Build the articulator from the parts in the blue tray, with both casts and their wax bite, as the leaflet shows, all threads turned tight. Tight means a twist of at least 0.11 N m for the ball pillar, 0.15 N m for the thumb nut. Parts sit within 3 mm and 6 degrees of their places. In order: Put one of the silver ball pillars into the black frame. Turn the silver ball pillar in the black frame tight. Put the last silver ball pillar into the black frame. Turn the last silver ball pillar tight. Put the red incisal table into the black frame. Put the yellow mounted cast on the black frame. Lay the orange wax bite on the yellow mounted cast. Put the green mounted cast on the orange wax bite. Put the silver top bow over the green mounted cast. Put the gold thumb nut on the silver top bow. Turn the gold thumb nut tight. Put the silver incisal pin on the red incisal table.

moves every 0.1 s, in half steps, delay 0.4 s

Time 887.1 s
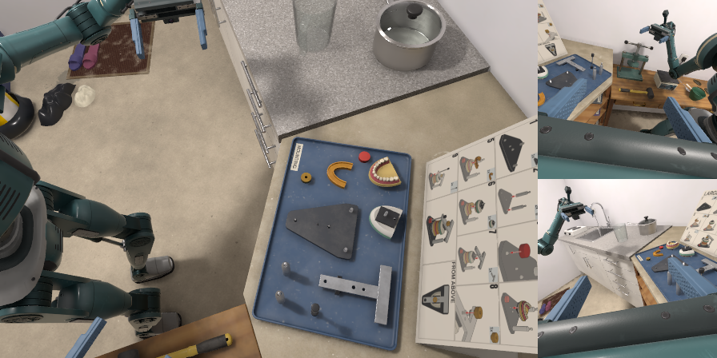C564 R441646261543514589590501456110e371697226 L445633386515529406401496483110e377662443

hold
R504506509497502505500 L498508502507496507500
R510514525490504512500 L497522507517488517500
R520522543481508520500 L496536511525478526500
R526528556476514527500 L497542515528472532500
R530532564473516529500 L497546515530466531500
R530536566473518529500 L495546517532462529500
R528534564472520527500 L495544517529460527500
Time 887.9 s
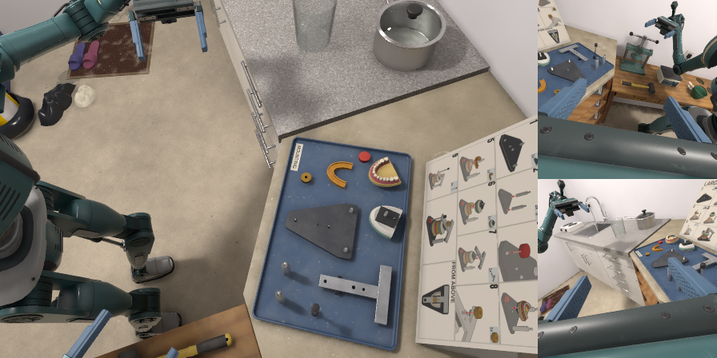C564 R444649266544524586588505453110e371694223 L445637388519542411404487473110e374659446

R528532564472522525500e563418452 L495544517527460526500
R527530558476522523500 L497540517524460520500
R523528549479522520500e574426483 L497536515521462515500
R522526543481520518500e584460514 L496532513518464511500
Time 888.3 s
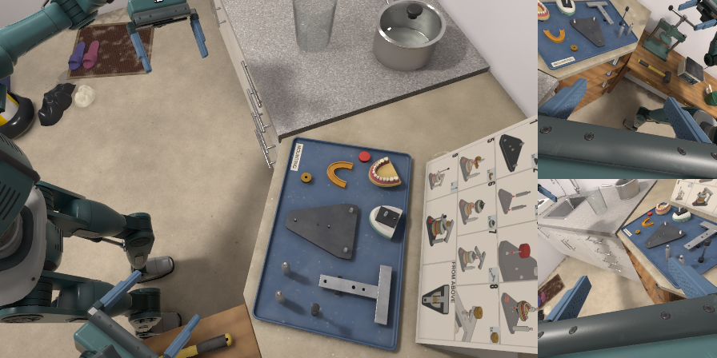C564 R449656278547547575580512442110e376686214 L444646391528563427418477448110e370655449

R522524545478522516500e598496550 L497530515518464509500
R525524550476524514500e607510577 L497534517518460509500
R524524555476524514500e603510591 L495536519517454507500
R524526553476524514500e591500591 L495536519519450503500
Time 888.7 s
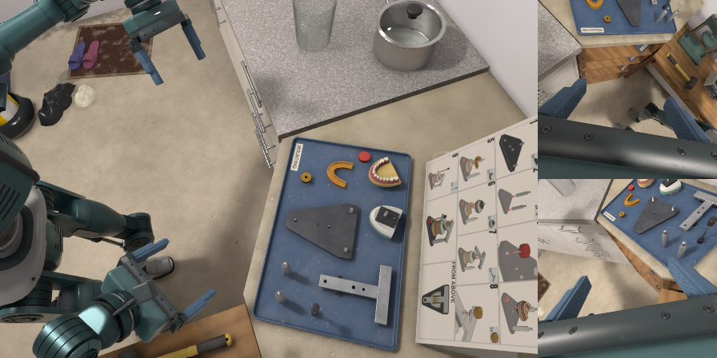C564 R455663291548569554566512426110e395667208 L443655394538579452444478420110e366651452

R520520543479522510500e569486571 L495536519518450499500
R513512528487514504500e542482543 L495536517518450497500
R505506515494508503500e520488521 L495532515513456496500
L496520511509470494500
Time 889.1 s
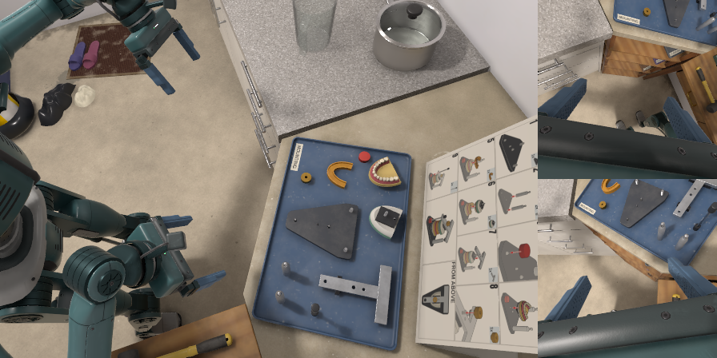C564 R460668301548580535552506415110e413669222 L442662398545585474470487405110e365650453

R500502500500500500500 L497512507505482495500
R500502500
hold
hold
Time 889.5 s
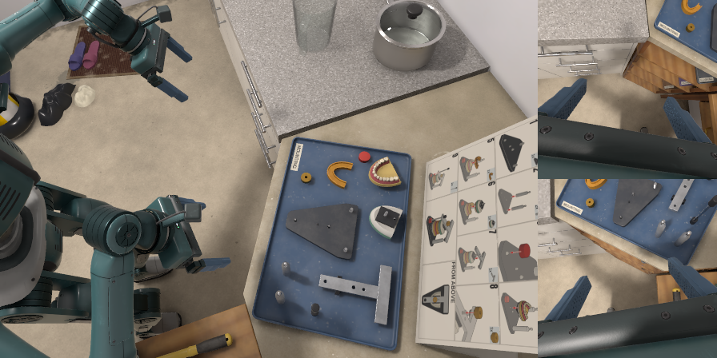C564 R463670307548585523542500409110e423666233 L441669402552585501504498400110e366651453

B503501497
B510505488
B521510476
B533515463
B543518453
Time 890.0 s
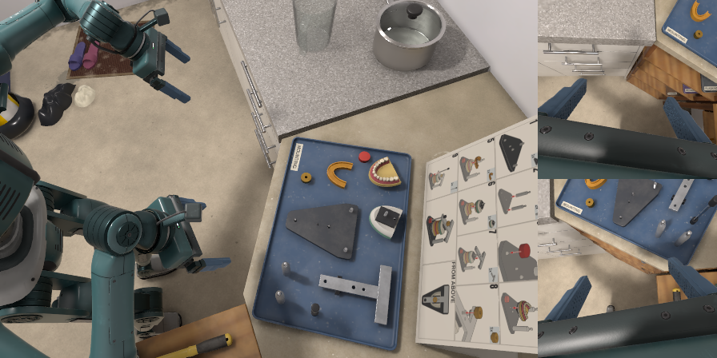C564 R463670307548585523543500410110e423666233 L441670402553585505510500400110e366651452

B550521445
B555523439
B558524435
B558524435
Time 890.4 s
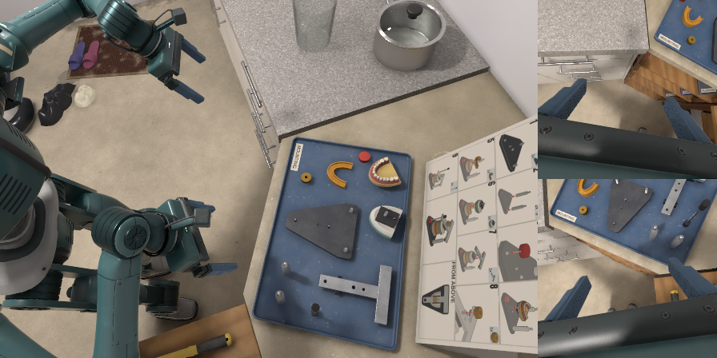C564 R470670303550585519535500406110e425666233 L457670400554584500501500400110e392651457

B555523438
B551521443
B545519450
B536516459
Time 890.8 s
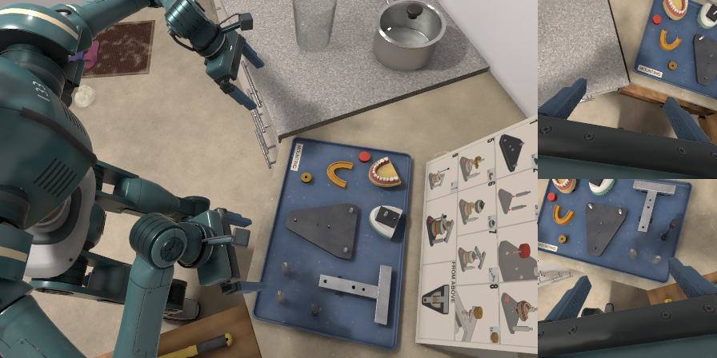C564 R486670294552585509517500401110e428666233 L491670391552585490482500402110e439651460

B525512471
B514507483
hold
hold
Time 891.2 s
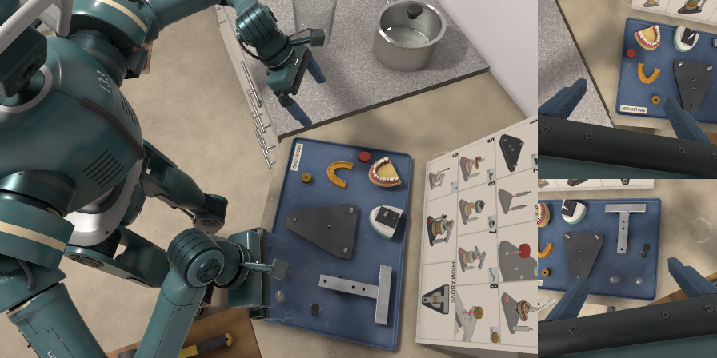C564 R499670282553585500500500400110e431666233 L520670378550585482466500406110e477651455

L498498500
hold
hold
hold
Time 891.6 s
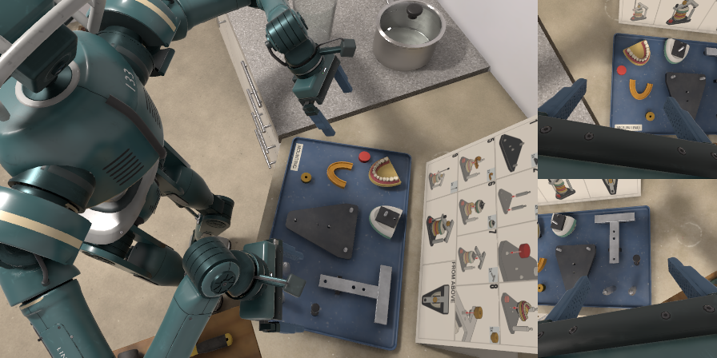C564 R501670279553585498495500400110e431666233 L527670374549585480462500408110e484651453

hold
R498510511485474509460e506474491
R494522521471446517460e514458489
R492530526466428524460e521454494
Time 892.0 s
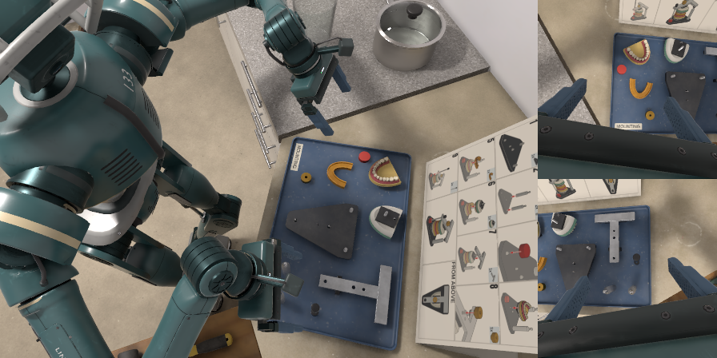C564 R501670279553585498496500400110e431666233 L526670374549585480462500408110e483651453

R491534530464418527460e529466505
R489532532468412526460e532468509
R489532532472410527460e532468511
R489532530477410529462
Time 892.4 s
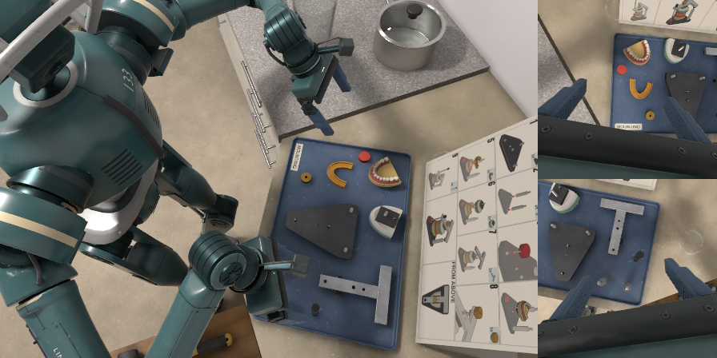C564 R500674283543590498530484406092e434659231 L526670374549585480462500408110e483651453

R489532530481408528500e534478518
R489532532486406527500e532476519
R491528530492410524500
R492524524495428519500
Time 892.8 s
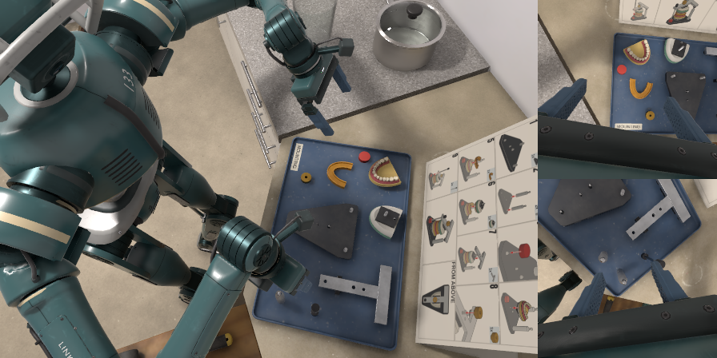C564 R498681289526597499580478444061e440654233 L526670374549585480462500408110e484651453

R495516515498450514500
R497508509499472508500
hold
hold
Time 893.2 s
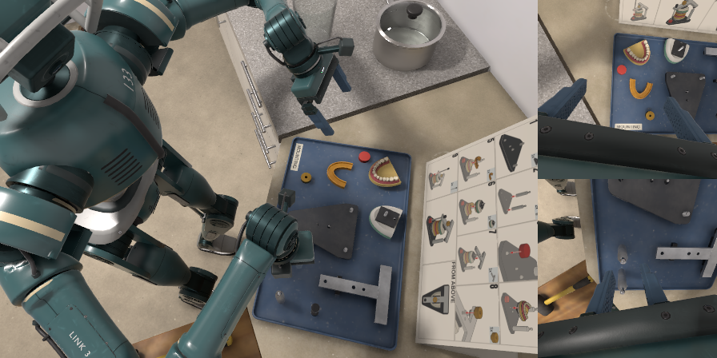C564 R496688296506600499599494509036e447650237 L526670374549585480462500408110e484651453

hold
R500524500
R500550500
R500564498
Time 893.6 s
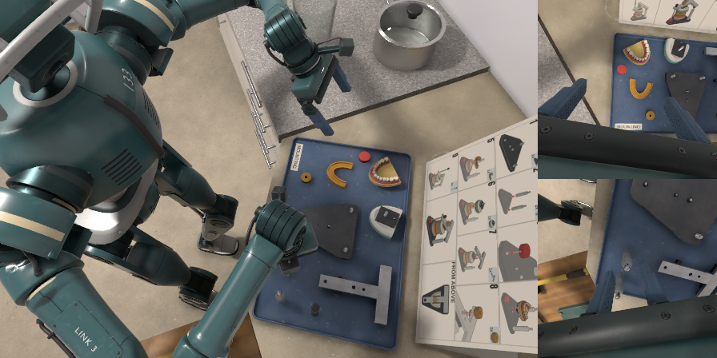C564 R495689297501600499596499526036e450650240 L526670374549585480462500408110e483651453

R500562498
R498550500
R498534502
R500518500
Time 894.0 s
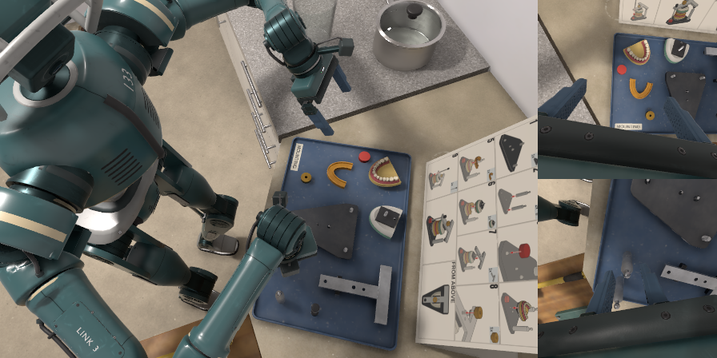C564 R495698297501600499597499526036e448654240 L526670374549585480462500408110e483651453

R500506500
hold
R500500500500500500464
hold
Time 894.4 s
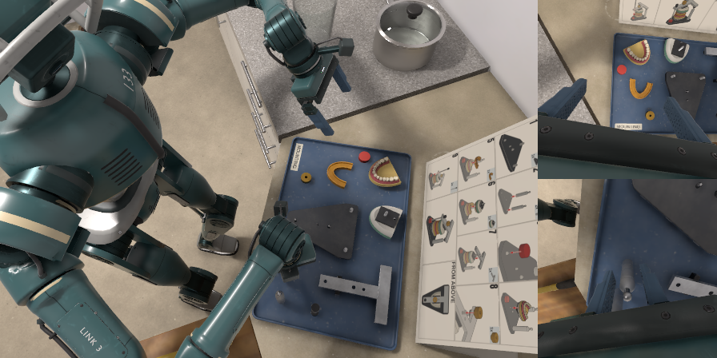C564 R495706297501600499597499526036e447657240 L526670374549585480462500408110e483651453

hold
hold
hold
hold
hold
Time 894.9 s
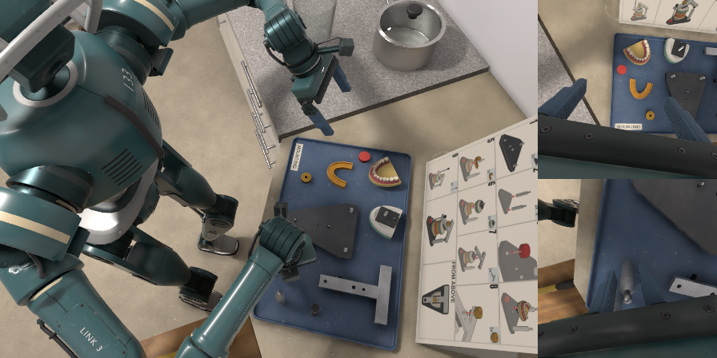C564 R495707297501600499597499526023e447658240 L526670374549585480462500408110e483651453

R500494500
R500488500
R500478500
R500468500
R500464500
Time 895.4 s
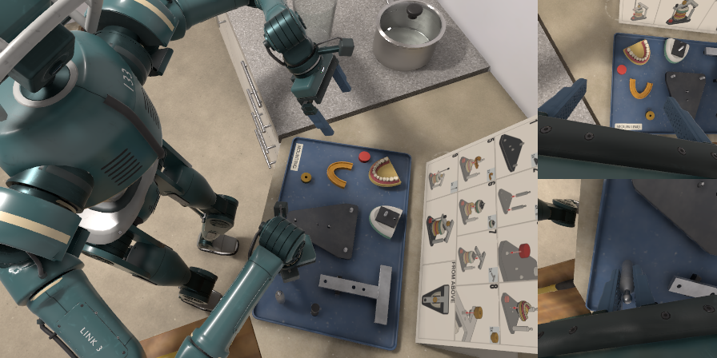C564 R495706297501600499596499526017e447657240 L526670374549585480462500408110e483651453

R500470500
R500482500
hold
hold
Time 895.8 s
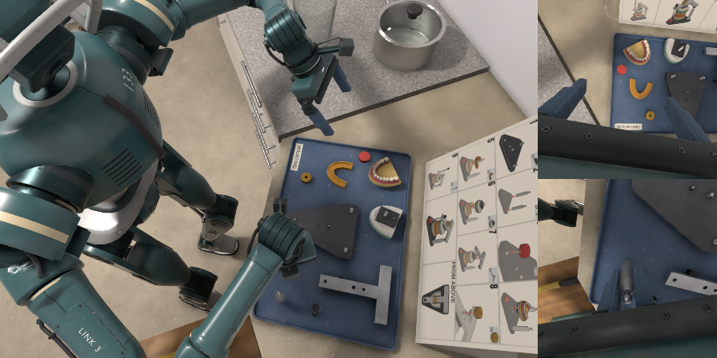C564 R495700297501600499597499526017e448655240 L526670374549585480462500408110e483651453

hold
R517494515500482500500
R536488530500460500500
R553484547500440500500
R565482558500426498500
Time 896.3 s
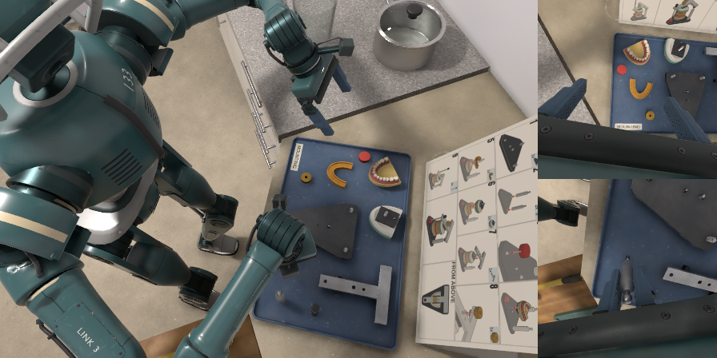C564 R495698297501600499597499526017e448654240 L526670374549585480462500408110e483651453

R572486564500418498500
R575492566500414498500
R575500566500414500500
R575508566500414500500
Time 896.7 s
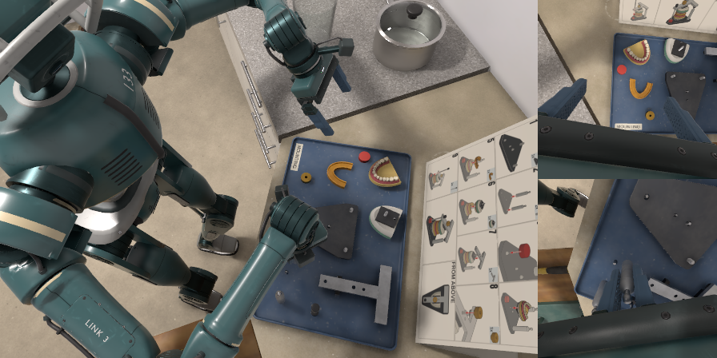C564 R502696303500600499586500551017e455652246 L526670374549585480462500408110e484651453

R570514563502418498500
R563518556502426498500
R548516540500444498500
R531512527500464498500
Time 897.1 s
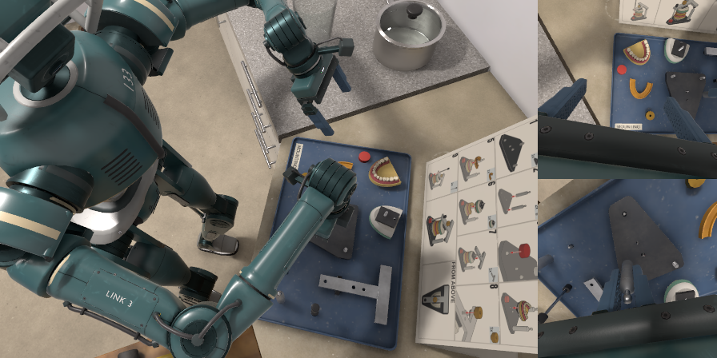C564 R518694317500600498538502592017e467647264 L526670374549585480462500408110e484651453

R517506513502482498500
hold
hold
hold
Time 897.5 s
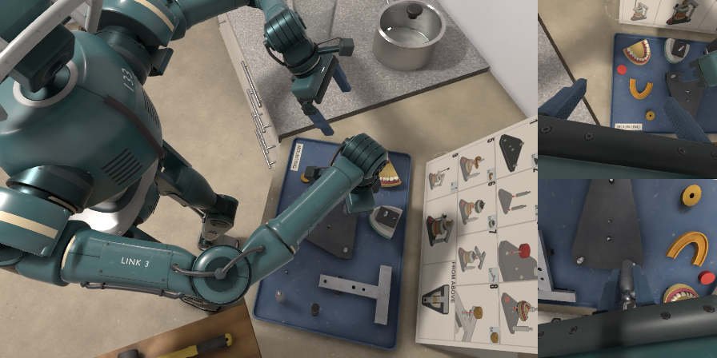C564 R532697330501600498482502598017e473644286 L526670374549585480462500408110e484651453

R500506500
R500510500
R500514500
R500514500
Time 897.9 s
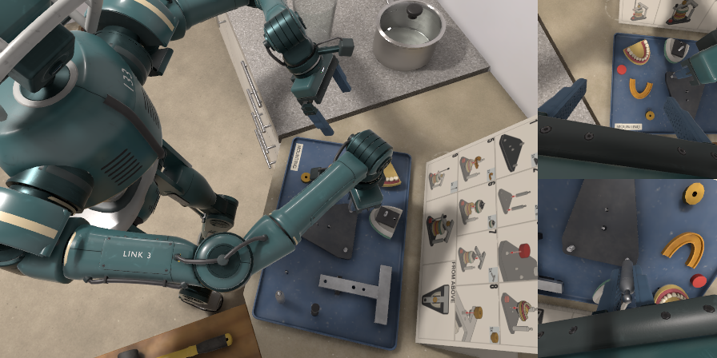C564 R534698331501600499477502597017e473644286 L526670374549585480462500408110e483651453

R500514500
R500512500
hold
R500504500
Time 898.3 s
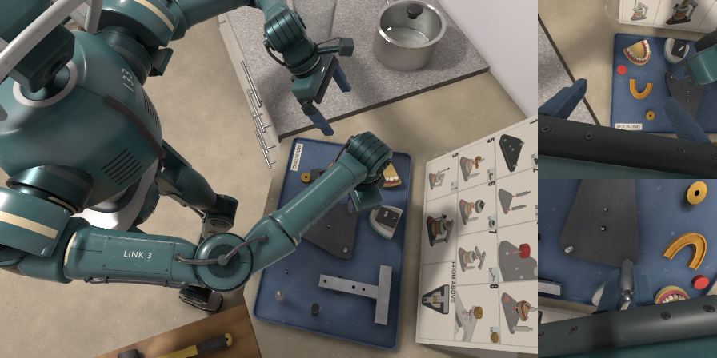C564 R534700331501600499477502597017e473645287 L526670374549585480462500408110e483651453

hold
hold
R500504500500550500500
R500504500500600500500
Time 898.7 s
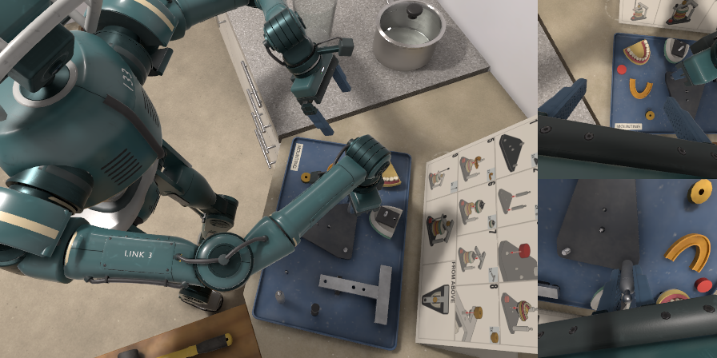C564 R534701331501600498477502597017e473646287 L526670374549585480462500408110e483651453

R500504498500618500500
R500504498500620500500
R500504498500620500500e498516500
R500504498500620500500
R500504498500620500500
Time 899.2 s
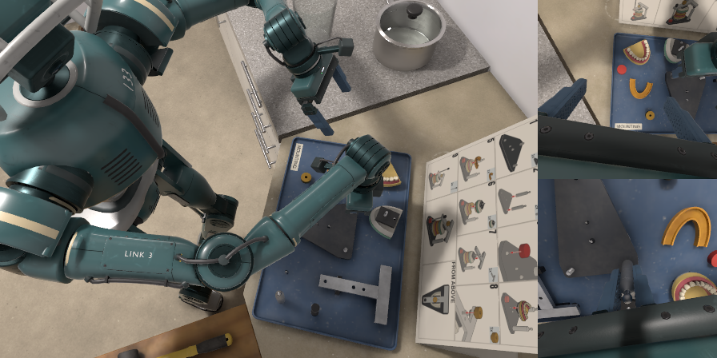C564 R534701331501600499535501594017e473647287 L526670374549585480462500408110e483651453

R500504498498620500500
R500504498498620500500
R500504498500620500500
R500504498498620500500
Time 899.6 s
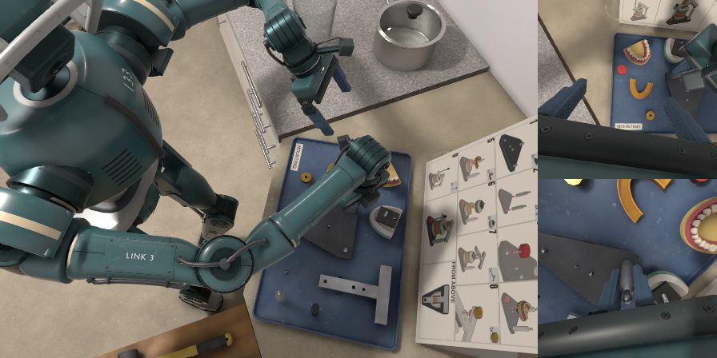C564 R534702331501600499595499531017e472649287 L526670374549585480462500408110e483651453

R500504498498620500500
R500504498500620500500
R500504498500620500500e496516503
R500504498498620500500
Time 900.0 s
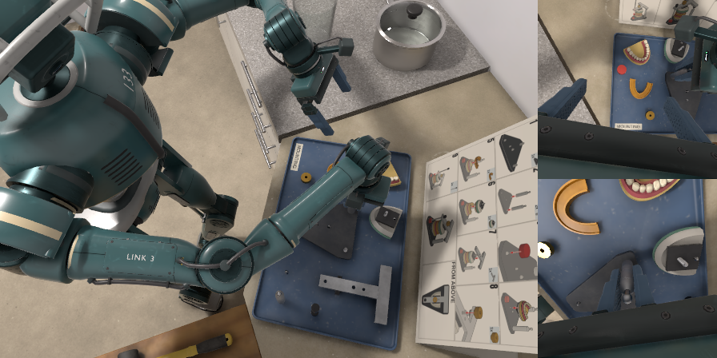C564 R534702331502600499584498445017e472650288 L526670374549585480462500408110e484651453

R498504498500620502500
R498504498500620500500
R498504498500620502500
R500504498500620502500
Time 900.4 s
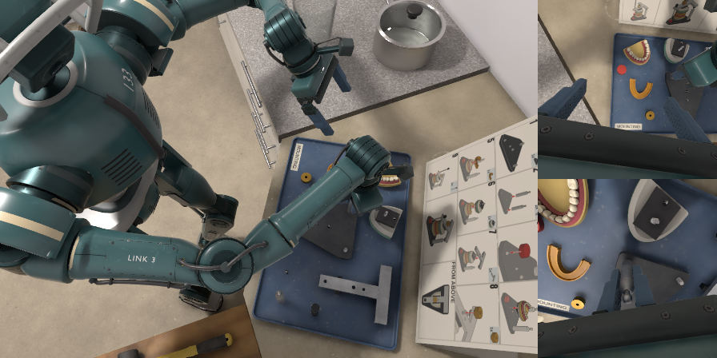C564 R534702331502600499509498400017e472652288 L526670374549585480462500408110e484651453

R500504498500620500500e497518509
R500504500500620500500
R500504500500622502500
R500504500500622500500
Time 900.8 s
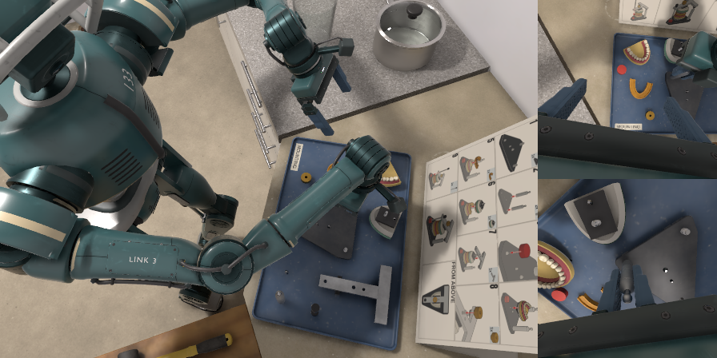C564 R534702331502600499428500431017e471654289 L526670374549585480462500408110e484651453

R500504500500612500500
R500504500500570500500
hold
hold
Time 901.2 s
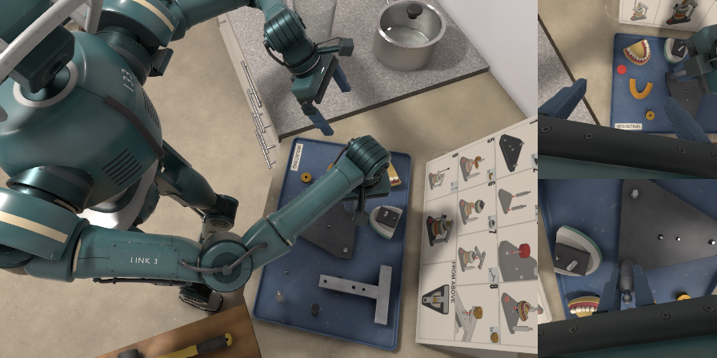C564 R534702331502600498401502514017e471657291 L526670374549585480462500408110e484651453

R500504500500502500500
hold
hold
R500504500500500500510
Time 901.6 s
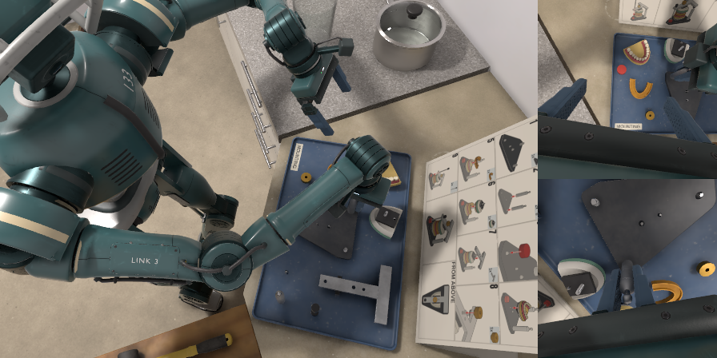C564 R534702331502600498410502543017e470658291 L526670374549585480462500408110e484651453

hold
hold
hold
R500500498500492500500
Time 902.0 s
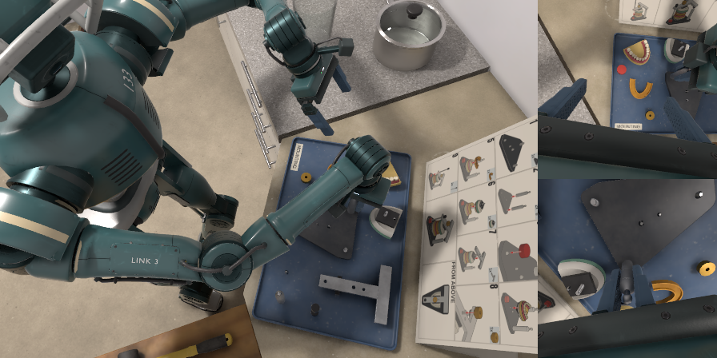C564 R534702331502600498410502543019e470658291 L526670374549585480462500408110e484651453

R500500500500450500500
R500498500500406500500
R500498500500386500500
R500500500500382500500
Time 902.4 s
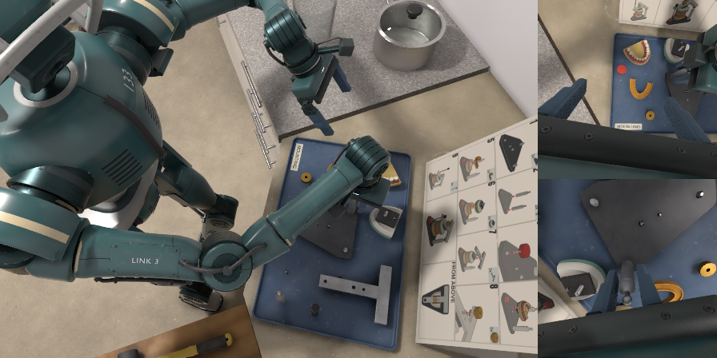C564 R534702331501600498409502541027e470658291 L526670374549585480462500408110e484651453

R500500500500382502500e500494498
R500500500500382502500
R500498502502382500500
R500498500502382500500
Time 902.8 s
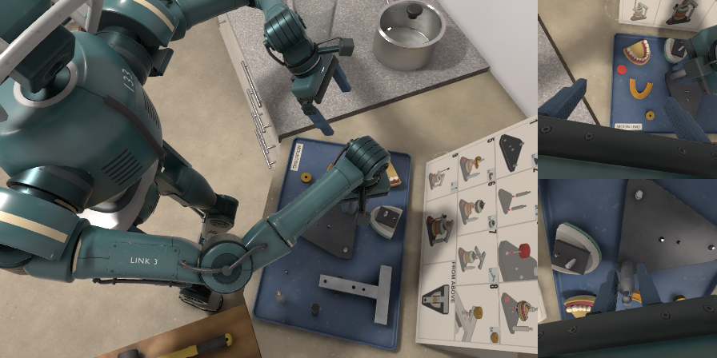C564 R534702331502600498403501475027e471656290 L526670374549585480462500408110e484651453

R500500500500382500500
R500500500500382500500
R500498500500382500500
R500500498500382500500
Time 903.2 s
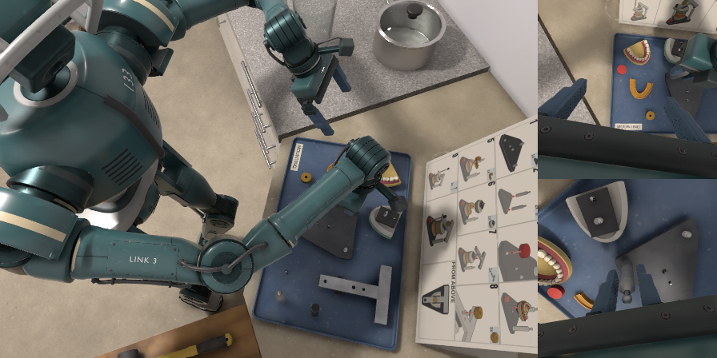C564 R534702331501600499459499409027e471654289 L526670374549585480462500408110e484651453

R500500500500382500500
R502500500500382500500
R500500500502382500500
R500500500502382500500
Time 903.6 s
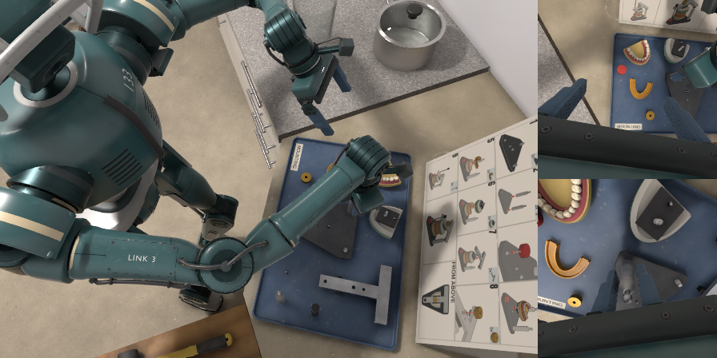C564 R534702331501600498556498417027e472651288 L526670374549585480462500408110e484651453

R500498500500380500500e502498502
R500498500500382500500
R500500500500382502500
R500500500500382500500
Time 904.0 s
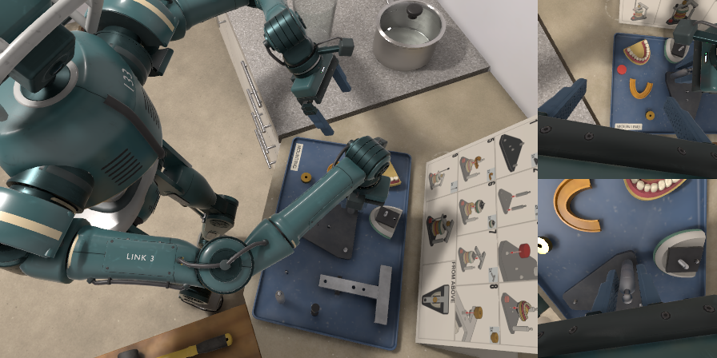C564 R534702331502600499600498492027e472649287 L526670374549585480462500408110e484651453

R500500500500382500500
R500500500500390500473
R500500500500432500500
R500500500500476500500
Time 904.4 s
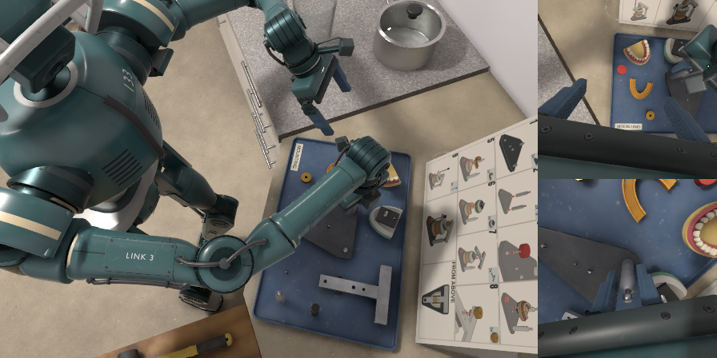C564 R534702331501600499568500573027e473648287 L526670374549585480462500408110e484651453

hold
R500500498500508500500
R500500498500550500500
R500500498500596500500
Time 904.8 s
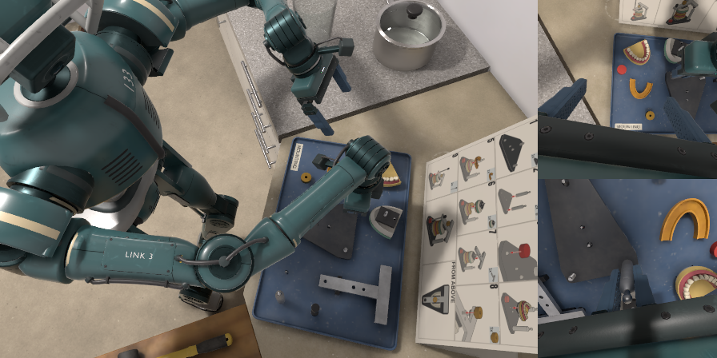C564 R534702331501600499522501598017e473647287 L526670374549585480462500408110e484651453

R500500498500616500500
R500500498500618500500e498514502
R500500498498618500500
R500500498500620500500
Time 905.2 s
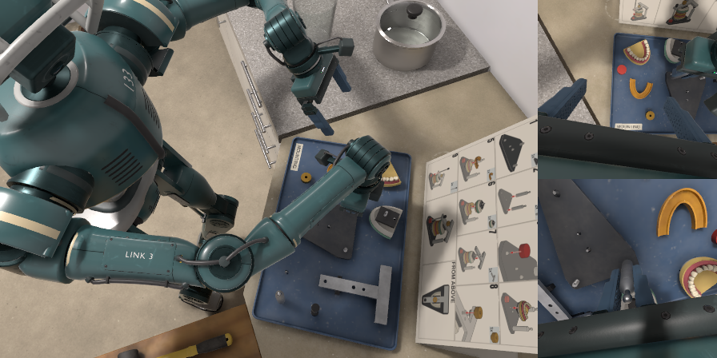C564 R534702331502600499556500583017e473647287 L526670374549585480462500408110e484651453

R500500498500618500500
R500500498498618500500
R500500498500620500500
R500500498500618500500
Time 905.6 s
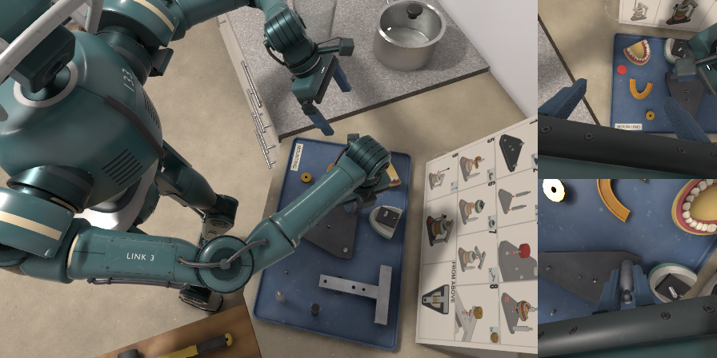C564 R534702331502600499600498508017e472649287 L526670374549585480462500408110e484651453

R500500498498618500500
R500500498500618500500
R500500498500618500500e499514506
R500500498500620500500
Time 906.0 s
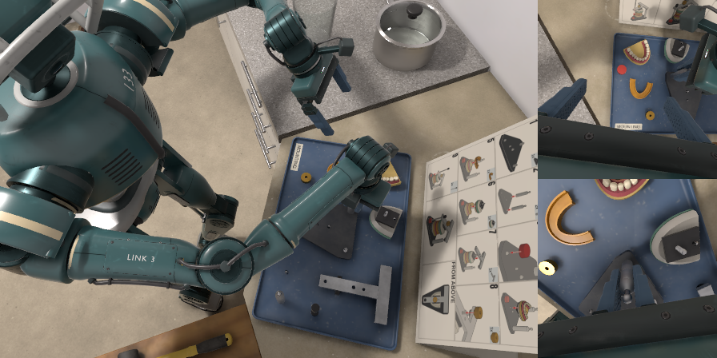C564 R534702331502600499569498427017e472651287 L526670374549585480462500408110e484651453

R500500498500620500500
R500500498500618500500
R500500500500618500500
R500500500500618500500
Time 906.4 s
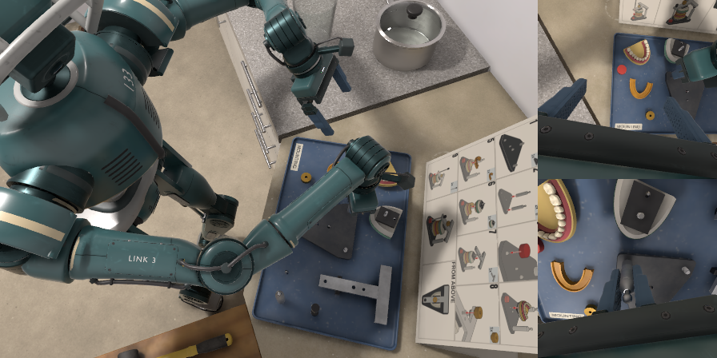C564 R534702331502600499486499401017e472653288 L526670374549585480462500408110e484651453

R500500498500618500500
R500500498500618500500e495518509
R500500498500618500500
R500500500500610500500
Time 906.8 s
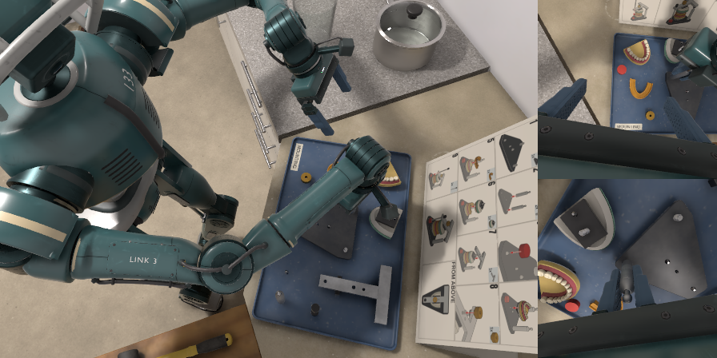C564 R534702331502600499420500440017e471654289 L526670374549585480462500408110e484651453

R500500500500570500500
R500500500500524500500
hold
hold
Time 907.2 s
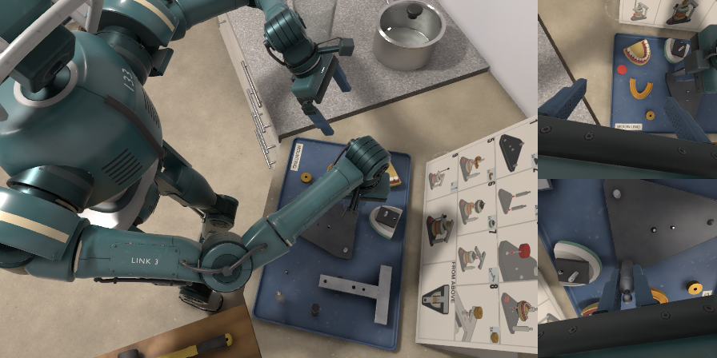C564 R534702331501600499406502534017e470658291 L526670374549585480462500408110e484651453

R500500498500500500510
hold
hold
hold
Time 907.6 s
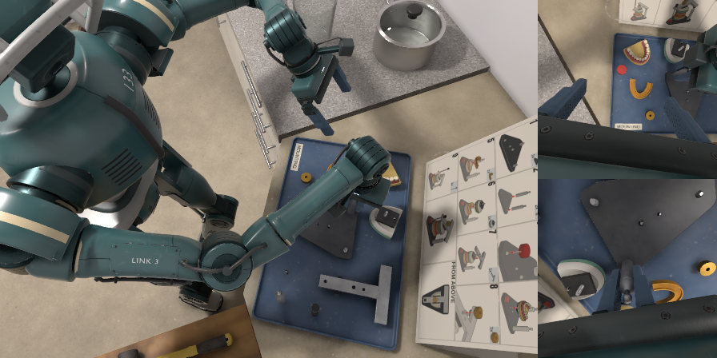C564 R534702331501600499410502544017e470658291 L526670374549585480462500408110e484651453

R500500502500472500500
R500500502500424500500
R500500500500394500500
R500500500500384500500
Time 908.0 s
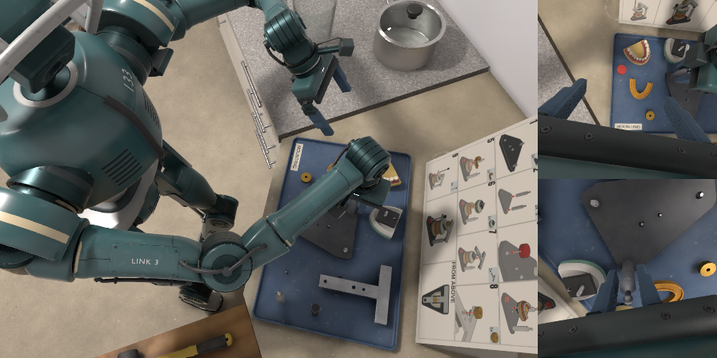C564 R534702330501600498410502544027e470658291 L526670374549585480462500408110e484651453

R500498500500382500500
R500498500500382500500
R500500500500382500500
R500500500500380500500
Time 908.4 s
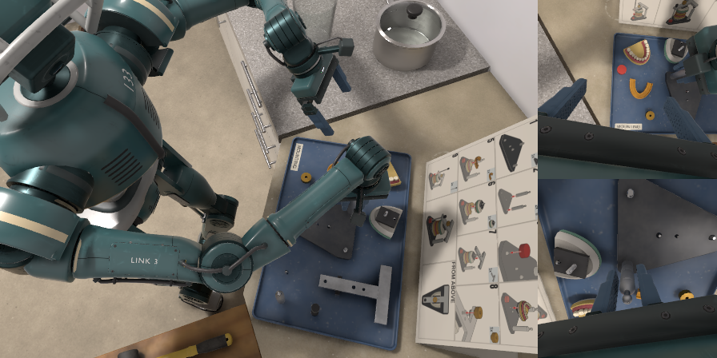C564 R534702331501600498403501475027e471656290 L526670374549585480462500408110e484651453

R500500500500382500500
R500500500500382500500e502496498
R500500500500382502500
R500500500500382502500
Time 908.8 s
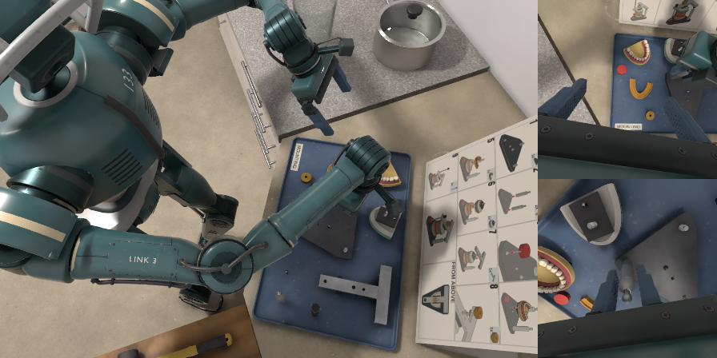C564 R534702331502600498449499414027e471654289 L526670374549585480462500408110e484651453

R500500500502382500500
R500500500502382500500
R500500500500382500500
R500500500500382500500
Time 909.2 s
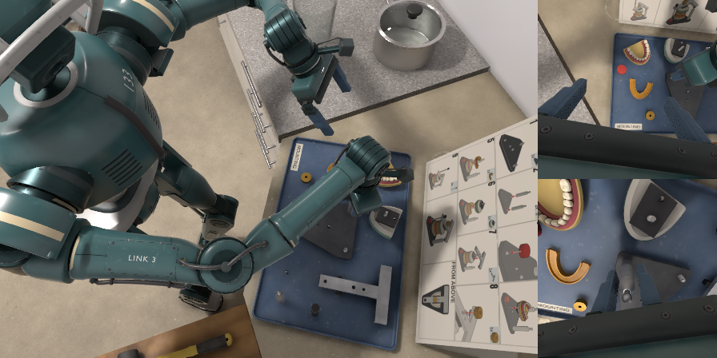C564 R534702331501600498536498407027e472652288 L526670374549585480462500408110e484651453

R500500500500382500500
R500498500500382500500
R500500500500382500500
R500500500500382500500
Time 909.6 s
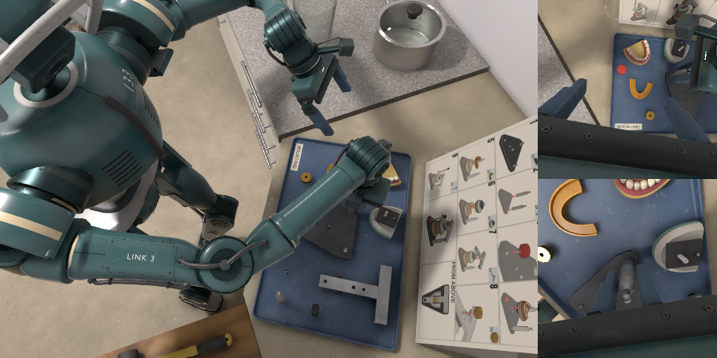C564 R534702331501600498598499481027e472649287 L526670374549585480462500408110e484651453

R500500500500382502500
R500500500500382502500
R500500500500408500473e500502500
R500500500500456500500
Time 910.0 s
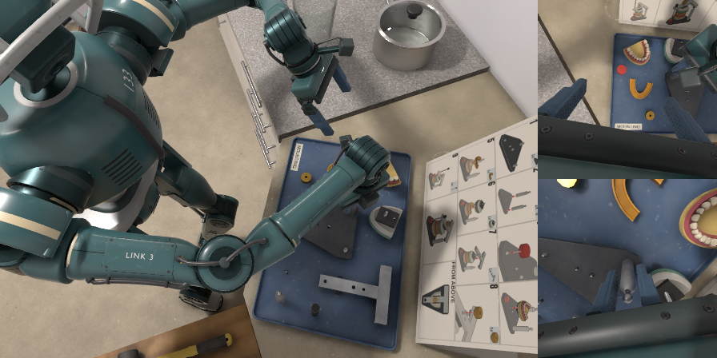C564 R534702331502600498583500556027e473648287 L526670374549585480462500408110e484651453

R500500500500488500500
hold
R500500500500528500500
R500500500500576500500
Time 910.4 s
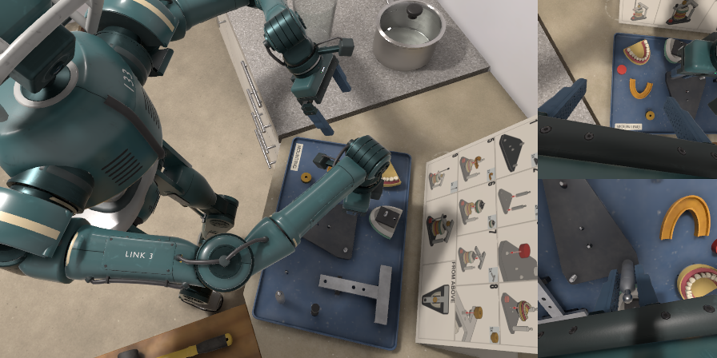C564 R534702331501600498522501597018e473647287 L526670374549585480462500408110e484651453

R500500500500608500500
R500500500500616500500
R500500500500618500500
R500500500500618500500
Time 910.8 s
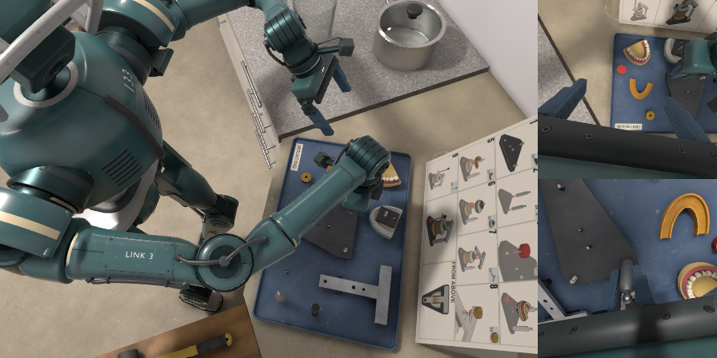C564 R534702331501600498537501593017e473647287 L526670374549585480462500408110e484651453

R500500498500618500500e498512502
R500500498500618500500
R500500498500618500500
R500500500500620500500
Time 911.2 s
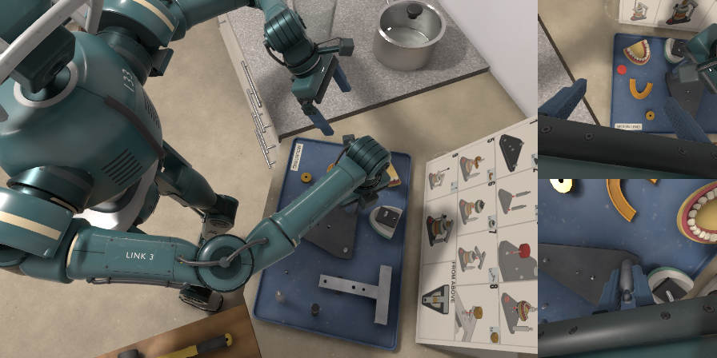C564 R534702331501600499598499520017e473648287 L526670374549585480462500408110e484651453

R500500500498618500500
R500500498498618500500
R500500498500618500500
R500500498500618500500e496516503
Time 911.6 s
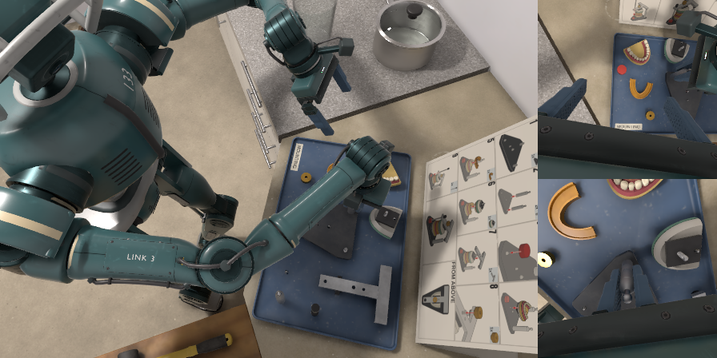C564 R534702331501600499576498435017e472650288 L526670374549585480462500408110e483651453

R500500498498618500500
R500500500500620500500
R500500500500620500500
R500500500500618500500
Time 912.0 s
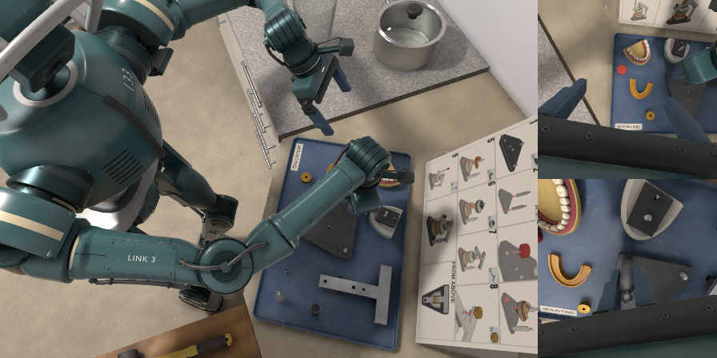C564 R534702331502600499497499400017e472653288 L526670374549585480462500408110e483651453

R500500498500618500500
R500500500500618500500
R500500500500618500500
R500500500500618500500e496516511
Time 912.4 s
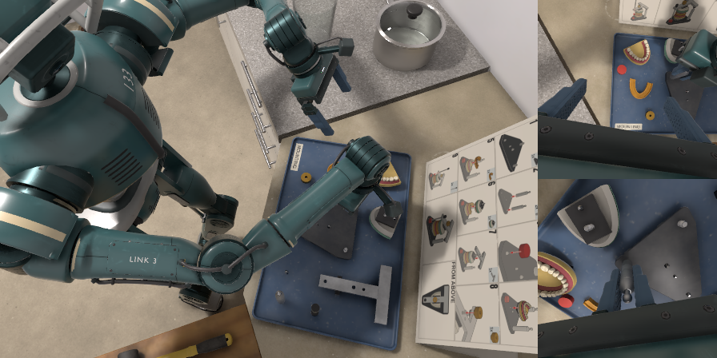C564 R534702331502600499420501440017e471655289 L526670374549585480462500408110e484651453

R500500500500592500500
R500500500500544500500
hold
hold
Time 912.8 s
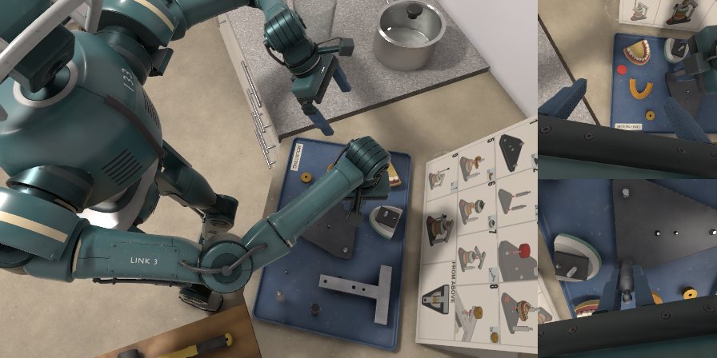C564 R534702331502600499401502514017e471656290 L526670374549585480462500408110e484651453

R500500500500500500510
hold
hold
hold
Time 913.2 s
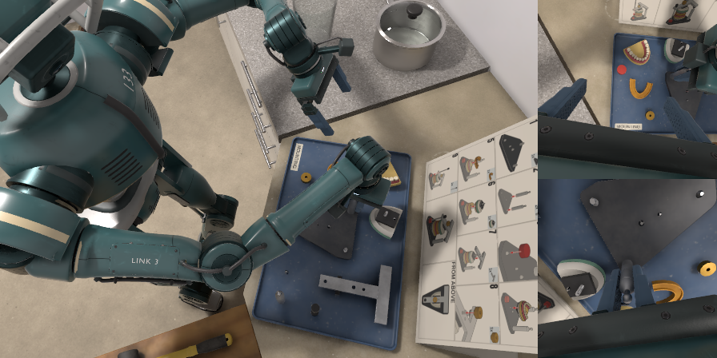C564 R534702331502600499410502544017e470658291 L526670374549585480462500408110e484651453

R500500500500492500500
R500500500500450500500
R500500500500406500500
R500500498500386500500
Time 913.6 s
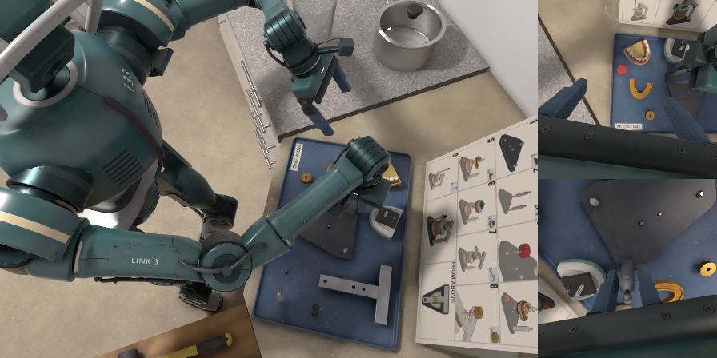C564 R534702331502600498410502544027e470658291 L526670374549585480462500408110e484651453

R500500498500382500500
R500500500500380500500
R500500502500382500500
R500500500500382500500
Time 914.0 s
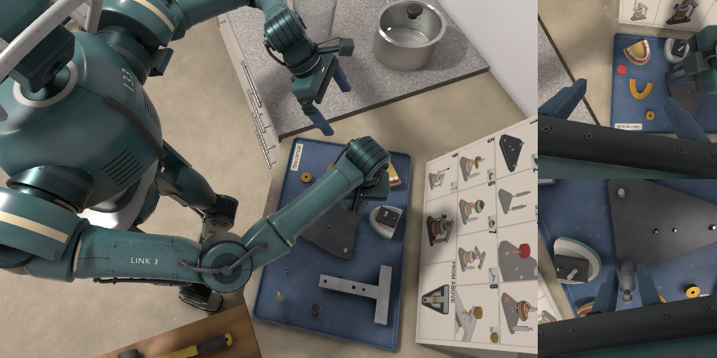C564 R534702330502600499401501486027e471656290 L526670374549585480462500408110e484651453

R500500500500382500500
R500500500500380500500
R500498500500382500500e502496500
R500500500500382500500
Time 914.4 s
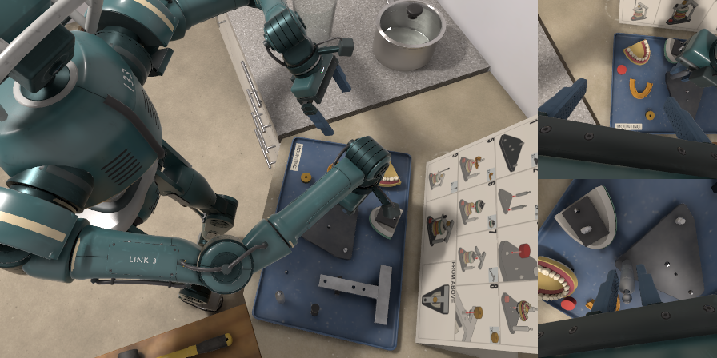C564 R534702331502600498449499414027e471653288 L526670374549585480462500408110e484651453

R500502500500382500500
R500500500500382500500
R500500500500380502500
R500498500500382502500
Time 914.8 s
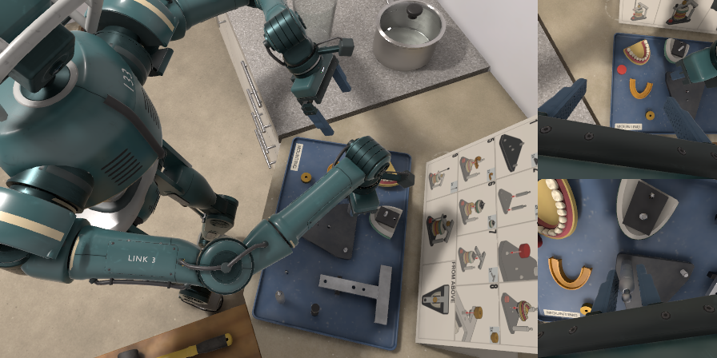C564 R534702331501600498525498403027e472652288 L526670374549585480462500408110e484651453

R500498502500382500500
R500500500502382500500
R500500500502382500500
R500500500500382500500
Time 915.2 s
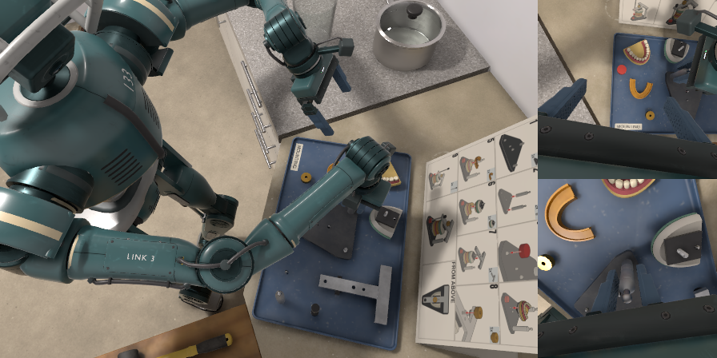C564 R534702330501600498595499470027e472649288 L526670374549585480462500408110e484651453

R500500500500382500500
R500500500500382500500
R500500500500390500473
R500500500500430500500
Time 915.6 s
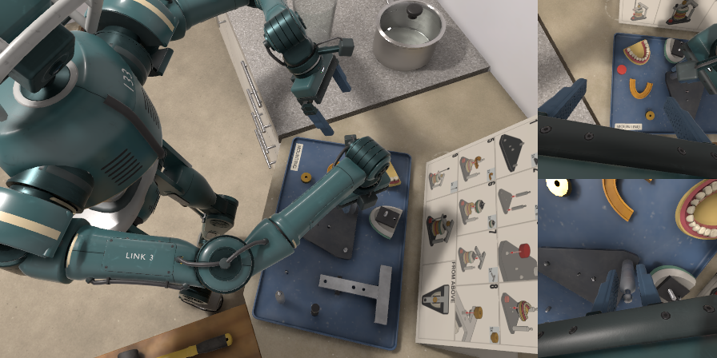C564 R534702331502600499583500556027e473647287 L526670374549585480462500408110e484651453

Re500506502
hold
R500500500500508500500
R500500500500550500500
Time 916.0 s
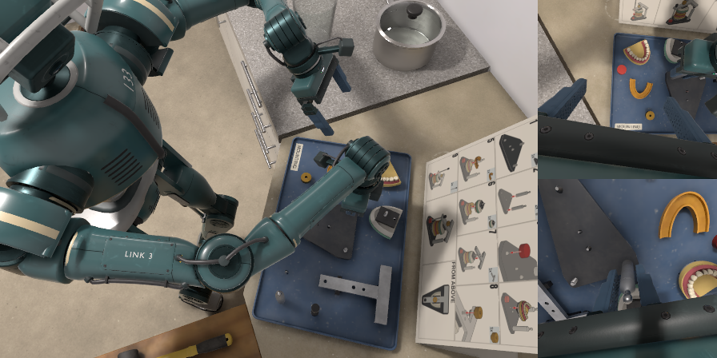C564 R534702331502600499523501597018e473646286 L526670374549585480462500408110e484651453

R500500500500596500500
R500500500500614500500
R500500498500618500500
R500500498500618500500
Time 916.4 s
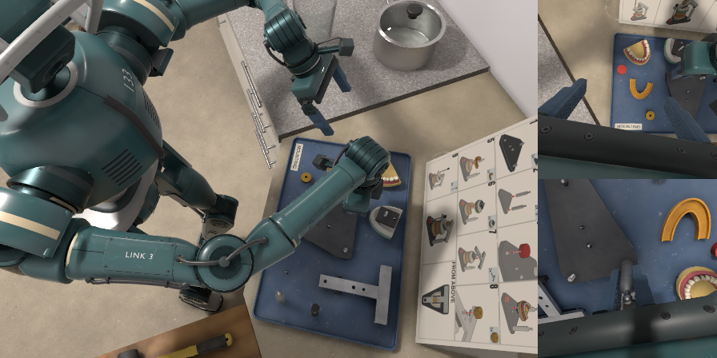C564 R534702331502600499537501593017e473647287 L526670374549585480462500408110e484651453

R500500498500618500500
R500500498500618500500e498512502
R500500498500618500500
R500500498500620500500
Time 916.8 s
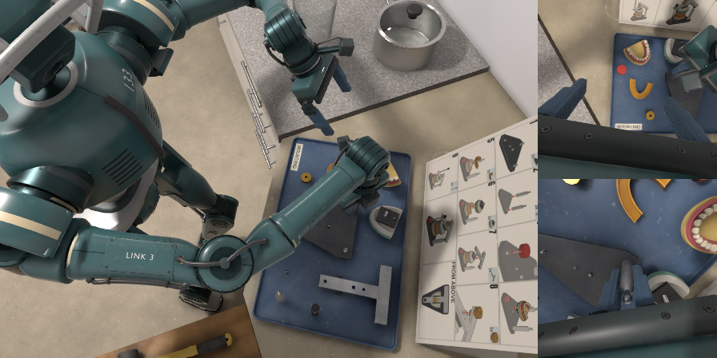C564 R534702331502600499595499530017e472648287 L526670374549585480462500408110e484651453

R500500498500620500500
R500500498500618500500
R500500498500618500500
R498500498500618500500
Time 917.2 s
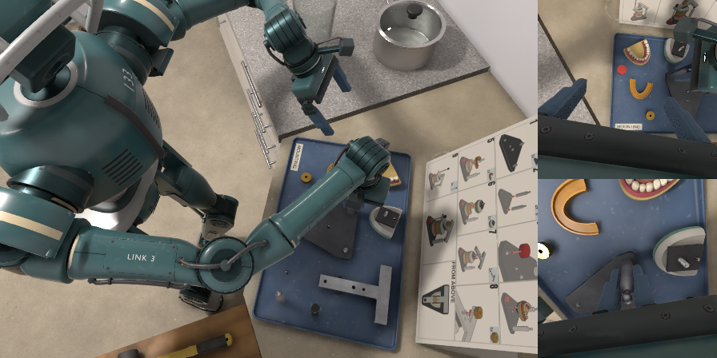C564 R534702331502600499583498444017e472650287 L526670374549585480462500408110e484651453

R498500498500618500500e499514504
R498500500500618500500
R498500500500618500500
R498500500500618500500
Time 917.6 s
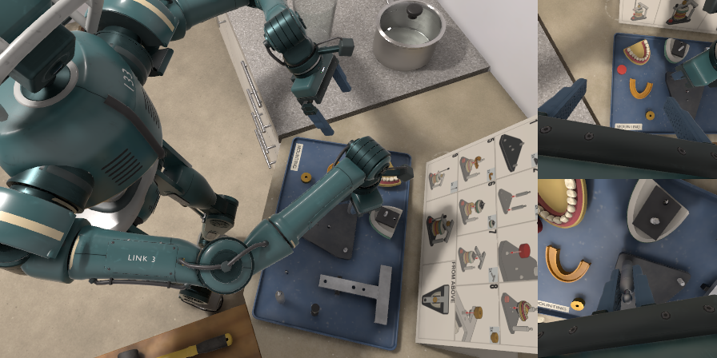C564 R534702331502600499508499400017e472652288 L526670374549585480462500408110e484651453

R500500500500618500500
R500500500500620500500
R500500500500618500500e495516509
R500500500500618500500
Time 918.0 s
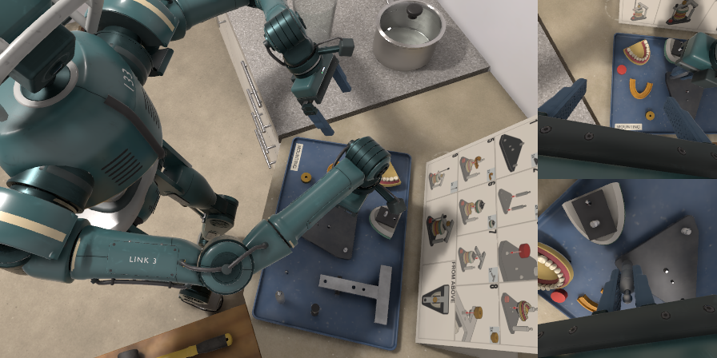C564 R534702331502600499427500431017e471654289 L526670374549585480462500408110e484651453

R500500500500610500500
R500500500500568500500
R500500500500524500500
hold
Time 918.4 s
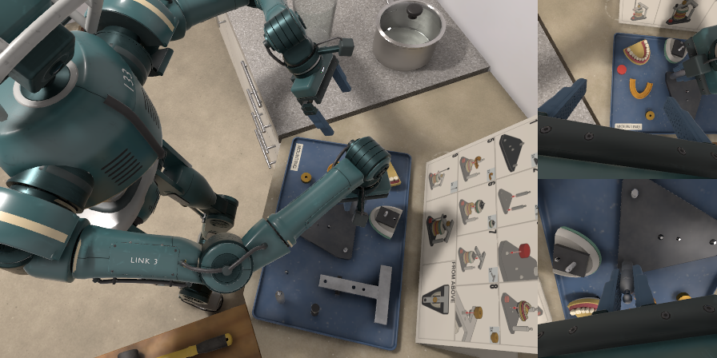C564 R534702331502600498401502514017e471657290 L526670374549585480462500408110e484651453

hold
R500500500500500500510
hold
hold
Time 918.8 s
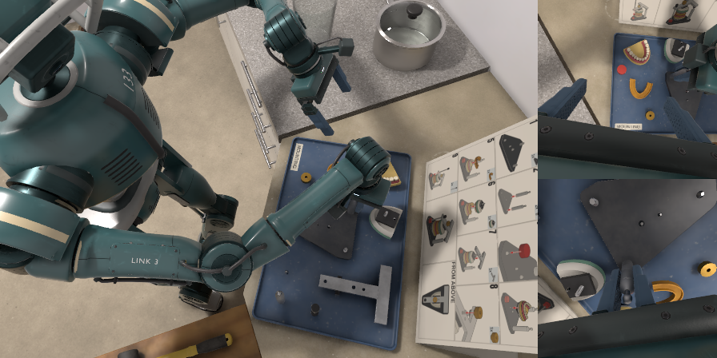C564 R534702331501600499410502544017e470658291 L526670374549585480462500408110e484651453

hold
R500500500500492500500
R500500500500450500500
R500500500500406500500
R500500500500386500500
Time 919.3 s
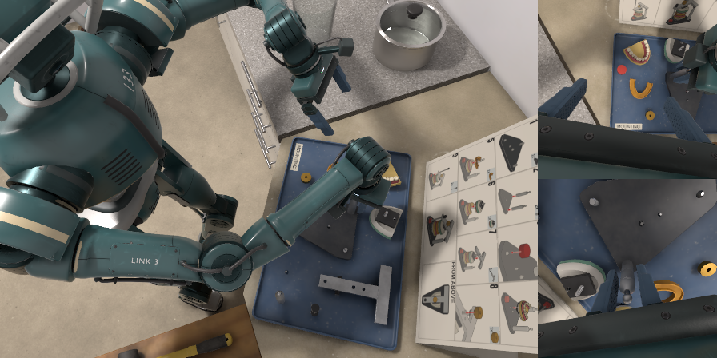C564 R534702331501600499410502544027e470658291 L526670374549585480462500408110e483651453

R500500500500382500500
R500500500500382500500
R500500500500382500500
R500498500500380500500
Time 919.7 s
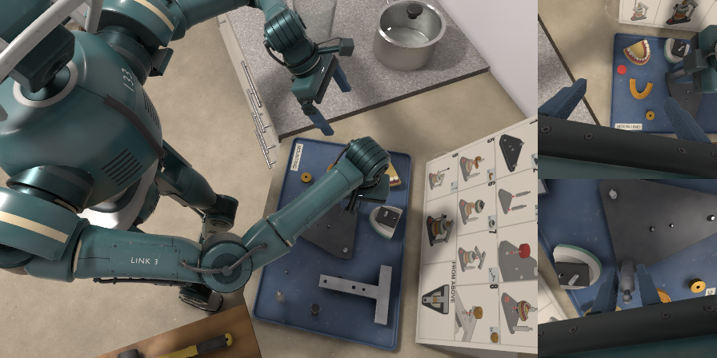C564 R534703331501600498400502508027e471657290 L526670374549585480462500408110e484651453

R500500500500382500500e502496498
R500500500500382500500
R500500500500382500500
R500498500500382500500
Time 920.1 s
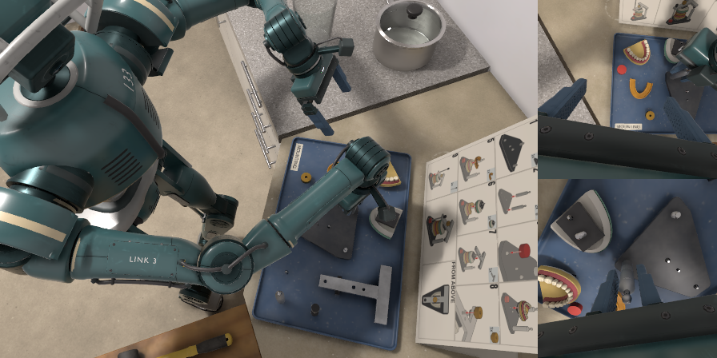C564 R534702331502600498440500420027e472653288 L526670374549585480462500408110e484651453

R500500500500382500500
R500500500500380502500
R500500500500382502500
R500500502502382500500
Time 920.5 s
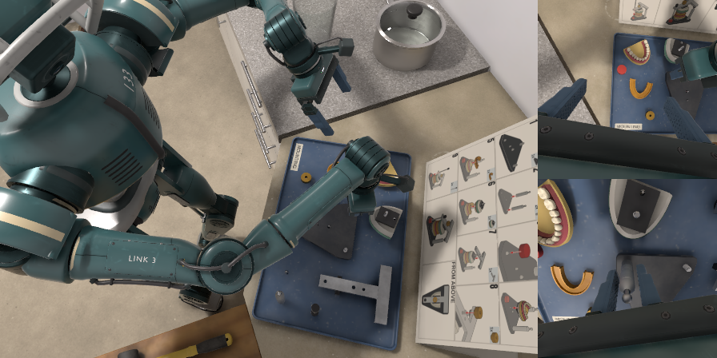C564 R534702331502600498525498403027e472651288 L526670374549585480462500408110e484651453

R500500500502382500500
R500500498500382500500
R500500500500382500500
R500500500500382500500
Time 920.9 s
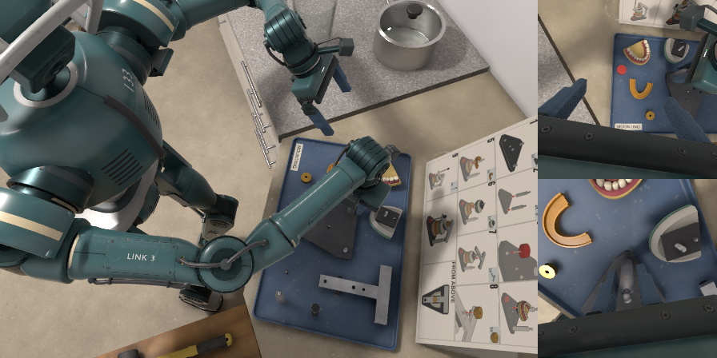C564 R534702331501600498591498460027e472649287 L526670374549585480462500408110e484651453

R500500500500382500500e500500500
R500500500500382500500
R500500500500390500473
R500500500500432500500
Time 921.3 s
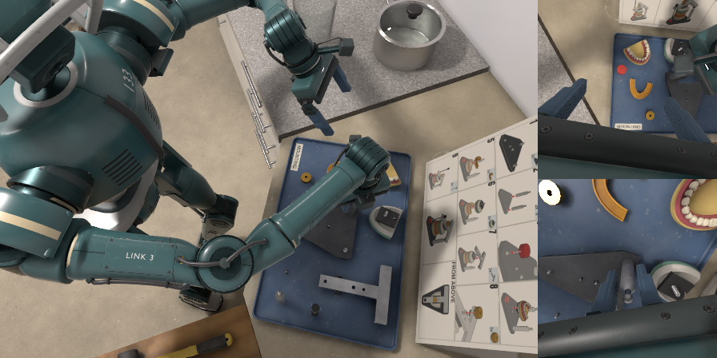C564 R534702331501600499593499536027e473648287 L526670374549585480462500408110e484651453

R500500500500476500500
hold
R500500500500508500500
R500500500500550500500
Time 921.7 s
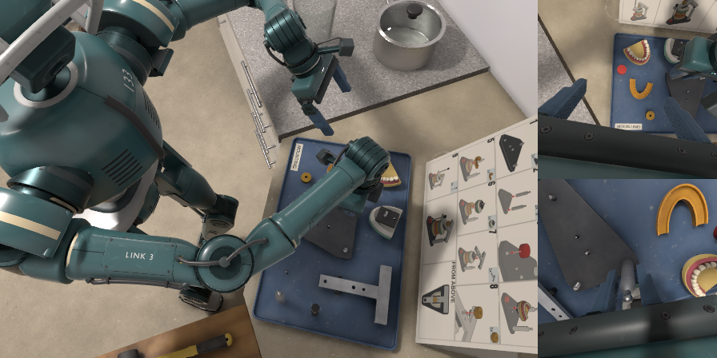C564 R534702331502600499526501597021e473647286 L526670374549585480462500408110e484651453

R500500500500594500500
R500500500500614500500
R500500500500618500500
R500500500500618500500
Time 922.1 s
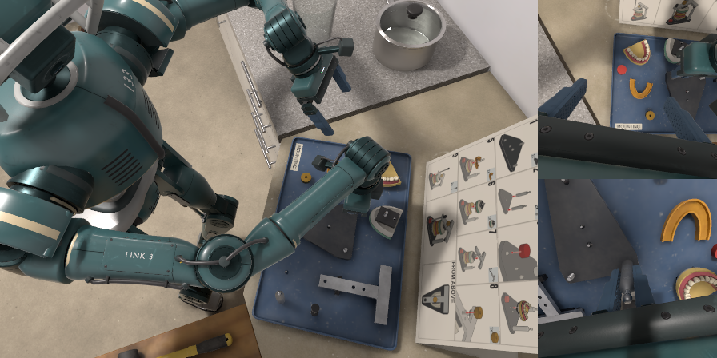C564 R534702331502600499524501597017e473647287 L526670374549585480462500408110e484651453

R500500500500618500500e496514503
R500500498500618500500
R500500498500620500500
R500500500500620500500
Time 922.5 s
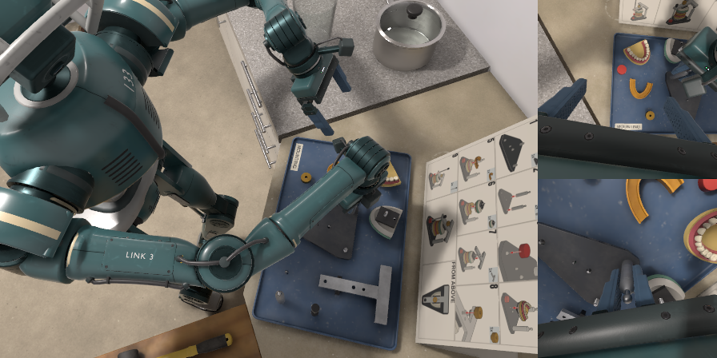C564 R534703331502600498591499541017e473648287 L526670374549585480462500408110e484651453

R500500500500618500500
R500500500500618500500
R500500498500618500500
R500500498500618500500
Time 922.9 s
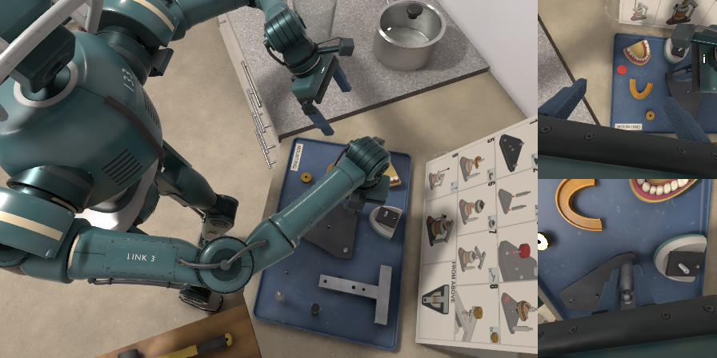C564 R534703331501600499589498454017e472650287 L526670374549585480462500408110e484651453

R500500500500620500500
R500500500500618500500e497516507
R500500500500618500500
R500500500500618500500
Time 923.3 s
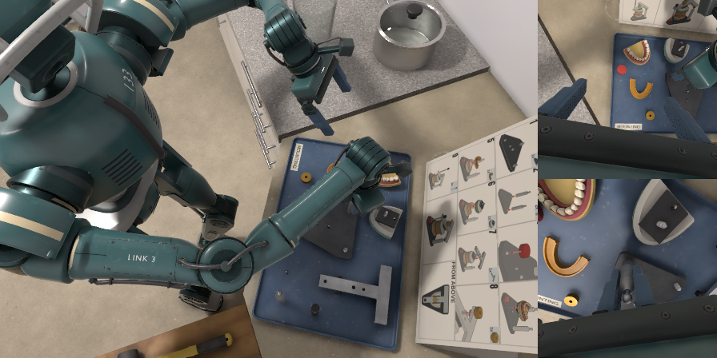C564 R534703331501600499519498402017e472652288 L526670374549585480462500408110e484651453

R500500500500618500500
R500500500500620500500
R500500500500618500500
R500500500500618500500
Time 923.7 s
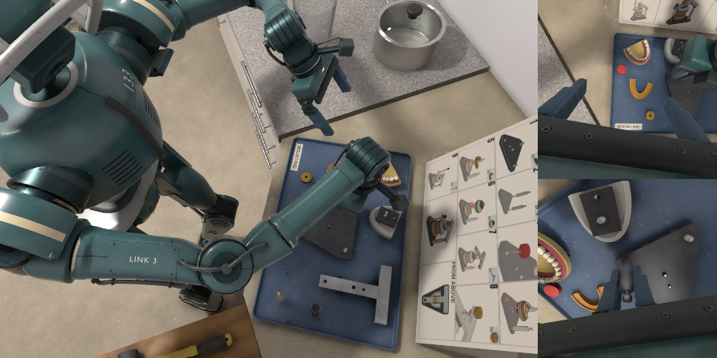C564 R534703331501600499435500424017e471655289 L526670374549585480462500408110e484651453

R500500500500610500500
R500500500500568500500
R500500500500526500500
hold
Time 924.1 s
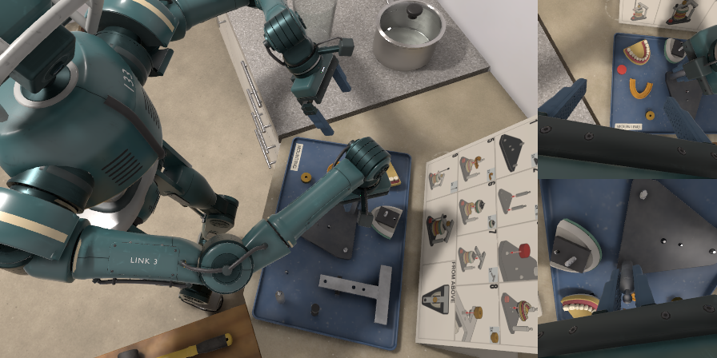C564 R534703331502600499400502503017e471657290 L526670374549585480462500408110e484651453

hold
R500500500500500500510
hold
hold
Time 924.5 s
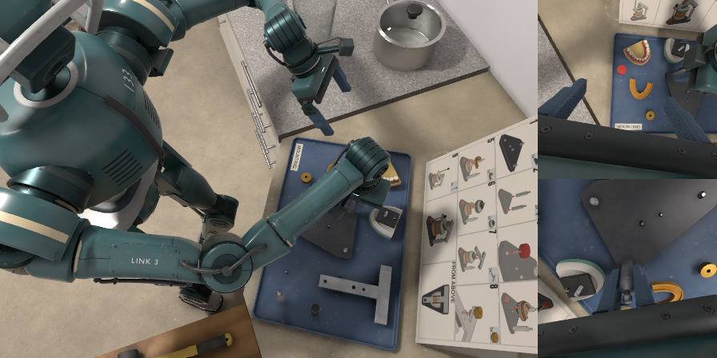C564 R534703331502600499410502543017e471657290 L526670374549585480462500408110e484651453

hold
R500500500500492500500
R500500500500452500500e500500502
R500500500500410500500
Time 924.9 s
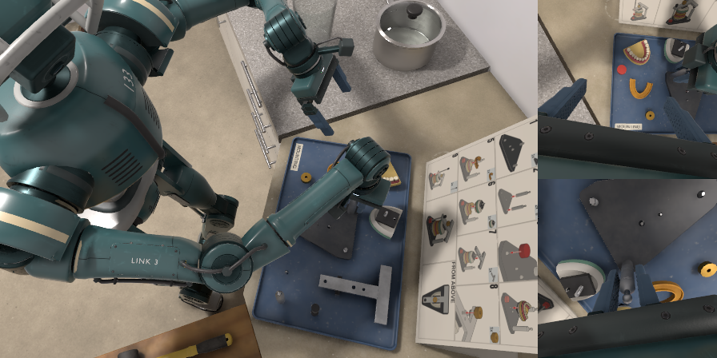C564 R534703331502600499410502543027e471657290 L526670374549585480462500408110e484651453

R500500500500392500500
R500500498500388500500
R500500500500386500500
R500500500500394500473
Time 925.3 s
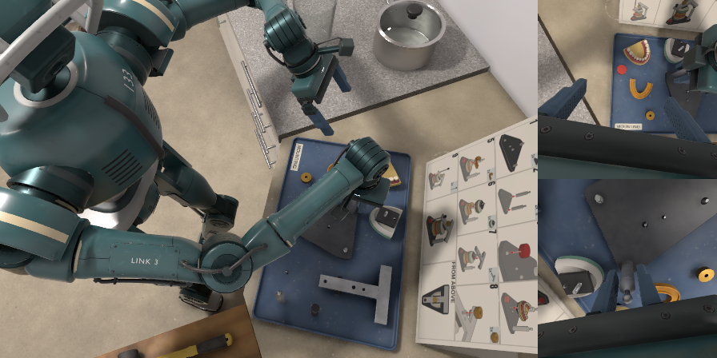C564 R534703331502600499404502529027e471657290 L526670374549585480462500408110e484651453

R500500500500434500500
R500500500500478500500
hold
R500500500500508500500
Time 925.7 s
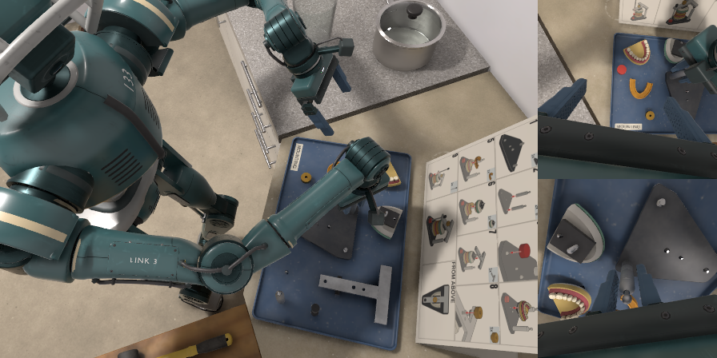C564 R534703331501600499415500448027e471655289 L526670374549585480462500408110e484651453

R500502500500548500500
R500502500500590500500
R500502500500612500500e495516507
R500502498500616500500
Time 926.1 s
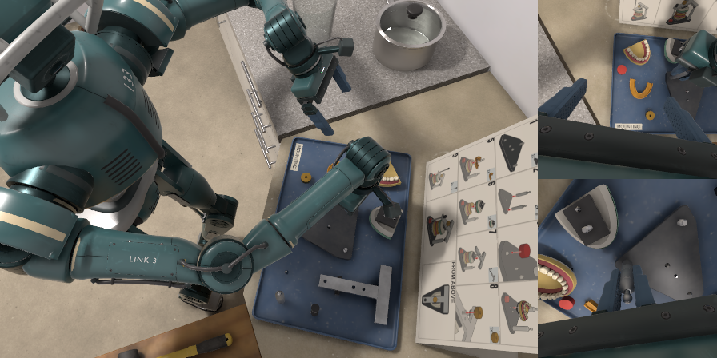C564 R534703331501600499433500426017e471654289 L526670374549585480462500408110e484651453

R500502500500616500500
R500502500500608500500
R500502500500568500500
R500502500
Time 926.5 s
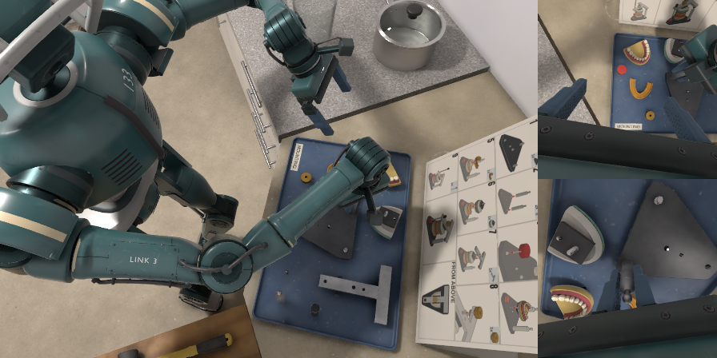C564 R534703331502600499404501472018e471656290 L526670374549585480462500408110e484651453

hold
R500502500500502500500
hold
R500502500500502500515
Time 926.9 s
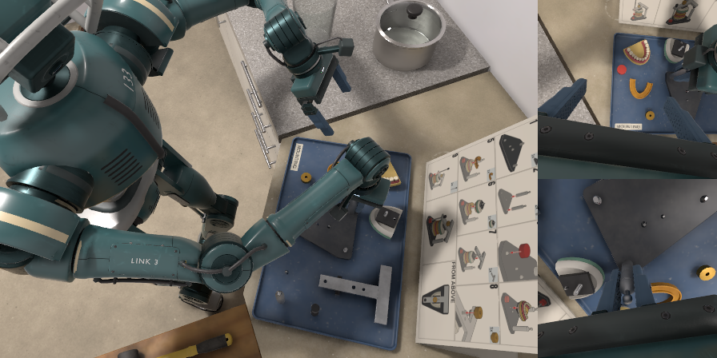C564 R534703330502600499410502543017e470658291 L526670374549585480462500408110e484651453

hold
hold
hold
R500496500
R500476500
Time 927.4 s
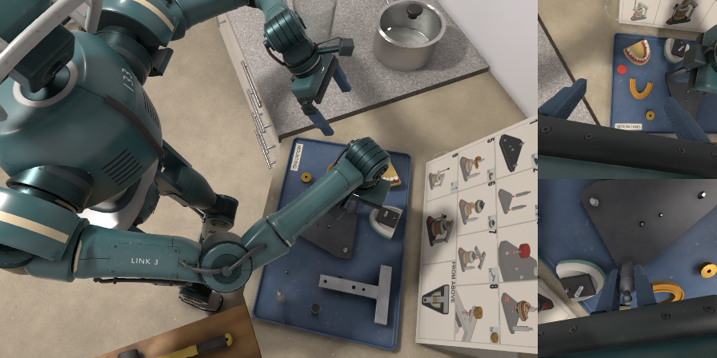C564 R534703331501600498410502543024e470658291 L526670374549585480462500408110e484651453

R500452500500498500500
R495428495500488500500
R487416484500472500504
R472430470500446500500
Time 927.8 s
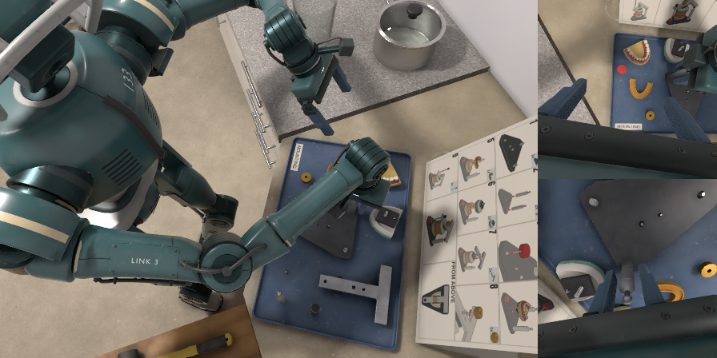C564 R534702330501600498410502544032e470658291 L526670374549585480462500408110e484651453

R462454456500422502500e495474428
R456480449500412502500e490458408
R456498447500410502500e482458408
R454506447500408502500e473476415
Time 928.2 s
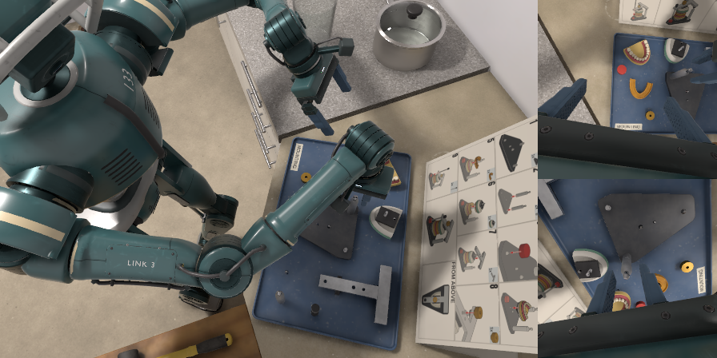C564 R530685327502600499403502522036e472651284 L526670374549585479462500408110e483651453

R454510449500408502500
R454510449500410502500
R456510447500410502500
R456510447500410500500
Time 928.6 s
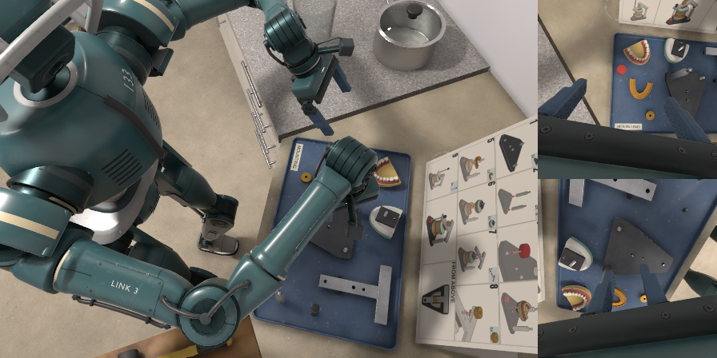C564 R521683316502600499410501455036e468644265 L526670374549585479462500408110e483651453

R456510449500410500500
R456508449500408502500
R456508449500408502500
R456510449500410500500
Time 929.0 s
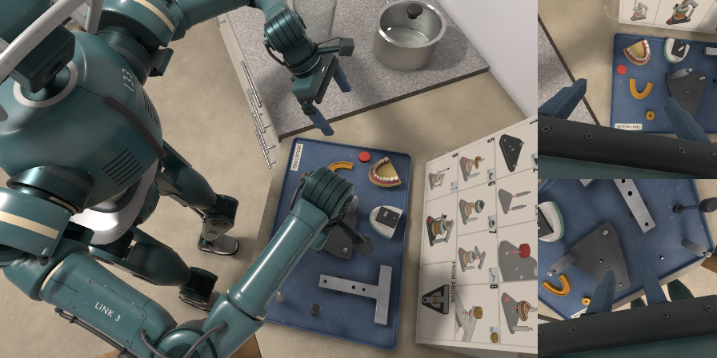C564 R512685306501600499451499413036e462645254 L526670374549585479462500408110e483651453

R454510449500410500500
R457508451500412502500
R461508454500418502500
R472506466500440500500
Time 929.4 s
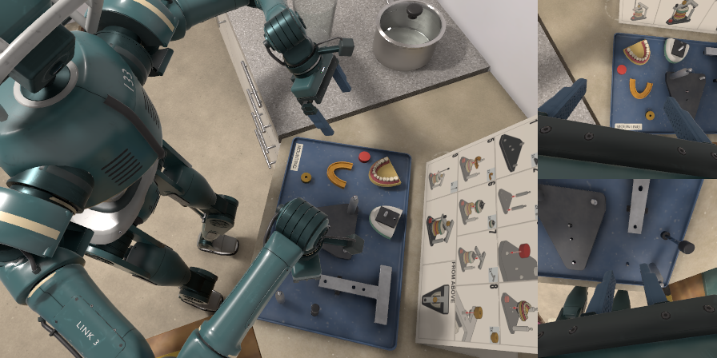C564 R501687293502600499527498404036e450645239 L526670374549585479462500408110e483651453

R482504479500462500500
R492502491500482500500
R498500498
hold
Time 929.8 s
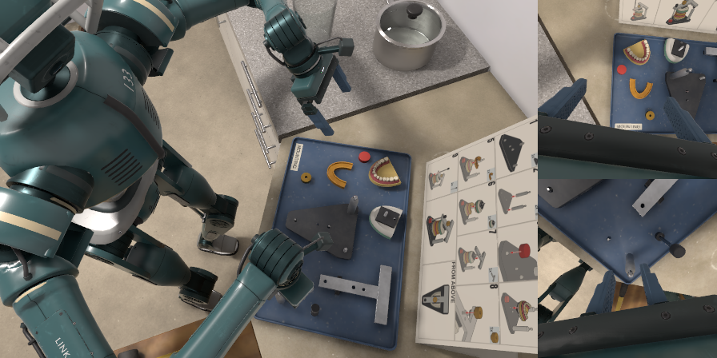C564 R493689284501600499576498435036e440645231 L526670374549585479462500408110e483651453

hold
R502526500
R502552500
R500564498
R500562500
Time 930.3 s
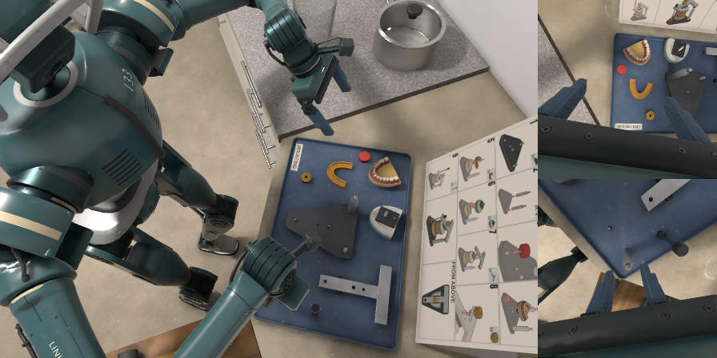C564 R491689282501600499581498441036e439645230 L526670374549585480462500408110e484651453

R498550500
R500534500
R500518500
R500506500
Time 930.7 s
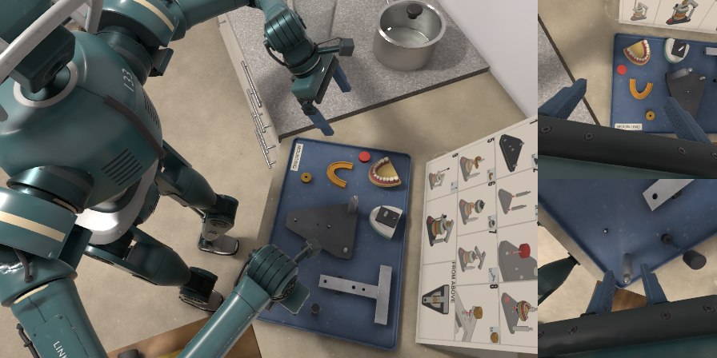C564 R492702282501600499581498441036e438650230 L526670374549585480462500408110e484651453

hold
R500500500500500500464
hold
hold
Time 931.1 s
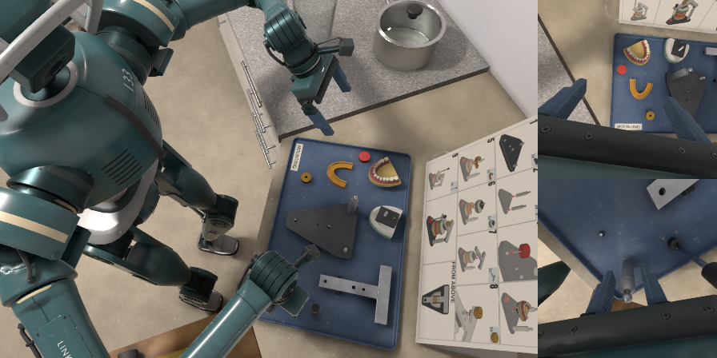C564 R492707282501600499581498441036e437652231 L526670374549585480462500408110e484651453

hold
hold
hold
hold
R500496500
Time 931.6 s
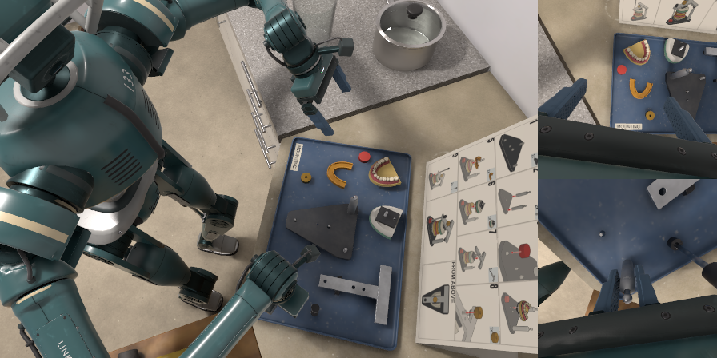C564 R492707282501600499581498441018e437652231 L526670374549585480462500408110e484651453

R500488500
R500476500
R500468500
R500466500
R500470500
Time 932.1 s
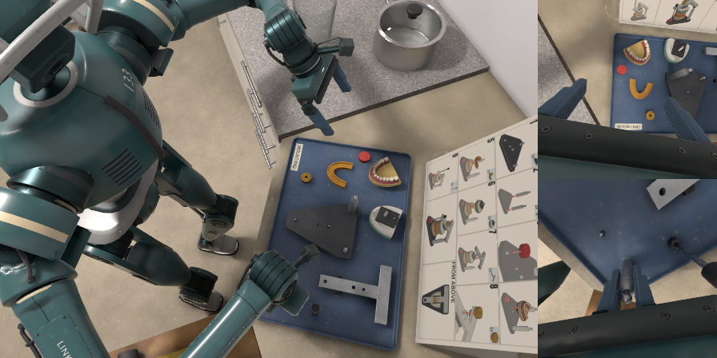C564 R492706282501600499581498441017e437652231 L526670374549585480462500408110e484651453

R500482500
hold
hold
R514498510500472500500
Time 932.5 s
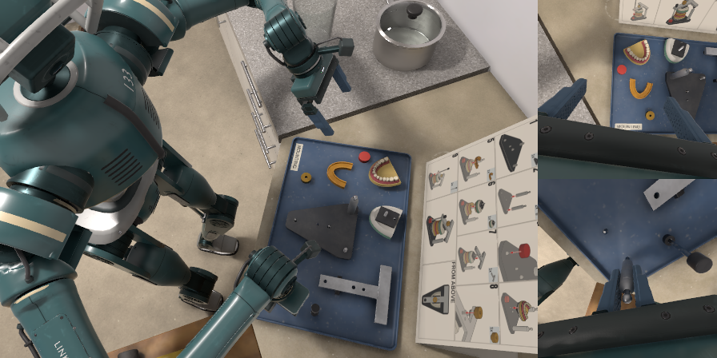C564 R492699282501600499580498441017e438649230 L526670374549585480462500408110e484651453

R528496519500444500500
R539496528500428500500
R546496530500418500500
R546496532500412500500
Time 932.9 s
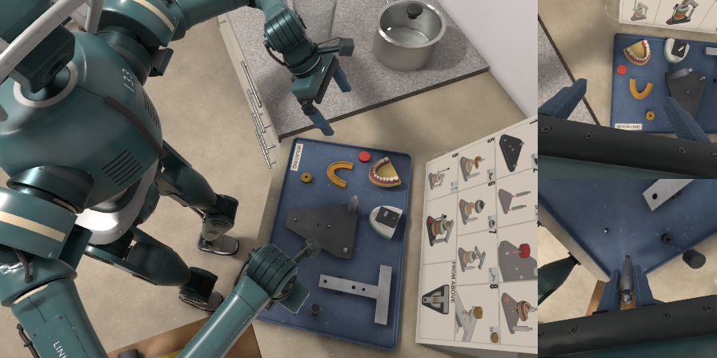C564 R492698282501600499582498443017e438649230 L526670374549585480462500408110e484651453

R546494532500410500500e540482533
R546494532500410500500
R546494532502410498500
R546496532502410498500
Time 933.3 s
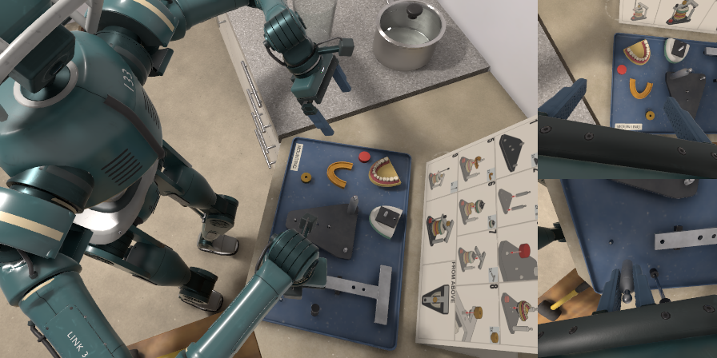C564 R502697289501600499600500505017e448648238 L526670374549585480462500408110e484651453

R546494530500410500500
R546494532500410500500
R546494532500410500500
R546494532500410498500
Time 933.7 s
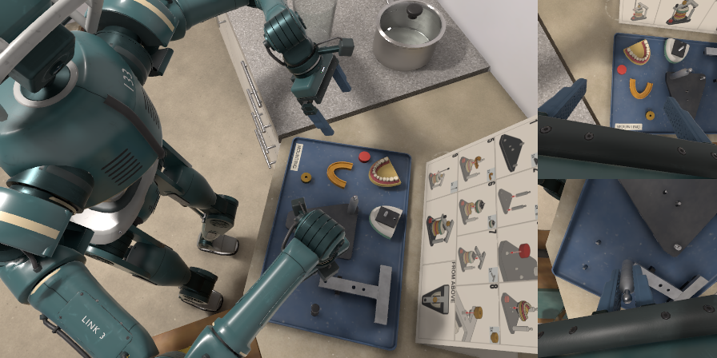C564 R512696297501600499574500567017e457645246 L526670374549585480462500408110e484651453

R544498531502414498500
R533512525500434500500
R523522514500456500500
R511518506500478498500
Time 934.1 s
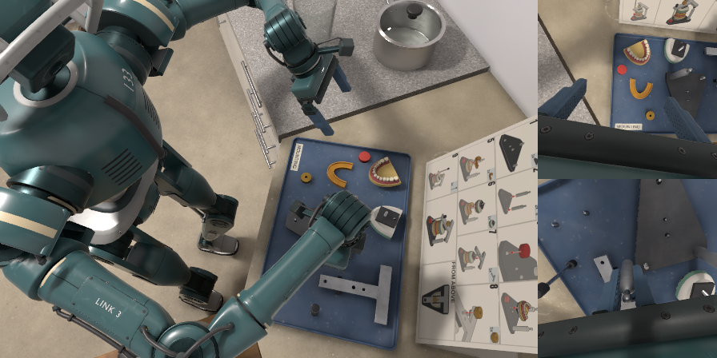C564 R523694304501600498515501599017e464642257 L526670374549585480462500408110e484651453

R502506502500492498500
hold
hold
R500506500
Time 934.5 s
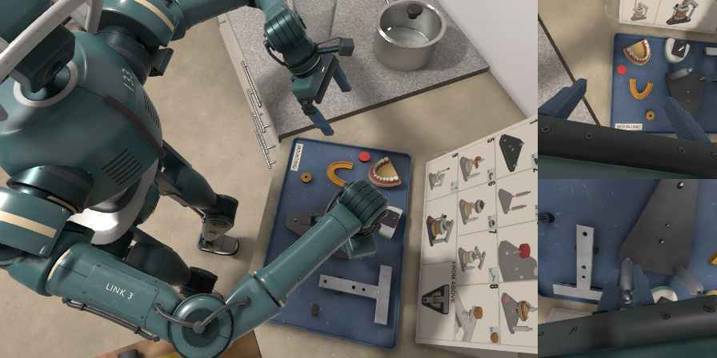C564 R528698307501600498479502598017e467643264 L526670374549585480462500408110e484651453

R500510500
R498514500
R500514500
R500514500
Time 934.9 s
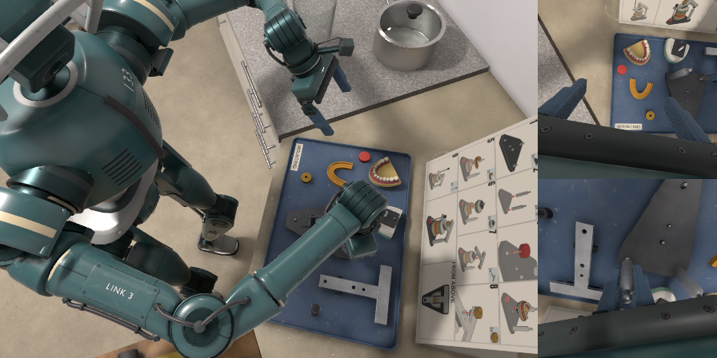C564 R528698307501600498478502598017e467643264 L526670374549585480462500408110e484651453

R500512500
R500508500
hold
hold
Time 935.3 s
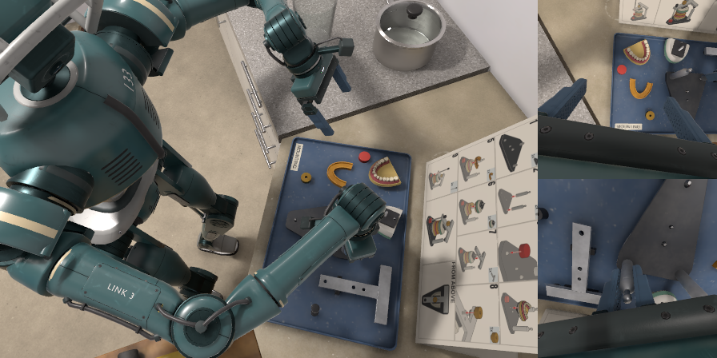C564 R528701307501600498478502598017e467644264 L526670374549585480462500408110e484651453

R500504500500550500500
R500504500500600500500
R500504500500618500500
R500504500500620500500
R500504500500620500500
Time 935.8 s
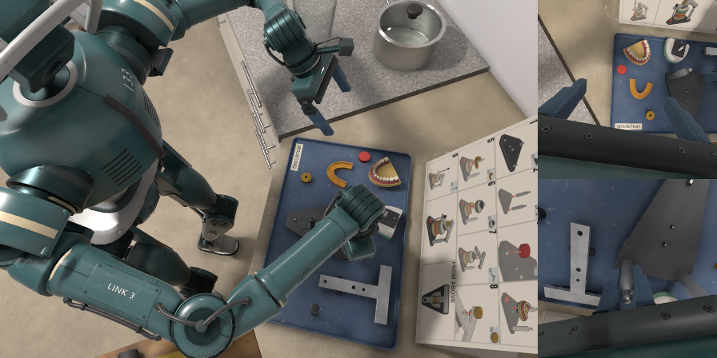C564 R528702307501600498483502598017e467645264 L526670374549585480462500408110e484651453

R500504500500620500500
R500504500500620500500
R500504500500620500500
R500504500500618500500e498516502
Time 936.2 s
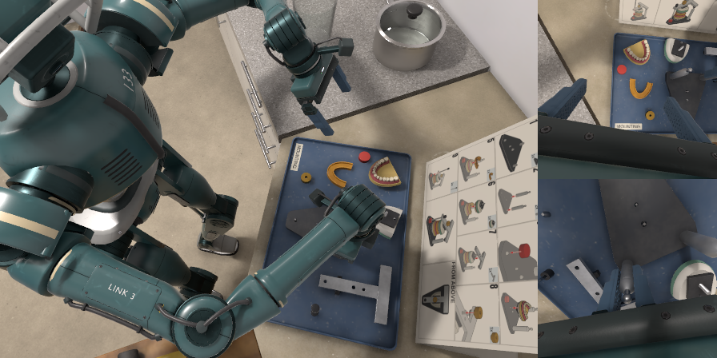C564 R528702307501600498565500576017e467646264 L526670374549585480462500408110e484651453

R500504500500618500500
R500504500500620500500
R500504500500620500500
R500504500498620500500
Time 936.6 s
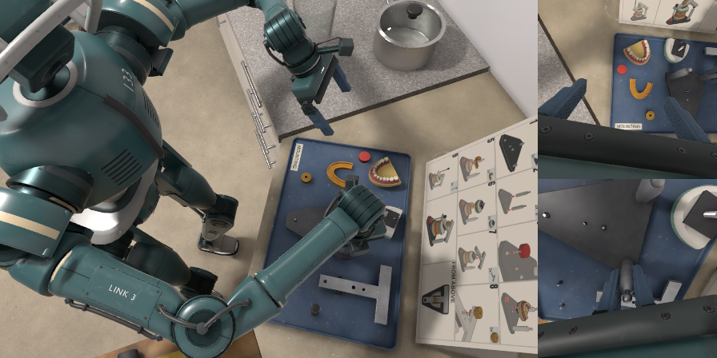C564 R528702307501600499600499508017e467647264 L526670374549585480462500408110e484651453

R500504500498620500500
R500504500500620500500
R500504500500620500500
R500504500500620500500
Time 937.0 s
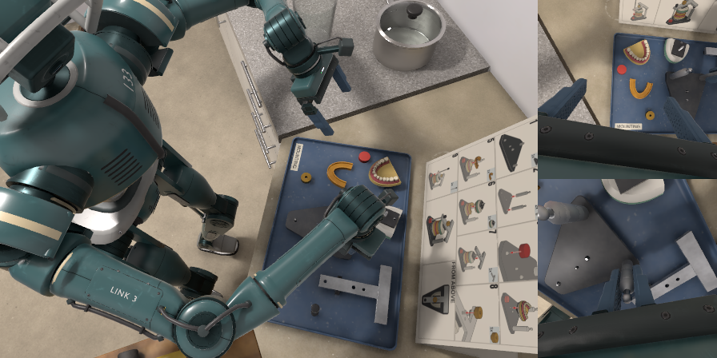C564 R528702307501600499569498428017e466650264 L526670374549585480462500408110e484651453

R500504500500620500500e497522507
R500504500500620500500
R500504500500620500500
R500504500500620500500
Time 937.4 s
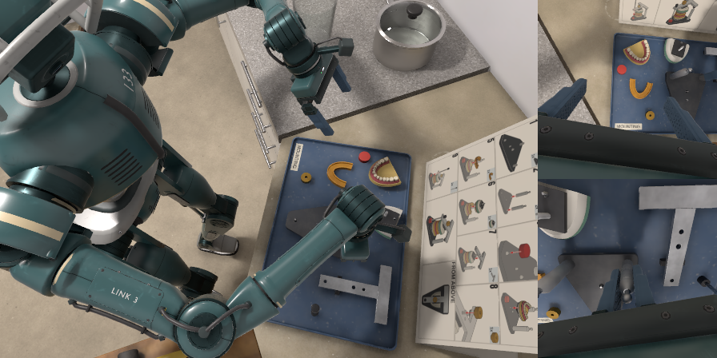C564 R528702307501600499475499403017e466652265 L526670374549585480462500408110e484651453

R500504500500620500500
R500504500500620500500
R500504500500612500500
R500504498500572502500
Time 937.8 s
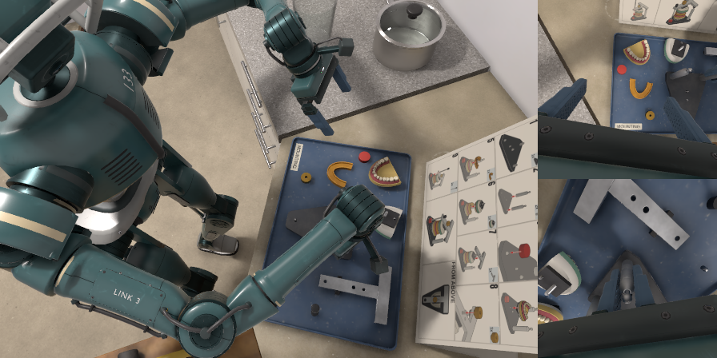C564 R528702307502600499409501459017e465656266 L526670374549585480462500408110e484651453

hold
R500504500500504500500
hold
R500504500500502500510
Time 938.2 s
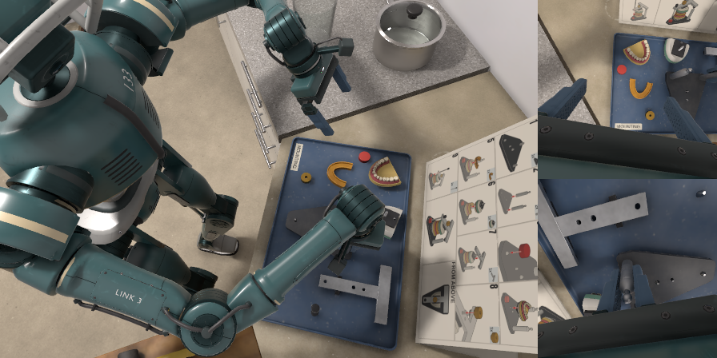C564 R528702307501600498408502540017e465658267 L526670374549585480462500408110e484651453

hold
R500502498500500500500
hold
R500500500500492500500
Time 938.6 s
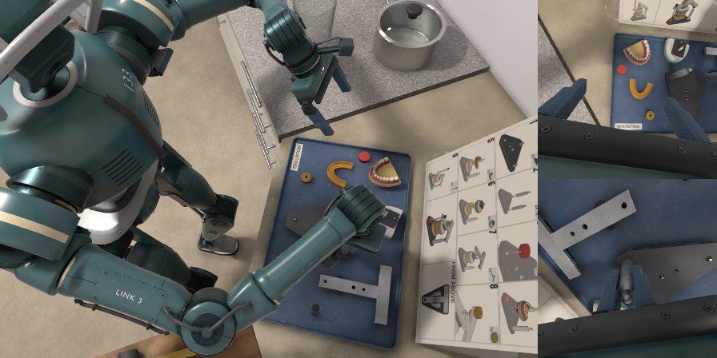C564 R528702307501600499410502544019e465659268 L526670374549585480462500408110e484651453

R500500500500450500500
R500500500500406500500
R500500500500386500500
R500498500500382500500
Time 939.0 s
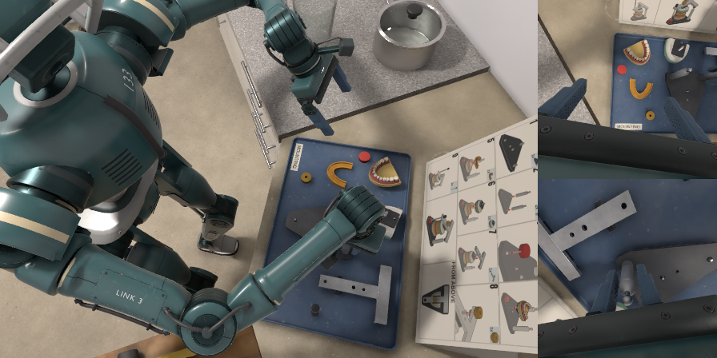C564 R528702307501600499410502543027e465659267 L526670374549585480462500408110e484651453

R500498500500382500500
R500500500500382500500
R500500500500382500500
R500500500500382500500
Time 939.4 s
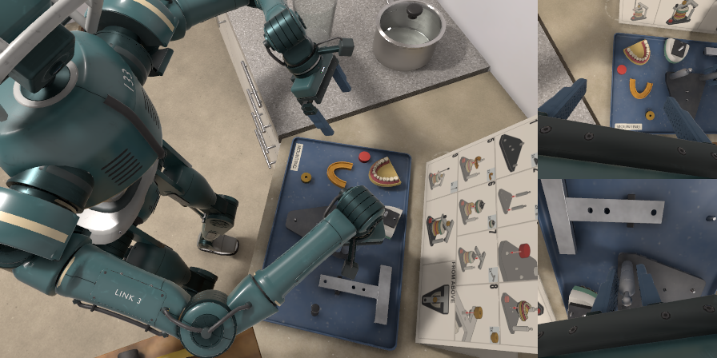C564 R528702307501600498403501476027e466656266 L526670374549585480462500408110e484651453

R500498500500382500500
R500498500500382500500
R500500500500380500500
R500500500500380502500
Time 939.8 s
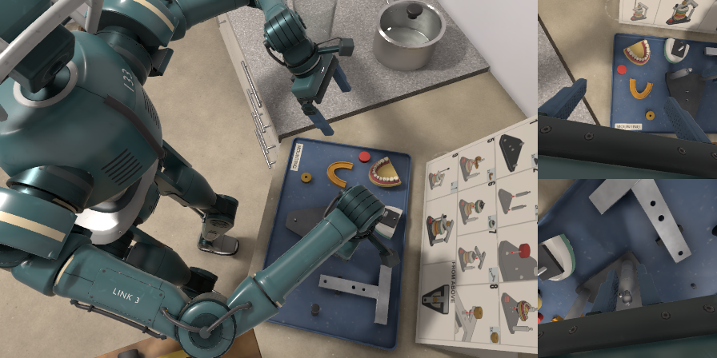C564 R528702307501600498459499409027e466652265 L526670374549585480462500408110e484651453

R502500500500382500500
R500500502500382500500
R500498500500382500500
R500498500500382500500
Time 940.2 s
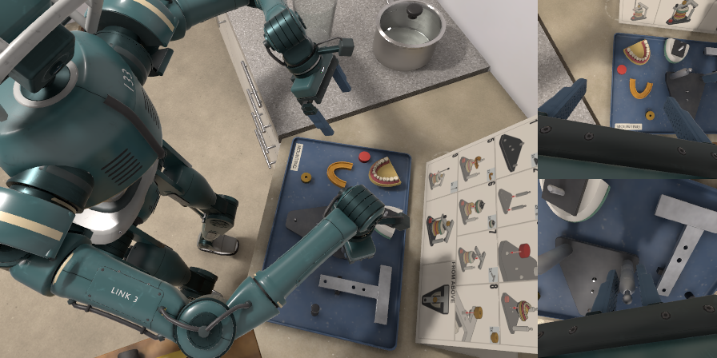C564 R528702307501600498546498411027e466650264 L526670374549585480462500408110e484651453

R500500500500382500500
R500502500500382502500
R500500500500382502500
R500498500500382500500
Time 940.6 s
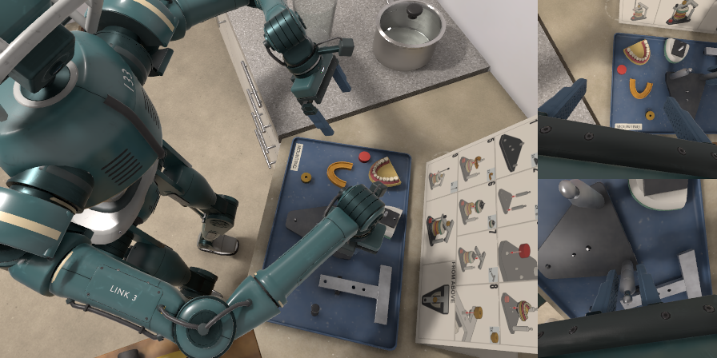C564 R528702307502600498598498480027e467647264 L526670374549585480462500408110e484651453

R500498500500382500500
R500500500500390500473
R500500500500430500500
hold
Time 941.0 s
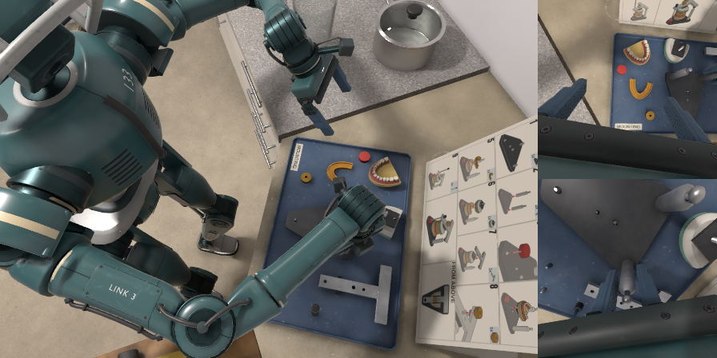C564 R528702307501600498577500564027e467646264 L526670374549585480462500408110e484651453

R500500500
R500500500500508502500
R500500500500550500500
R500500500500594500500e498512500
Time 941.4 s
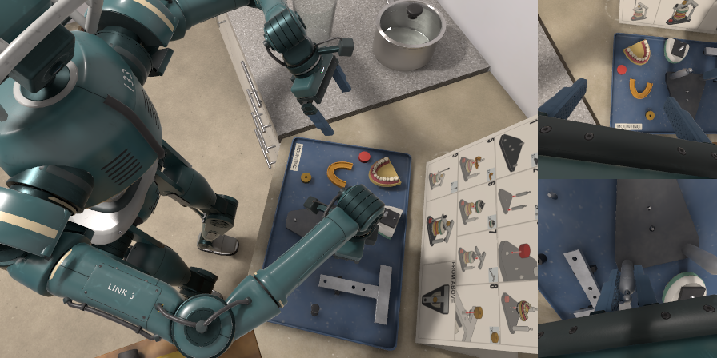C564 R528702307502600498523501597017e467645264 L526670374549585480462500408110e484651453

R500500500500614500500
R500500500500618500500
R500500500500618500500
R500500500500620500500
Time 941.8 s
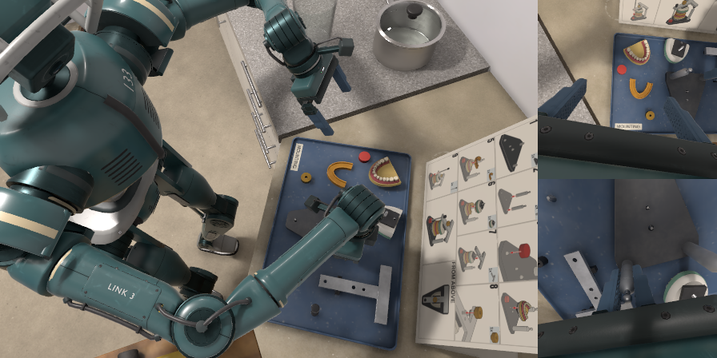C564 R528702307501600499547501588017e467646264 L526670374549585480462500408110e484651453

R500500500500618500500
R500500500500618500500
R500500500500618500500
R500500500500618500500
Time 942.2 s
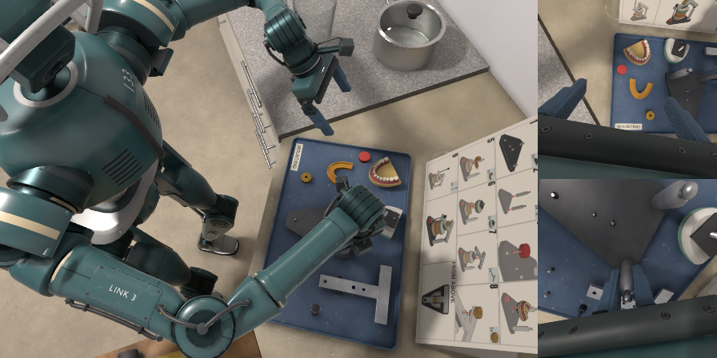C564 R528702307501600499598499519017e467648264 L526670374549585480462500408110e484651453

R500500500500618500500e499516504
R500500500500618500500
R500500500500618500500
R500500500500618500500
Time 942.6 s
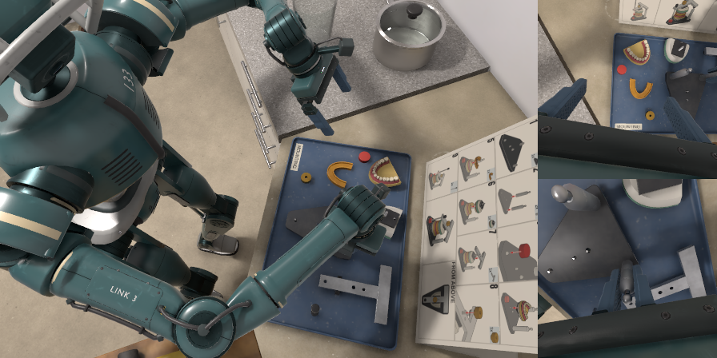C564 R528702307501600499583498444017e467649264 L526670374549585480462500408110e484651453

R500500500500620500500
R500500500500618500500
R500500500500618500500
R500500500500618500500
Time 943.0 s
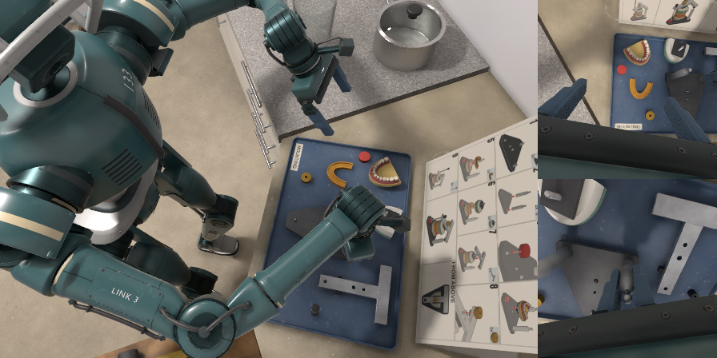C564 R528702307501600499497499400017e466652265 L526670374549585480462500408110e484651453

R500500500500618500500
R500500500500618500500
R500500500500620500500e498522511
R500500500500610500500
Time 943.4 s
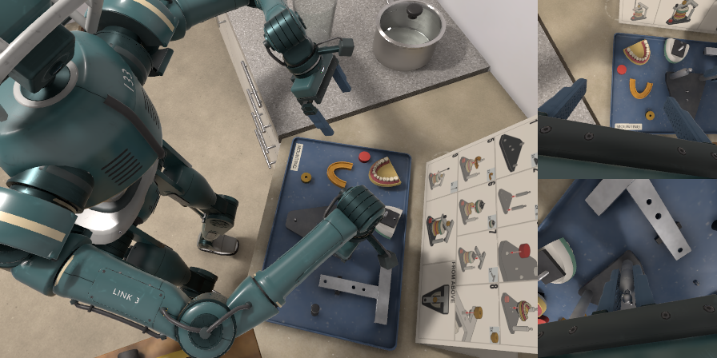C564 R528702307501600499427500432017e466654265 L526670374549585480462500408110e484651453

R500500500500568500500
R500500500500524500500
hold
hold
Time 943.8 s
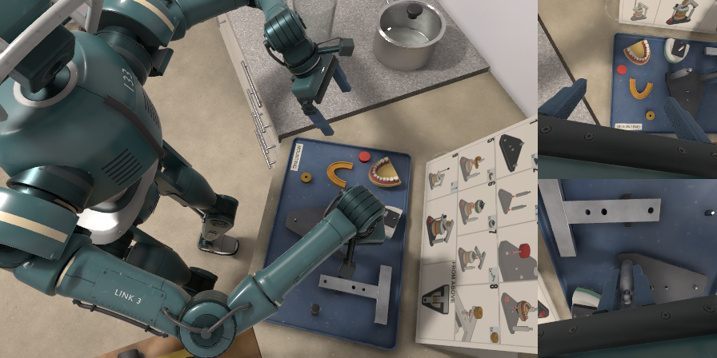C564 R528702307502600498403502525017e465659267 L526670374549585480462500408110e484651453

R500500500500500500510
hold
hold
hold
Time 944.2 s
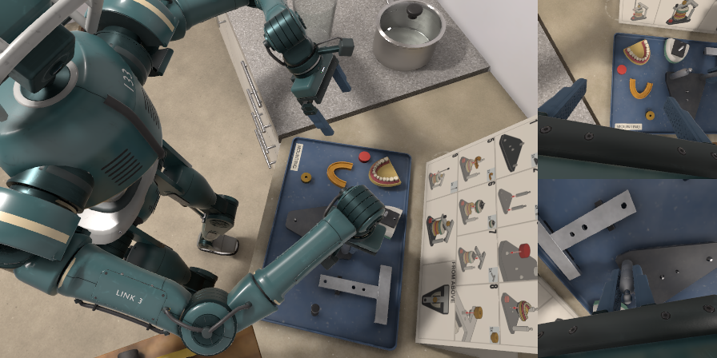C564 R528702307502600499410502544017e465659267 L526670374549585480462500408110e484651453

R500500500500492500500
R500500500500450500500
R500500500500406500500
R500500500500386500500
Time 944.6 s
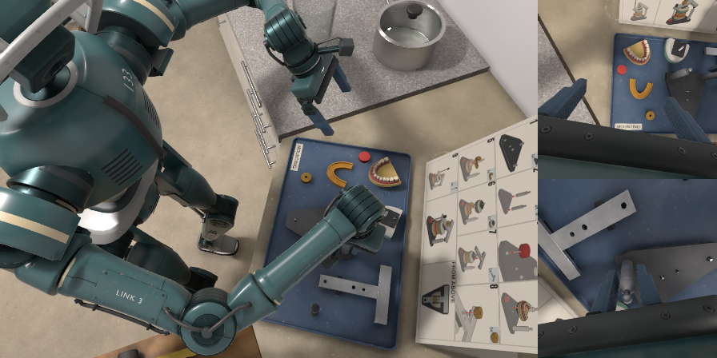C564 R528702307502600499410502544027e465659267 L526670374549585480462500408110e484651453

R500500500500382500500
R500500500500382500500
R500500500500382500500
R500500500500382500500
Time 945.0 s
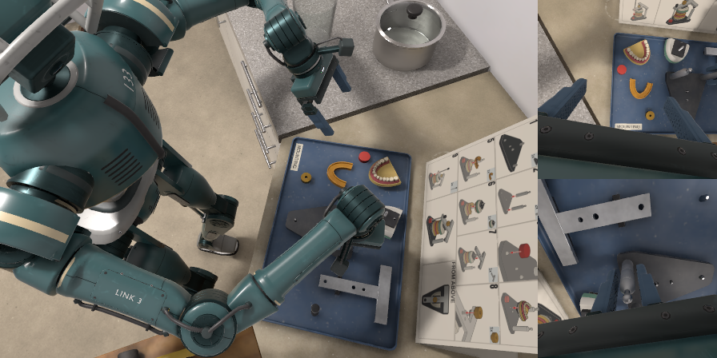C564 R528702307502600499400501498027e465656266 L526670374549585480462500408110e484651453

R500500500500382500500
R500500498500382500500
R500500500500382500500
R500500500500382500500
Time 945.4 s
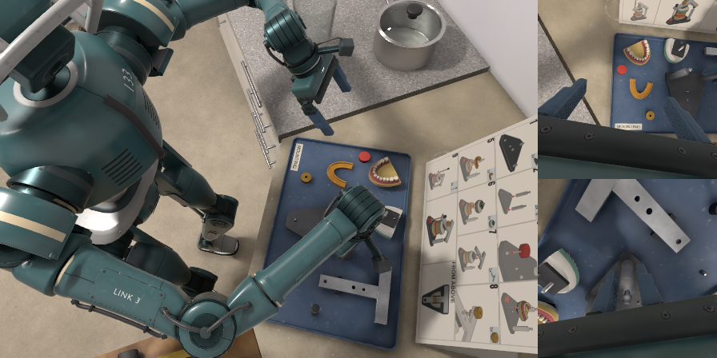C564 R528702307502600499440500420027e466653265 L526670374549585480462500408110e484651453

R500500500500382500500
R500498500500382500500
R500500500500382500500
R500500500500382500500
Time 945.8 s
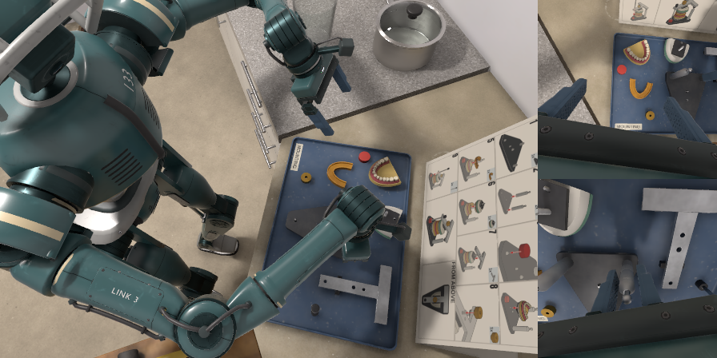C564 R528702307501600499513498401027e466651265 L526670374549585480462500408110e484651453

R500500500500382502500
R500500500500382502500
R500500502500382500500
R500500502502382500500
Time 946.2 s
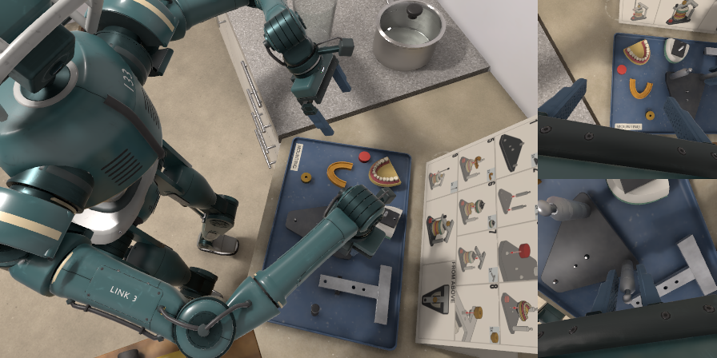C564 R528702307502600498591498459027e467648264 L526670374549585480462500408110e484651453

R500500500500382500500
R500500498500382500500
R500498500500388500473
R500500500500432500500
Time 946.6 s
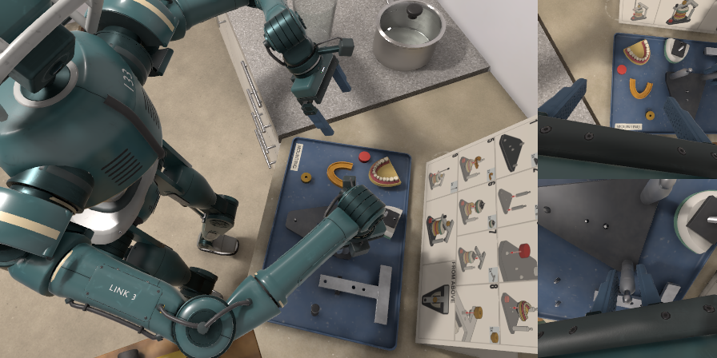C564 R528702307501600498593499536027e467647264 L526670374549585480462500408110e484651453

R500500500500476500500
hold
R500502500500508500500
R500502500500550500500
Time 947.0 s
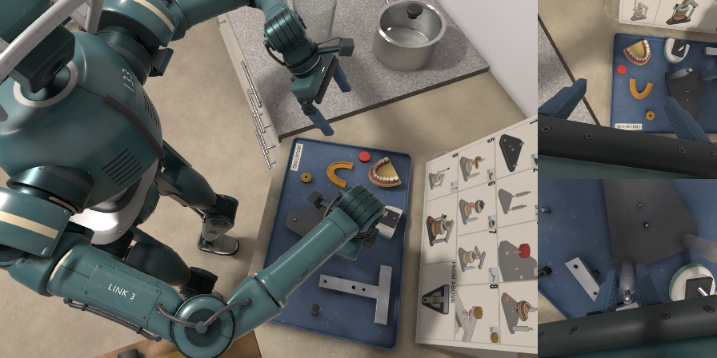C564 R528702307502600499527501596018e467645264 L526670374549585480462500408110e484651453

R500502500500596500500
R500502500500616500500
R500502500500618500500e498514502
R500502500500618500500
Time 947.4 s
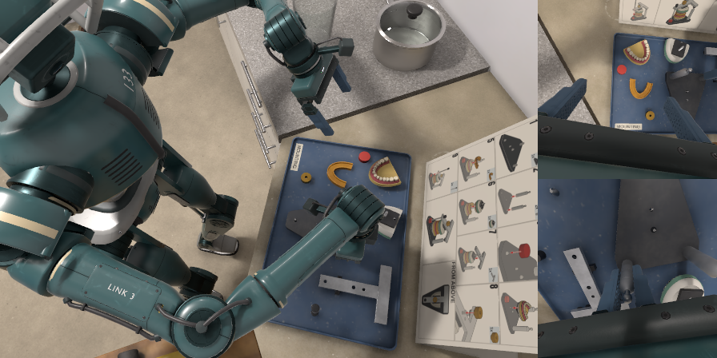C564 R528702307502600499529501596017e467645264 L526670374549585480462500408110e484651453

R500502500500618500500
R500502500500618500500
R500502500500618500500
R500502500500618500500
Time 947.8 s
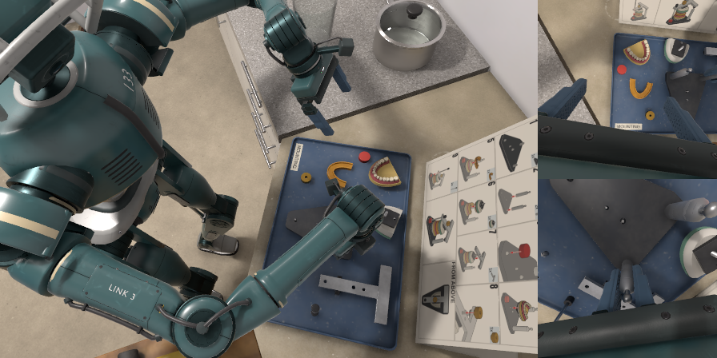C564 R528702307502600498586499550017e467647264 L526670374549585480462500408110e484651453

R500502500500620500500
R500502500500620500500
R500502500500618500500
R500502500500618500500e499516504
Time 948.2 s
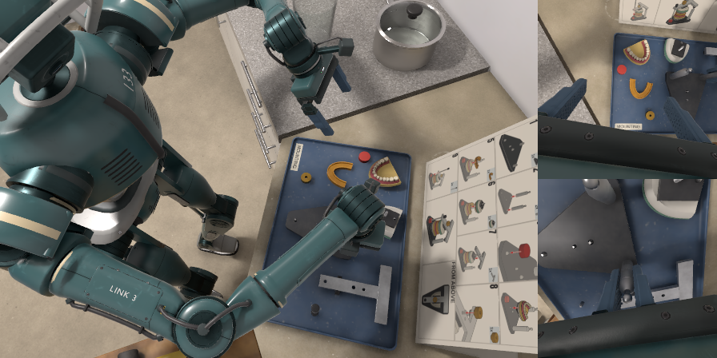C564 R528702307501600498589498454017e466649264 L526670374549585480462500408110e484651453

R500502500500618500500
R500502500500618500500
R500502500500618500500
R500502500500618500500
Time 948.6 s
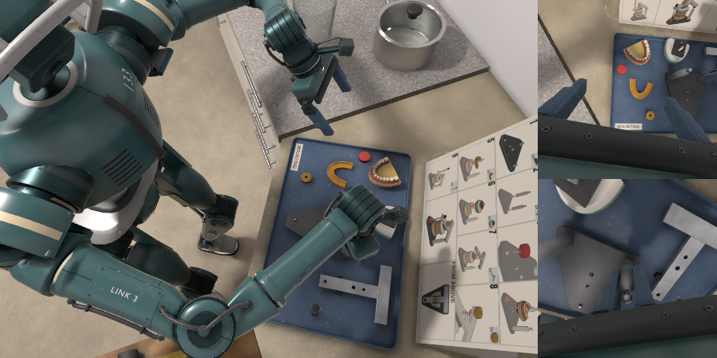C564 R528702307501600499519498402017e466651265 L526670374549585480462500408110e484651453

R500502500500620500500
R500502500500618500500
R500502500500618500500
R500502500500618500500e497520509
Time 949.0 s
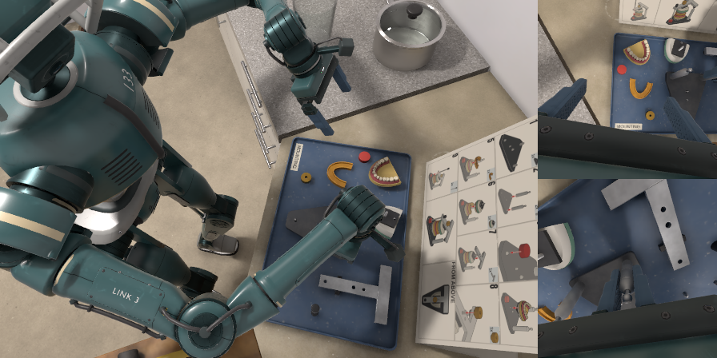C564 R528702307501600499444500417017e466653265 L526670374549585480462500408110e484651453

R500502500500612500500
R500502500500568500500
R500502500500524500500
hold
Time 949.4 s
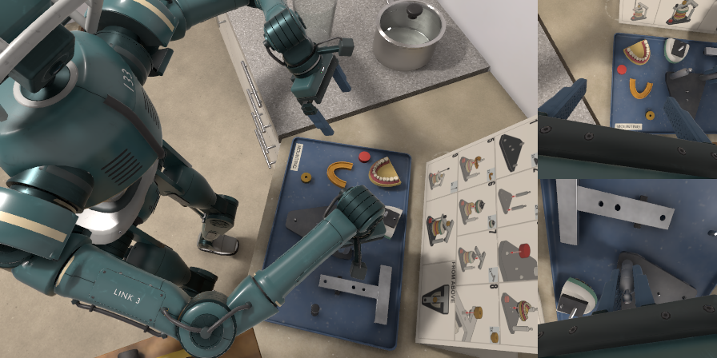C564 R528702307501600499400501504017e465657267 L526670374549585480462500408110e484651453

hold
R500502500500500500510
hold
hold
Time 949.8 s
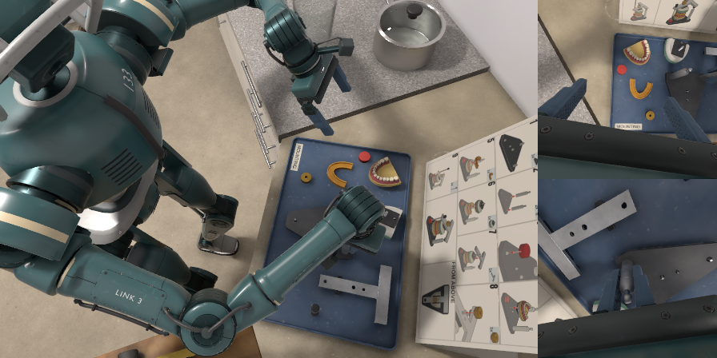C564 R528702307502600499410502544017e465658267 L526670374549585480462500408110e484651453

hold
R500498500500490500500
R500498500500450500500
R500500500500406500500
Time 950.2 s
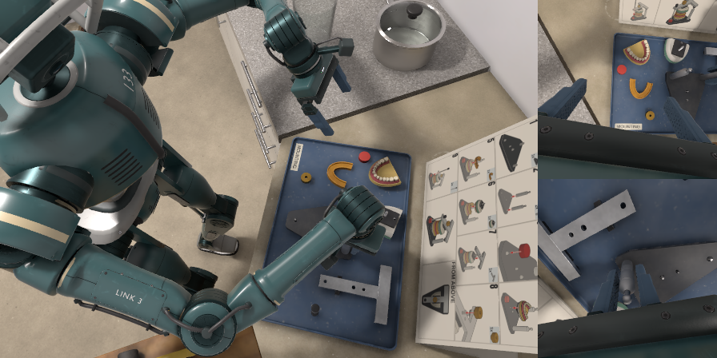C564 R528703307501600499411502545027e465658267 L526670374549585480462500408110e484651453

R500500500500386500500
R502500500500382500500
R502500500500382500500
R500498500500382500500
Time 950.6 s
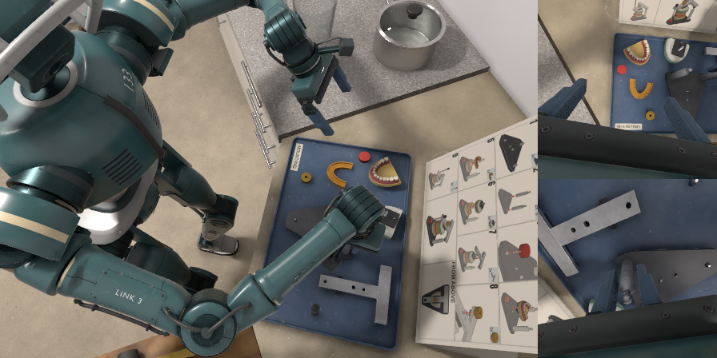C564 R528702307501600499402502520027e465657267 L526670374549585480462500408110e484651453

R500498500500380500500
R500500500500380500500
R500500500500382500500
R500500500500382500500
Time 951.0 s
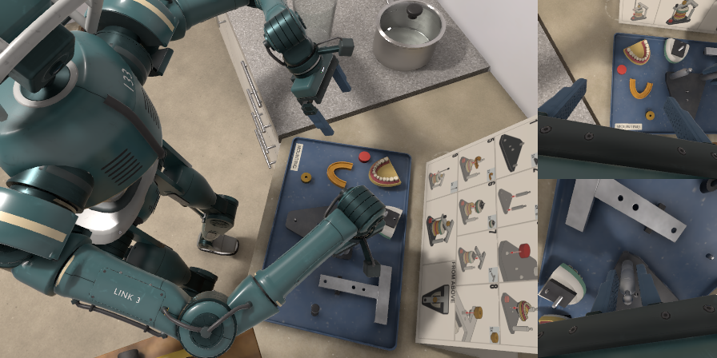C564 R528702307501600499423500436027e466654266 L526670374549585480462500408110e484651453

R500500500500382500500
R500500498502382500500
R500500500502382500500
R500500500500382500500
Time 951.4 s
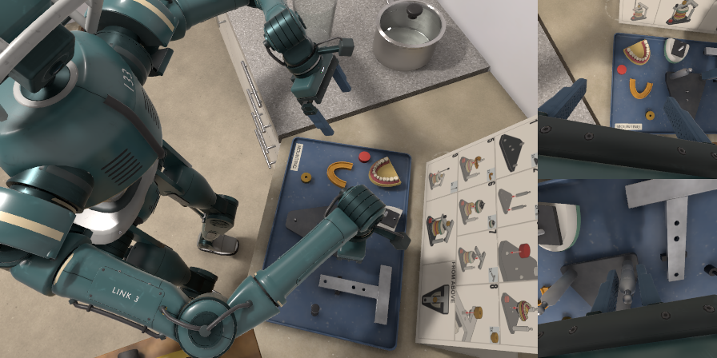C564 R528702307501600498503498400027e466651265 L526670374549585480462500408110e484651453

R500500500500382500500
R500500500500382500500
R500500500500382500500
R500500500500382500500
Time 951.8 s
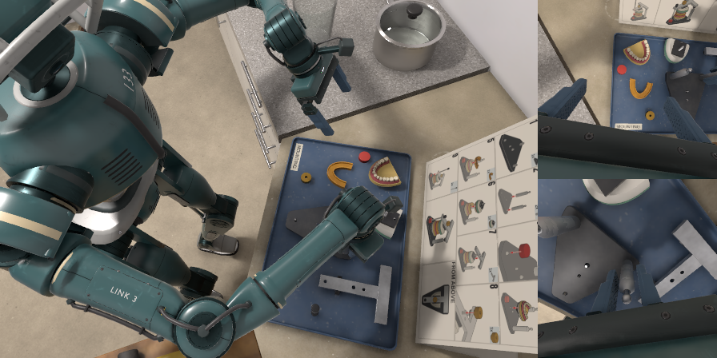C564 R528702307502600499580498440027e466649264 L526670374549585480462500408110e484651453

R500500500500382500500
R500500500500382500500
R500500500500382500500
R500500500500390500473
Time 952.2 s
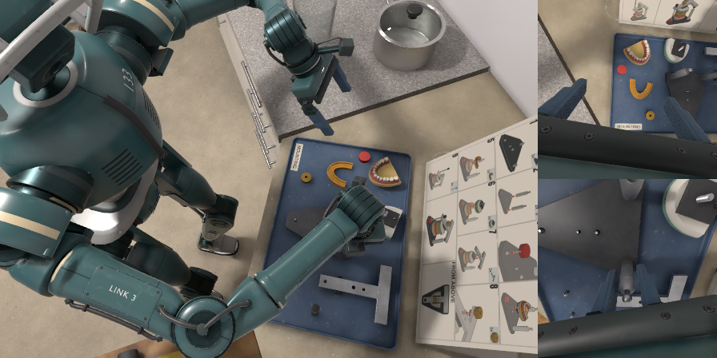C564 R528702307501600499597499525027e467647264 L526670374549585480462500408110e484651453

R500500500500432500500
R500500500500476500500
hold
R500500500500508500500
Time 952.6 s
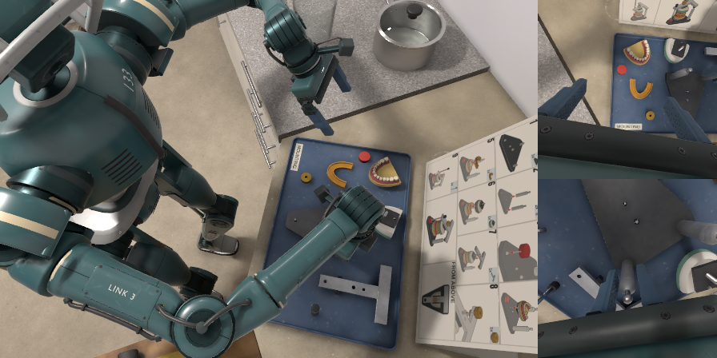C564 R528702307502600499542500591027e467645263 L526670374549585480462500408110e484651453

R500500500500550500500
R500500500500594500500
R500500500500614500500e501514504
R500500500500618500500
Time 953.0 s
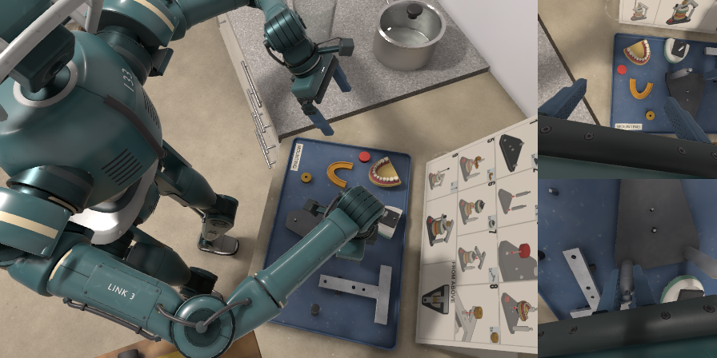C564 R528702307502600499522501597017e467645263 L526670374549585480462500408110e484651453

R500500500500618500500
R500500500500618500500
R500500500500618500500
R500500500500618500500
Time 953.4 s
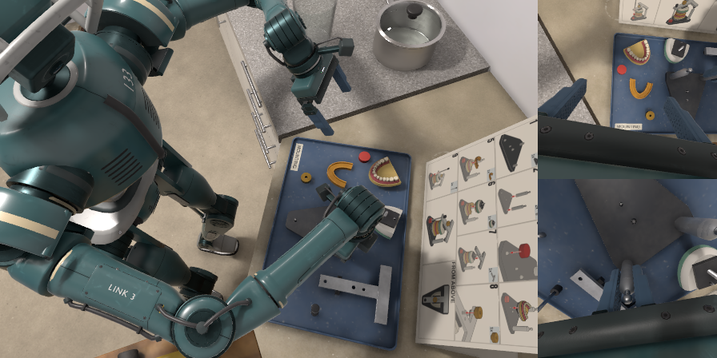C564 R528702307502600499573500568017e467647264 L526670374549585480462500408110e484651453

R500500500500618500500
R500500500500620500500
R500500500500618500500
R500500500500618500500
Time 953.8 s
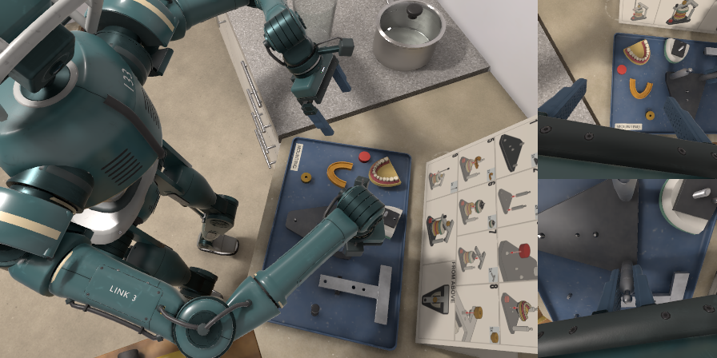C564 R528703307501600498597498475017e466649264 L526670374549585480462500408110e484651453

R500500500500618500500
R500500500500620500500e499516504
R500500500500618500500
R500500500500618500500
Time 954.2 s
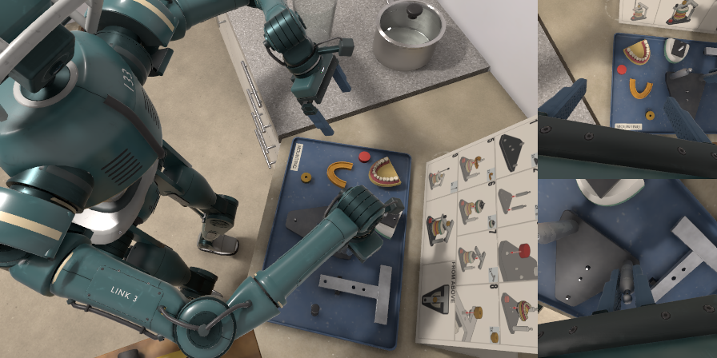C564 R528703307501600498540498409017e466650265 L526670374549585480462500408110e484651453

R500500500500618500500
R500500500500618500500
R500500500500618500500
R500500500500620500500
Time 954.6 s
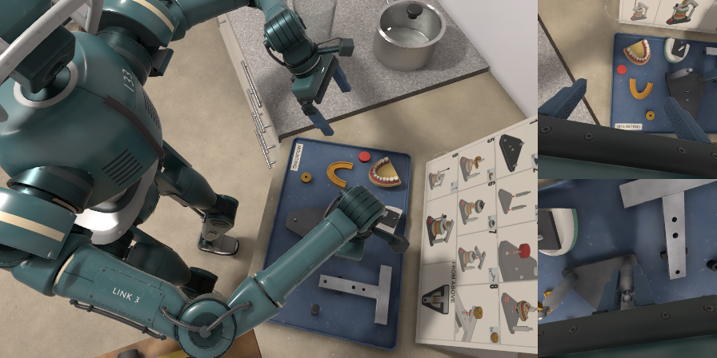C564 R528703307501600499464499407017e466653265 L526670374549585480462500408110e484651453

R500500500500618500500
R500500500500610500500
R500500500500568500500e499514508
R500500500500524500500
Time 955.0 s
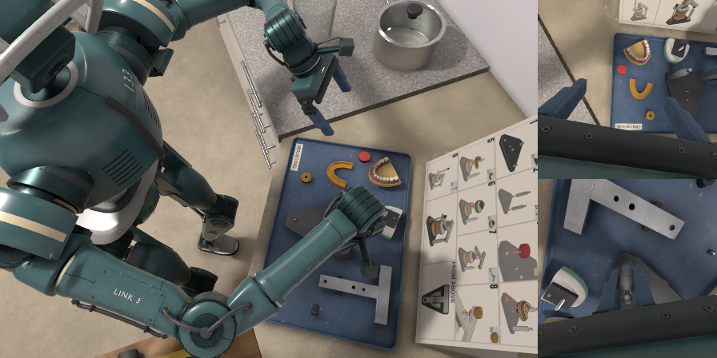C564 R528703307501600499402501482017e466656266 L526670374549585480462500408110e484651453

hold
hold
R500500500500500500510
hold
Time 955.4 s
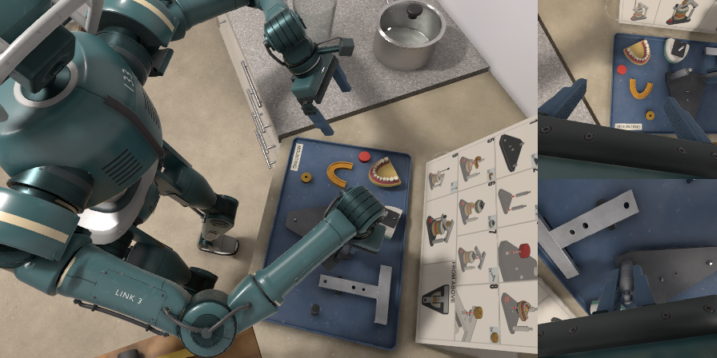C564 R528703307501600499410502544017e465658267 L526670374549585480462500408110e484651453

hold
hold
R500500500500492500500
R500500500500450500500
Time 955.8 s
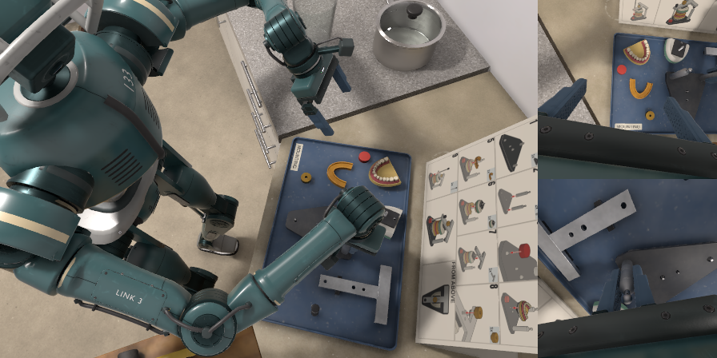C564 R528703307501600499410502544018e465658267 L526670374549585480462500408110e484651453

R500500500500406500500
R500500498500386500500
R500500500500382500500
R500500500500380500500
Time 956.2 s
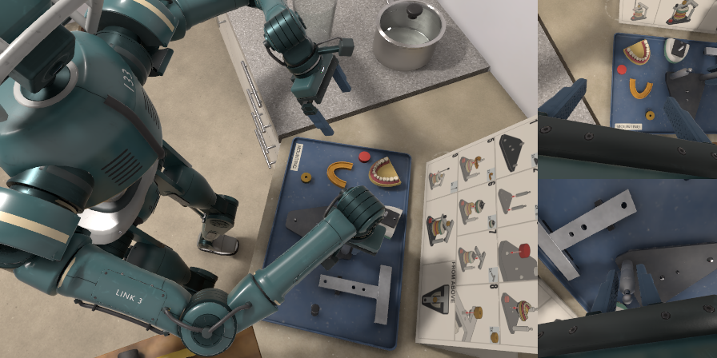C564 R528703307501600499407502538027e465658267 L526670374549585480462500408110e484651453

R500498500500382500500
R500498500500382500500
R500500500500382500500
R500500500500382500500
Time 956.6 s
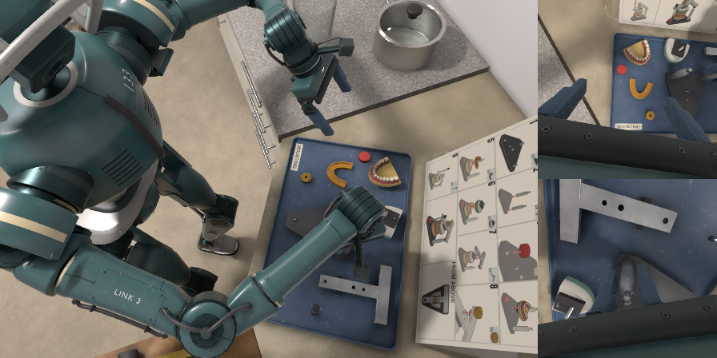C564 R528703307501600499411500455027e466655266 L526670374549585480462500408110e484651453

R500500500500382500500
R500500500500382500500
R502500500502382500500
R500500500500382502500
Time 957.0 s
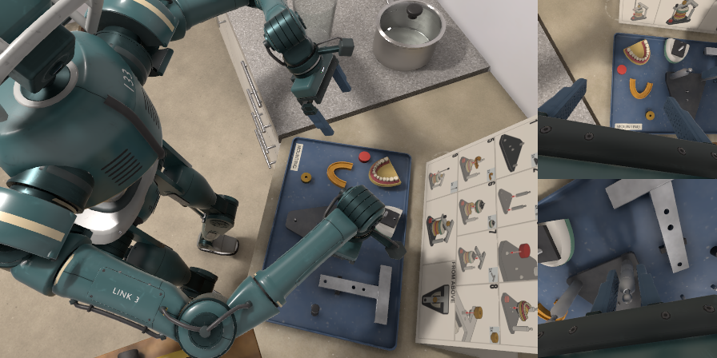C564 R528703307501600498480499402027e466652265 L526670374549585480462500408110e484651453

R500500500500382500500
R500500502500380500500
R500500500500382500500
R500500500500382500500
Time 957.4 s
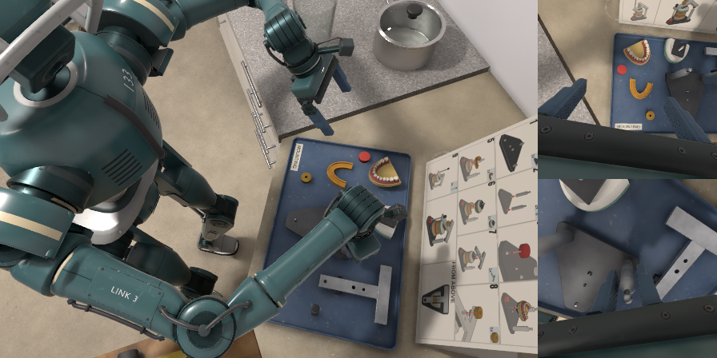C564 R528703307501600499564498423027e467649264 L526670374549585480462500408110e484651453

R500500500500382500500
R500500500500380502500
R500500500500382502500
R500500500502382500500
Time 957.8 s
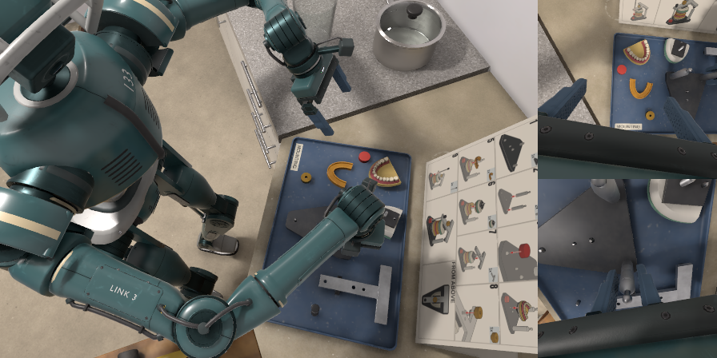C564 R528703307502600498600499502027e467647264 L526670374549585480462500408110e484651453

R500500500502390500473
R500500500500432500500
R500500500498476500500
hold
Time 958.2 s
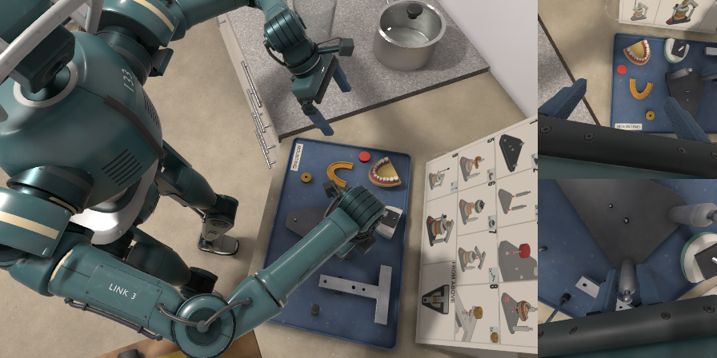C564 R528703307501600498569501573027e467646264 L526670374549585480462500408110e484651453

R500500500500508500500
R500500500500550500500
R500500500500594500500
R500500500500614500500
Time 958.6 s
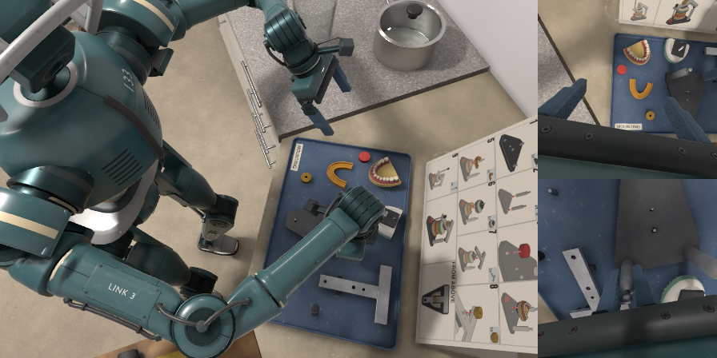C564 R528703307501600499522501597017e467645264 L526670374549585480462500408110e484651453

R500500500500618500500e498516502
R500500500500618500500
R500500500500618500500
R500500500500618500500
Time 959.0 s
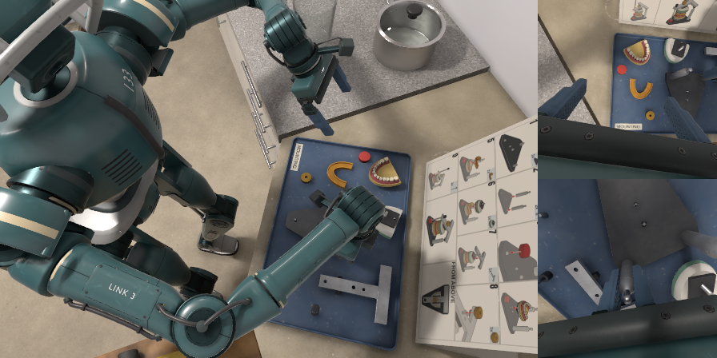C564 R528703307501600499565500576017e467646264 L526670374549585480462500408110e484651453

R500500500500618500500
R500500500500618500500
R500500500500618500500
R500500500500618500500
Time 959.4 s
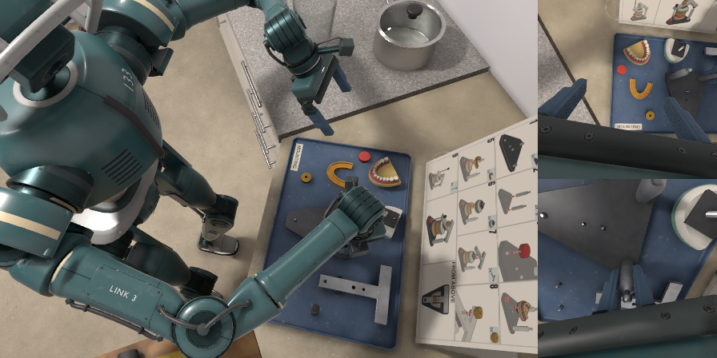C564 R528703307501600499600499497017e466649264 L526670374549585480462500408110e484651453

R500500500500618500500
R500500500500620500500
R500500500500620500500
R500500500500618500500
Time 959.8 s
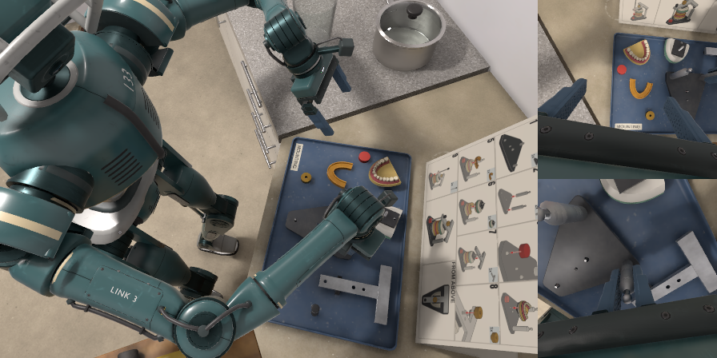C564 R528703307502600499560498420017e466650264 L526670374549585480462500408110e484651453

R500500500500618500500
R500500500500618500500
R500500500500618500500e497518507
R500500500500620500500
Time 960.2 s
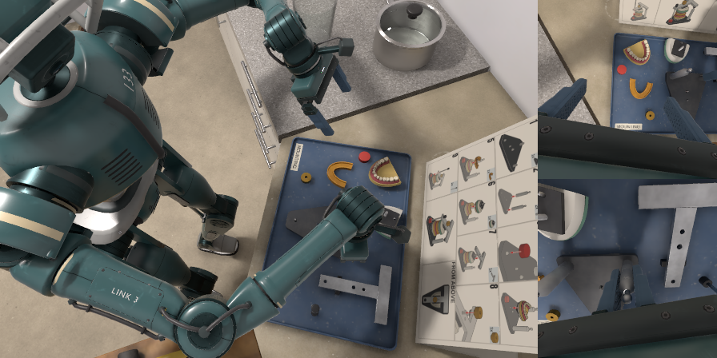C564 R528703307502600499474499403017e466652265 L526670374549585480462500408110e484651453

R500500500500618500500
R500500500500618500500
R500500500500610500500
R500500500500568500500
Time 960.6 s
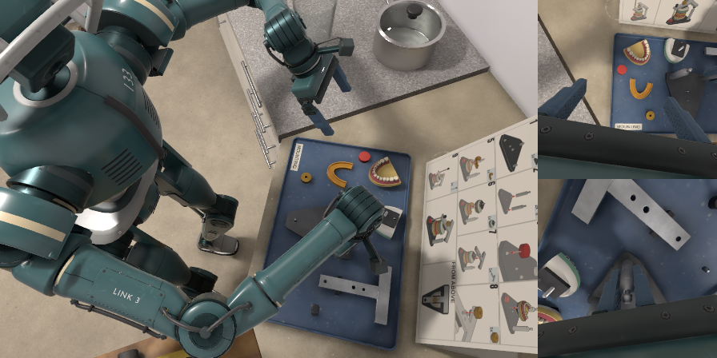C564 R528703307502600498408501460017e465656266 L526670374549585480462500408110e483651453

R500500500500524500500
hold
R500500500500502500500
hold
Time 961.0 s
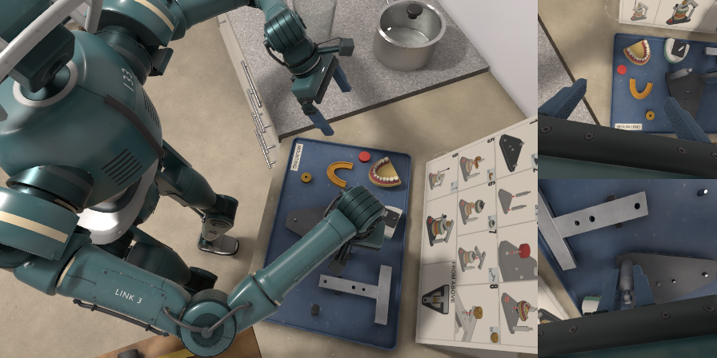C564 R528703307501600498408502540017e465658267 L526670374549585480462500408110e483651453

R500500500500502500510
hold
hold
hold
R500500500500492500500
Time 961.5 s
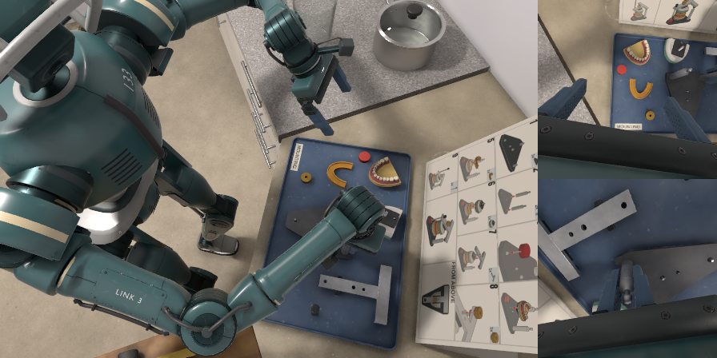C564 R528703307501600498410502544019e465658267 L526670374549585480462500408110e483651453

R500500500500452500500
R500500498500410500500
R500500498500390500500
R500498500500386500500
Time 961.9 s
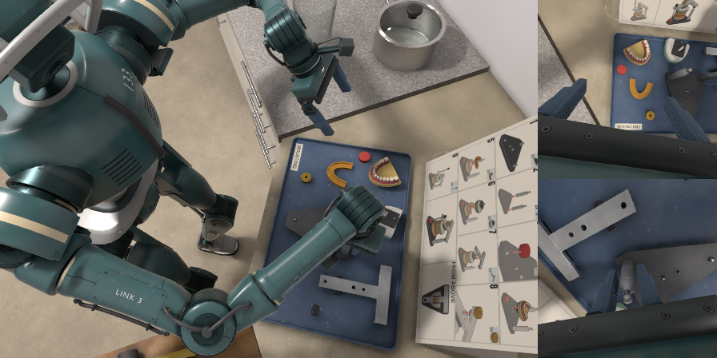C564 R528703307501600498410502544027e465658267 L526670374549585480462500408110e483651453

R500500502500388500500
R500500500500396500473
R500500500500434500500
R500500500500476500500
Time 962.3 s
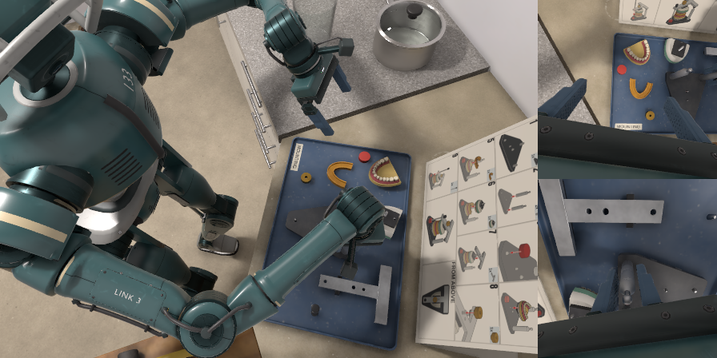C564 R528703307501600498402501478027e466655266 L526670374549585480462500408110e483651453

hold
R500500500500508500500
R500502500500548500500
R500502500500590500500
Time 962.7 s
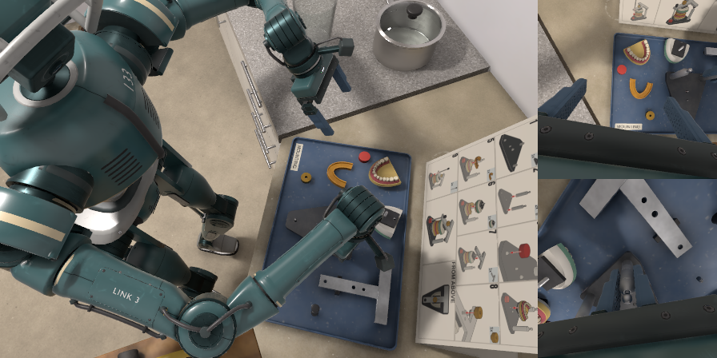C564 R528703307501600498433500426017e466653265 L526670374549585480462500408110e483651453

R500502500500610500500
R500502500500616500500
R502502498500616500500e497522509
R500502500500608500500
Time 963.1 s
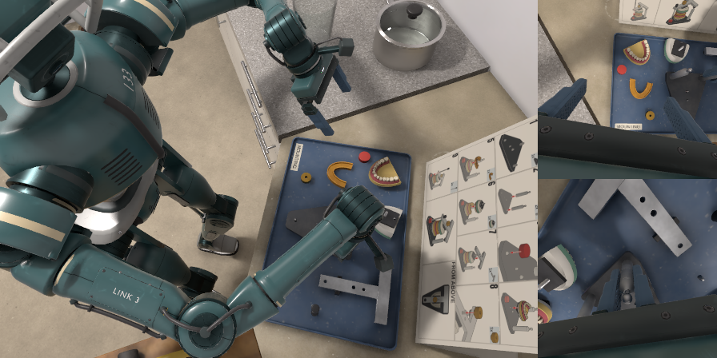C564 R528703307501600498423500437017e466654265 L526670374549585480462500408110e483651453

R500502502500568500500
hold
hold
hold
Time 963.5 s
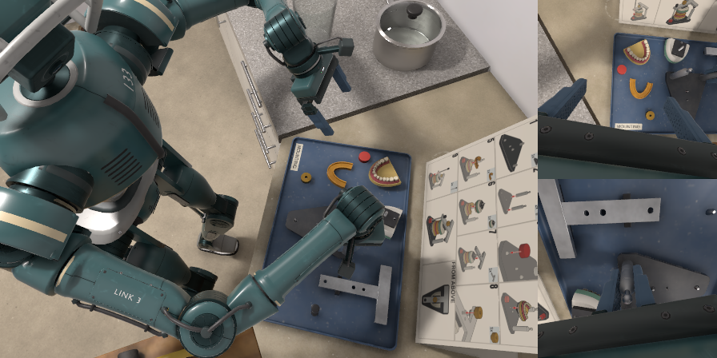C564 R528703307501600498401501516018e465657267 L526670374549585480462500408110e483651453

R500502498500502500515
hold
hold
hold
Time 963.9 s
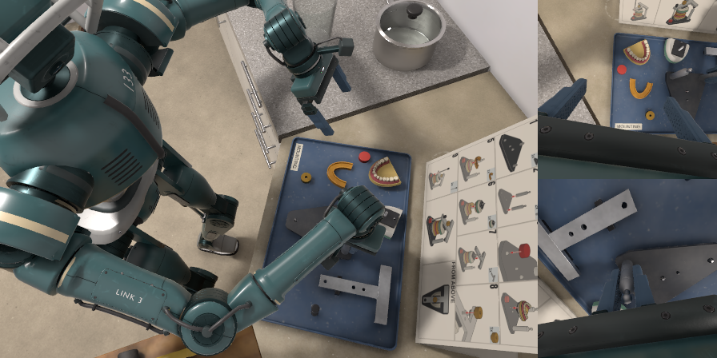C564 R528703307501600498410502543017e465658267 L526670374549585480462500408110e484651453

R500486502 L506508499504508501460
R500464502 L516526497513524506460
R498438498500494498500 L527546493522544512460
R493416493501484496500 L537564491529562515460
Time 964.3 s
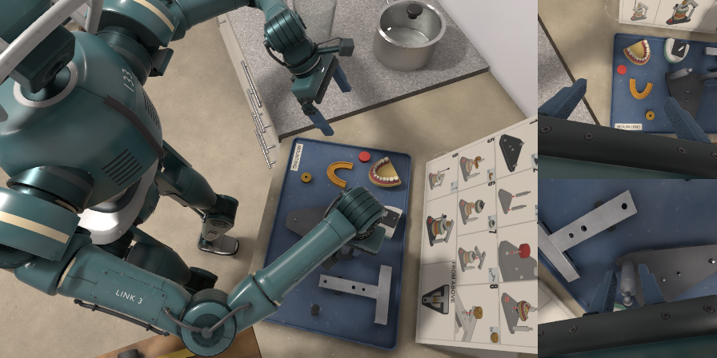C564 R528703307501600498410502544032e465658267 L526670374549585480462500408110e484651453

R483412483498462490500 L545574490529574517460
R468422471495434483500e478454433 L547578490526582520460
R459442463492416479500e463460417 L547574490520582519500
R454460459488410476500 L543568492515578518500
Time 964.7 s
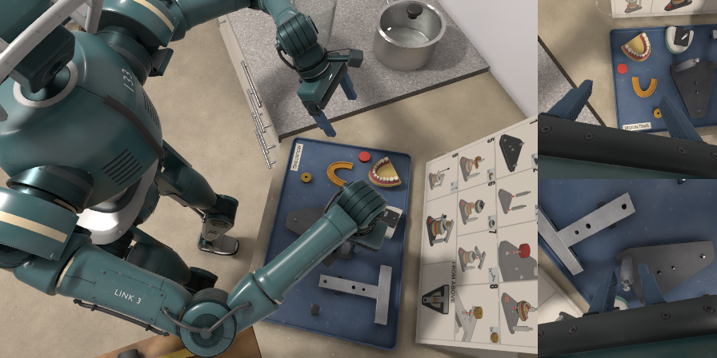C564 R527693307502600498409503541032e466653265 L531677373539590480440508420086e486653450

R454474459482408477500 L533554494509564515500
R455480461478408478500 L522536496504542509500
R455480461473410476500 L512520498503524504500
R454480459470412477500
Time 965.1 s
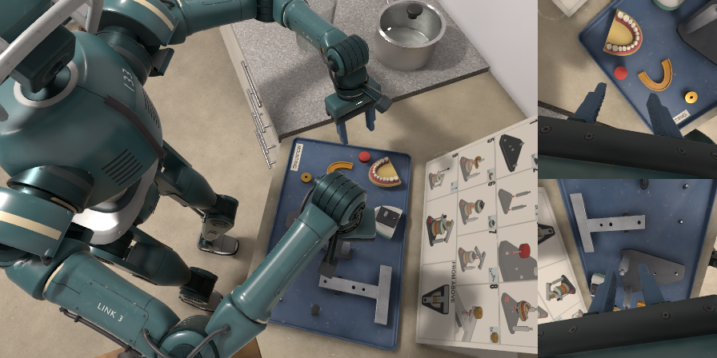C564 R520678301517599498402517491032e458646249 L541694371512597481405506469050e492655439

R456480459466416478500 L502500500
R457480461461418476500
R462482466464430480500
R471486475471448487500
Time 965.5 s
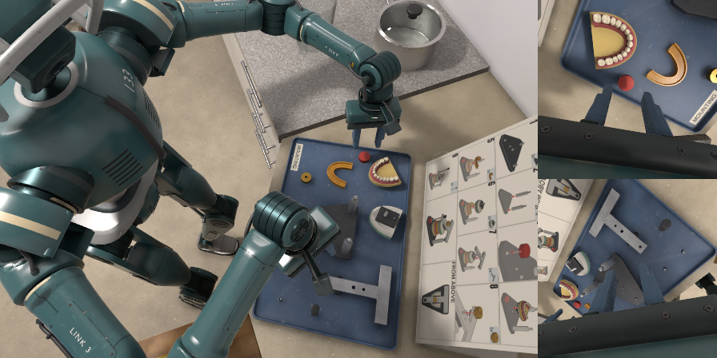C564 R510673292536593498435523427032e445643234 L545701370501599483400500498041e494656434

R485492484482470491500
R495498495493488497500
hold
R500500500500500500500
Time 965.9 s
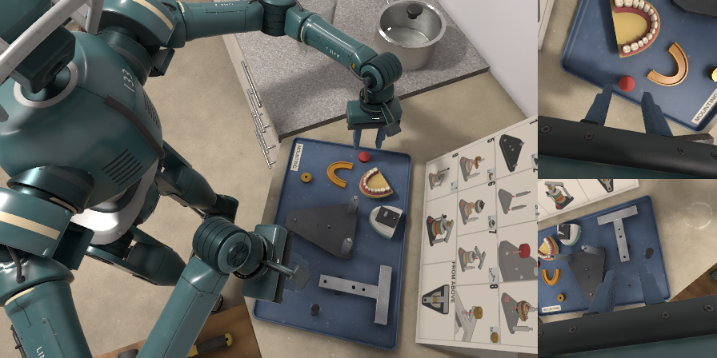C564 R501669284552586497488504401032e431641225 L545701370501599483400501498041e494656434

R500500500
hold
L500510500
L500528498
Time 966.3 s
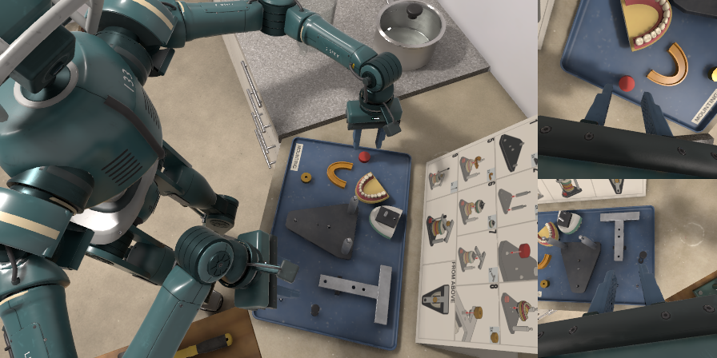C564 R500668283554584498497499400032e429641224 L546701370501599483400501497041e494656434

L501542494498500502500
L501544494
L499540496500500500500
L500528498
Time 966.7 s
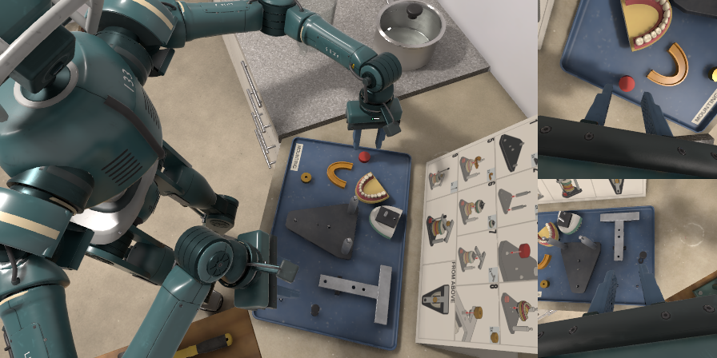C564 R500668283554584498497499400032e429641224 L545702370501599483400501497041e494656434

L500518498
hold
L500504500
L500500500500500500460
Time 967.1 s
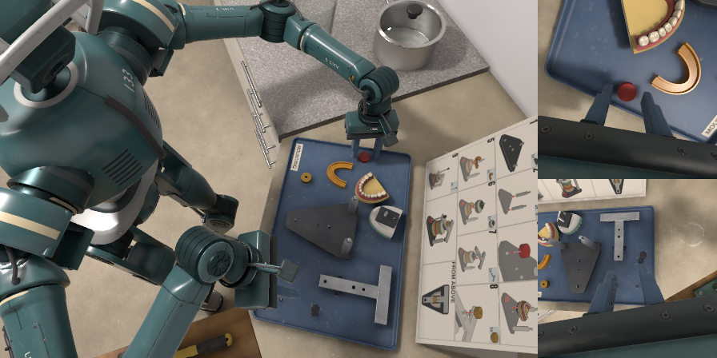C564 R500668283554584498497499400032e429641224 L546711369500598483400500497041e493660432

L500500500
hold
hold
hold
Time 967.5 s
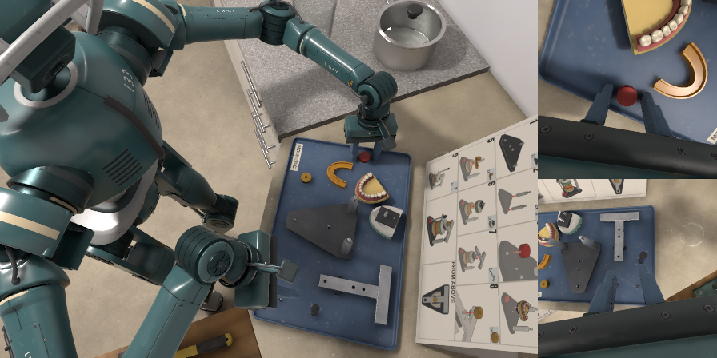C564 R500668283554584498497499400032e429641224 L546713369500598483400500498041e493661432

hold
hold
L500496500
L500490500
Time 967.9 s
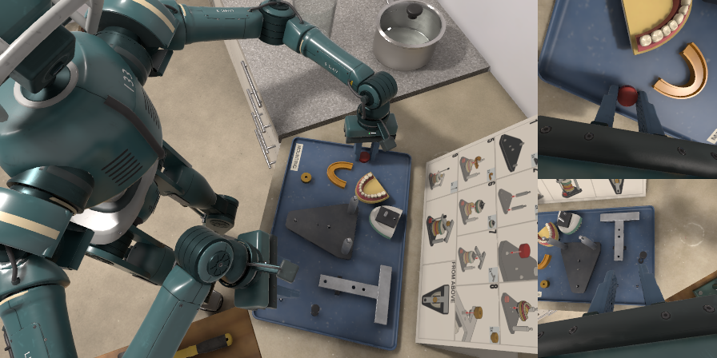C564 R500668283554584498497499400032e429641224 L546713369500598483400500498026e493660432

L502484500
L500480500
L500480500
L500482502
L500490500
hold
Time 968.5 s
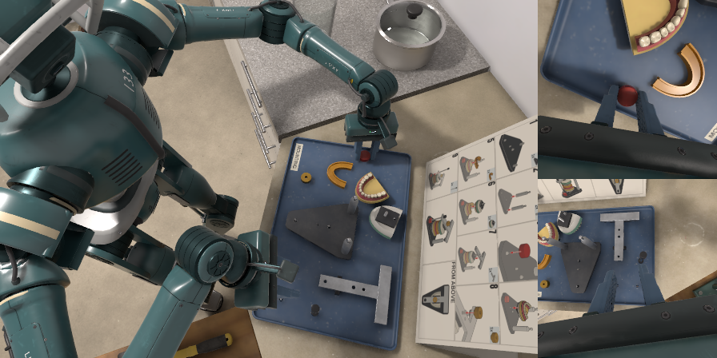C564 R500668283554584498497499400032e429641224 L546711369500598483400500498026e493659432

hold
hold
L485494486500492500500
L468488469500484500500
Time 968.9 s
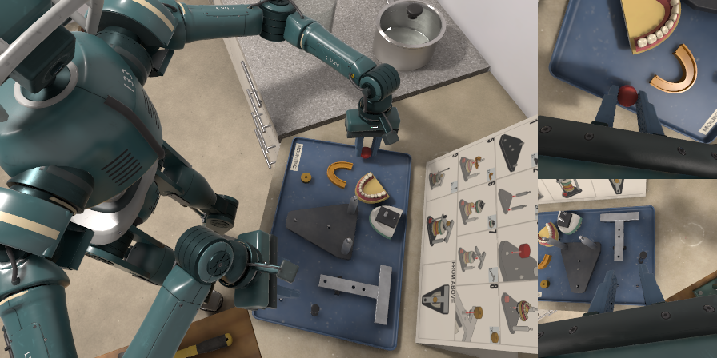C564 R500668283554584498497499400032e429641224 L546708369500598483400500498026e494658432

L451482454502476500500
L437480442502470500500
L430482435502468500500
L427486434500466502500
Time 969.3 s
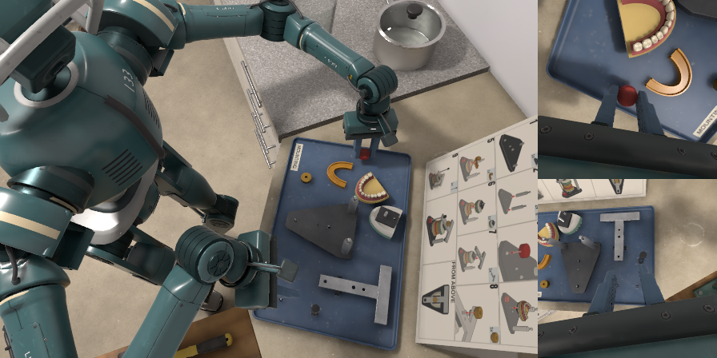C564 R500668283554584498497499400032e429641224 L542707365501598483400500492026e494659432

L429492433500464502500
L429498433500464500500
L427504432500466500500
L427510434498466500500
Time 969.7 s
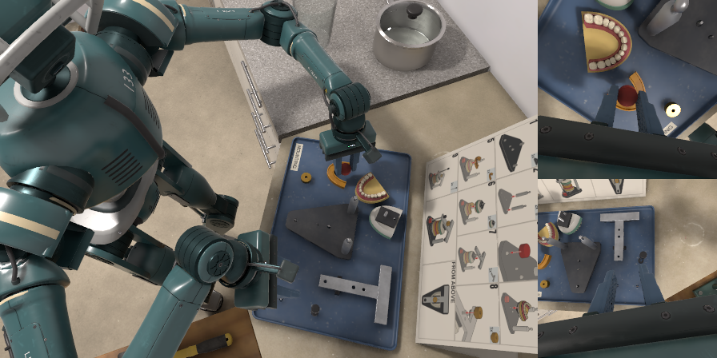C564 R500668283554584498497499400032e429641224 L528703352506599485405500468026e495660428

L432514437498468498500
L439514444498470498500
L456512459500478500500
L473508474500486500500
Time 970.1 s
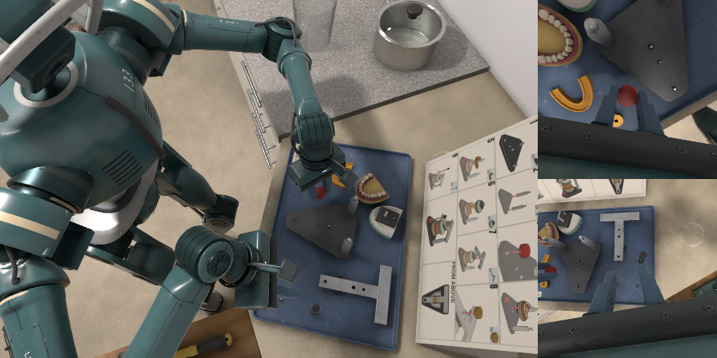C564 R500668283554584498497499400032e429641224 L514703339509599486415500447026e496663420

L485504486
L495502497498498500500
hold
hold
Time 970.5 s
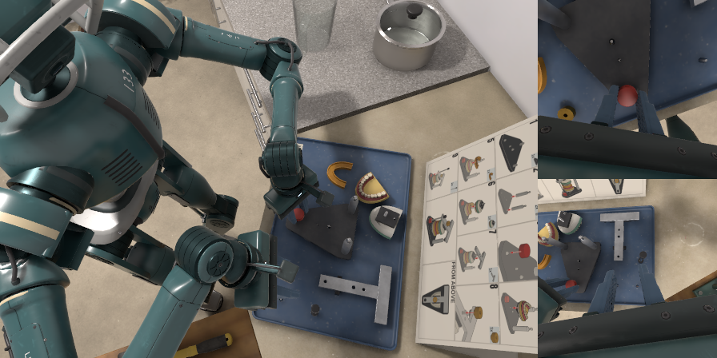C564 R500668283554584498497499400032e429641224 L502706328512598488427501432026e495668409

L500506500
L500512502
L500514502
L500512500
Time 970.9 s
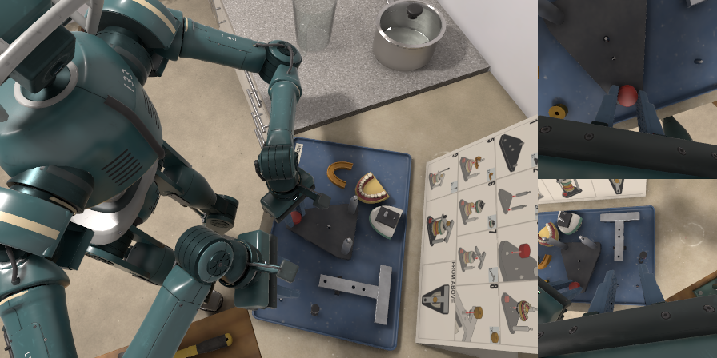C564 R500668283554584498497499400032e429641224 L501707327513598487428500430026e495668408

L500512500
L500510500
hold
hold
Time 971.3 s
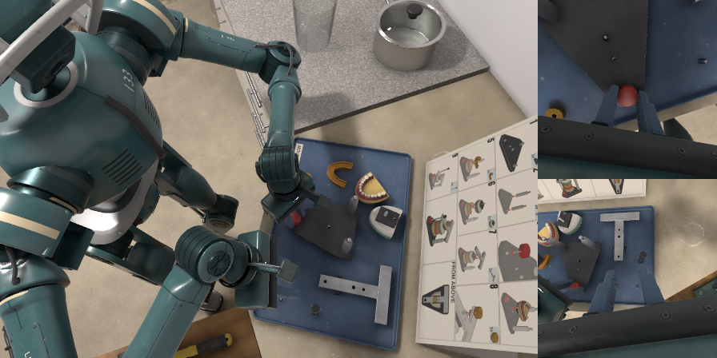C564 R500668283554584498497499400032e429641224 L501709327513598487428500430026e494670408

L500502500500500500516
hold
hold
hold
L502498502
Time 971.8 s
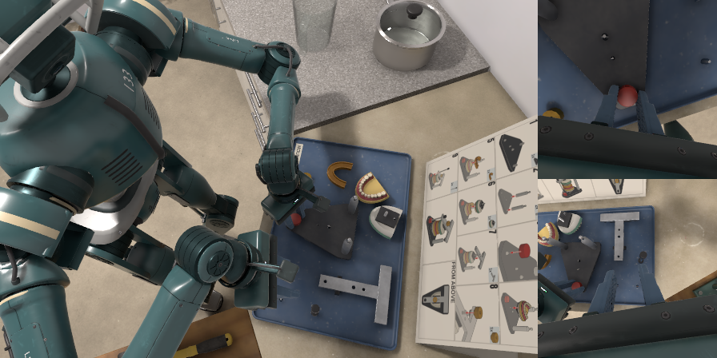C564 R500668283554584498497499400032e429641224 L501710327513598487428500430026e494670408

L505478503502498500500
L511452504502494498500
L526430510501484494500
L544422521503472491540e523444502
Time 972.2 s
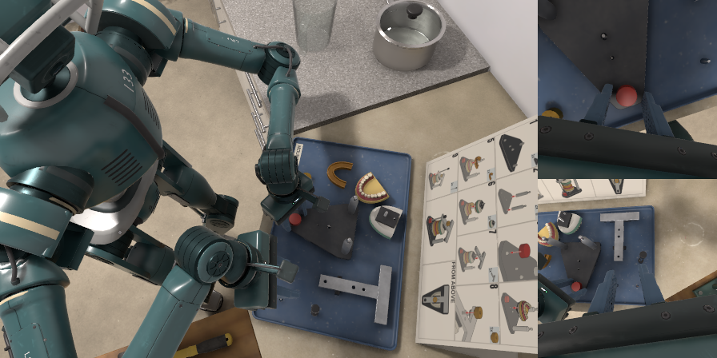C564 R500668283554584498497499400032e429641224 L501710327513598487428500430042e494670408

L565430533504460487540e526424512
L581444543503452481540e520432521
L589456545500448478539e511454518
L594464546500446476500e508460521
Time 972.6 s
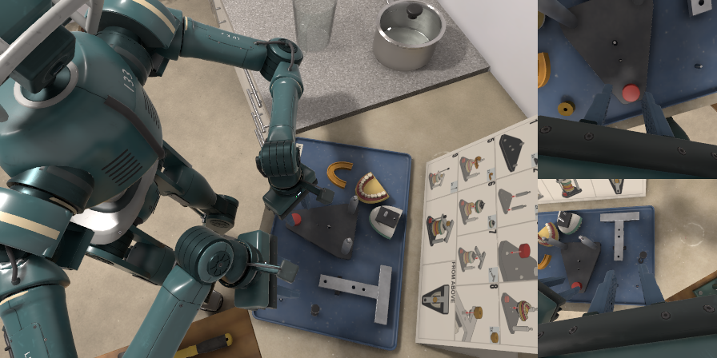C564 R500668283554584498497499400032e429641224 L505699329517598489435503424042e497662408

L594474548497446474500e506460521
L598482550493446473500e503472518
L598496550491450471500
L594508548491452471500
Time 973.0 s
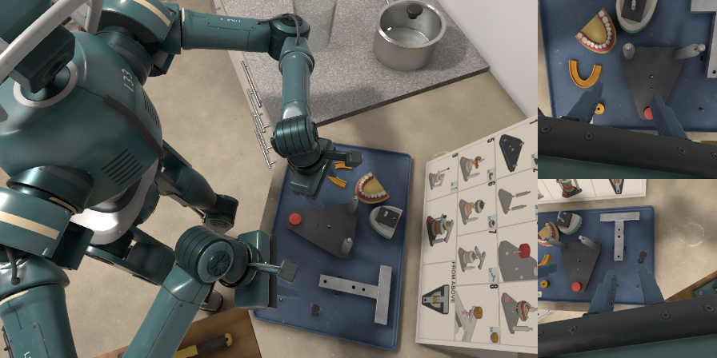C564 R500668283554584498497499400032e429641224 L523687338533594500468511406077e501650412

L578534541492460475500
L560554530492470479500
L533556516494484487500
L513546506497494494500
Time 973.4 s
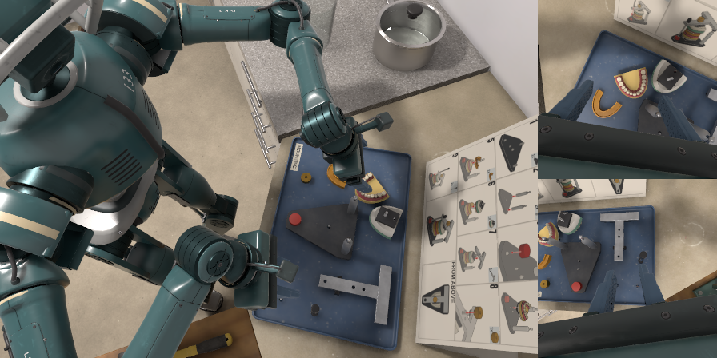C564 R500668283554584498497499400032e429641224 L545684349549586511510508401093e501647416

L502526502
hold
hold
hold
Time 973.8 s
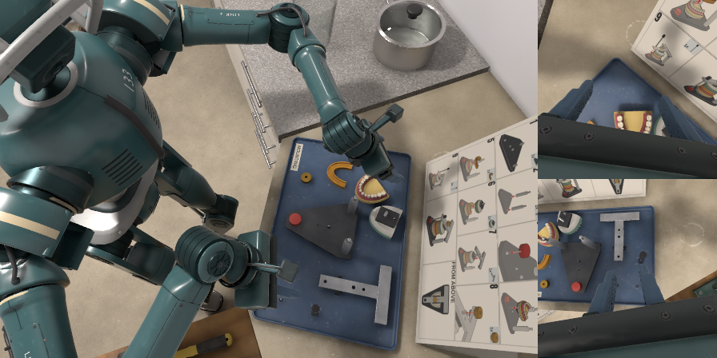C564 R500668283554584498497499400032e429641224 L555693355557580517529500404093e500652416

hold
hold
L486482502500500500517
L473458507
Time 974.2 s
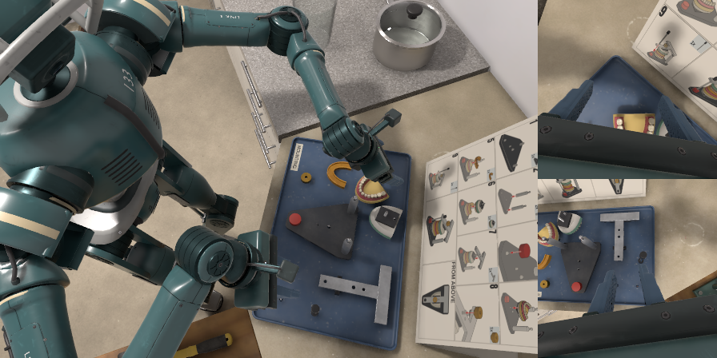C564 R500668283554584498497499400032e429641224 L556696355557580517529500404093e499653416

L463438509
L457430510
L463442509e503464518
L477460506e504460511
L489480504e503474504
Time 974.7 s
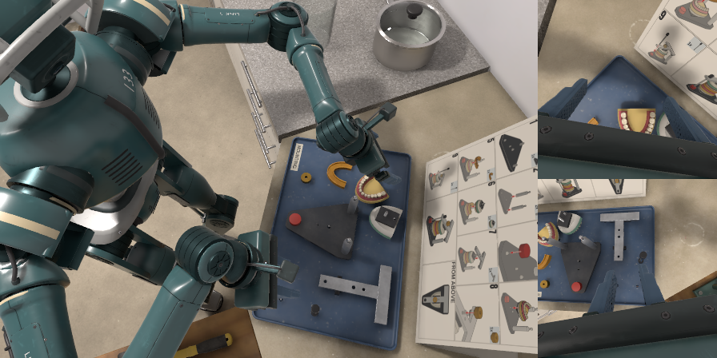C564 R500668283554584498497499400032e429641224 L551688356558580517529500404110e500650419

hold
L500500500500500500500
hold
L500502498500504502465
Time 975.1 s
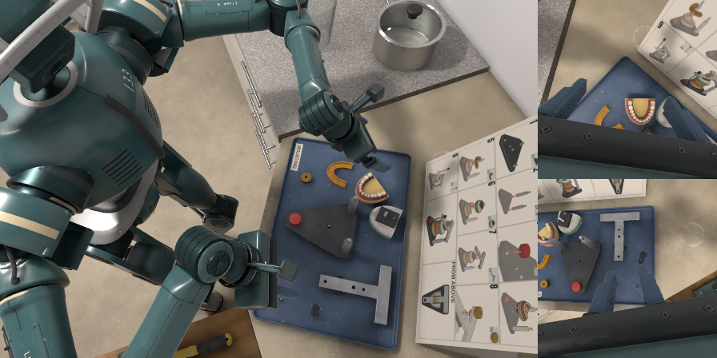C564 R500668283554584498497499400032e429641224 L545679358558580517529500404110e500643422

L499514492506526513500
L499526484510550523500
L498532480509568529500
L496536478509578529500
L496536476506582523500
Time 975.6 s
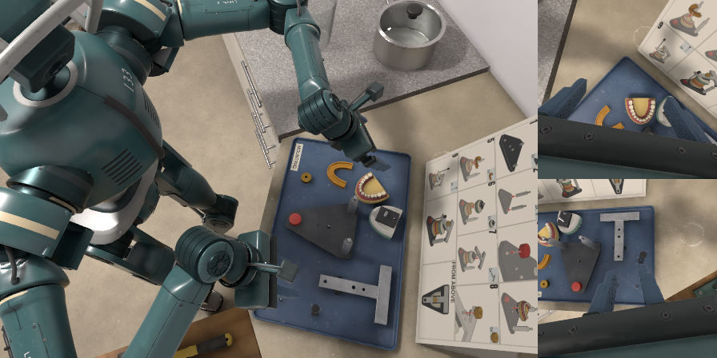C564 R500668283554584498497499400032e429641224 L545679357557581516525501403103e500643422

L495536474502586520500
L498534476497586515500
L496532476494584509500
L497526482492570503500
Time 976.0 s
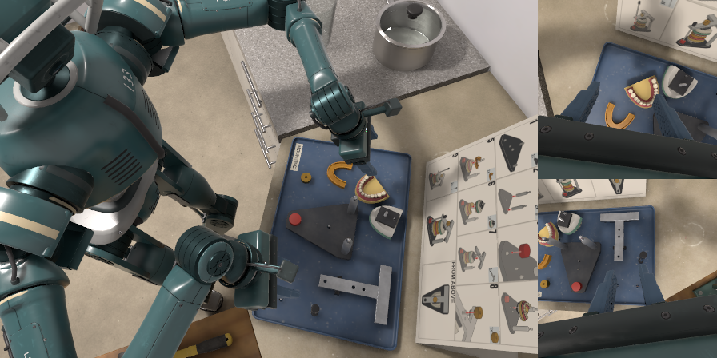C564 R500668283554584498497499400032e429641224 L544687353542591496472509404075e499644427

L498518486492550501500
L499508492494528501500
hold
hold
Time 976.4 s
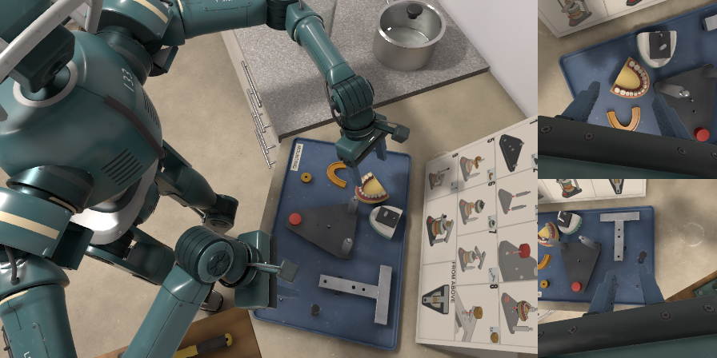C564 R500668283554584498497499400032e429641224 L543694348523594473421502439075e497648430

hold
hold
L503522495
L505544491
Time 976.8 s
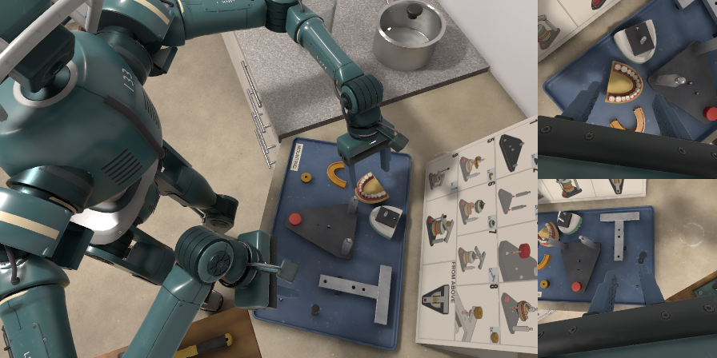C564 R500668283554584498497499400032e429641224 L543695346517593466411500454075e497649430

L506552489500498500500
L506548489
L505538491
L503528493
L502514498
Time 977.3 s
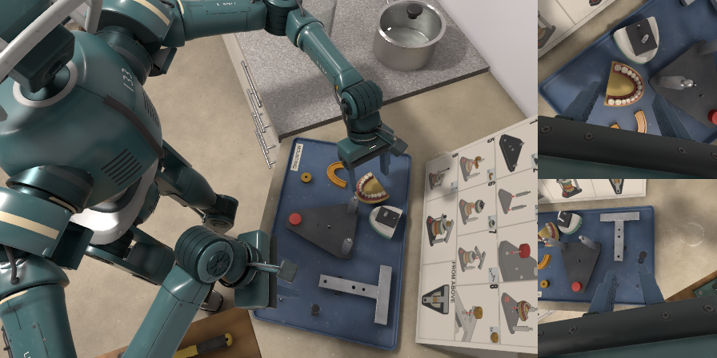C564 R500668283554584498497499400032e429641224 L544702345517593467411500454075e497652428

L500506500
hold
L500500500
L500500500500500500460
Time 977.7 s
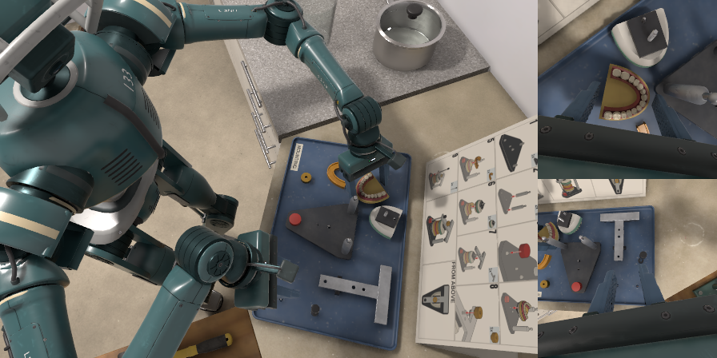C564 R500668283554584498497499400032e429641224 L545709343517593467412500453075e497655426

L500500500500500500460
L500500500500500500460
L500500500500500500460
L500498500500500500490
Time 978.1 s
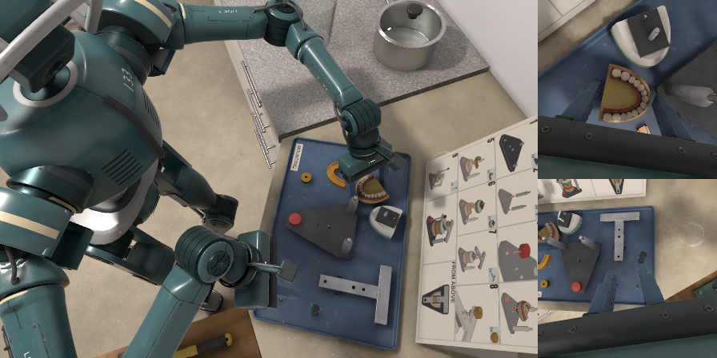C564 R500668283554584498497499400032e429641224 L545710343517593467412500453073e497655426

L500494500500500500490
L502488500500500500490
L502482500
L500480500
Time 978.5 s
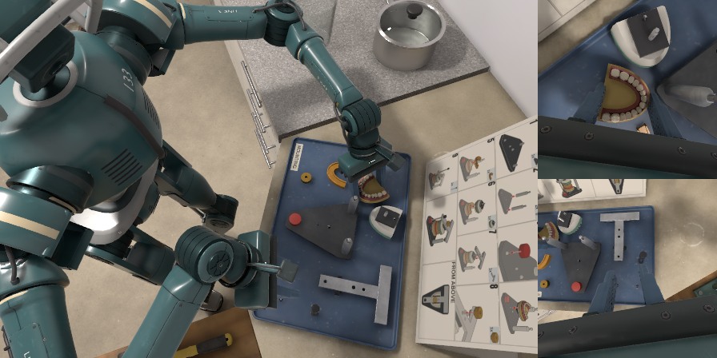C564 R500668283554584498497499400032e429641224 L545710343517593467412500453058e497655426

L500480500
L500482500
L500488500
hold
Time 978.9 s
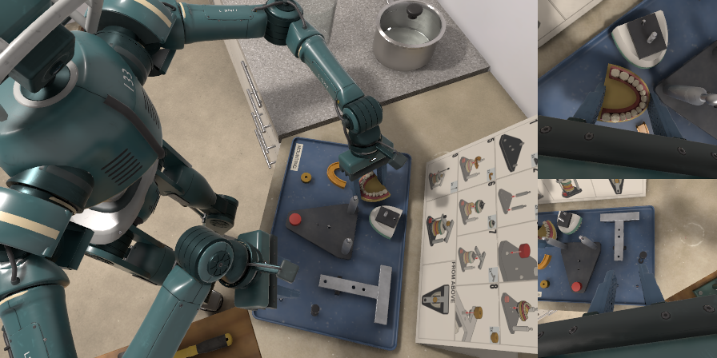C564 R500668283554584498497499400032e429641224 L545707343517593467412500453058e497654426

hold
hold
L500474500
L498444500
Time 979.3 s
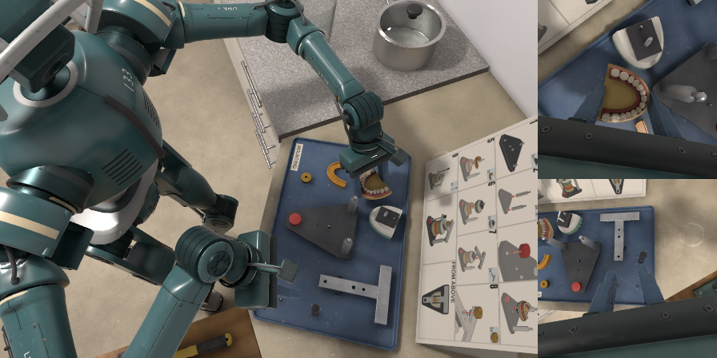C564 R500668283554584498497499400032e429641224 L545704343517593467412500453058e497653426

L498416498500502498500
L493406495502506500500
L475414484502516502500
L458434471502528502500
L449458466502534500500
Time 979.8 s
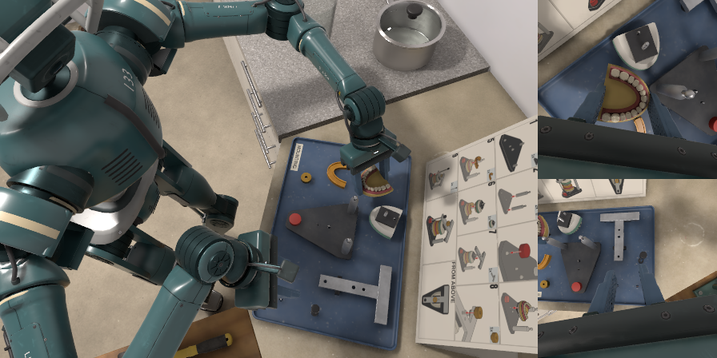C564 R500668283554584498497499400032e429641224 L545698343517593467412500453058e498650426

L449476464502536500500
L449490466502536502500
L447500467500536502500
L449512466498536500500
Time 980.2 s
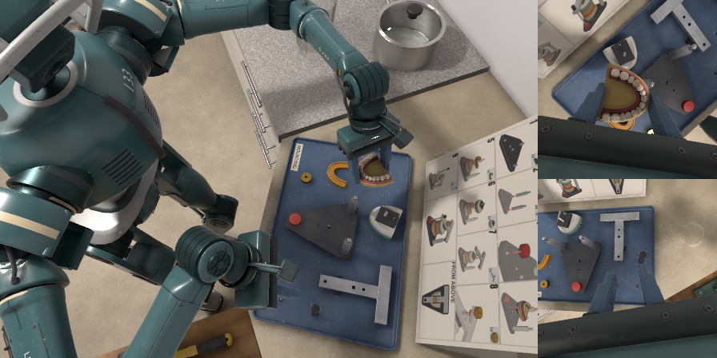C564 R500668283554584498497499400032e429641224 L540681340513593466407500464058e500643425

L449522466498536500500
L449538466498534500500
L454556470496532501500
L468576479496522501500
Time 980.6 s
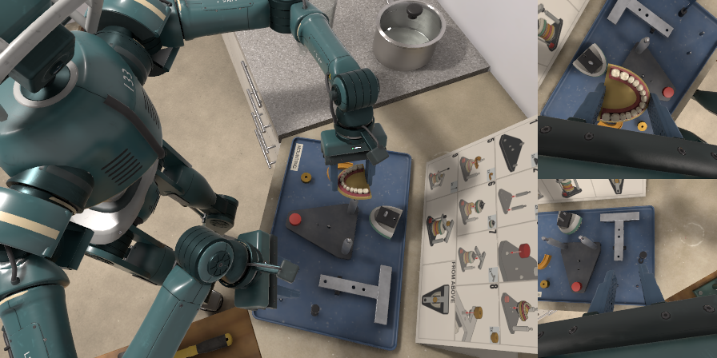C564 R500668283554584498497499400032e429641224 L527678331502594465400500495058e501643419

L484588491498512500500
L493574497
L498550498
L500522500
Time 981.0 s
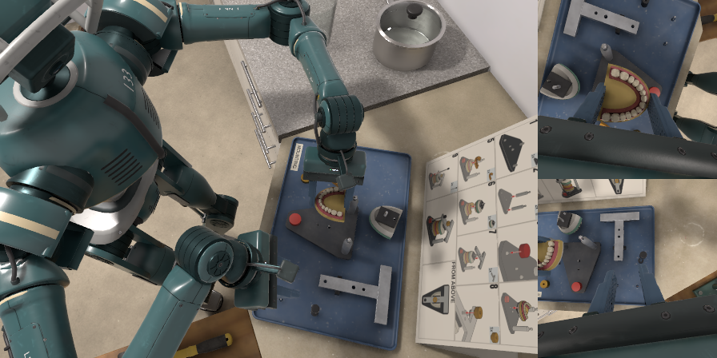C564 R500668283554584498497499400032e429641224 L517688324493593464402500520058e500650416

L500506500
hold
hold
L500504502
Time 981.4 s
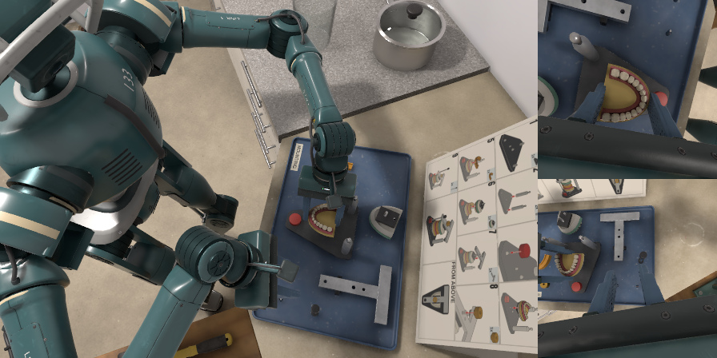C564 R500668283554584498497499400032e429641224 L515702323492593464403500523058e499655415

L500510502
L500514500
L500512500
L500510500
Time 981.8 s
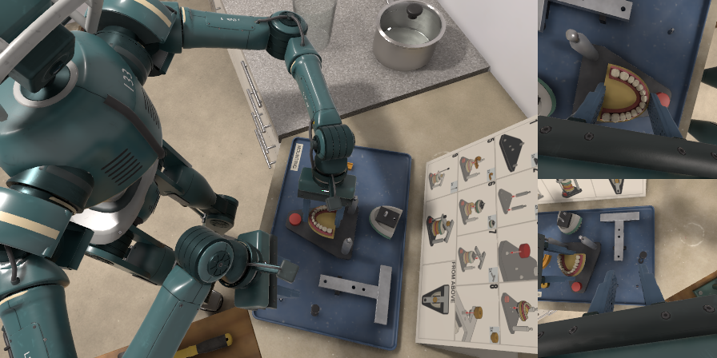C564 R500668283554584498497499400032e429641224 L515703323492593464403500523058e499656415

L500508500
L500506500
hold
hold
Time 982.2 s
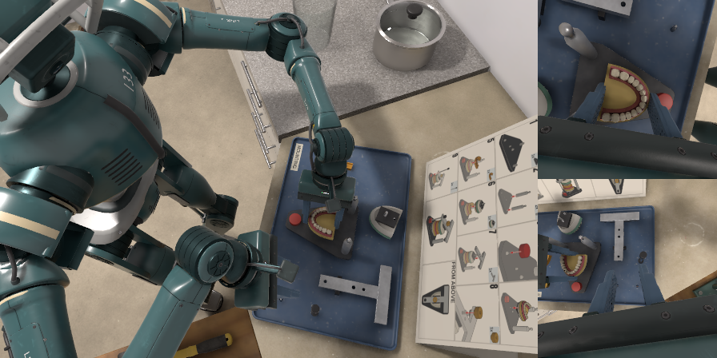C564 R500668283554584498497499400032e429641224 L515706323492593463403500523058e498657415

L500504500500500500518
hold
L500502500
hold
hold
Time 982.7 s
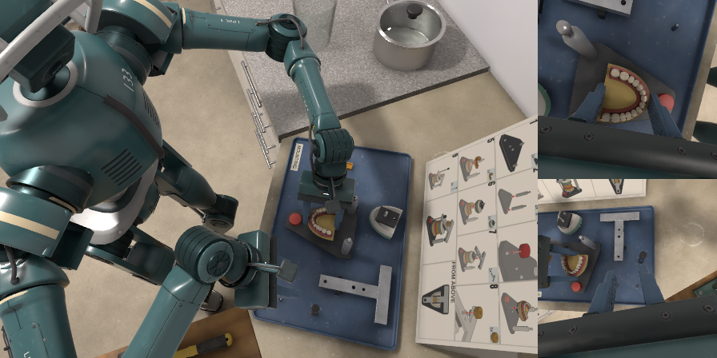C564 R500668283554584498497499400032e429641224 L515707323492593464403500523062e498657415

hold
L500486500
L500464502
L497448517504484501500e507466517
L492446544511460502500
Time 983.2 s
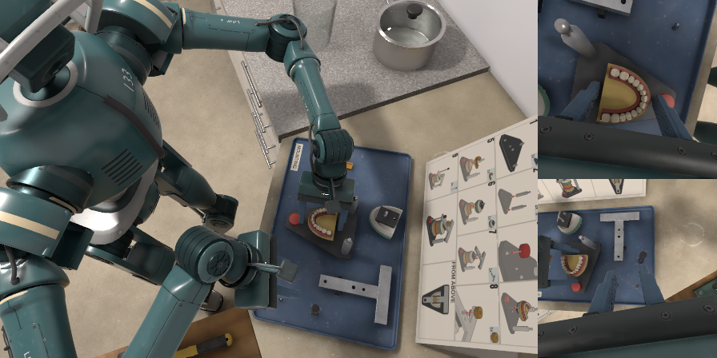C564 R500668283554584498497499400032e429641224 L515707323492593464403500523076e498657415

L490464569515436503513
L494492582515420505500
L511512583511412504500
L536518575508408501500
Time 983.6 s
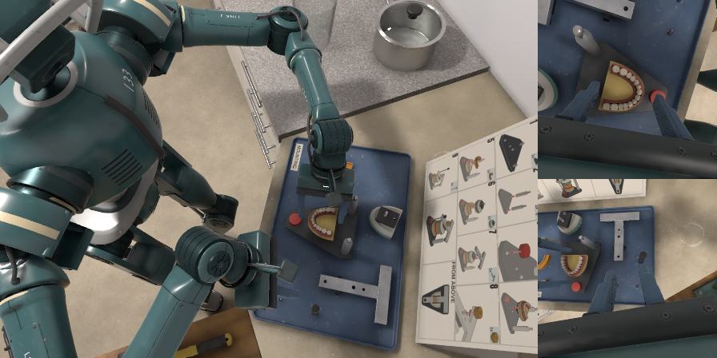C564 R500668283554584498497499400032e429641224 L515697328496594466400499508076e499651420

L557518567506410499500
L569516559501414496500
L565512547499426494500
L548508532497446494500
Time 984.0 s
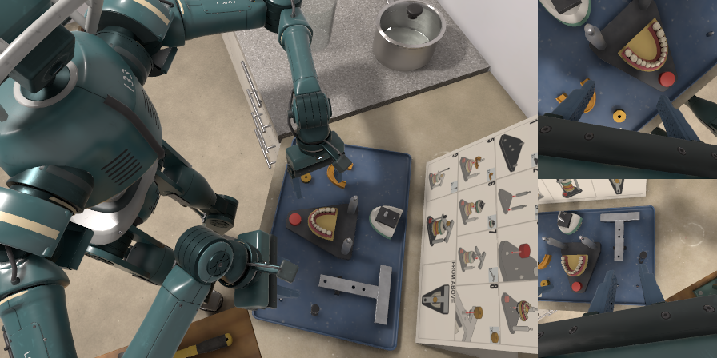C564 R500668283554584498497499400032e429641224 L517698346513596477416499446089e496650432

L530504519497468496500
L512502508500488498500
L502500502
hold
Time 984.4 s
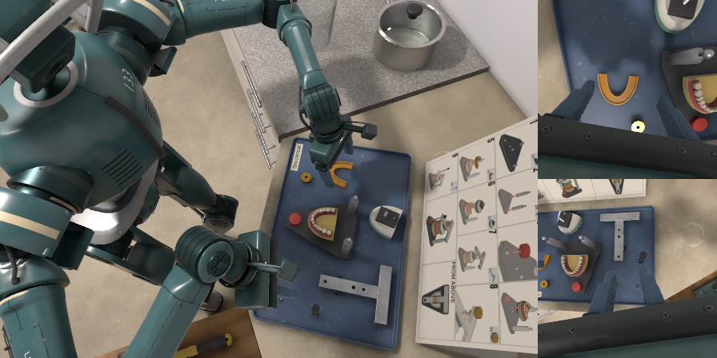C564 R500668283554584498497499400032e429641224 L529700356525596487453500412089e495650435

hold
hold
L504518497
L508538497
L509546496
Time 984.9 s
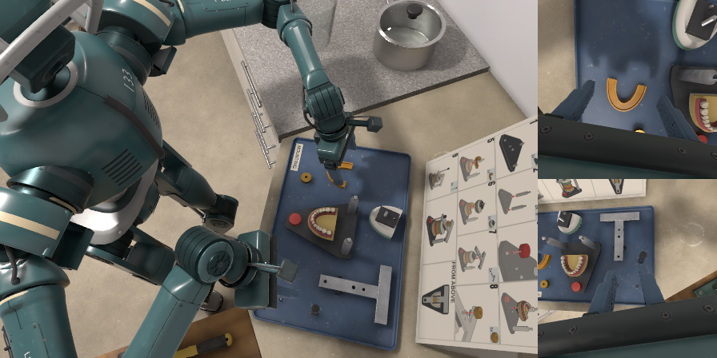C564 R500668283554584498497499400032e429641224 L532701357528595488461500408089e495651435

L507544495
L506534497
L506524499
L504512499
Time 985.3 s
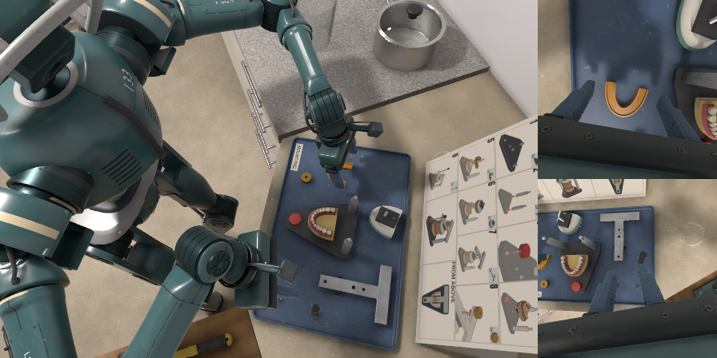C564 R500668283554584498497499400032e429641224 L533707357527595489461500408089e494654434

L500506498
hold
L500500500
L500500500500500500476
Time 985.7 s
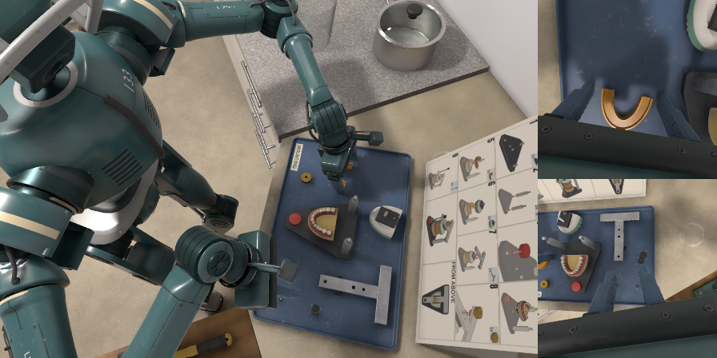C564 R500668283554584498497499400032e429641224 L535713356528595489461500408089e494656433

hold
hold
hold
hold
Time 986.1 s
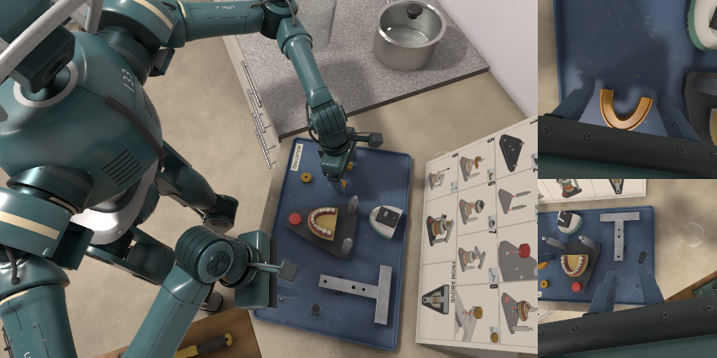C564 R500668283554584498497499400032e429641224 L534713356528595488461500408089e494656433

hold
L500498500500500500494
L500494500
L500490500
L500484500
L502480502
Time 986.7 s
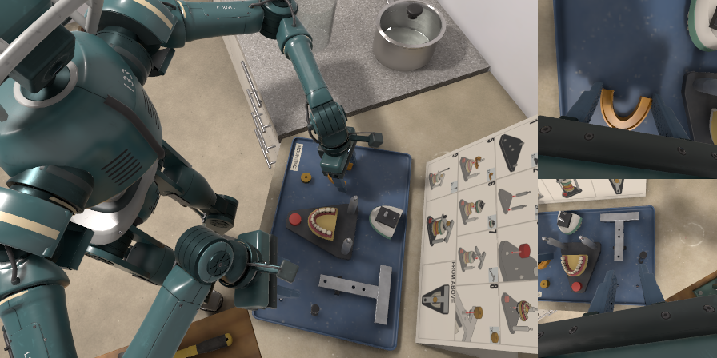C564 R500668283554584498497499400032e429641224 L534713356528595489461500408069e494656433

L502480502
L500484500
hold
L500498500
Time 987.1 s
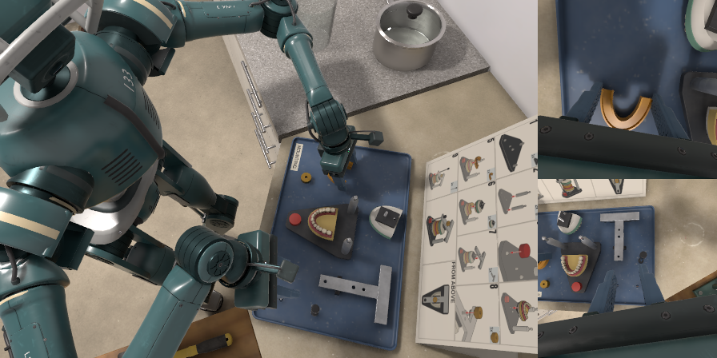C564 R500668283554584498497499400032e429641224 L534710356528595488461500408069e494655433

hold
hold
L497474496
L496448487500498500500e510474490
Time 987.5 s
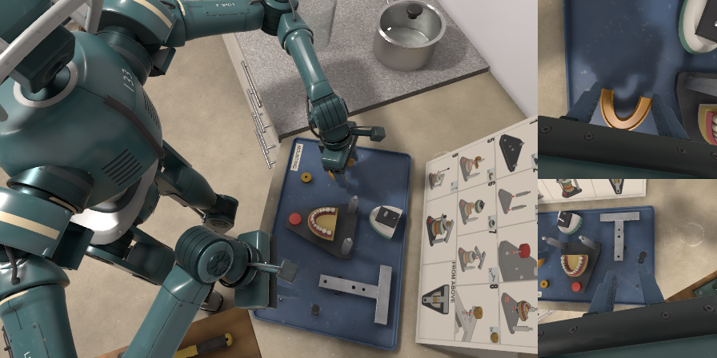C564 R500668283554584498497499400032e429641224 L535708356528595488461500408069e495654433

L487434462500494500500e519468468
L475436437500490500500
L467456418502488500500
L465482407500488500500
L465506407500488500500
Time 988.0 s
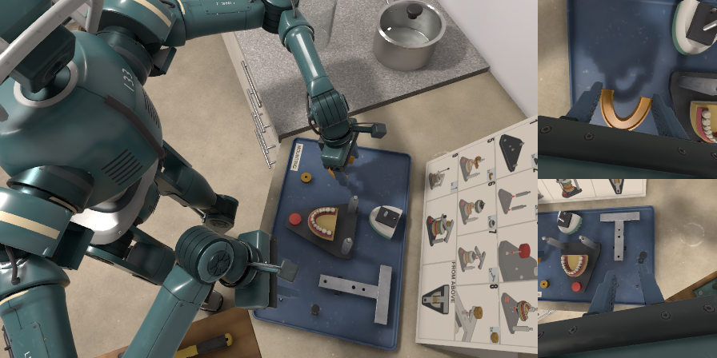C564 R500668283554584498497499400032e429641224 L534702355528595489462500408069e496651432

L467522415500488500500
L474524434500490500500
L484518456500494500500
L492510479
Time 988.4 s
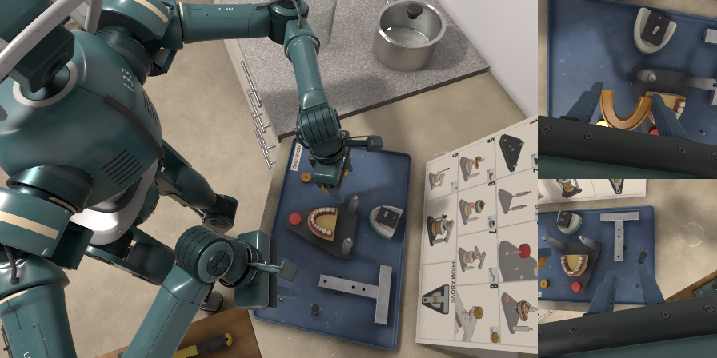C564 R500668283554584498497499400032e429641224 L528692338529595491469500405069e500648416

hold
hold
hold
L500504500
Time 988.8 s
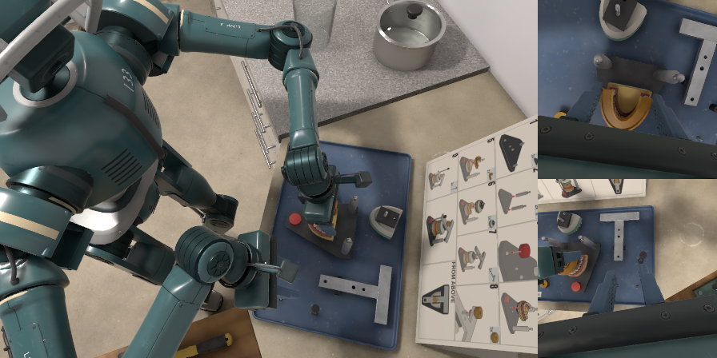C564 R500668283554584498497499400032e429641224 L522697323529596494477501403069e501651400

L502510502498498500500
L502512502
L500512500500500500500
L500510500
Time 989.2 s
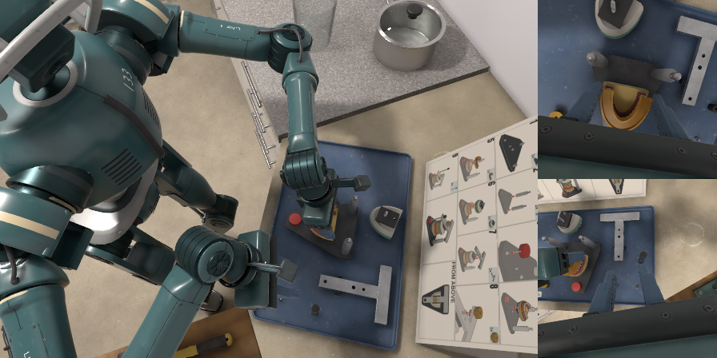C564 R500668283554584498497499400032e429641224 L522698322529596494476501403069e501651400

L500508500
L500506500
hold
hold
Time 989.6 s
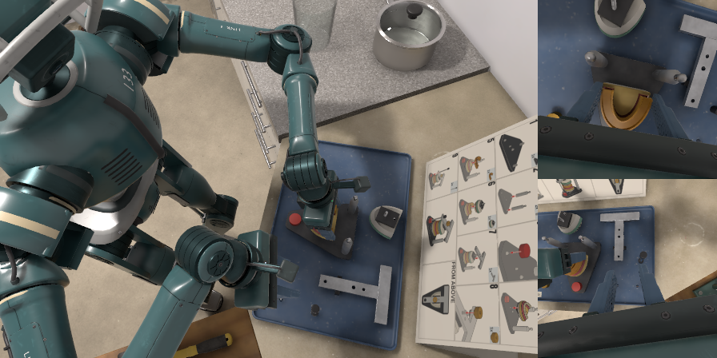C564 R500668283554584498497499400032e429641224 L522700323529596493477500403069e500652401

L500502500500500500516
hold
hold
hold
L500486500
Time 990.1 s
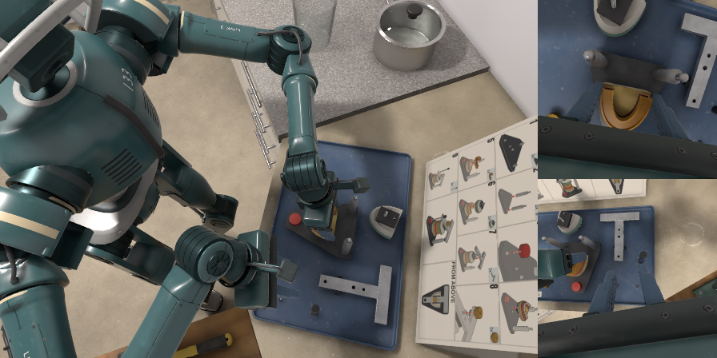C564 R500668283554584498497499400032e429641224 L522700323529595493477500403069e500652401

L502462500
L514438502500504500500
L539426503500508498500
L568442506497514494508
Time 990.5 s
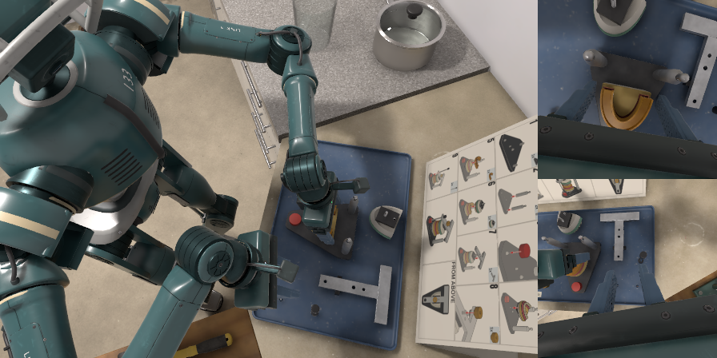C564 R500668283554584498497499400032e429641224 L522701323529595493477500403085e500652401

L590472506497520492500
L599506507496522491500
L592532506496522491500
L574542507497518492500
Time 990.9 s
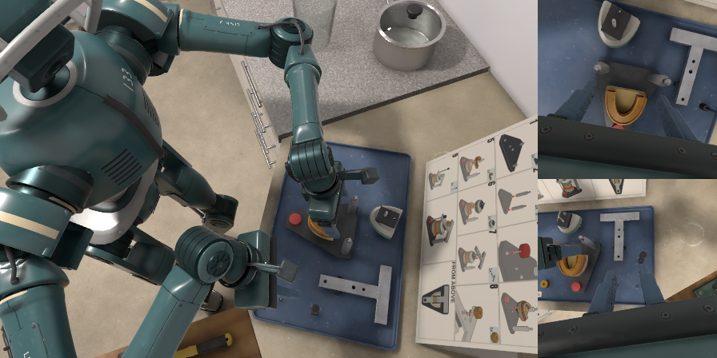C564 R500668283554584498497499400032e429641224 L528687323530595492473500404086e502645402

L553536503497514494500
L531522501499508494500
L510510500
hold
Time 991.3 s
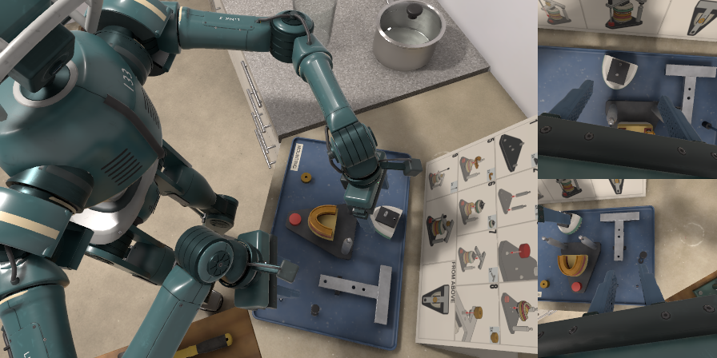C564 R500668283554584498497499400032e429641224 L546688324533593485459500409093e502645403

hold
L506526497
L511550494
L513560494
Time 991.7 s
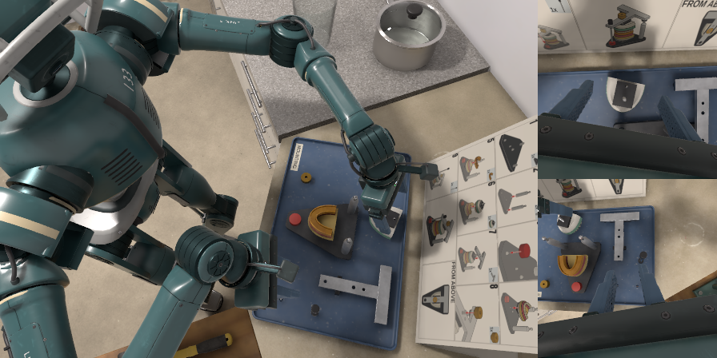C564 R500668283554584498497499400032e429641224 L554693325535592482453500412093e501647402

L511560494
L507548495
L506532497
L504516497
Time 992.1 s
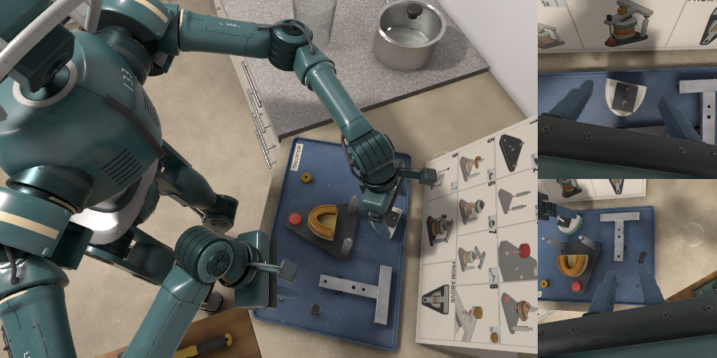C564 R500668283554584498497499400032e429641224 L555700324535592482453501411093e501651400

hold
hold
L500500500498500500460
L500500500498500500460
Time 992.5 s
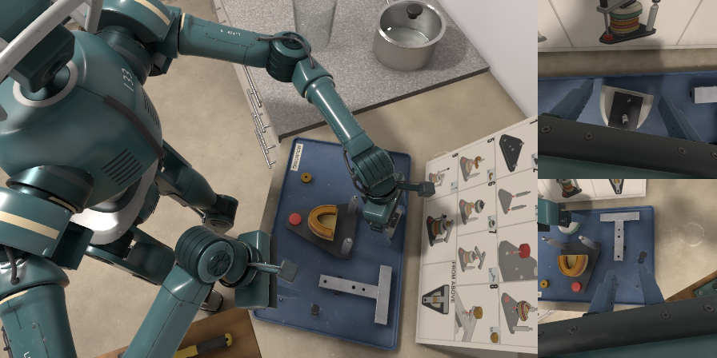C564 R500668283554584498497499400032e429641224 L557710323535592482453501412093e499654398

L500500500500500500460
L500500500500500500460
L500500500500500500490
L500500500500500500490
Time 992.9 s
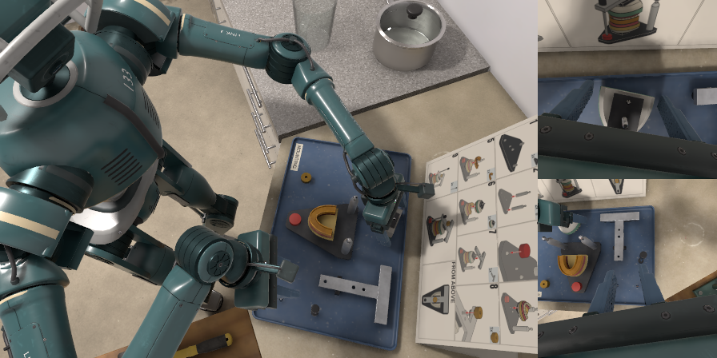C564 R500668283554584498497499400032e429641224 L557710323535592481453500411083e499655398

L500500500500500500490
L500496500
L500490500
L500482500
L500478500
L500478500
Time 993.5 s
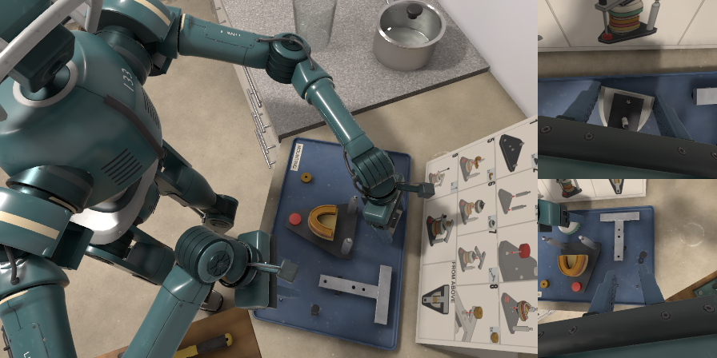C564 R500668283554584498497499400032e429641224 L557710323535592481453500412073e499655398

L500480500
L500488500
hold
hold
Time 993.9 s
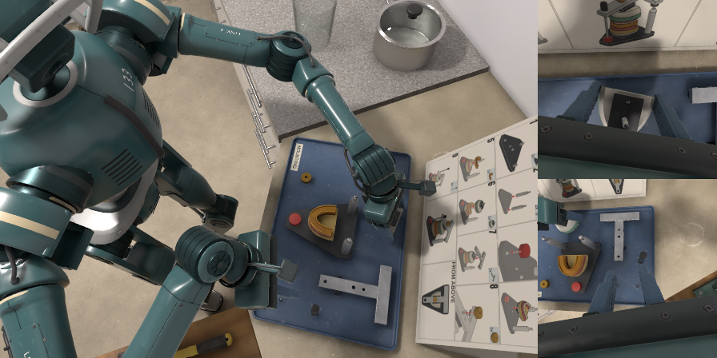C564 R500668283554584498497499400032e429641224 L557707323535592481453500412073e500653398

L500474500
L498446500
L488420500500498500500
L473410499502494502500
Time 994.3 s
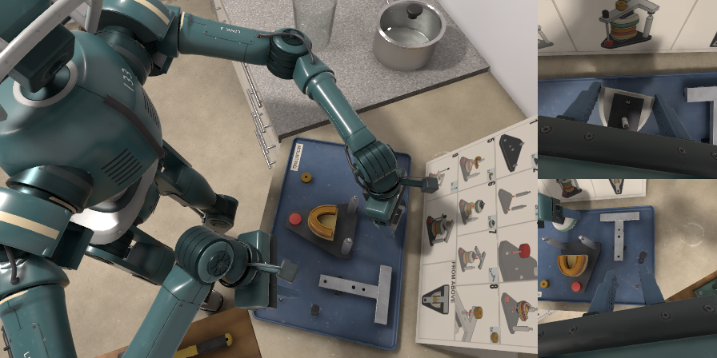C564 R500668283554584498497499400032e429641224 L557704323535592481453500412073e500652399

L447420499502488502500
L420440498500484500500
L404468499500480500500
L400494499500478502500
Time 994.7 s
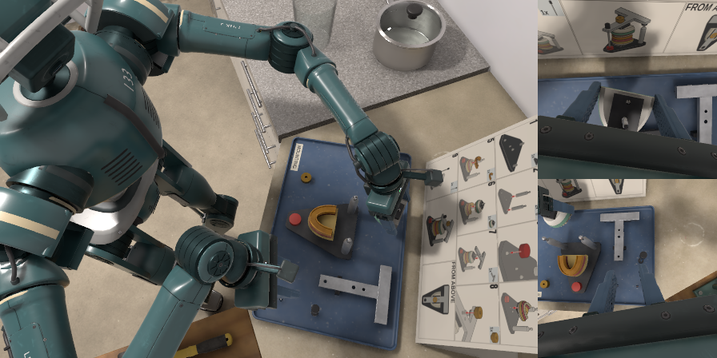C564 R500668283554584498497499400032e429641224 L555692323536592482454500411073e502645400

L404524499500480502500
L416546499500482500500
L449552499500488500500
L475546498
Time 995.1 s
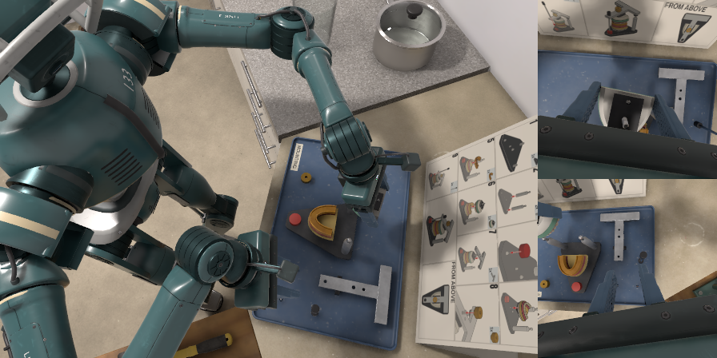C564 R500668283554584498497499400032e429641224 L537681323538592486466500406073e502642403

L492528499
hold
L500500500
hold
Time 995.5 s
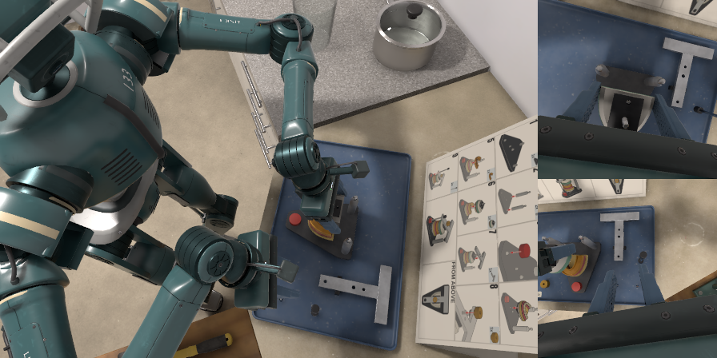C564 R500668283554584498497499400032e429641224 L524689323539591490477500403073e501647402

hold
L500504500
L500510500
L500512500
L500510500
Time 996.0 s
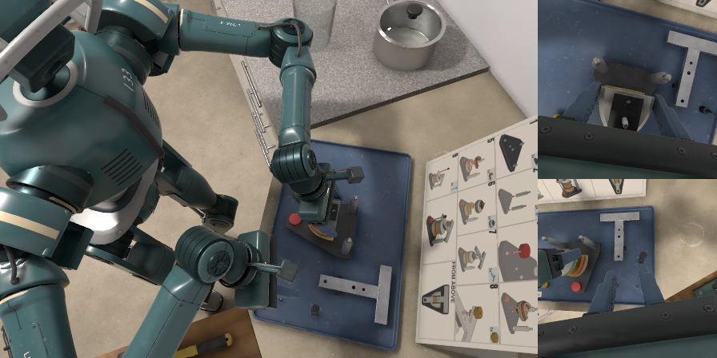C564 R500668283554584498497499400032e429641224 L523692322539592490477500403073e501649402

L500510500
L500508500
hold
hold
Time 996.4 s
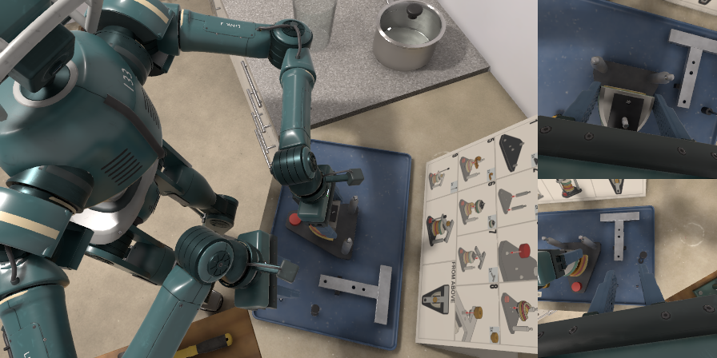C564 R500668283554584498497499400032e429641224 L523695322539592490477500403073e501650402

L500502500500500498516
hold
hold
hold
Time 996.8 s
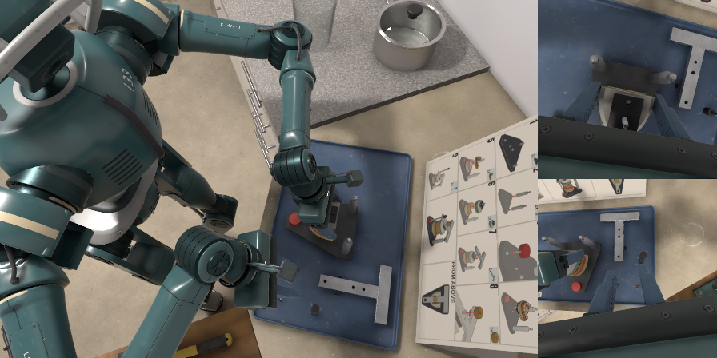C564 R500668283554584498497499400032e429641224 L523696322539592490477500403073e501651402

R508506501500500500513 L500488502
R521516502500504502500 L501466504
R538532506500506502500 L501446516
R552546507500510502500 L500434536500502498500
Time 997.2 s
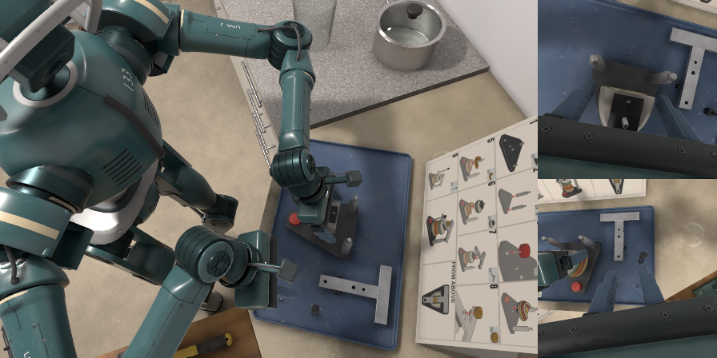C564 R500668283554584498497499400032e429641224 L523696322539591490477500403089e501651402

R562554507501512504500 L502436557497504496500
R567556509501512504500 L501452575497506496500
R568558508500512502500 L501468587499506494500
R570558508500512500500 L502476591499506494500
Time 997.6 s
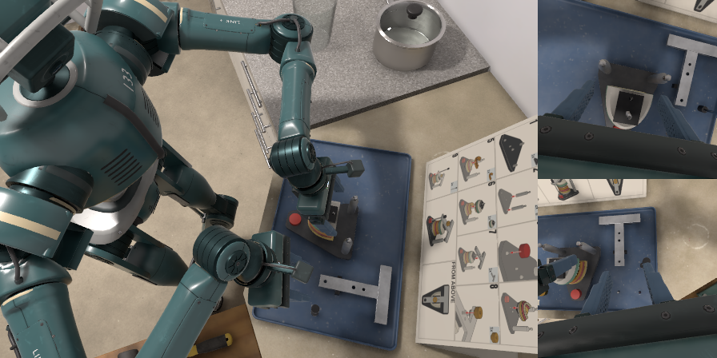C564 R507675284553585495493499400045e435644227 L523685326540591490476500403089e502646406

R566556507500512502500 L502478593499506494500e473486600
R558550506500510502500 L502478593499506494500e465484600
R544538506500508500500 L502478593499506494500
R529524503500506500500 L502478593499506494500
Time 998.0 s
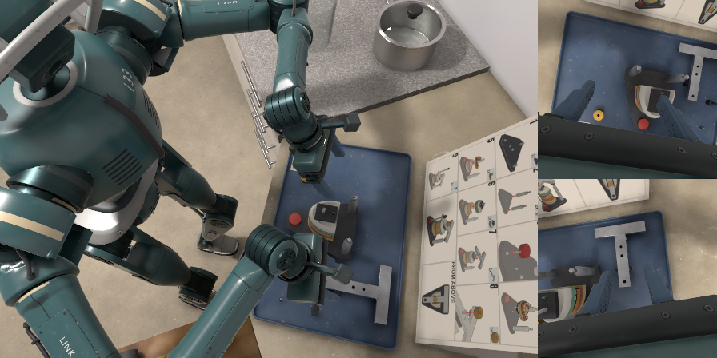C564 R523687285550586491484499401045e445650235 L523677345544589486472499404089e499643426

R516512501 L501480587499506494500
L501482573499504494500
L500486555499504496500
L500492535
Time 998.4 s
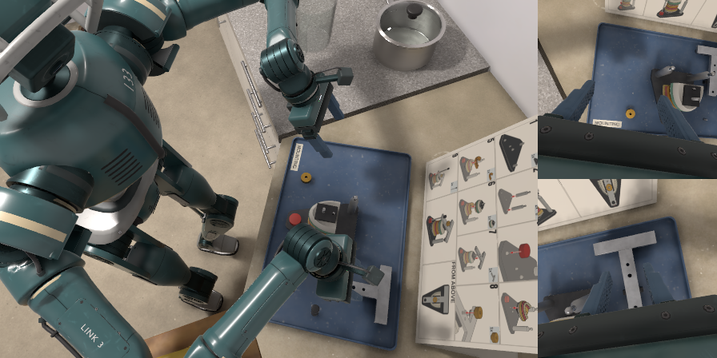C564 R532696286548587488478499403045e450653241 L523672363547587483468499405089e493640442

L501498518
L501498506
L500498502500500498500
hold
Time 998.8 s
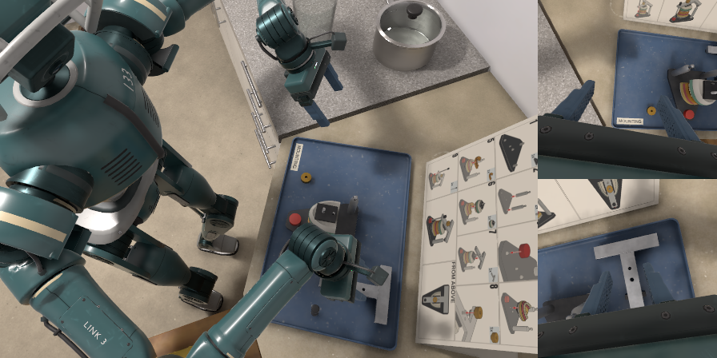C564 R533696287548587488477499403045e451653243 L523669378549585481464500407089e480639460

hold
R508520499
R516538497
R518546497
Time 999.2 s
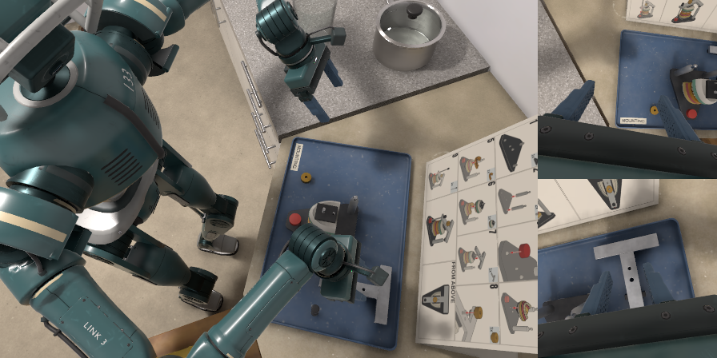C564 R533696286548587488477499403045e451653243 L523668379550584480464500407089e479638461

R516544497
R511534496
R508524497
R506512499
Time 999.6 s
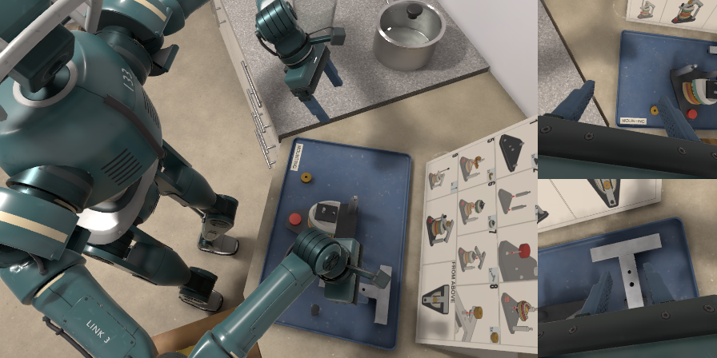C564 R536702286548587488477499403045e452655244 L523668379550584481464500407089e479638461

R502506502
hold
hold
R500500500500502500460
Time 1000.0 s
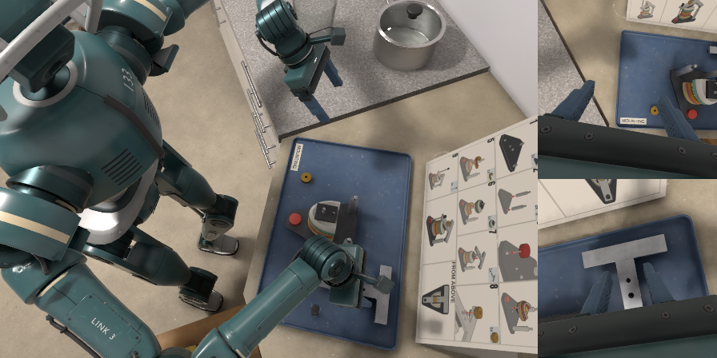C564 R538709285548587488477499403045e452659246 L523668379550584481464500407089e479638461

R500500500500502500460
R500500500500500500460
hold
hold
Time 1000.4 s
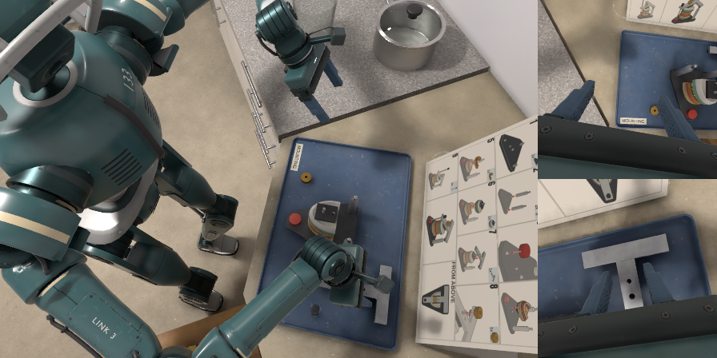C564 R538709285548587488477499403040e452659246 L523668379550584481464500407089e479638461

hold
R500498500
R500494500
R500488500
R500480500 L500500500
R500474500
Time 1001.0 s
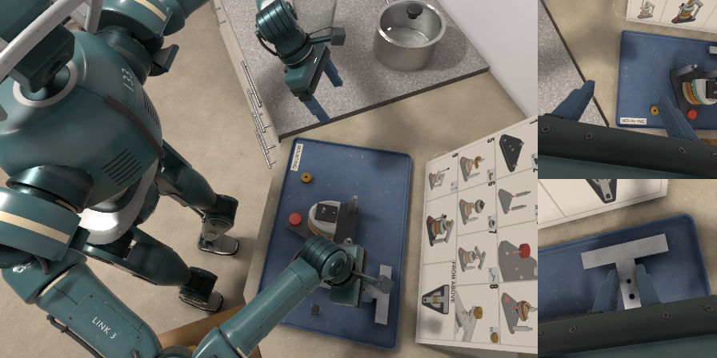C564 R538709285548587488477499403025e452659246 L523668379550584481464500407089e479638461

R500472500
R500476500
R500486500
hold
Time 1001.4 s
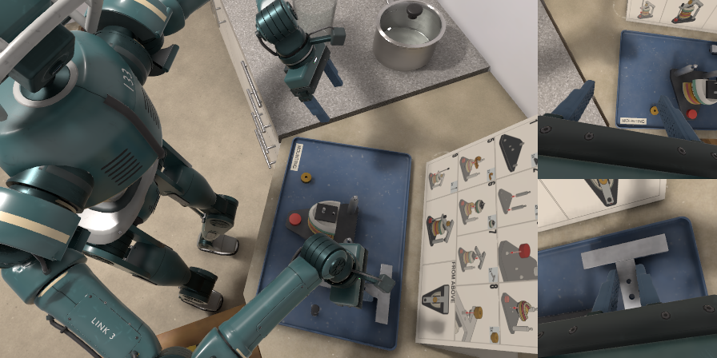C564 R538705285548587488477499403025e453657246 L523668379550584481464500407089e479638461

hold
R500476502
R499450504
R493428517 L500500500
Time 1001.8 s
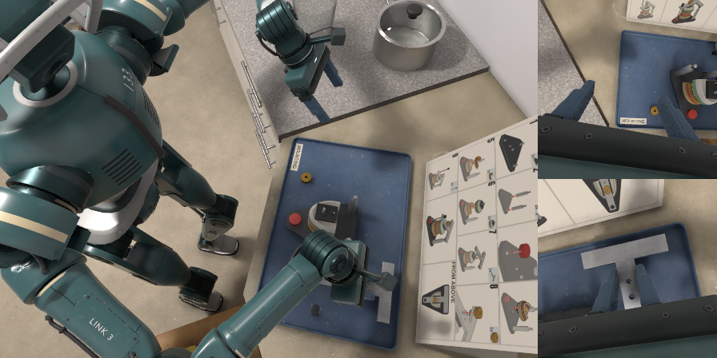C564 R538702285548587488477499403025e453656245 L523668379550584481464500407089e479638461

R486422535
R479426554
R472442570
R466460581
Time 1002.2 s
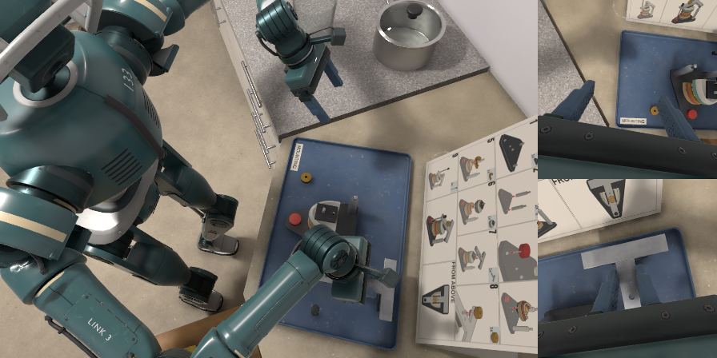C564 R538695286548587488477499403025e453654245 L523668379550584481464500407089e479638461

R465476587
R464494586
R467506579500502500500
R476510561
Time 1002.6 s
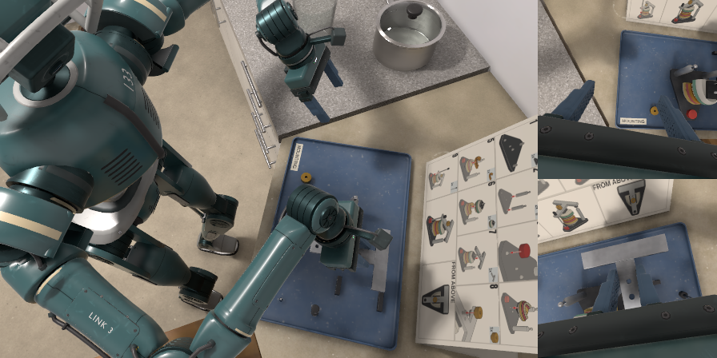C564 R531680302548587488476500403025e459647251 L523669379550584481464500407089e479639461

R485506541
R491504520
hold
hold
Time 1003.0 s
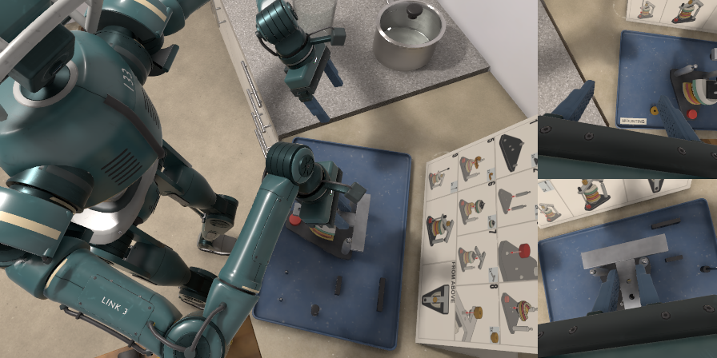C564 R525680317548587487476500403025e464647258 L523669379550584481464500407089e479639461

R500498500
hold
hold
R500504500
R500512502
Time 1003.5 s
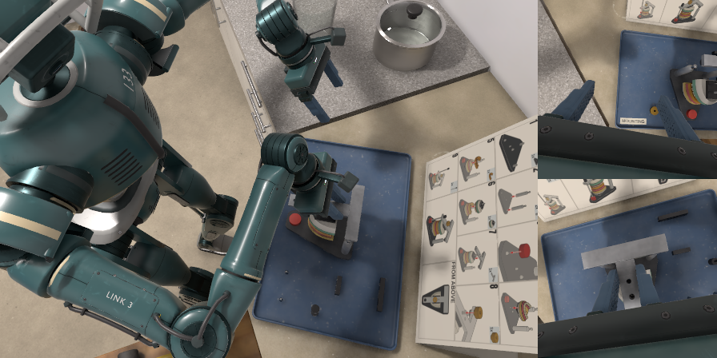C564 R524681321548587488476500403025e465648261 L523669379550584481464500407089e479638461

R500516500
R498518500
R498520500
R500520500
R500516500
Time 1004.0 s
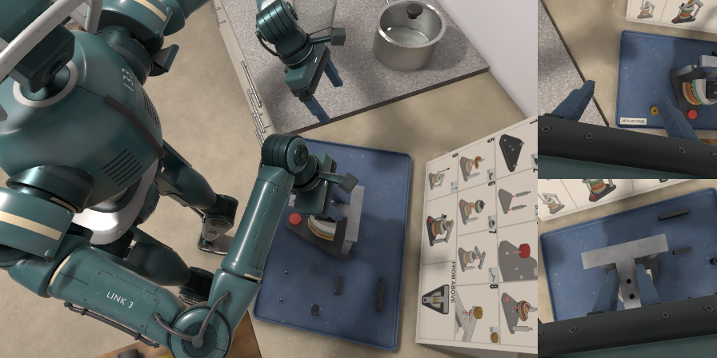C564 R524683321548587488476500403025e465649261 L523669379550584481464500407089e479639461

R500512500
R500506500
hold
hold
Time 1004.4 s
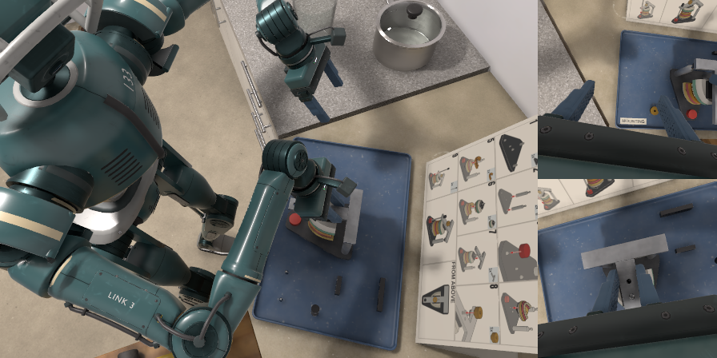C564 R524687321548587488476500403025e465651261 L523669379550584481464500407089e479639461

R500502500500500500515
hold
hold
hold
R497488494 L497510492499494506460
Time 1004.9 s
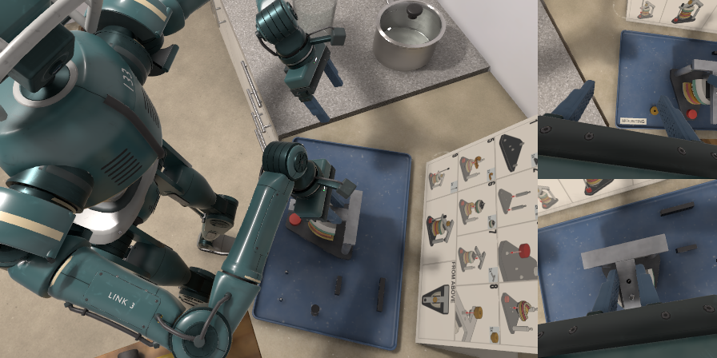C564 R524687321548587488476500403025e465652261 L523669379550584481464500407089e479638461

R494466489500498498500 L489526482497482517460
R483454471500494498500 L480546465495468527460
R466458443500490498500 L469566453492456536465
R454464423500488498500 L464578443493446542500e549526430
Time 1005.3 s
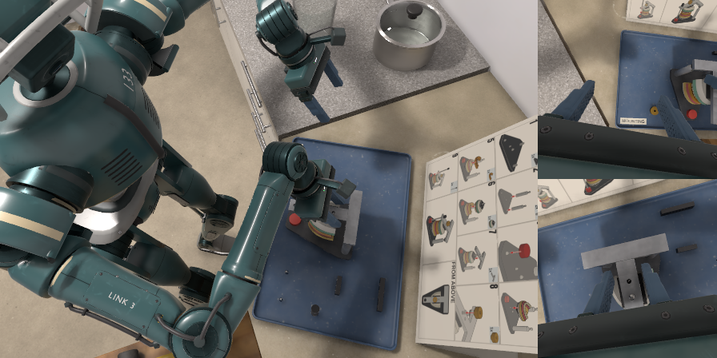C564 R523687321548587488476500403040e464651261 L523669378549585481466499406089e480639460

R451468417500486498500 L463580442497440543500e546530425
R451472419500486498500 L464576443501442540500e537540422
R449472418500488498500 L464572447505444538500
R452474421500488498500 L470558457505454530500
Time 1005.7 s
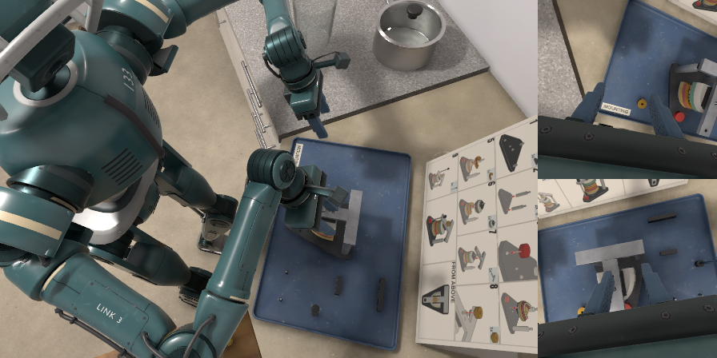C564 R517678310551586491482500402040e458648249 L517683369530595489499489401052e489644448

R455476427500488498500e416480440 L481538471503470520500
R464480443498490498500 L489520486502484510500
R477486463 L495508495501494504500
R491494481500498500500
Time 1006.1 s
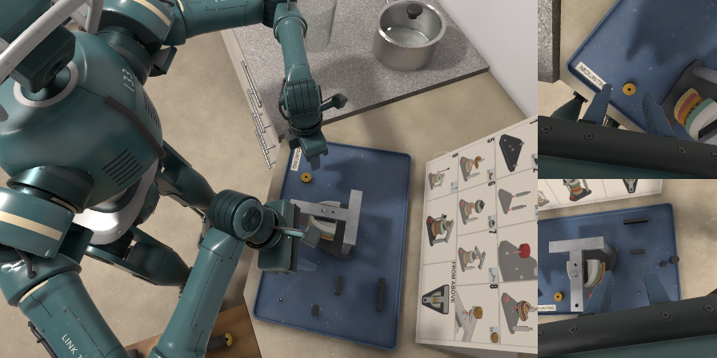C564 R507672294553585495491500400040e446646235 L511697358507600498537496407044e495650435

R497498494
R500500498
hold
hold
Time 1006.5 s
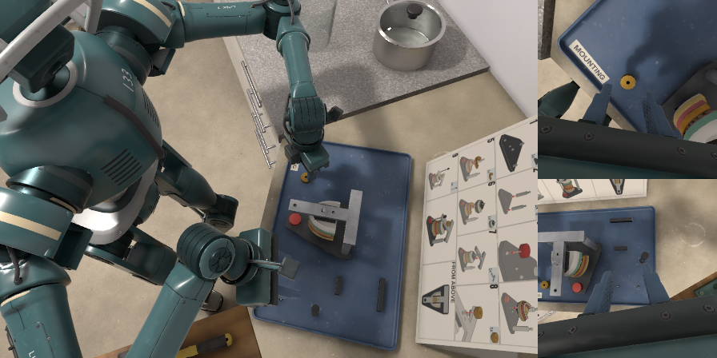C564 R500668283554584497497499400040e431643225 L508701355500600500547500412044e496654429

R500500500 L502518500
L502538500
L500546500
L500544500
L500534500
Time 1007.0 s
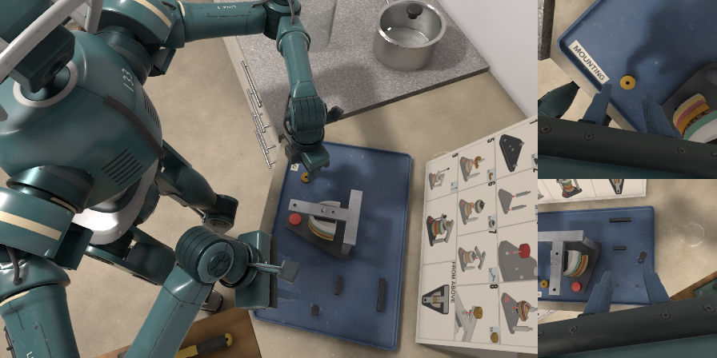C564 R500668283554584498497499400040e429643224 L509702355500600500547500412044e496655429

L500524500
L500512500
hold
L500502500
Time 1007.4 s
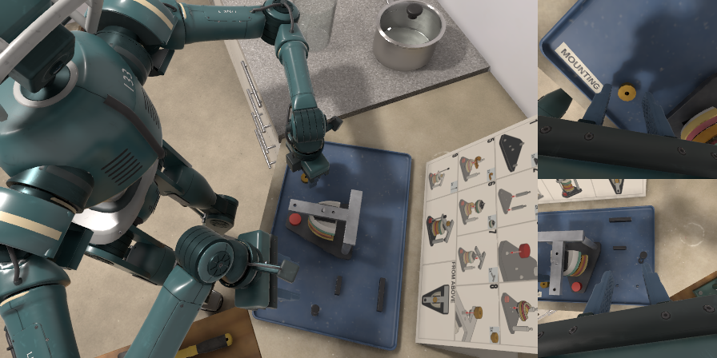C564 R500668283554584498497499400040e429643224 L509711355500600500547500412044e495658429

L500502500500500500460
L500500500500500500460
L500498500500500500460
L500498500500500500467
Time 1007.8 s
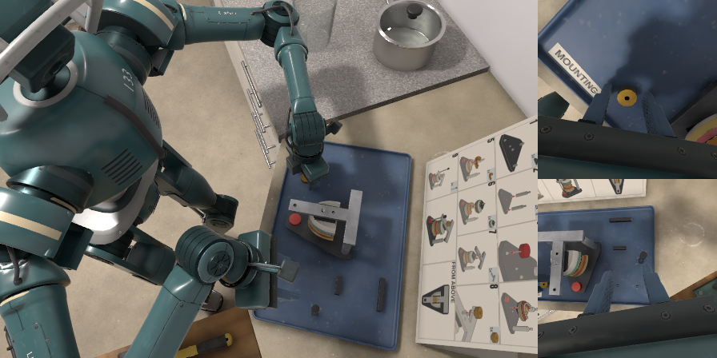C564 R500668283554584498497499400040e429643224 L509713355500600500547500412044e494659429

L500500500
hold
hold
L500496500
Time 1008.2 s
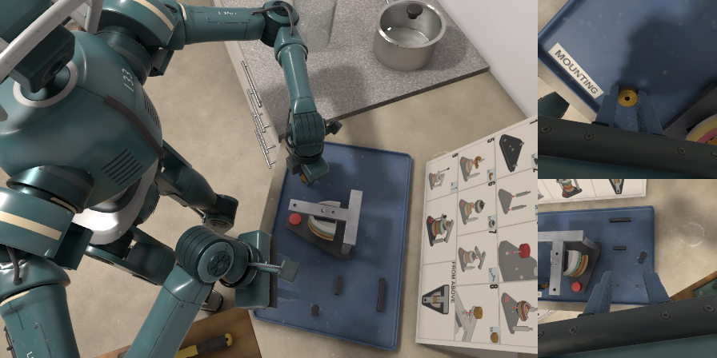C564 R500668283554584498497499400040e429643224 L509713355500600500547500412025e494659429

L500488500
L500478500
L500472500
L500470500
L500474500
L500484500
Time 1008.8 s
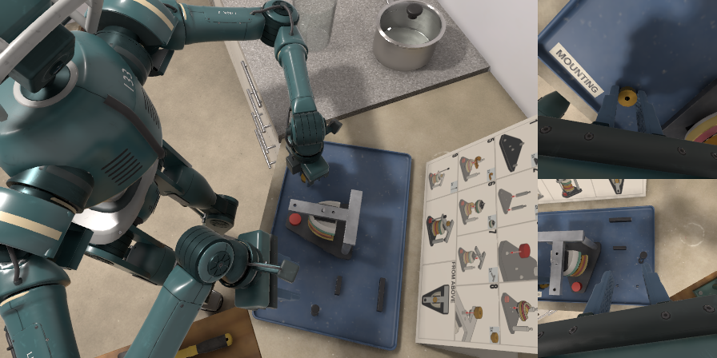C564 R500668283554584498497499400040e429643224 L509711355500600500547500412025e495658429

hold
hold
hold
L501476496500496500500
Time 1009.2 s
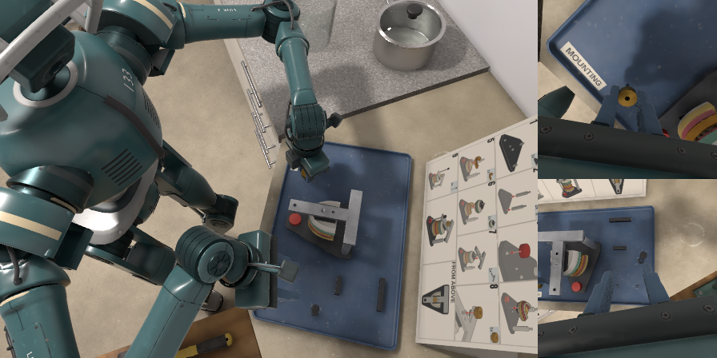C564 R500668283554584498497499400040e429643224 L509706355500600500547500412025e495656429

L504448487500492500500
L508432464502478500500
L512430441502462500500e525464437
L517436424500452500500e526448426
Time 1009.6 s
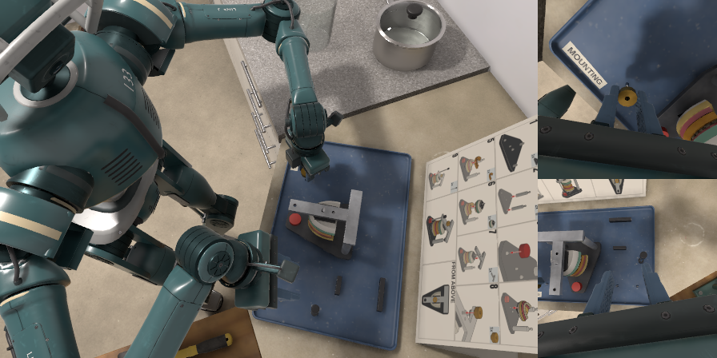C564 R500668283554584498497499400040e429643224 L509705355500600500548500412025e495656429

L520444415500446500500e520450415
L521450411500444500500
L520456415500446498500
L513478437500458498500
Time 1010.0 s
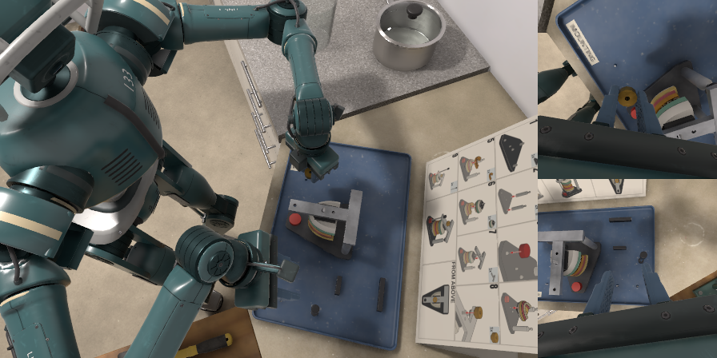C564 R500668283554584498497499400040e429643224 L511689343500600500569500428025e501647416

L508502462498474498500
L505510483
L503506495500498500500
L500500500500500500500
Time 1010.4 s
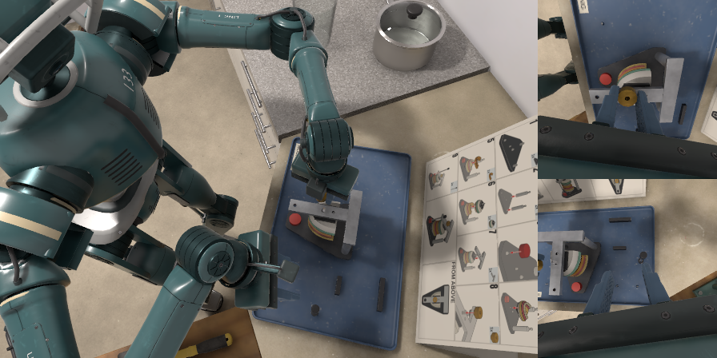C564 R500668283554584498497499400040e429643224 L515680327500600501590500456025e502641401

hold
hold
L500506500
L500512500
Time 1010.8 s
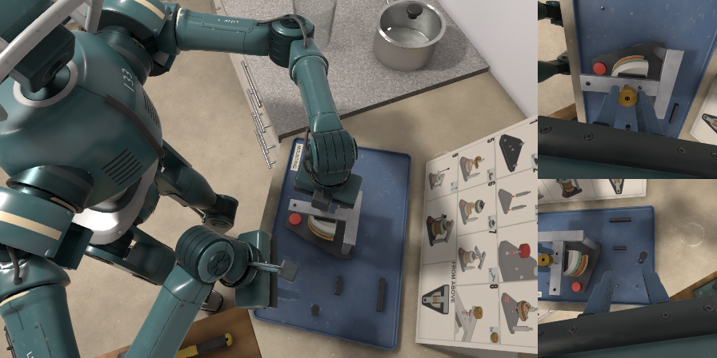C564 R500668283554584498497499400040e429643224 L516681324500600500593500464025e502641396

L500516502
L500514502
L500514500
L500512500
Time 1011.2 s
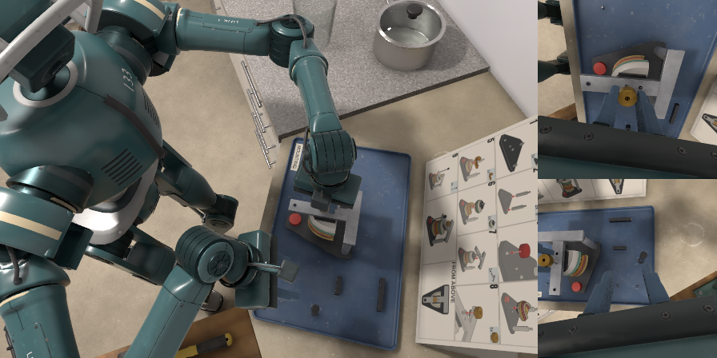C564 R500668283554584498497499400040e429643224 L516683324501600500593499463025e502642396

hold
L500504500
hold
hold
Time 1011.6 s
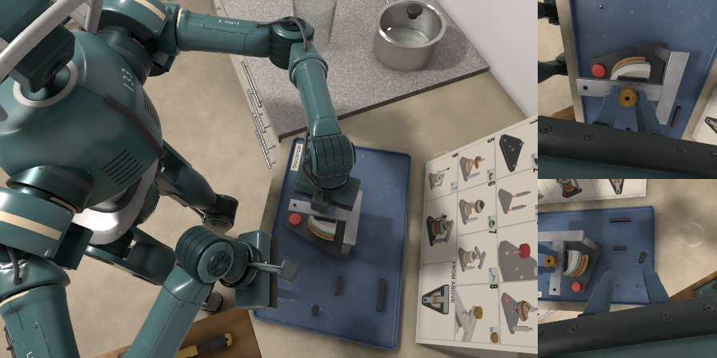C564 R500668283554584498497499400040e429643224 L516685324501600500593499463025e502643397

L500504500500550500500
L500506500500600500500
L500506500500616500500
L500506500500618500500
L500506500502618500500
L500506500502620500500
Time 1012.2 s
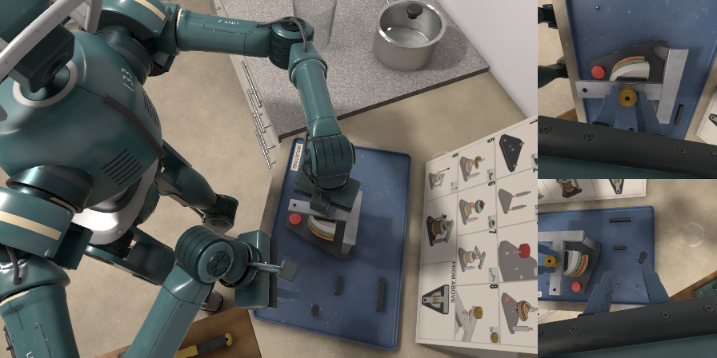C564 R500668283554584498497499400040e429643224 L516685324501600500581499441025e502642397

L500506500500620500500
L500506500500620502500
L500506500500620500500
L500506500500620500500
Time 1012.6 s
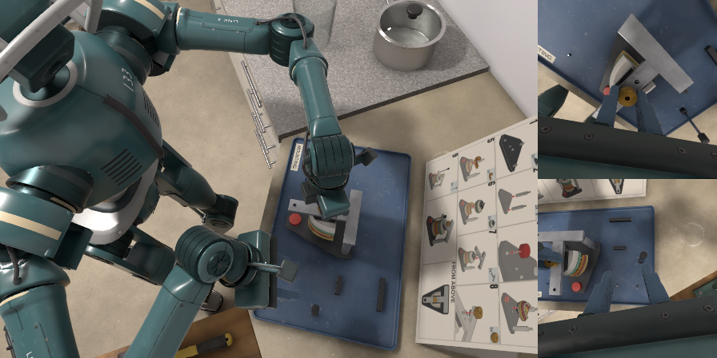C564 R500668283554584498497499400040e429643224 L516685324501600500517500401025e502641397

L500506500500620500500
L500506500500618500500
L500506500500620500500
L500506500500620500500
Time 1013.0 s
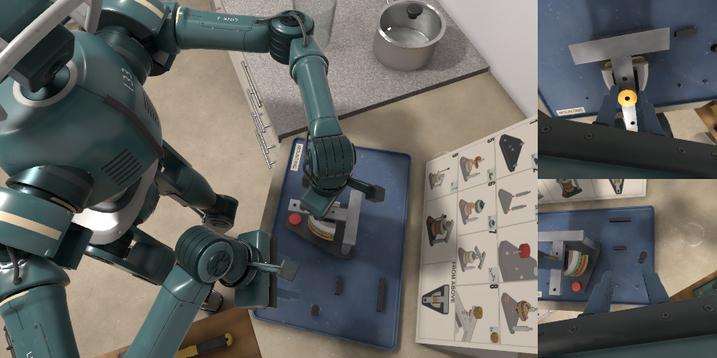C564 R500668283554584498497499400040e429643224 L516685324500600500433500426025e502640397

L500506500500620500500
L500506500500618500500
L500506500500620500500
L500506500500620500500
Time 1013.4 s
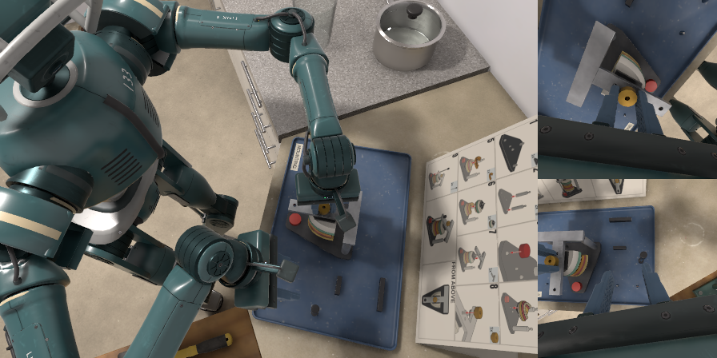C564 R500668283554584498497499400040e429643224 L516685324500600500400500506025e502638397

L500506500500620500500
L500506500500620500500
L500506500500620500500
L500506500500618500500
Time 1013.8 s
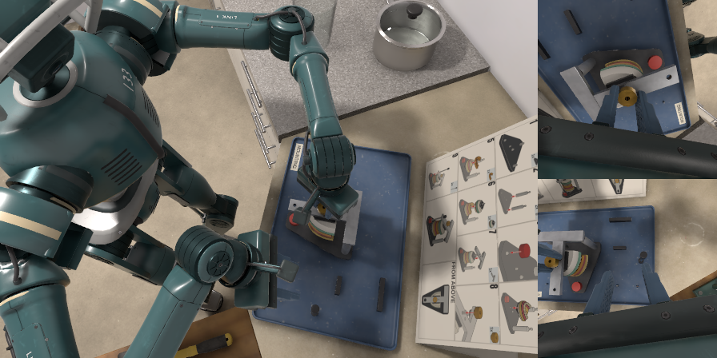C564 R500668283554584498497499400040e429643224 L516685324500600500452500588025e502637397

L500506500500620500500
L500506500500612500500
L500506500500570500500
hold
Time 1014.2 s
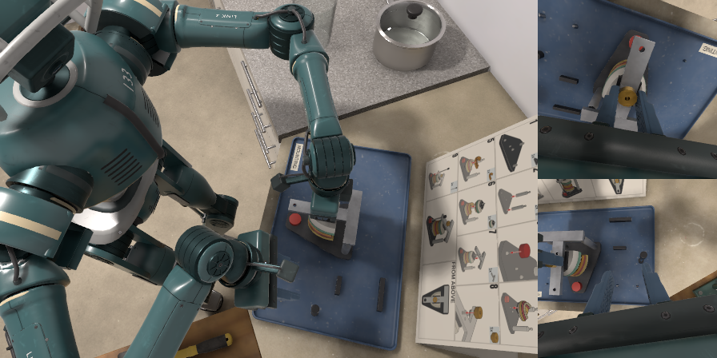C564 R500668283554584498497499400040e429643224 L516686324500600500539500592025e502636397

hold
L500506500500502500500
hold
hold
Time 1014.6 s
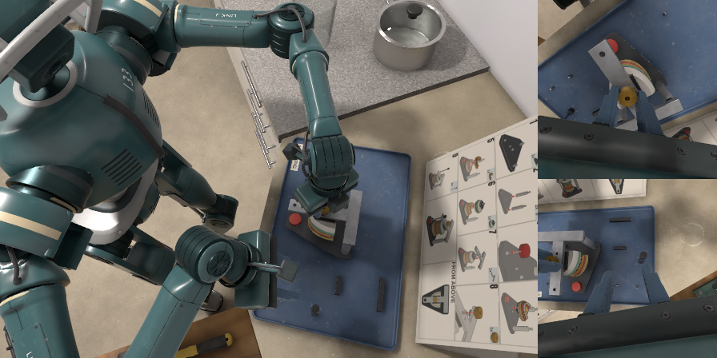C564 R500668283554584498497499400040e429643224 L516686324501600500586499551025e502636397

L500506500500500500510
hold
hold
hold
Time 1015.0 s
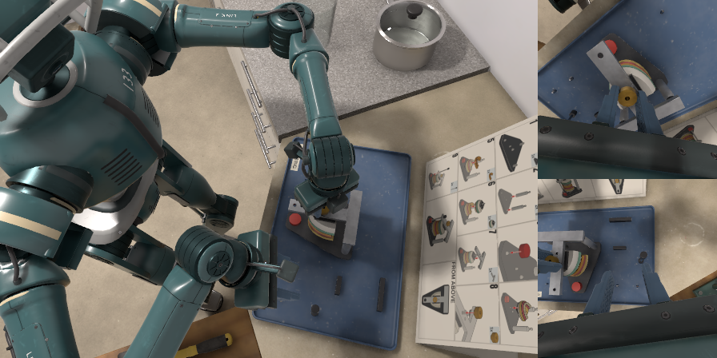C564 R500668283554584498497499400040e429643224 L516686324501600500586499550025e502636397

L500498500500492500500
L500498500500452500500
L500500500500410500500
L500500500500392500500
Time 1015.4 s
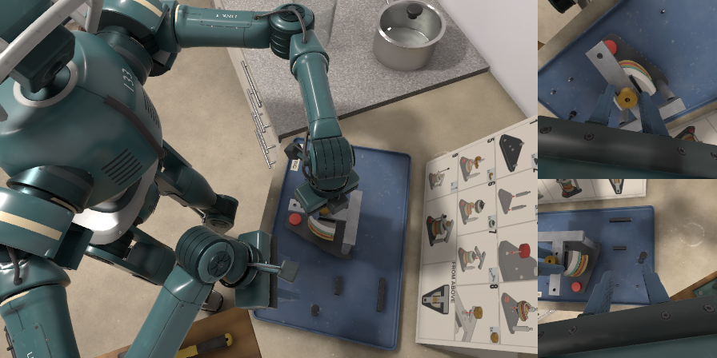C564 R500668283554584498497499400040e429643224 L516686324501600500586499550035e502636397

L500500500500388500500
L500500500500386500500
L500500498500386500500
L500498498500388500500
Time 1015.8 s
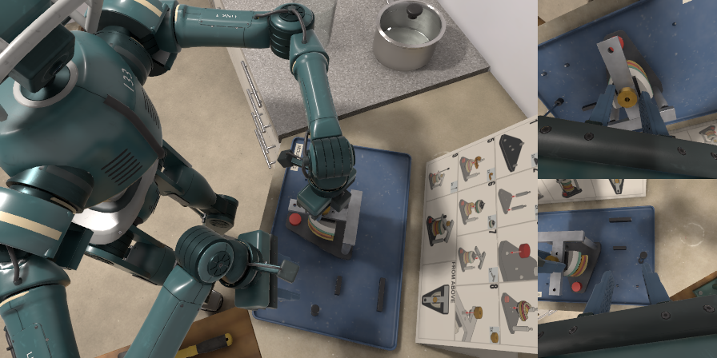C564 R500668283554584498497499400040e429643224 L516686324500600500555500583035e502637397

L500500500500388500500
L500500502500386500500
L500500502500386500500
L500500500500388500500e500512498
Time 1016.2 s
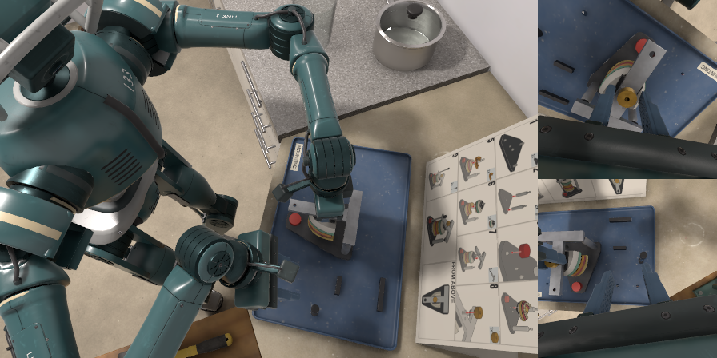C564 R500668283554584498497499400040e429643224 L516686324500600500473500596035e502637397

L500500498500388500500
L500500500500388500500
L500498500502388498500
L500498500502386500500
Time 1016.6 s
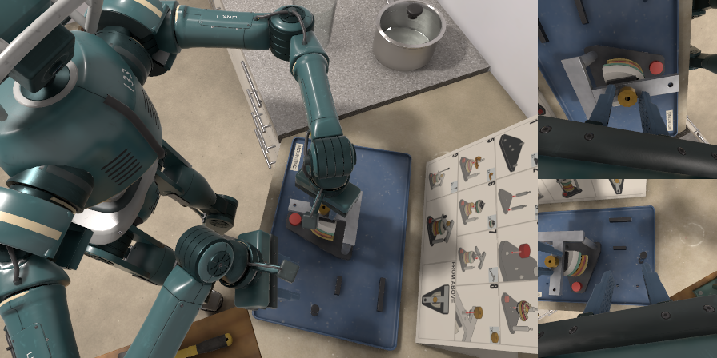C564 R500668283554584498497499400040e429643224 L516686324500600500410500543035e502638397

L500500500500388500500
L500500500500388500500
L500500500500388500500
L500500500500386500500
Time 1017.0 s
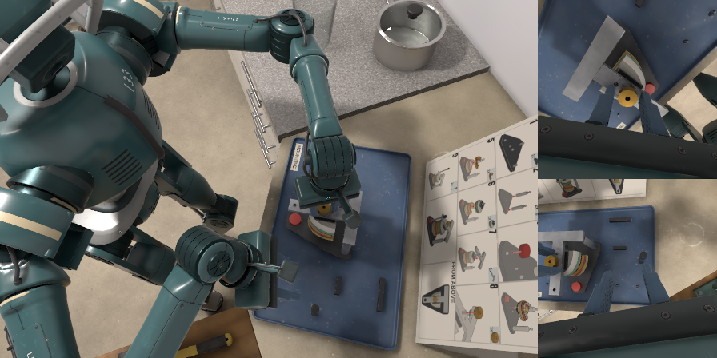C564 R500668283554584498497499400040e429643224 L516686324500600500408500460035e502639397

L500500500500388500500
L500500500502388500500
L500500500502394500465
L500500500500434500500
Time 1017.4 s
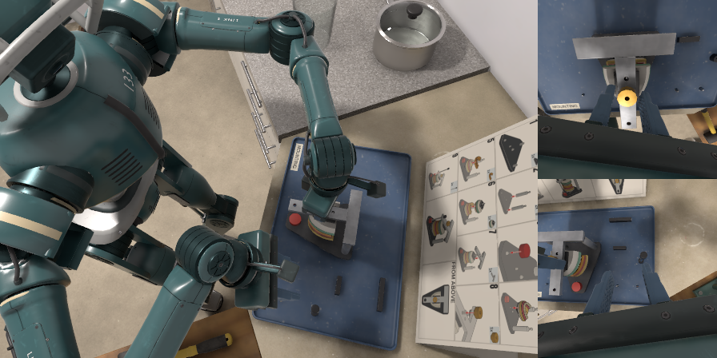C564 R500668283554584498497499400040e429643224 L516686324500600500470500404035e502641397

hold
hold
L500500500500508500500
L500502500500548500500
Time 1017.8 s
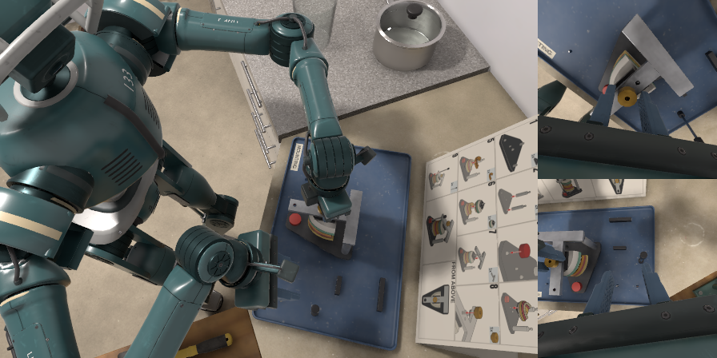C564 R500668283554584498497499400040e429643224 L516686324500600500547500412026e502641397

L500504500500590500500
L500504500500610500500
L500504500500614500500
L500504500500614500500
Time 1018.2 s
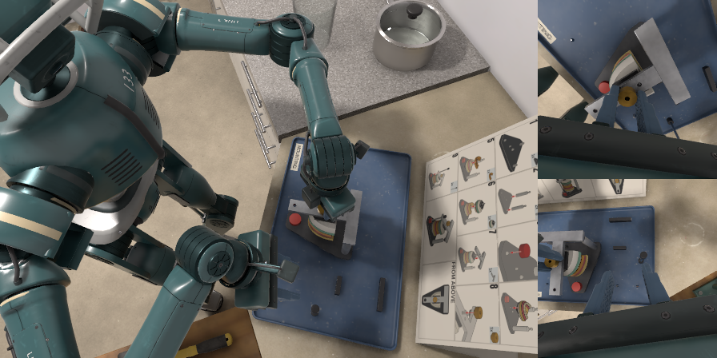C564 R500668283554584498497499400040e429643224 L516686324500600500544500410025e502641397

L500504500500614500500
L500504500500614500500
L500504500500612500500
L500504500500612500500
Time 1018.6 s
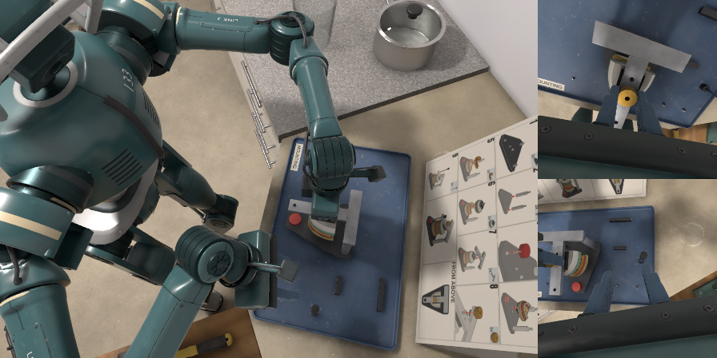C564 R500668283554584498497499400040e429643224 L516686324500600500465500406025e502640397

L500504500500614500500
L500504500500614500500
L500504500500614500500
L500506500500614500500
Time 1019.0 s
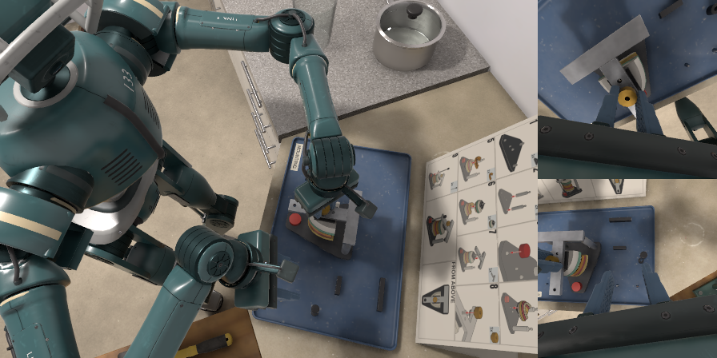C564 R500668283554584498497499400040e429643224 L516686324501600500406501465025e502639397

L500506500500612500500
L500504500500614500500
L500504500500614500500
L500504500500614500500
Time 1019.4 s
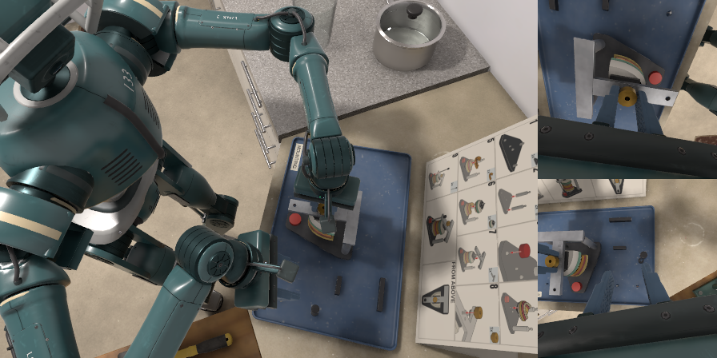C564 R500668283554584498497499400040e429643224 L516686324501600500412501548025e502638397

L500506500500612500500
L500506500500612500500
L500506500500614500500
L500506500500614500500
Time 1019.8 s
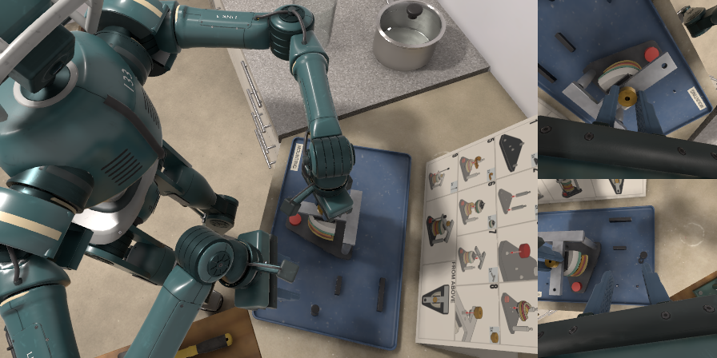C564 R500668283554584498497499400040e429643224 L516686324501600500479501598025e502637398

L500506500500606500500
L500506500500564500500
L500506500500522500500
hold
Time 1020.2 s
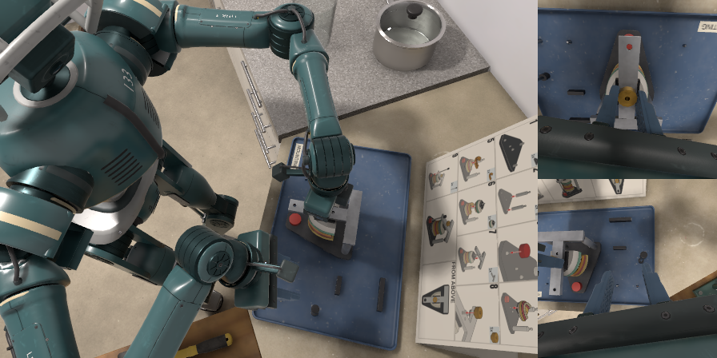C564 R500668283554584498497499400040e429643224 L516686324500600500560500580025e502636398

hold
L500504500500500500510
hold
hold
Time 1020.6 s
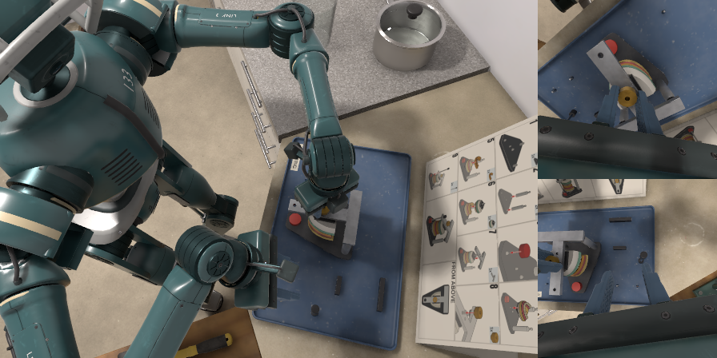C564 R500668283554584498497499400040e429643224 L516686324500600500586500551025e502636398

hold
L500500500500492500500
L500500500500454500500
L500500500502410500500
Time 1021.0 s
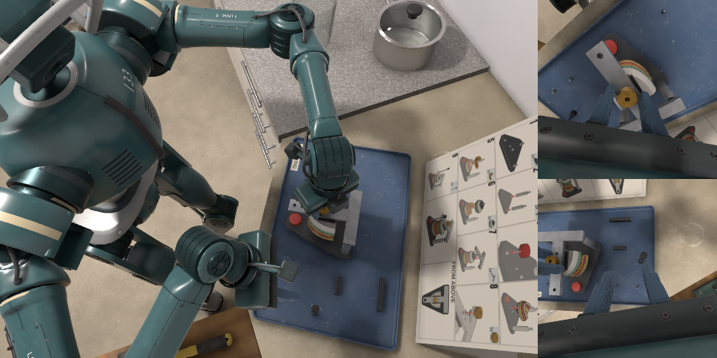C564 R500668283554584498497499400040e429643224 L516686324500600500586500550035e502636398

L500500500500390500500
L500500500500388500500
L502500500500388500500
L500498500500386500500
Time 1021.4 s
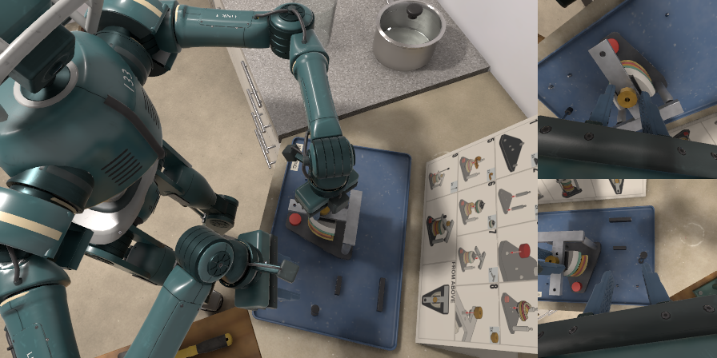C564 R500668283554584498497499400040e429643224 L516686324500600500578500563035e502636398

L500498500500388500500
L500500500500388500500
L500500500500388500500
L500500500500388500500
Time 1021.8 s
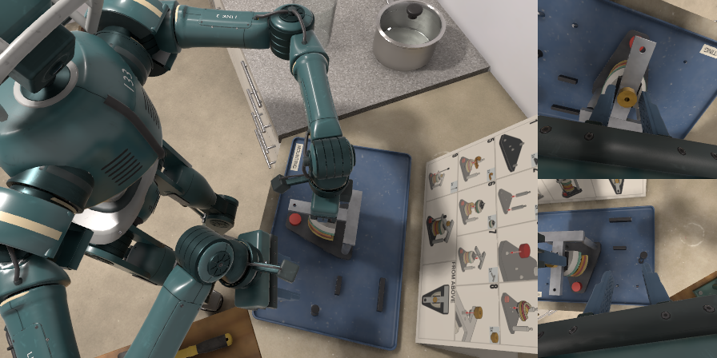C564 R500668283554584498497499400040e429643224 L516686324500600500505500600035e502637397

L500500500500386500500e500510498
L500500500500386500500
L500500500500388500500
L500500500500388500500
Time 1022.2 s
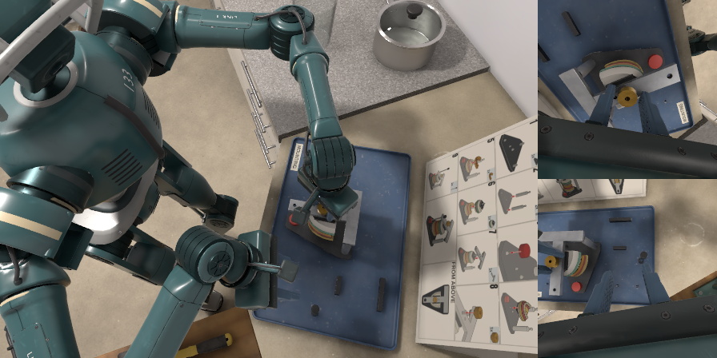C564 R500668283554584498497499400040e429643224 L516686324500600500428500569035e502637397

L500500500502388500500
L500500500502388500500
L500498500500388500500
L500498500500386500500
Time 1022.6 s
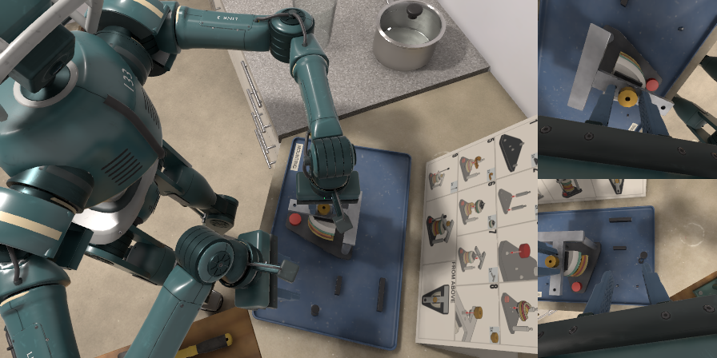C564 R500668283554584498497499400040e429643224 L516686324500600500402500480035e502639397

L500500500500388500500
L500500500500388500500
L500500500502388500500
L500500500502394500465
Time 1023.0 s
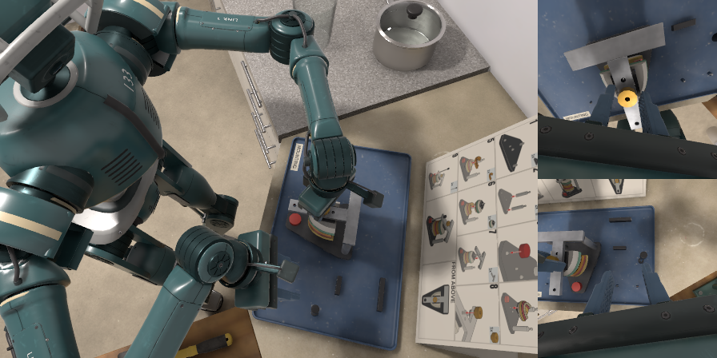C564 R500668283554584498497499400040e429643224 L516686324500600500451500413035e502640397

L500500500500434500500
hold
hold
L500500500500508500500
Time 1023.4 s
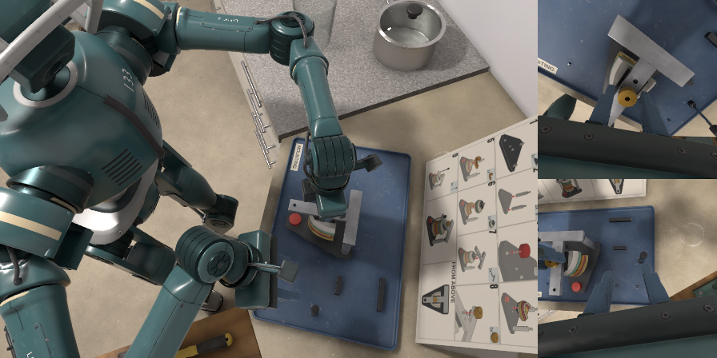C564 R500668283554584498497499400040e429643224 L516686324500600500533500405035e502641397

L500502500500546500500
L500504500500590500500
L500506500500610500500
L500506500500614500500
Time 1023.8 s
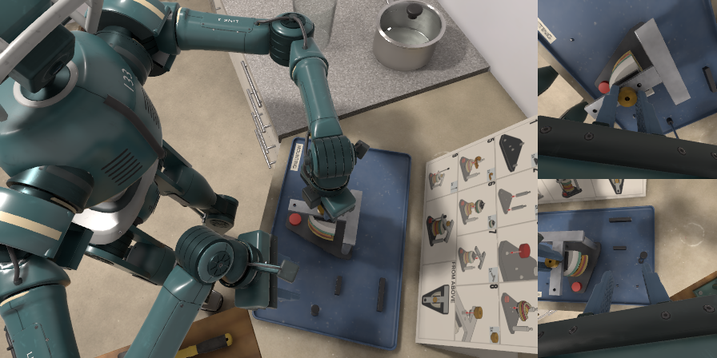C564 R500668283554584498497499400040e429643224 L516686324500600500549500413025e502641397

L500506500500612500500
L500506500500612500500
L500506500500614500500
L500506500500614500500
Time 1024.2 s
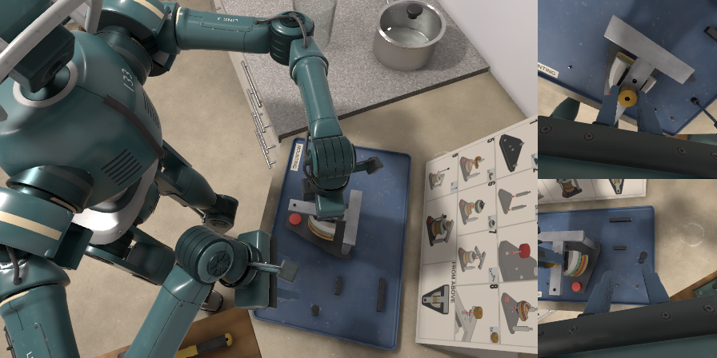C564 R500668283554584498497499400040e429643224 L516686324500600500485500401025e502640397

L500506502500612500500
L500506502500612500500
L500506502500612500500
L500506500500614500500
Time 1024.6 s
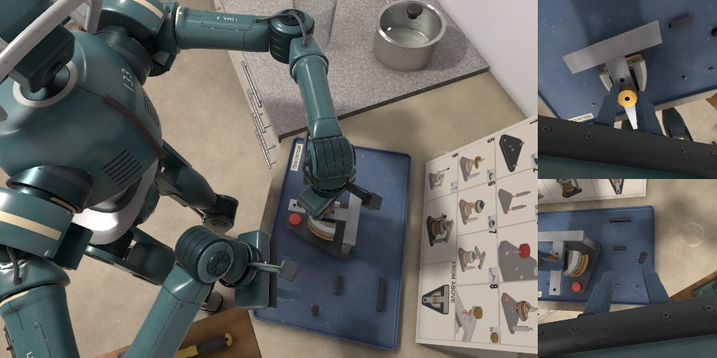C564 R500668283554584498497499400040e429643224 L516686324500600500416500446025e502639397

L500506500500614500500
L500506500500612500500
L500506502500614500500
L500506502500614500500
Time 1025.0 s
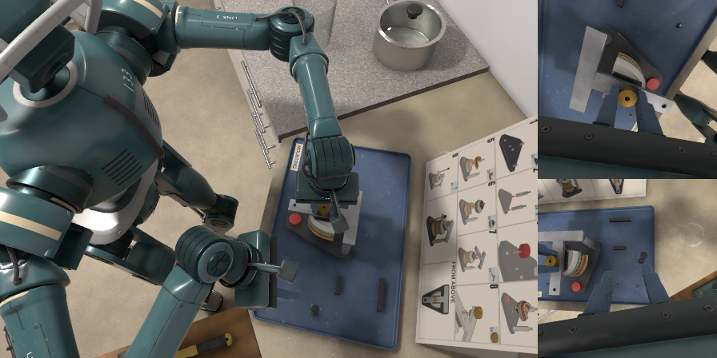C564 R500668283554584498497499400040e429643224 L516686324501600500404501528025e502638397

L502506500500612500500
L502506500502612500500
L500506500500614500500
L500506500500614500500
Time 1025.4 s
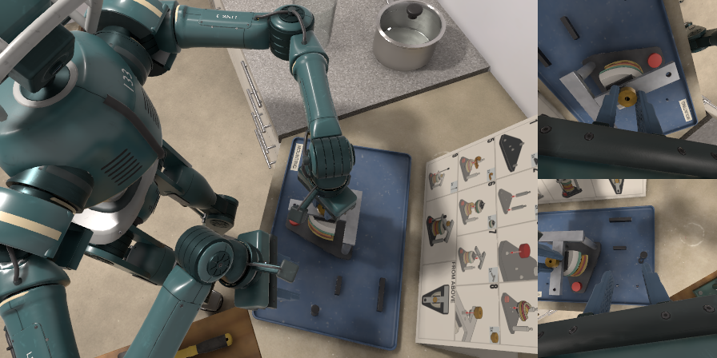C564 R500668283554584498497499400040e429643224 L516686324501600499459501591025e502637398

L500506500500612500500
L502506500500604500500
L502506500500566500500
L500506500500524500500
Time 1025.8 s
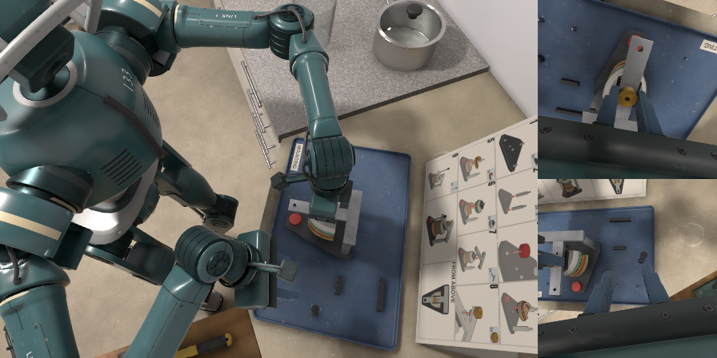C564 R500668283554584498497499400040e429643224 L516686324500600500542500591025e502636398

hold
hold
L500506500500500500510
hold
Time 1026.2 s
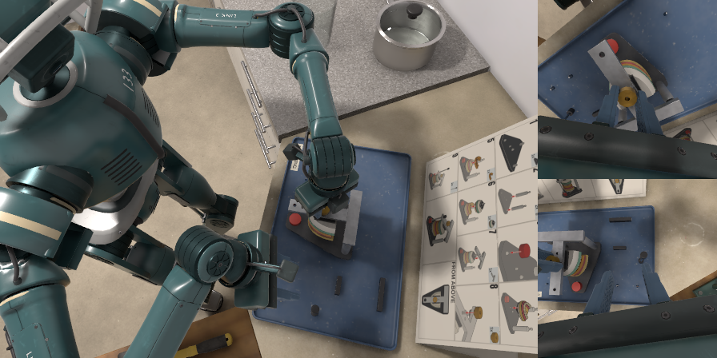C564 R500668283554584498497499400040e429643224 L516686324500600500586500551025e502636398

hold
hold
L500498500500474500500
L500498500500428500500
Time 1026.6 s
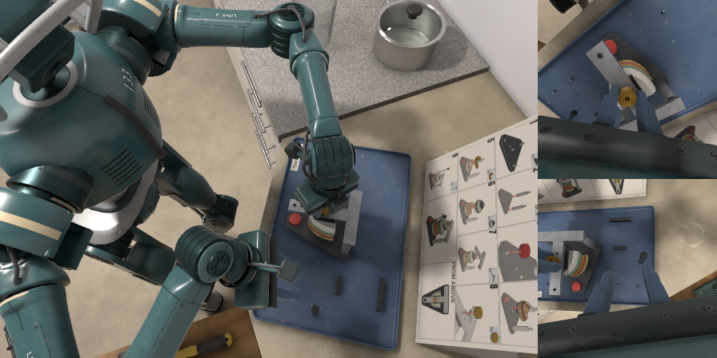C564 R500668283554584498497499400040e429643224 L516686324500600500587500550031e502636398

L500500500502398500500
L500500500502388500500
L500500500500388500500
L500500500500388500500
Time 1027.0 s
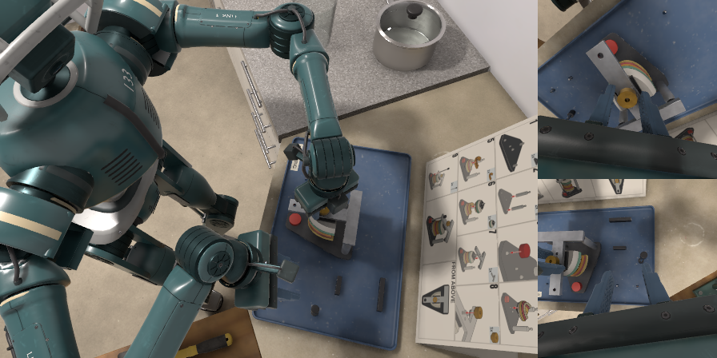C564 R500668283554584498497499400040e429643224 L516687324500600500578500563035e502636398

L500500500500386500500
L500498500500386498500
L500498500500386498500
L500500500500388500500e500510498
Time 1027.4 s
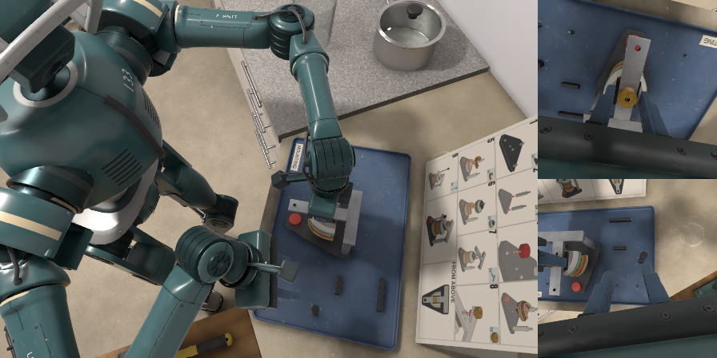C564 R500668283554584498497499400040e429643224 L516687324500600500516500599035e502637397

L500500500500388500500
L500500500500388500500
L500500500500386500500
L500500500500388500500
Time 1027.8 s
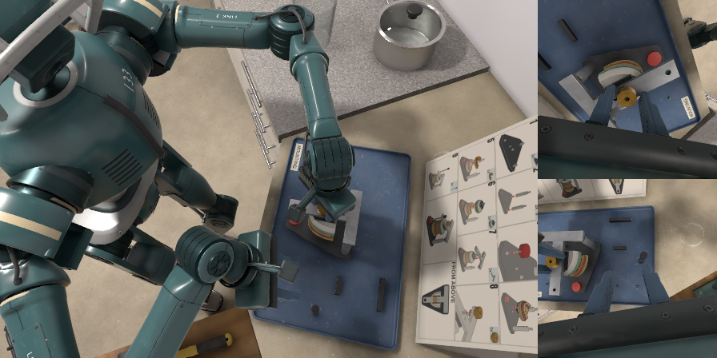C564 R500668283554584498497499400040e429643224 L516686324501600500428500569035e502638397

L500500500500388500500
L500500500500388500500
L500500500500388500500
L500498500500386500500
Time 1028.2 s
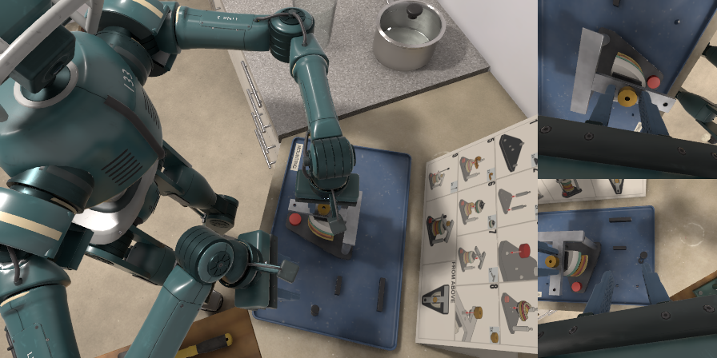C564 R500668283554584498497499400040e429643224 L516686324500600500400500490035e502639397

L500498500500386500500
L500500500502388500500
L500500500502388500500
L500500500500386500500
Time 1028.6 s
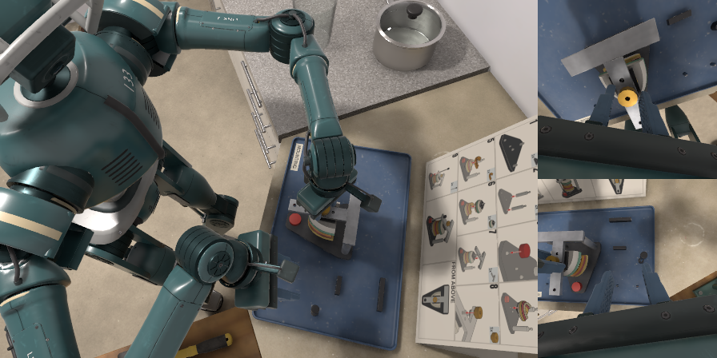C564 R500668283554584498497499400040e429643224 L516686324500600500442500419035e502640397

L500500500500412500466
L500500500500460500500
L500500500500490500500
hold
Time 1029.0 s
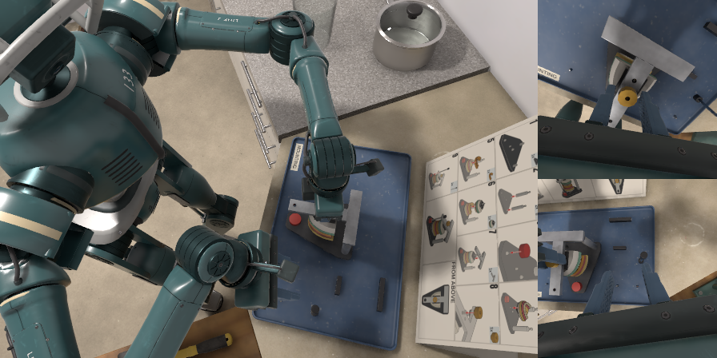C564 R500668283554584498497499400040e429643224 L516686324500600500513500401035e502640397

L500502500500526500500
L500504500500572500500
L500506500500602500500
L500506500500612500500
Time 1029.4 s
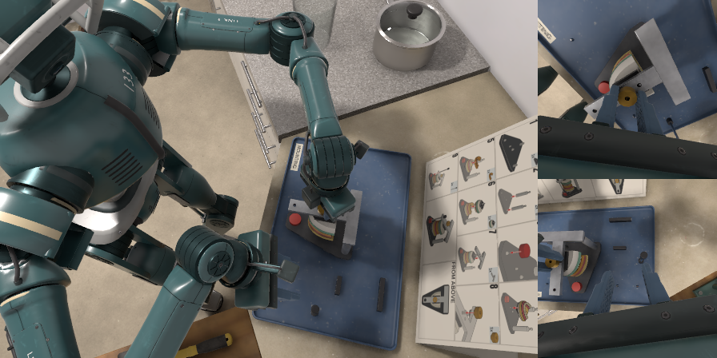C564 R500668283554584498497499400040e429643224 L516686324500600500551500414025e502641397

L500506500500614500500
L500506500500614500500
L500506500500614500500
L500506500500614500500
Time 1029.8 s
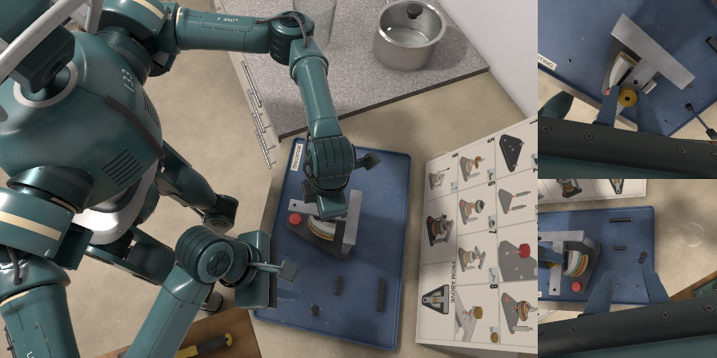C564 R500668283554584498497499400040e429643224 L516686324500600500497500400025e502640397

L500506500500614500500
L500506502500614500500
L500506502500614500500
L500506500500614500500
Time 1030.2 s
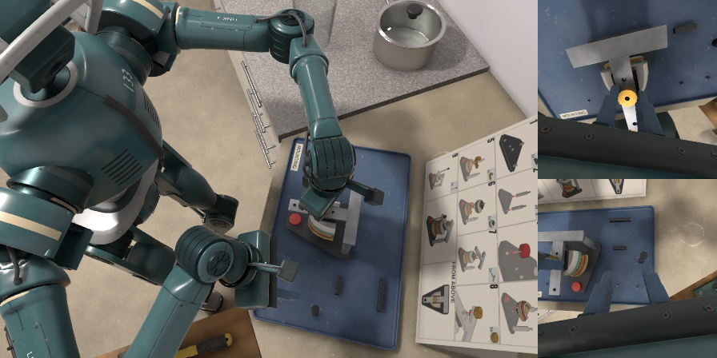C564 R500668283554584498497499400040e429643224 L516686324500600500422500437025e502639397

L500506500500614500500
L500506500500614500500
L500506500500612500500
L500506500500614500500
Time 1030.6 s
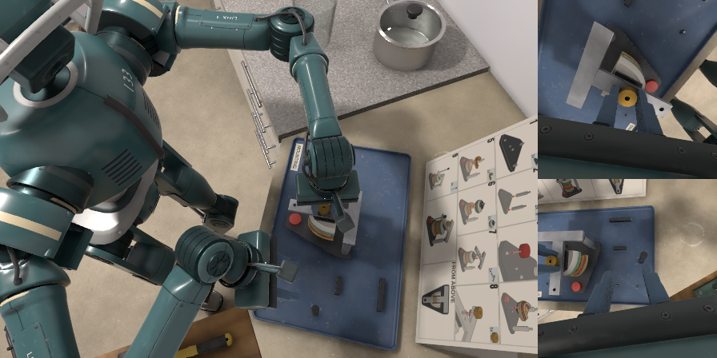C564 R500668283554584498497499400040e429643224 L516686324501600500402501518025e502638397

L500506502500614500500
L500506500500614500500
L500506500500614500500
L500506500500614500500
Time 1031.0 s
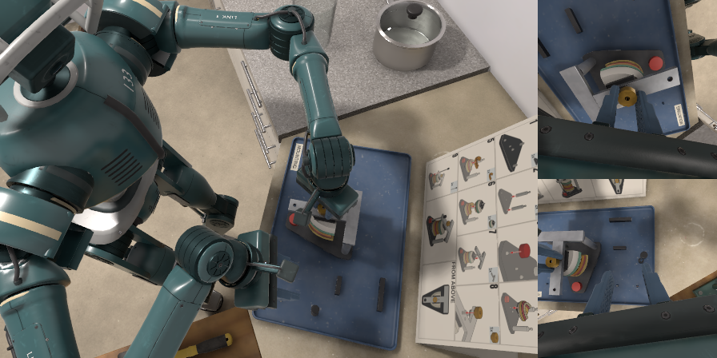C564 R500668283554584498497499400040e429643224 L516686324501600500448501586025e502637397

L500506500500614500500
L500506500502614500500
L500506500500588500500
L500506500500544500500
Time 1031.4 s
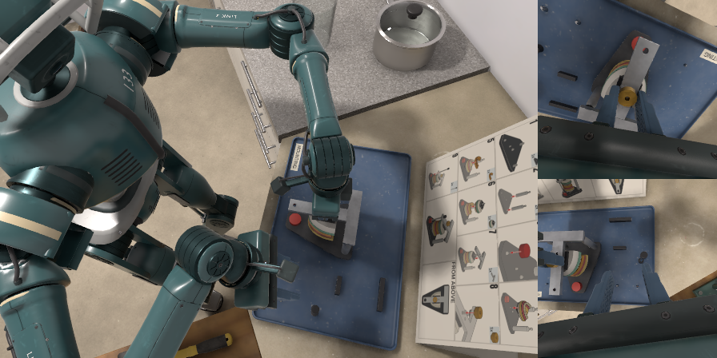C564 R500668283554584498497499400040e429643224 L516686324500600499531500595025e502636398

hold
hold
L500506500500500500511
hold
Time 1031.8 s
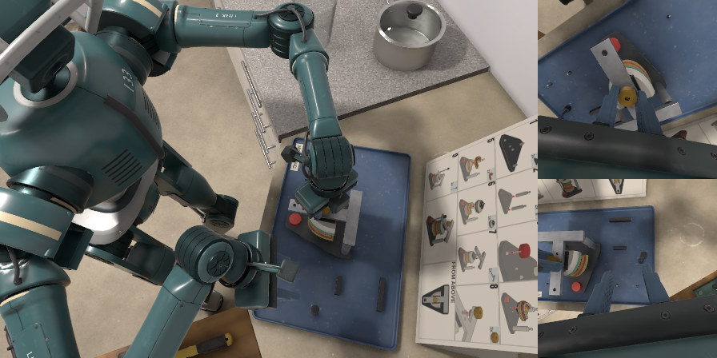C564 R500668283554584498497499400040e429643224 L516686324500600500584500555025e502636398

hold
hold
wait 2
L500500500500492500500
L500500500500452500500
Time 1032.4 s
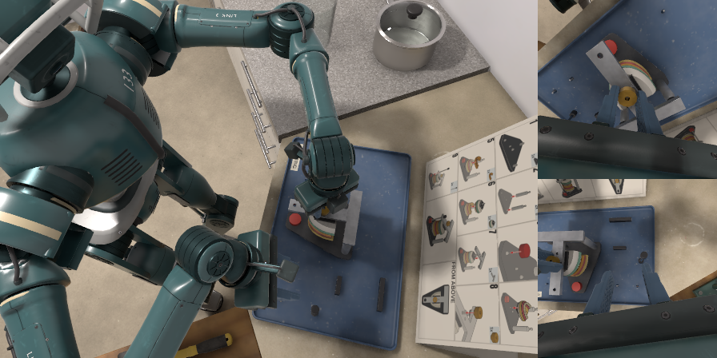C564 R500668283554584498497499400040e429643224 L516686324500600499587500550025e502636398

L500500500500410500500
L500498500500392500500
L500498500500388500500
L500500500500388500500
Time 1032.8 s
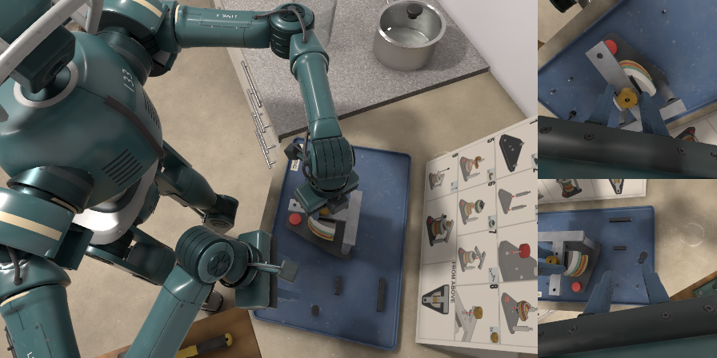C564 R500668283554584498497499400040e429643224 L516687324500600500583500556036e502637398

L500500500500386500500
L500500500500386500500
L500500500500388500500
L500500500500388500500
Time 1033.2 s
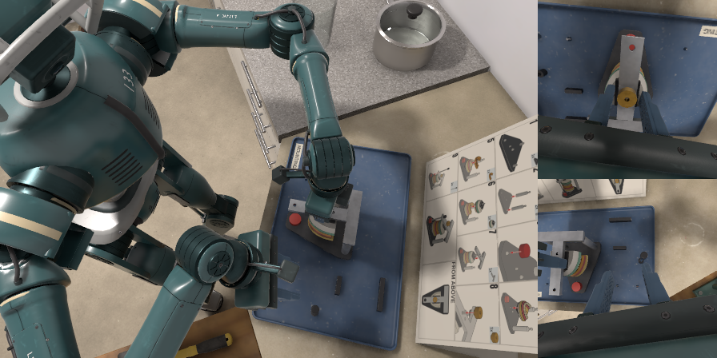C564 R500668283554584498497499400040e429643224 L516687324500600500526500596036e502637398

L500498500500388500500
L500498500500386500500
L500500500500386500500e500508498
L500500500500388500500
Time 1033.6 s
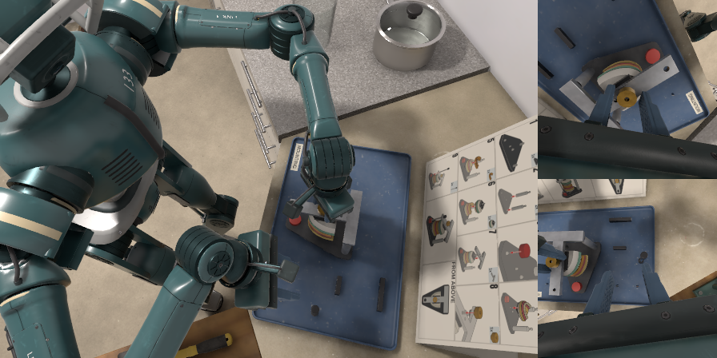C564 R500668283554584498497499400040e429643224 L516687324500600500436500577036e502637398

L500500500500388500500
L500500500500386500500
L500500500500388500500
L500500500500388500500
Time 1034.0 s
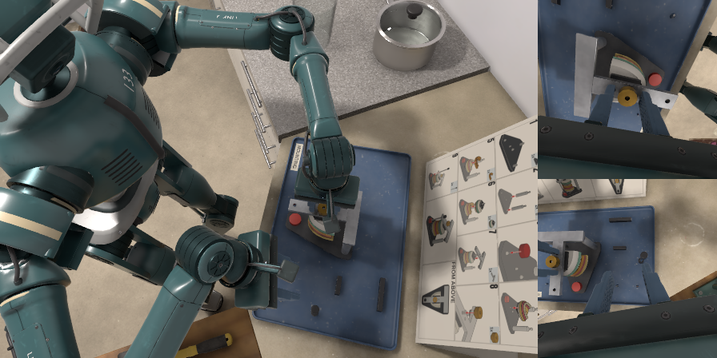C564 R500668283554584498497499400040e429643224 L516686324500600500400500501036e502639397

L500500500500386500500
L500500500502386500500
L500498500502388500500
L500498498500388500500
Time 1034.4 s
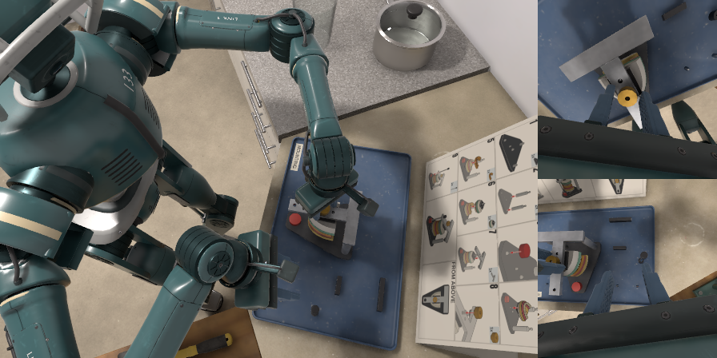C564 R500668283554584498497499400040e429643224 L516686324500600500433500426036e502639397

L500500500500396500465
L500502502500434500500
hold
L500500500
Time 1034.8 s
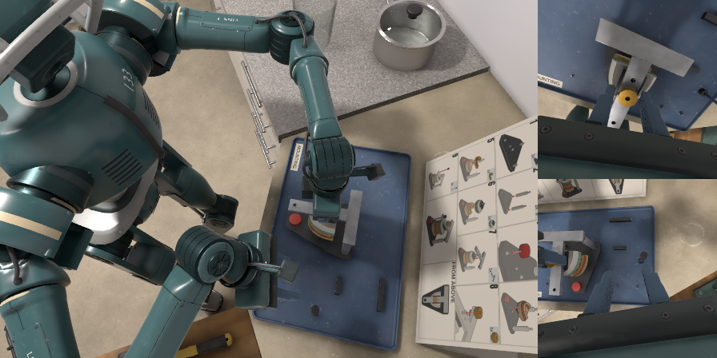C564 R500668283554584498497499400040e429643224 L516686324500600500502500400036e502640397

L500500500500508500500
L500502500500548500500
L500504500500590500500
L500506500500610500500
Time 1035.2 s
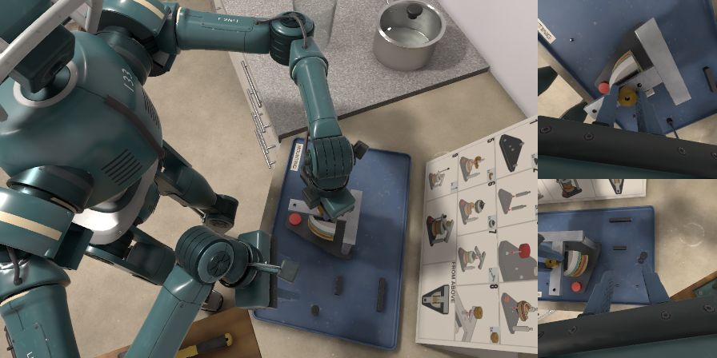C564 R500668283554584498497499400040e429643224 L516686324500600500550500414025e502641397

L500506500500612500500
L500506500500612500500
L500506500500614500500
L500506500500614500500
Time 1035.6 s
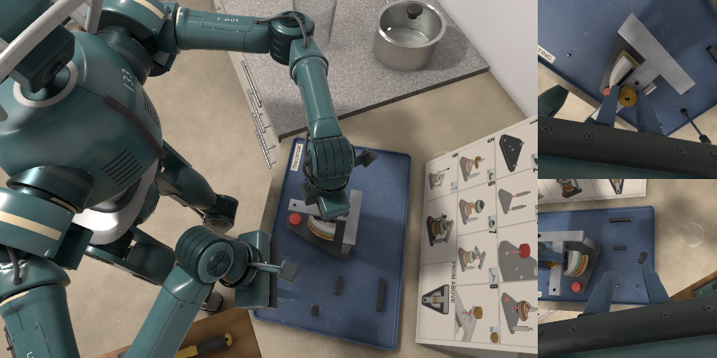C564 R500668283554584498497499400040e429643224 L516686324500600500507500400024e502640397

L500506500500614500500
L500506500500614502500
L500506500500614502500
L500506500500612500500
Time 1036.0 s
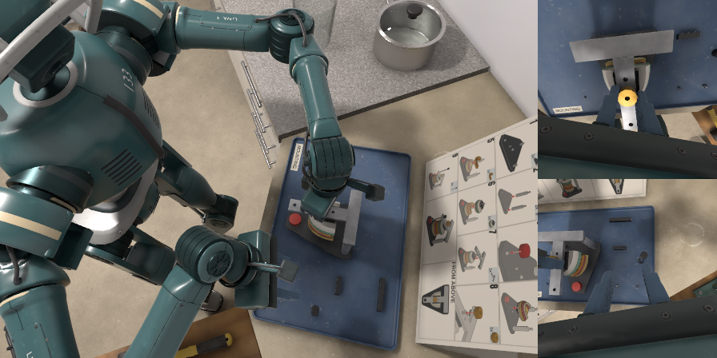C564 R500668283554584498497499400040e429643224 L516686324501600500437500422024e502639397

L500506500500612500500
L500506500500614500500
L500506500500614500500
L500506500500614502500
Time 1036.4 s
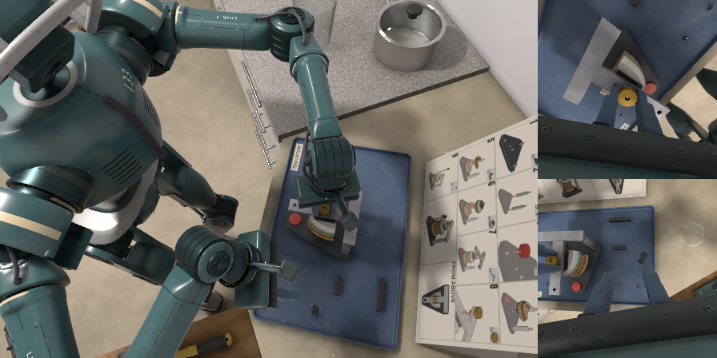C564 R500668283554584498497499400040e429643224 L516686324501600500400500507024e502638397

L500506500500612502500
L500506500500614500500
L500506500500614500500
L500506500500614500500
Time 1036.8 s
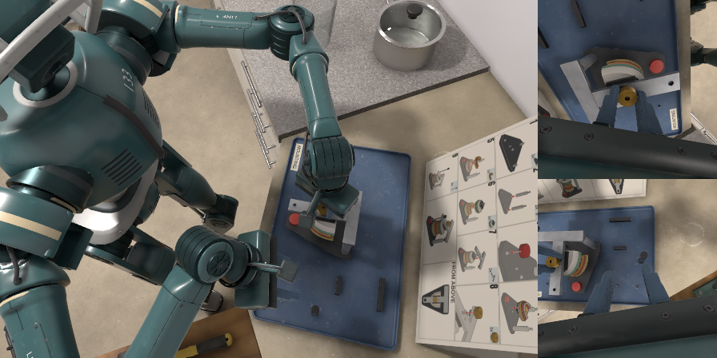C564 R500668283554584498497499400040e429643224 L516686324501600500440501580024e502637397

L500506500500612500500
L500506500500614500500
L500506500500606500500
L500506500500566500500
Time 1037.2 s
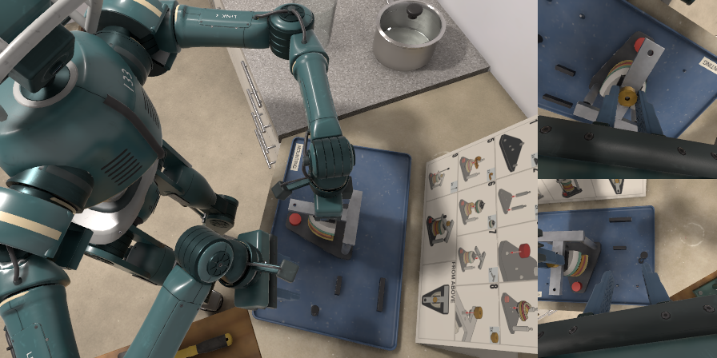C564 R500668283554584498497499400040e429643224 L516686324500600500521500598024e502636398

hold
L500506500500504500500
hold
hold
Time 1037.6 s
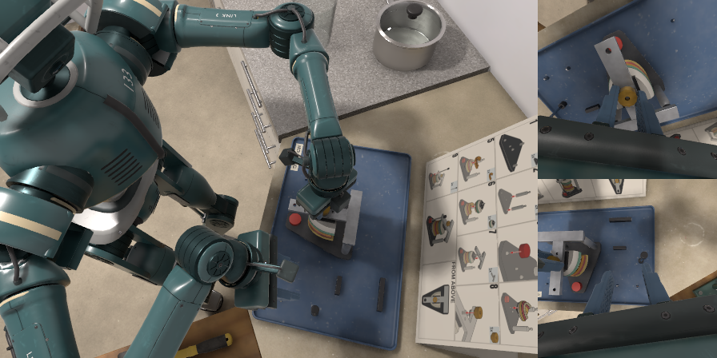C564 R500668283554584498497499400040e429643224 L516686324500600500584500554024e502636398

L500506500500500500511
hold
hold
hold
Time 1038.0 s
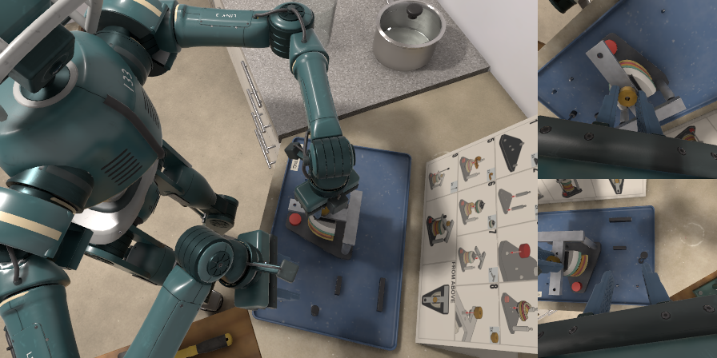C564 R500668283554584498497499400040e429643224 L516686324500600500587500550024e502636398

L500498500500492500500
L500498500500456500500
L500500500500416500500
L500500500500400500500
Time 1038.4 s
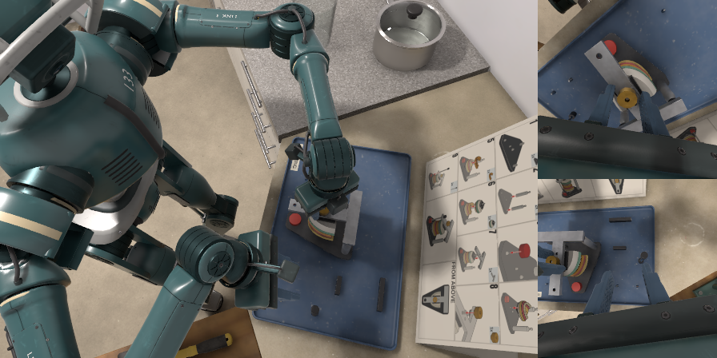C564 R500668283554584498497499400040e429643224 L516687324500600500587500550035e502636398

L500498500500398500500
L500498500500396500500
L500500500500396500500
L500500500500398500500
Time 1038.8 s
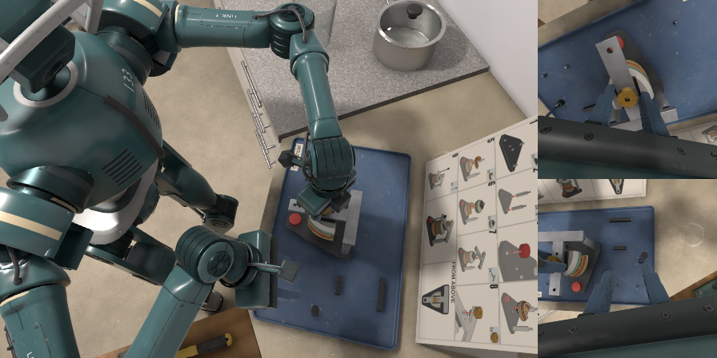C564 R500668283554584498497499400040e429643224 L516687324500600500558500581035e502637398

L500498500500398500500
L500498500500396500500
L500500500500396500500
L500500500500396500500
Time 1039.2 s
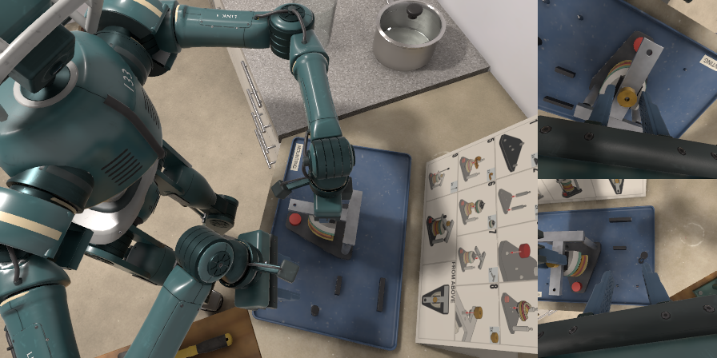C564 R500668283554584498497499400040e429643224 L516687324500600500484500599035e502637398

L500498500500404500465
L500498500500442500500
L500500500500480500500
hold
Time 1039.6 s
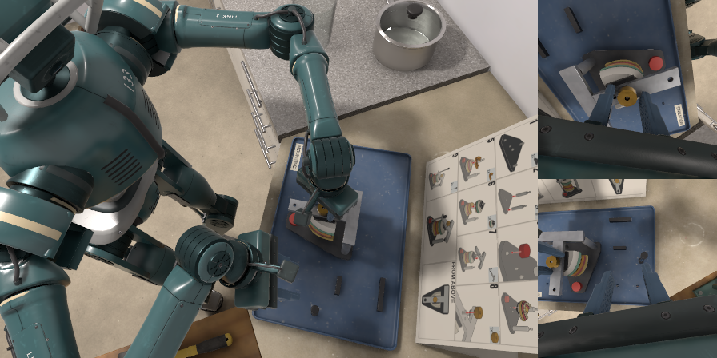C564 R500668283554584498497499400040e429643224 L516687324501600500419501558035e502637398

L500502500500508500500
L500504500500544500500
L500506500500582500500
L500506500500600500500
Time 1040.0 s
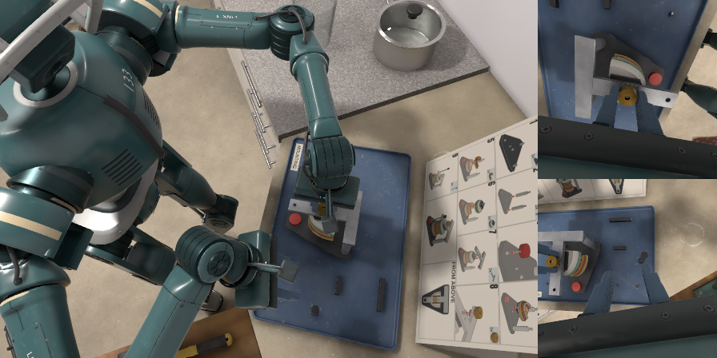C564 R500668283554584498497499400040e429643224 L516686324500600500403501525024e502637398

L500506500500604500500
L500506500500606502500
L500506500500606500500
L500506500500604500500
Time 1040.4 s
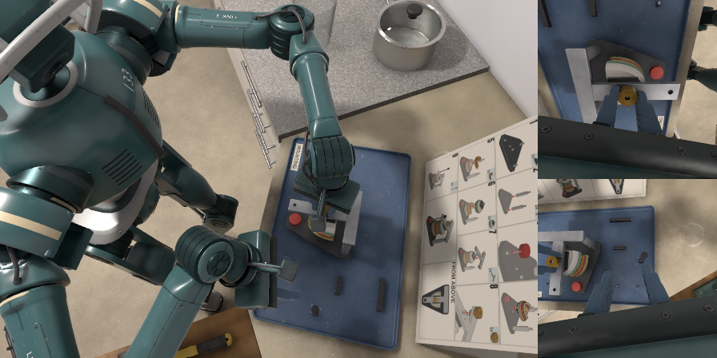C564 R500668283554584498497499400040e429643224 L516686324501600500422501562024e502637398

L500506500500604500500
L500506500500606500500
L500506500500606500500
L500506500500606500500
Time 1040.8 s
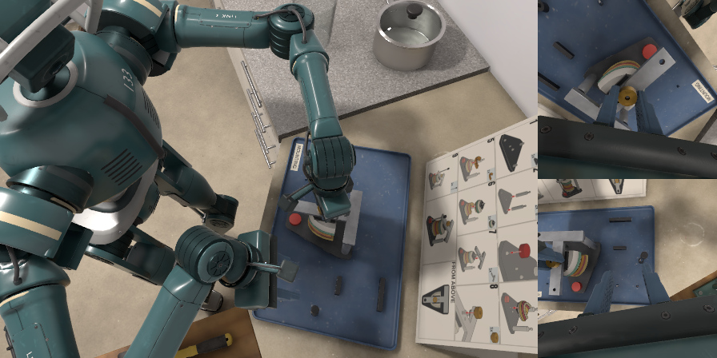C564 R500668283554584498497499400040e429643224 L516686324501600499489501599023e502636398

L500506500502600500500
L500504500502566500500
hold
hold
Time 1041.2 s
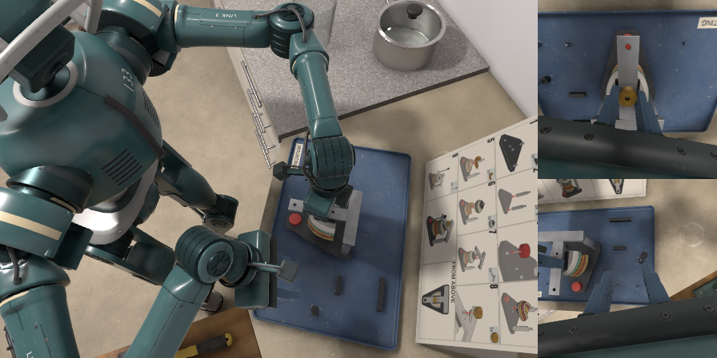C564 R500668283554584498497499400040e429643224 L516686324500600499553500585023e502636398

hold
L500502502500504500516
hold
L500502500
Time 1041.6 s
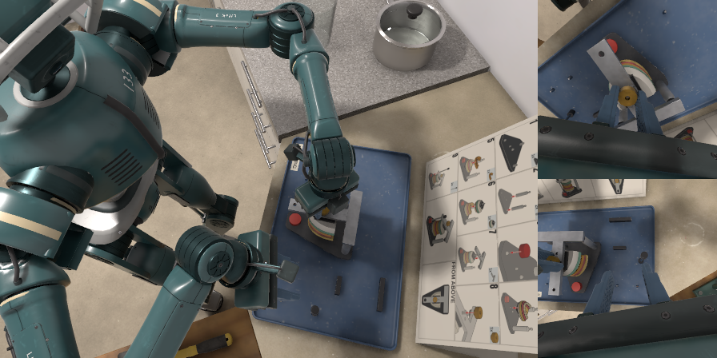C564 R500668283554584498497499400040e429643224 L516686324500600500585500552024e502636397

hold
R503508495500498500493 L499488504496494501500
R512522486502496498500 L498468511492480501500
R518534476503494495500 L496460523484456503500
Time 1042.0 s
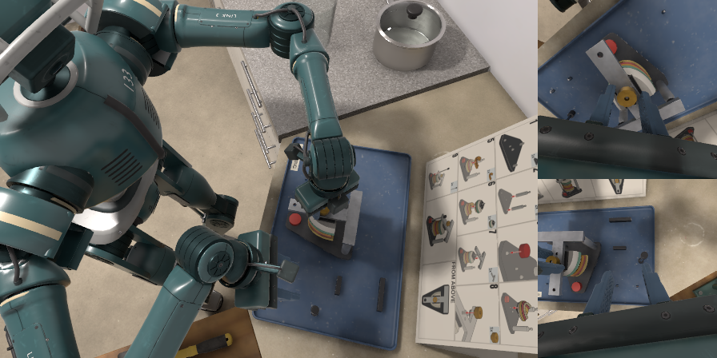C564 R500668283554584498497499400040e429643224 L516687324500600500586500551039e502636398

R523544470505492495500 L492470536474430505500
R521542470505494495500 L492482544467416510500
R516532477503494495500 L490488546465412518500
R510520486 L490490546466412524500
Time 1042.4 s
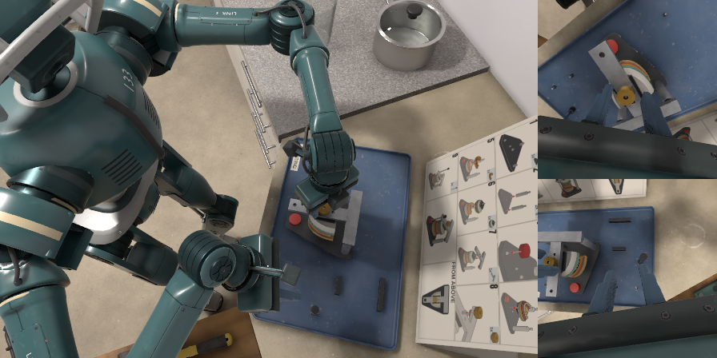C564 R502671281555584499499500400033e426645223 L515682325500600495580503560040e503635404

L490490544466414528500
L490490544465416535500
L490490546465420541500
L490488546466422547500
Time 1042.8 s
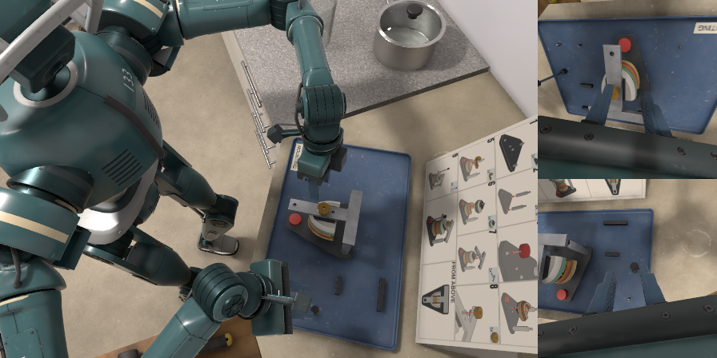C564 R506679275557582505504503400033e420647221 L513678335501596471528527592040e499640426

L490488546464426551500
L490488546465430555500
L490486546466434559500
L490486546464438563500
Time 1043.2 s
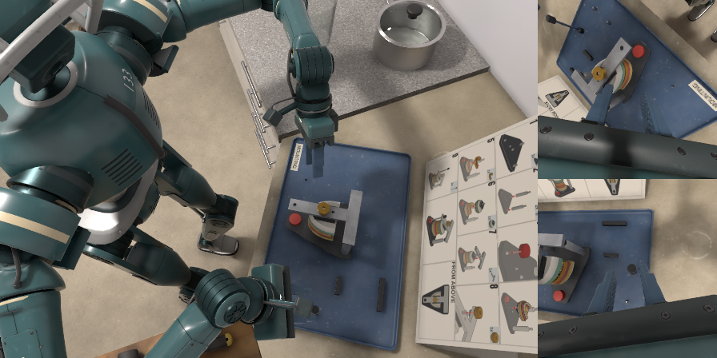C564 R506680275558582505505503400033e420647221 L511676344502587450469548582040e492644443

L490486546465442565500
L493488540471454556500
L497492527479470540500
L498496514488484524500
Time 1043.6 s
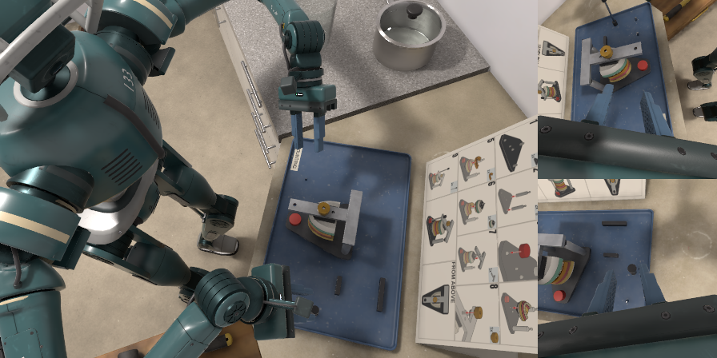C564 R506680275558582505504503400033e420647221 L509673354502571429416540537040e478647461

hold
hold
hold
hold
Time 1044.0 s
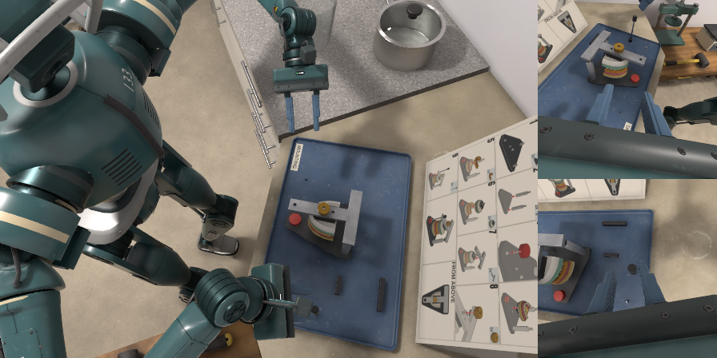C564 R506680275558582505504503400033e420647221 L507671363504554416400505499040e464644471

R506518497504500497500
R511534496508500497500
R513540496
R514538498502500500500
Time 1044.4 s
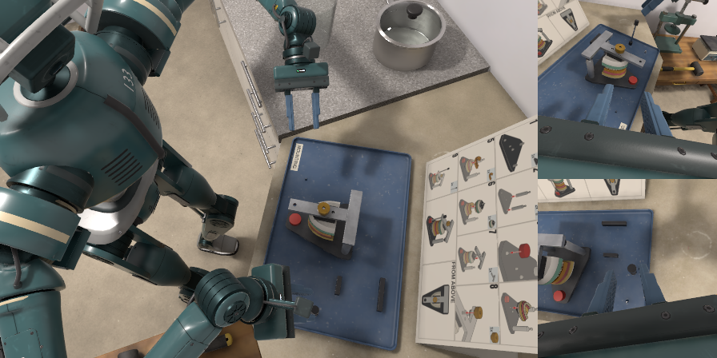C564 R506680275558582505504503400033e420647221 L507671363503553415400500496040e463644472

R512532500
R508522501
R504512501
R502504500
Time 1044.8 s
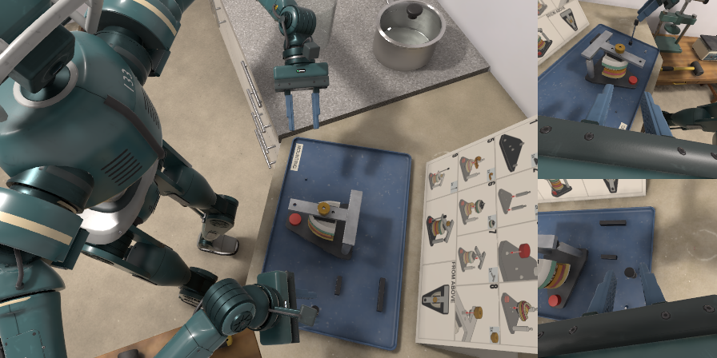C564 R508687274559581507505506400033e419650222 L507671363503553415400501496040e463644472

R500502500
hold
hold
R500500500502500500467
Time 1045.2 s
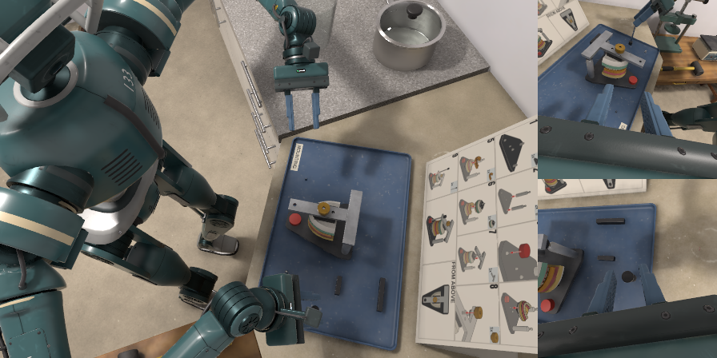C564 R510691274559581508505506400033e420652222 L507671363503553415400501496040e463644472

hold
R500500500500500500500
hold
hold
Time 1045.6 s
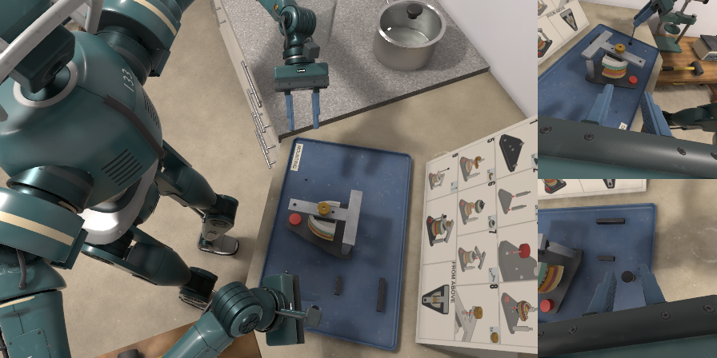C564 R510691274559581508505507400028e420652222 L507671363503553415400501496040e463644472

hold
R500498500
R500494500
R500488500
R500476498
R499464496e501480496
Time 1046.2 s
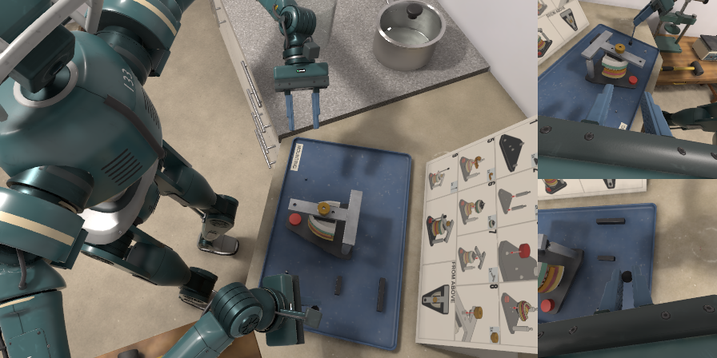C564 R510691274559581508505507400014e420652222 L507671363503553415400501496040e463644472

R499462496
R500468498
R500480498
hold
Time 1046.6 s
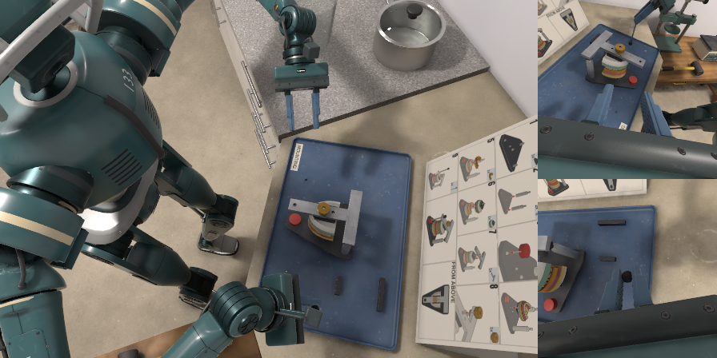C564 R510687274559580508505507400014e420650222 L508671363503553415400501496040e463644472

R500500500
hold
R501500504
R499494516498498500500
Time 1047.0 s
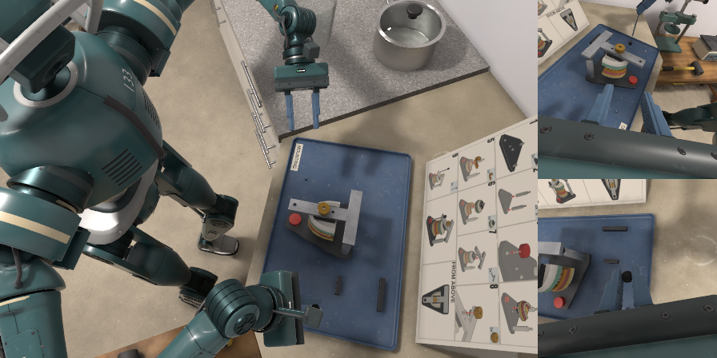C564 R509682273559581508505507400014e420648221 L507671363503553415400501496040e463644472

R496484533498494500500
R491474554498492500500
R491468573496490501500
R488464583496488503500
R489460587496488503500
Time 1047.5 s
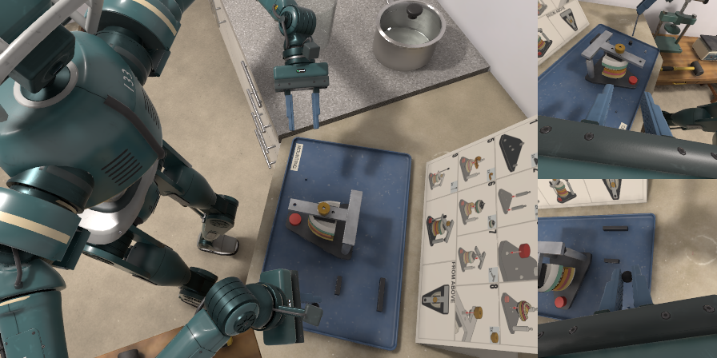C564 R509681276559581508506506400014e422648222 L507671363503553415400501496040e463644472

R489460585496488501500
R487462588496488501500e568476543
R487462588496488501500
R489460587496488501500
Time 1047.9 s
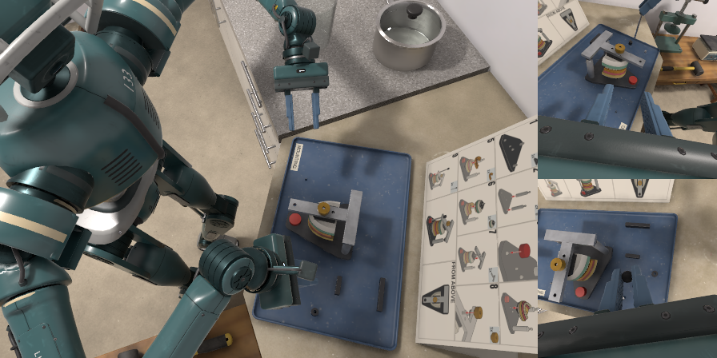C564 R507673292557582511514504401014e435647228 L508671363503553415400501496040e463644472

R489462585498488502500
R490468579498488502500
R492488556498492500500
R496510533
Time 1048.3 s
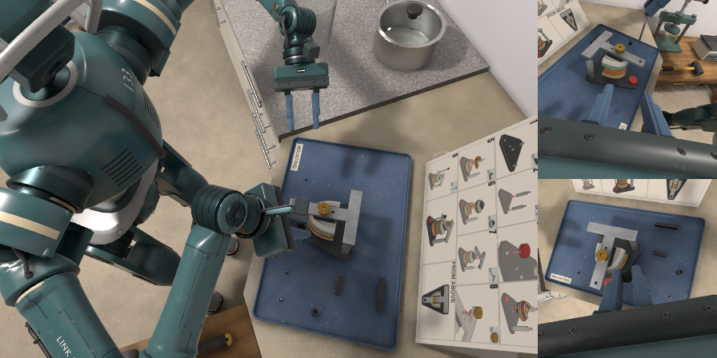C564 R504665311556582513522500403014e450642239 L507671363503553415400501496040e463644472

R498512514500498500500
hold
hold
R500510500
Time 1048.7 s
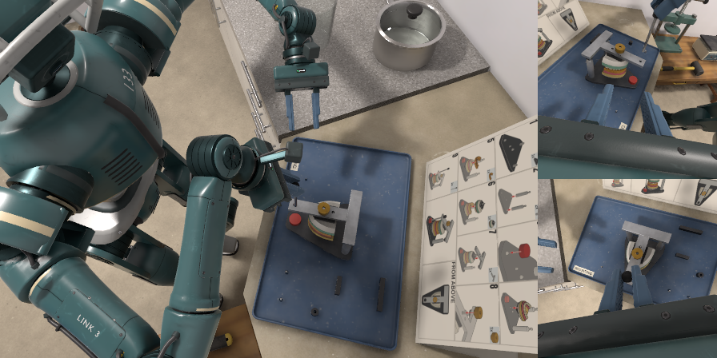C564 R502660326554583515529499404014e459639248 L507671364503553415400501496040e463644472

R500518500
R500516500
R500510500
R500508500500500498500
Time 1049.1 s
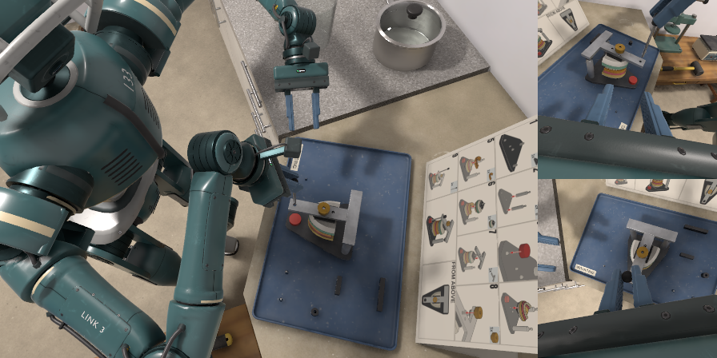C564 R502661327554583516530499404014e459639248 L507671363503553415400501496040e463644472

R500506500
R498504500
hold
hold
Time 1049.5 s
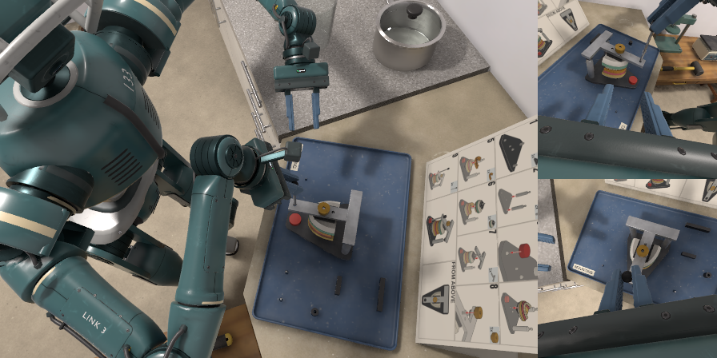C564 R502665327554583516530499404014e459641248 L507671363503553415400501496040e463644472

hold
R502522500
R502544500
R500552500
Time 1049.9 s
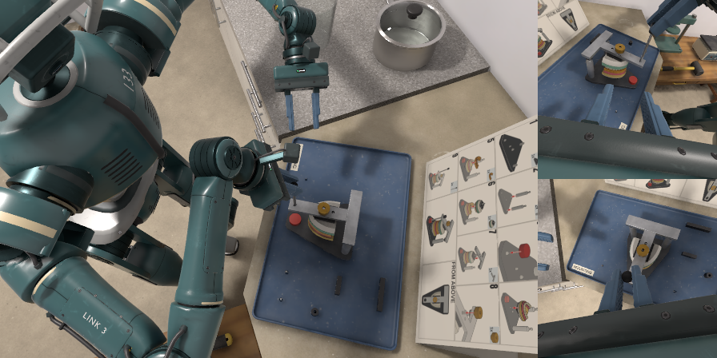C564 R502665327554583515530498404014e458642248 L507671363503553415400501496040e463644472

R500554500
R500556500
R500552500
R500536500
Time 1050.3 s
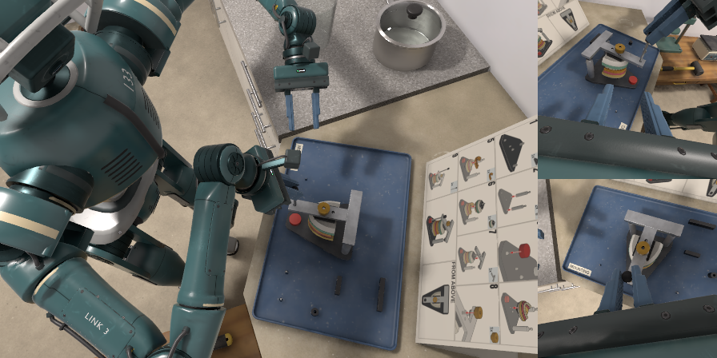C564 R502672327554583515530498404014e458644248 L507671363503553415400501496040e463644472

R500524500
hold
hold
hold
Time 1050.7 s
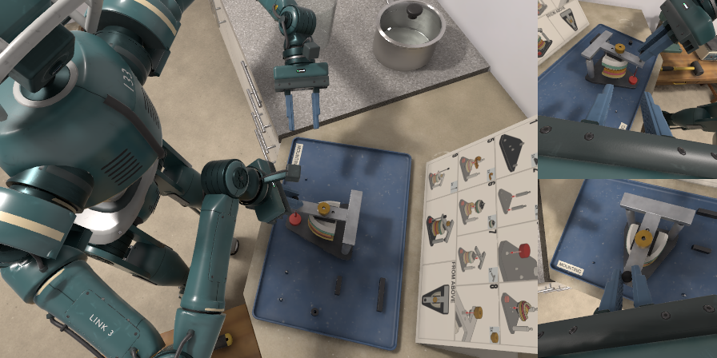C564 R503683327554583515530498405014e456651247 L507671363503553415400501496040e463644472

R500500500500500500515
hold
hold
hold
hold
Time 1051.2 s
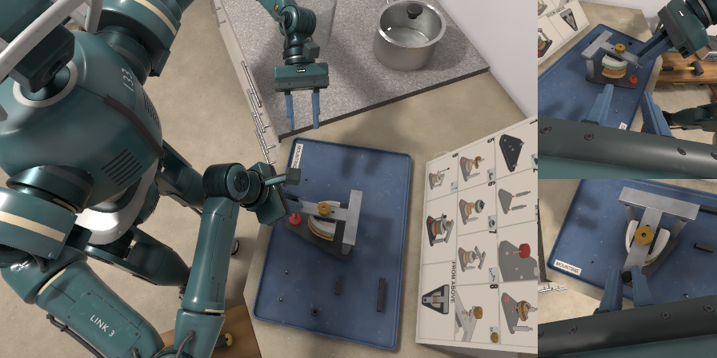C564 R503685327554583516530498405014e455653247 L507671363503553415400501496040e463644472

hold
R495494495
R490480488
R482462477
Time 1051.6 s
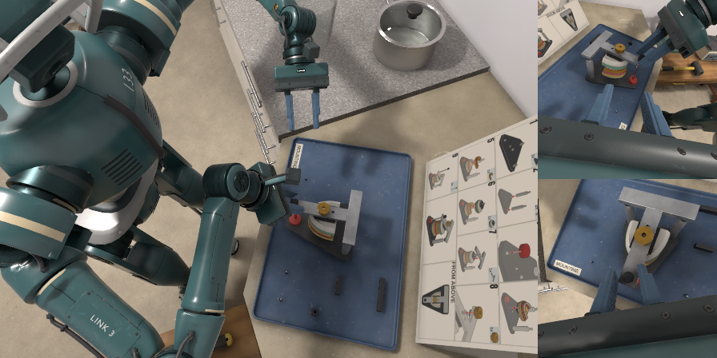C564 R503685327554582516530498405029e455653247 L507671363503553415400501496040e463644472

R476446468
R469438461e478456465
R466434459
R469434461
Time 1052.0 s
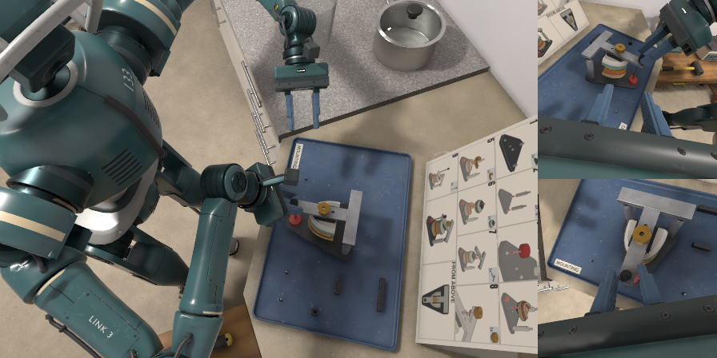C564 R501682325554583516530498405029e454651244 L508671363503553415400501496040e463644472

R473442464
R479454471
R484470480
R492484489
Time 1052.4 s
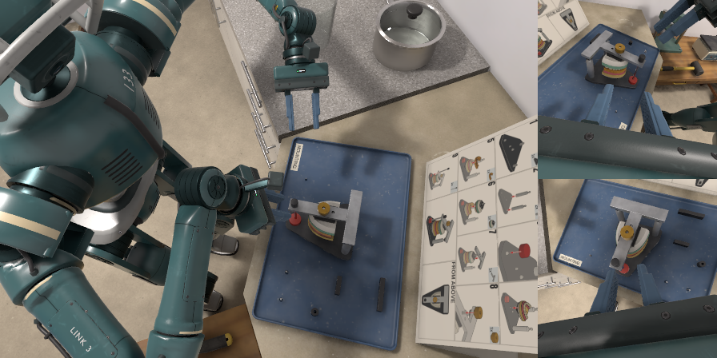C564 R494668317555582516530499404029e448642237 L507671363503553415400501496040e463644472

R497494494
hold
hold
R500500502
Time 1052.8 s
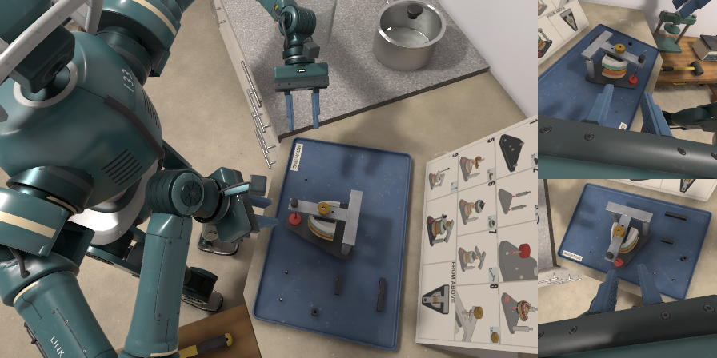C564 R490660311554582516530499404029e444638233 L507671363503553415400501496040e463644472

hold
hold
hold
hold
hold
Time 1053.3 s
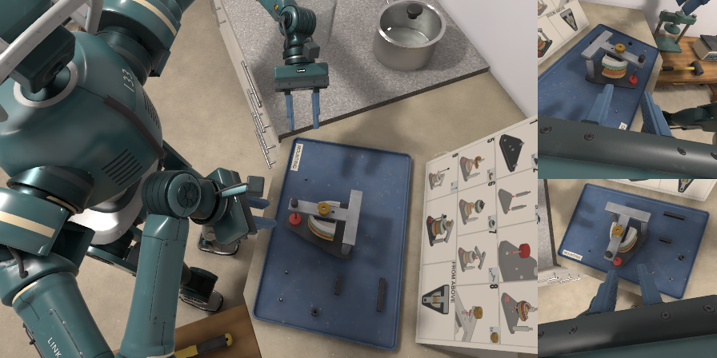C564 R489659311554582516530499404029e444638233 L507671363503553415400501496040e463644472

hold
hold
hold
hold
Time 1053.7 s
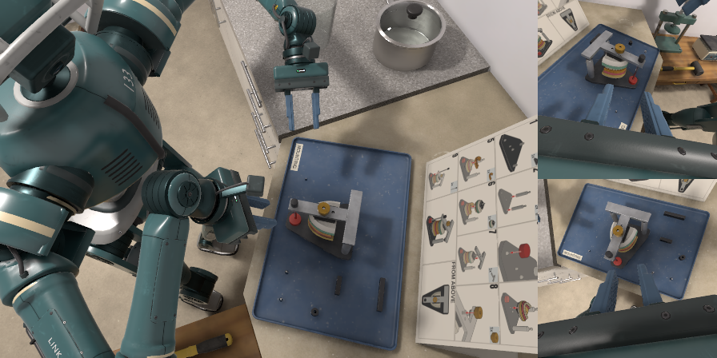C564 R489659311554583516529499404029e444638233 L507671363503553415400501496040e463644472

hold
hold
hold
hold
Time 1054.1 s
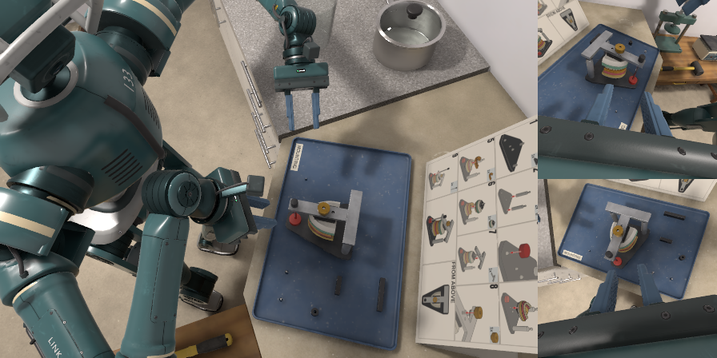C564 R489659311554582516530499404029e444638233 L507671363503553415400501496040e463644472

done
